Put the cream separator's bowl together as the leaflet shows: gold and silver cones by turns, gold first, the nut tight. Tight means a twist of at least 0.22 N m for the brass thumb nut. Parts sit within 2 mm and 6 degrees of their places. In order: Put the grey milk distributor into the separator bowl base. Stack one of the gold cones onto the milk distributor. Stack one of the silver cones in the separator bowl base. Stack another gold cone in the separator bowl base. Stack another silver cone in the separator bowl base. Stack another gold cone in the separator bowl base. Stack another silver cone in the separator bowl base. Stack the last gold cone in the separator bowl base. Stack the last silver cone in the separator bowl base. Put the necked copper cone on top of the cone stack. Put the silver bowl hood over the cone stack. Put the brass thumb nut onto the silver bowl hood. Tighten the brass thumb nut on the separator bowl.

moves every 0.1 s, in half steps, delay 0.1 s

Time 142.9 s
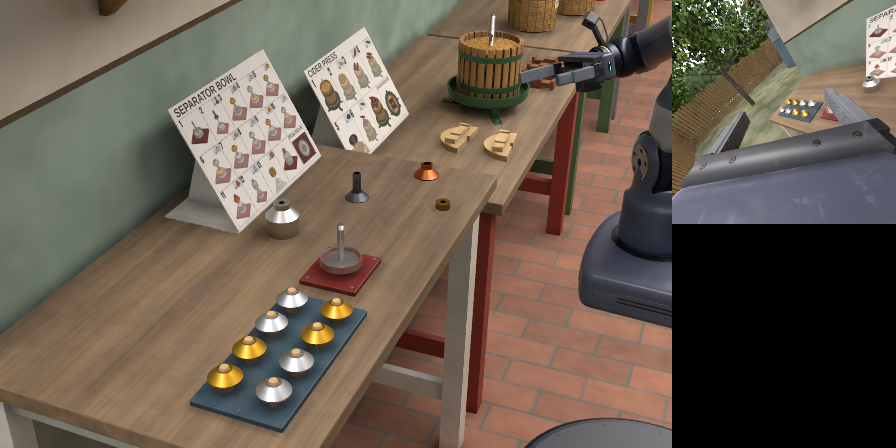C529 R593646651409508459463528588110e657591610

hold
B500504501
B499515503
R498500498 B499530507
B498543510
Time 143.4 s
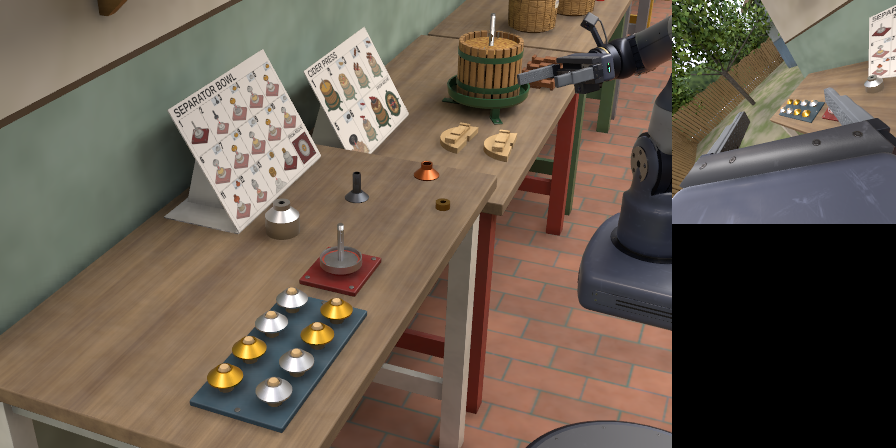C529 R590646646410508458462529588110e655591604

B498552511
B497557512
B497558513
B497554512
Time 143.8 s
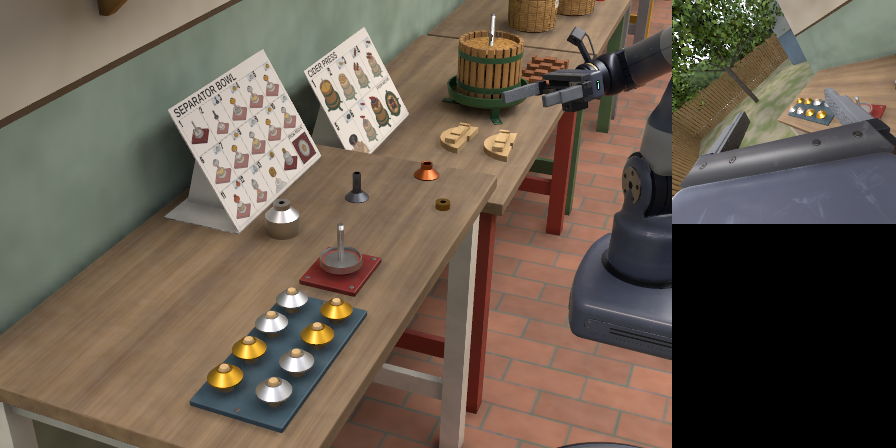C529 R579646620411508455459528587110e646591582

B498547511
B499534508
B500521505
hold
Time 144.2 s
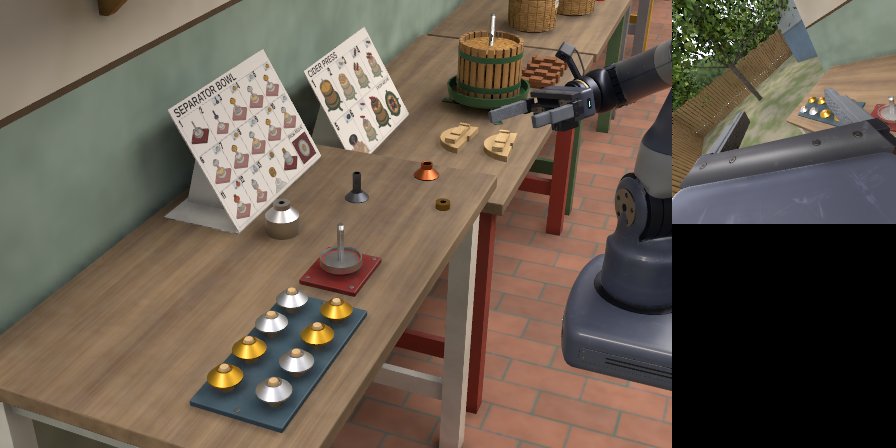C529 R572646603412508453457528585110e640591567

hold
hold
hold
R493504521500500496460
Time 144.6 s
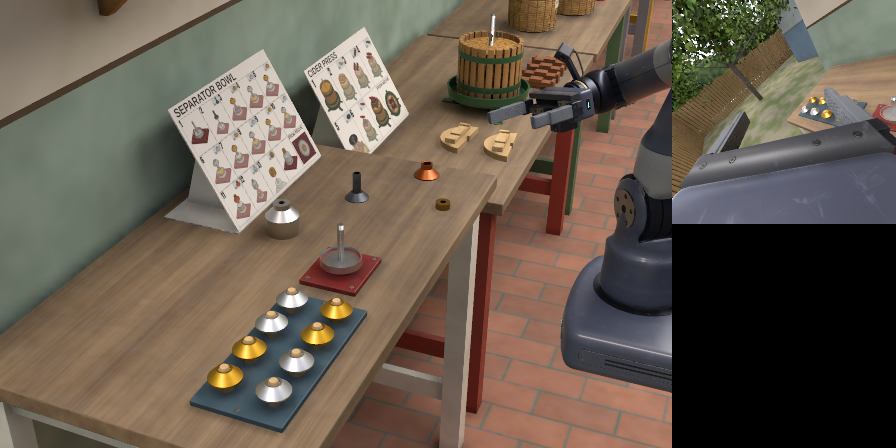C529 R572646604412508453456528585110e640591567

R484508550499500490460
R475514576498500484460
R471516593498502480460
R468520603499502476464
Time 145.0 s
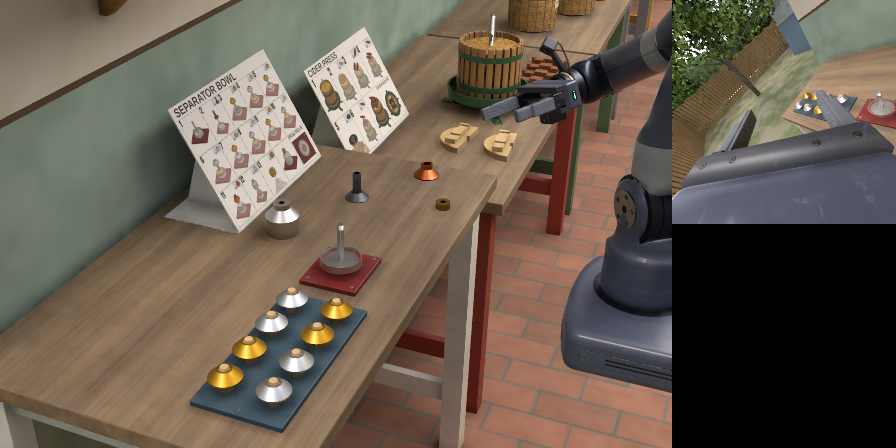C529 R568648619414517453460534585080e636588582

R466522601499502476500
R466524601499502476500
R466528601501504474500
R466532599501504474500
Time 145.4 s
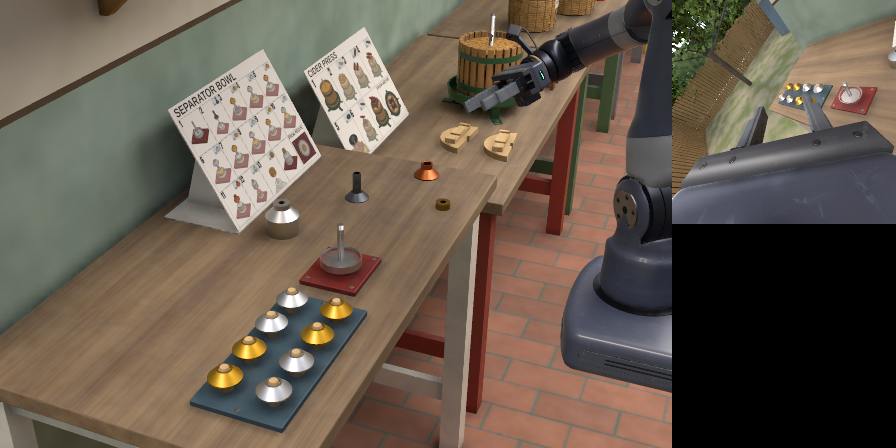C529 R560654641418533453468541585053e630588602

R467536597499504472500
R465548593499508470500
R464560588502510468500
R464564582504512466500
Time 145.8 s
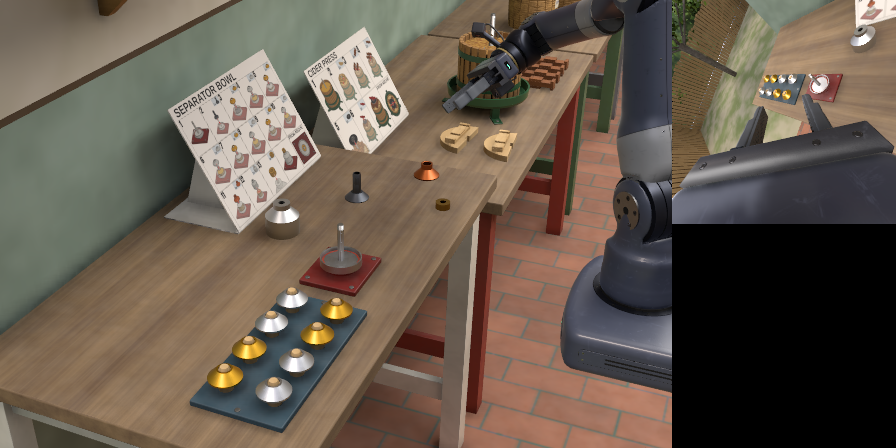C529 R552664661426551457482547586053e623593620

R462566582504514466500
R463566578506514468500
R461570580508516469500
R461570578512518469500
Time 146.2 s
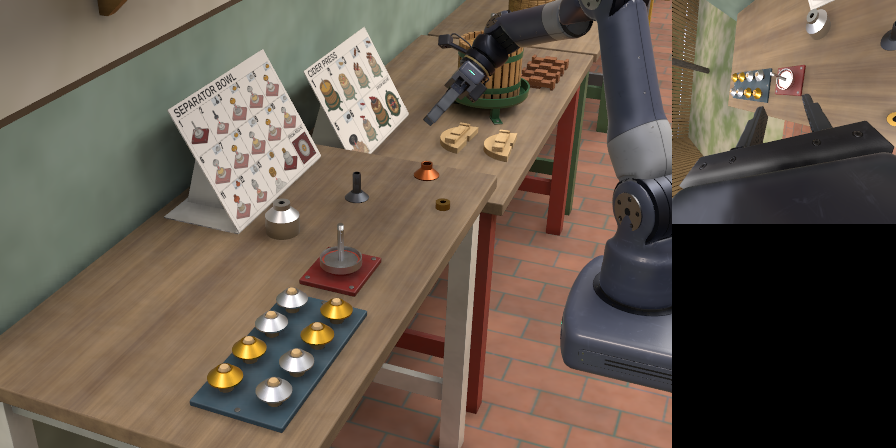C529 R543679680437570466503545589053e614600633

R459566576513518471500
R455566577515520474500
R453566577517522476500
R451564577519524478500
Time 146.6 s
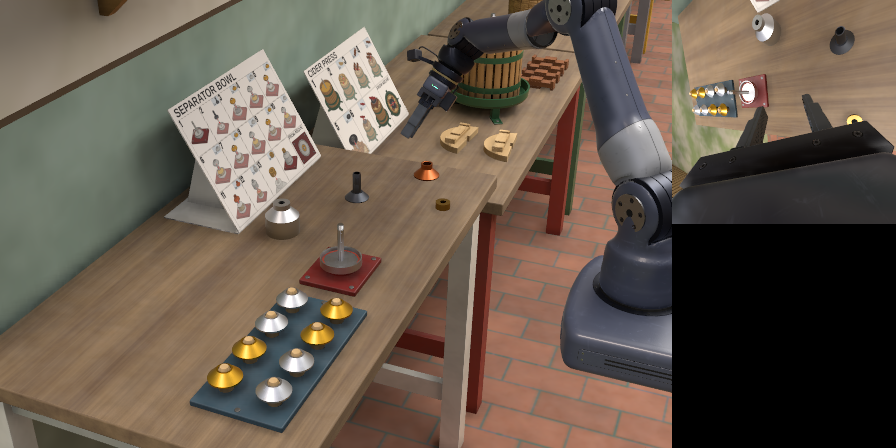C529 R533694697449584483524533591053e603610643

R447560574522524480500
R441556574526524485500
R435550571527524489500
R432550565527524493500
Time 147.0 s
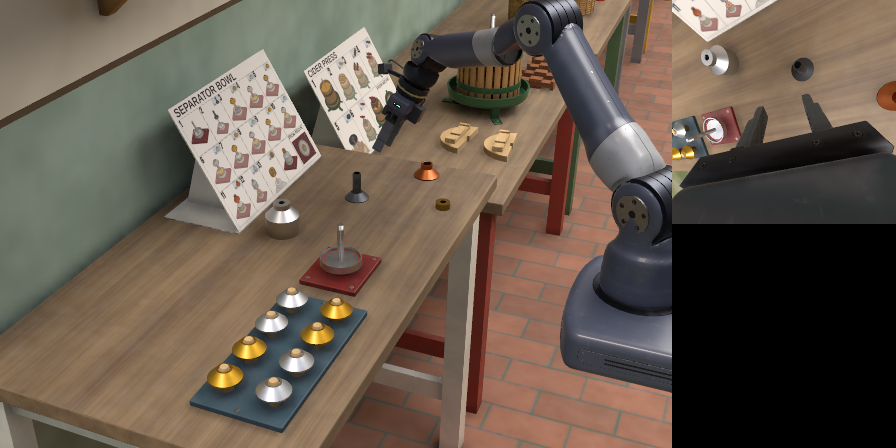C529 R520706714458591506543514589053e591622648

R435550557527522495500
R455546539520514498500
R478540520512508501500
R493524507
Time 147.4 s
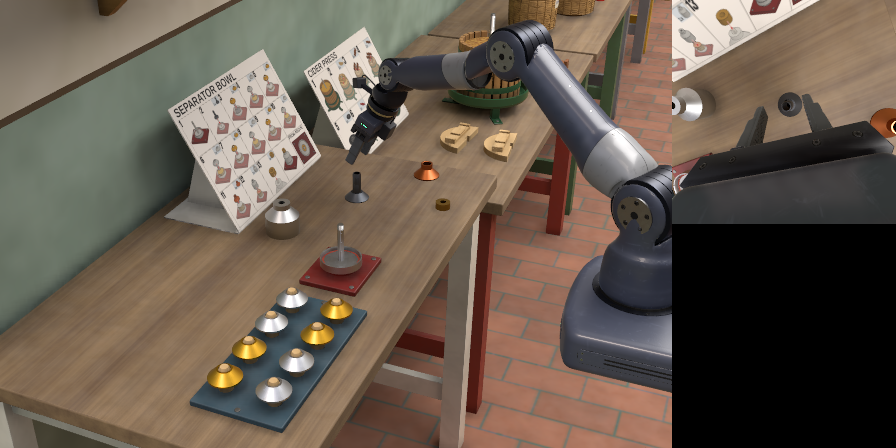C529 R509717723461589523553501585053e583632651

R500512500
hold
hold
hold
hold
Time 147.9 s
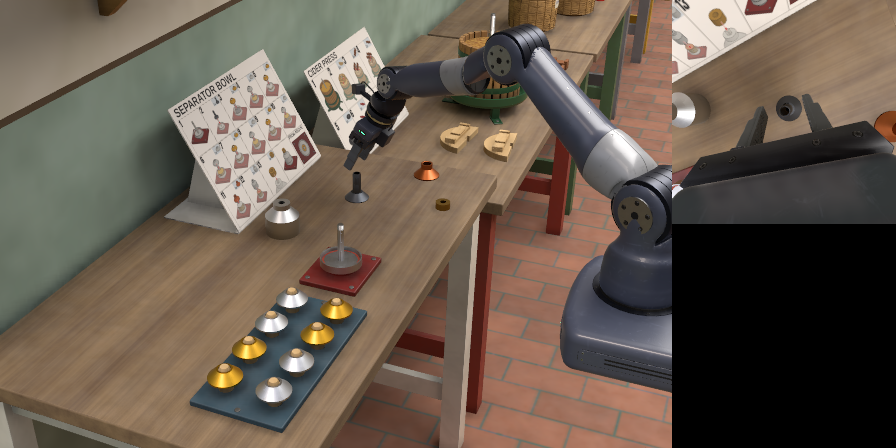C529 R509719723461589524553500585053e583633651

hold
R502496498
hold
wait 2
R498526496500500500490
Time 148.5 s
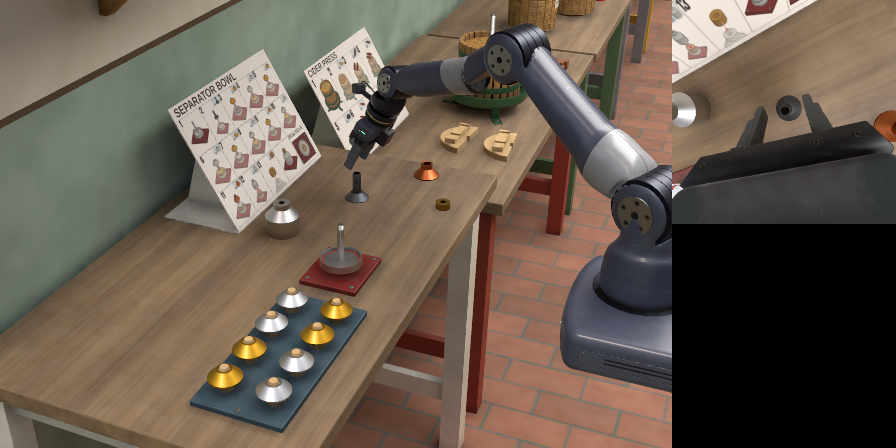C529 R509718723461589524553500585053e583633651

R495554495
R496564496
R500560498
R502536498
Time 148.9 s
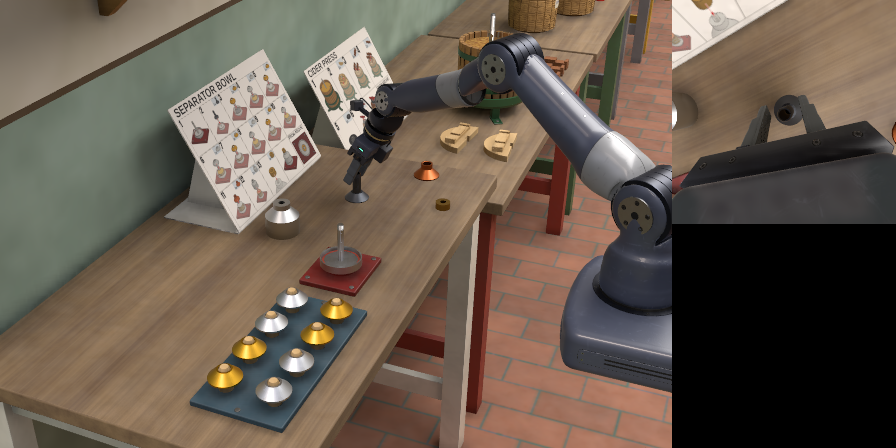C529 R508731722461589524553500585043e580639653

R502514498
R500502498
hold
hold
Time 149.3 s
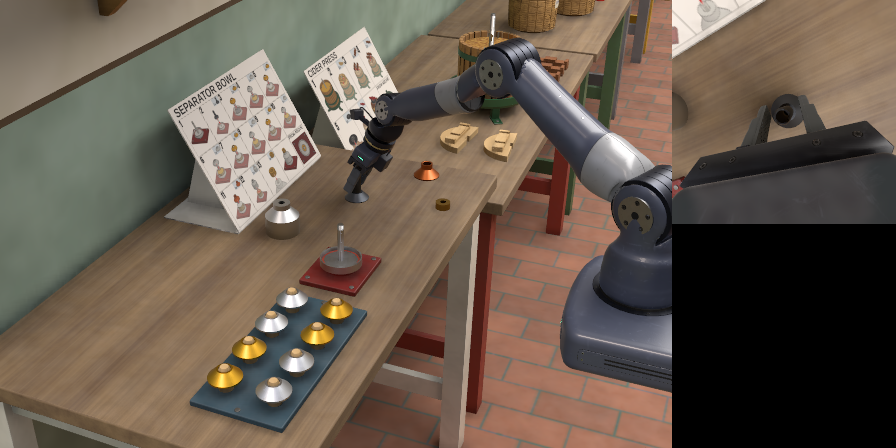C529 R508733722461589524553500585043e580640654

hold
R502496498500500500460
R502498498500500500460
R502498500500500500460
hold
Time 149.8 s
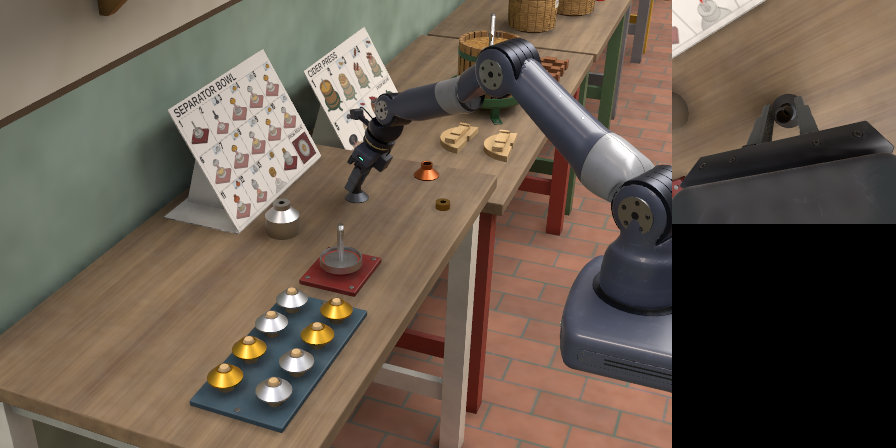C529 R508733722461589524553500585023e580640654

hold
hold
R502486498
R500464496
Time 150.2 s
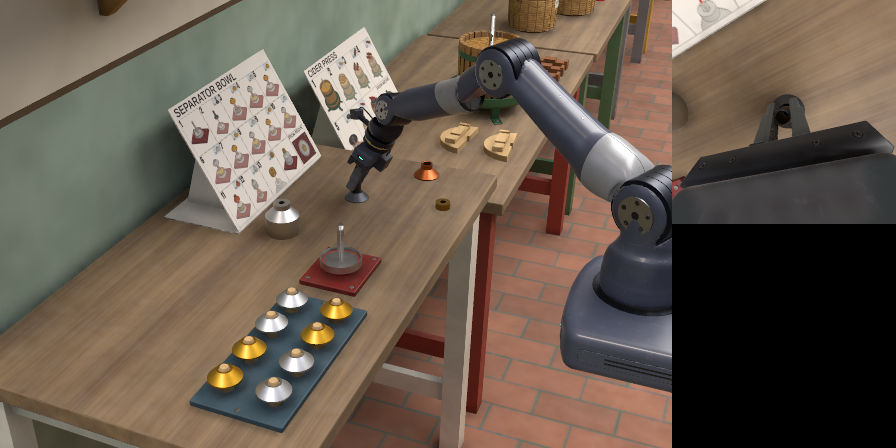C529 R508733722461589524553500585019e580640654

R498440482500498500500
R495428455500492500500
R492428431500488500500
R490440412500486500500
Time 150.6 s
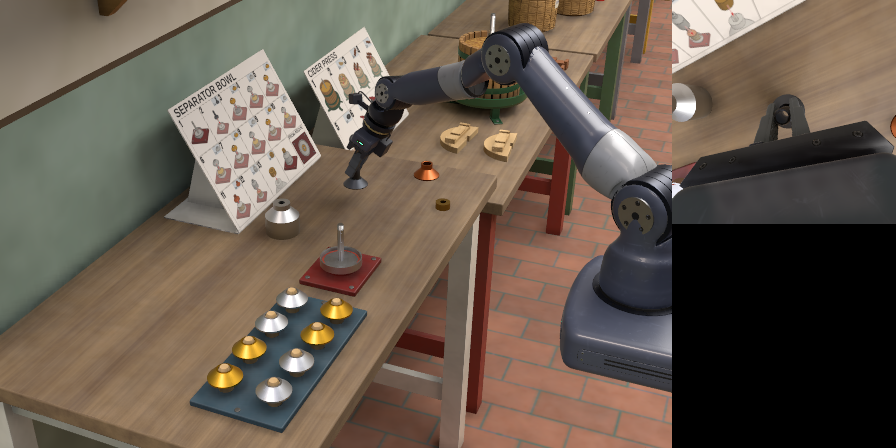C529 R507718714460589522549500587019e582628647

R489454402500484500500
R488462398500484500500
R488466398498484500500
R488466396498482500500
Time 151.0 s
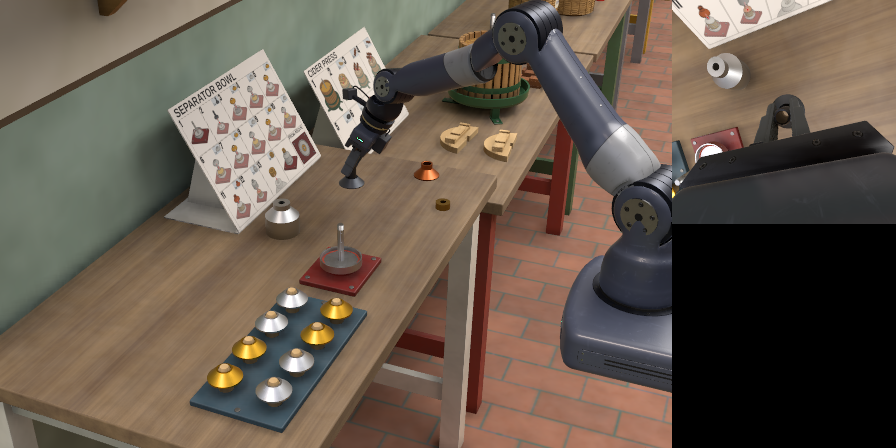C529 R504710691458589517538500592019e584615634

R490466396500482500500
R488464394500482500500
R488468396498484500500
R488472394498484500500
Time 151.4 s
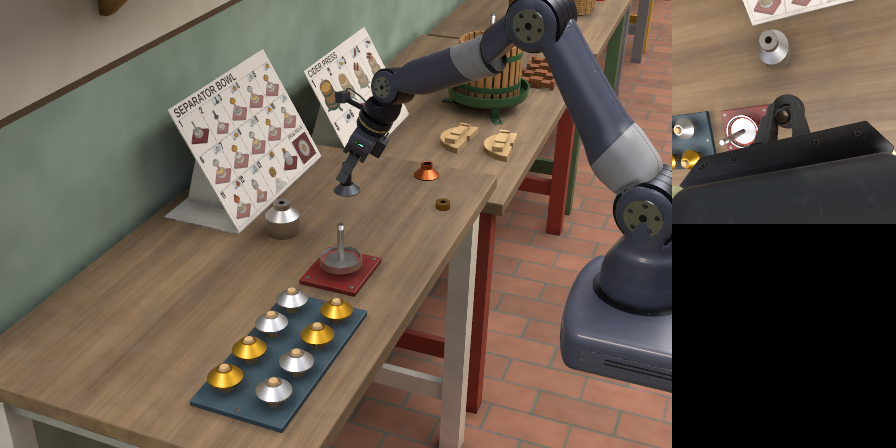C529 R501703668456589512525500597019e587607623

R488480396500486500500
R488488398500488500500
R491496408500490500500
R494500431500492500500
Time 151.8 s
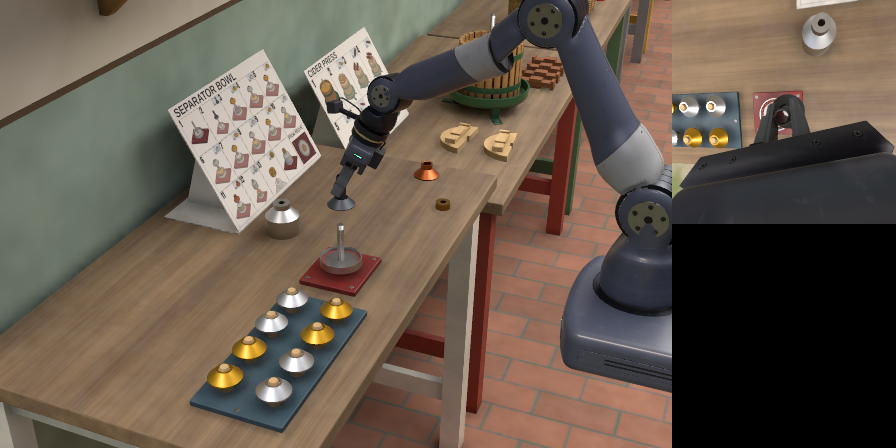C529 R499700646455589508516500599019e589602613

R497500457
R501500478498498500500
R501500494
R500498498
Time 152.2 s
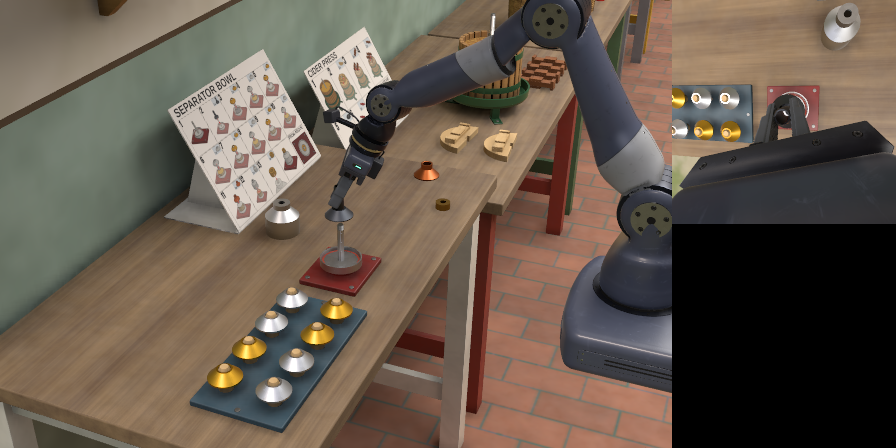C529 R498701640455589506514500599019e589602610

hold
hold
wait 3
R504500500
hold
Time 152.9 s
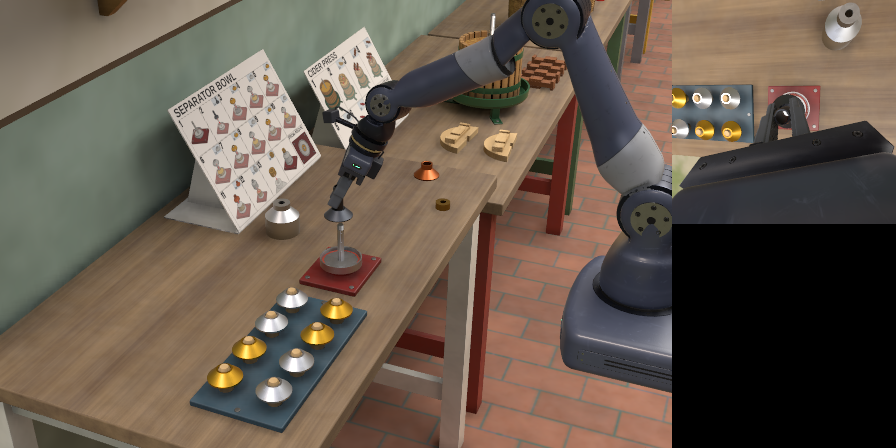C529 R498701640455589506514500599019e589602610

hold
R502498502
hold
R502502500
R502520498
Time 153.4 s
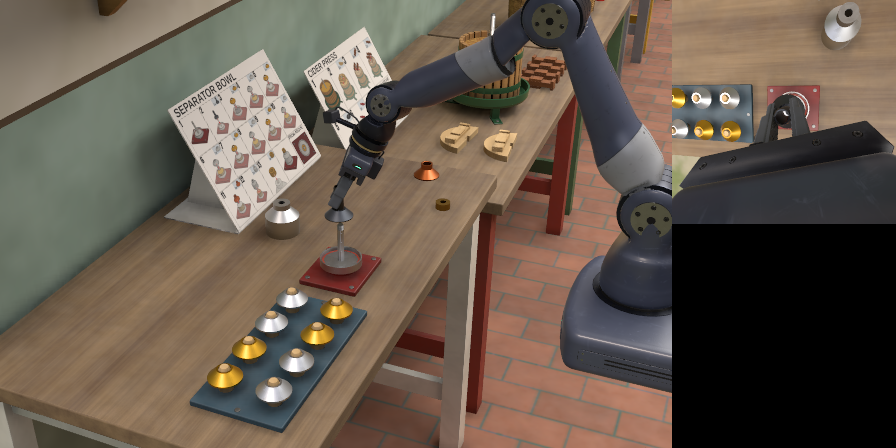C529 R498701640455589506514500599019e588602610

R504540498
R504552500
R504556500
R500560500
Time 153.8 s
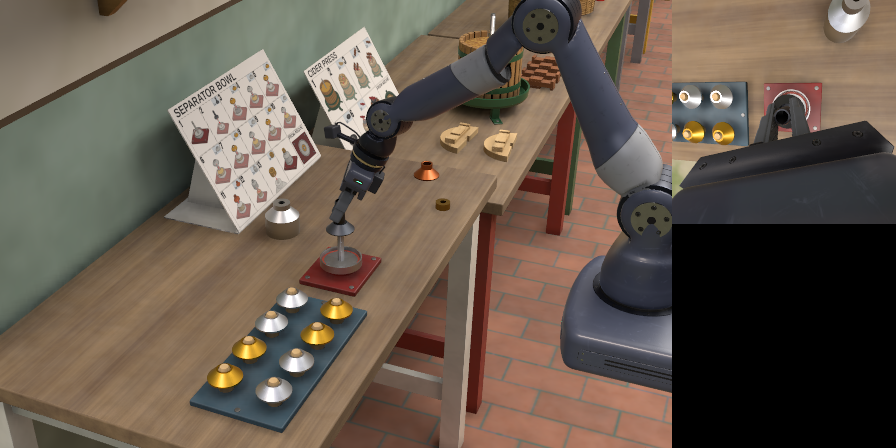C529 R498712640455589506514500599019e584605612

R500556500
R500554500
R500546500
R500528500
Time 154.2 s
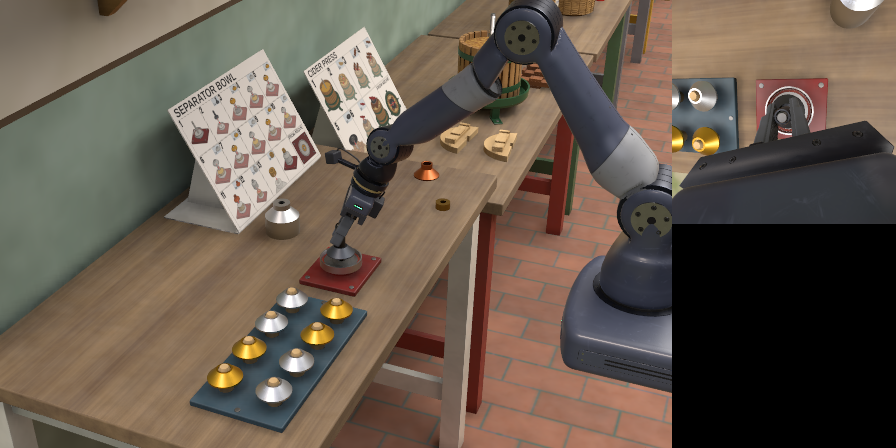C529 R498724640455589506514500599019e578611615

R500512500
R500502500
hold
hold
R500498500500500500540
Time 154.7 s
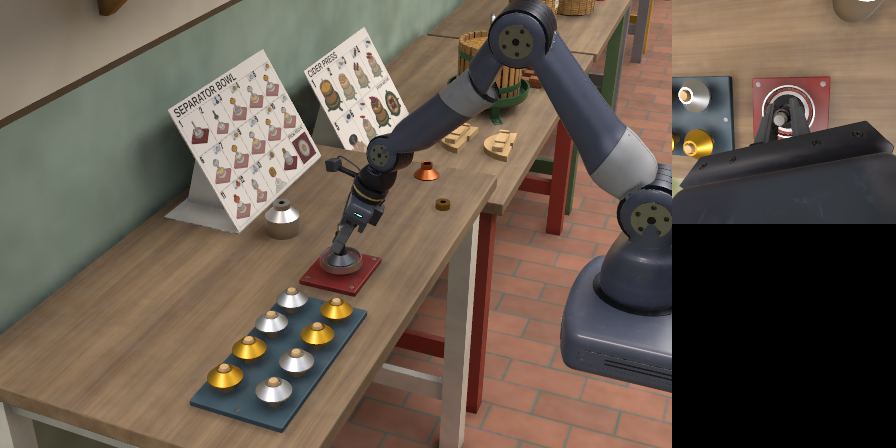C529 R498726640455589506514500599019e577611615

R500494500500500500540
R502480500500500500540
R502460498500500500540
R501436490500498500532
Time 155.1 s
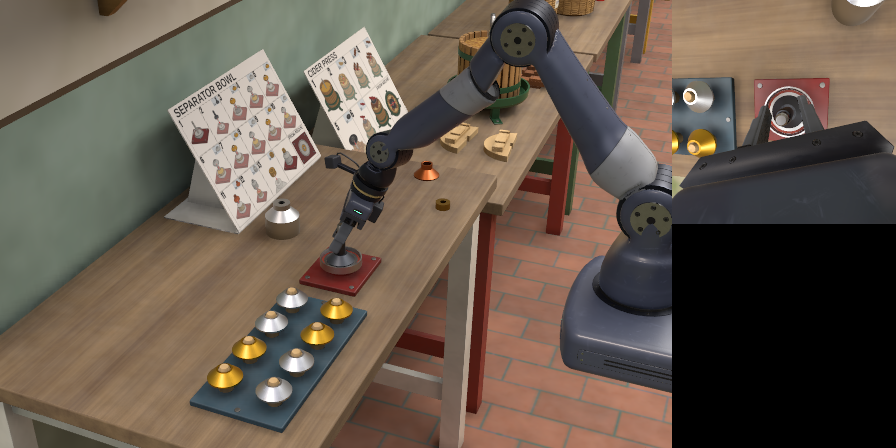C529 R498721640455589506514500599049e579609614

R501424478500494498500
R500440448500488496500
R499466419500482496500
R499494407500480496500
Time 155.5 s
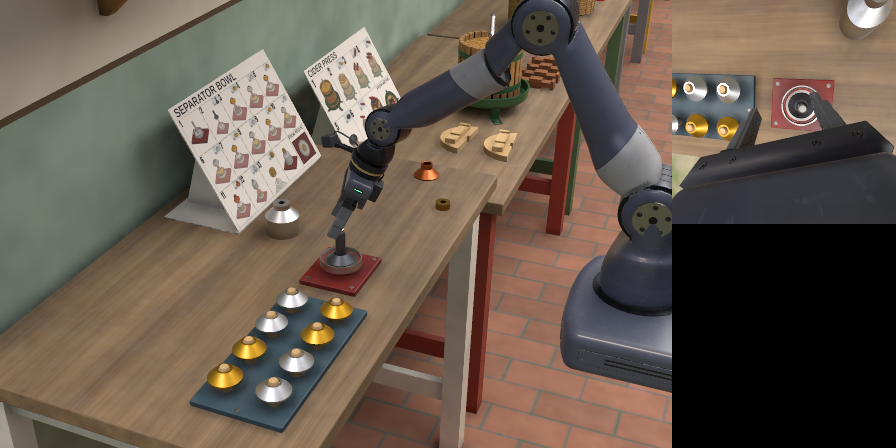C529 R498709629456590503506499600072e585603607

R497510403498478496500
R497518405498478496500
R499520405498478496500
R501522407500480496500
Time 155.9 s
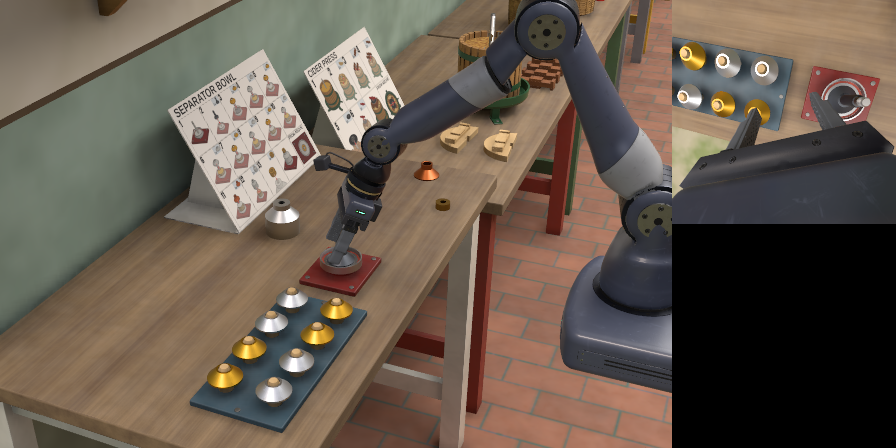C529 R497713607460591496489500599072e583604600

R499526419500482498500
R500532446498488498500
R501534474498494498500
R501522492
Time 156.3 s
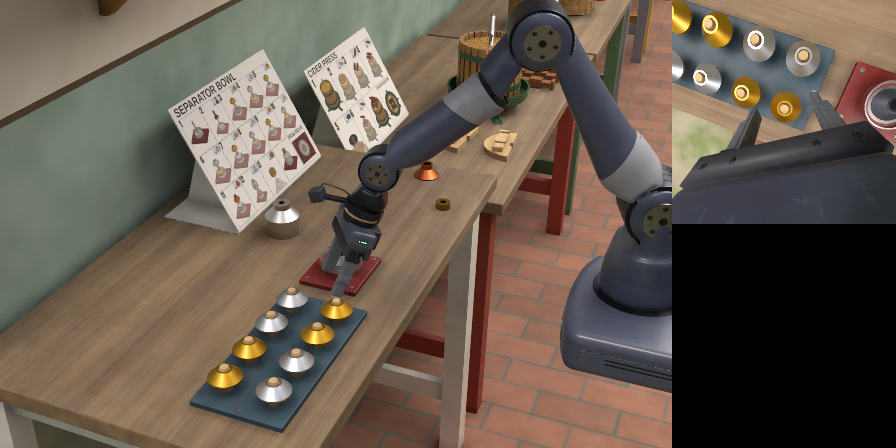C529 R497719595462592492480500598072e578606596

R502512498
hold
hold
hold
R504520500
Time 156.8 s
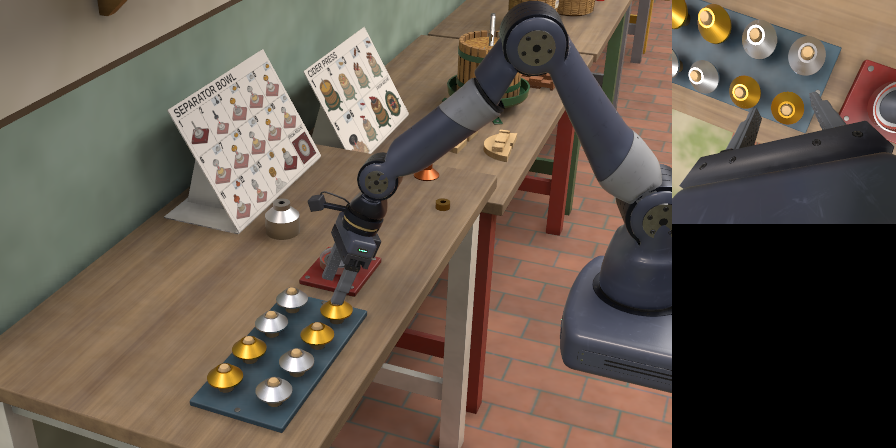C529 R497721595462592492480500598072e577607596

R506542501
R506550501
R504544500
R504530500
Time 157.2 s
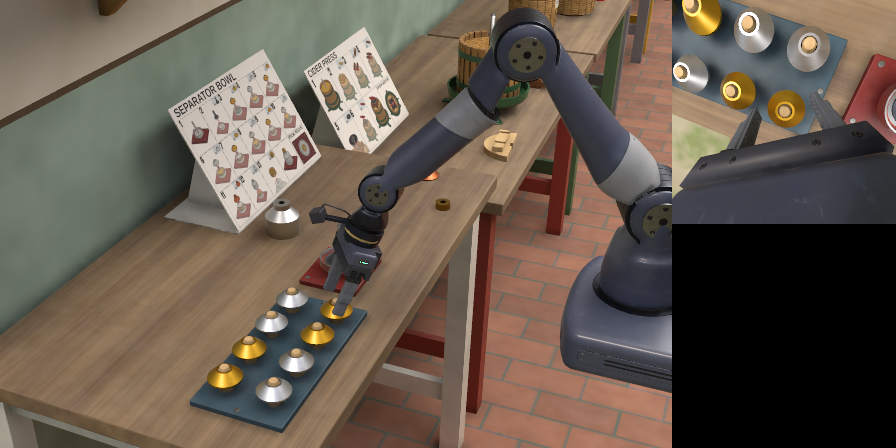C529 R497730595462592492480500598072e572612596

R502512500
hold
hold
R502498500
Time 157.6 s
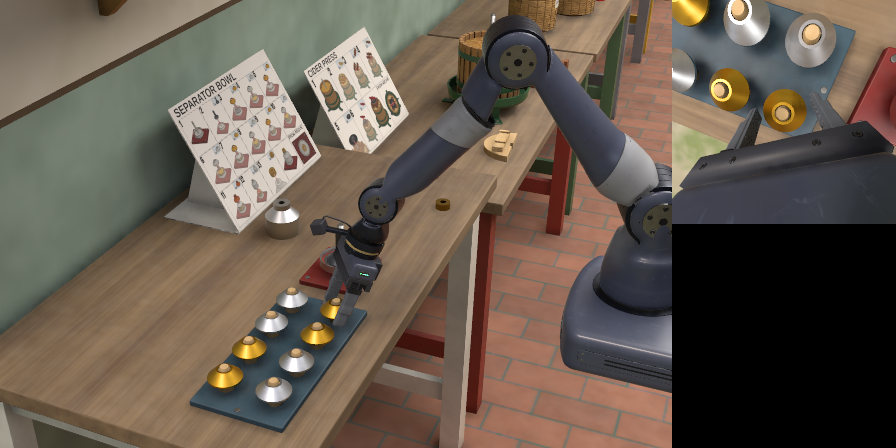C529 R497733594462592492480500598072e571613596

hold
R502498500500500500460
R502498500500500500460
R502498500500500502460
R502498500500500502460
R502498502500498500490
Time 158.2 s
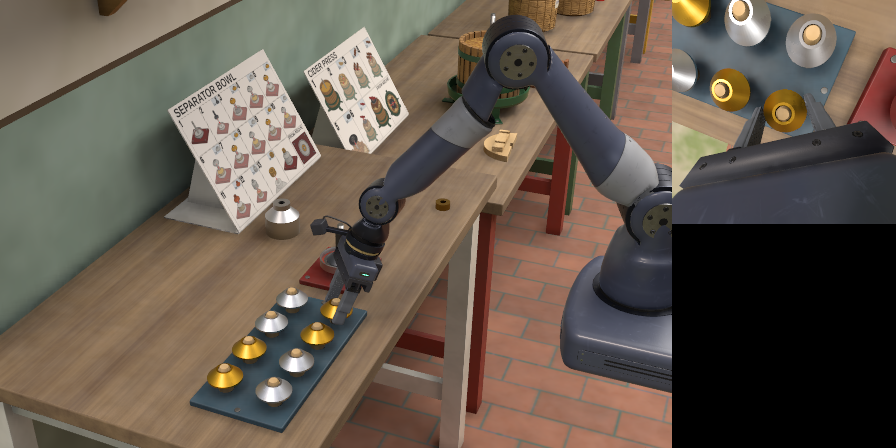C529 R497733594461592492480500598057e571613596

R502498502500500500490
R502494500500500500490
R502476500500500500500
R501454506500502500500
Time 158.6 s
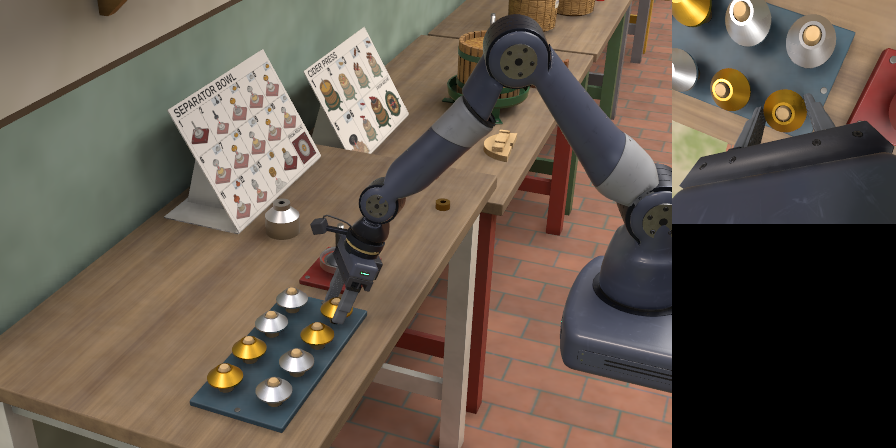C529 R497731594462592492479500598057e572612596

R503434527500508500500
R504424551500514500500
R506430573500520500500
R506442587500524500500
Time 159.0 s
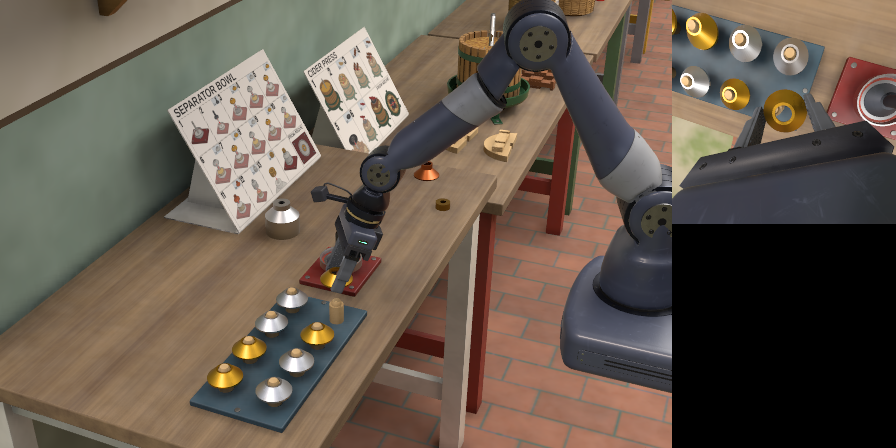C529 R498716604461592496489500599057e581605599

R505458597500524500500
R504470603500524500500
R506482601500520500500
R507492597502518500500
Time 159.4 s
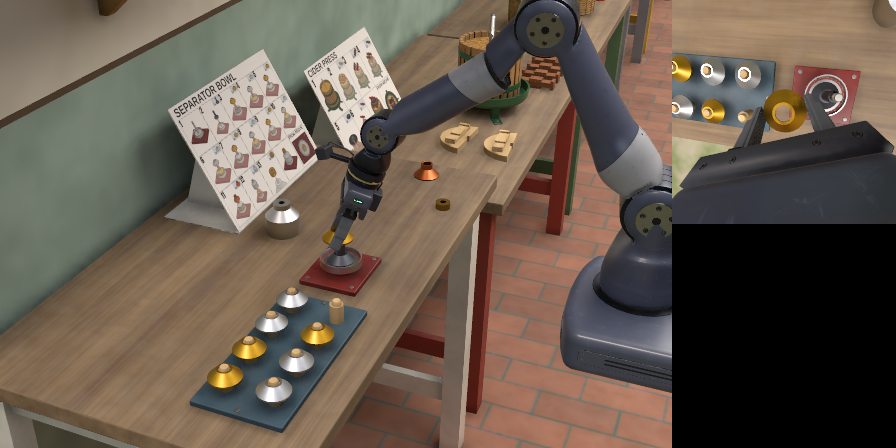C529 R499709626461592502507501600057e584603607

R505500579502514500500
R503502557500508500500
R502500530500504500500
R502500514
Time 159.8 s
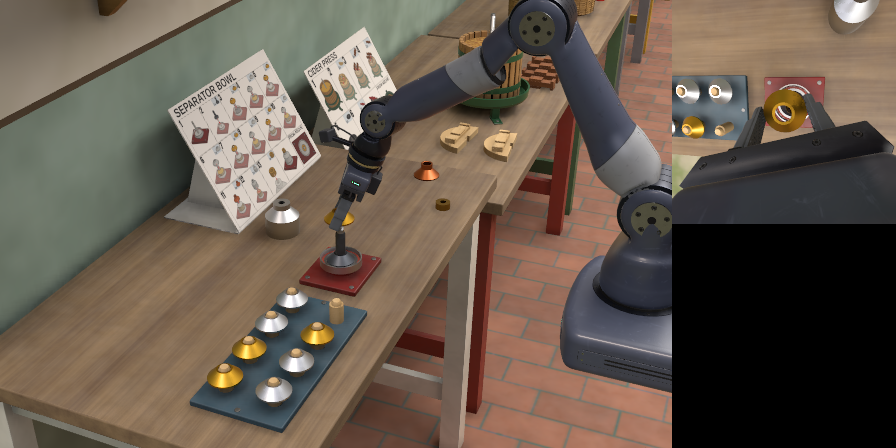C529 R499710640461592505514501599057e584605612

hold
R502498500
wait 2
R502522498
R504546498
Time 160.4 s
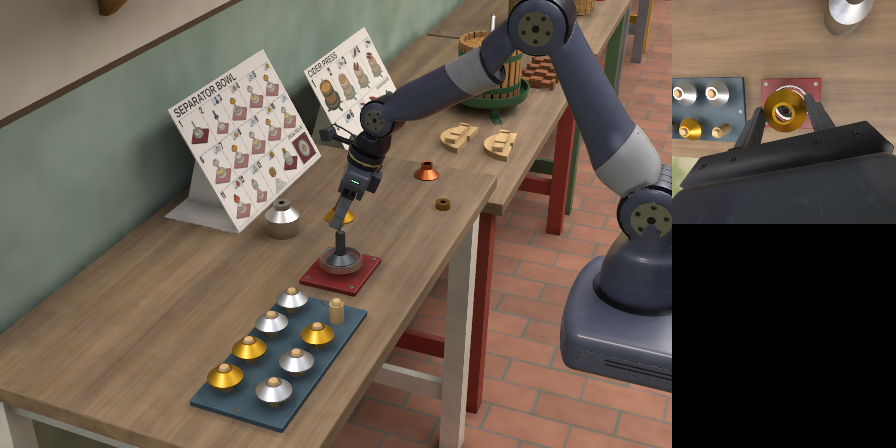C529 R499710640461592505514500599057e583606612

R504562498
R502566498
R502564498
R502550500
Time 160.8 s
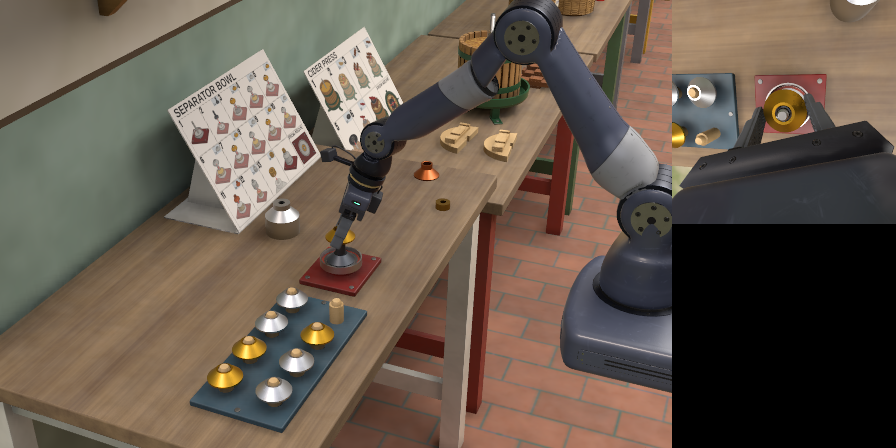C529 R499724640462592505514500599057e576612615

R504530500
R502512500
R502502500
hold
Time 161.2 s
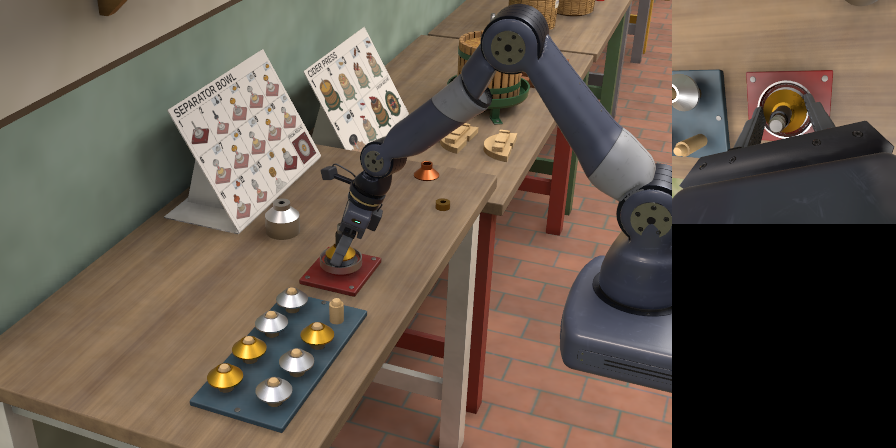C529 R499730640461592505514500599057e574614616

hold
R502498500500500500515
R502494500
R502476500
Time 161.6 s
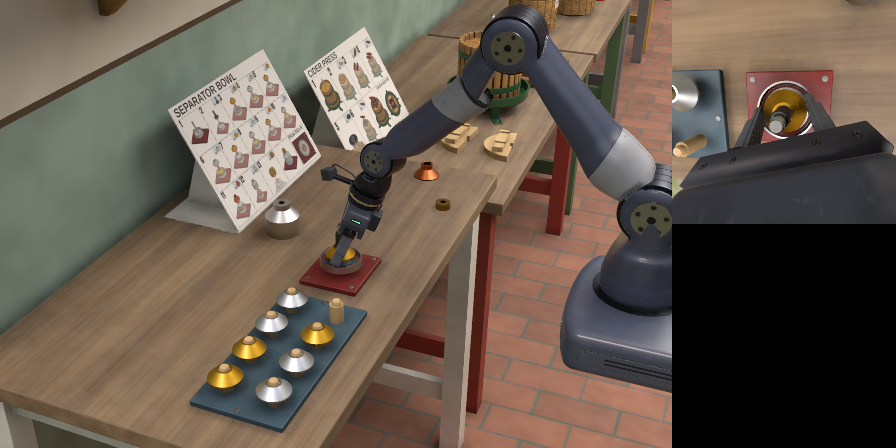C529 R499729639461592505514500599071e574614616

R504458504
R497432494
R490418481500496500500
R473436453502488502500
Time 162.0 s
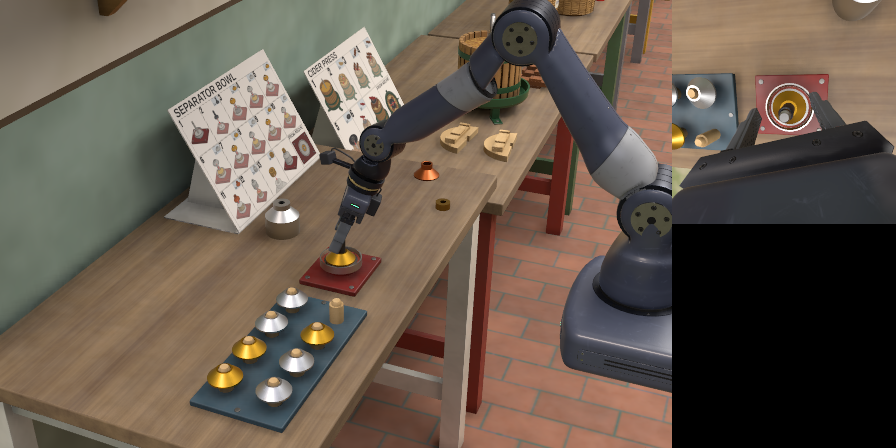C529 R498716638461592505513500599072e580608612

R458472429500484502500
R447500415500482502500
R445518415500480504500
R451532418500482504500
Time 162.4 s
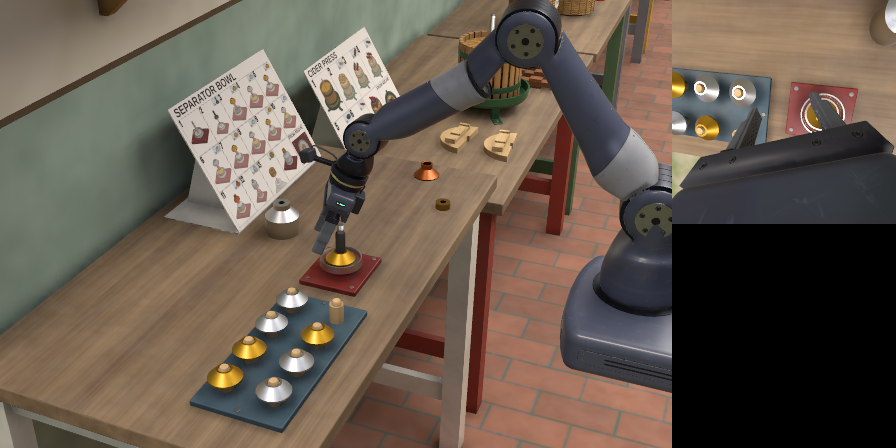C529 R487715621459591500500500600072e576610606

R455538422500482502500
R461548433500484502500
R468558446500488502500
R480558465500492502500
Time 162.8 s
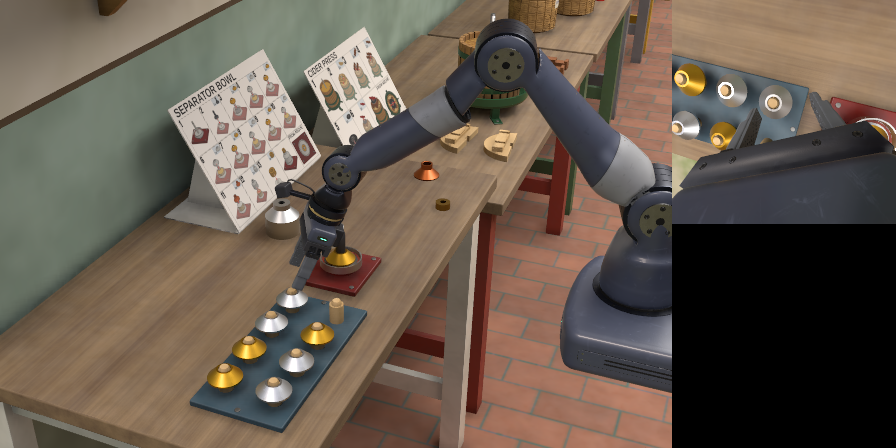C529 R478726606459591495488500599072e566618601

R494546485
R500528496
R502510500
hold
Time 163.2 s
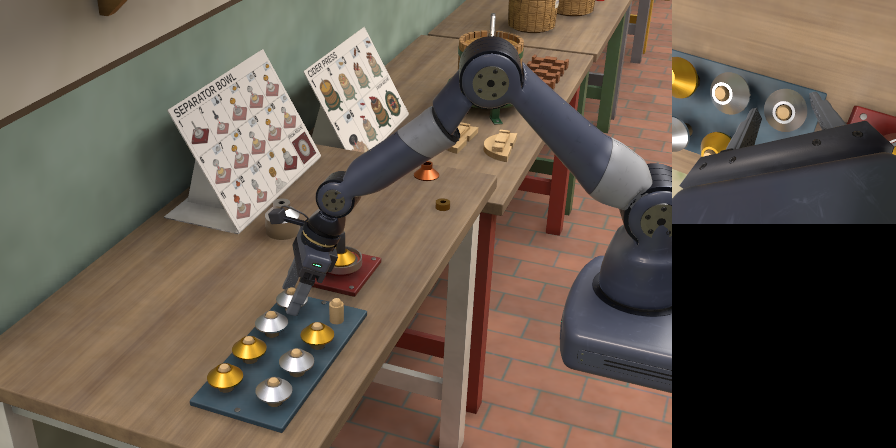C529 R477733603458591495486500599072e562623600

hold
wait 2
R504498502500500502460
R504498500500500502460
R502498500500500500460
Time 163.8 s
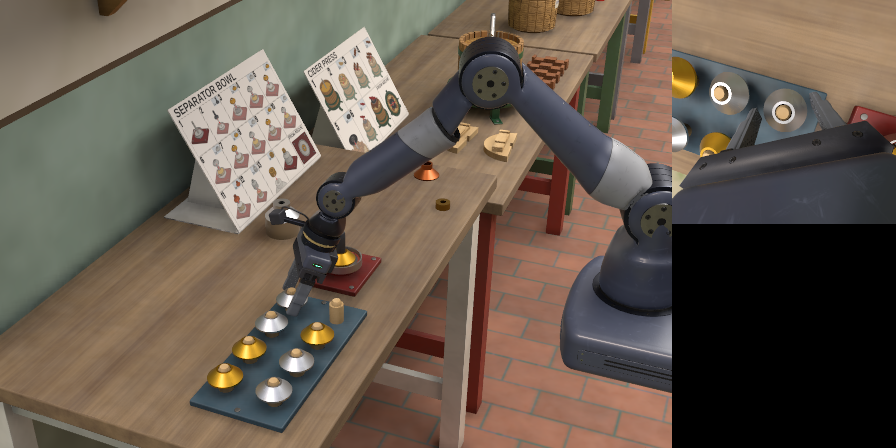C529 R477733604458590495486500599064e562622600

R502498500500500500460
R502498500500500500490
R502498500500500500490
R502496500498500500490
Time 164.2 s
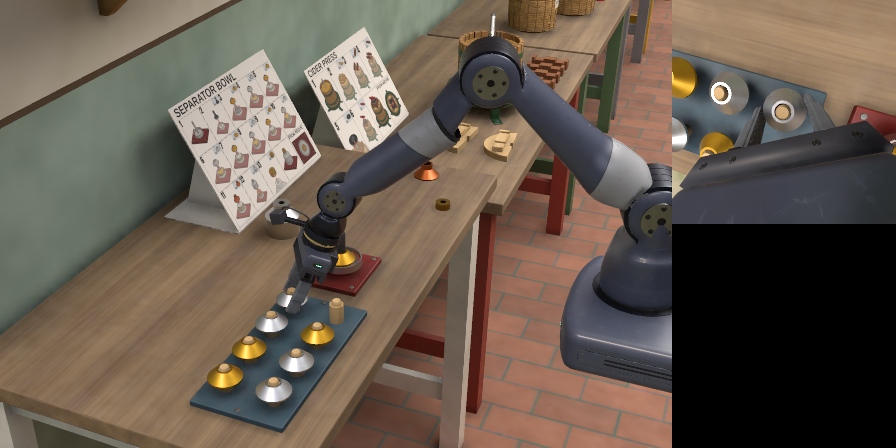C529 R477733603458591495486500599057e562623600

R504478502
R505456507
R514434520502504500500
R524424535500510500500
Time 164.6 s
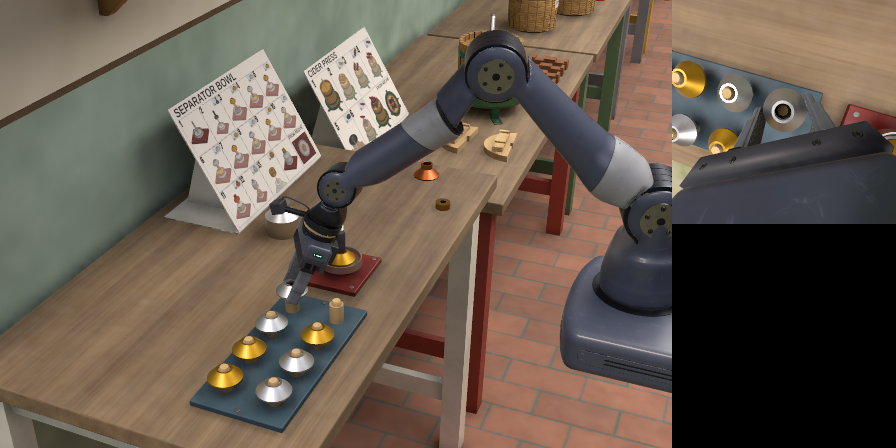C529 R478724605458591495488500599057e567617601

R534430554500516500500
R542442569500520500500
R551454578500520500500
R553468583500520498500
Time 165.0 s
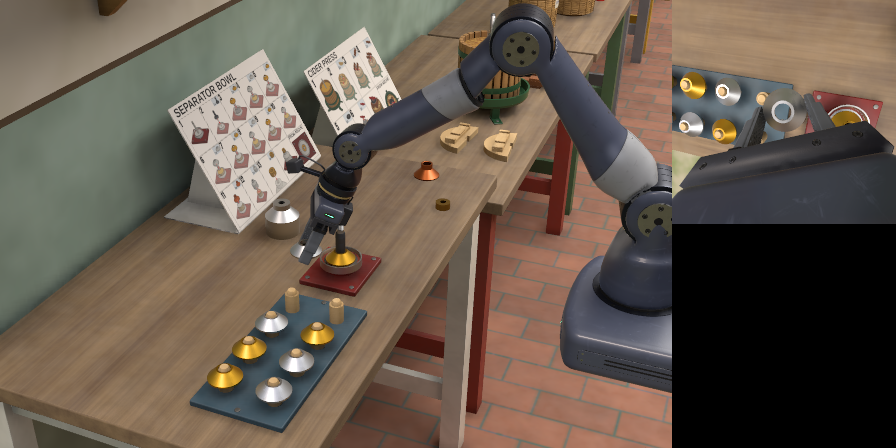C529 R487712620457590500501500600057e577608605

R553482583500518498500
R551492580500514500500
R541500563500510500500
R529502546502508500500
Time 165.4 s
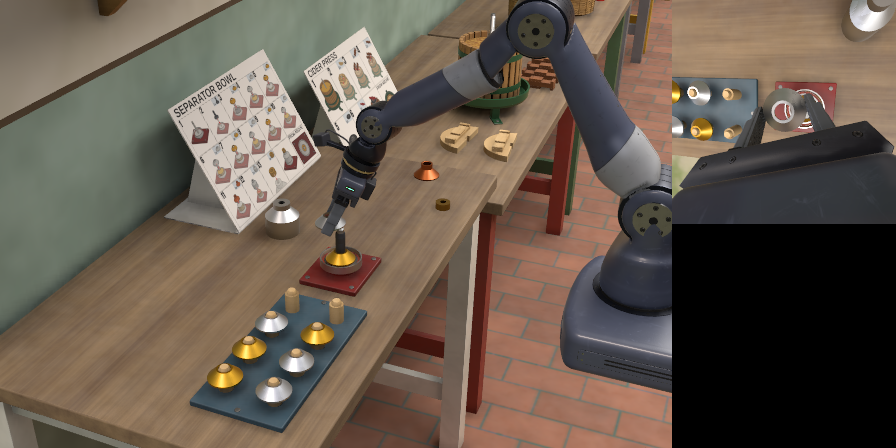C529 R497710636458591505512501599057e583605611

R517500526
R509498511
R504500502
hold
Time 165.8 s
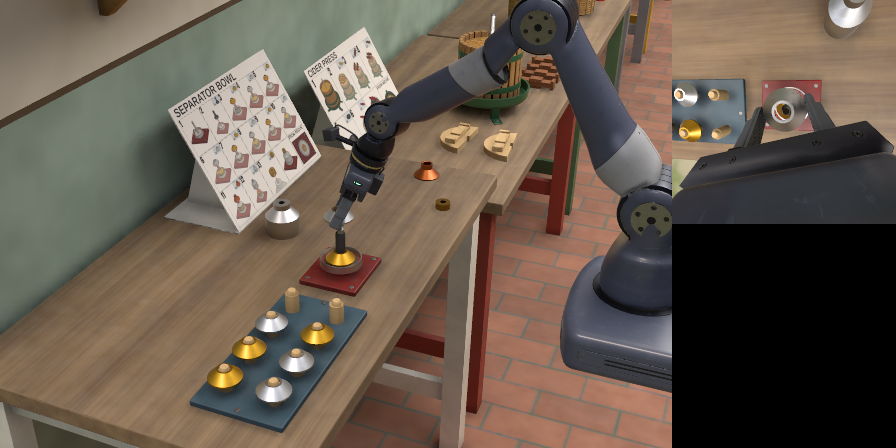C529 R499710640458591506514500599057e585605612

hold
hold
R504520498
R504544498
R504560498
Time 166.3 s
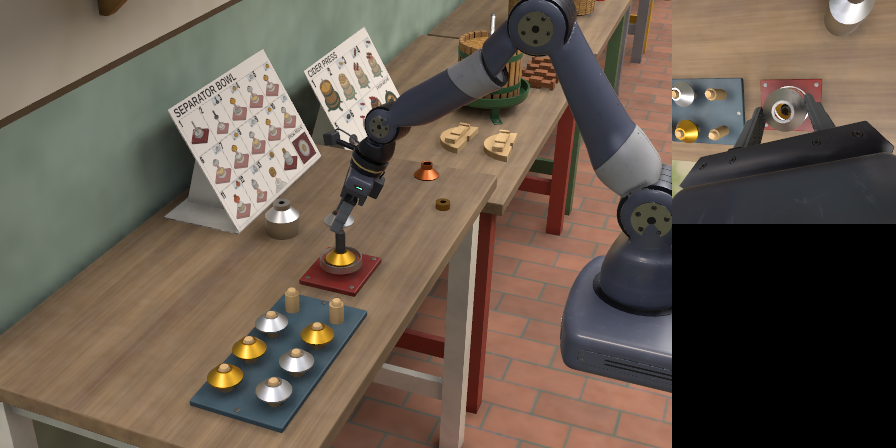C529 R499715640458591506514500599057e582606613

R504566498
R502560500
R502552500
R502530500
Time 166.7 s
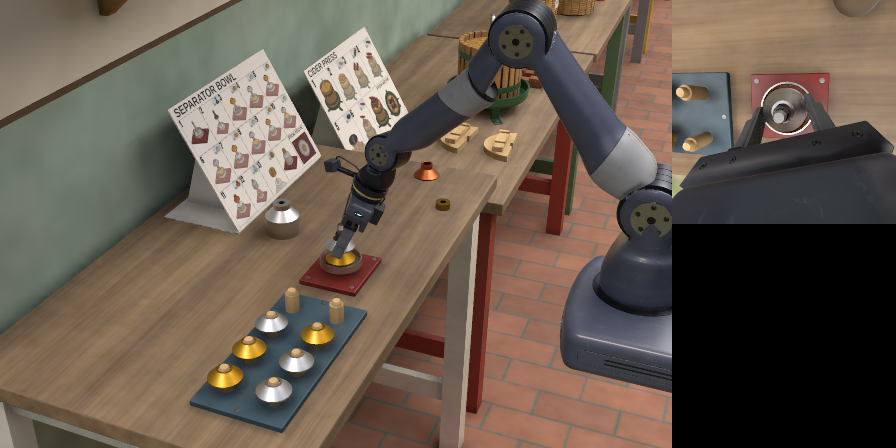C529 R499728640458591506514500599057e576613616

R502512500
hold
hold
R502498500498500500515
R502494500
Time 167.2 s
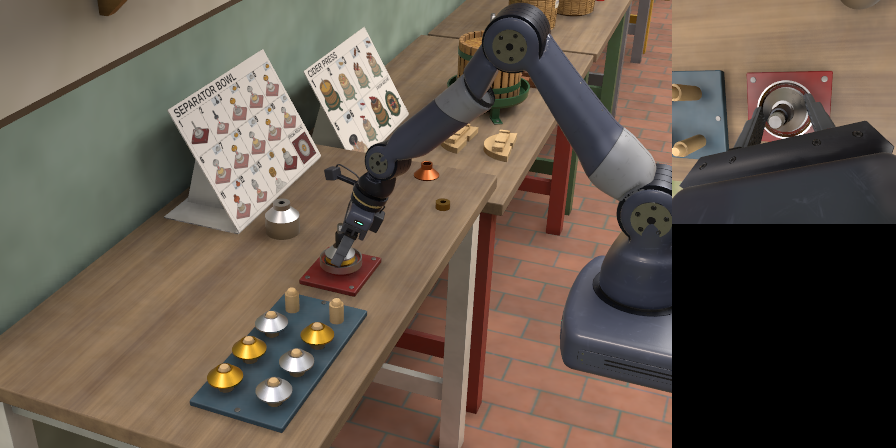C529 R499730640458591506514500599057e575614616

R502474500500500500500
R503450506
R505426491
R509412473500496500500
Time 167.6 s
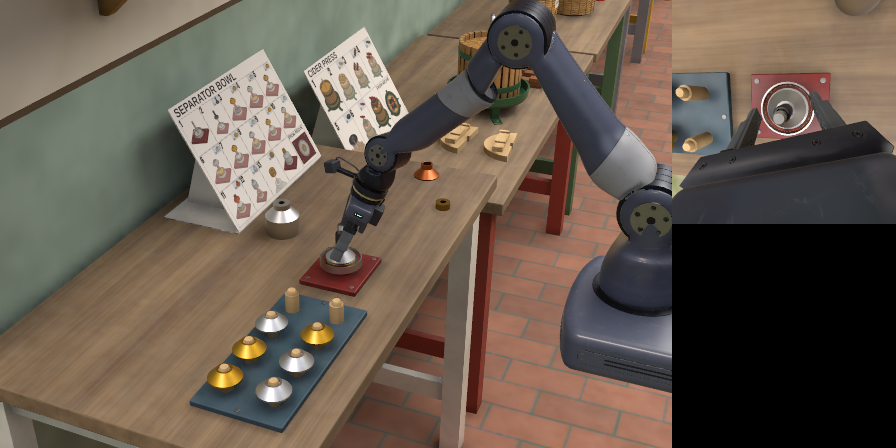C529 R500723639458591506514500599072e580608613

R517426444500490500500
R524450416500486498500
R526478398500484498500
R520496394500484498500
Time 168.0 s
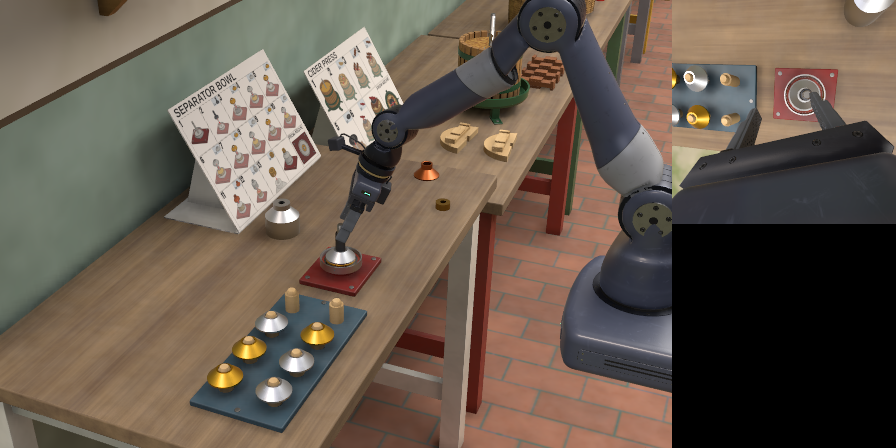C529 R503709625458591503506500600072e589600604

R511508389500482498500
R501514391498480498500
R486518396498480498500
R471524400498480498500
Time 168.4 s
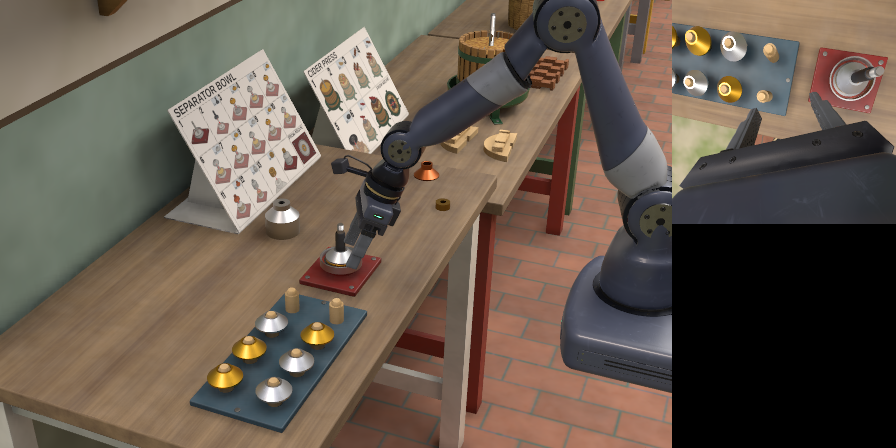C529 R505711601460591497492500600072e588600595

R454532408498480498500
R445540419500480500500
R447556433500482500500
R458566449498486500500
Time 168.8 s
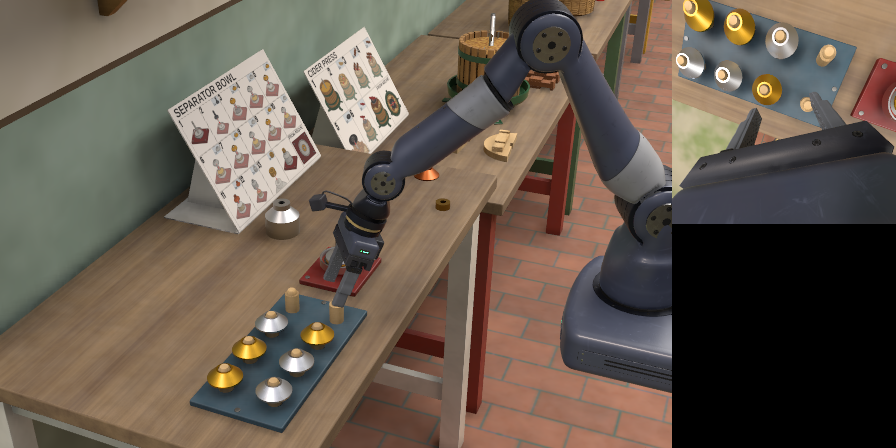C529 R495719581462592492477499597072e575609589

R475564473
R489554489
R498528500500498502500
R502510502
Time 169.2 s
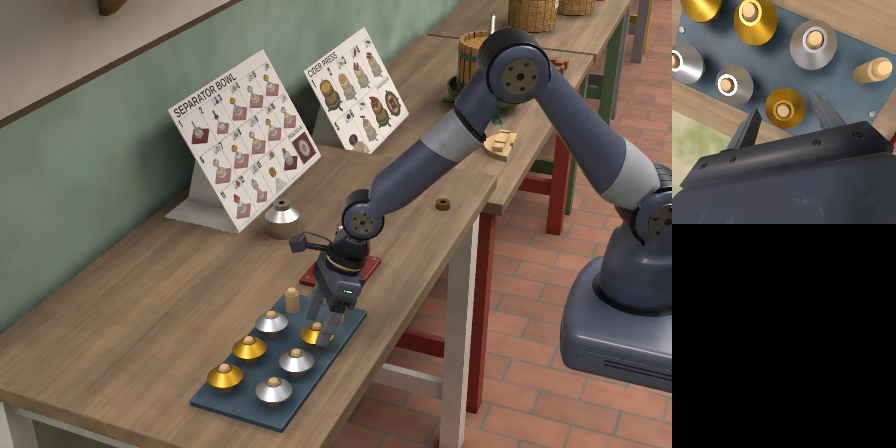C529 R489732575463592489473500596072e567616587

R504502502
hold
hold
hold
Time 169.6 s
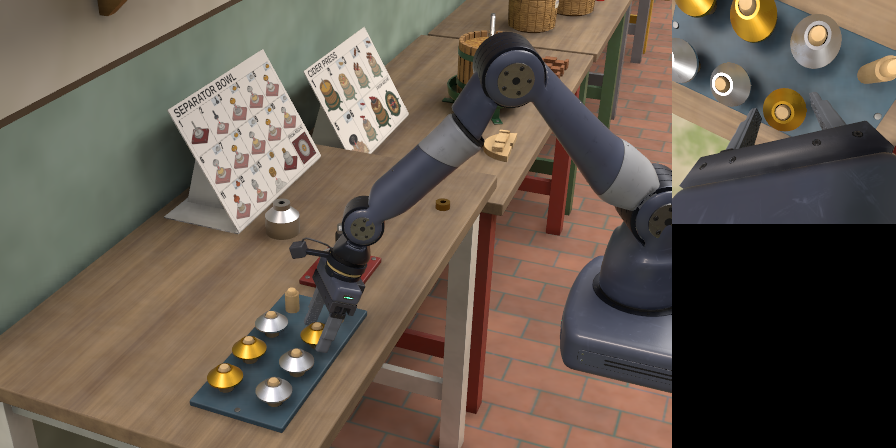C529 R489733576462592489472500596072e567616587

R502498500500500500460
R502498500500500500460
R502498502500500500460
R502498502500500500460
R502498500500500500490
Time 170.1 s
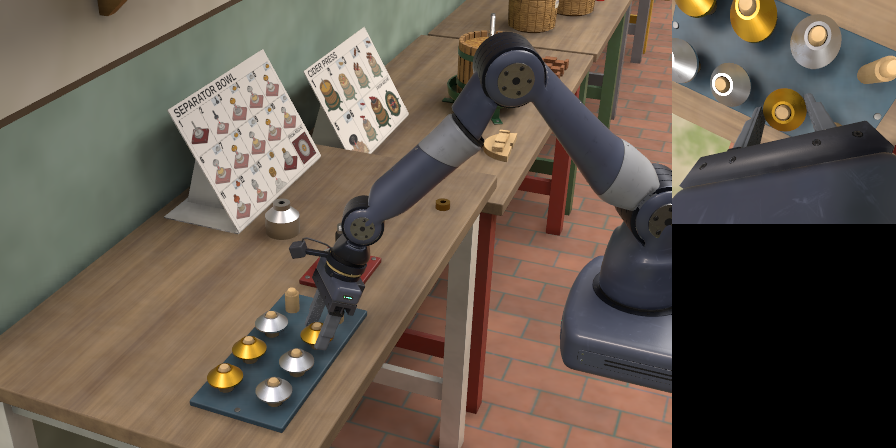C529 R489733576463592489472500596058e567617587

R502498500500500500490
R502484502500500500490
R502462504500502500500
R505440523500506500500
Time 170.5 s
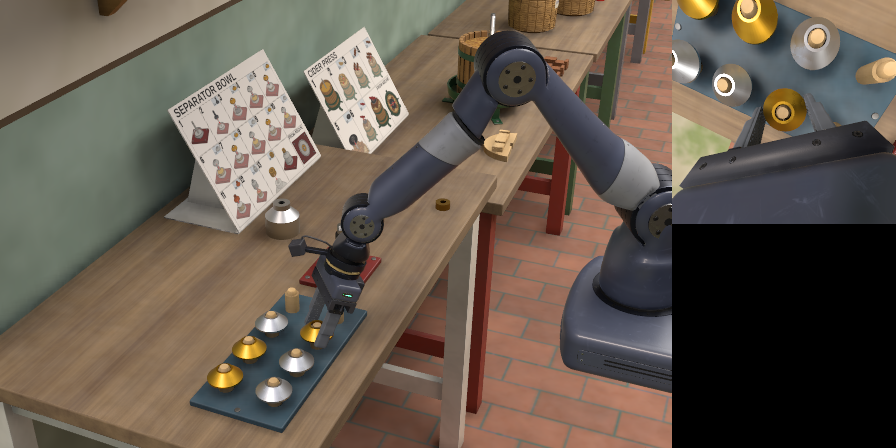C529 R489729576463592490473500596058e569615587

R510428552500510500500
R515432580500516500500
R517448599500522500500
R518464605500524500500
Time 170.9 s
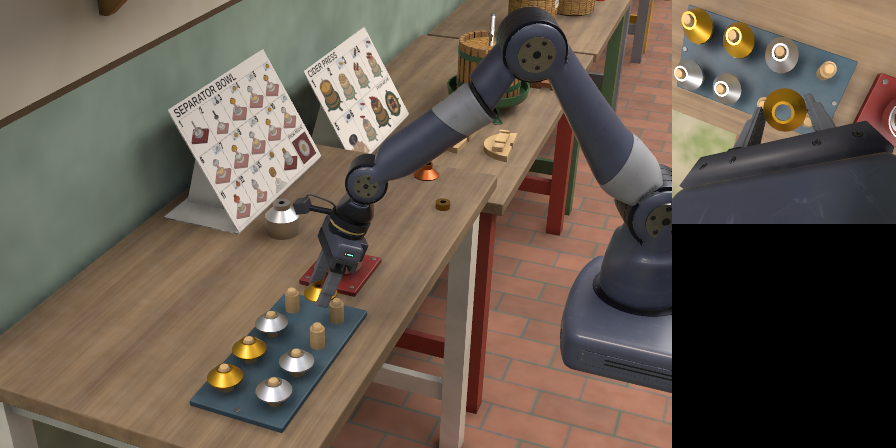C529 R492716592462592494484500599058e577607594

R520470609500524500500
R519474611500522500500
R519476615502522500500
R520484609502520500500
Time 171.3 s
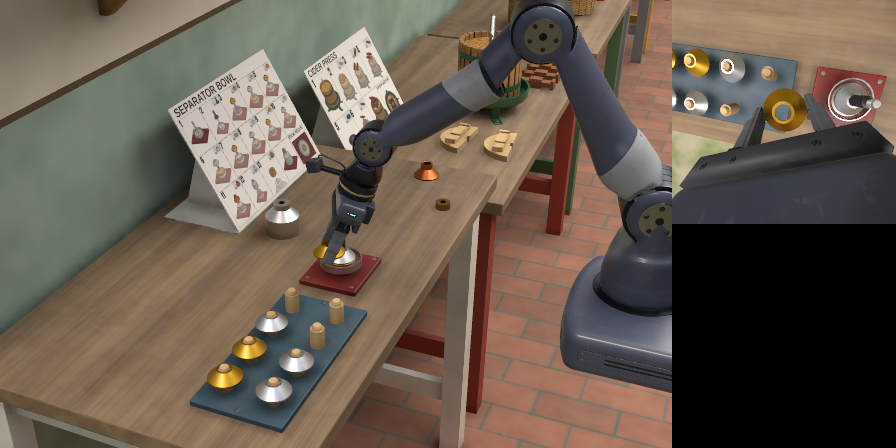C529 R496710616461592500502500600058e582604603

R519492611502518500500
R517498599500514500500
R514502572500510500500
R511502548500506500500
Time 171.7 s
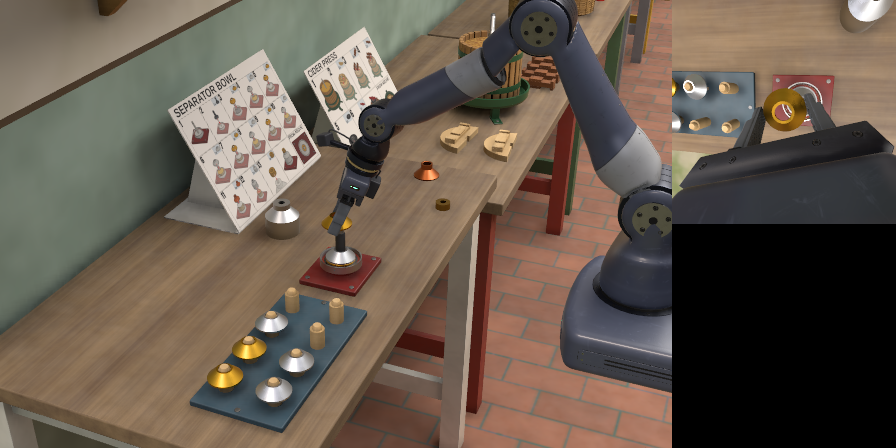C529 R499710637461592505513500599058e584605611

R505500523
R503500508502502500500
hold
hold
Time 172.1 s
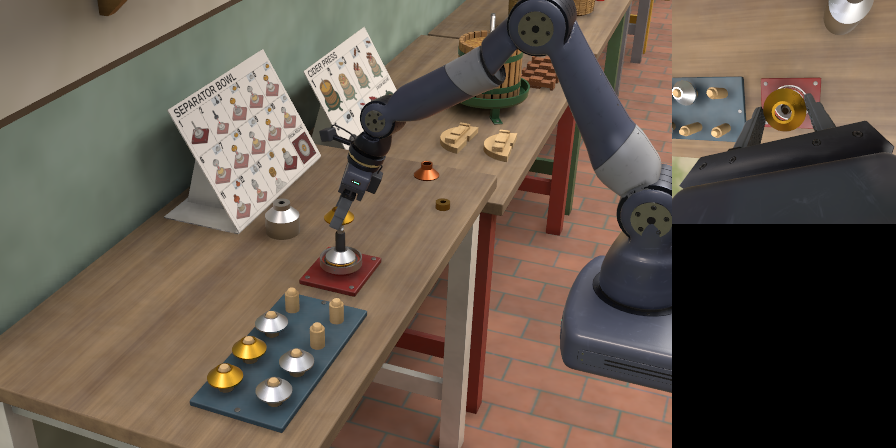C529 R499710640461592506514500599058e584605612

hold
R502520498
R504544498
R504558498
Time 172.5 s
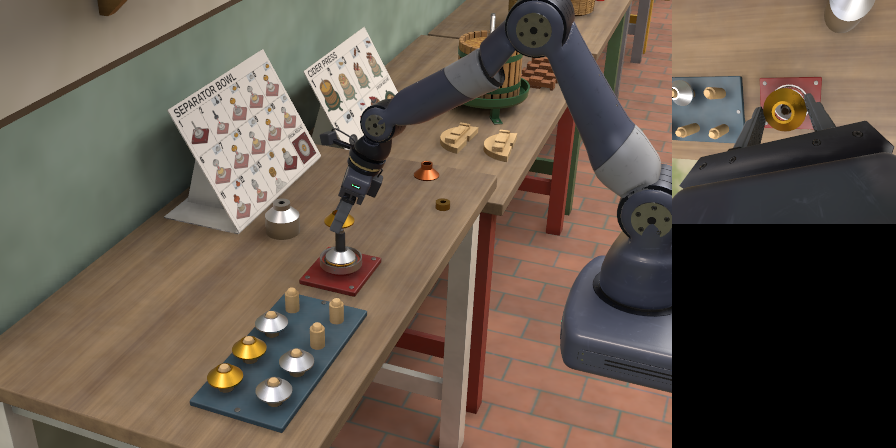C529 R499715640462592506514500599058e582607613

R504562500
R502560500
R502552500
R502528498
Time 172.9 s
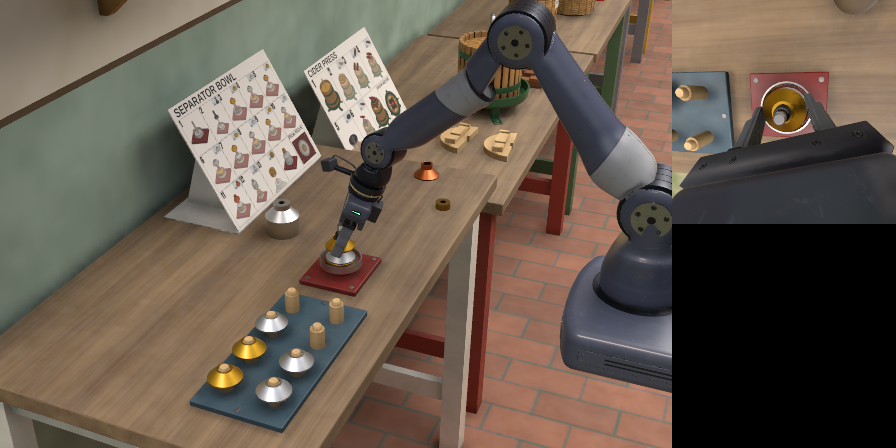C529 R499728640462592506514500599058e575613615

R504510498
R504502500
R502500500
hold
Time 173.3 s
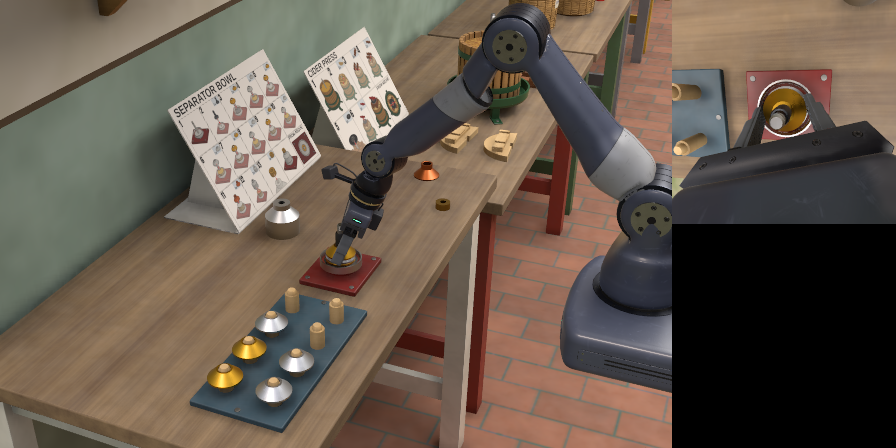C529 R500729640461592506514500599058e575614616

hold
hold
R502498500500500500515
R502494500
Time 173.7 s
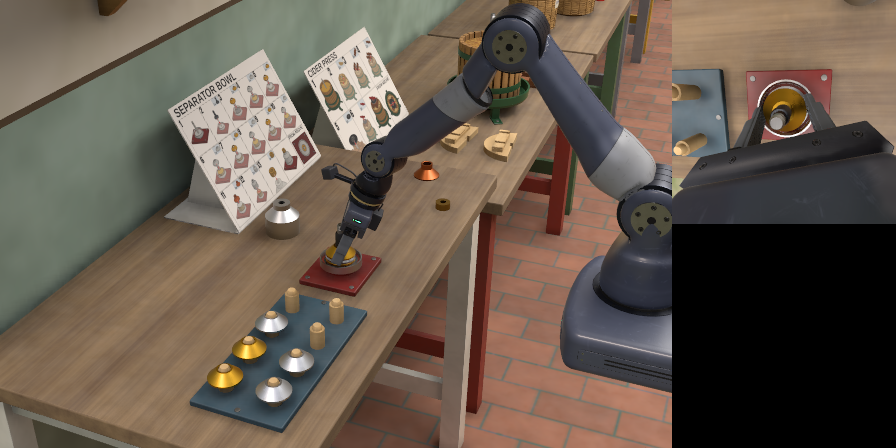C529 R500730640462592506514500599058e575614616

R502476500
R500456500
R500430498
R497418492500498500500
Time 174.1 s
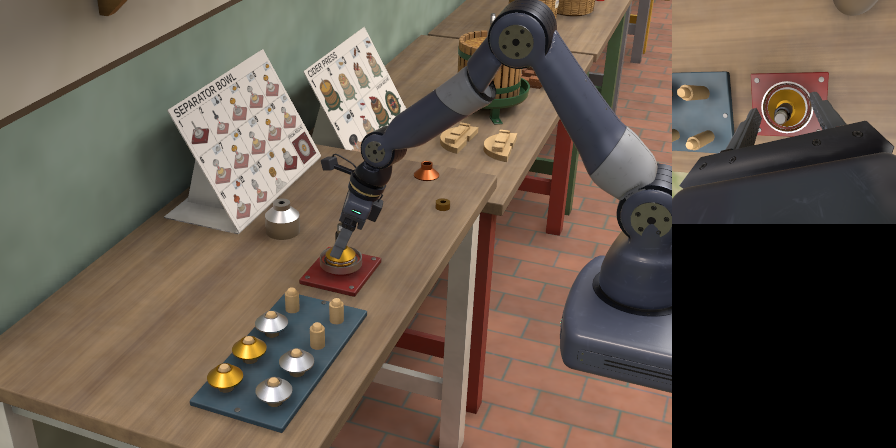C529 R499721639462592506514500599073e579609614

R482432464500492502500
R463462435500484502500
R455494420498482500500
R452512414498482502500
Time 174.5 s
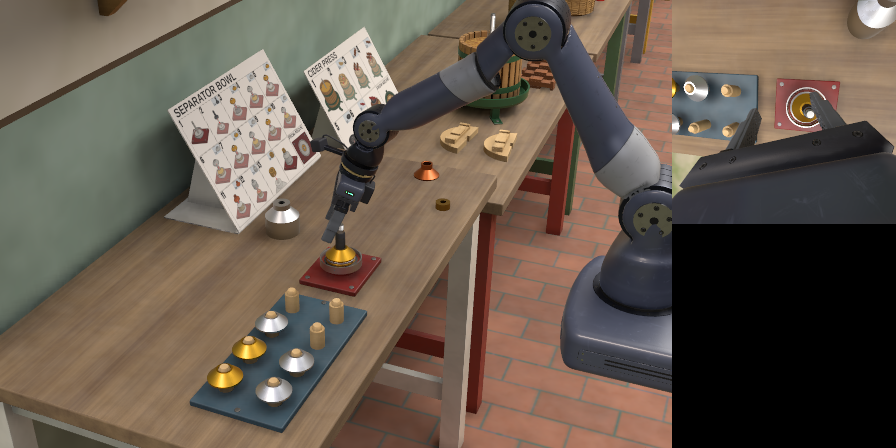C529 R493712627461592502505500600073e580607608

R450516412500480502500
R452516412500480502500
R452516412500480502500
R454518414500480504500
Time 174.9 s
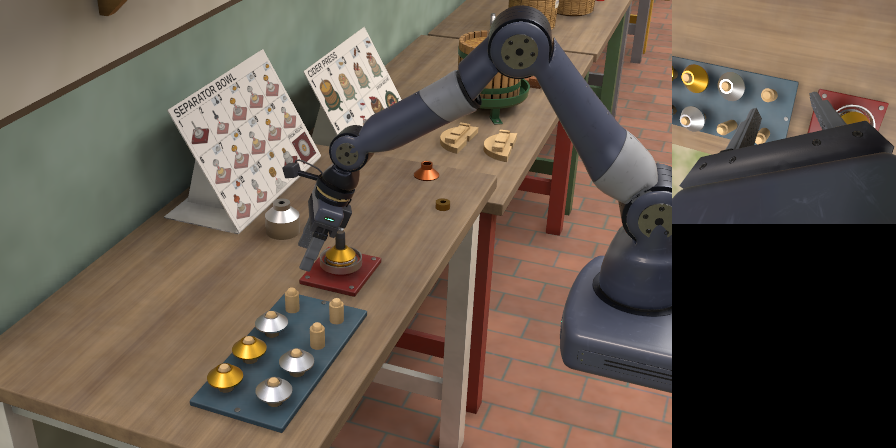C529 R481715607460592496490500599073e572612601

R455522416500482504500
R457528419500482502500
R462542429498484502500
R468554442498486502500
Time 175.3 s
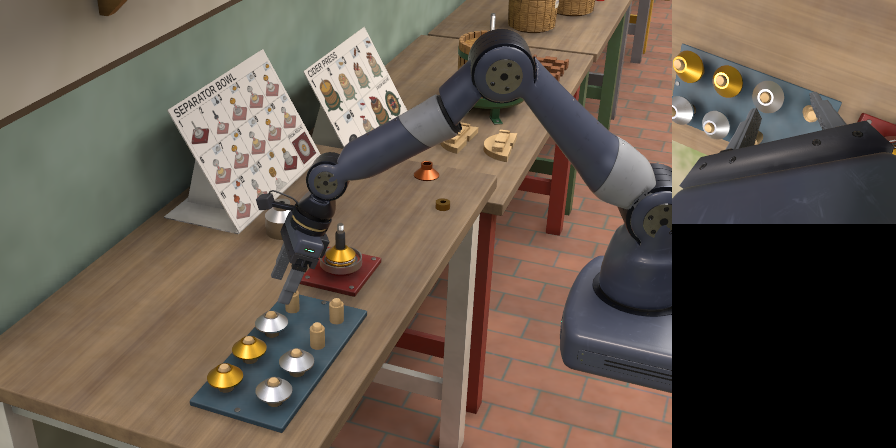C529 R471723589460591490476500597073e563621594

R484552468
R495542487500498502500
R500526496
R502510498
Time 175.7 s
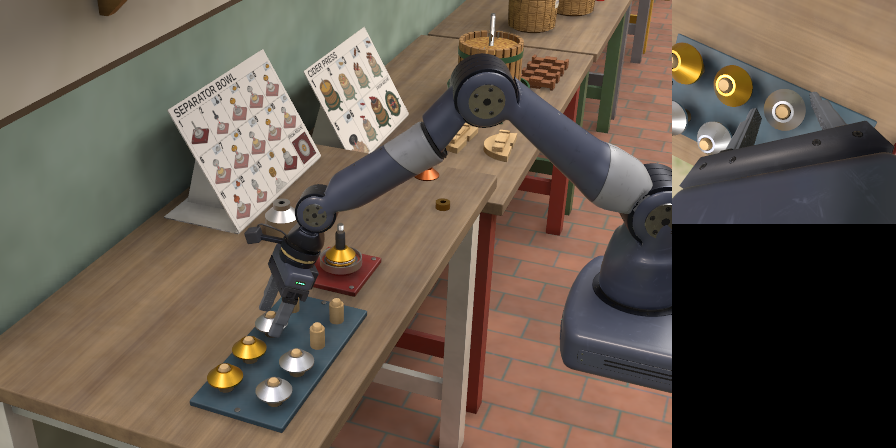C529 R468732585459591489473500596073e558627592

R504502500
hold
hold
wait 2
R502498500500500500460
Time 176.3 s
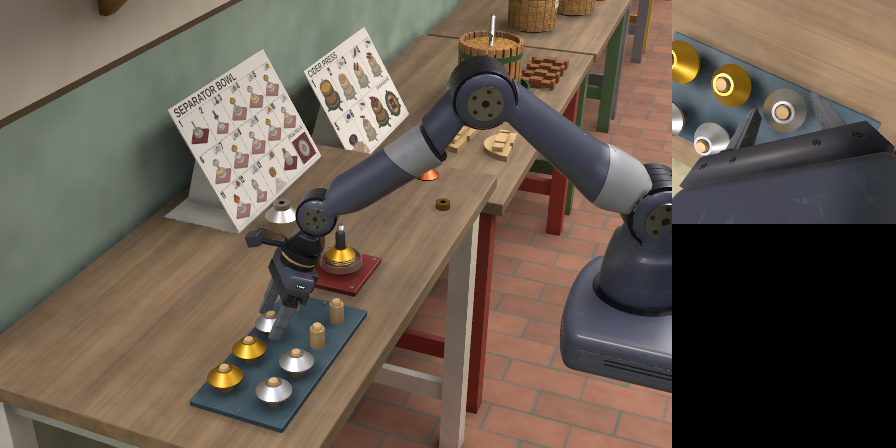C529 R469733585459591489473500596073e558628592

R502498500500500500460
R502498500500500500460
R502496502500500500460
R504496502500500500490
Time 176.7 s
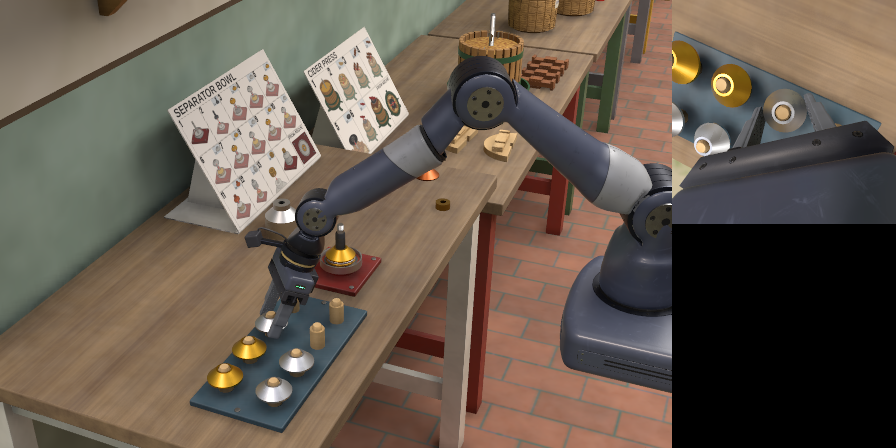C529 R469733585460591489473500596058e558628592

R504498502500500500490
R502494500500500502490
R502474502
R507450507
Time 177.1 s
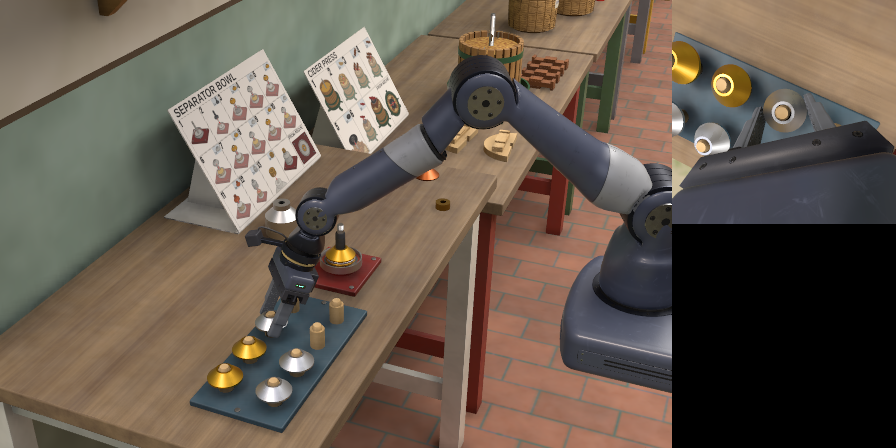C529 R468731585459590489473500596058e559626592

R521434531500506498500
R532428556500514498500
R542440575500520500500
R548456586500522500500
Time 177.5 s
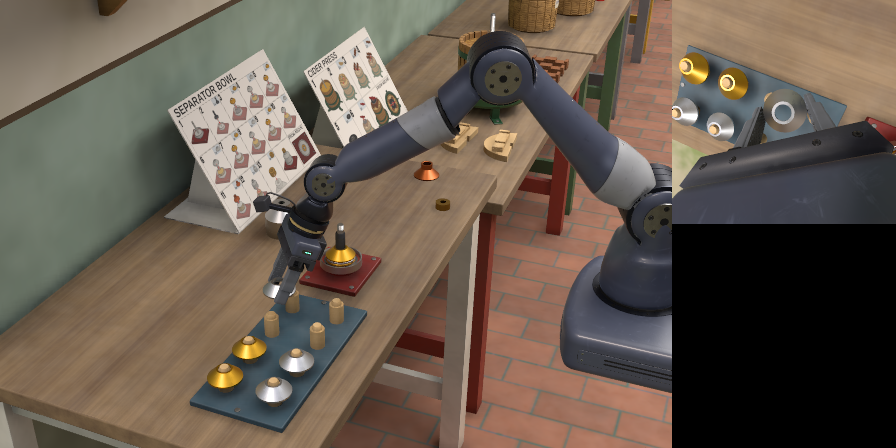C529 R475717596458591492482500598058e568616596

R553466595500524500500
R555472597500524500500
R557476597500524500500
R557480597500522500500
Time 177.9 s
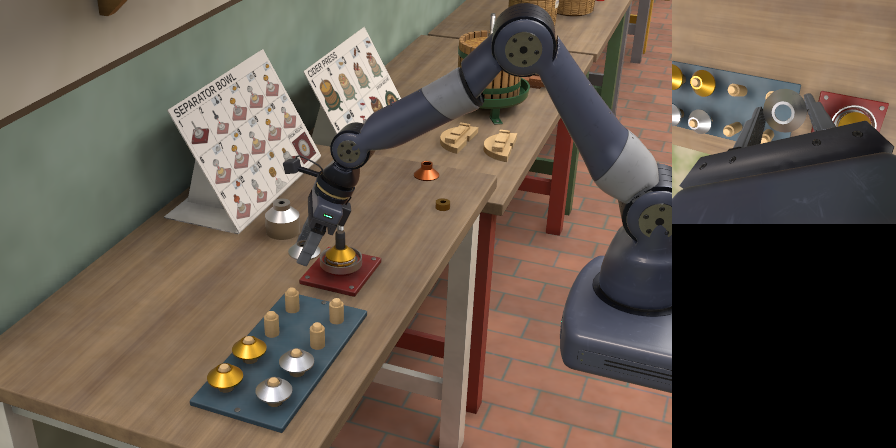C529 R486711617457590500500500600058e577608604

R553488595500518498500
R552496591502516498500
R544502574502512500500
R532502552500508500500
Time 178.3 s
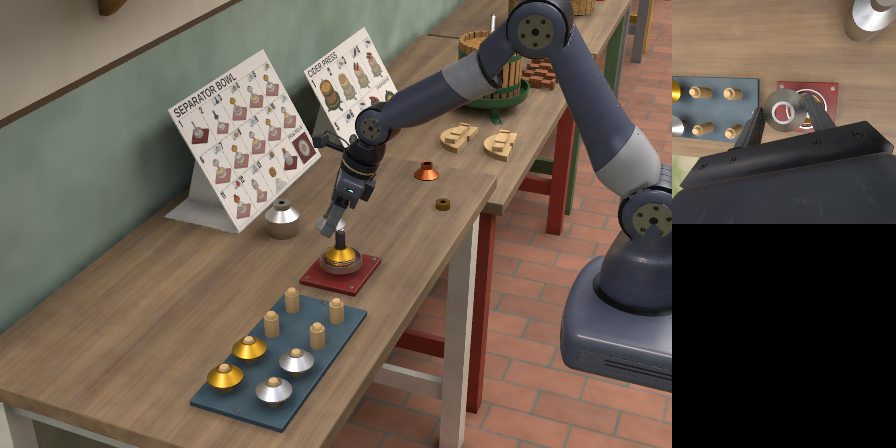C529 R497710636458591505512500599058e583605610

R519500530500504500500
R509500513
hold
hold
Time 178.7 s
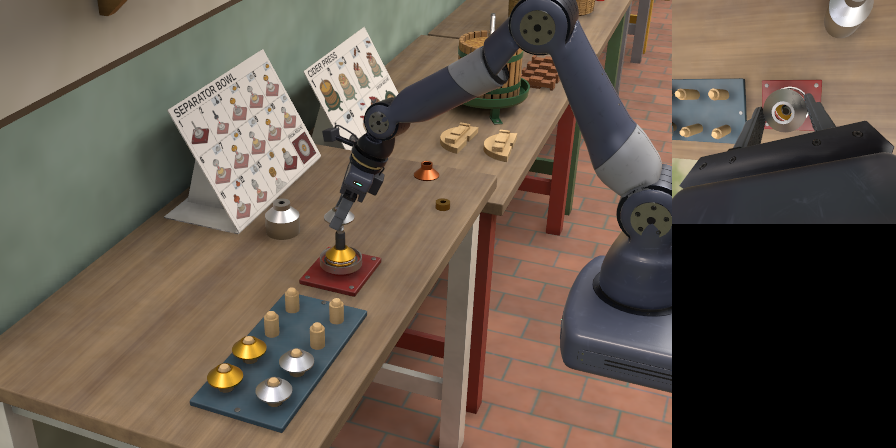C529 R499710640458591506514500599058e584605612

hold
R502518498
R504540498
R504556498
R502560500
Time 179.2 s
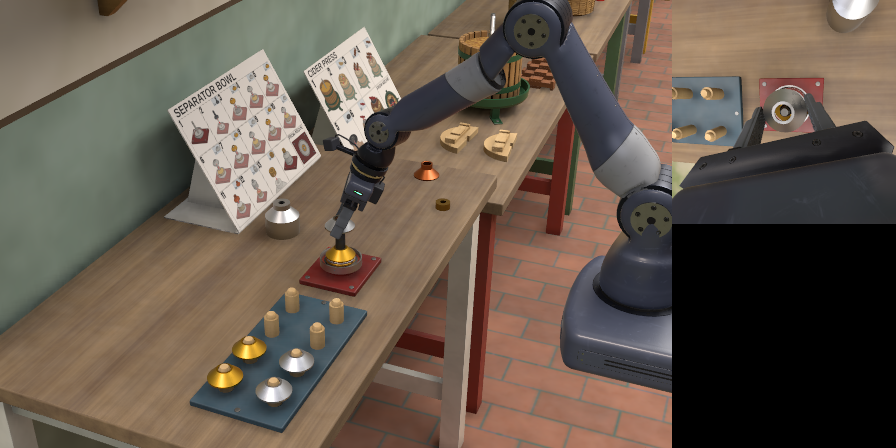C529 R499718640458591506514500599058e581608614

R502556500
R502544500
R504528500
R504512500
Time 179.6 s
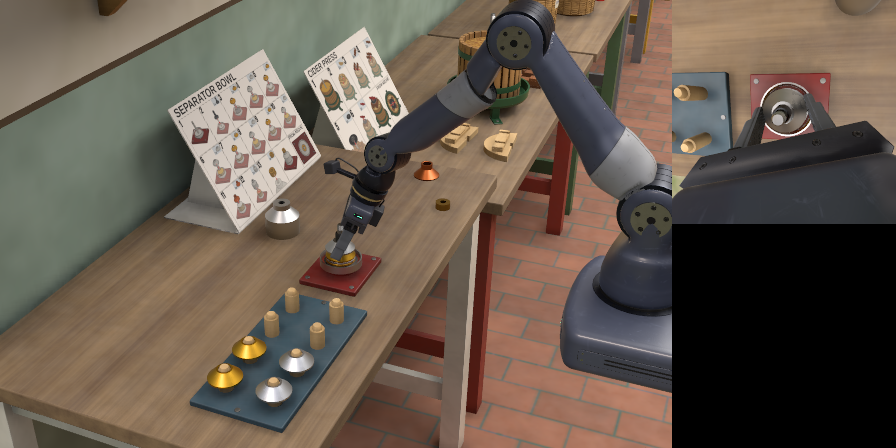C529 R499728640458591506514500599058e576613616

R502502500
hold
hold
R502498500500500500515
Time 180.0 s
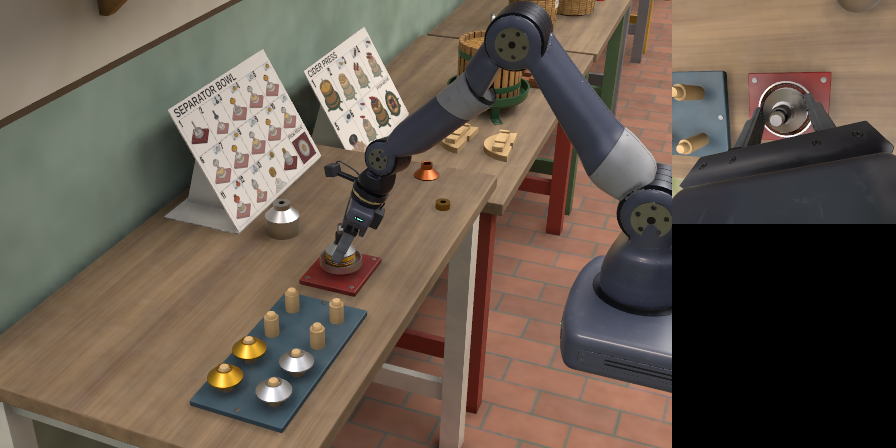C529 R499728640458591506514500599058e576613616

R502494500
R502474500
R500452498
R499426492
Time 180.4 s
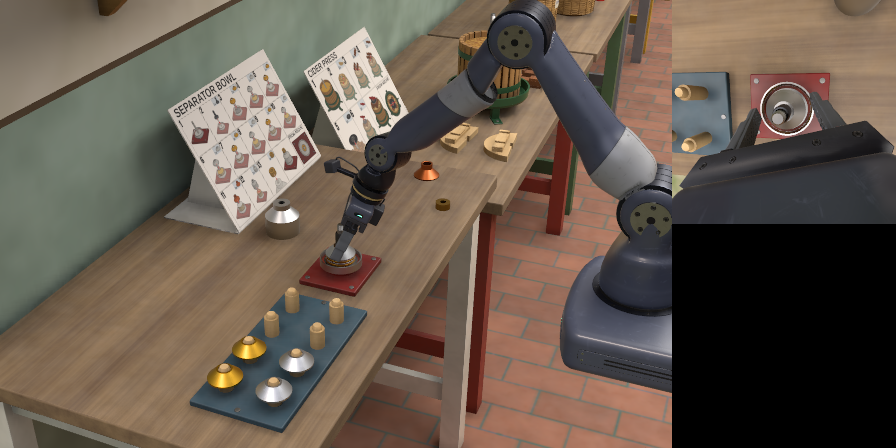C529 R499723640458591506514500599073e578610615

R492412481500498500500
R474438451500490500500
R457476420500484500500
R450502408500482500500
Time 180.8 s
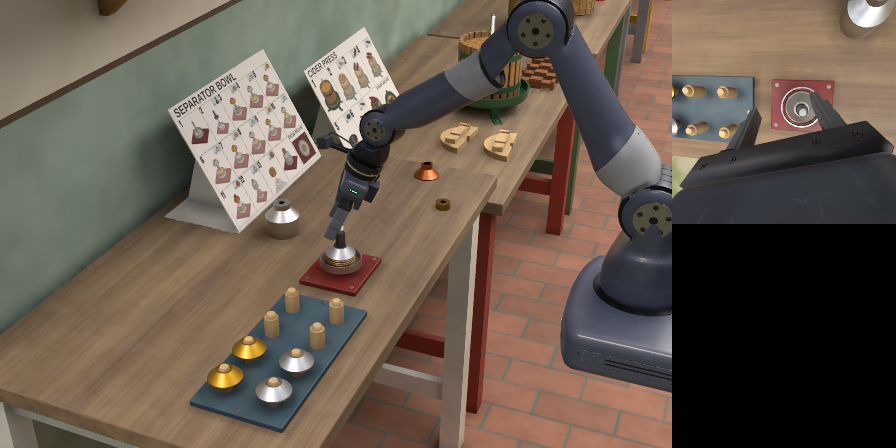C529 R494711629458591503507500600073e581606608

R449510403500482500500
R451514404500482500500
R451514404500480500500
R451514402498480502500
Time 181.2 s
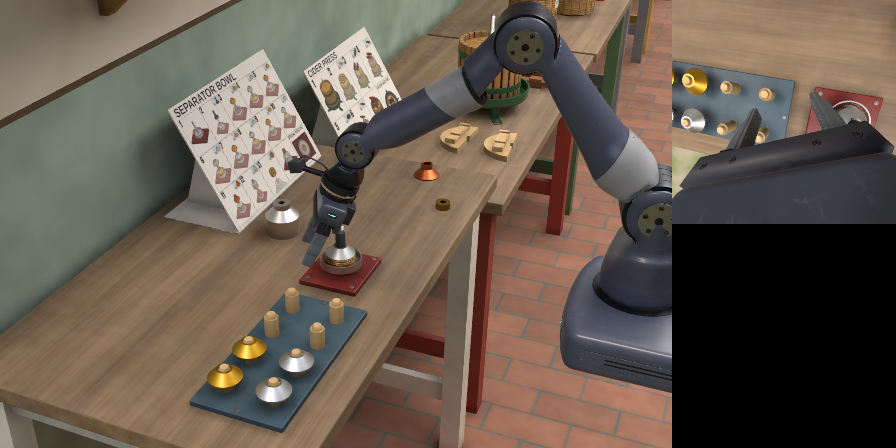C529 R482714608458591498493499600073e574611600

R451514404498482502500
R451512406500482500500
R451514406500482500500
R453518406500482502500
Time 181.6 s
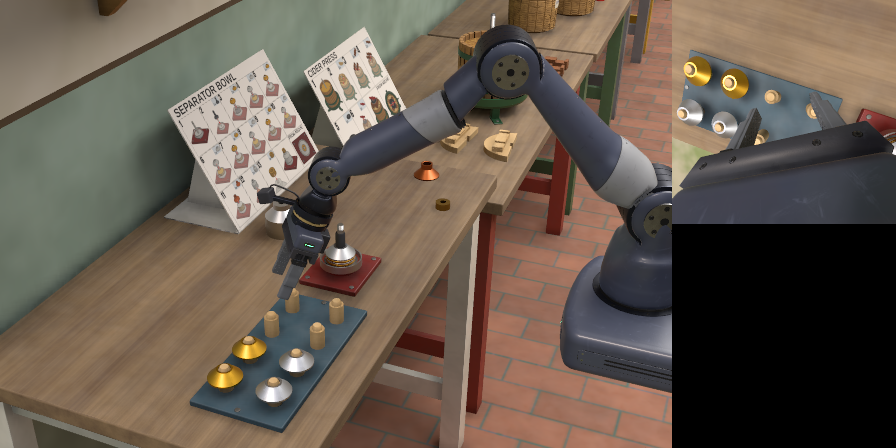C529 R471717586459591492479500598073e565618592

R454522410498482502500
R461536421498484502500
R467550434500486502500
R481552457
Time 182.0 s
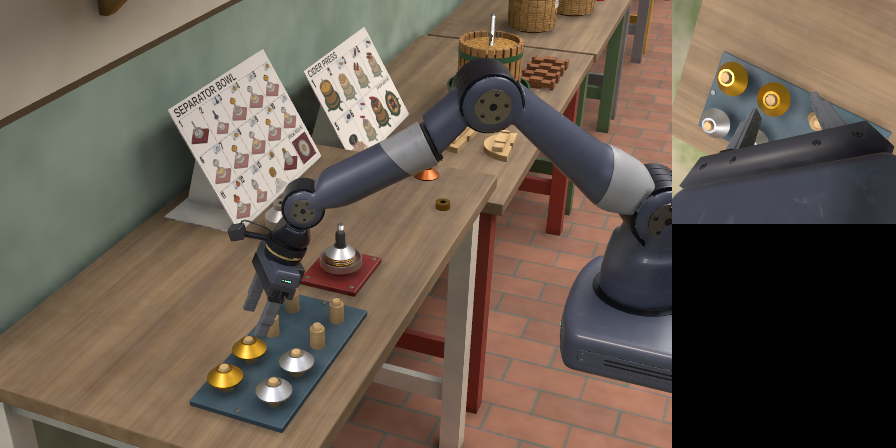C529 R462725568460591487468500595073e557630584

R492546481500496500500
R500528498
R502512500
hold
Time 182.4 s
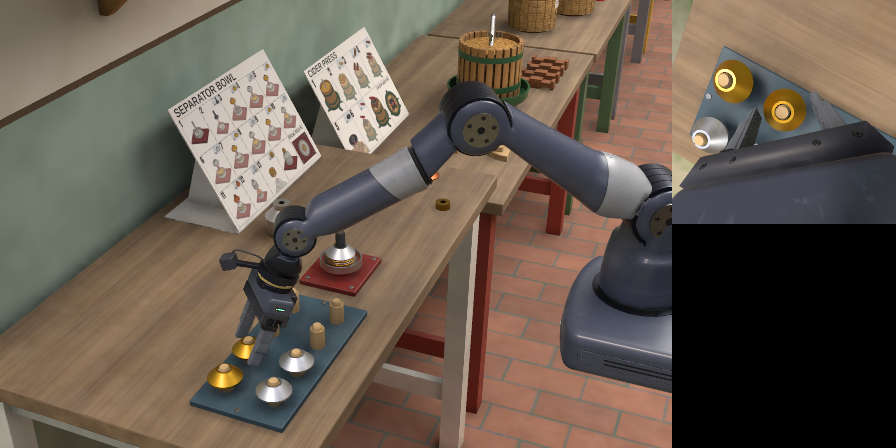C529 R460733566461591486466500594073e554635583

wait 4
R502496502
hold
hold
hold
R502498500500500500460
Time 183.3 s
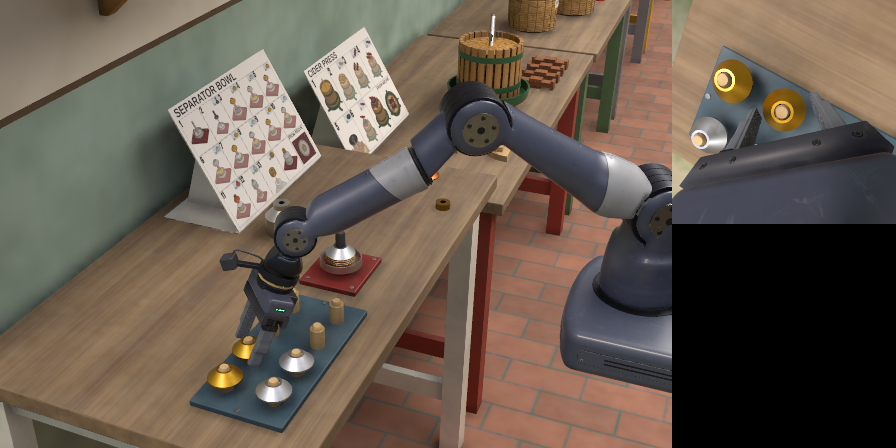C529 R460732566461591486466500594073e554635583

R502498500500500500460
R504498500500500502460
R504498502498500502460
R502498502498500500490
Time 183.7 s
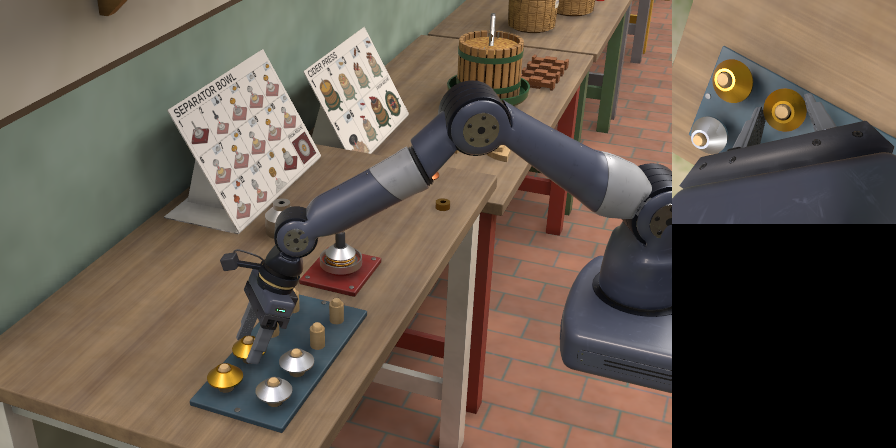C529 R461732566460591485466500594058e554634583

R502498502500500500490
R502486502502500500490
R504466502
R510444515500504500500
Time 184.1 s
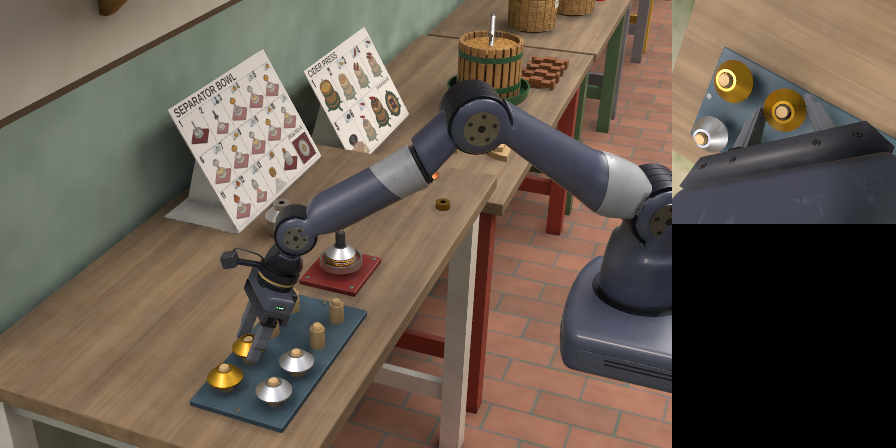C529 R461729566460591486466500594058e555633583

R523430541500508500500
R535438564500514500500
R545452582500518500500
R548470588500518500500
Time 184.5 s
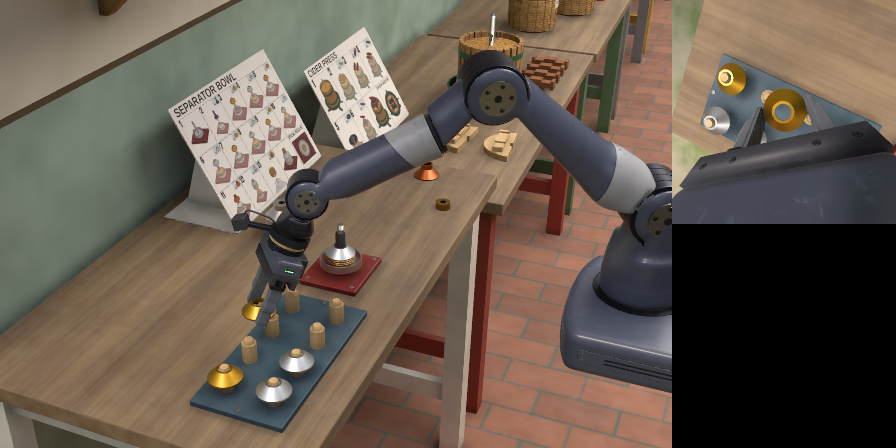C529 R467717579459591490475500597058e563621589

R550476592500518500500
R552480593500520498500
R552480593500520498500
R553482595500520500500
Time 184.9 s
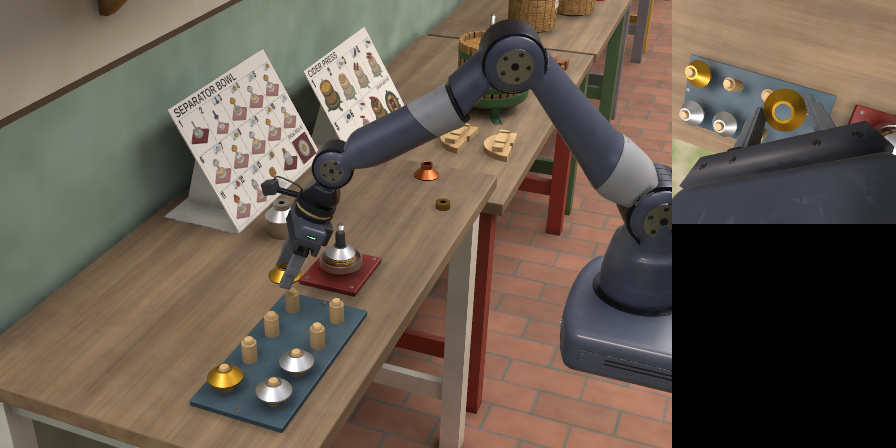C529 R478713600458591496490500599058e572612597

R552482593500520500500
R551482595500520500500
R551484595502518500500
R550490592502516500500
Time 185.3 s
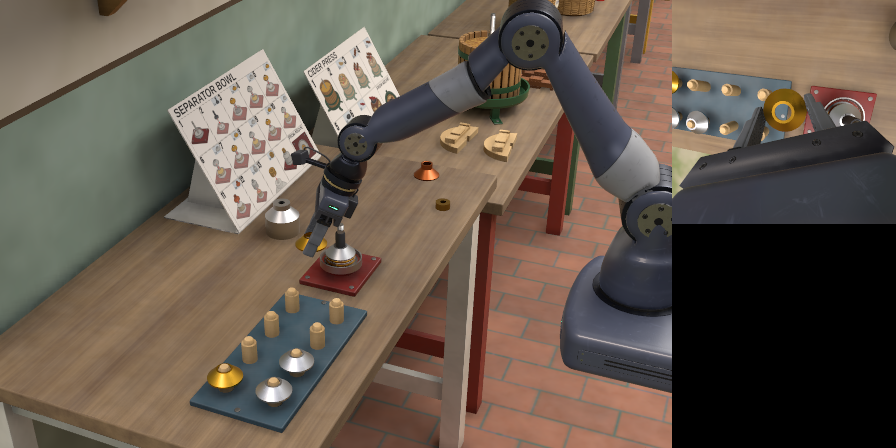C529 R489709620457590502504500600058e580606604

R552496593500514500500
R545502580500512500500
R533502558500508498500
R522502539
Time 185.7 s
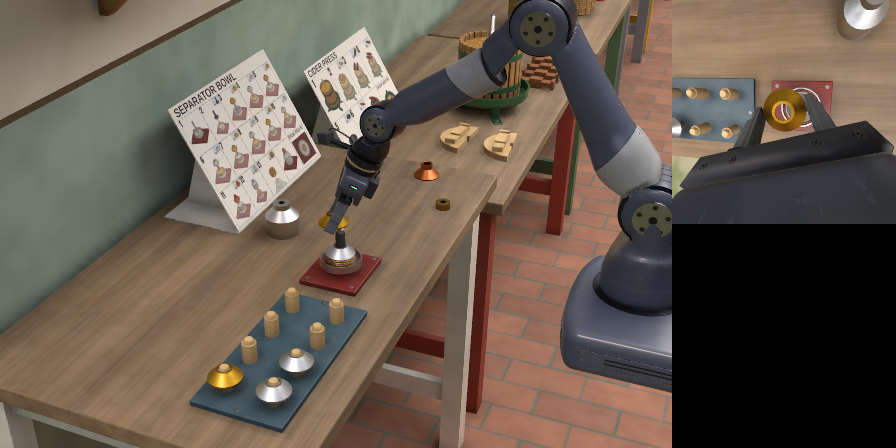C529 R498709637458591505513500599058e584605611

R512500519500502500500
R505500505
hold
hold
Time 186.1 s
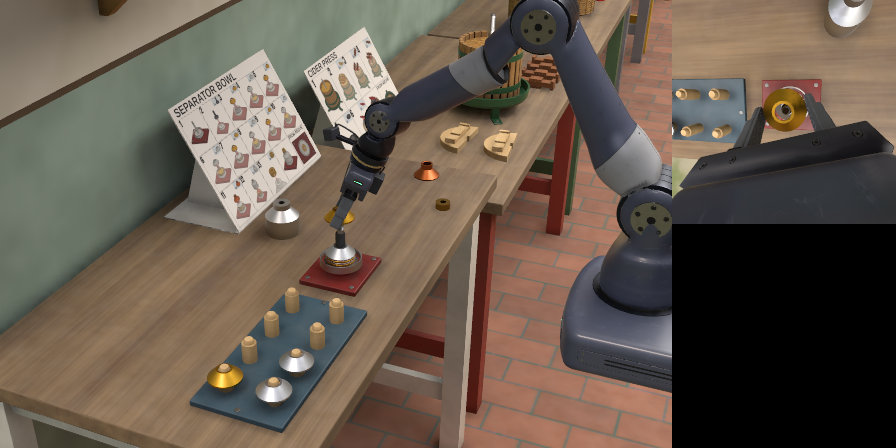C529 R499710640458591506514500599058e585605612

hold
hold
hold
R502500498
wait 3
R504518500
R504538500
R502554500
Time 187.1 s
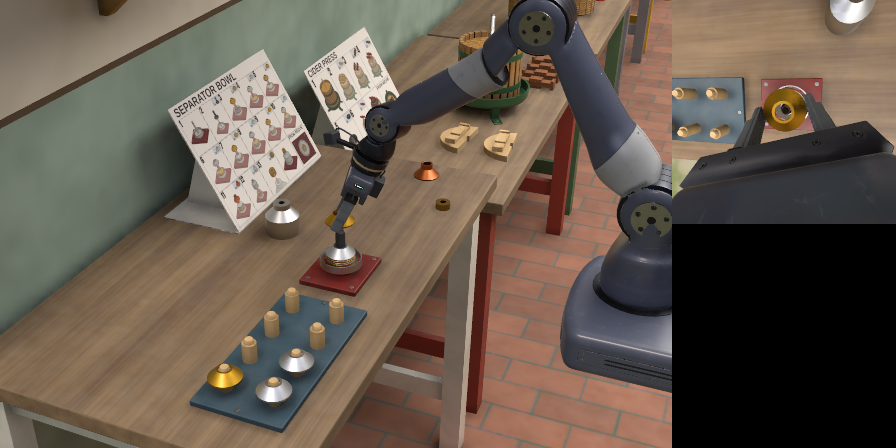C529 R500714640458591506514500599058e583606613

R502558500
R502554500
R502542500
R504526500
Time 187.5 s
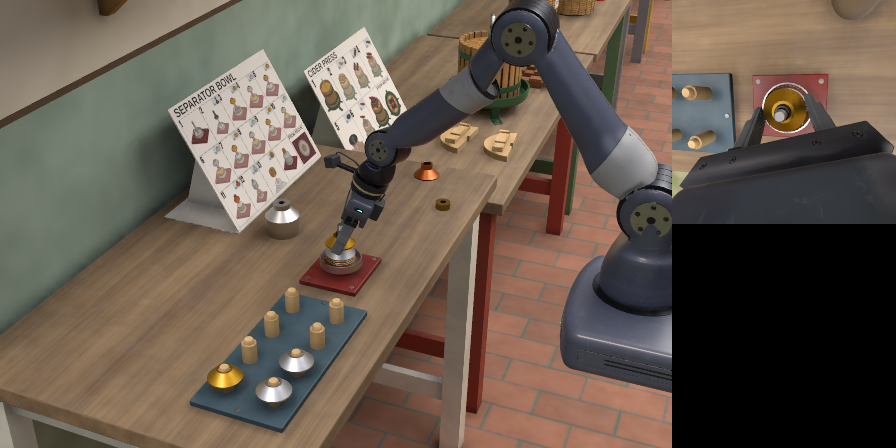C529 R499726640458591506514500599058e577611615

R504512500
hold
hold
hold
R502498500500500500514
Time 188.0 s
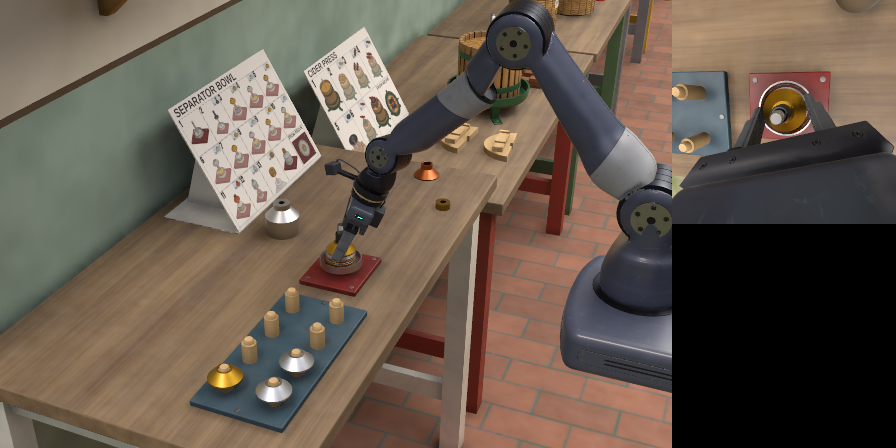C529 R500727640458591506514500599058e576612616

R502492500
R502472500
R502450496
R505428476500496500500
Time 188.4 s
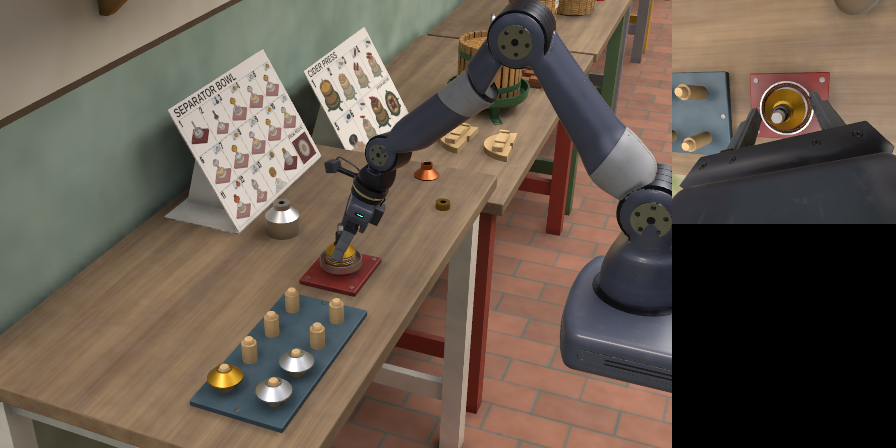C529 R500724640458591506514500599072e579609614

R508418453500492500500
R511438423502488500500
R512466401500484500500
R513488389500482500500
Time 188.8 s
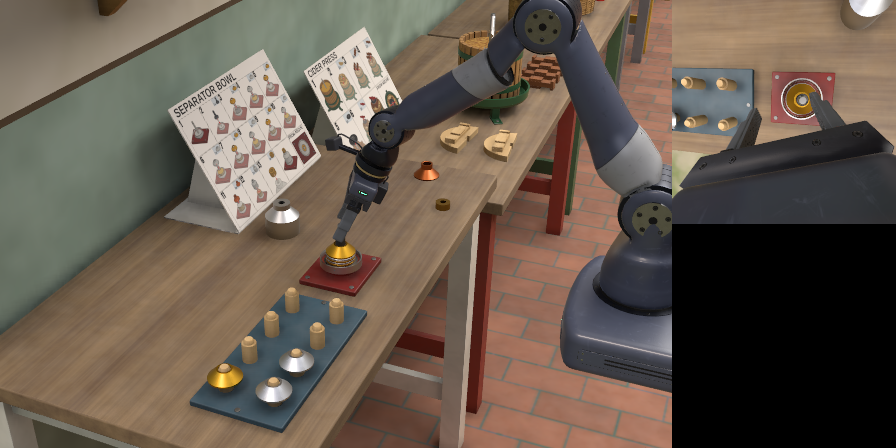C529 R501710627458591503507499600072e587601605

R511496387500480500500
R503504388498480500500
R495508389498480500500
R485512389500478500500
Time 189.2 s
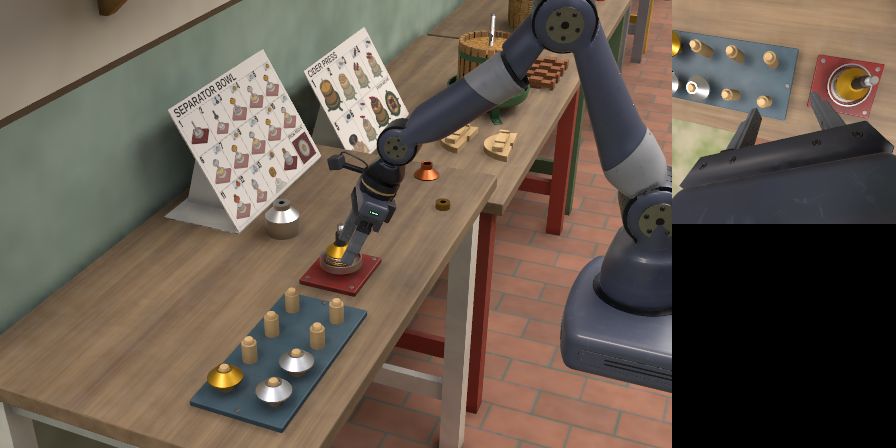C529 R503710602458591497492500600072e588600596

R474514394500478500500
R464520397498478500500
R455524402498480500500
R444528407498480500500
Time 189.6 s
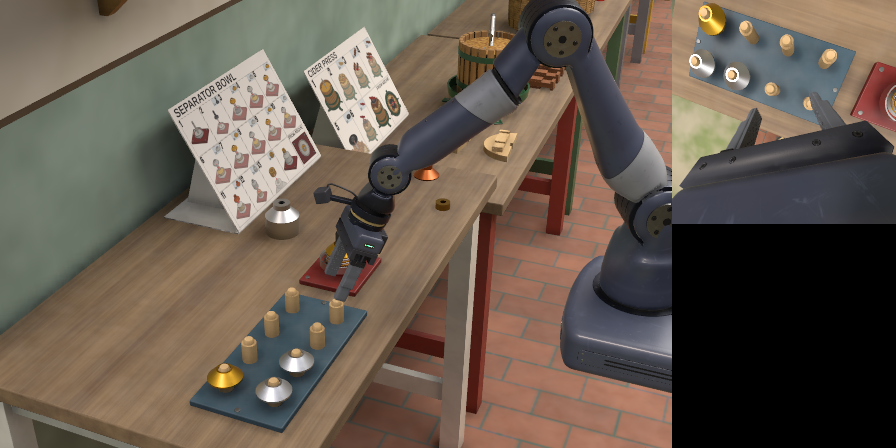C529 R496714578459591490476500597072e580605587

R443532417498480502500
R448548428498482502500
R455562438500484502500
R472562463500490502500
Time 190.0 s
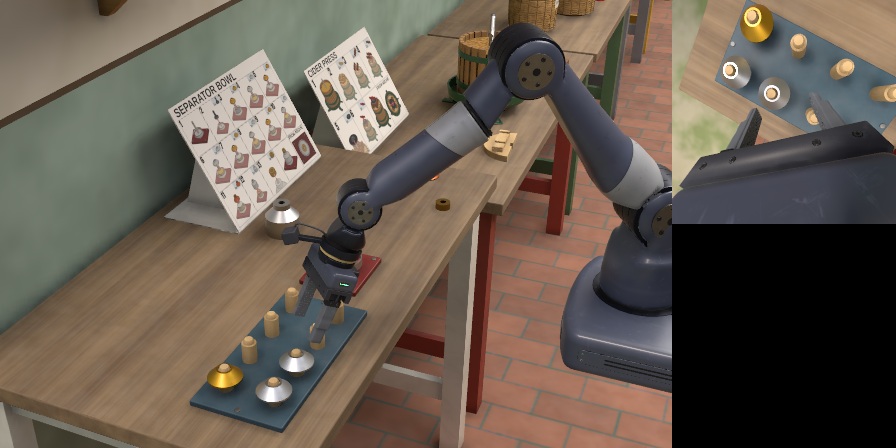C529 R484723560461591484463500593072e568617580

R490552485
R498528498
R502512502
R502502502
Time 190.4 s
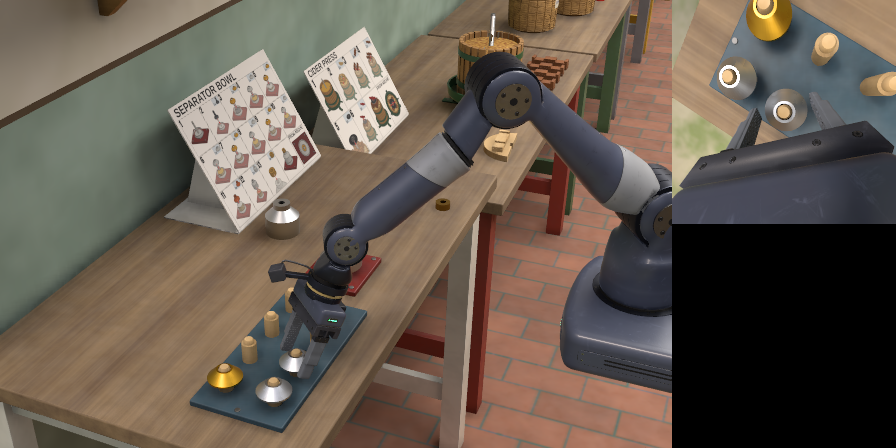C529 R481732556461591483460500592072e564622578

hold
hold
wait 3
R504496502
hold
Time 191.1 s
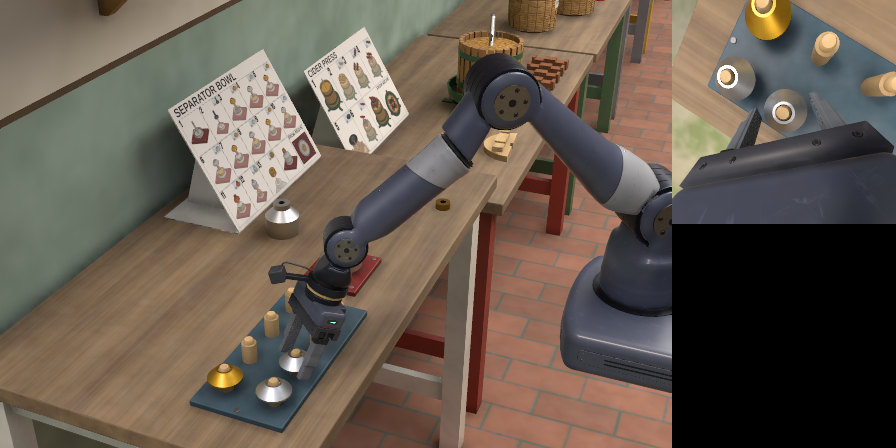C529 R481733556461591483460500592072e564622578

R502498502
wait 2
R502498502500498500460
R502498500500498500460
R502498500500500500460
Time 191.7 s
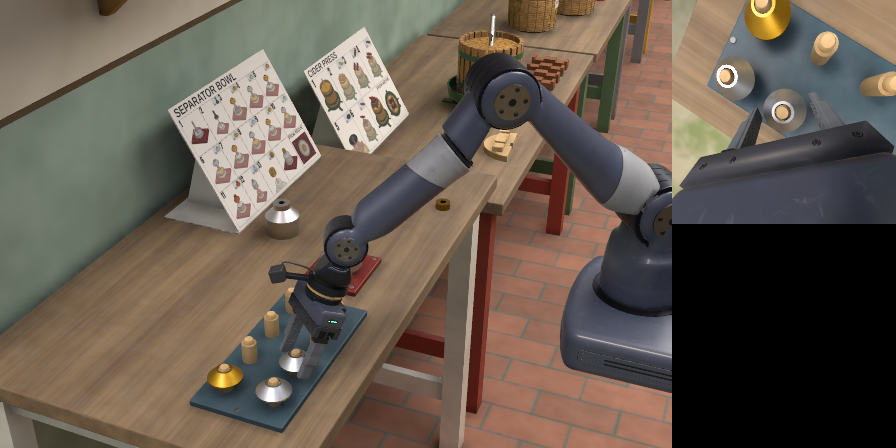C529 R481733557461591483459500591061e563622579

R502498500500500500460
R502498500500500500490
R502498502500500500490
R504486502500500500490
R504464502
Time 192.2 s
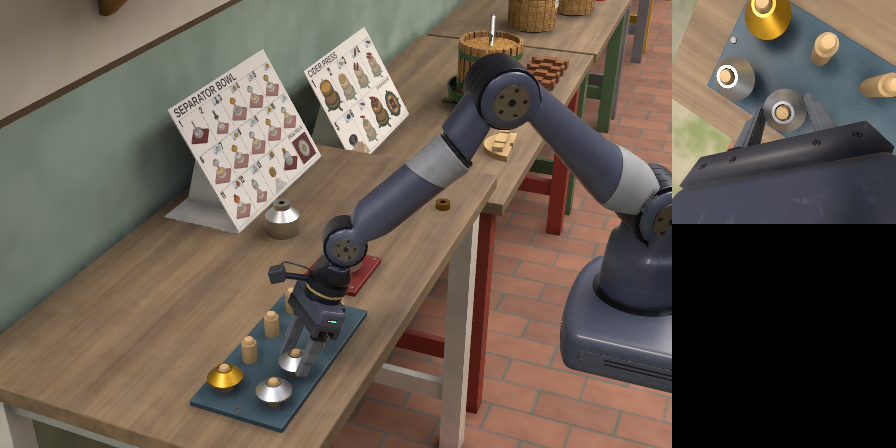C529 R481733557461591483459500591058e564621579

R506444519500504500500
R511432548500510500500
R518436575500516500500
R521452593500520500500
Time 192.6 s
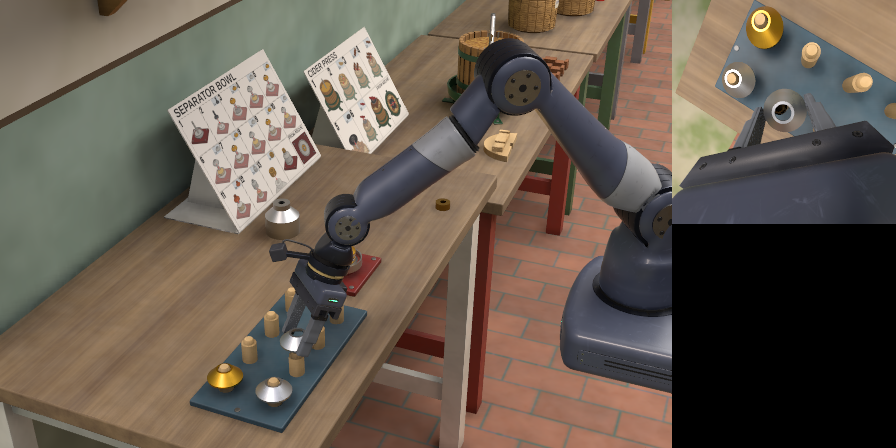C529 R482721564460591485464500593058e571613583

R524468603500522500500
R526478604500522500500
R524482603500522500500
R524482605500522500500
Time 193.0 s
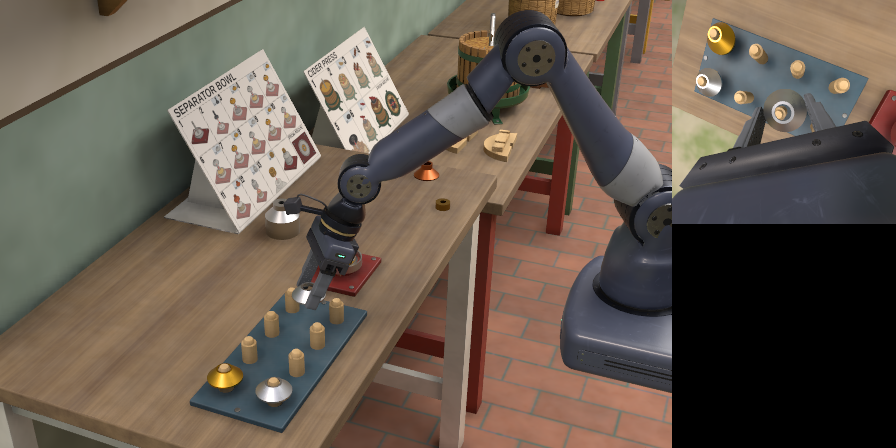C529 R487714586458590491480500598058e577607593

R526482608502524500500
R526480606502522500500
R526484604500522498500
R526486608500522500500
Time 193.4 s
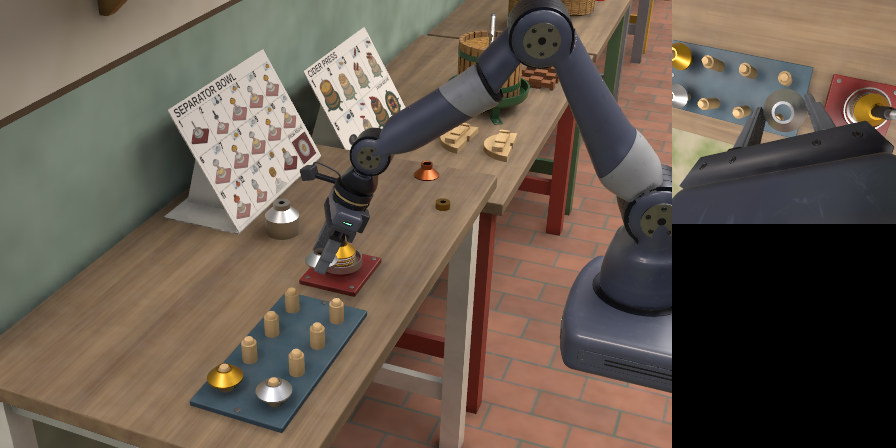C529 R492710609457591498496500600058e582604601

R526492606500520500500
R526496604502516500500
R522500589502512500500
R516502568500510500500
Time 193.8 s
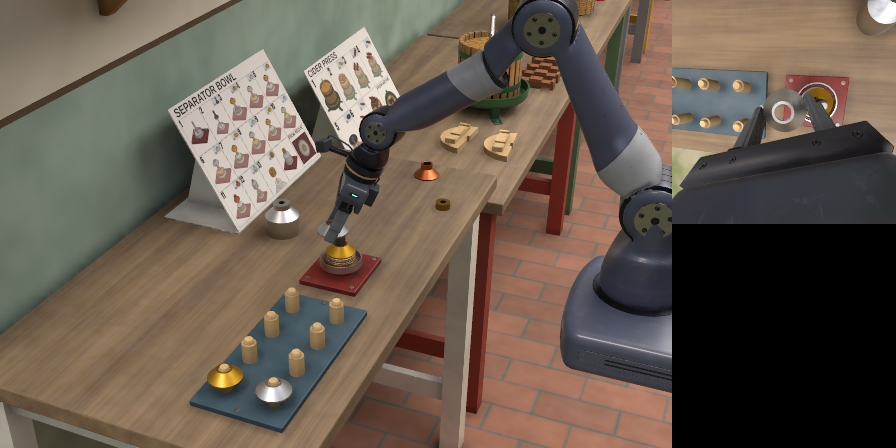C529 R498709632458591504510500599058e584604609

R511502544
R507500523
hold
R502498500502502500500
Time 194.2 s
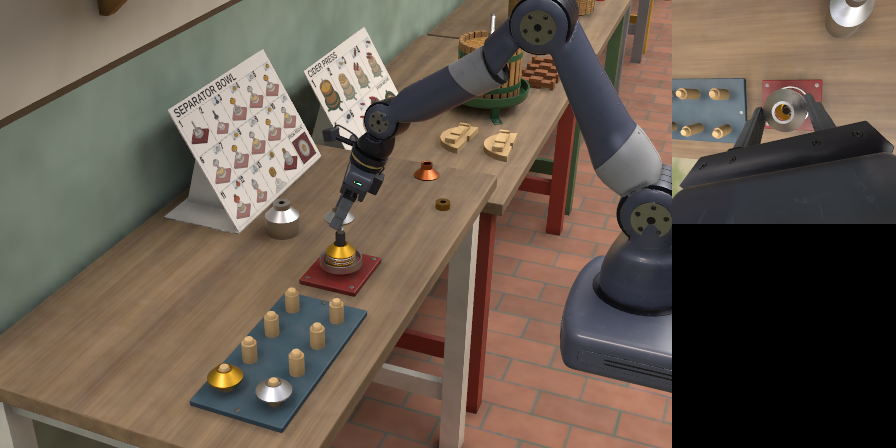C529 R499710640458591505513500599058e585605612

R502500500
R502500500500500500500
hold
hold
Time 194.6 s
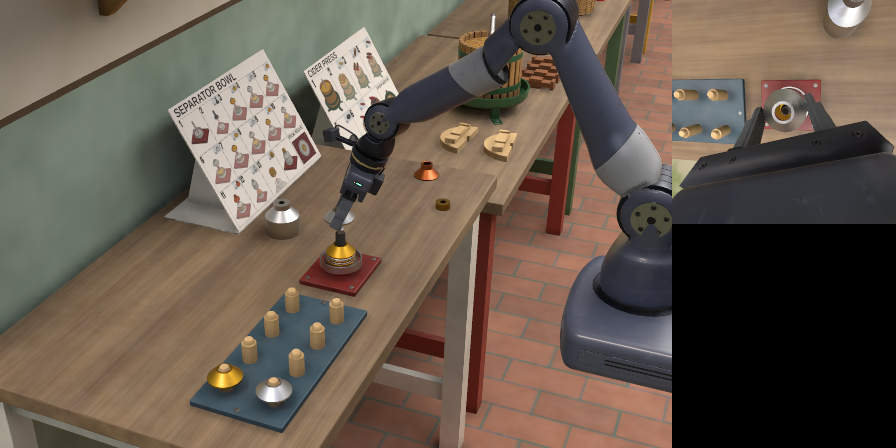C529 R499710640458591506514500599058e584605612

R504516498
R504534498
R502550498
R502554498
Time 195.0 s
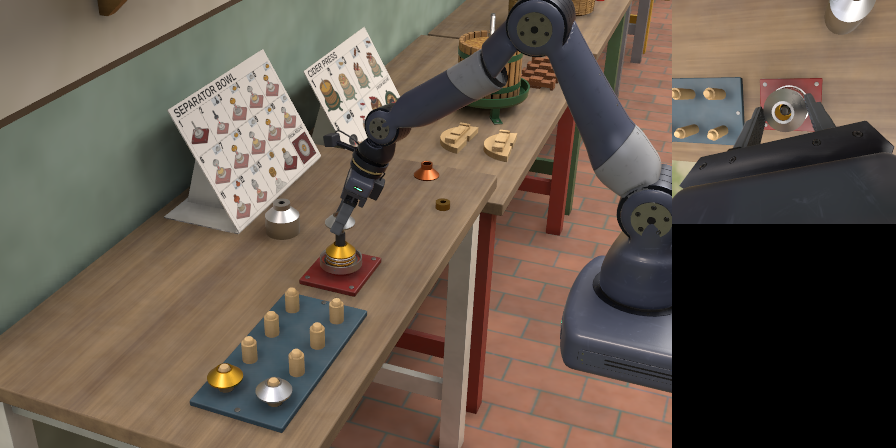C529 R499715640458591506514500599058e581607613

R502550498
R502540500
R504524500
R504508500
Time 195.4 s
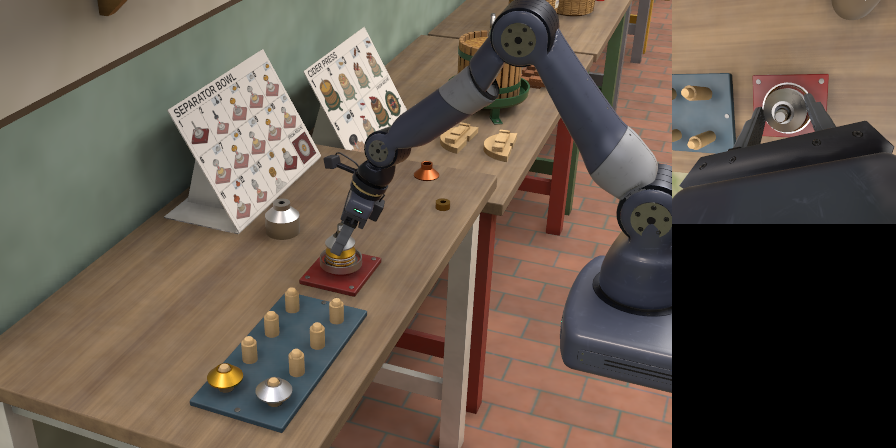C529 R499726640458591506514500599058e577611615

R502502500
R502500500
hold
hold
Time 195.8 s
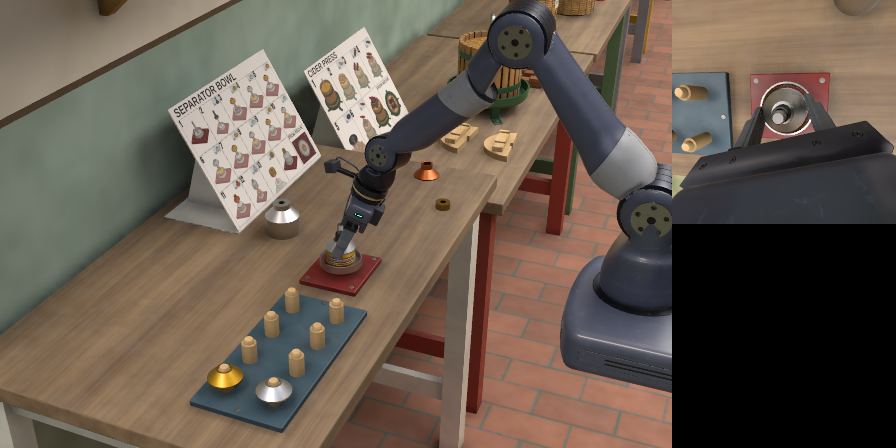C529 R499726640458591506514500599058e577612615

hold
hold
R502500498
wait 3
R502498500500500500514
R502494500
R500476500
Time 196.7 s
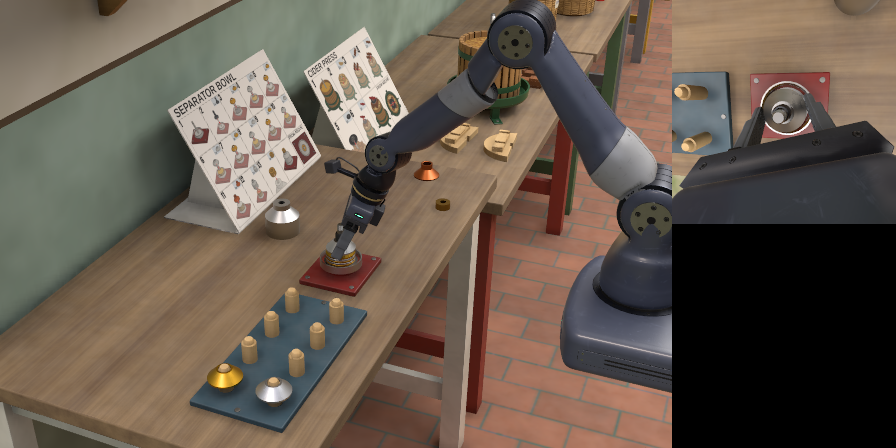C529 R500726640458591506514500599066e577611615

R500452498
R500428486500498500500
R498418470500494500500
R491440437500490502500
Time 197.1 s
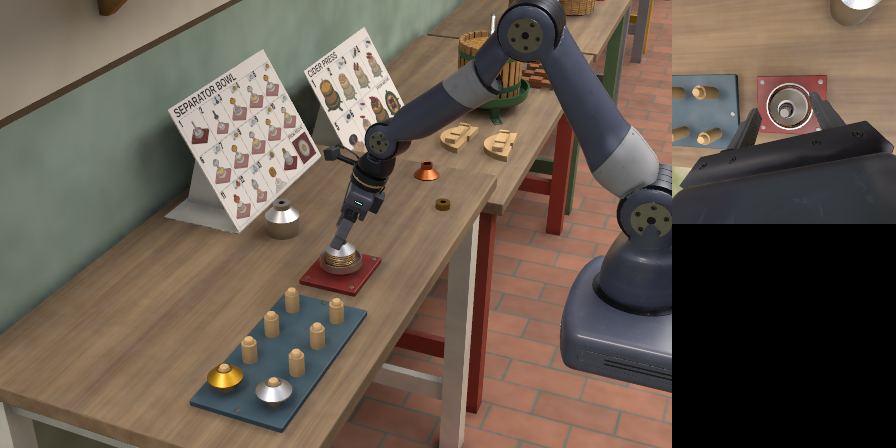C529 R499714637458591506513500599072e584605611

R486474410500484502500
R484492393500482500500
R484498391500482500500
R482500395498482502500
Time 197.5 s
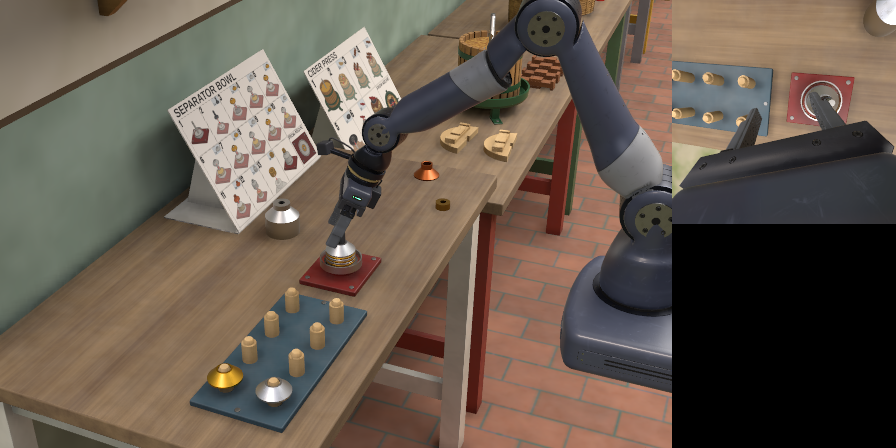C529 R496709617457590501501499600072e584603602

R478502397498482502500
R470504398500480502500
R463506399500480502500
R457508402498482502500
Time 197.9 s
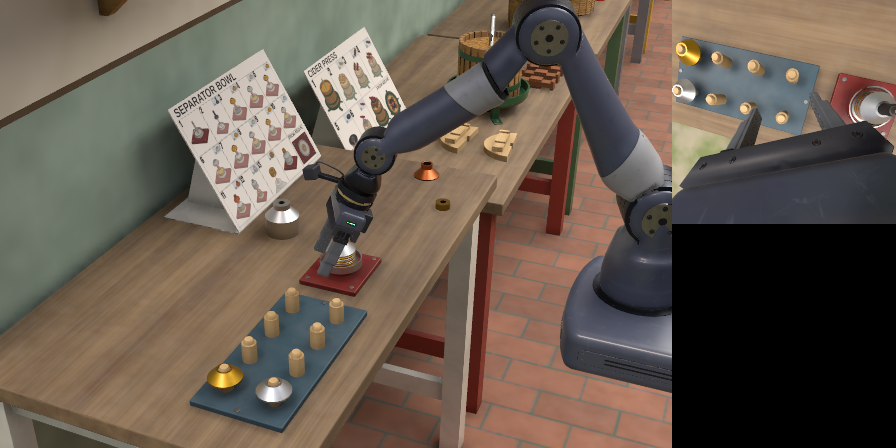C529 R490710594457590495487499599072e580605593

R450512408498482502500
R442516413500480500500
R435516416500480502500
R431518419498482502500
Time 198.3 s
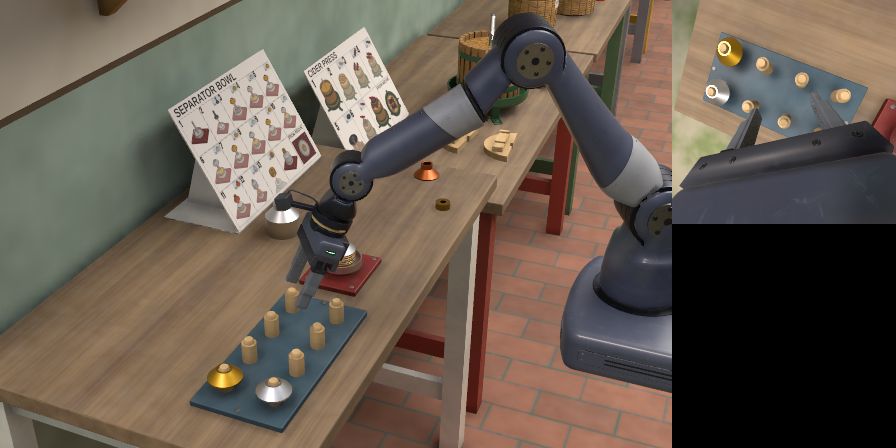C529 R478713573458590488473500596072e570614586

R430520425498484502500
R430524429498484502500
R431530432500482502500
R440542441500484502500
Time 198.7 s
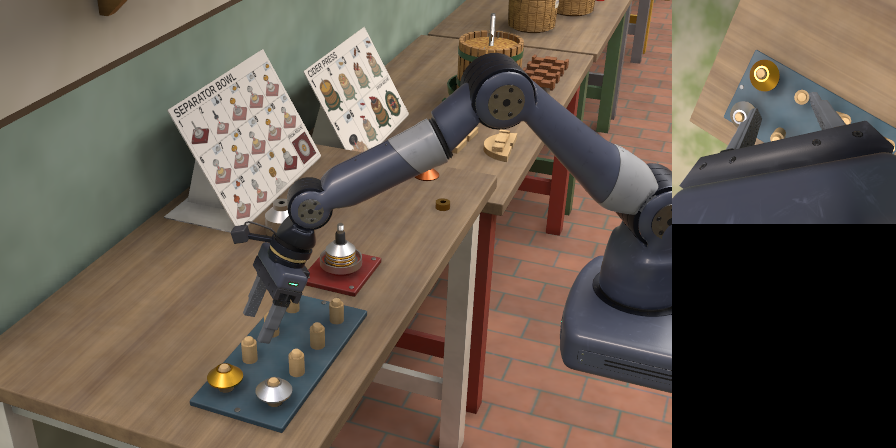C529 R462718556459590482461500592072e558629579

R449554450498488502500
R469556468498492502500
R489546489
R498526500
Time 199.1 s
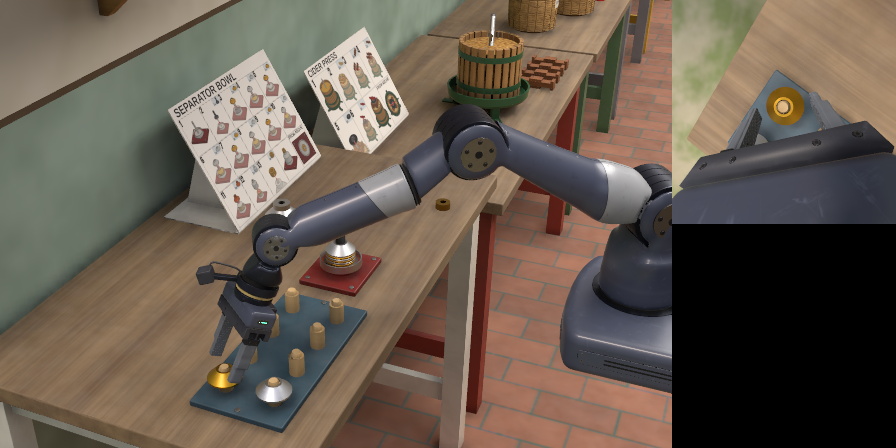C529 R452730547461590479453500588072e551644575

R500510502
R502502502
hold
hold
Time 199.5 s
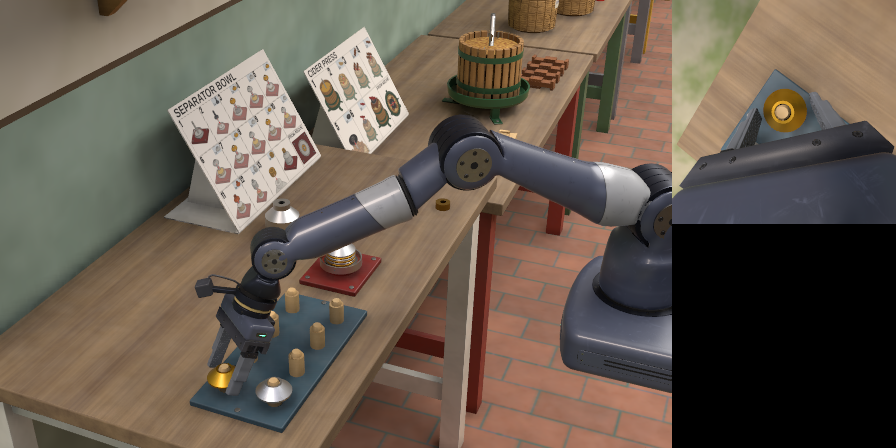C529 R452733547460589479453500588072e550645575

hold
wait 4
R504496500500500502460
R504496500500500502460
R502496500500500500460
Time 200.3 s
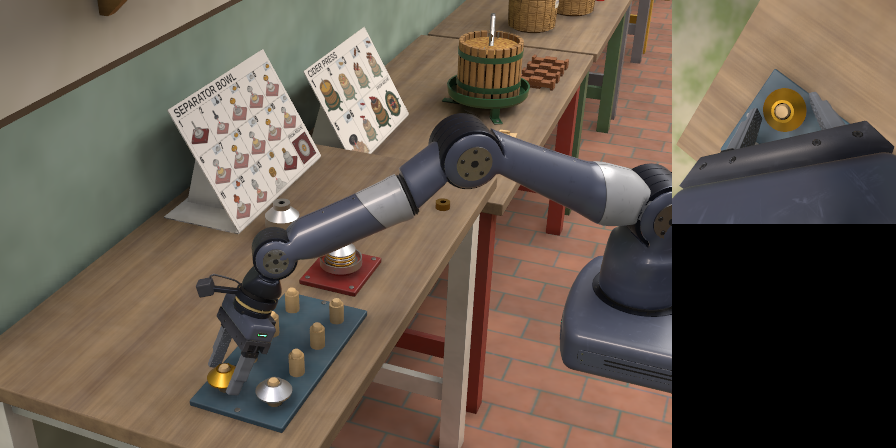C529 R452732547460589479453500588062e551645575

R502498502500500500460
R502498502500500500490
R502498502500500500490
R502488500500500500490
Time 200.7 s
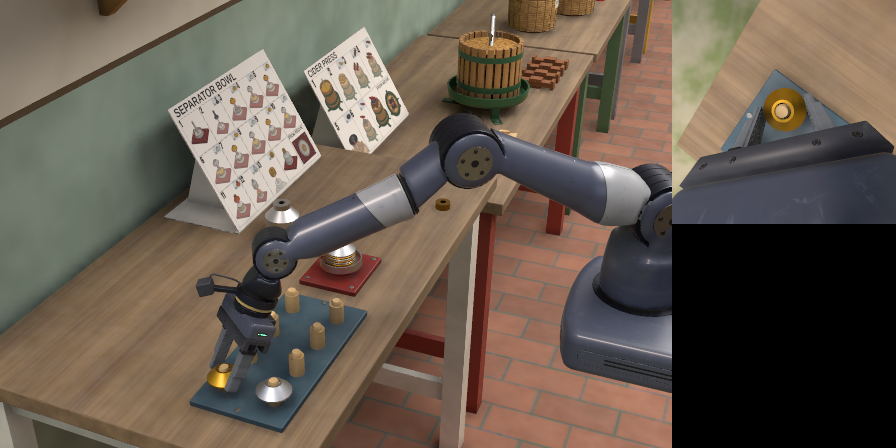C529 R452732547460589479453500588057e551645575

R504466502
R510446515500502500500
R521434541500506500500
R533440562500510500500
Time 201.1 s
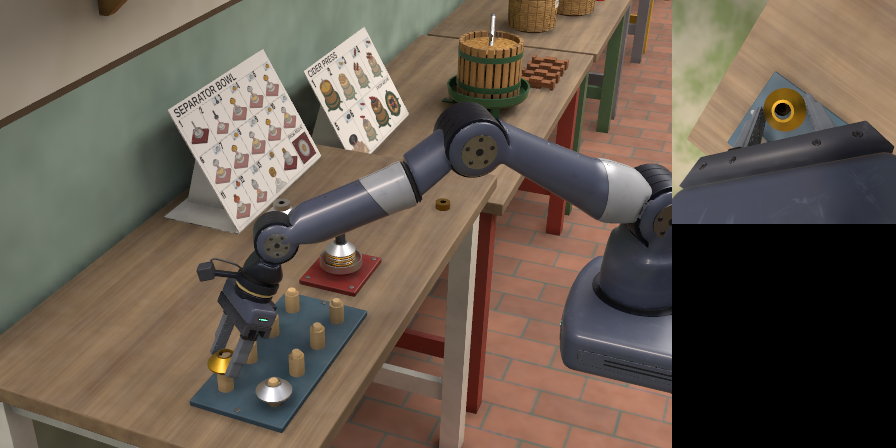C529 R454723551459589480455500589057e554637577

R543454580500514500500
R548472588500514498500
R550480592500516500500
R548484592500516500500
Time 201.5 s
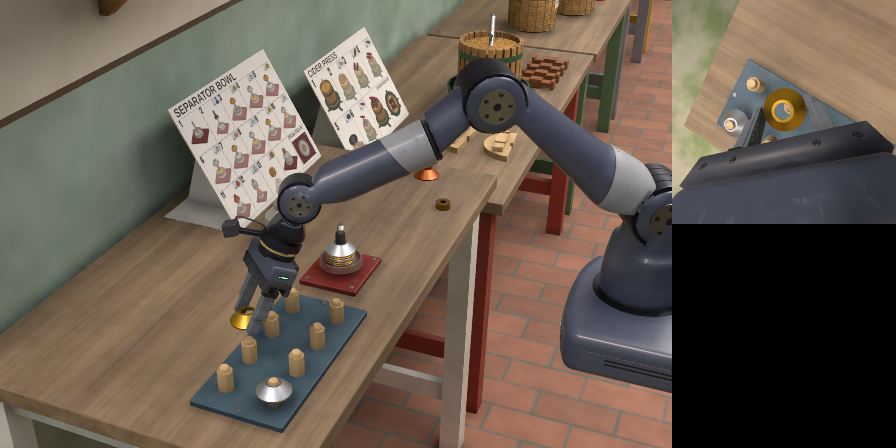C529 R464716570457589484465500594057e562623586

R550486592500514498500
R550486592500514498500
R550486592502516500500
R550484592502516500500
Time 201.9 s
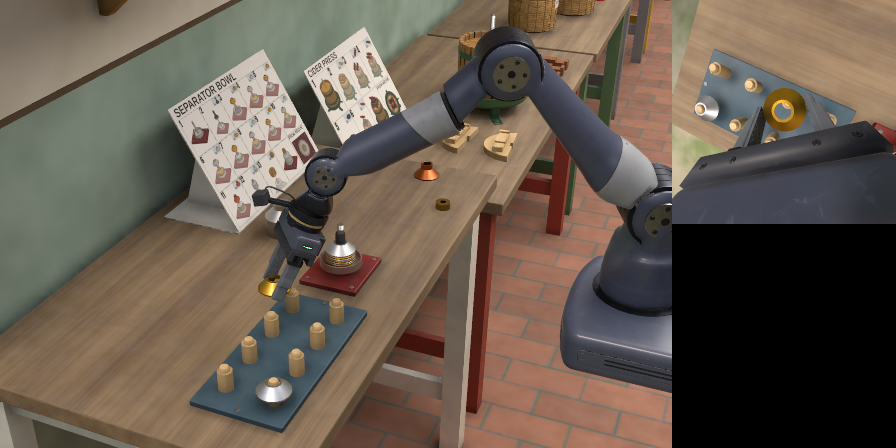C529 R474713590456589489476500597057e569614594

R550484592500516500500
R550486592500514500500
R550486592500514500500
R548488592500514500500
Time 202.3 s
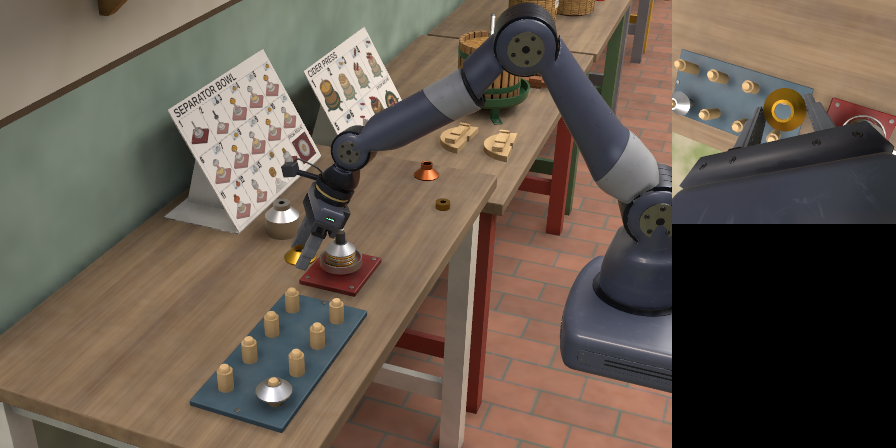C529 R484710610455589494487500599057e577608602

R548490592500514500500
R550494590500514498500
R550498590502512498500
R543502578502508500500
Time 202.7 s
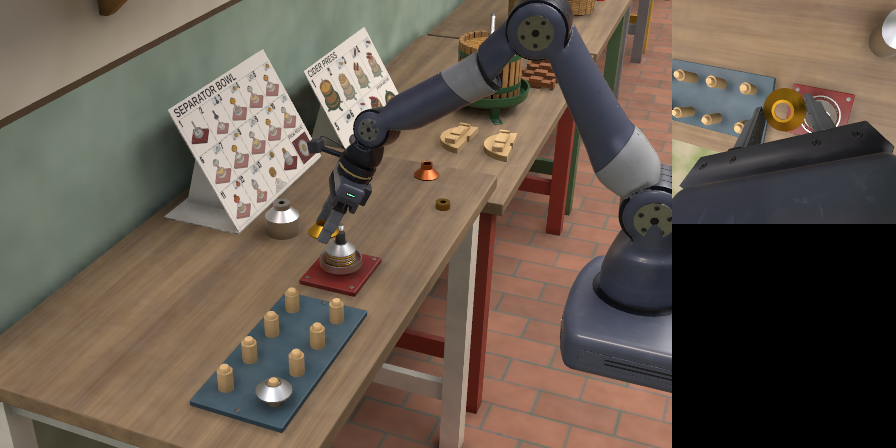C529 R495709630455589499497500600057e583605610

R531502560500506500500
R520502537500504500500
R512500519
hold
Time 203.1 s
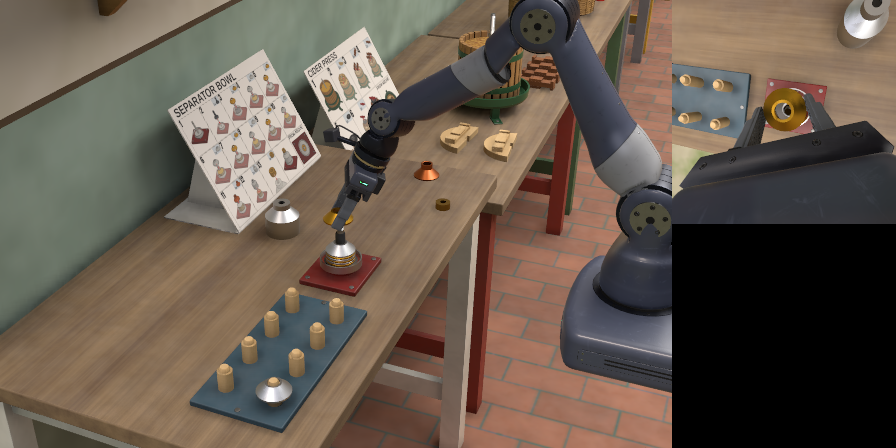C529 R499710640455589500500500600057e585605614

hold
R502500500
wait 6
R500516498
R502534496
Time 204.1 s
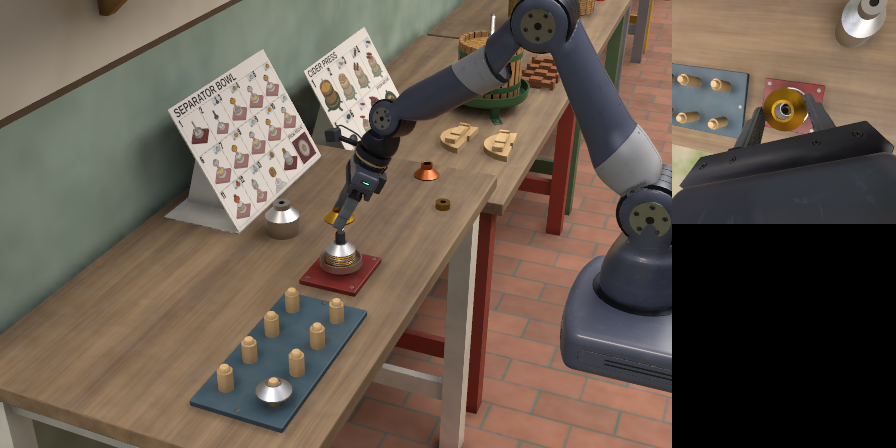C529 R499710640455589500500500600057e584605614

R502546498
R502550498
R502546500
R504538498
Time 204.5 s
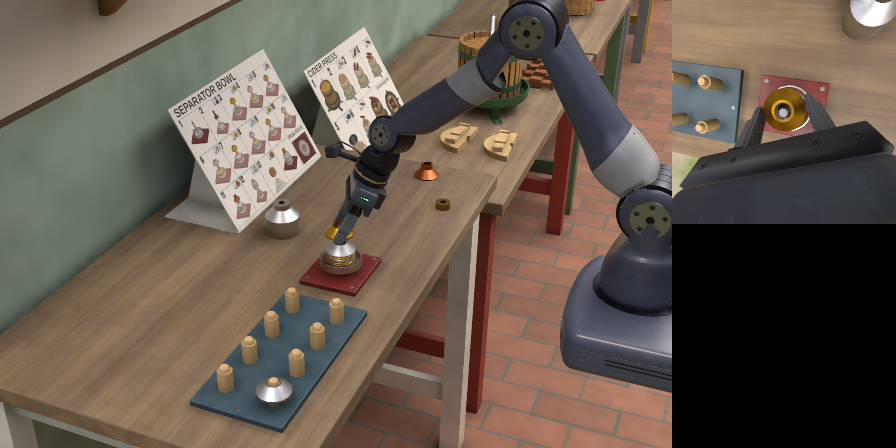C529 R499721639455589500500500600057e580610616

R502524498
R500512500
hold
hold
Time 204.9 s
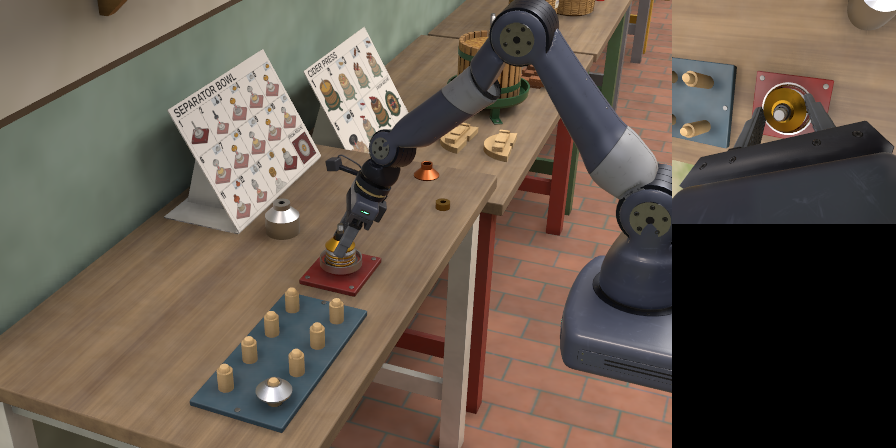C529 R500725639455589500500500600057e578611617

R502500500500500500515
R502496500
R502476500
R500452498
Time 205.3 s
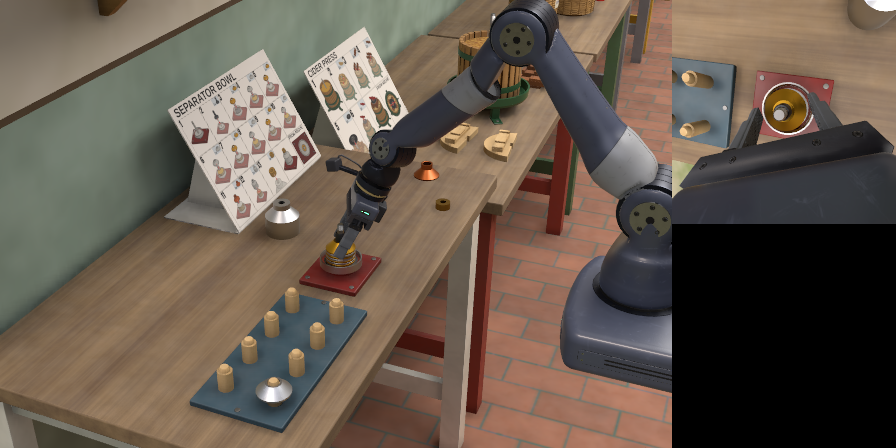C529 R500723639455589500500500600072e579610616

R502428484500498500500
R502422462500496500500
R504442430500490500500
R505476406500486498500
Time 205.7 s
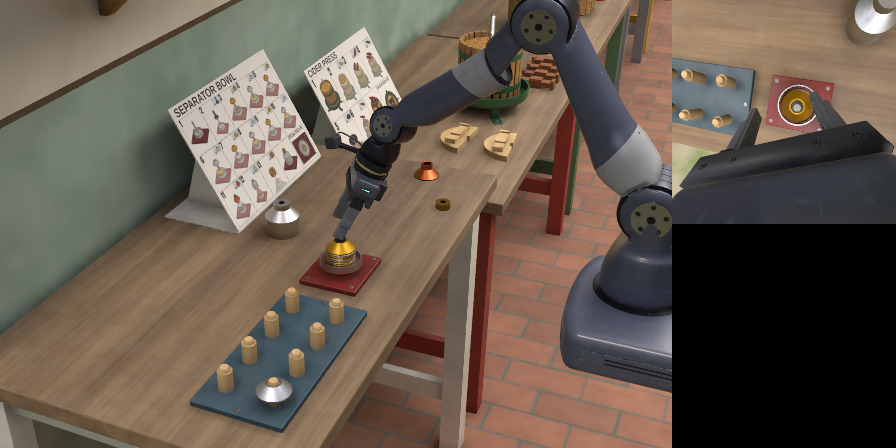C529 R500709631455589498496500600072e586603610

R505494392500486498500
R505498390500486500500
R505500392498484500500
R503500392498484498500
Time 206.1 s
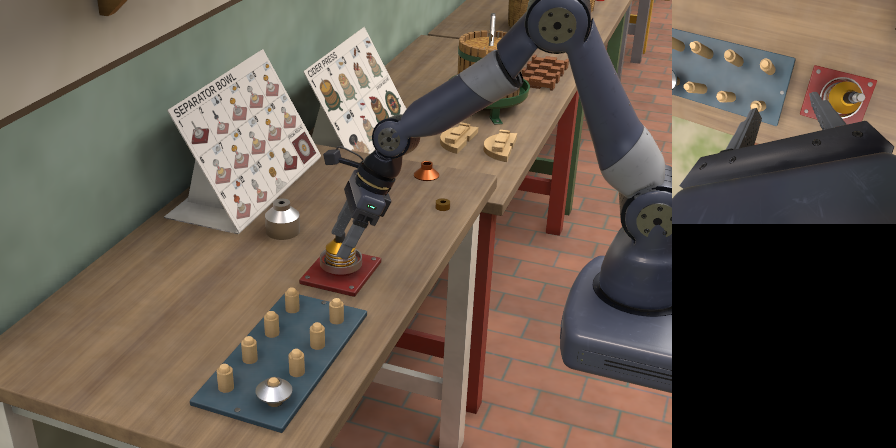C529 R501709606456590493485500599072e588600600

R494502395500484498500
R488506392500484500500
R480508393500484500500
R472510396498482500500
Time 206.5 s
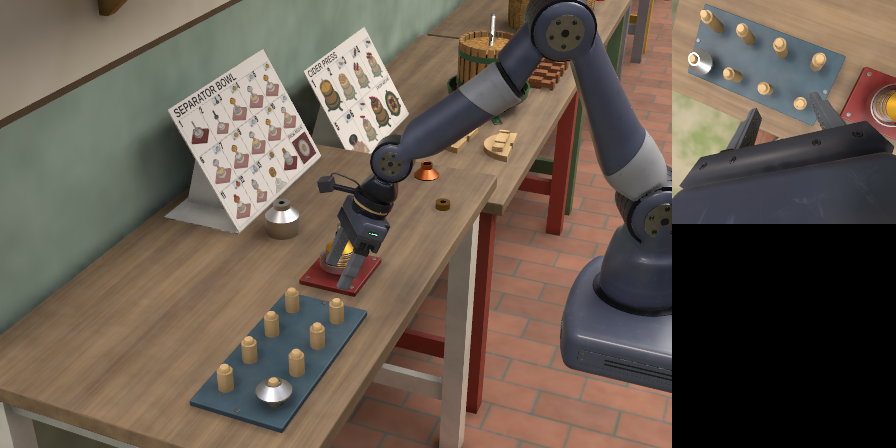C529 R498710583458590489473499596072e585601591

R465514401498482498500
R457516404500484500500
R450518408500484500500
R446520411498482500500
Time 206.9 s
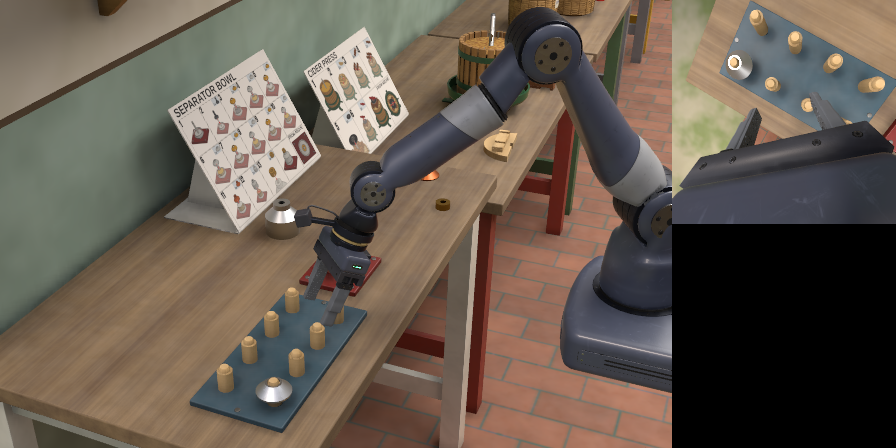C529 R488714561460590484461499592072e576609582

R445526415498484500500
R447532417500484500500
R454542428500486500500
R461554441500488500500
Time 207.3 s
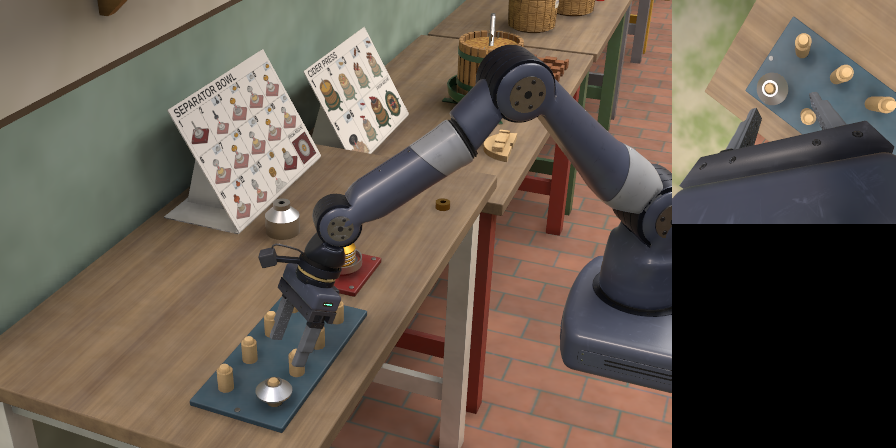C529 R476722543464591479450500587072e565622573

R478556465
R492548485498498502500
R498528498
R502512502
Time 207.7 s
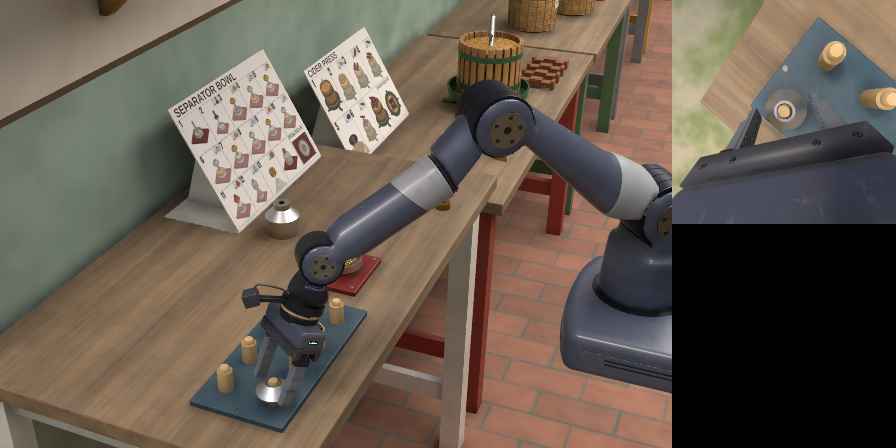C529 R473732537464591478447500585072e559630570

hold
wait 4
R502496502
hold
hold
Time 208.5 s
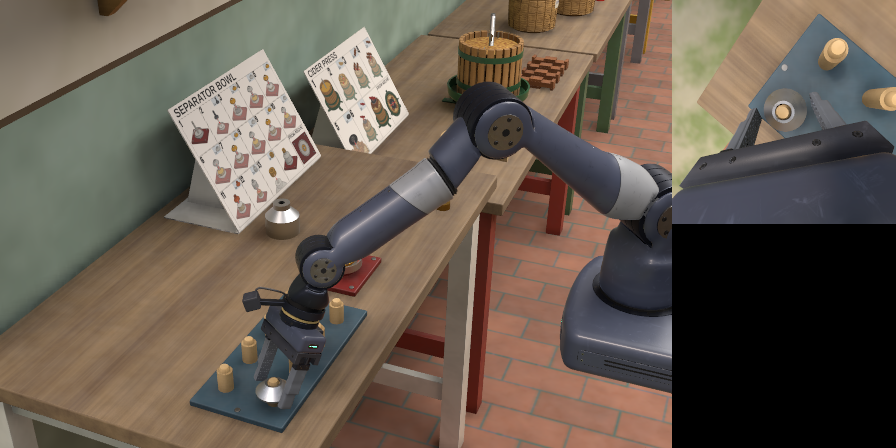C529 R473732538464591478447500585072e559630570

hold
R502498500500500500460
R504498500500500500460
R504498500500500500460
R502498500500500500460
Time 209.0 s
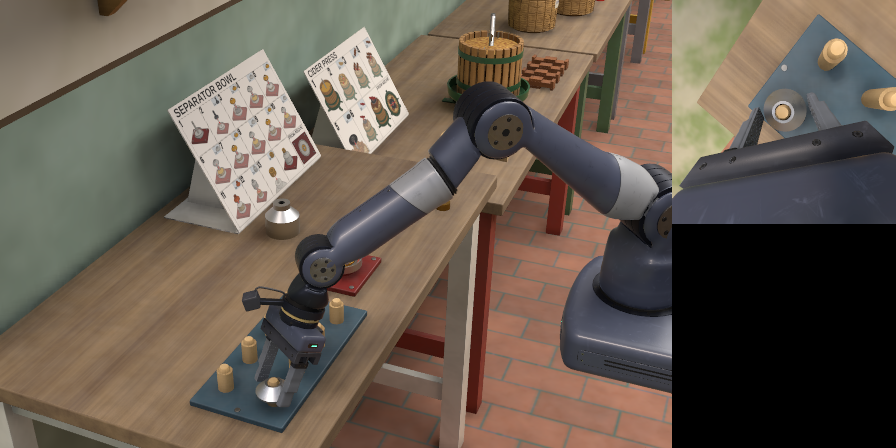C529 R473732538464591478447500585058e559630570

R502498500500500500490
R502498502500500500490
R502486502500500500490
R502466502
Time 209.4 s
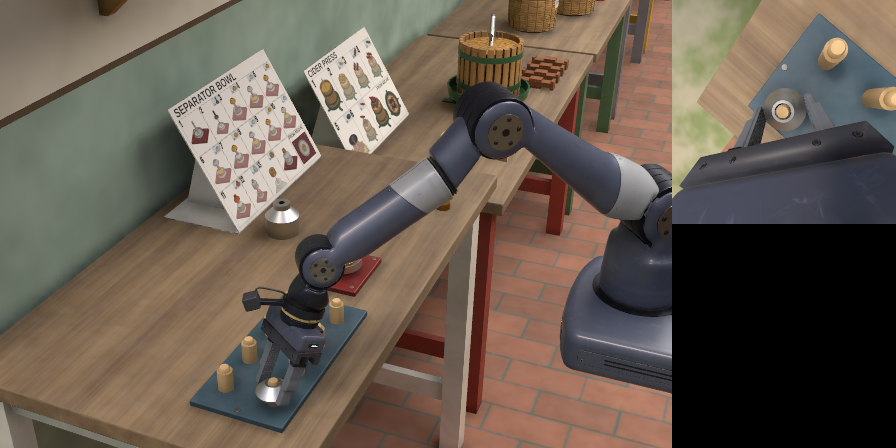C529 R473731538465591478447500585057e560630570

R506446519500502502500
R513434544500508500500
R520436571500514500500
R524456589500520500500
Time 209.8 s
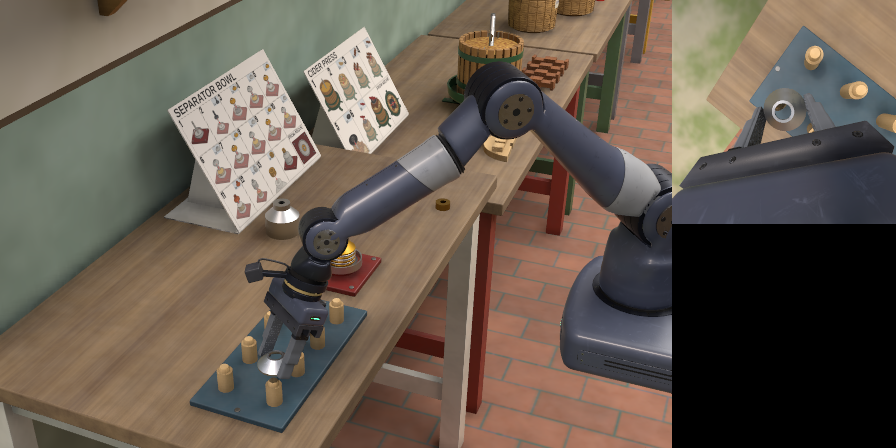C529 R475719547463591480453500588057e565620576

R527474596500522500500
R529482598500520500500
R529484600500520500500
R529486600502522498500
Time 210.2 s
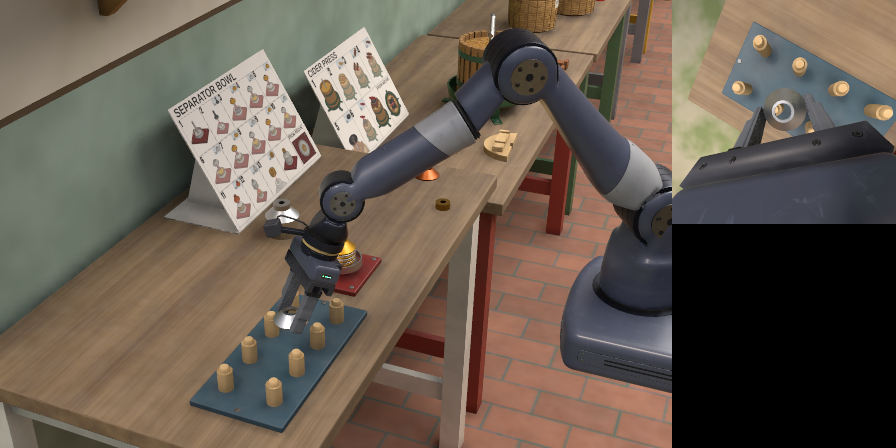C529 R481715568460590485467501594057e572612585

R528486604502522498500
R528486604500522500500
R528486602500522500500
R529484600502522500500
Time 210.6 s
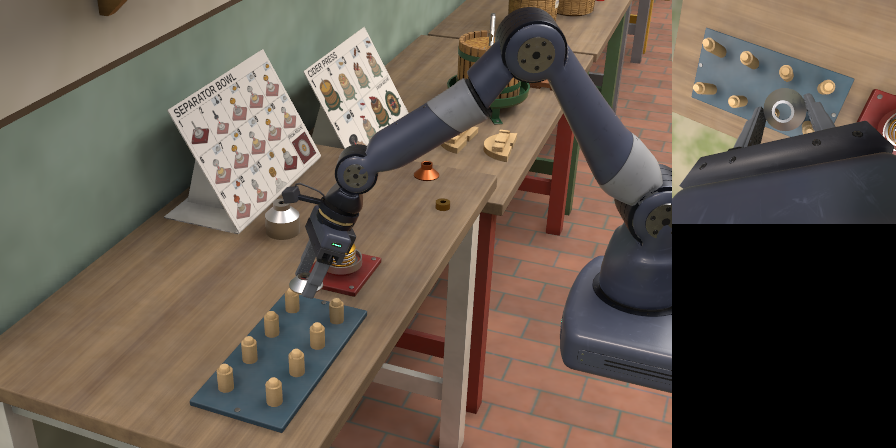C529 R486712591458591493483501599057e577607593

R528486602502522500500
R528486602500522500500
R530488602500520500500
R530490604500520500500
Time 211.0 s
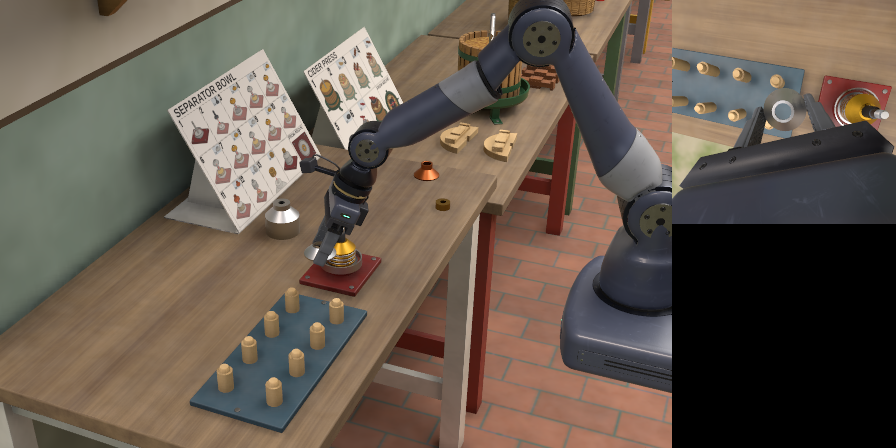C529 R492709613458591500500500600057e582604602

R529494600500518500500
R527498596502516500500
R524502585502512500500
R519502563500508500500
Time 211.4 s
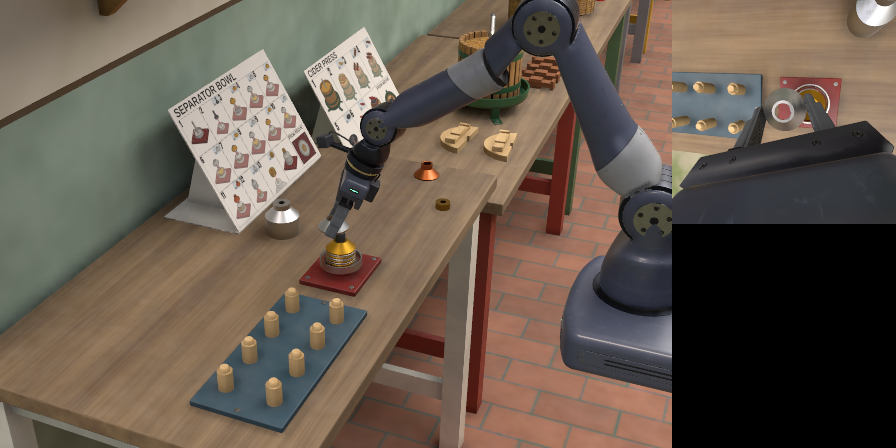C529 R498709634458591505512500599057e584604610

R513502540
R508502521500502500500
R503500508
hold
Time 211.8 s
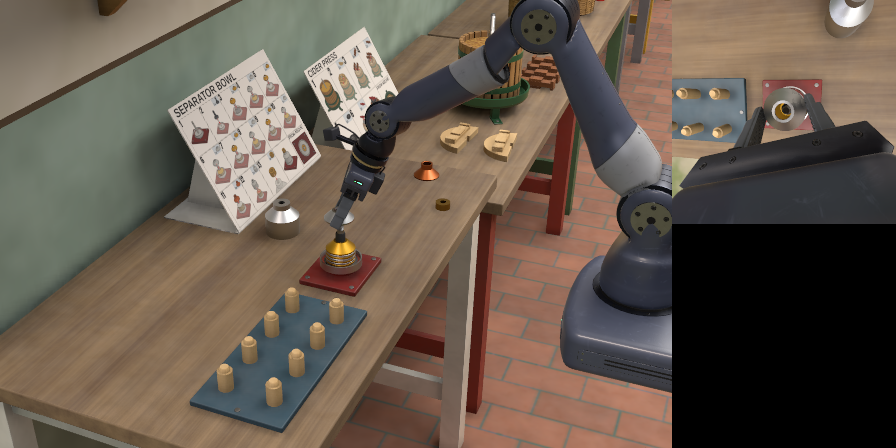C529 R499710640458591505514501599057e585605612

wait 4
R502500498
hold
hold
hold
R504514498
R504530496
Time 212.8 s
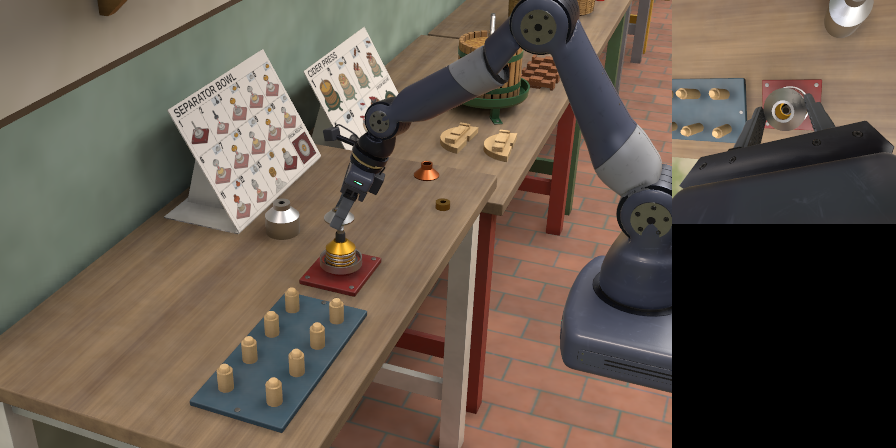C529 R500711640458591505514500599057e584605612

R502544498
R502548500
R502546500
R502532500
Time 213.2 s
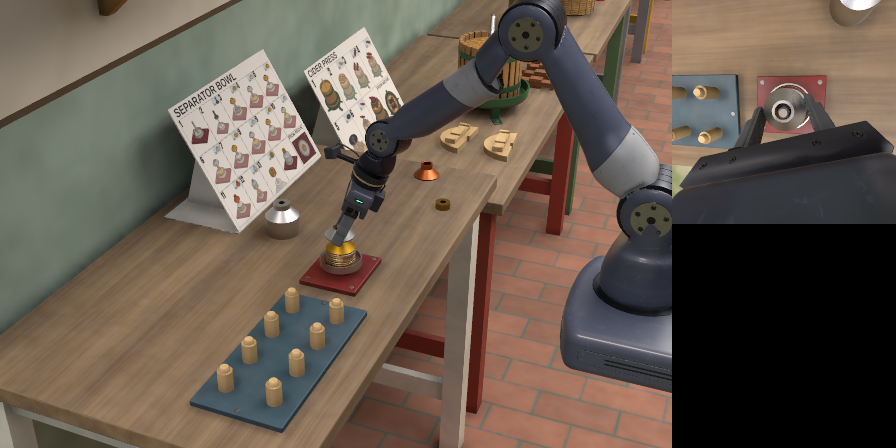C529 R500721639458591505514500599057e579609614

R502520500
R502510500
hold
hold
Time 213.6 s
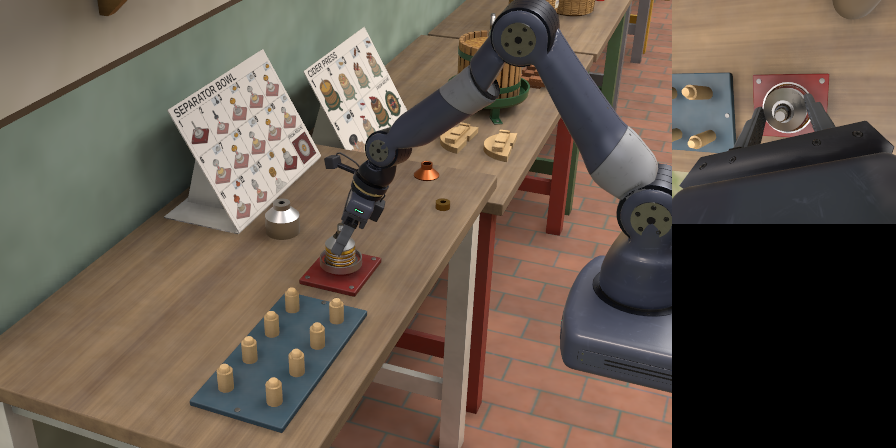C529 R499724640458591505514500599057e578610615

R502500498500500500515
R504494500
R504476502
R505456505500502500500
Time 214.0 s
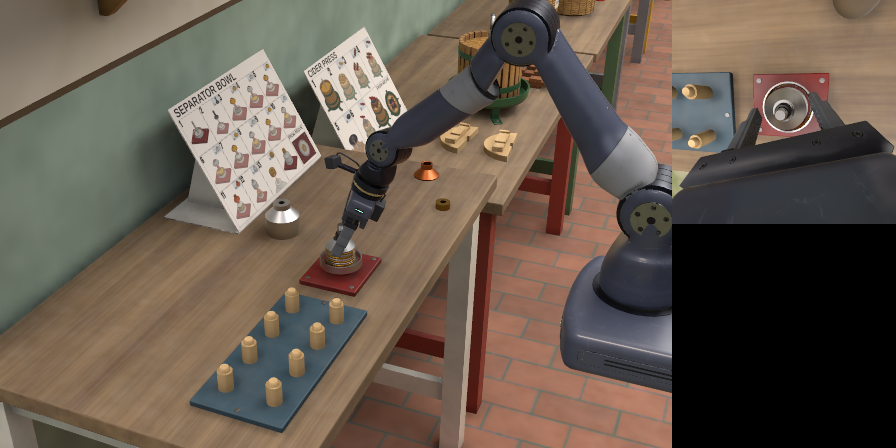C529 R500722640458591505514500599072e579609614

R520440520500506500500
R536432540500508500500
R554448559500512500500
R564476572502516500500
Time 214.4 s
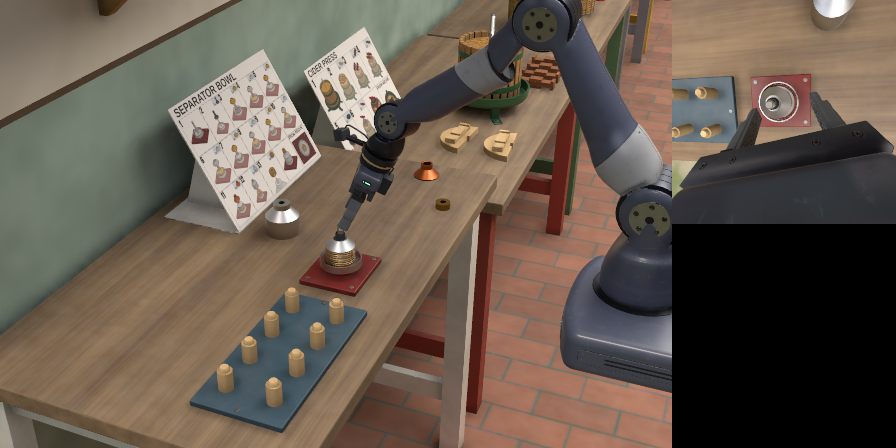C529 R507710648458591508520500598072e589603614

R571490579502516500500
R571496579500516502500
R571500581500518502500
R569500581500518500500
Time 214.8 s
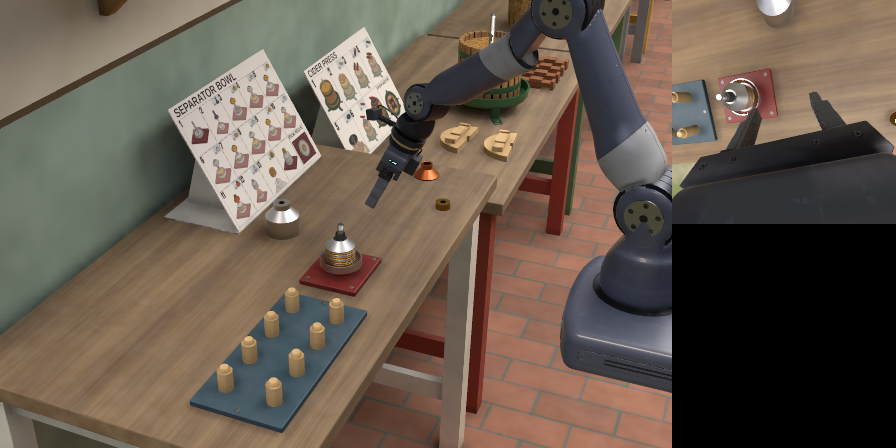C529 R522709665459590514532500595072e596600620

R569500584500516500500
R563502586502516500500
R556506589502518500500
R550508590502518500500
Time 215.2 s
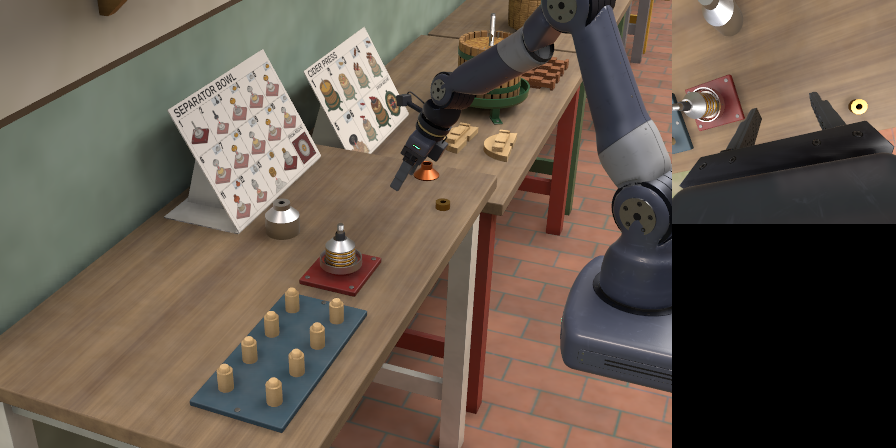C529 R535709684460590519544500590072e601601627

R547510596502518500500
R541510597500518500500
R535514601500518500500
R528516602502518500500
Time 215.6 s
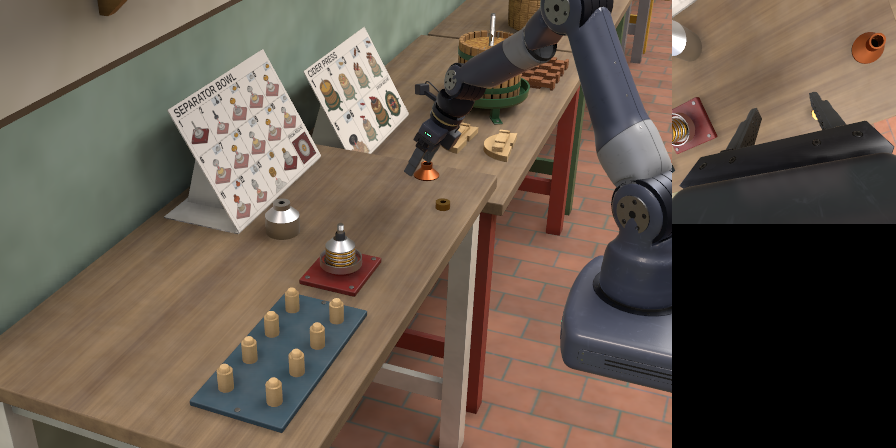C529 R544712706463590524556501583072e603607638

R522516601502516500500
R519516599502516500500
R518518601502518500500
R519518599502518500500
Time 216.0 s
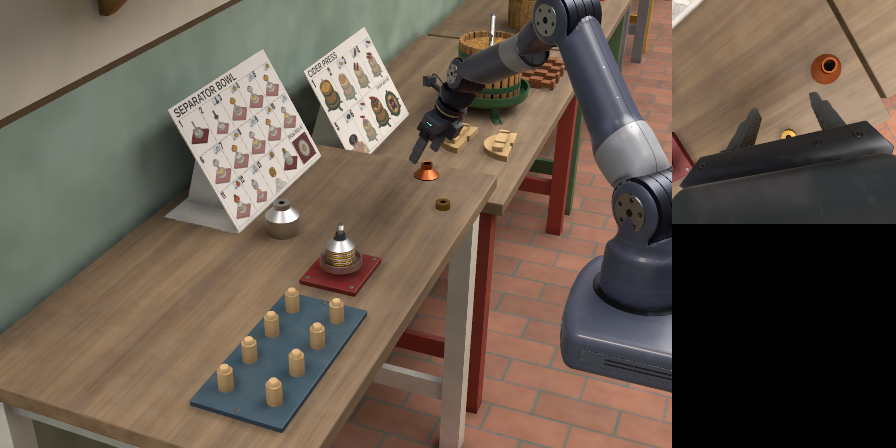C529 R548716729466590529566500575072e602617651

R519524595502516500500
R518528587502514502500
R513532564502510502500
R508532537502506500500
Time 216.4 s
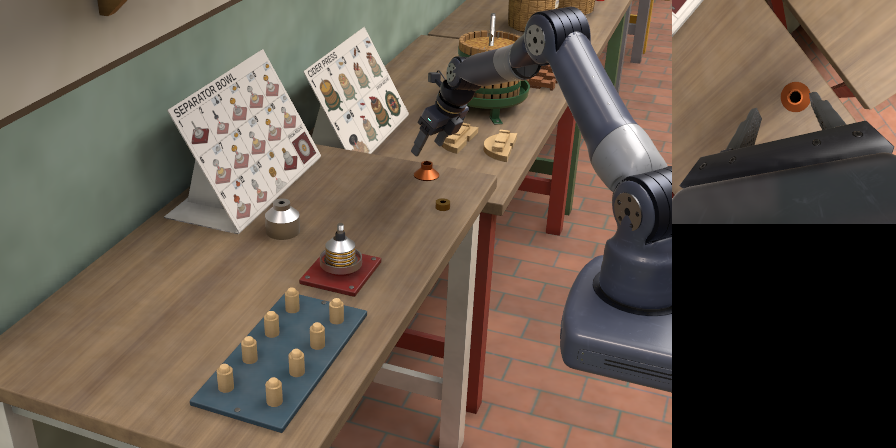C529 R552722748469589533573501568072e602630662

R502522514
R502510502502502500500
R500500498
hold
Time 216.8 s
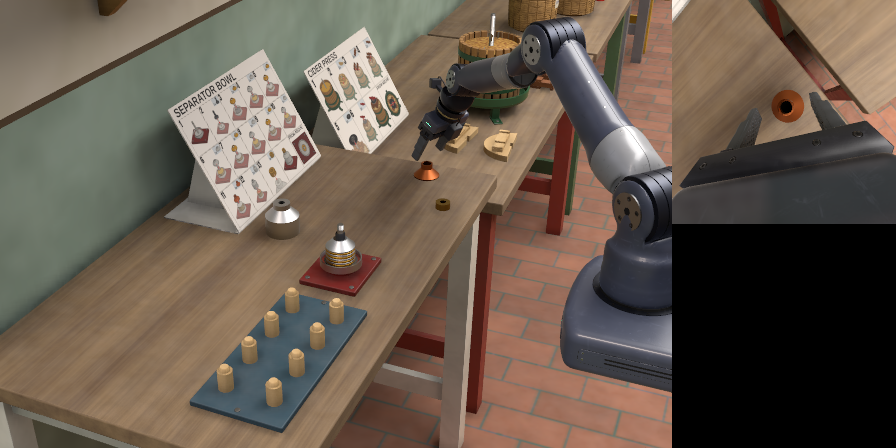C529 R552726750470589534575500567072e601633663

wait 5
R500498498
hold
hold
R500514498500500500476
R498530498
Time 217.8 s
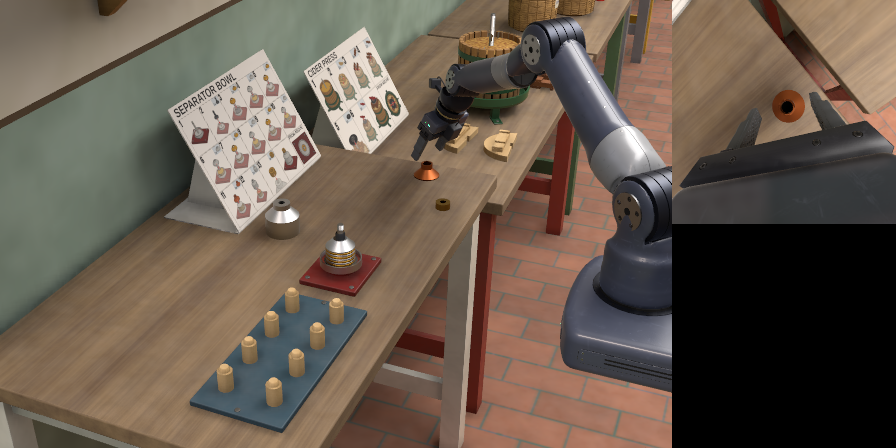C529 R552727750470589534575500567072e601634664

R498536500
R500532500
R500520498
R500510498
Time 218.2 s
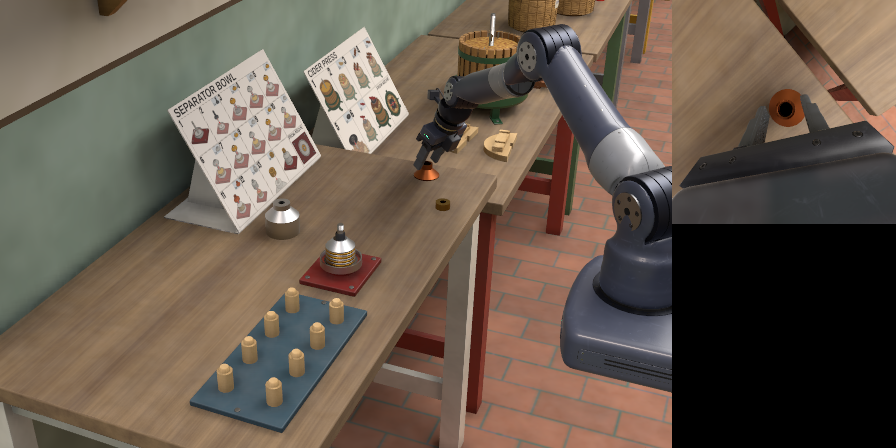C529 R551734750470589534575500567048e600638665

hold
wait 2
R502498498500500500460
R502498498500500500460
R502498498500500500460
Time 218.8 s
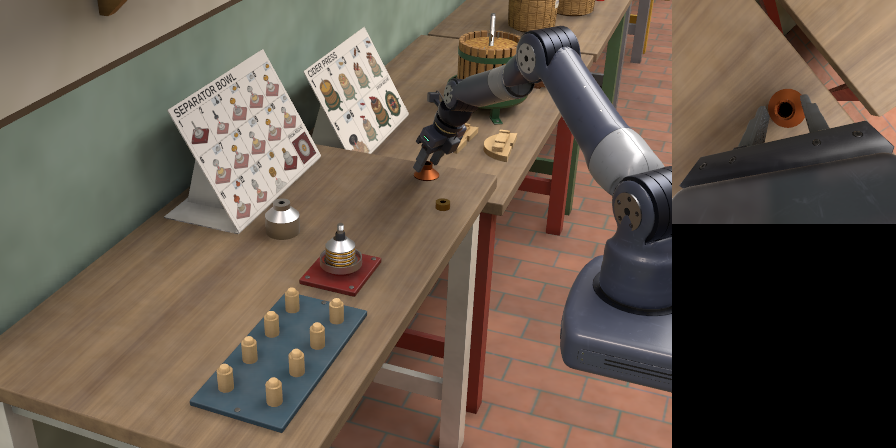C529 R551734750470589534575500567044e600638666

R500498498500500500461
hold
R500498498
R500486498
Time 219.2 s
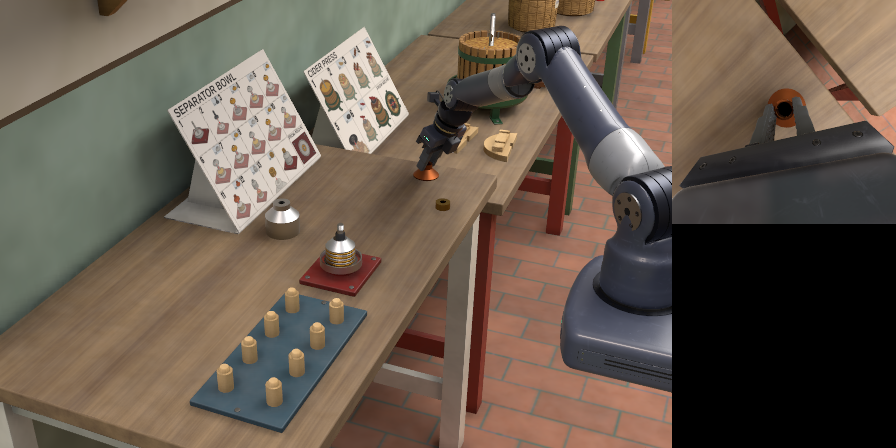C529 R551734750470589534575500567026e600638666

R500462496
R498438480500496500500
R494426451500492500500
R486430426500488500500
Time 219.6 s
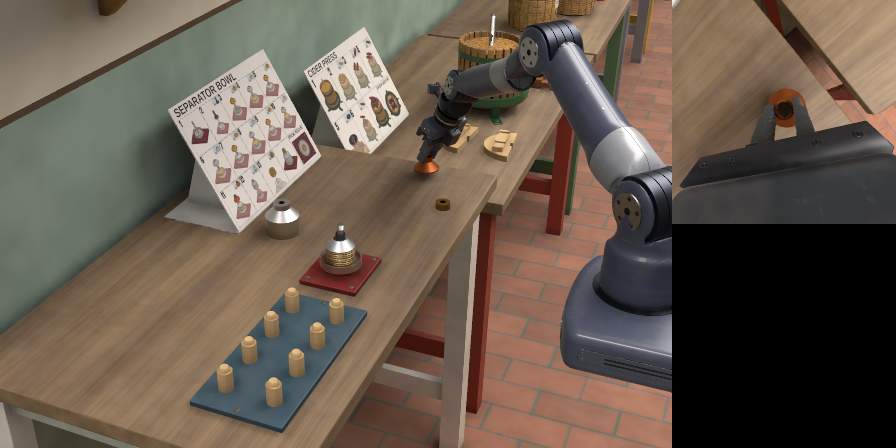C529 R551725747469589533573500568026e601629660

R485444406500486500500
R484458397498484500500
R484464393498482500500
R480468391500482500500
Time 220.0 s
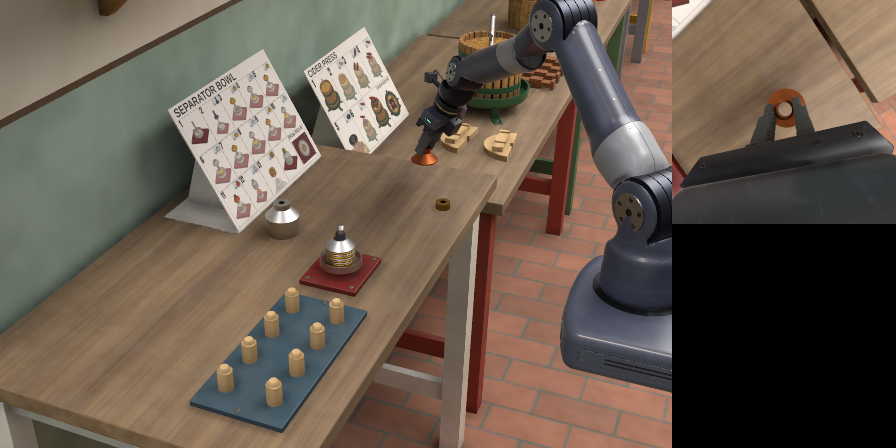C529 R547714726466589530565500576026e602613647

R480470391500482500500
R476470393498482500500
R468472394498480500500
R460476397498480500500
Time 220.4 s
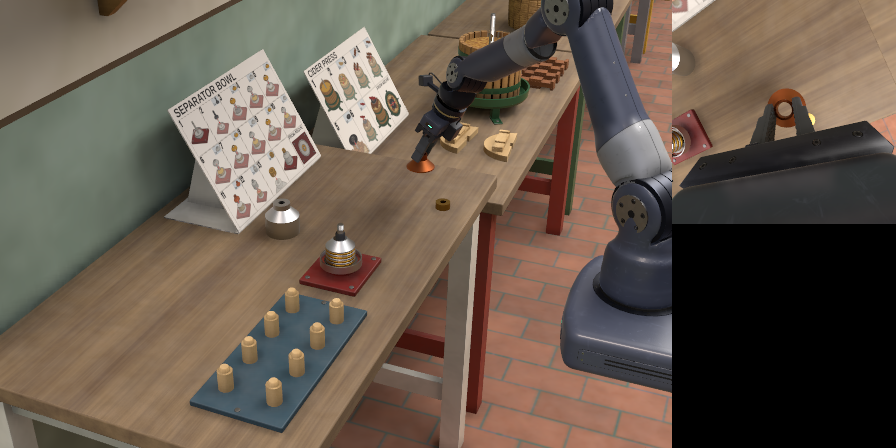C529 R543707702462589525554500584026e604603632

R453480402498480500500
R443482403500480502500
R436486408500480502500
R430490413500480500500
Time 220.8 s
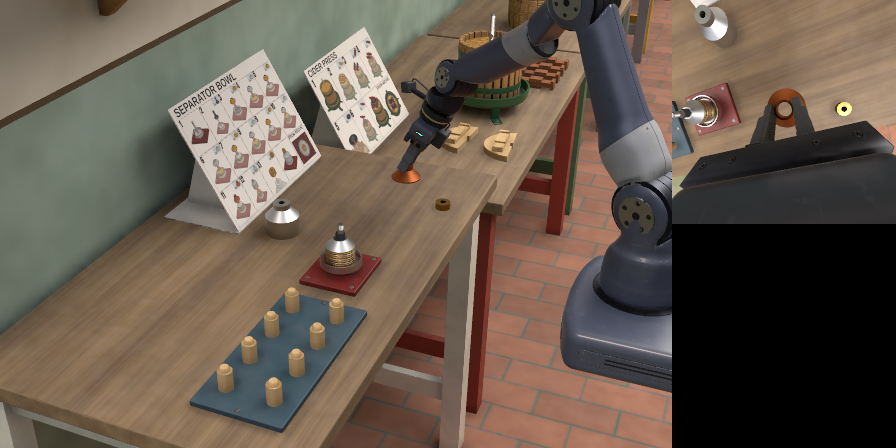C529 R531703680458589519541500591026e602599622

R425492419500480500500
R421494418498480500500
R425496421498480500500
R429498417500482502500
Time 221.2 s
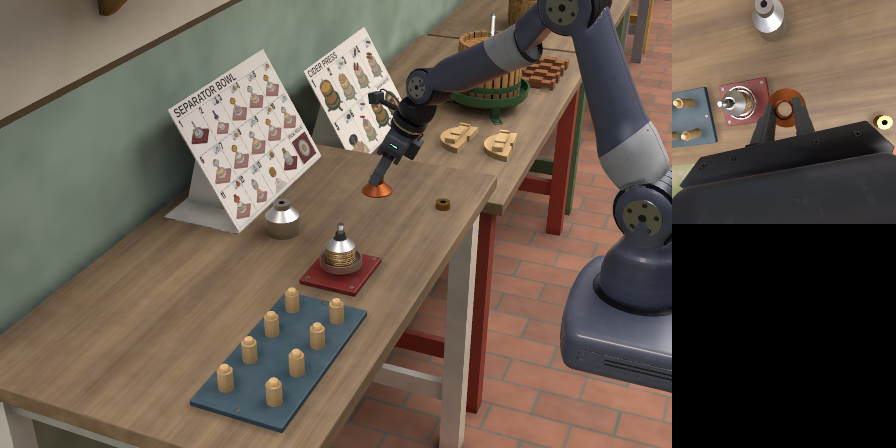C529 R514702662457589512526500596026e595600617

R438502412500484502500
R451504418500488502500
R467504436500492500500
R481502457
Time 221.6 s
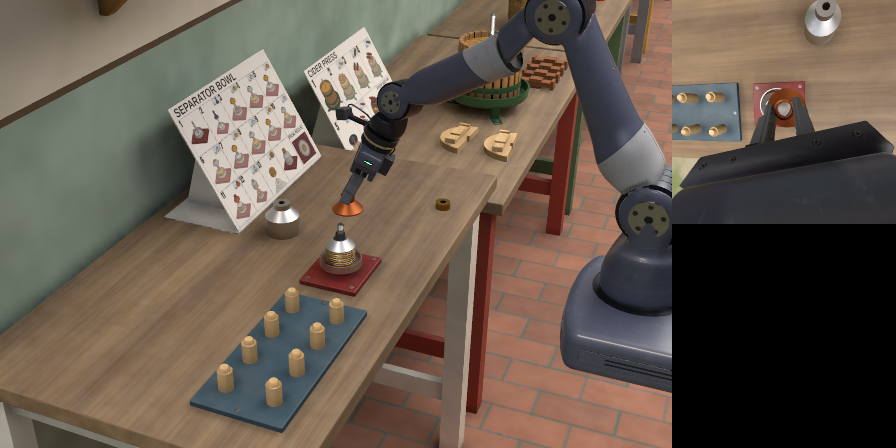C529 R502703644455589508516500599026e589601611

R490500479498498500500
R499498494
R502498498500498502500
hold
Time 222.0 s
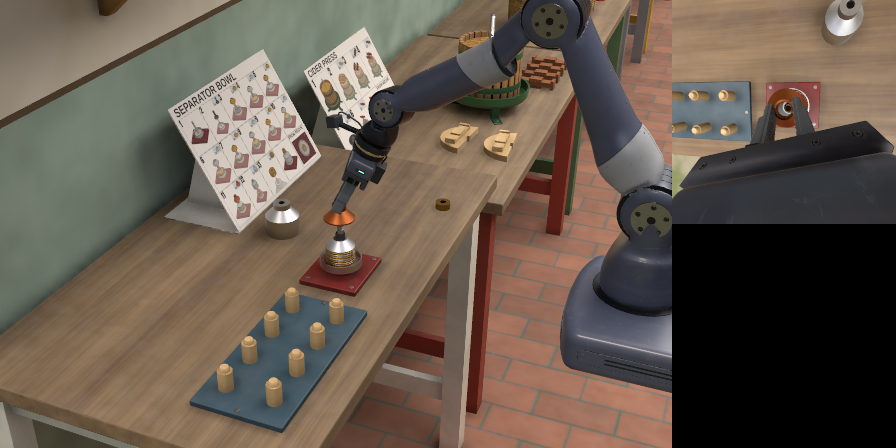C529 R500703639455589506514500599026e589602610

R502498500500500500500
hold
hold
R504516502
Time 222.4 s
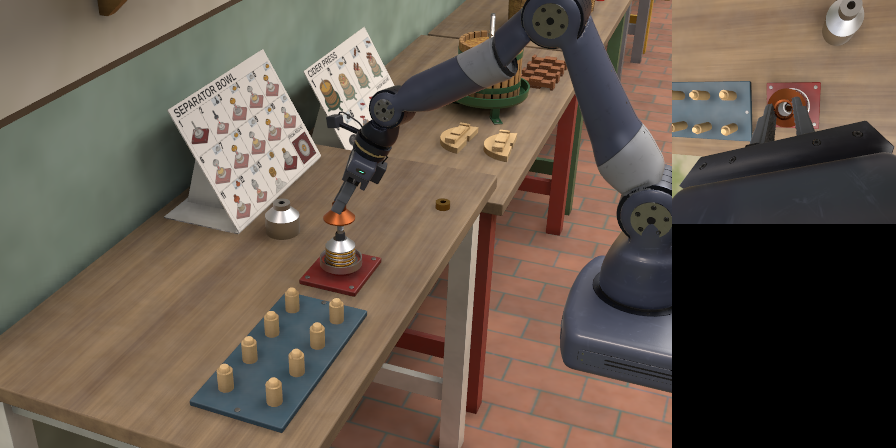C529 R500703639455589506514500599026e589602610

R504534504
R504546502
R504550500
R502546500
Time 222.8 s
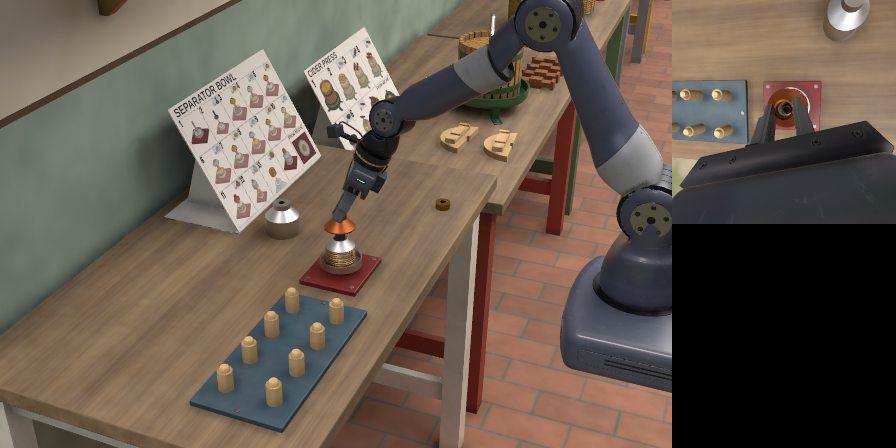C529 R500711640455589506514500599026e584605612

R502538500
R502522500
R502510500
R502502500
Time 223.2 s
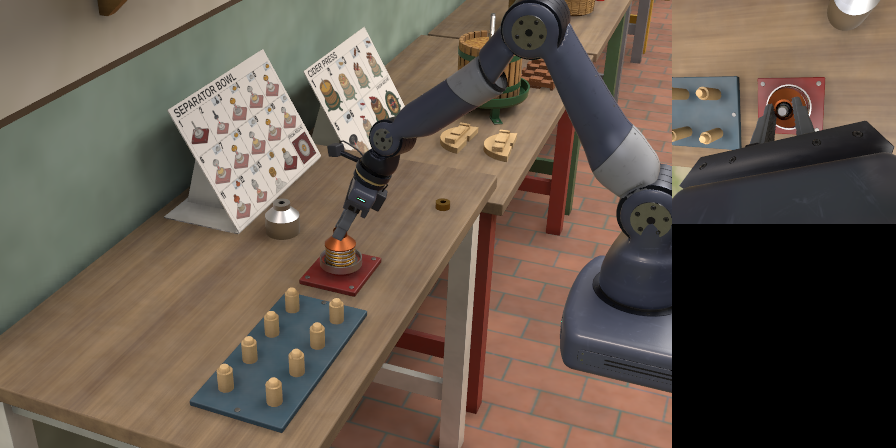C529 R500718640455589506514500599026e581607614

hold
hold
R502500500500500500540
R502496500500500500540
R502480504500500500540
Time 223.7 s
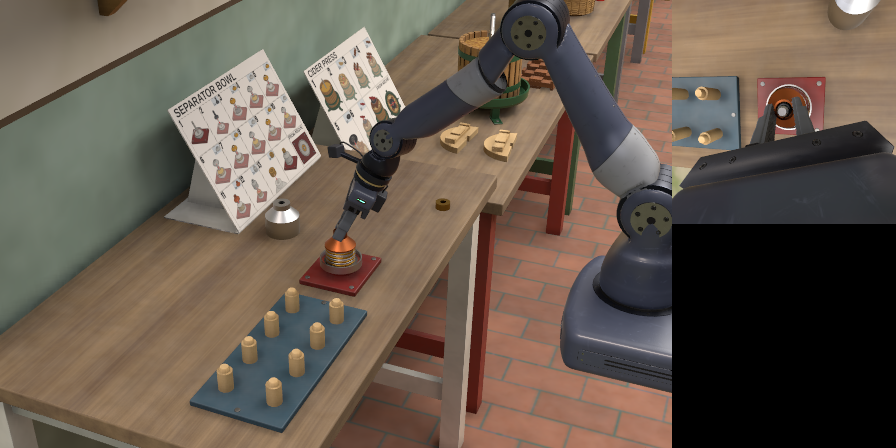C529 R500718640455589506514500599035e581607614

R499460512500502500540
R490454537500504502540
R478458564502508502540
R468474581502510502532
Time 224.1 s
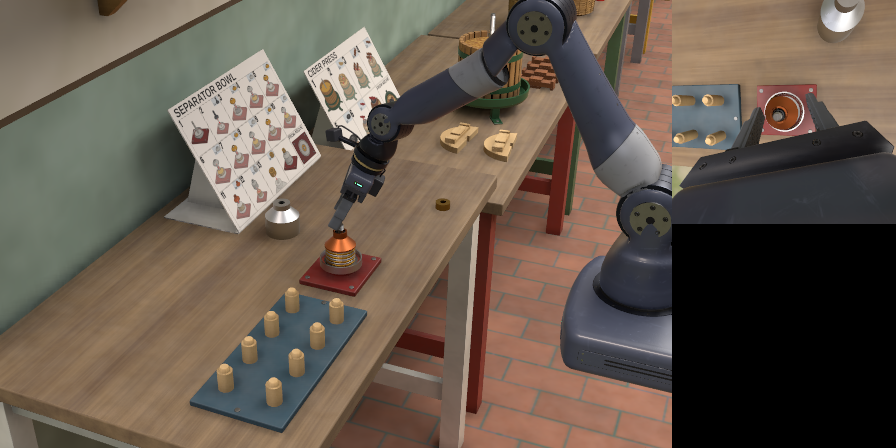C529 R497710648455589508517500599071e584606615

R463492590500510502500
R455502589500508502500
R448504585502508502500
R439508577502508502500
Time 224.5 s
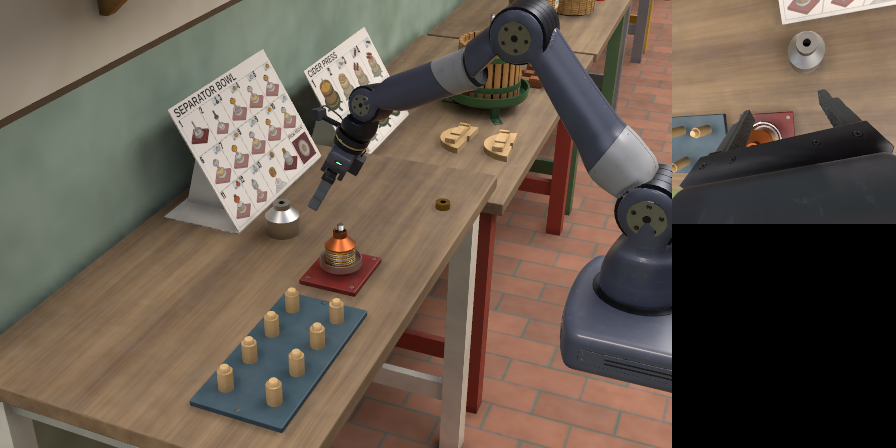C529 R487709667454588511524500597094e577616625

R434510569502506504500
R431516558502504502500
R436524549
R452532533500502502500
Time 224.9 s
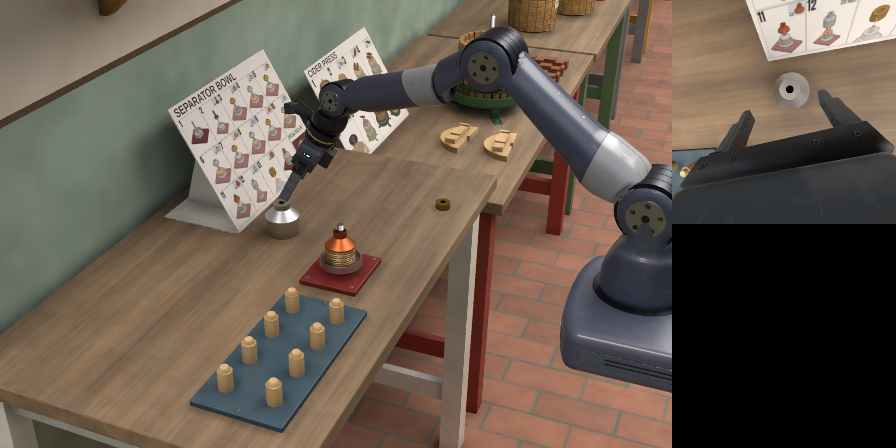C529 R471713680454588513527500596094e566633633

R476532517
R491520507
R498508502
hold
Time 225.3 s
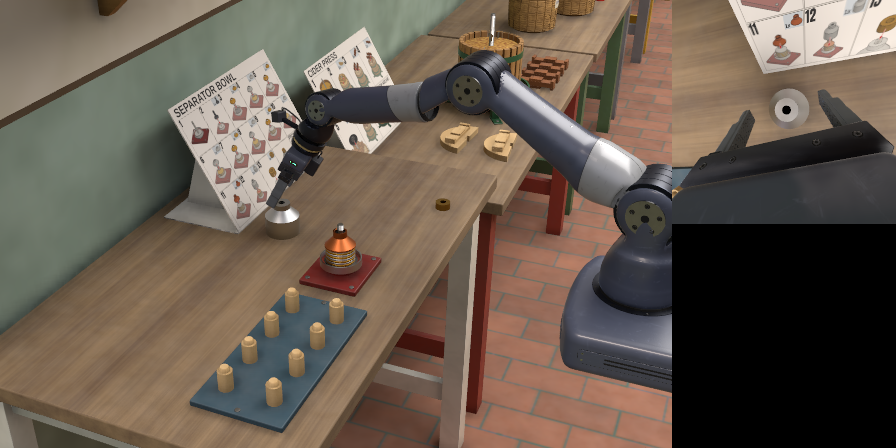C529 R468718683454588513528500596094e564640635

R502500498
hold
hold
R502516498
R502536498
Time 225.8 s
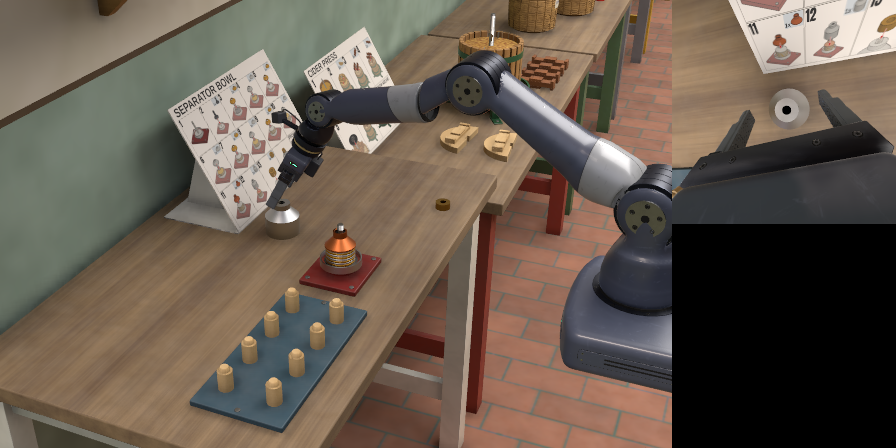C529 R468720683453588513528500596094e563640635

R502554498
R502562498
R502558498
R502540500
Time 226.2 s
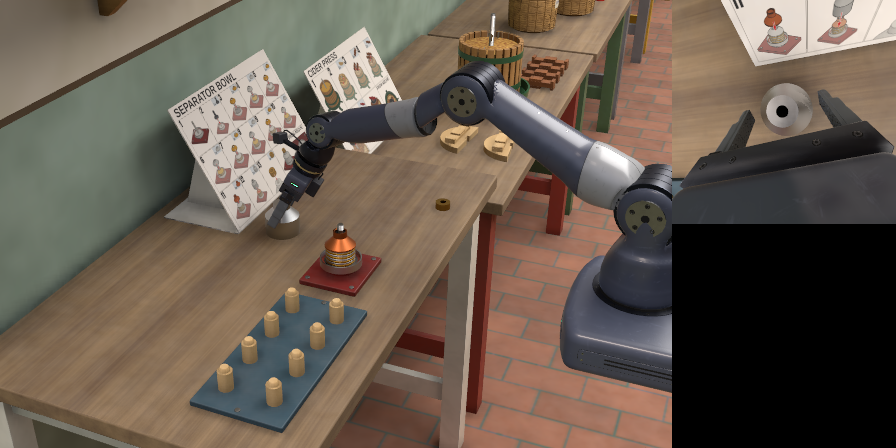C529 R468733683454588513528500596094e561647636

R502522500
R502510500
hold
R502498500
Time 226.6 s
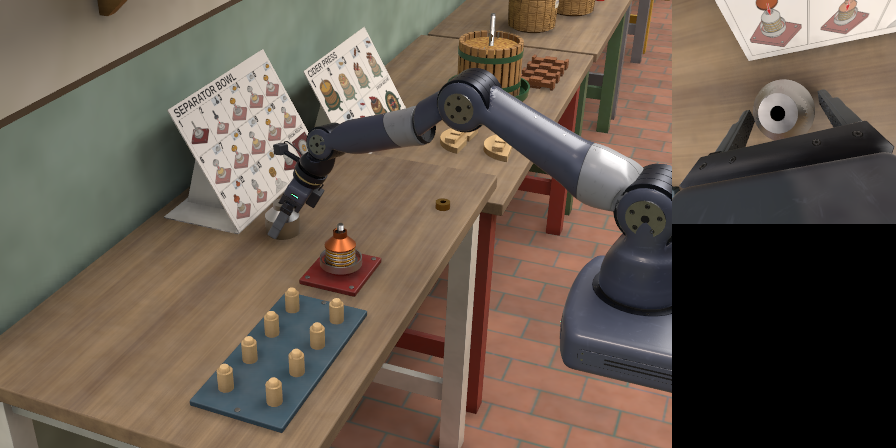C529 R468736683453588513528500596094e560649636

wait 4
R502498500
hold
hold
R502498500502500500460
R502498500502500500460
R502498498500500500460
R502498498498500500460
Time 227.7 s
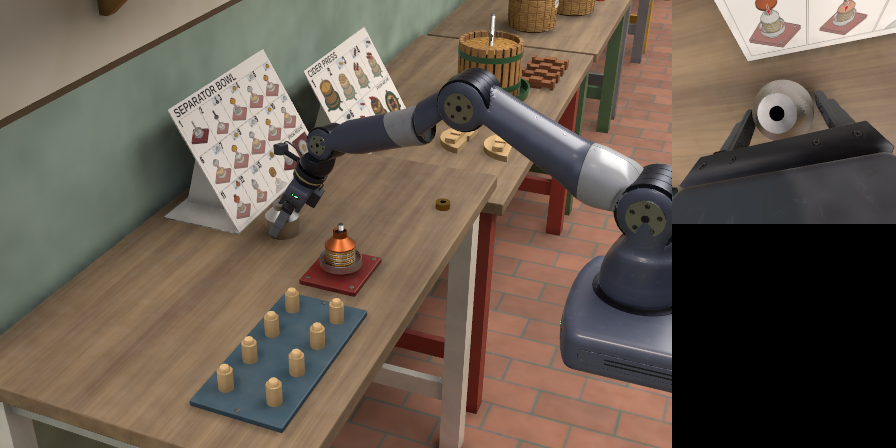C529 R468736683453587514528500596076e561648636

R502498500500500500460
R502498500500500500490
R502486498500500500490
R504466498500500500490
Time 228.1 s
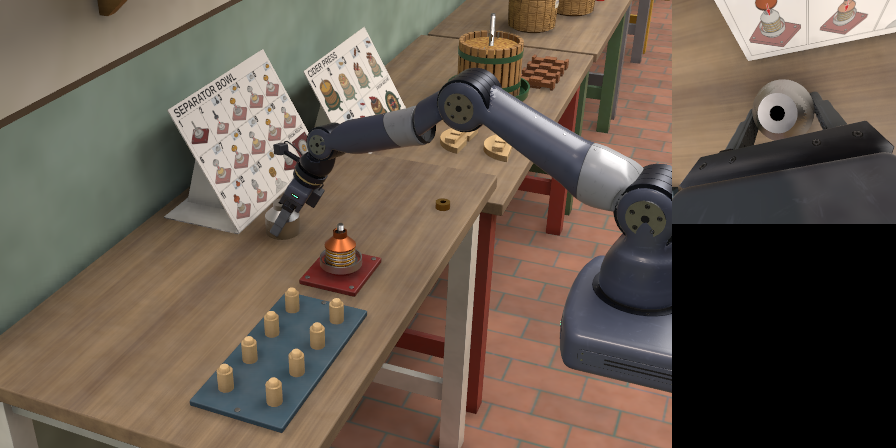C529 R468735683454588513528500596073e561648636

R511442489
R527428475500496500500
R545422461500494500500
R559432446500492500500
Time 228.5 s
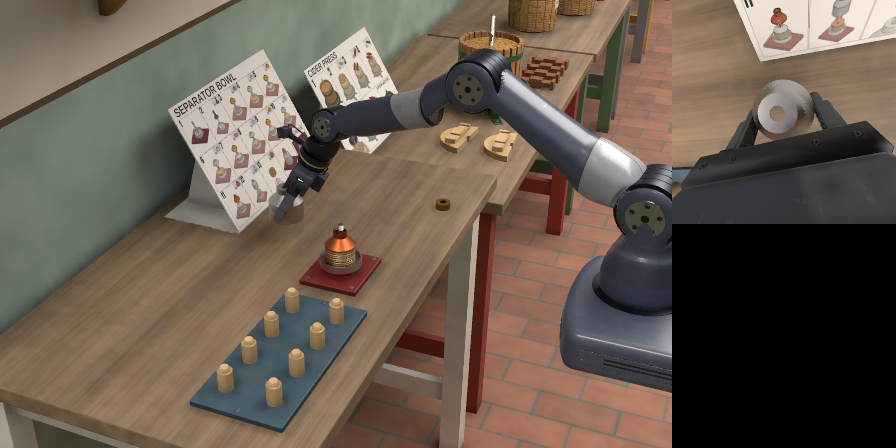C529 R473721678453587513526500597073e566633632

R566446437500492500500
R568456433498490500500
R566460431498488500500
R565462425500486500500
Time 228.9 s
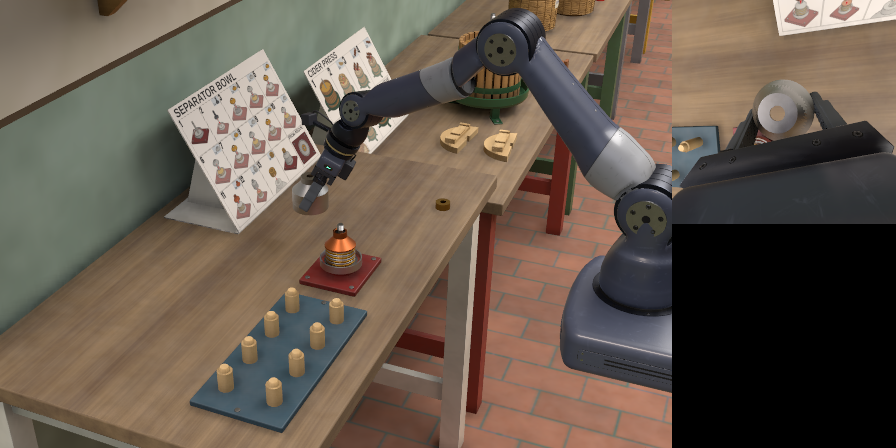C529 R488711664452587509518500598073e578615624

R558468418500484498500
R546472413498482498500
R534480419498482500500
R520488434500484500500
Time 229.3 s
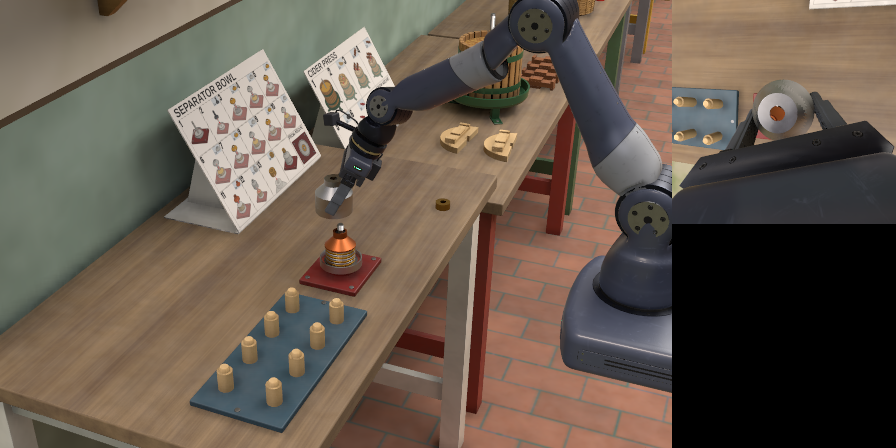C529 R498705646451587503506500600073e587604615

R509496457500488500500
R503498478
R501498492498498500500
hold
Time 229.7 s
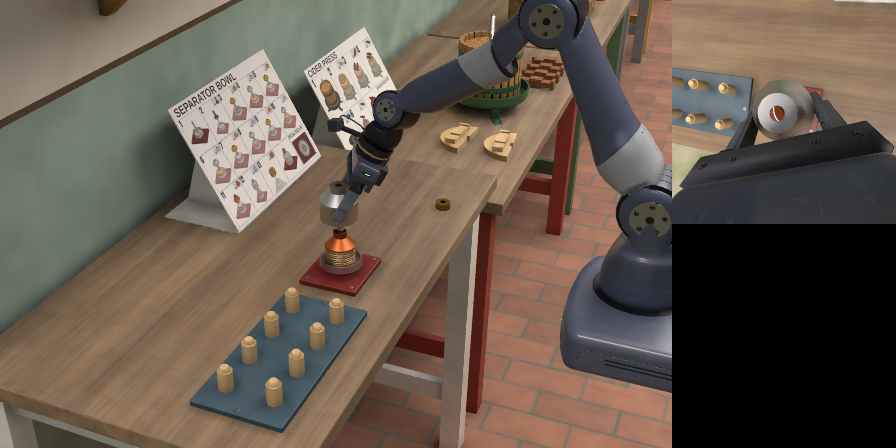C529 R499705639452588500500500600073e588602612

hold
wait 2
R502524502
R504550502
R504570500
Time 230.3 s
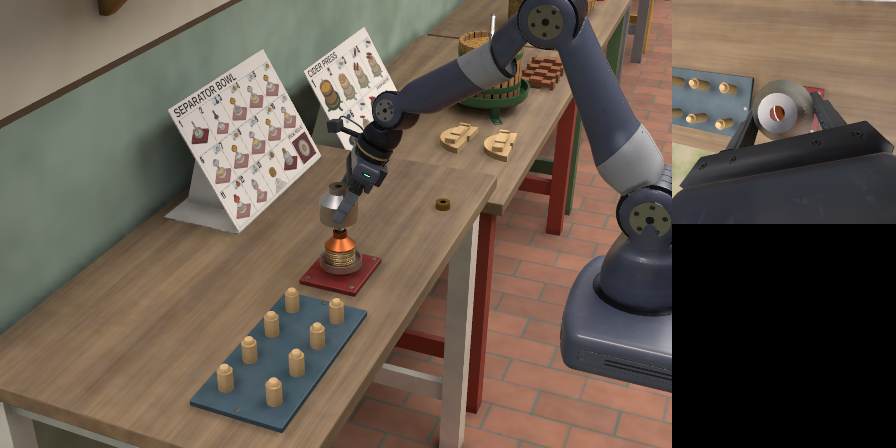C529 R499709640452588500500500600073e585605614

R502574498
R502562498
R504544500
R504530500
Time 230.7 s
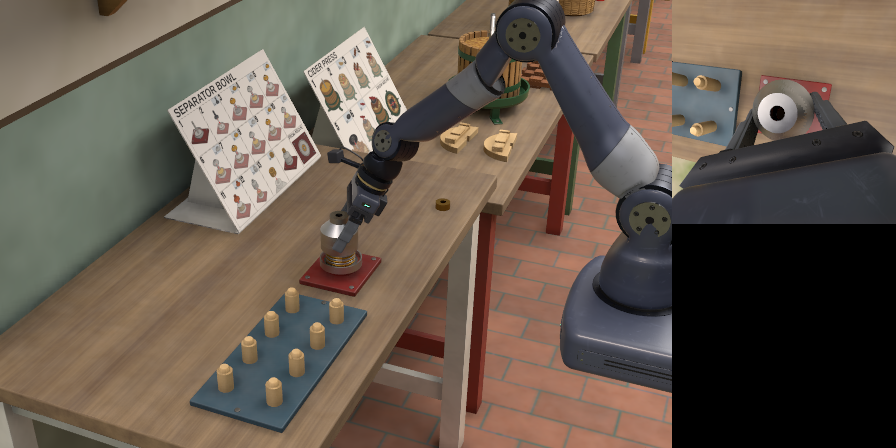C529 R499723639452588500500500600073e579611617

R502526500
R502520500
R500508500
R500502500
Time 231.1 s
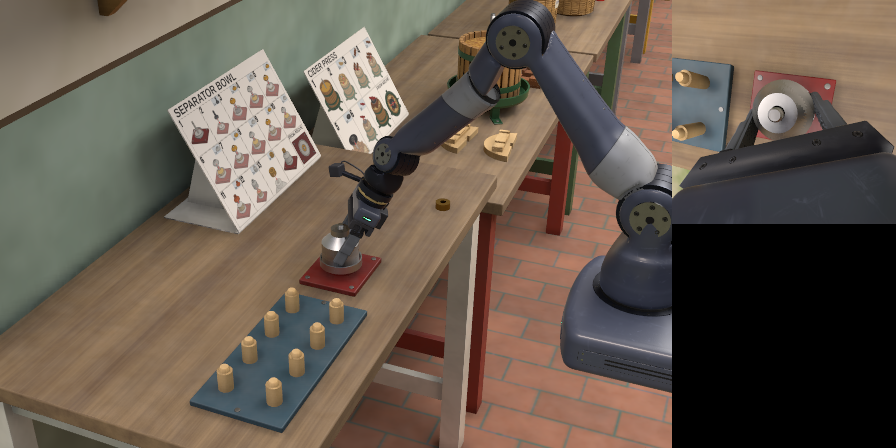C529 R499728640452588500500500600073e577613618

hold
hold
R500500500500500500513
R500496500
R500476500
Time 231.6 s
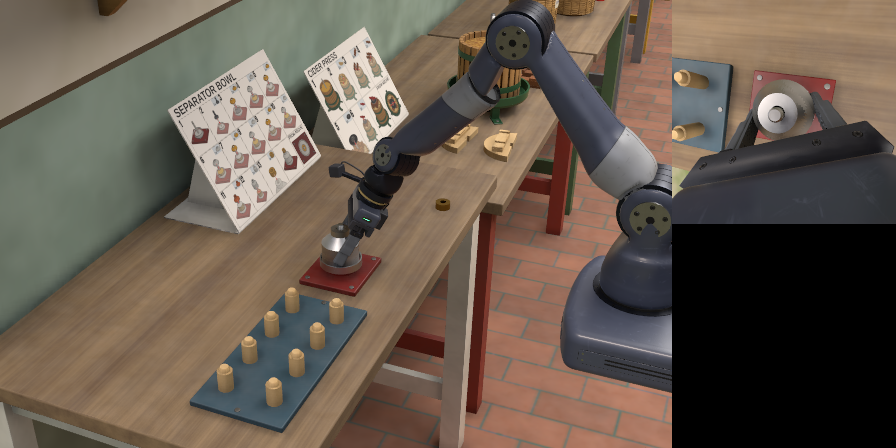C529 R499729640452588501500499600081e577613618

R504452500
R511428505500496500500
R521414512500490498500
R537428526503478494500
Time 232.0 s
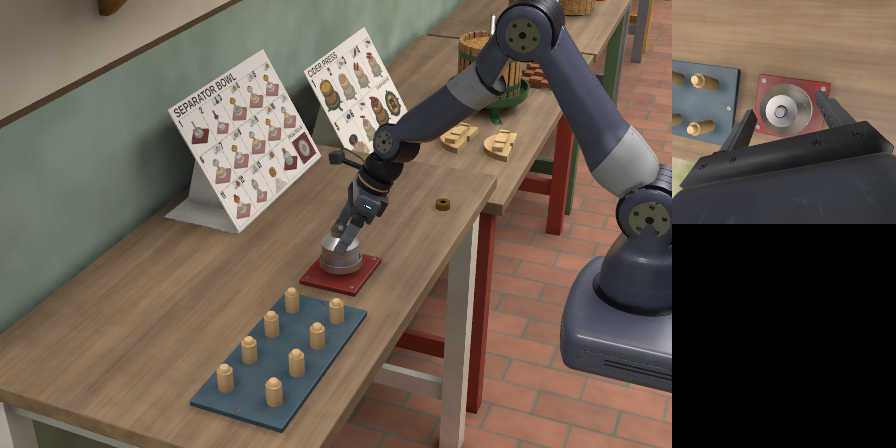C529 R501717640452588500498499600086e585606615

R556454539507468491500
R563480546507466491500
R563494544505466491500
R563500544507466491500
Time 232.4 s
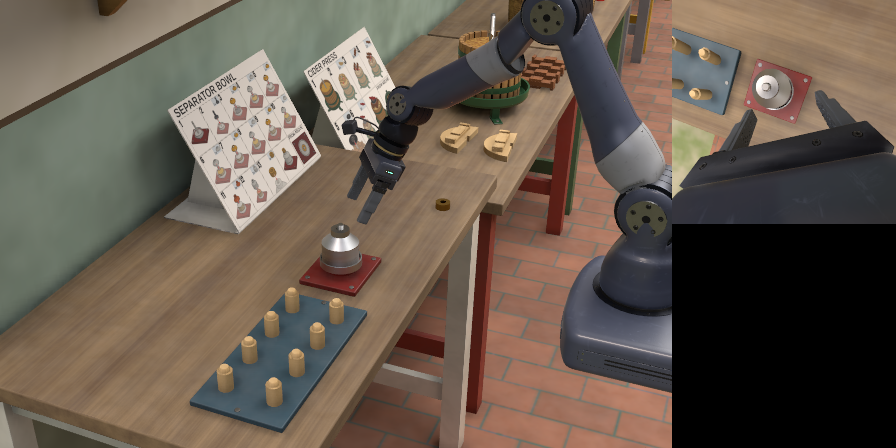C529 R512708649458591494475496597086e592602619

R565500546507464491500
R565500546507464489500
R563500546507466489500
R565500546507466489500
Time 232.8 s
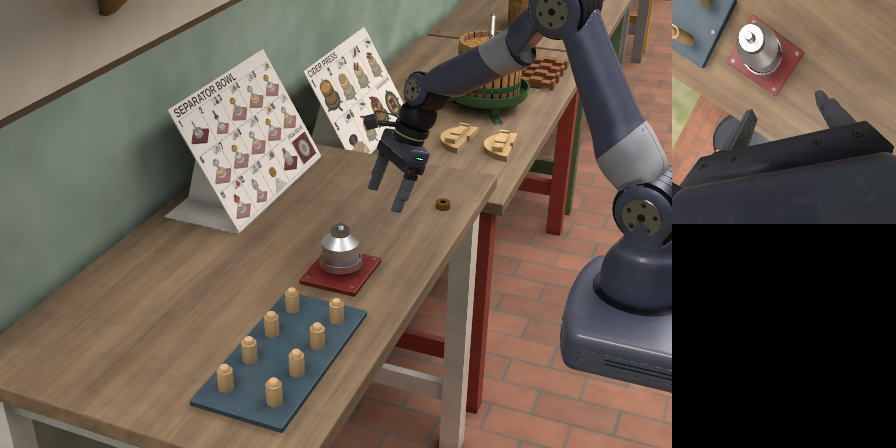C529 R526709659468594489450493586086e596602624

R567500546507466491500
R565500546507466491500
R565500546507466489500
R565502546507466489500
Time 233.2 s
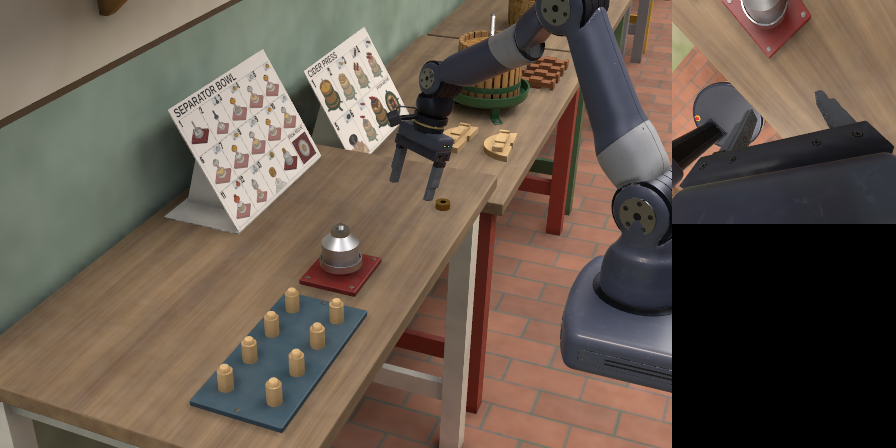C529 R540709669478597487429493570086e600603629

R563502546507466489500
R559504549507466491500
R554508553507466491500
R546514556509466491500
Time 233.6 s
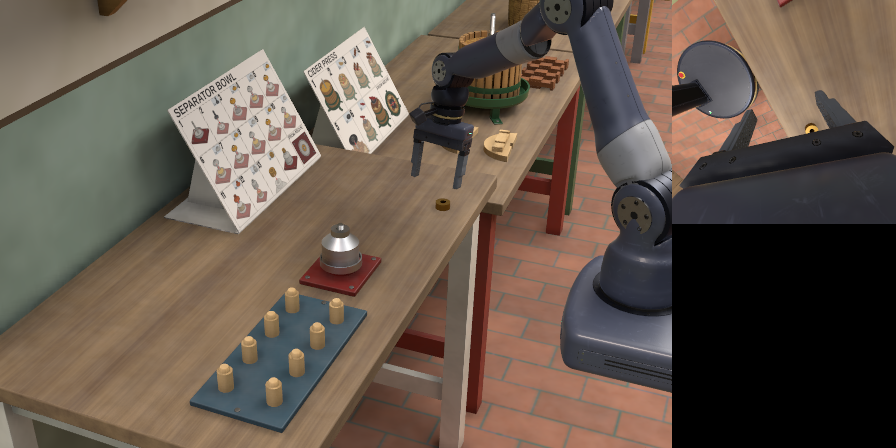C529 R553710680489599488413496549086e602604634

R537522559509464491500
R525530565509466493500
R512540572511466495500
R500552572510468497500
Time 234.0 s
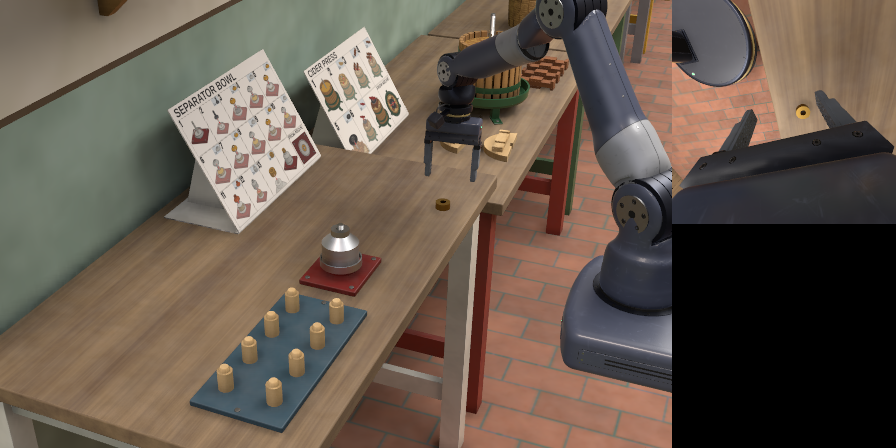C529 R560715694498600493403499524086e600611643

R490560567510470497500
R490558549508480499500
R495548526506490501500
R499528508
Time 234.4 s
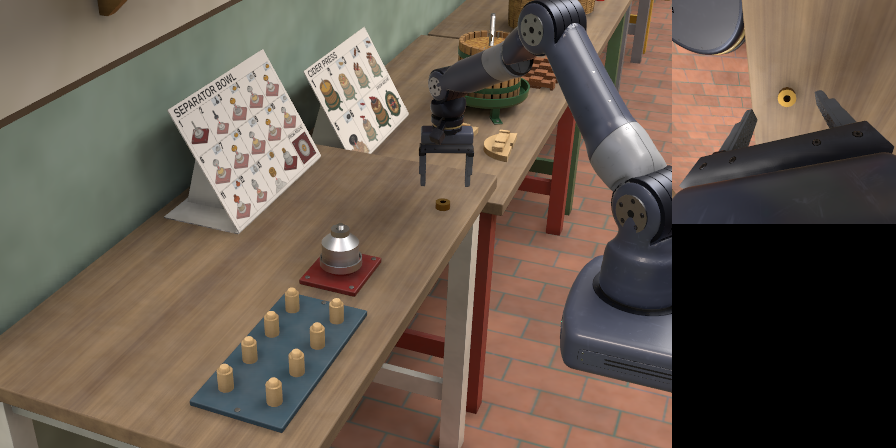C529 R558728707500600499400500505086e596621651

R500510500
R500502498500500500500
hold
hold
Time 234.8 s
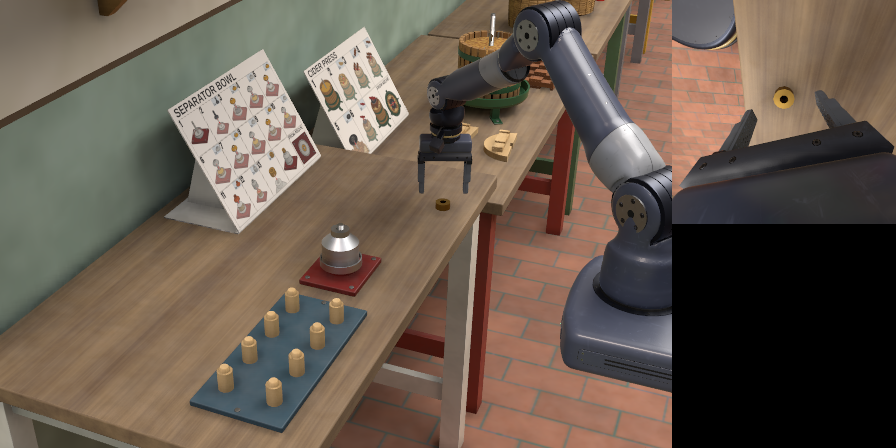C529 R558731708500600500400500504086e595622652

R502498498
R502502498500500500466
R502516498
R502532500
R502538500
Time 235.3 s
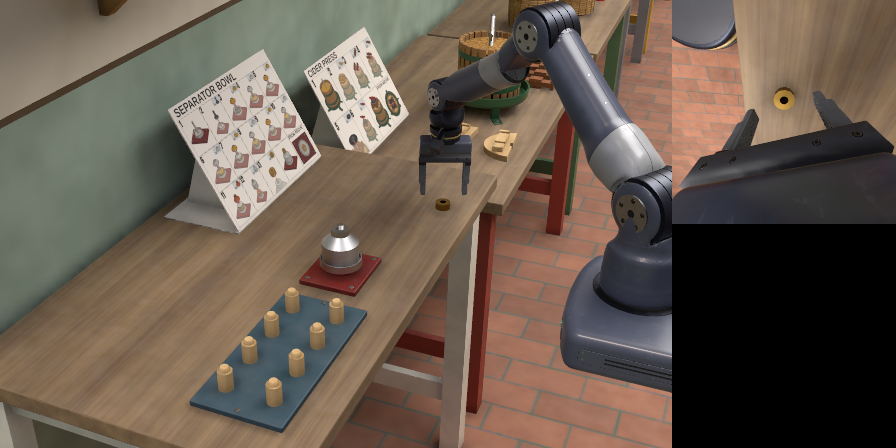C529 R558733708500600500400500504072e594624653

R502534498
R502522498
R500510498
hold
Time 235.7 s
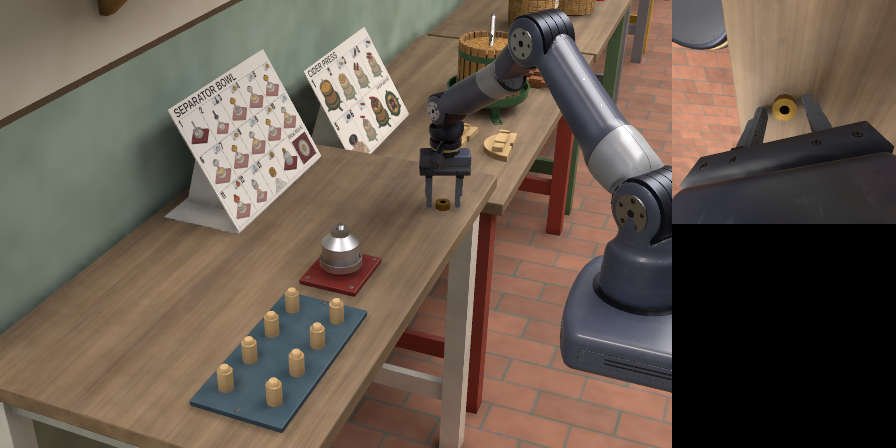C529 R558740708500600500400500504052e593627655

hold
hold
R502498500500500500460
R502498500500500500460
R502498498500500500460
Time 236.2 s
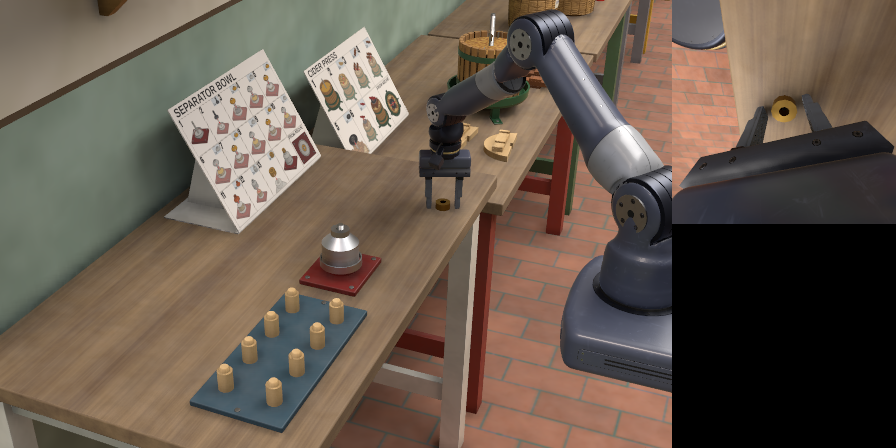C529 R558740708500600500400500504046e593627655

R500498498502500500460
R500498498502500500467
hold
R502486500
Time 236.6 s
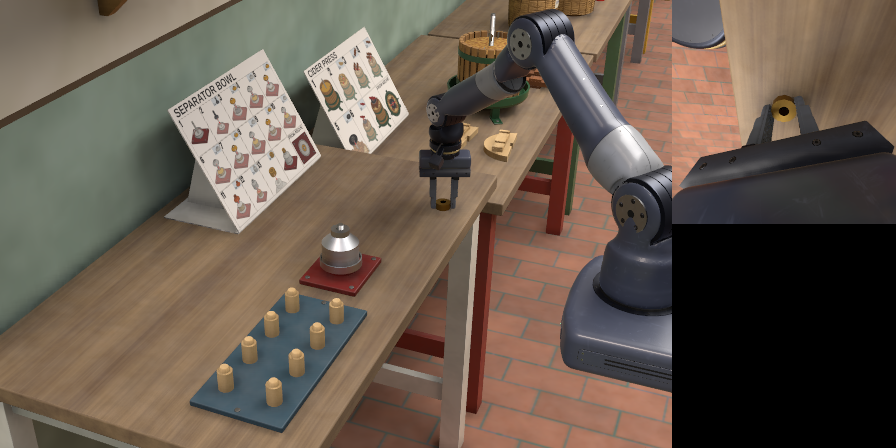C529 R558740708500600500400500504033e593627655

R500466498
R498444486500494500500
R490424467500484500500
R484424448500474500500
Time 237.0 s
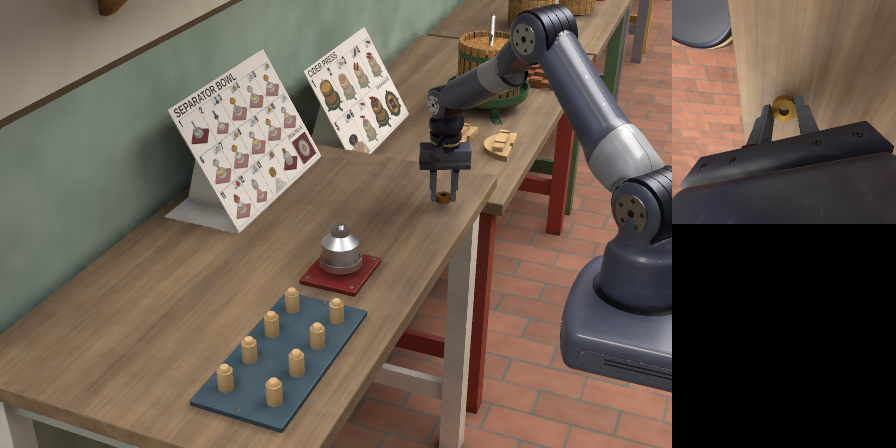C529 R558732706500600501400500500033e595620649

R480438433498468500500
R478454427498466500500
R477462425498464500500
R476466427500464500500
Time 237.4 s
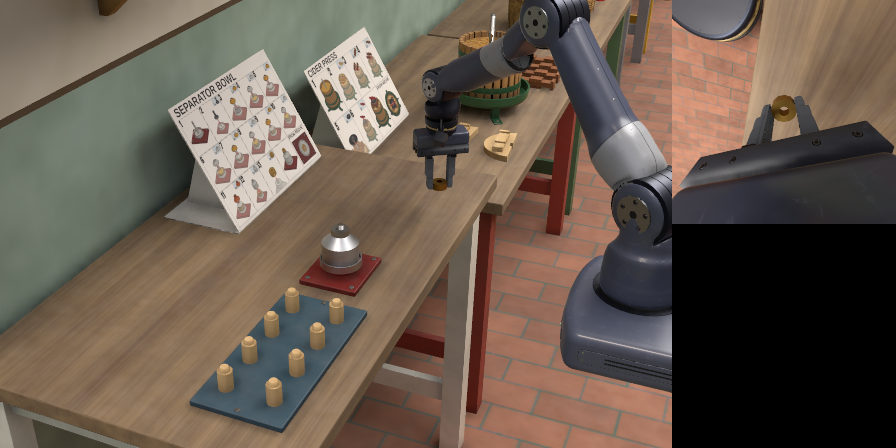C529 R553719691500600500403500476033e596610638

R474468429500464502500
R470470432498466502500
R463474433498464500500
R459478435500464500500
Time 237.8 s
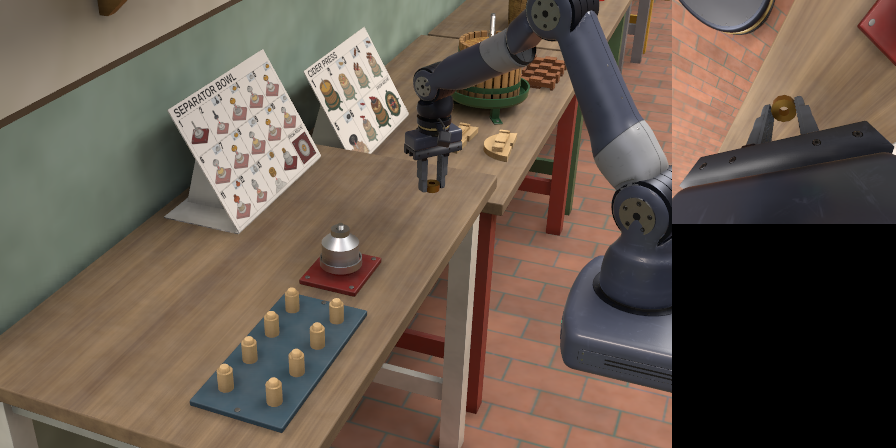C529 R547713676500600500413500451033e595605628

R453480438500466500500
R445484439498464500500
R440488443498464502500
R436492448500466502500
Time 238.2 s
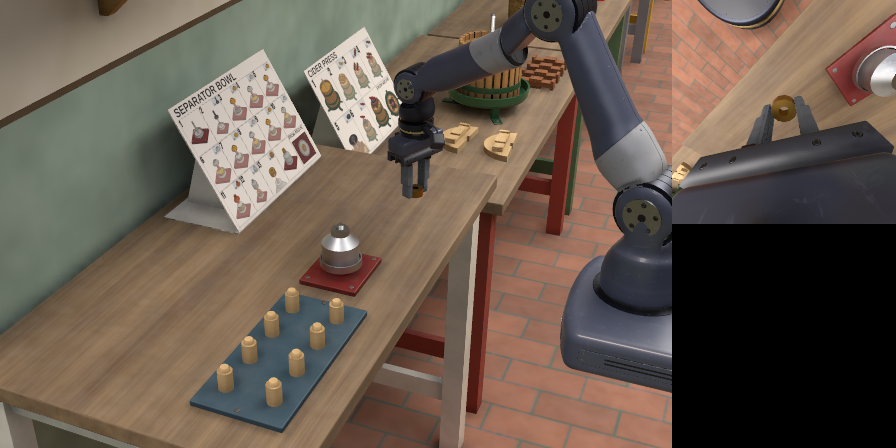C529 R535709662501600500430500429033e591604621

R431494450500466500500
R425498451500464500500
R421498451500464502500
R421500453498464502500
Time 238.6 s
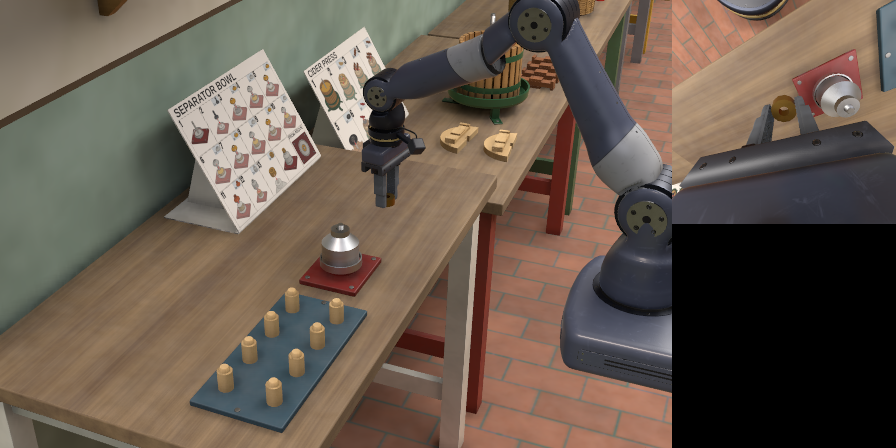C529 R520708651501600500451501413033e582608618

R423500453500464502500
R434500460500470500500
R451498470500478500500
R470498480500484502500
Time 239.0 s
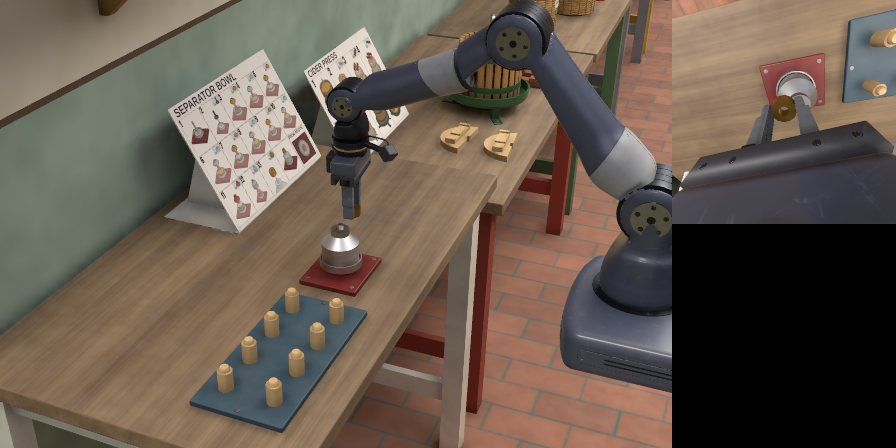C529 R504709642501600500474500403033e573614615

R489498491
R496496498
hold
hold
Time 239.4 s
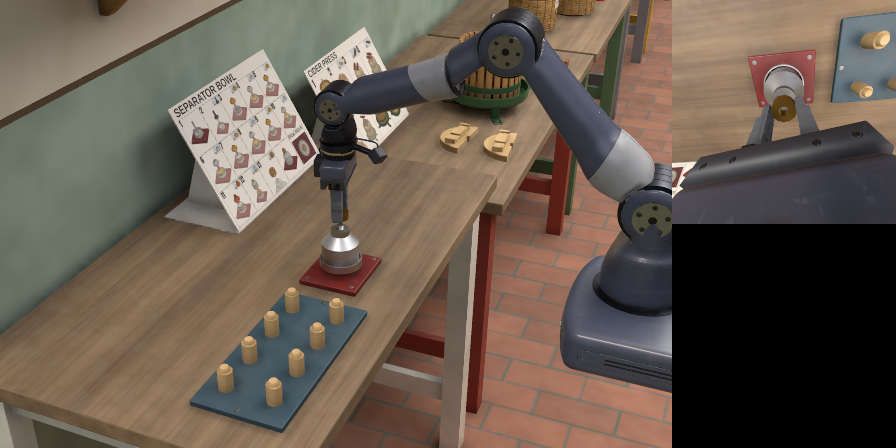C529 R500708640500600500479500402033e572615614

R502498500
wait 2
R504506500
R504514500
R504518502
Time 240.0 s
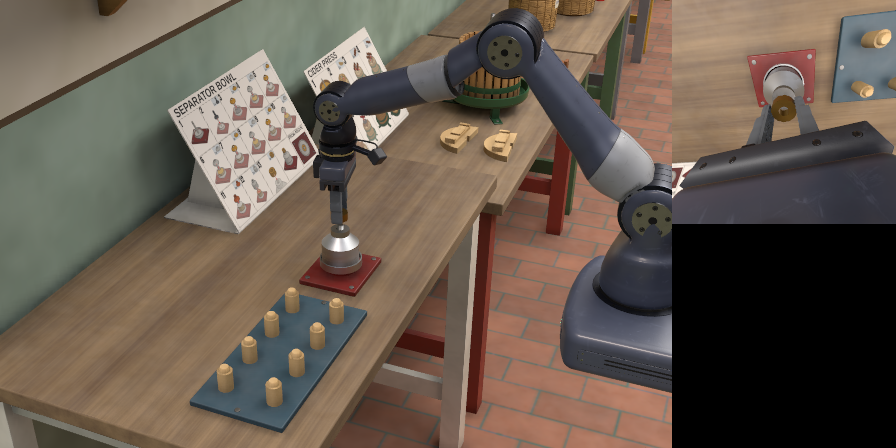C529 R500710640500600500479500402033e572616614

R504514500
R504510500
R502504500
hold
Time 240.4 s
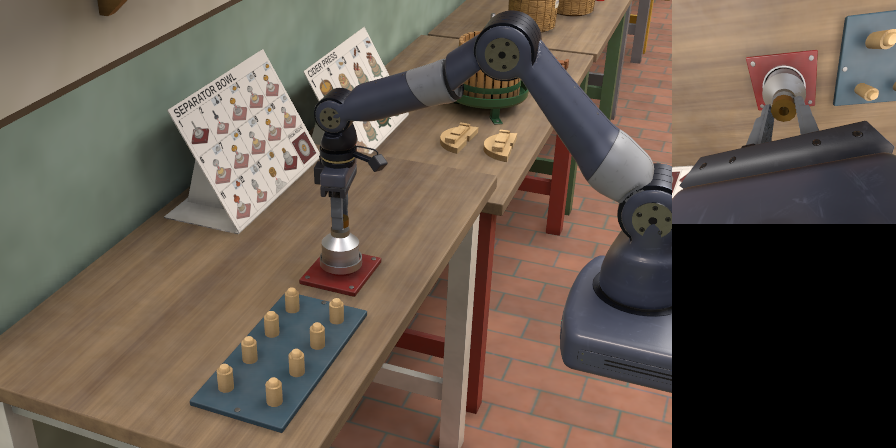C529 R501713640500600500479500402033e571617615

R502500502
hold
hold
R502498502500514500500
R502498502500534500500
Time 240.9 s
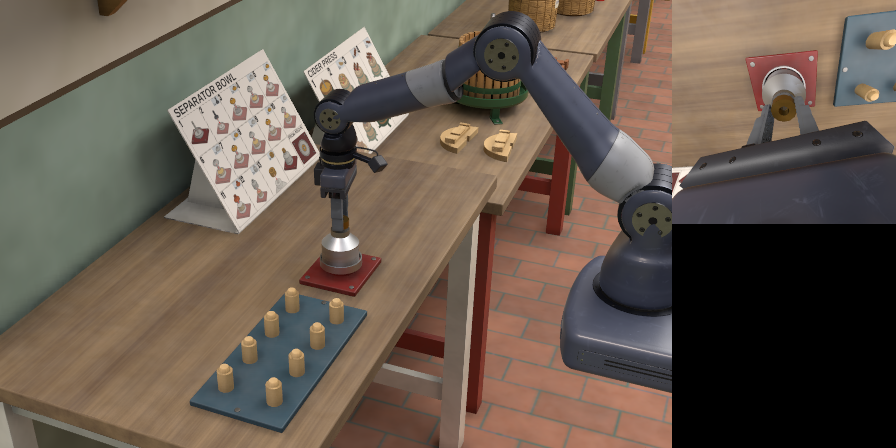C529 R501713640500600500477500403032e571617615

R502498502502568500500
R502498502502596500500
R502498502502610500500
R502498502502612498500
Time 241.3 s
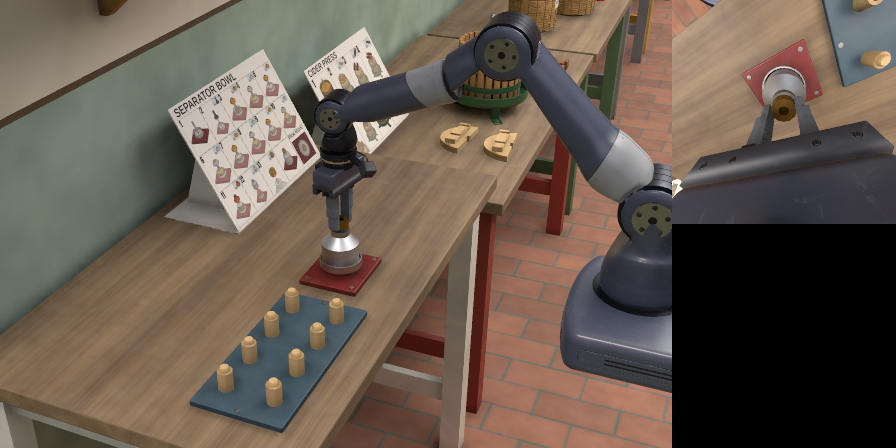C529 R501713640500600500429500430032e571616615

R502498502502610498500
R502498502502608498500
R500498502502610498500
R500498502502612496500
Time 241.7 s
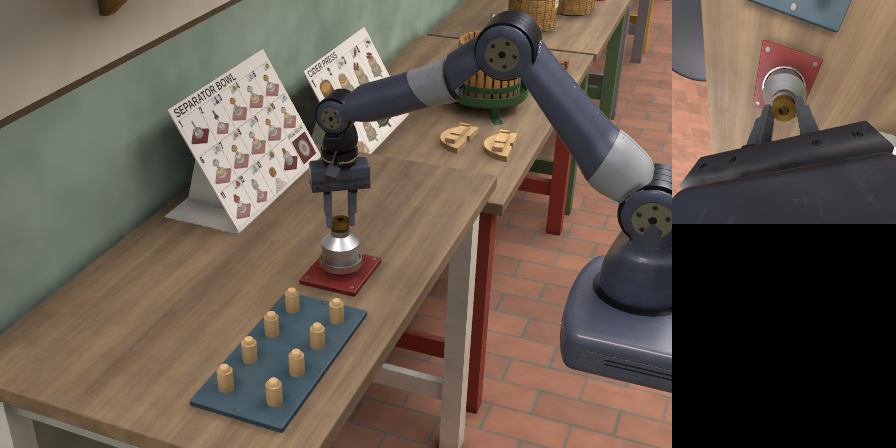C529 R501713640499600499400499505032e572616615

R500498502502612496500
R500498502502610496500
R500498502502608496500
R500498502500608498500
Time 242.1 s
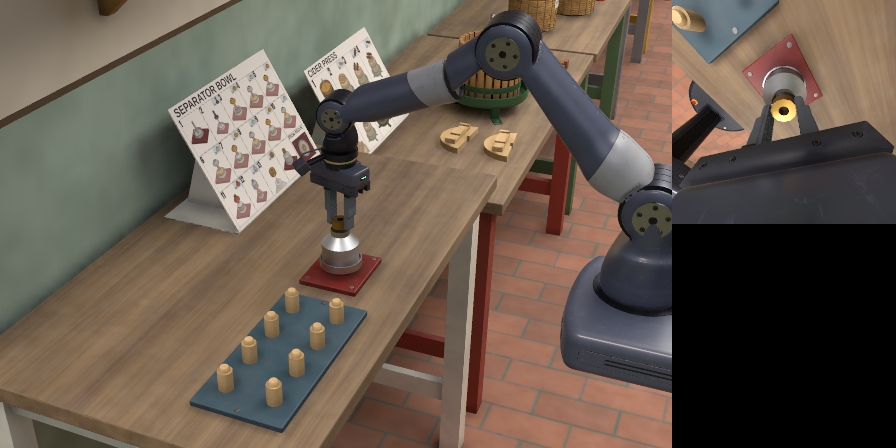C529 R501713640499600500438500578032e571616615

R500498502500610498500
R500498502500604498500
R500498502500566498500
hold
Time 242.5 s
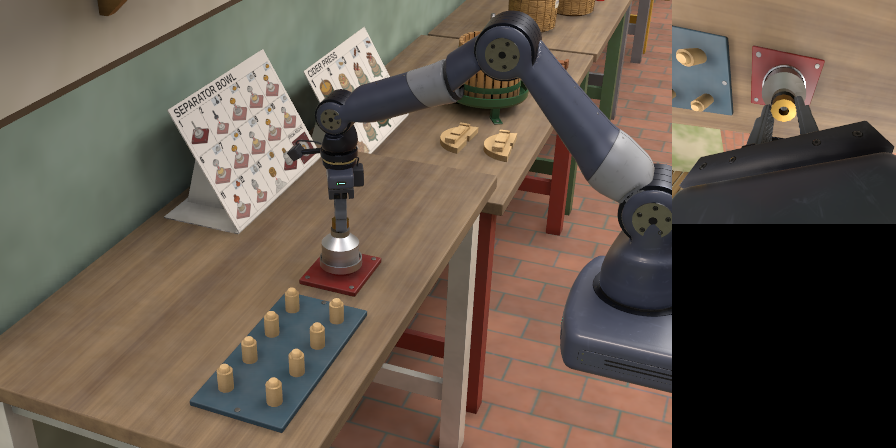C529 R501713640500600500509500600032e571616615

hold
R500498502500500500500
hold
R502498500
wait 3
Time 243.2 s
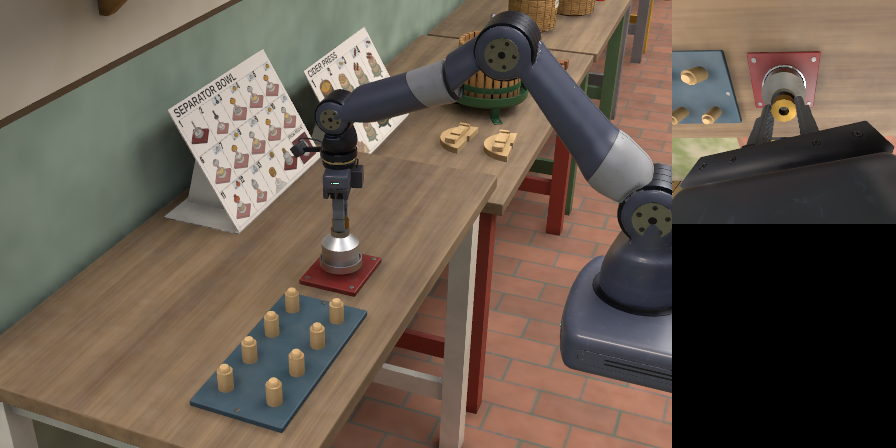C529 R501713640500600500514500599032e571616615

R502498502500490500511
R500498502500474500500
R502498500500440500500
R502498500498410502500
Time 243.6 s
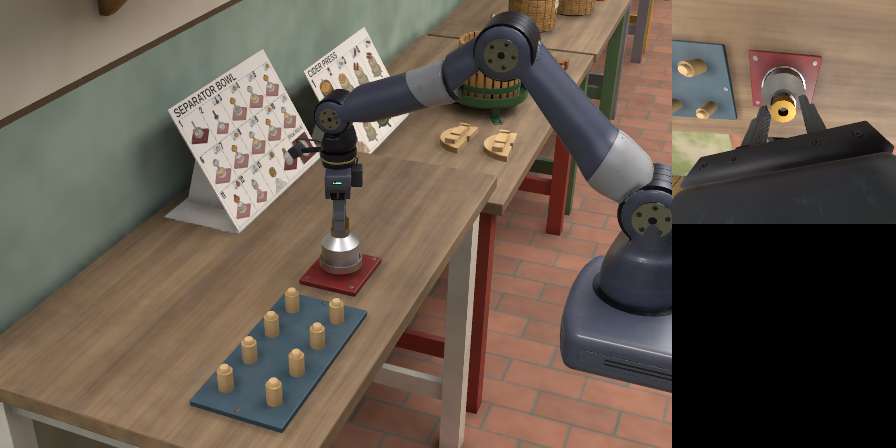C529 R501713640500600500490500600043e571617615

R502498500498394502500
R502498500500392502500
R502498498500390502500
R504498500498390500500
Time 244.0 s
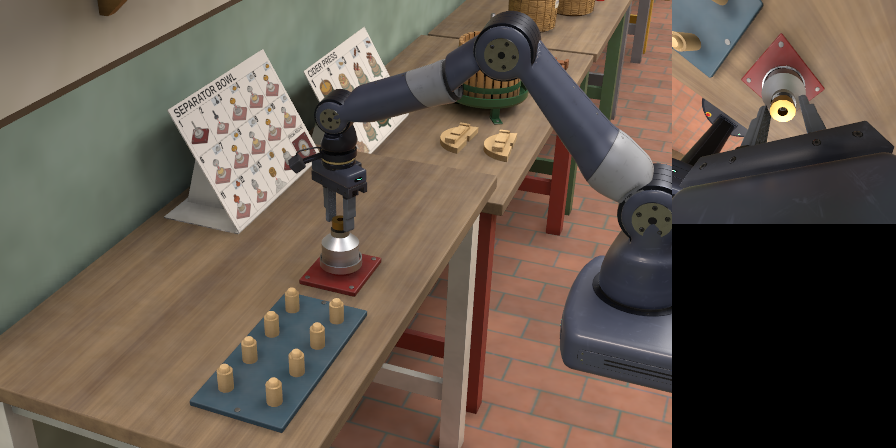C529 R501713640500600500421500562043e571616615

R504498500498390500500
R502498500500394502500
R502498500500392502500
R502498500498392500500
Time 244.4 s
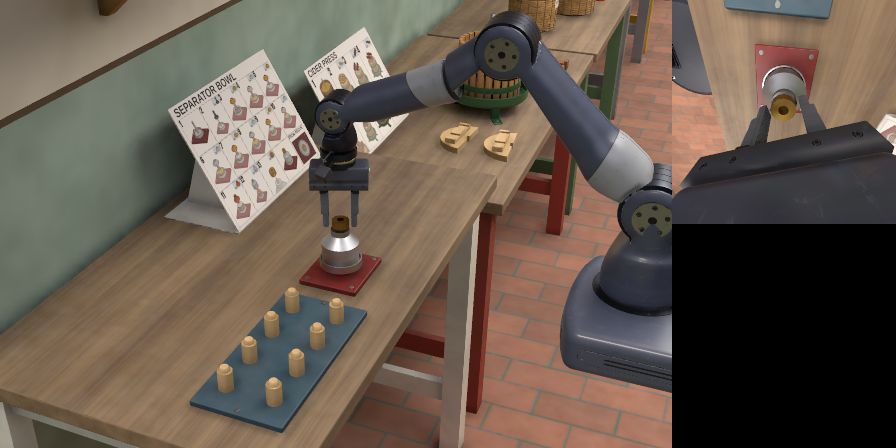C529 R501713640500600500401500484043e571616615

R502498500498390500500
R502500500498392502500
R502498500500394502500
R502498500500390502500
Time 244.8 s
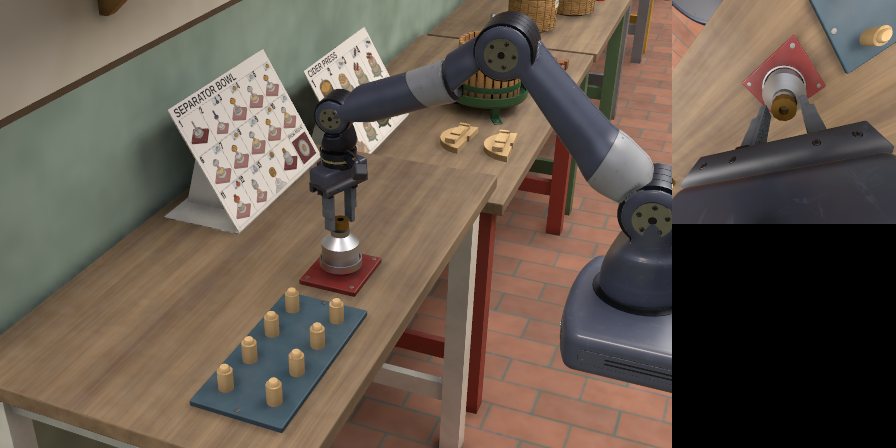C529 R501713640500600500445500416043e571617615

R502498498498392500500
R504498500498394500500
R502498500500392502500
R502498500500392502500
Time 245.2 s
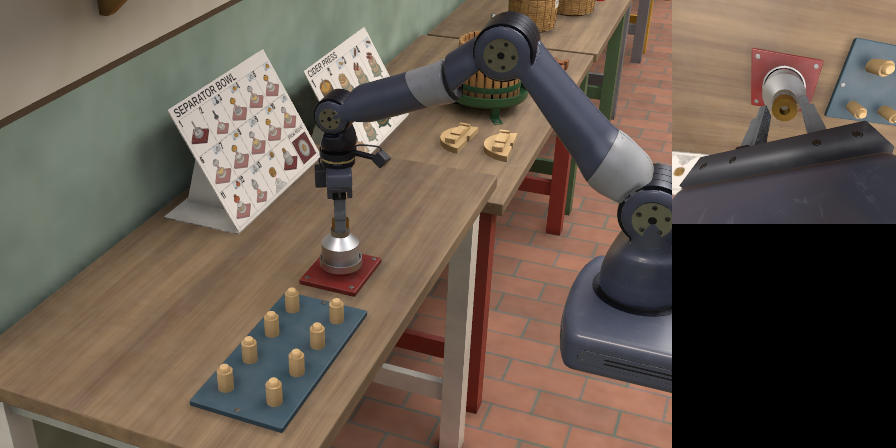C529 R501713640500600500523500403043e571617615

R502498500500390500500
R502498500498392500500
R502500498498392502500
R504500500498392502500
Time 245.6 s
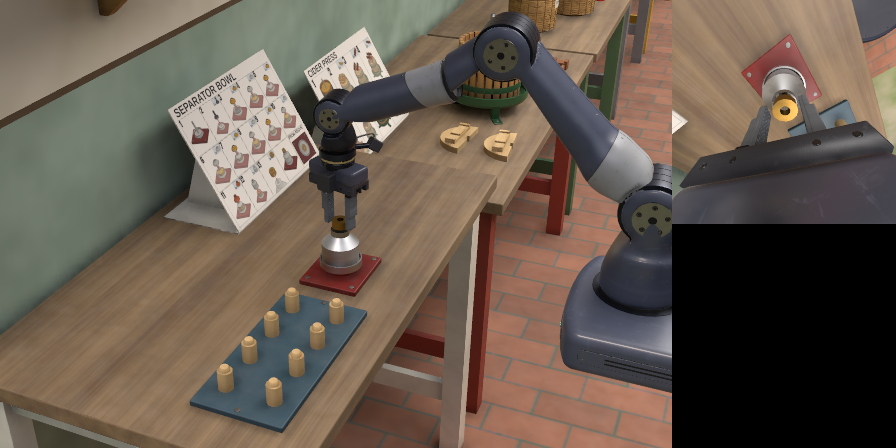C529 R501713640500600500587500451043e571617615

R504498500500392502500
R502498500500392502500
R502498500500392502500
R502498500498392502500
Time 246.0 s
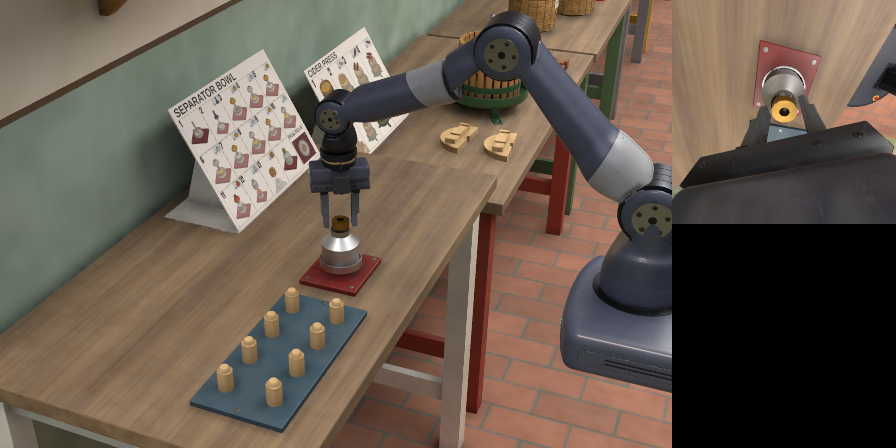C529 R501713640500600500595500531043e571616615

R502498500498390500500
R502498500500398500500
R502498500500436502500
R502498500500478502500
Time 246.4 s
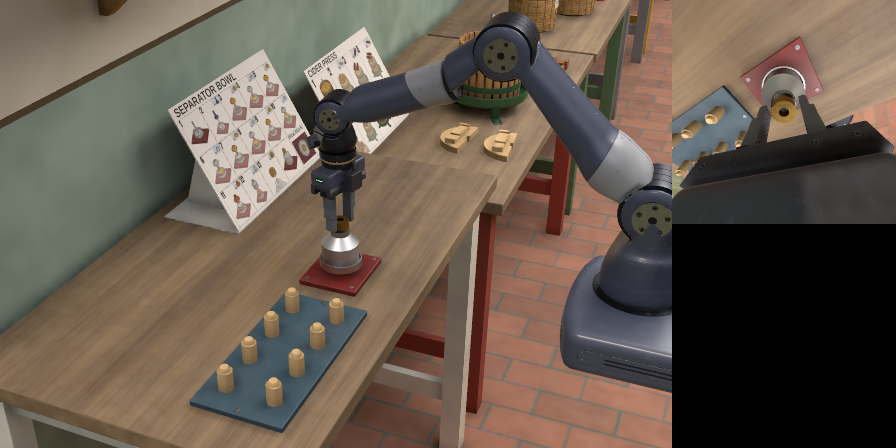C529 R501713640500600500554500584043e571617615

hold
hold
R504498498500516500460
R504498498500536500460
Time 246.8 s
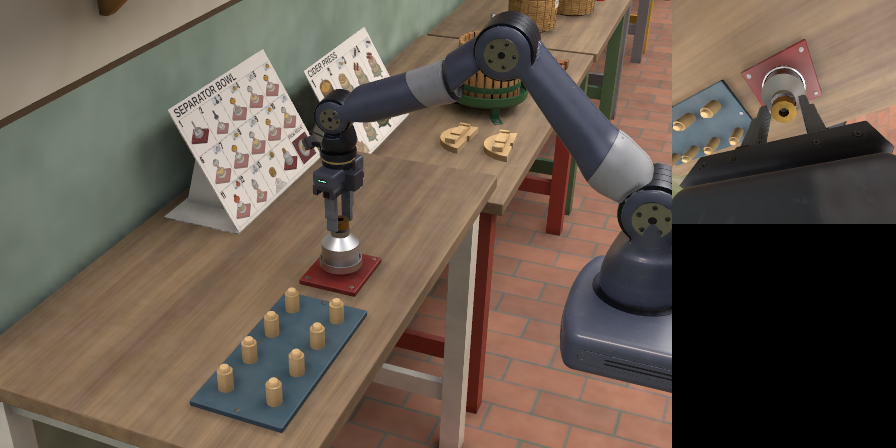C529 R501713640500600500557500582039e571616615

R502498500500568500461
R502498502500594498500
R502498502502606498500
R502498502502608498500
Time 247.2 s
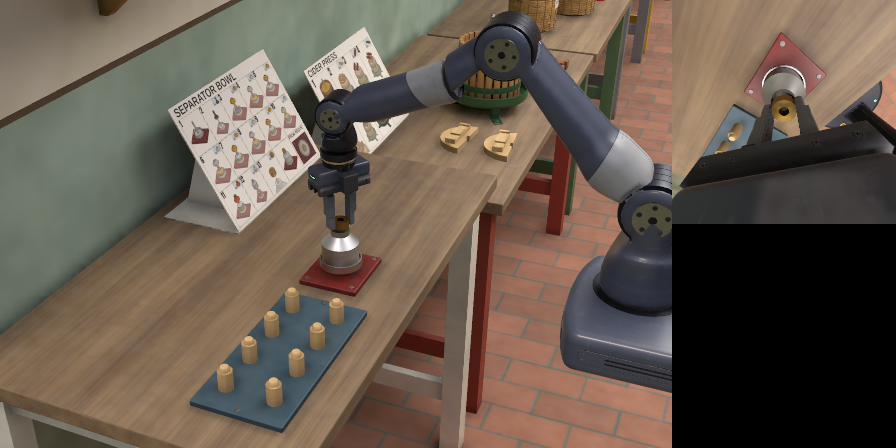C529 R501713640500600500595500532032e571616615

R502498502502606498500
R502498502502606498500
R502498502502608496500
R502498502502608496500
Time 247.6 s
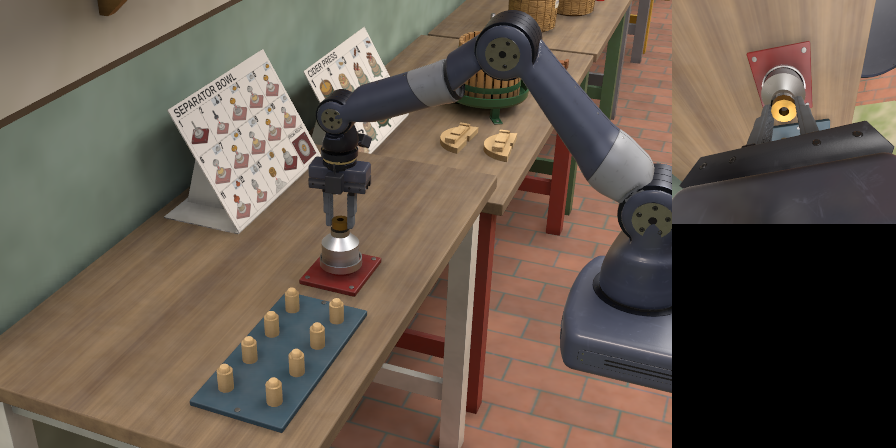C529 R501713640499600500588501453032e572616615

R502498502500606496500
R502498502500608498500
R502498502500610498500
R502498502500608496500
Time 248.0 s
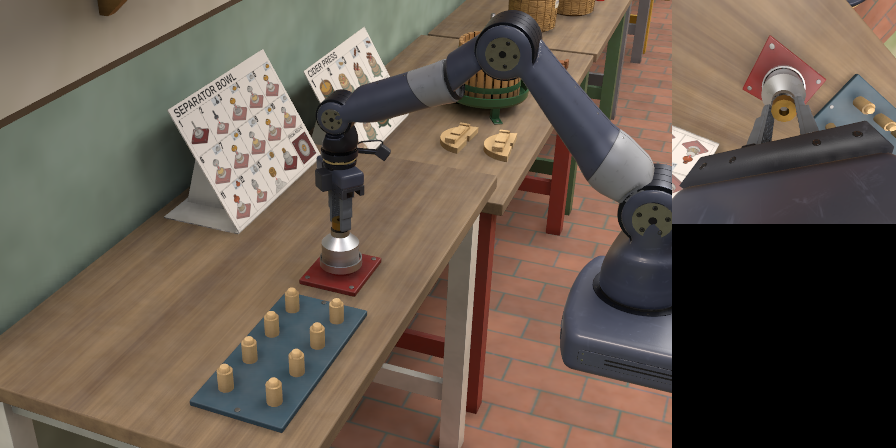C529 R501713640499600500526500403032e572616615

R502498502500606496500
R502498502500608498500
R502498502502608498500
R502498502502606498500
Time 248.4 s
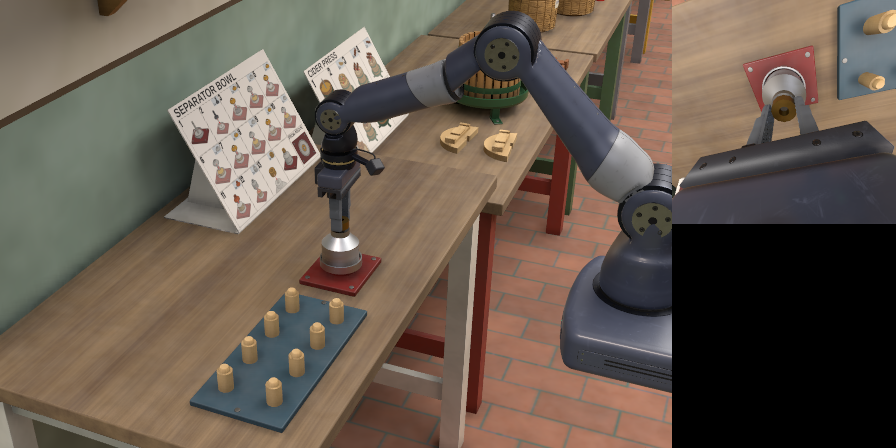C529 R501713640500600500448500415032e571616615

R502498502502608498500
R502498502502606498500
R502498502502608498500
R502498502502610498500
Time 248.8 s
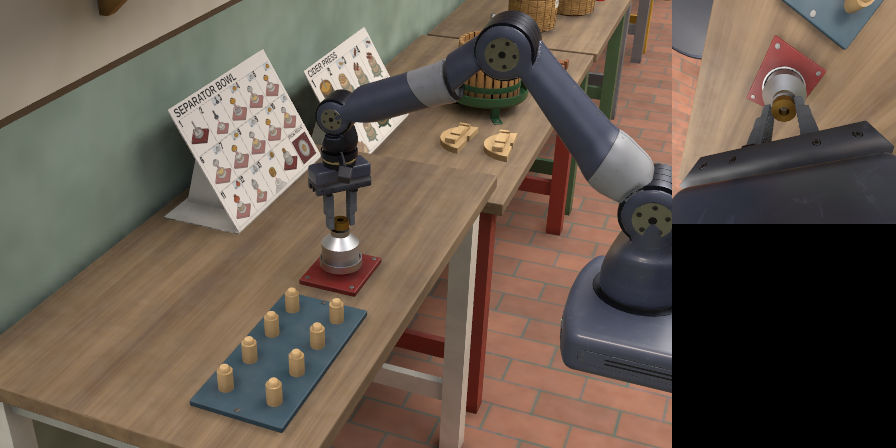C529 R501713639499600499402499480032e571616615

R502498502502608496500
R502498502502606496500
R502498502500608496500
R502498502500606496500
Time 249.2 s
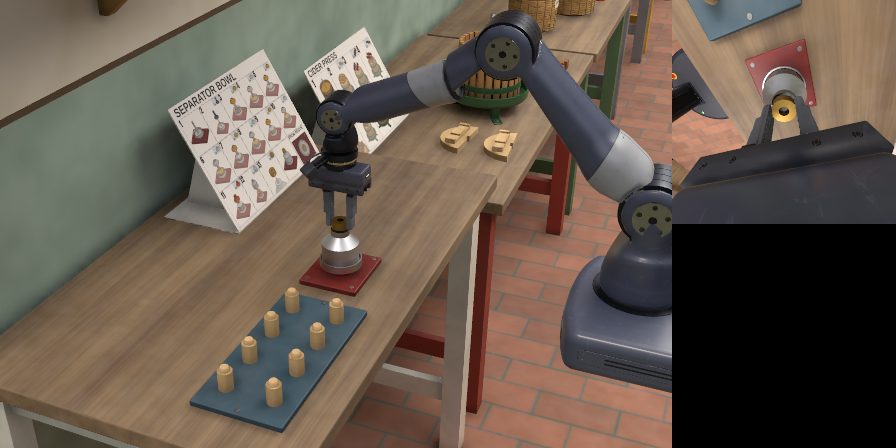C529 R501713640499600500419499558032e571616615

R502498502500608496500
R502498502500608496500
R502498502500608498500
R502498502500600498500
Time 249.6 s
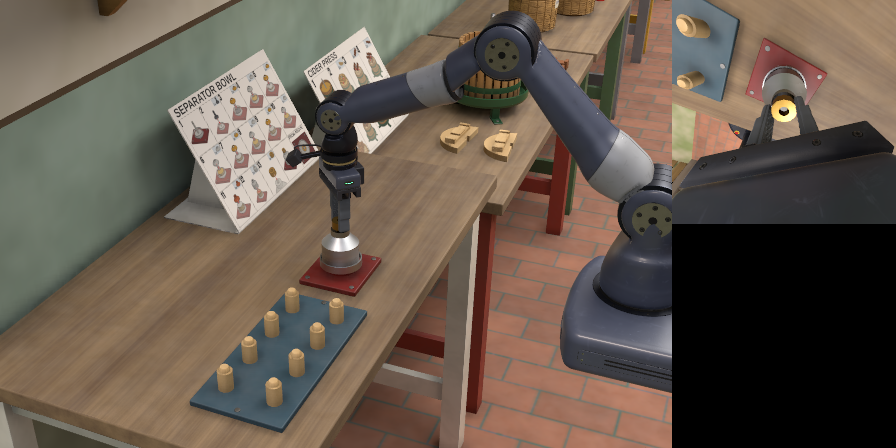C529 R501713640499600500486500599032e571616615

R502498502500562498500
R502498502500522498500
hold
hold
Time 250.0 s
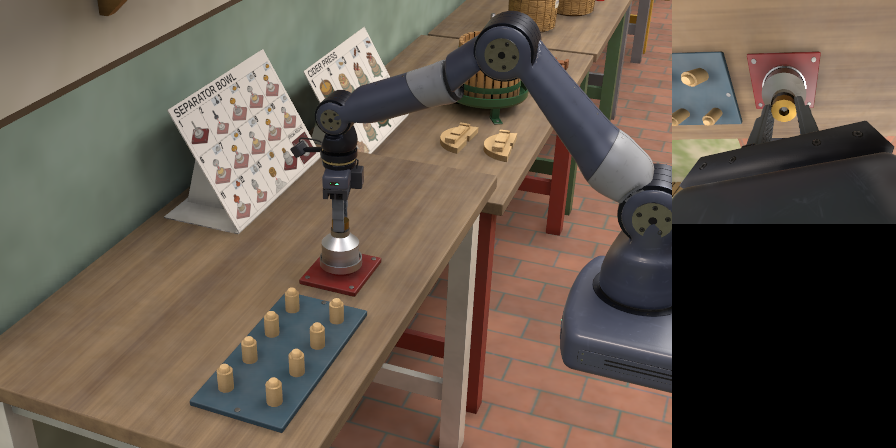C529 R501713640500600500515500599032e571617615

R502498502500488500511
R502498502500474500500
R502498500500440500500
R502498498500408500500
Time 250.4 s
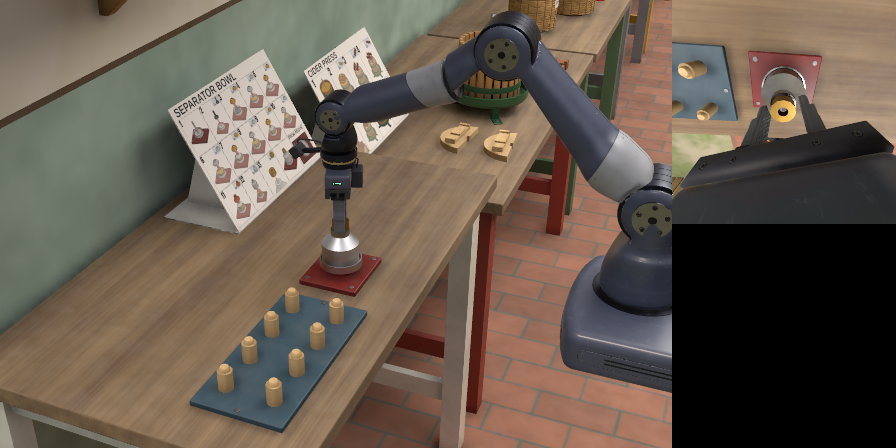C529 R501713640500600500491500600043e571617615

R504498498498394500500
R504498500498390500500
R502498502498394502500
R502498500500390502500
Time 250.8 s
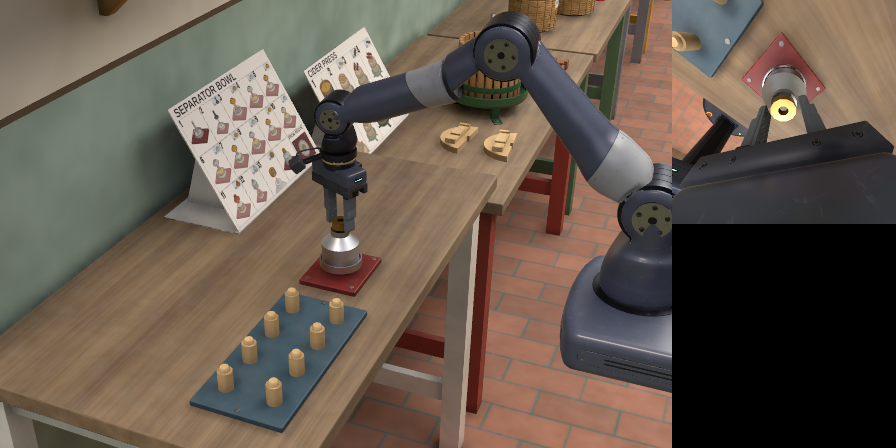C529 R501713640500600500422500563043e571617615

R502498500500390502500
R502498498498390500500
R502500500498390500500
R502500500498394502500
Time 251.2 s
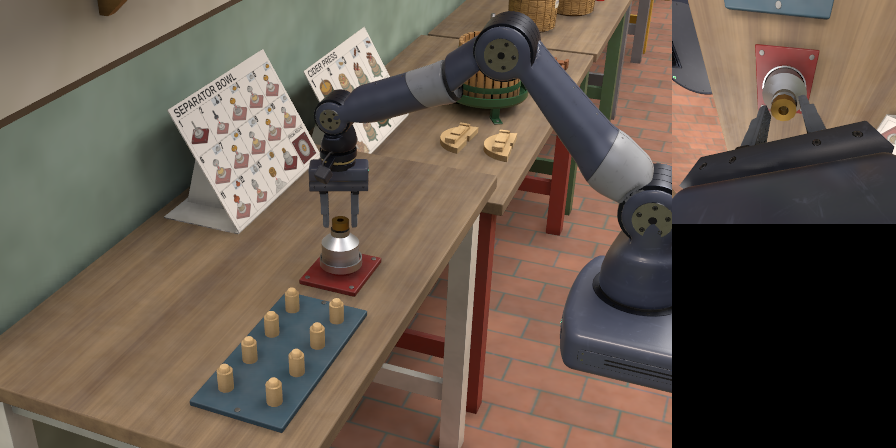C529 R501713640500600500401500484043e571617615

R504498500498392502500
R504496500500392502500
R502498500500390502500
R502498500500390500500
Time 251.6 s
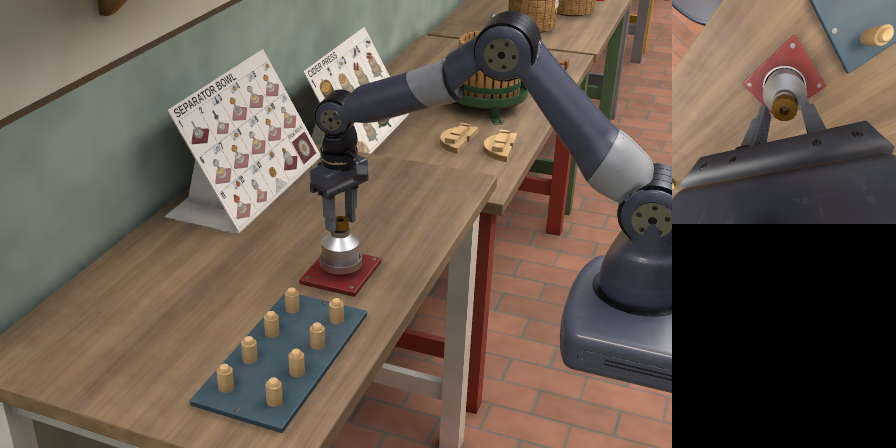C529 R501713640500600500444500417043e571616615

R502498500500390500500
R502498498498392502500
R502498498498392502500
R502498500500390500500
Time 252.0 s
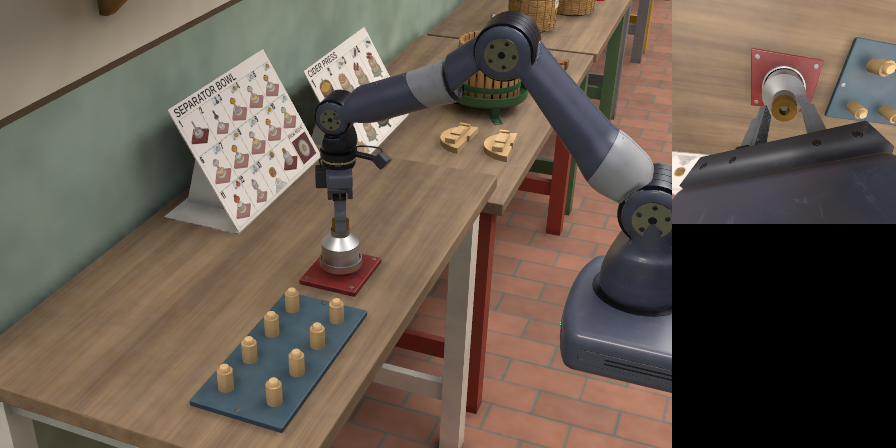C529 R501713640500600500524500403043e571616615

R502498500500392500500
R502500500498392502500
R502498500498394502500
R504498500500392502500
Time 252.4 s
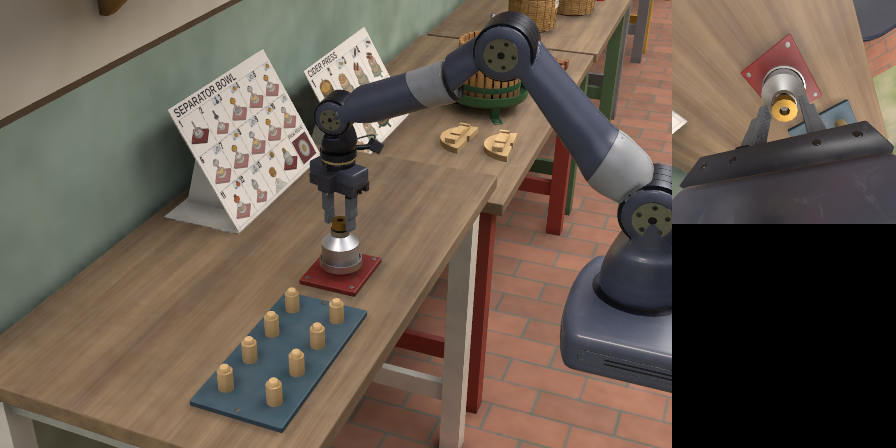C529 R501713640500600500588500452043e571617615

R502498500500392502500
R502498500500392500500
R502498500500390500500
R502498500498392502500
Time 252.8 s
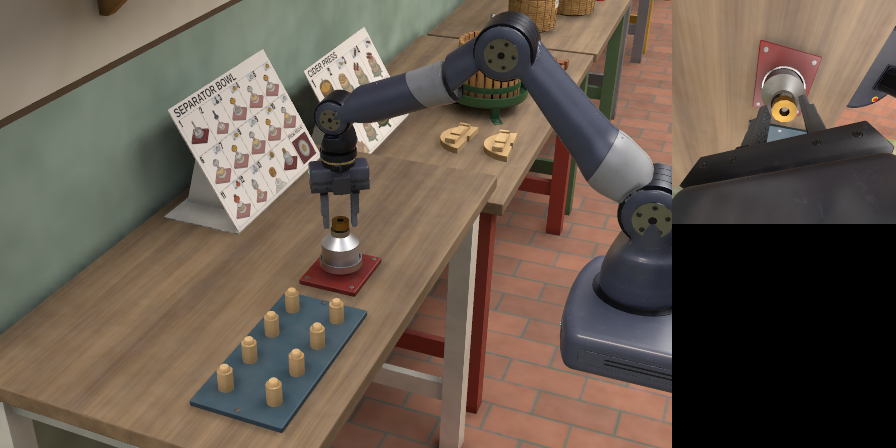C529 R501713640500600500595500532043e571617615

R502498500498392502500
R504498500500400502500
R502498500500438500500
R502498500500478500500
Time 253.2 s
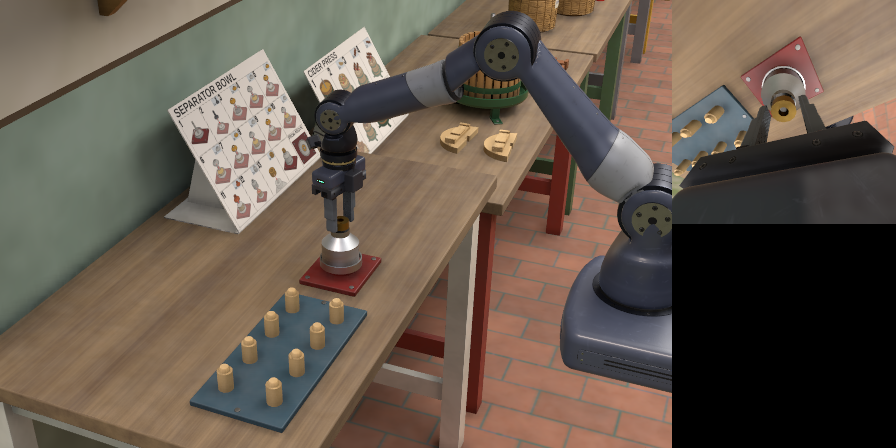C529 R501713640500600500554500584043e571617615

hold
hold
R502498500500516500460
R502498500500538500460
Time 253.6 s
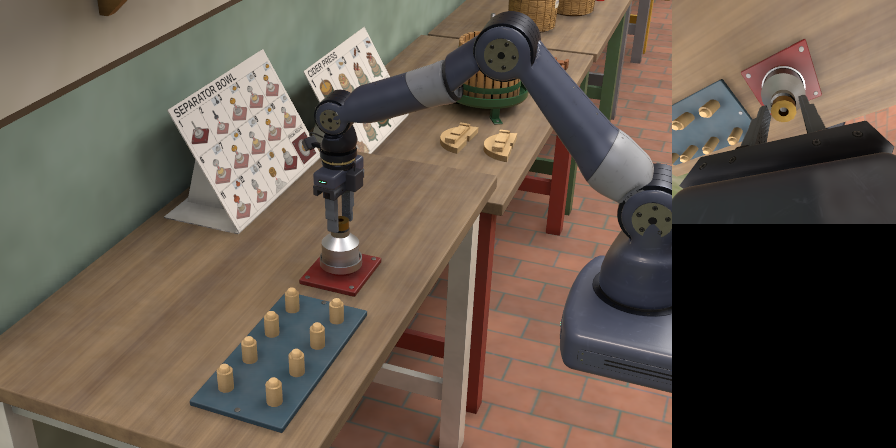C529 R501713640500600500556500583039e571617615

R502498500500566500461
R504498500500594500500
R504498500502604500500
R502498500502606498500
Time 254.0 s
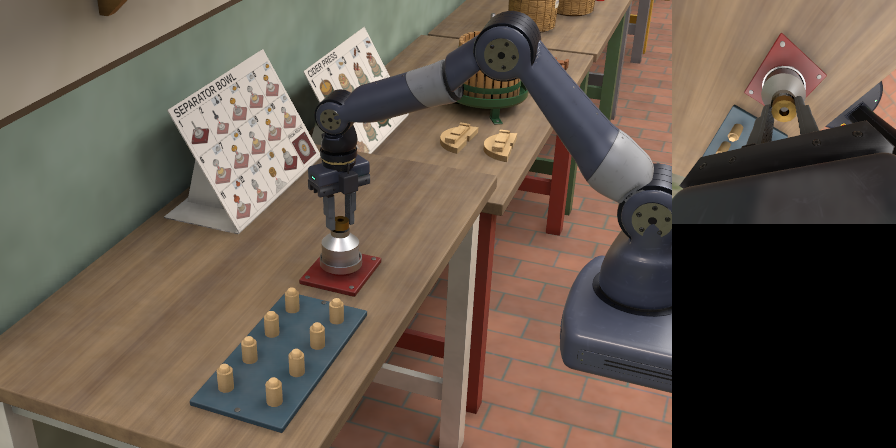C529 R501713640500600500594500533032e571616615

R502498500502608498500
R502498500502608498500
R502498500500608498500
R502498500500608496500
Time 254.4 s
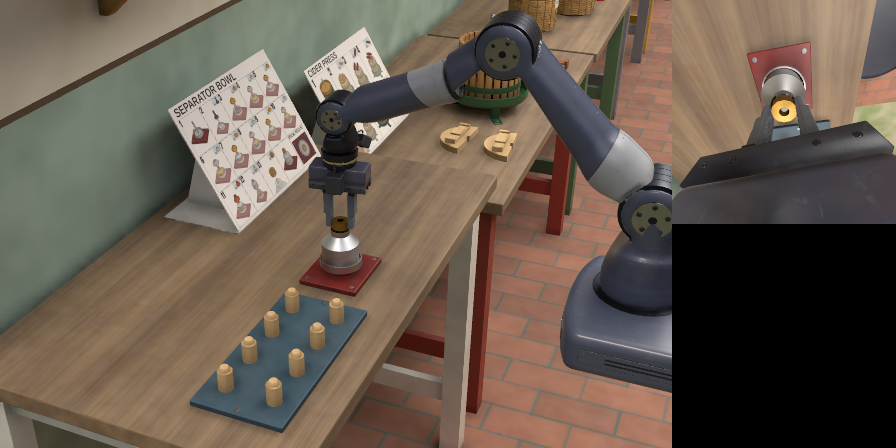C529 R501713640499600500588501453032e572616615

R502498500500608496500
R502498500500608496500
R500498500500608498500
R500498500500606498500
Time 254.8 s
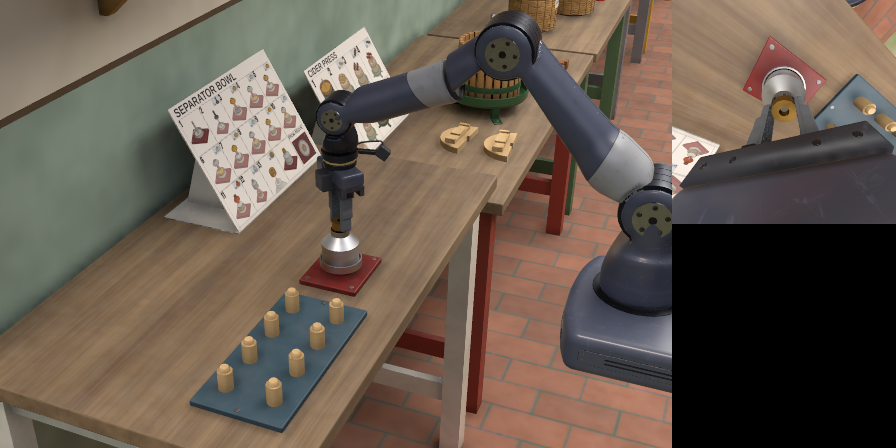C529 R501713640499600500526500403032e571616615

R500498502500606498500
R500500502500608498500
R500500502500608498500
R500500502502606498500
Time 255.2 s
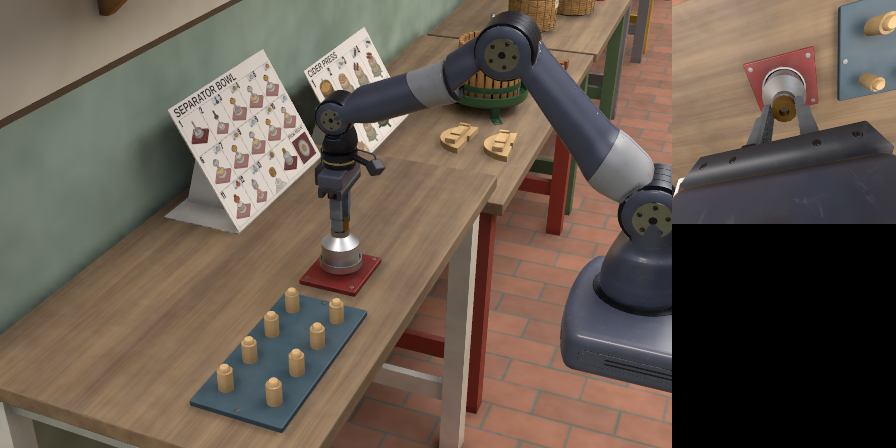C529 R501713639500600500447500415032e571617615

R500500502502606498500
R502500502502610498500
R502498502502606498500
R502498504502608498500
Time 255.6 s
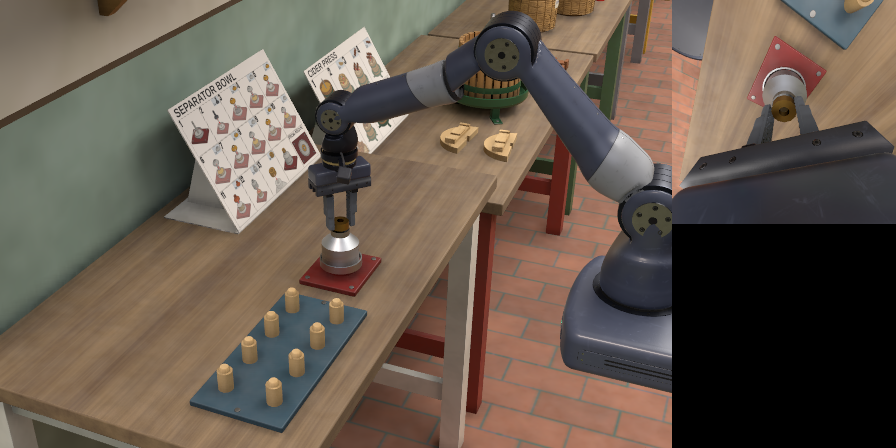C529 R501714639499600499402499481032e571616615

R502498504502606496500
R502500504502608496500
R502498502502608496500
R504498502502608496500
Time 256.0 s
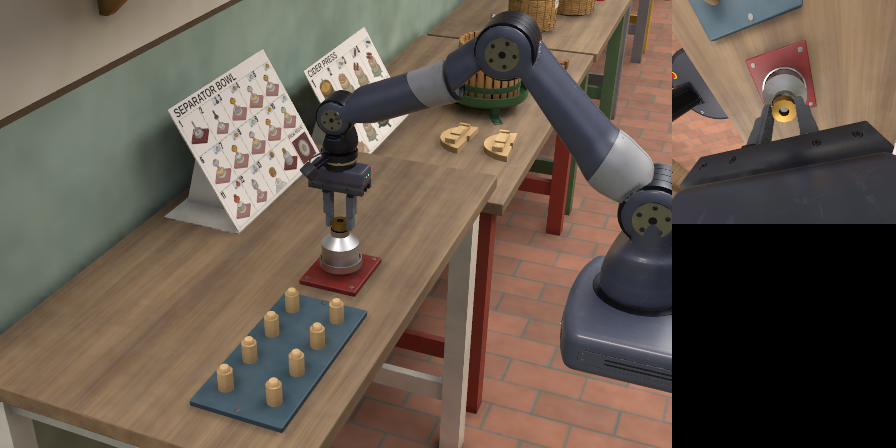C529 R501714639499600500418499558032e571616615

R504498502500608496500
R504498502500608496500
R504498502500608496500
R504498502500600498500
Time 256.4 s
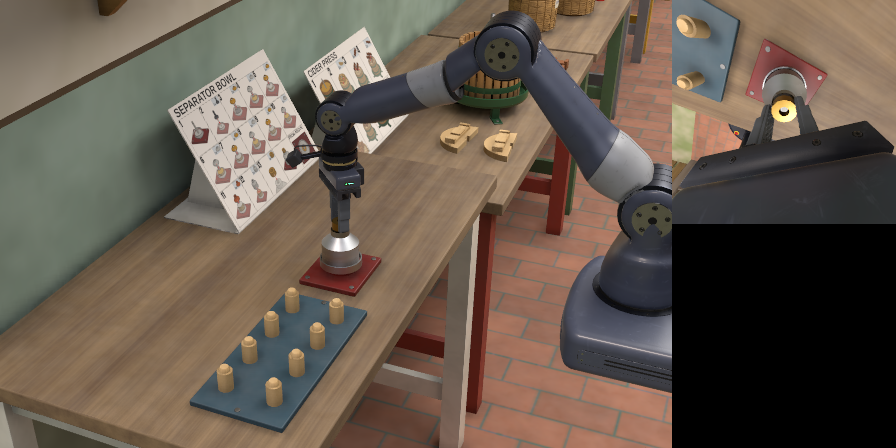C529 R501714640499600500487500599032e571616615

R504498502500560498500
R504498502500522498500
hold
hold
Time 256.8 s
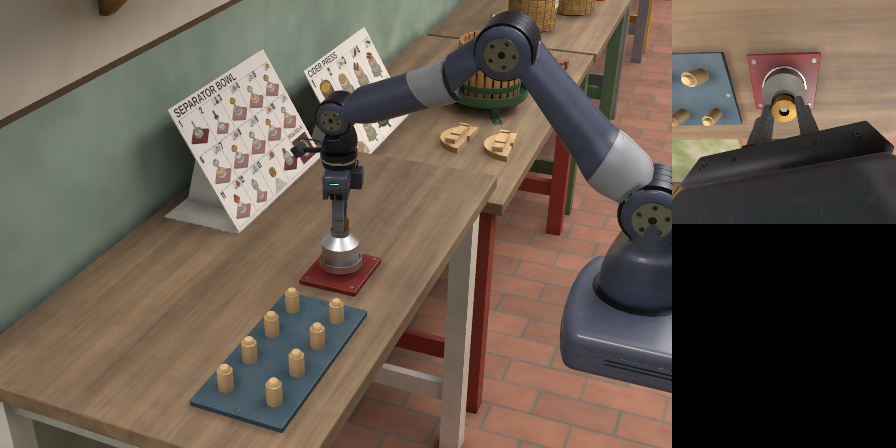C529 R501714640499600500515500599032e571616615

R504498500500490498511
R504498500500474498500
R502498500500440500500
R502498500498408500500
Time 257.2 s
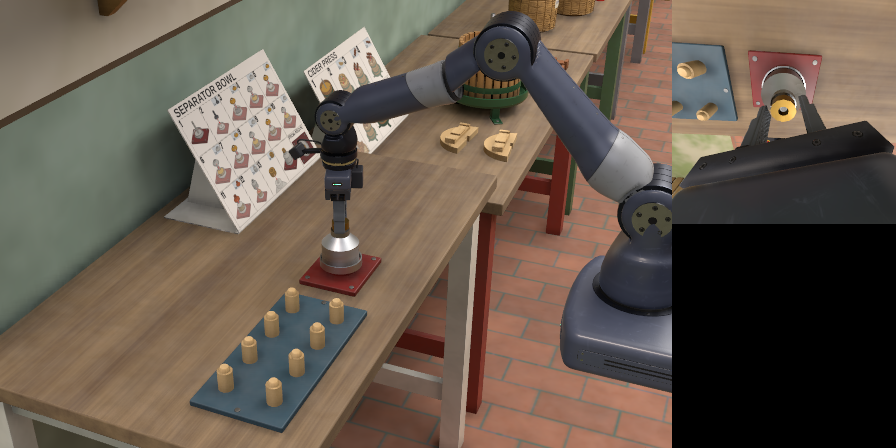C529 R501714640500600500492500600043e571617615

R502498500498394500500
R502500500498392502500
R502500498498392502500
R504498500500394502500
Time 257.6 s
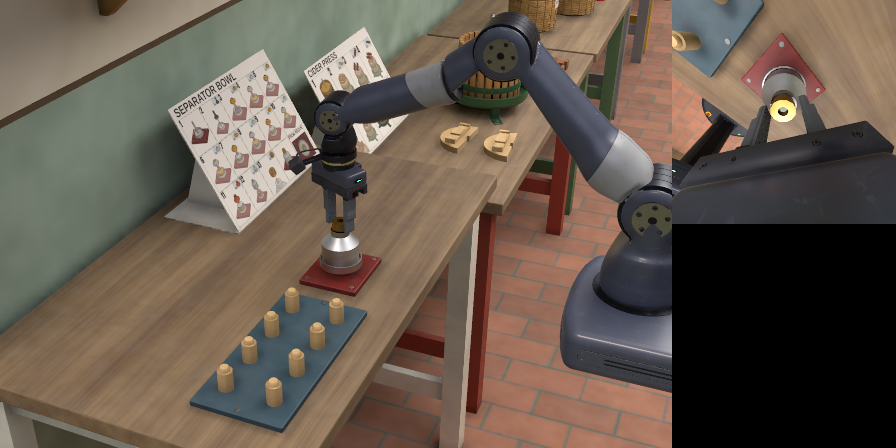C529 R501714640500600500422500562043e571617615

R502498500500392502500
R502498500500392500500
R502498500498392500500
R502498500498392500500
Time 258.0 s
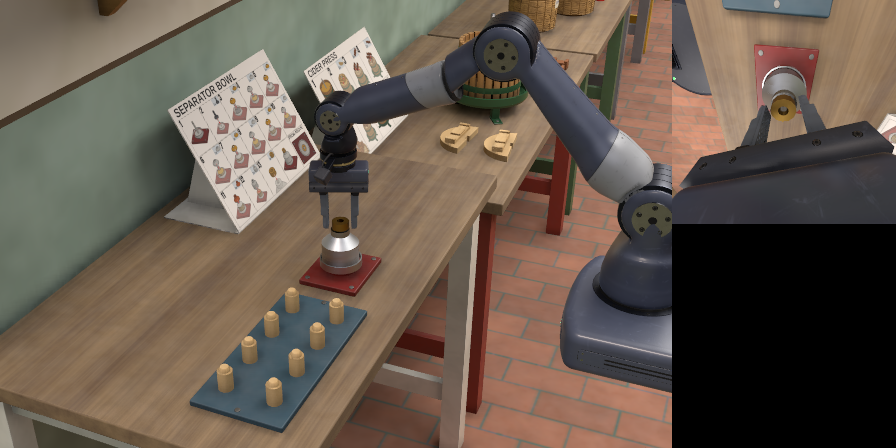C529 R501714640500600500401500484043e571617615

R502498500498394502500
R502498498498390502500
R504498500500392502500
R504498500500390502500
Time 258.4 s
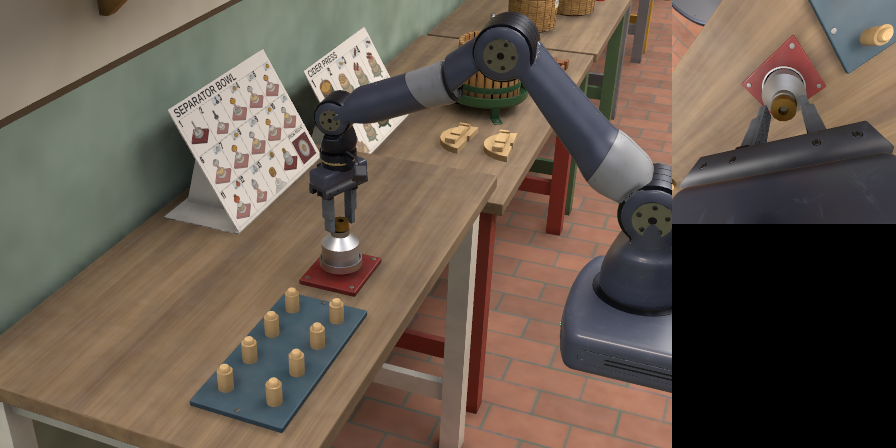C529 R501714640500600500444500417043e571617615

R502498500500390500500
R502498500500394500500
R502498500498392502500
R502498500498392502500
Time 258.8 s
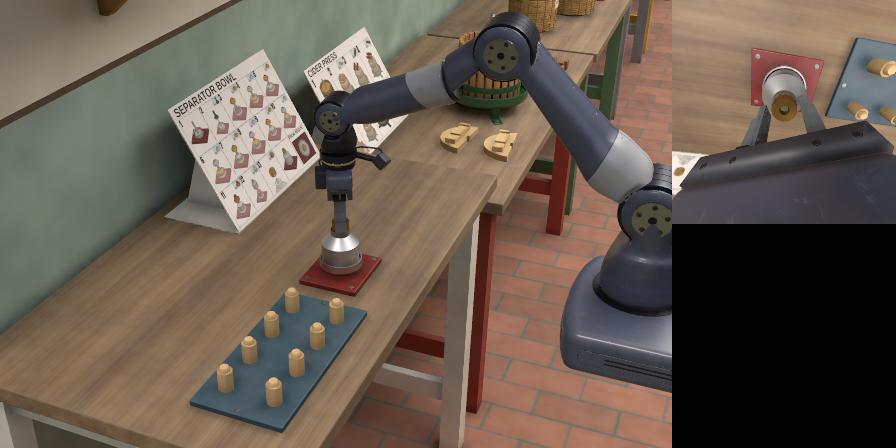C529 R501714640500600500523500403043e571617615

R502498500500390500500
R502498498500392500500
R502498498498392502500
R504498500498392502500
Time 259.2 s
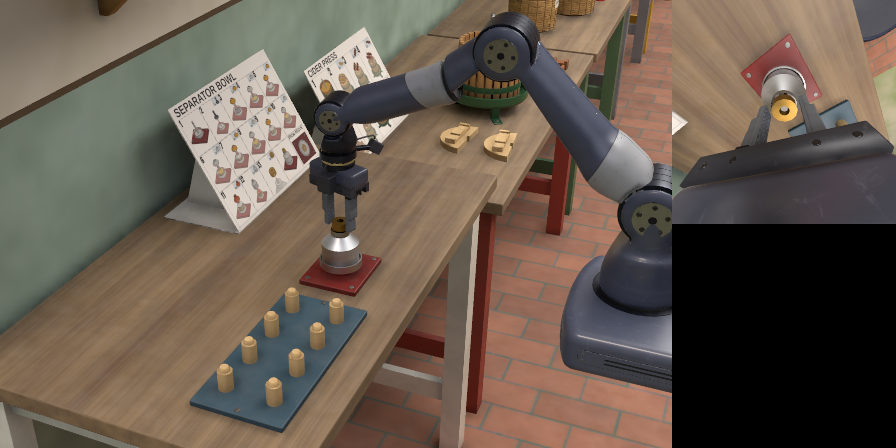C529 R501714639500600500587500451043e571617615

R504498502500390502500
R502498500500390502500
R502498500500390500500
R502498500500392500500
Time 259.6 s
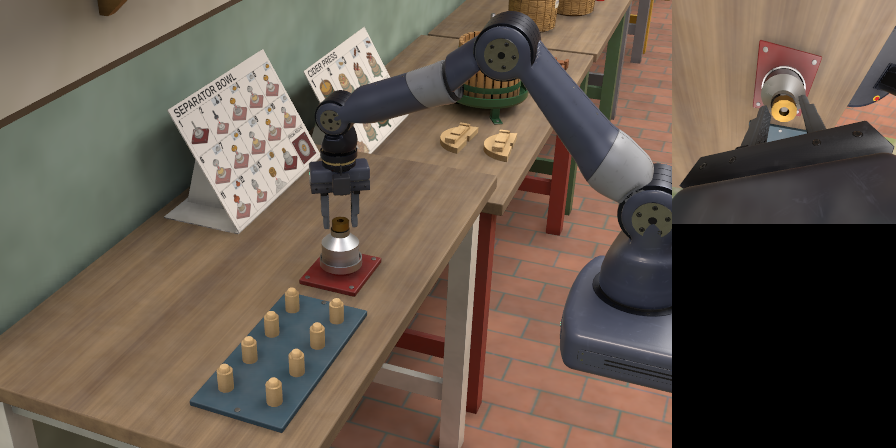C529 R501714640500600500595500531043e571617615

R502500500498392502500
R502498500498398502500
R502498500500438500500
R502498498500478500500
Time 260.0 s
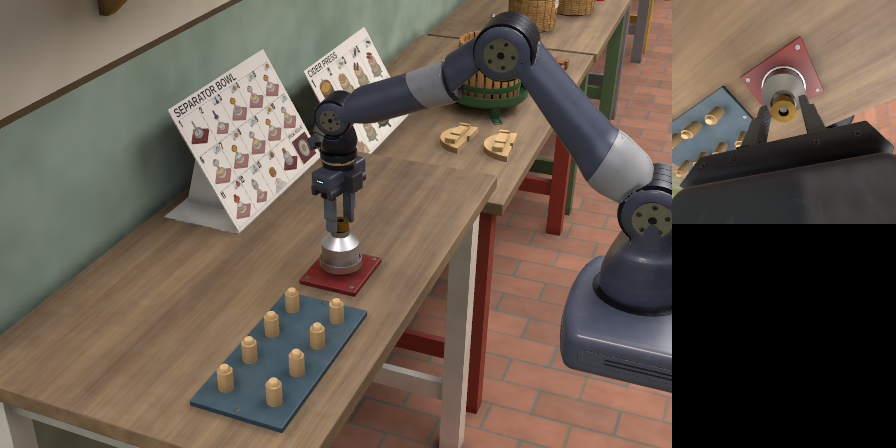C529 R501714640500600500554500584043e571617615

hold
hold
R502498500500516500460
R502498500500536500460
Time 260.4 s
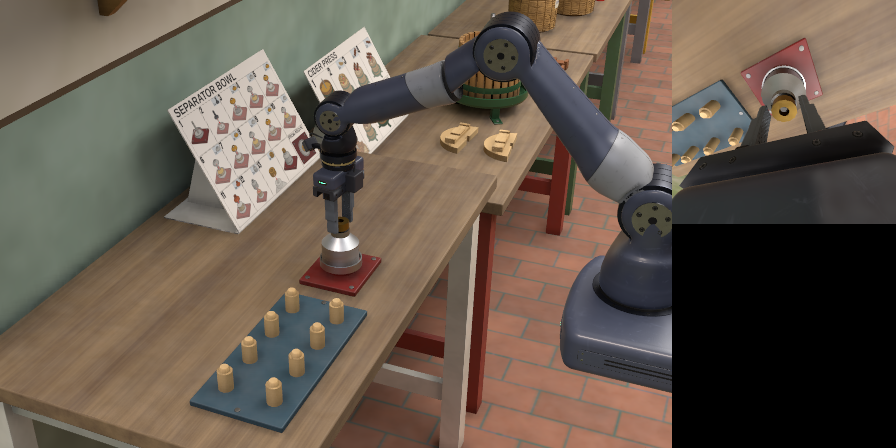C529 R501714640500600500557500582042e571617615

R502498500500566500460
R502498500502594500467
R502498500502604500500
R502498500502608498500
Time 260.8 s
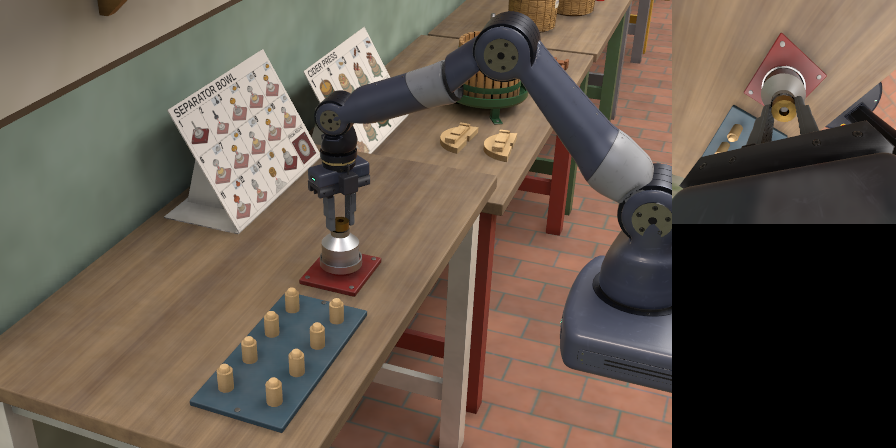C529 R501714640500600500595500532032e571617615

R502498500502606498500
R502498500502608498500
R502498500502610498500
R502498500500610498500
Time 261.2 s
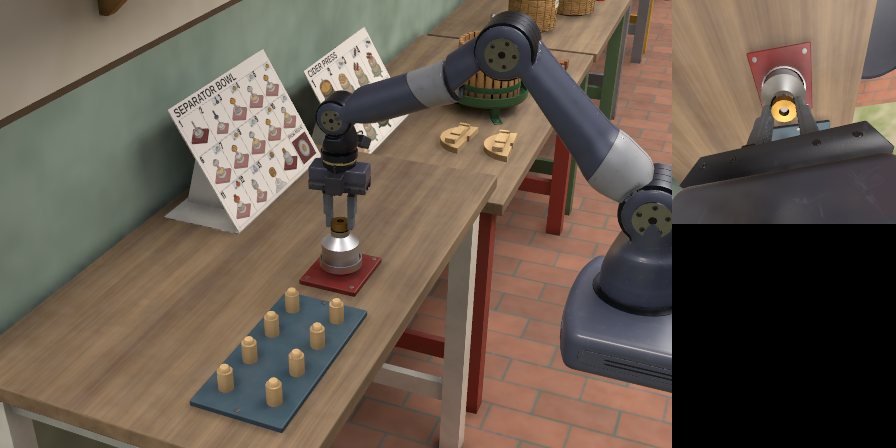C529 R501714640499600500588501453032e571616615

R502498500500606498500
R502498500500606496500
R502498500500608496500
R500498500500608498500
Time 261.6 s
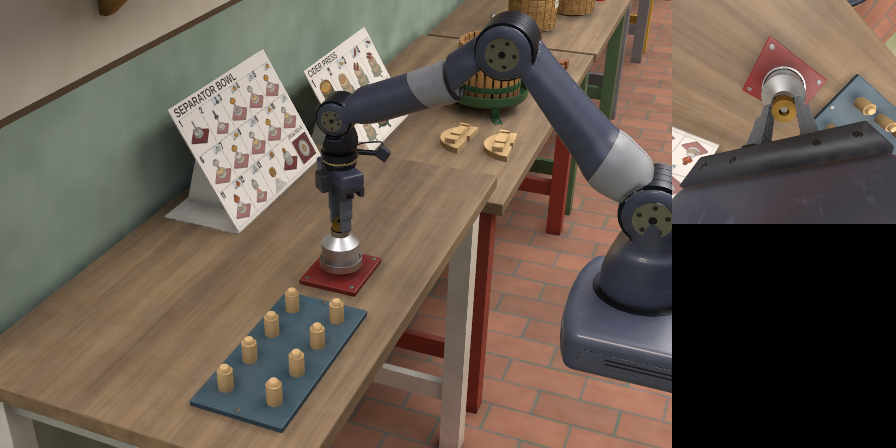C529 R501714640500600500527500404032e571616615

R500498500500608498500
R500498500500608498500
R500498502502608498500
R502498502502608498500
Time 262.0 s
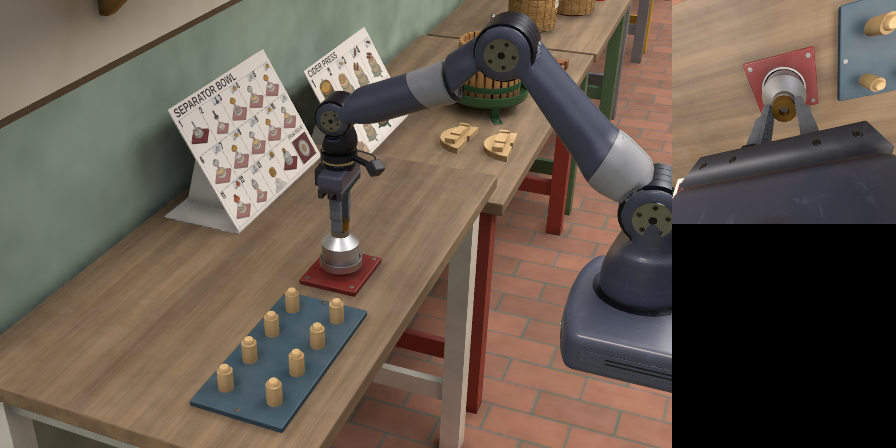C529 R501714639500600500447500415032e571617615

R502498502502606498500
R502498502502608498500
R502498502502608498500
R502498502502608496500
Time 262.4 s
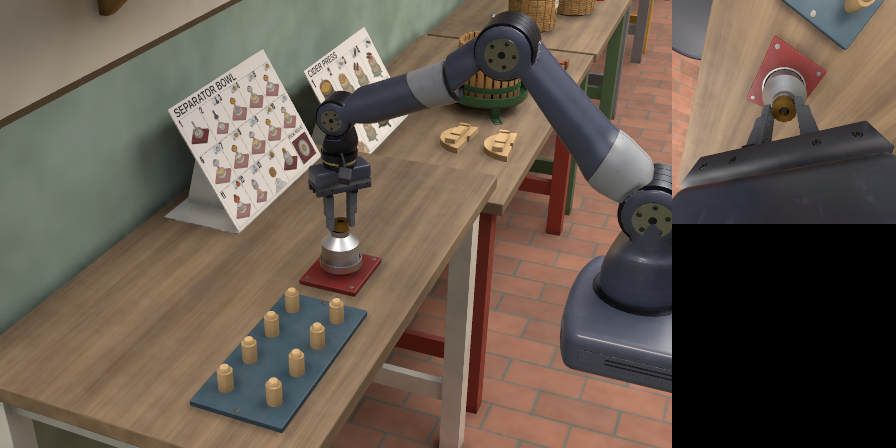C529 R501714639499600499402499481032e571616615

R502498502502606496500
R502498502502608496500
R502498502502606496500
R502498502500608496500
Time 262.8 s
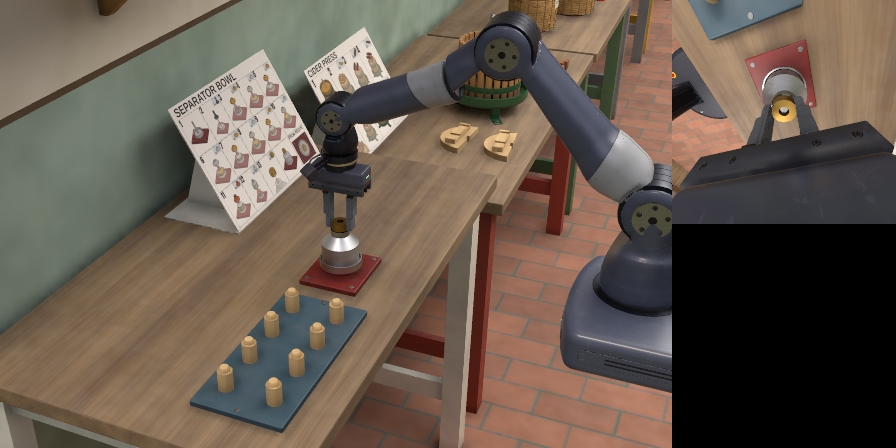C529 R501714639499600500419499558032e571616615

R502498502500606498500
R502498502500606498500
R502498502500610496500
R502498502500600496500
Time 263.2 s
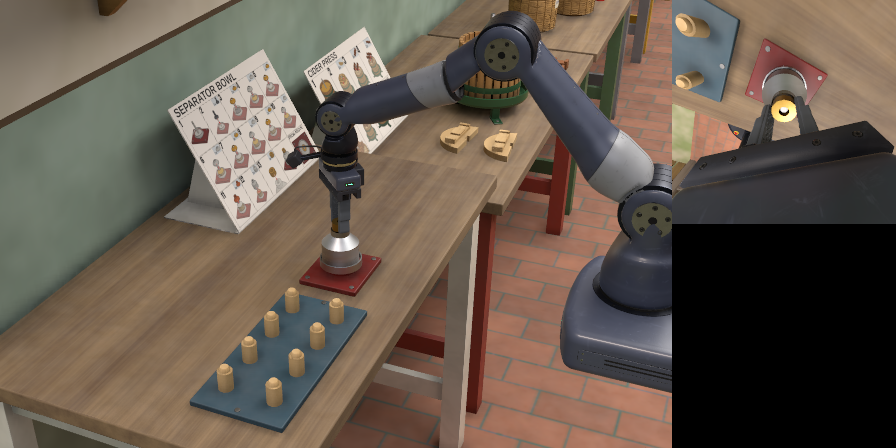C529 R501714640500600500486500599032e571617615

R502498500500562498500
R502498500500522500500
hold
hold
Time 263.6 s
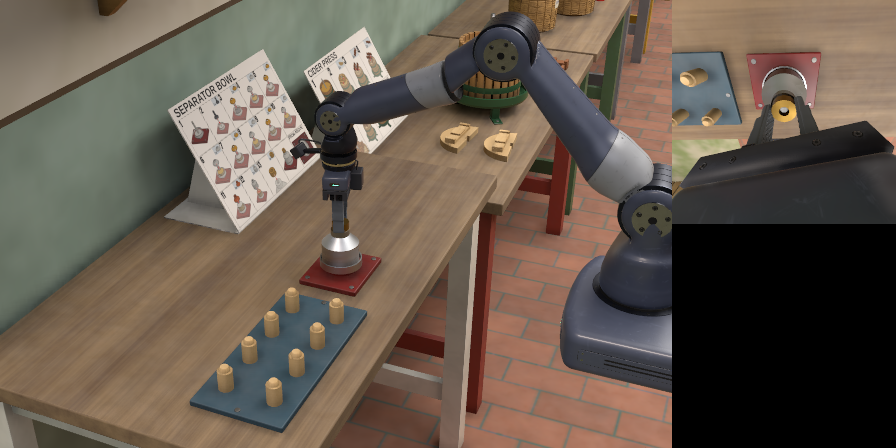C529 R501714640500600500515500599032e571617615

R504498500500490500511
R504498500500474500500
R502498500500440500500
R502498500500408500500
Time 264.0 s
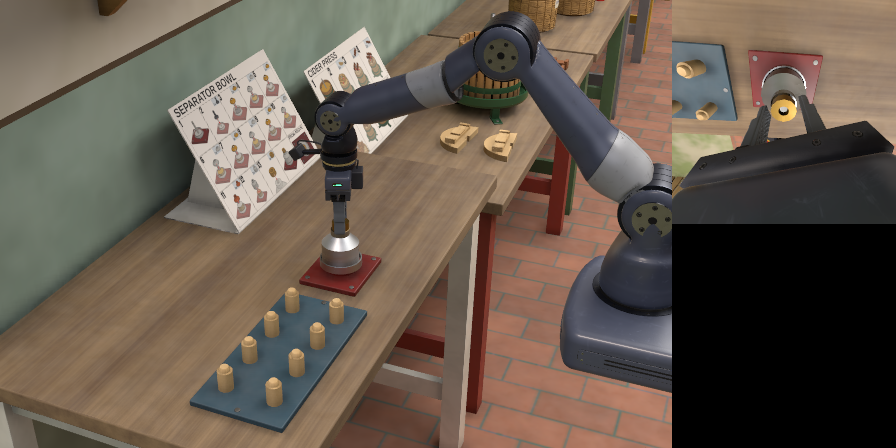C529 R501714640500600500491500600043e571617615

R502498500498396502500
R502498500498390502500
R502498500500392502500
R502498500500390500500
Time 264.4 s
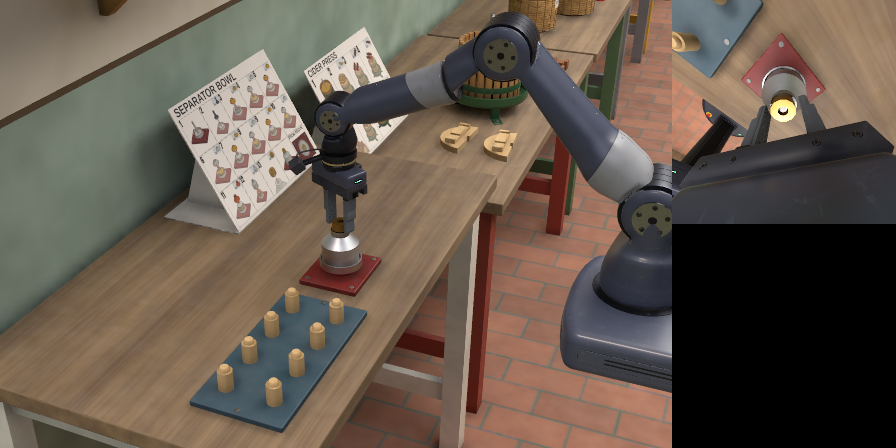C529 R501714640500600500421500562043e571617615

R504498500498392500500
R504500500498392502500
R502498500498392502500
R502498500500392500500
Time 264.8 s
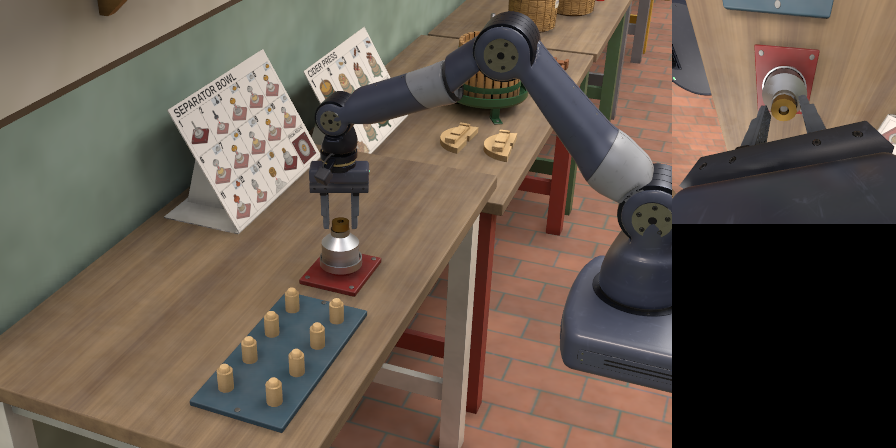C529 R501714640500600500401500484043e571617615

R502498500500394500500
R502498498498392502500
R502498498498392502500
R504498500500392500500
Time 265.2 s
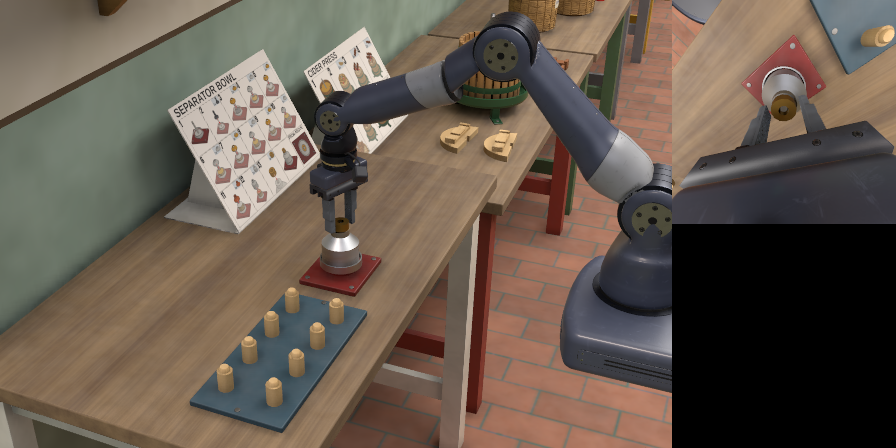C529 R501714640500600500444500417043e571617615

R502498500500390500500
R502498500498390502500
R502500500498390502500
R502498500500394500500
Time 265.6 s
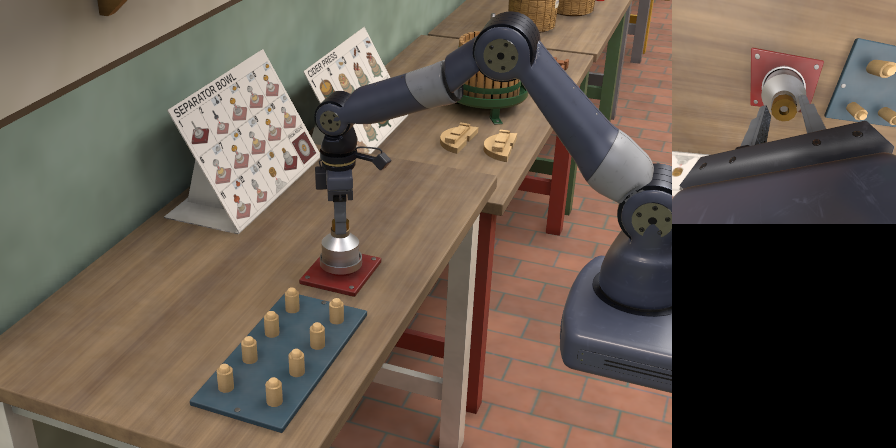C529 R501714640500600500525500403043e571617615

R502498500500394500500
R502498500498392502500
R504498500498390502500
R504498500500390502500
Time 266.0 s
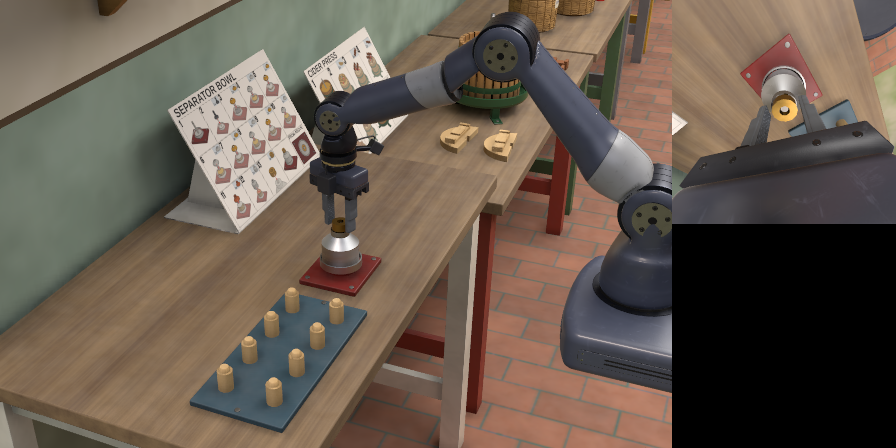C529 R501714640500600500587500451043e571617615

R502498500500390502500
R502498500500392500500
R502498500500392500500
R502498498498392502500
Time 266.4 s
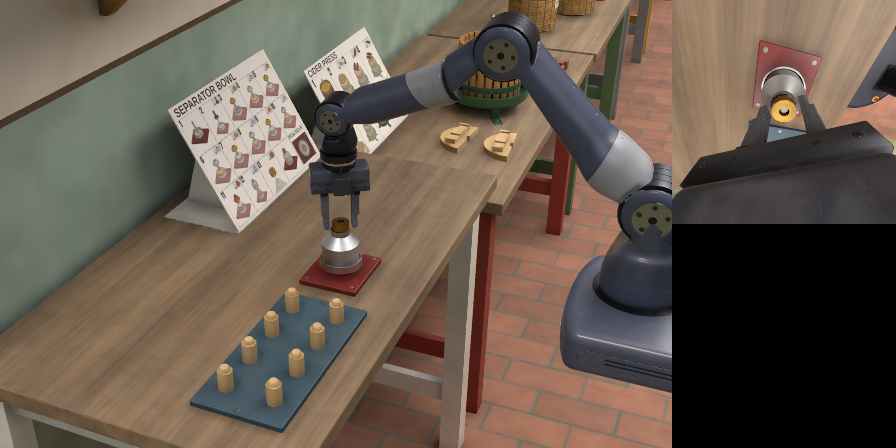C529 R501714640500600500595500531043e571617615

R502498500498390502500
R502498500500400502500
R502500500500440500500
R502498500500478500500
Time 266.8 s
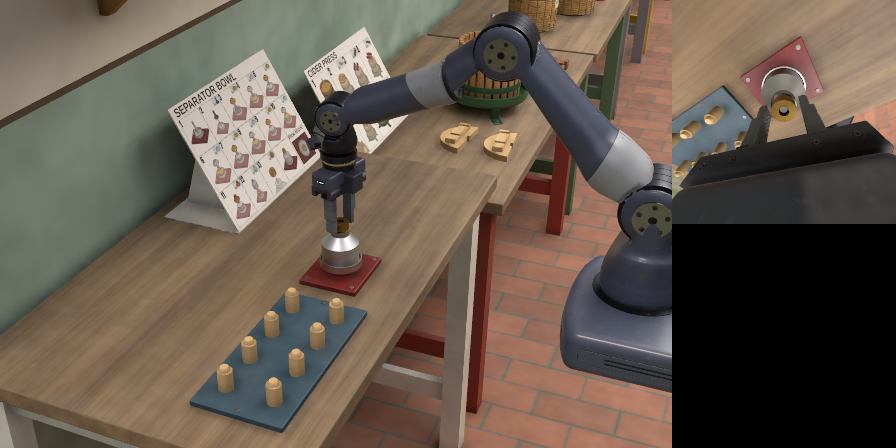C529 R501714640500600500554500584043e571617615

R502498500
hold
R502498500500504500460
R502498500500516500460
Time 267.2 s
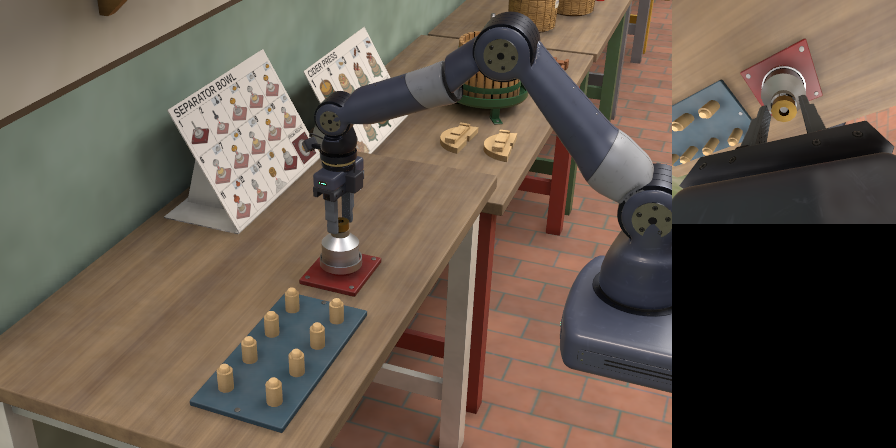C529 R501714640500600500553500585040e571617615

R504498500500534500460
R504500500500566500500
R504500500500592500500
R504500500500602498500
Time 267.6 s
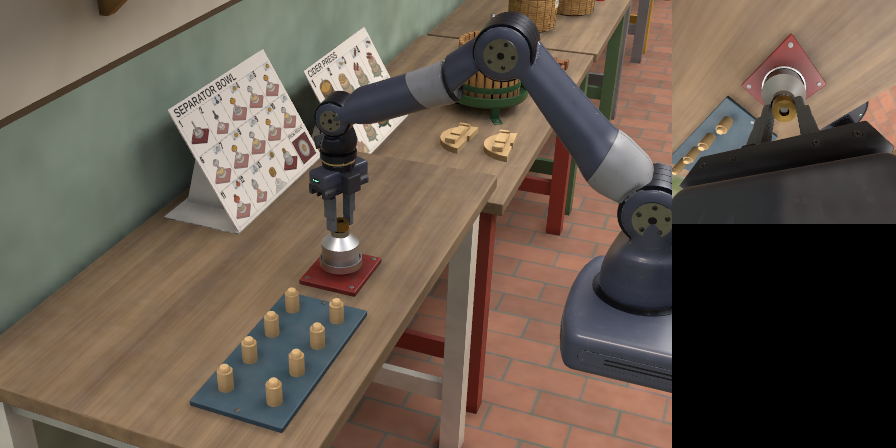C529 R501714640500600500585500552032e571617615

R502500500502608498500
R502500498502608498500
R502500498502606498500
R502500500500606498500
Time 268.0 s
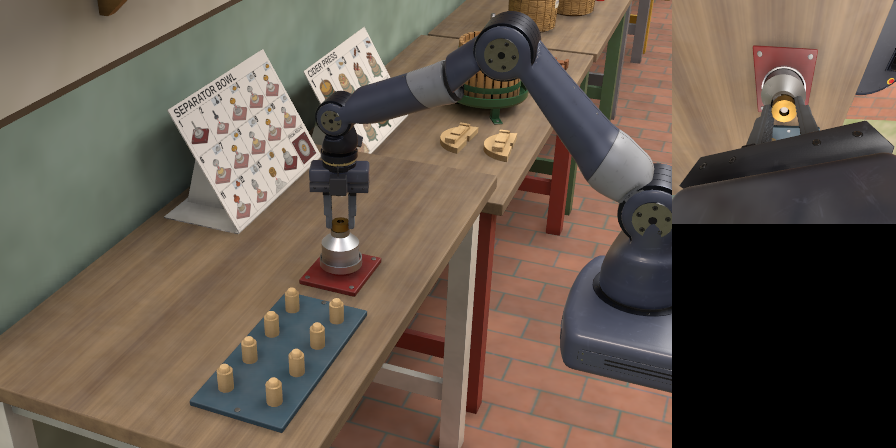C529 R501714640499600500596501474032e571617615

R502500500500606498500
R502500500500608496500
R500500500500608496500
R500500500500608498500
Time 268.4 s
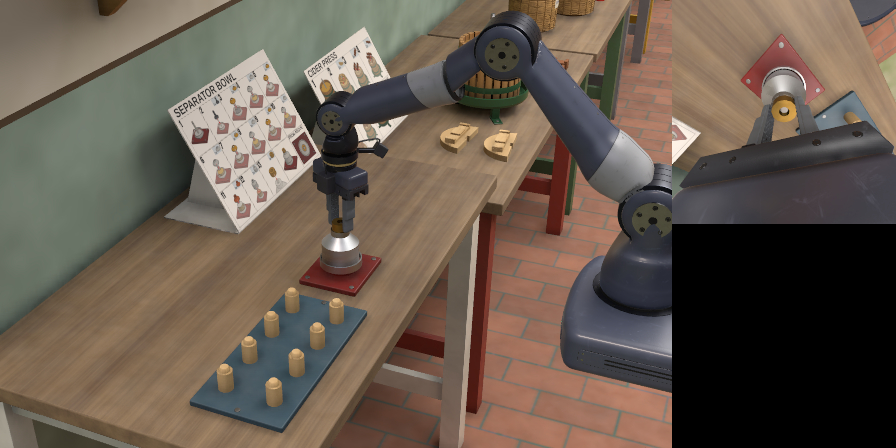C529 R501714640500600500547501412032e571617615

R500500500500604498500
R500500500500606498500
R500500500500606500500
R500500502500606500500
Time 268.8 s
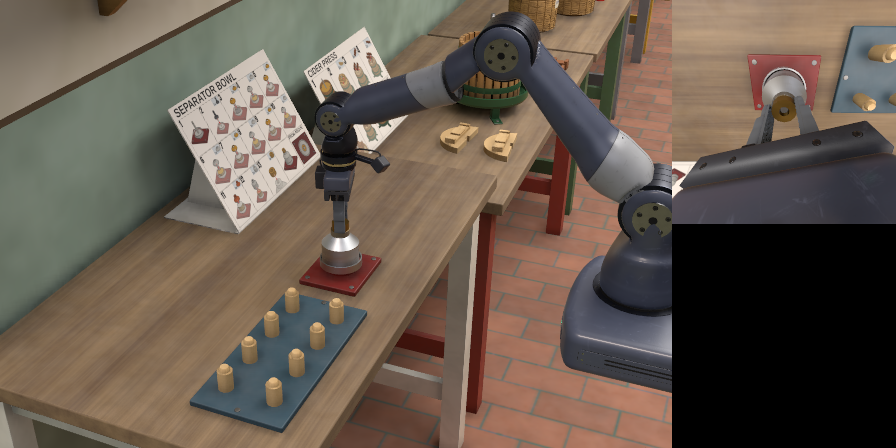C529 R501714639500600500469500405032e571617615

R500500502502606500500
R500500502502608500500
R500500502502606498500
R502500502502608498500
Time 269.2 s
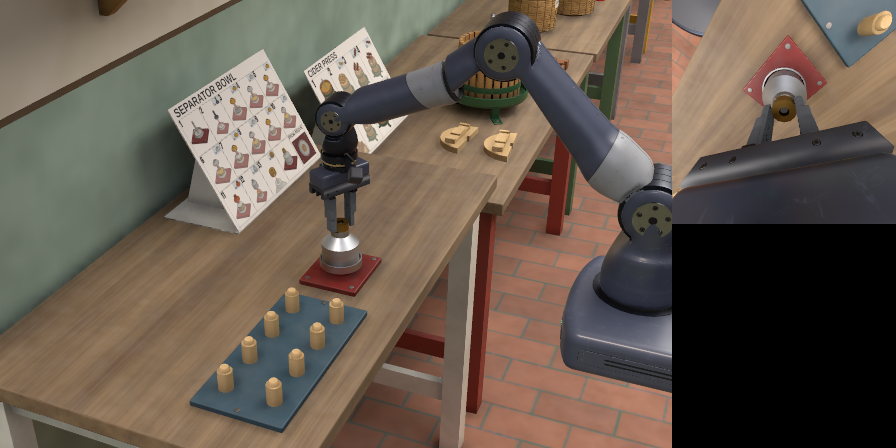C529 R501714639500600499410499457032e571617615

R502498502502602498500
R502498502502588498500
R502498502502570498500
R502498502502564496500
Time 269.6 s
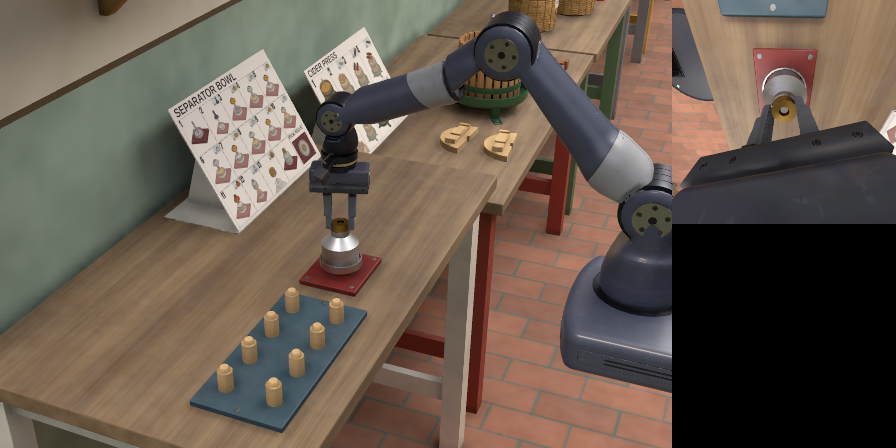C529 R501714639499600499403499522032e571617615

R502498502502564496500
R502498502502564496500
R504498502500562498500
R504498502500562498500
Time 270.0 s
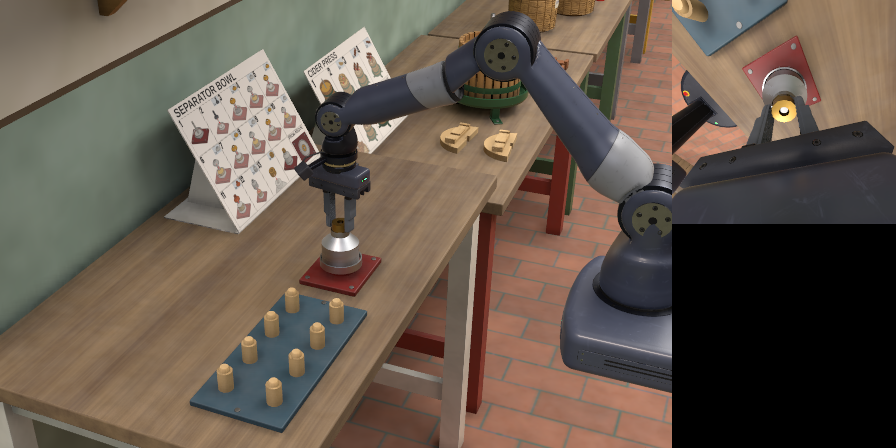C529 R501714639499600500424499565032e571617615

R504498502500562498500
R504498502500564498500
R504498502500562498500
R502498500500484500500
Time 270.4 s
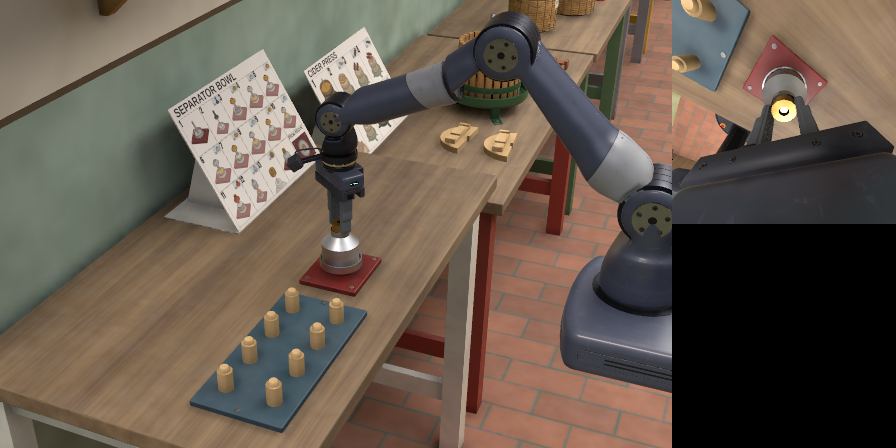C529 R501714640500600500460500592033e571617615

hold
hold
hold
hold
R502498500500496502530
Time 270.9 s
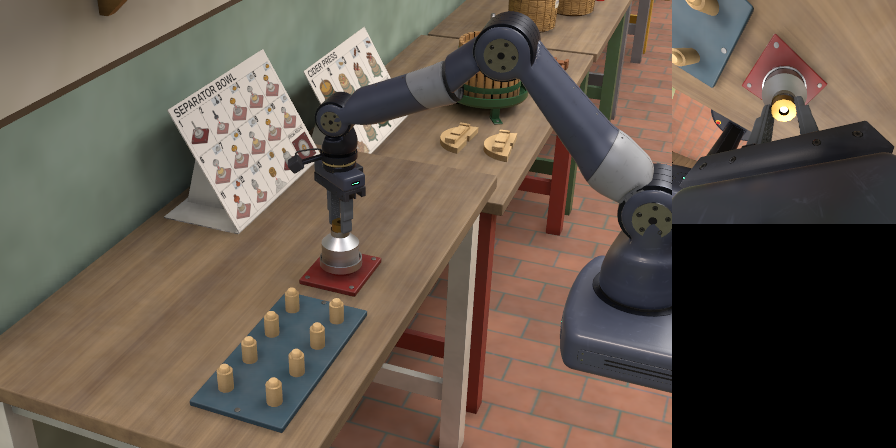C529 R501714640500600500446500584032e571617615

hold
hold
hold
hold
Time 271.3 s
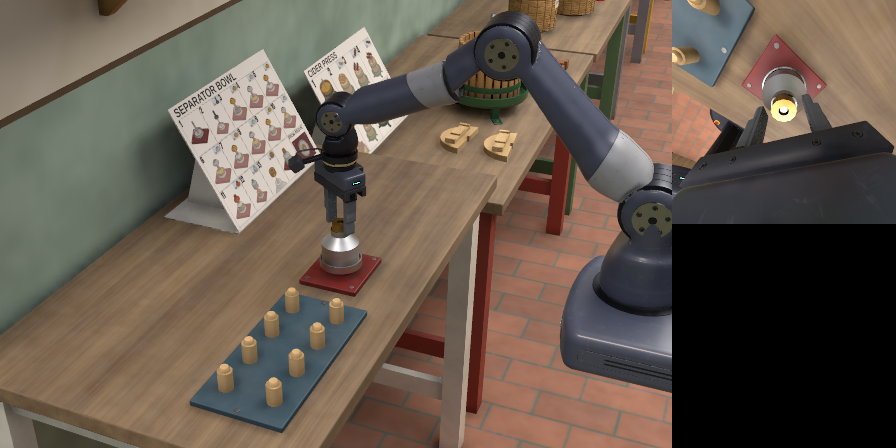C529 R501714640499600500445499583061e571616615

hold
R502492500
R502472500
R506452499500500502500
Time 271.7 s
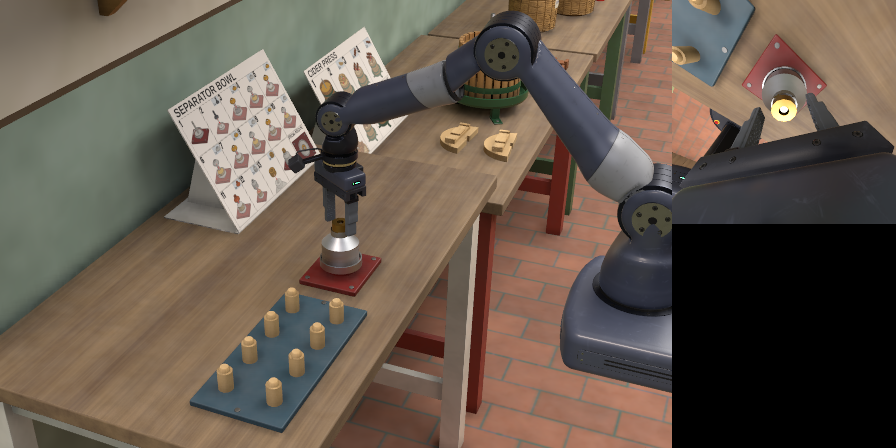C529 R501713640499600500445499583062e572616614

R517434496503500508500
R527428491506500519500
R538440488509500527500
R542454487511502529500
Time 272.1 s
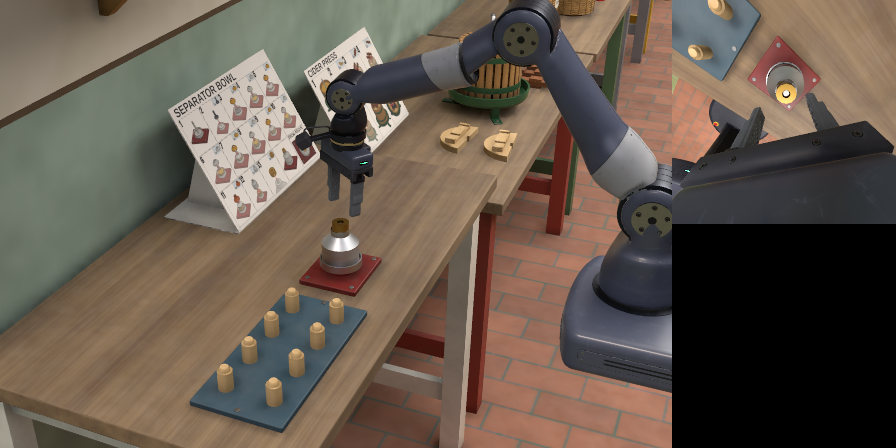C529 R505699638489599503445491583062e585604610

R542460487511502529500
R540464487511500527500
R531472492508500521500
R519482494504500515500
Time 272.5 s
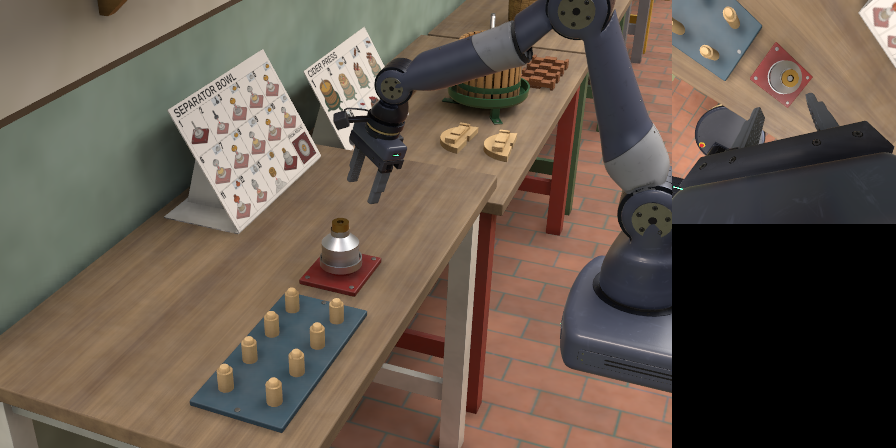C529 R513691635468594511449473582062e602594604

R508492499
hold
hold
hold
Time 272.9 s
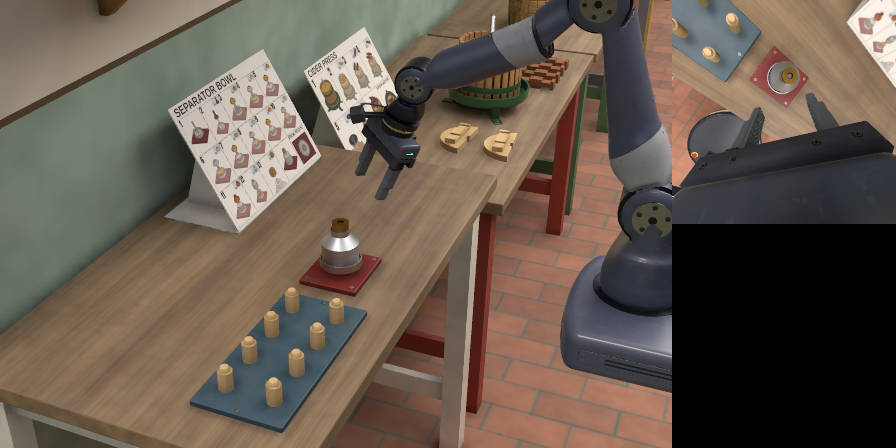C529 R515690635464592512451470582062e604593603

hold
hold
hold
hold
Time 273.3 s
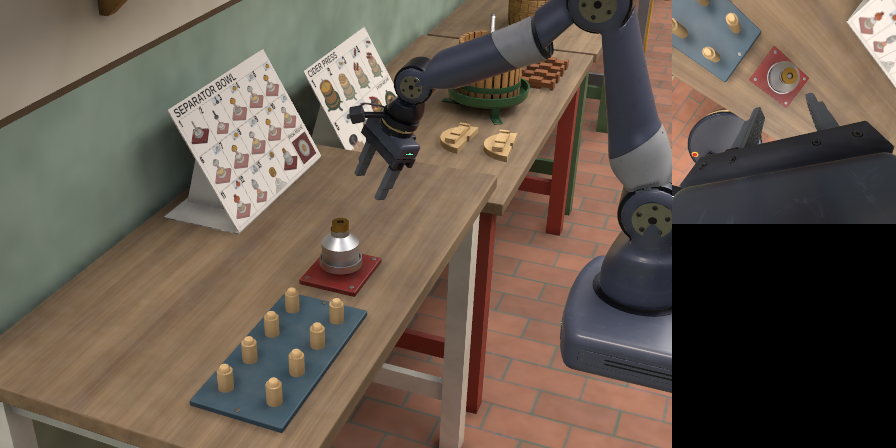C529 R515690635464592512451470582062e604593603

hold
hold
hold
hold
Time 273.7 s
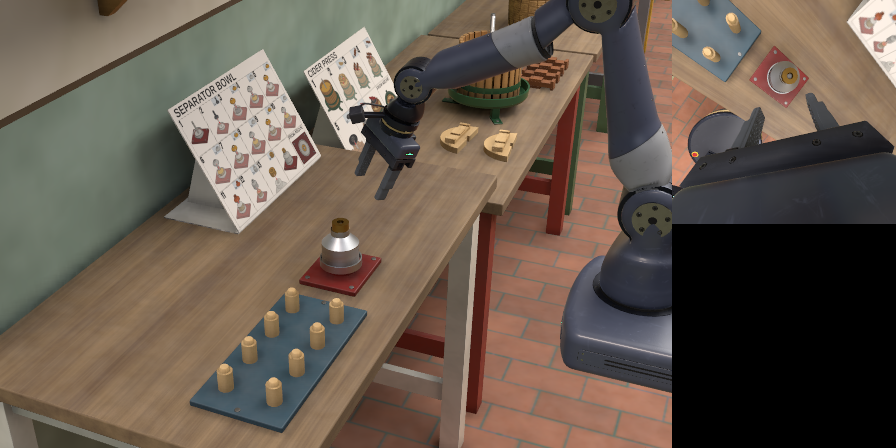C529 R515690635464592512451470582062e604593603

done
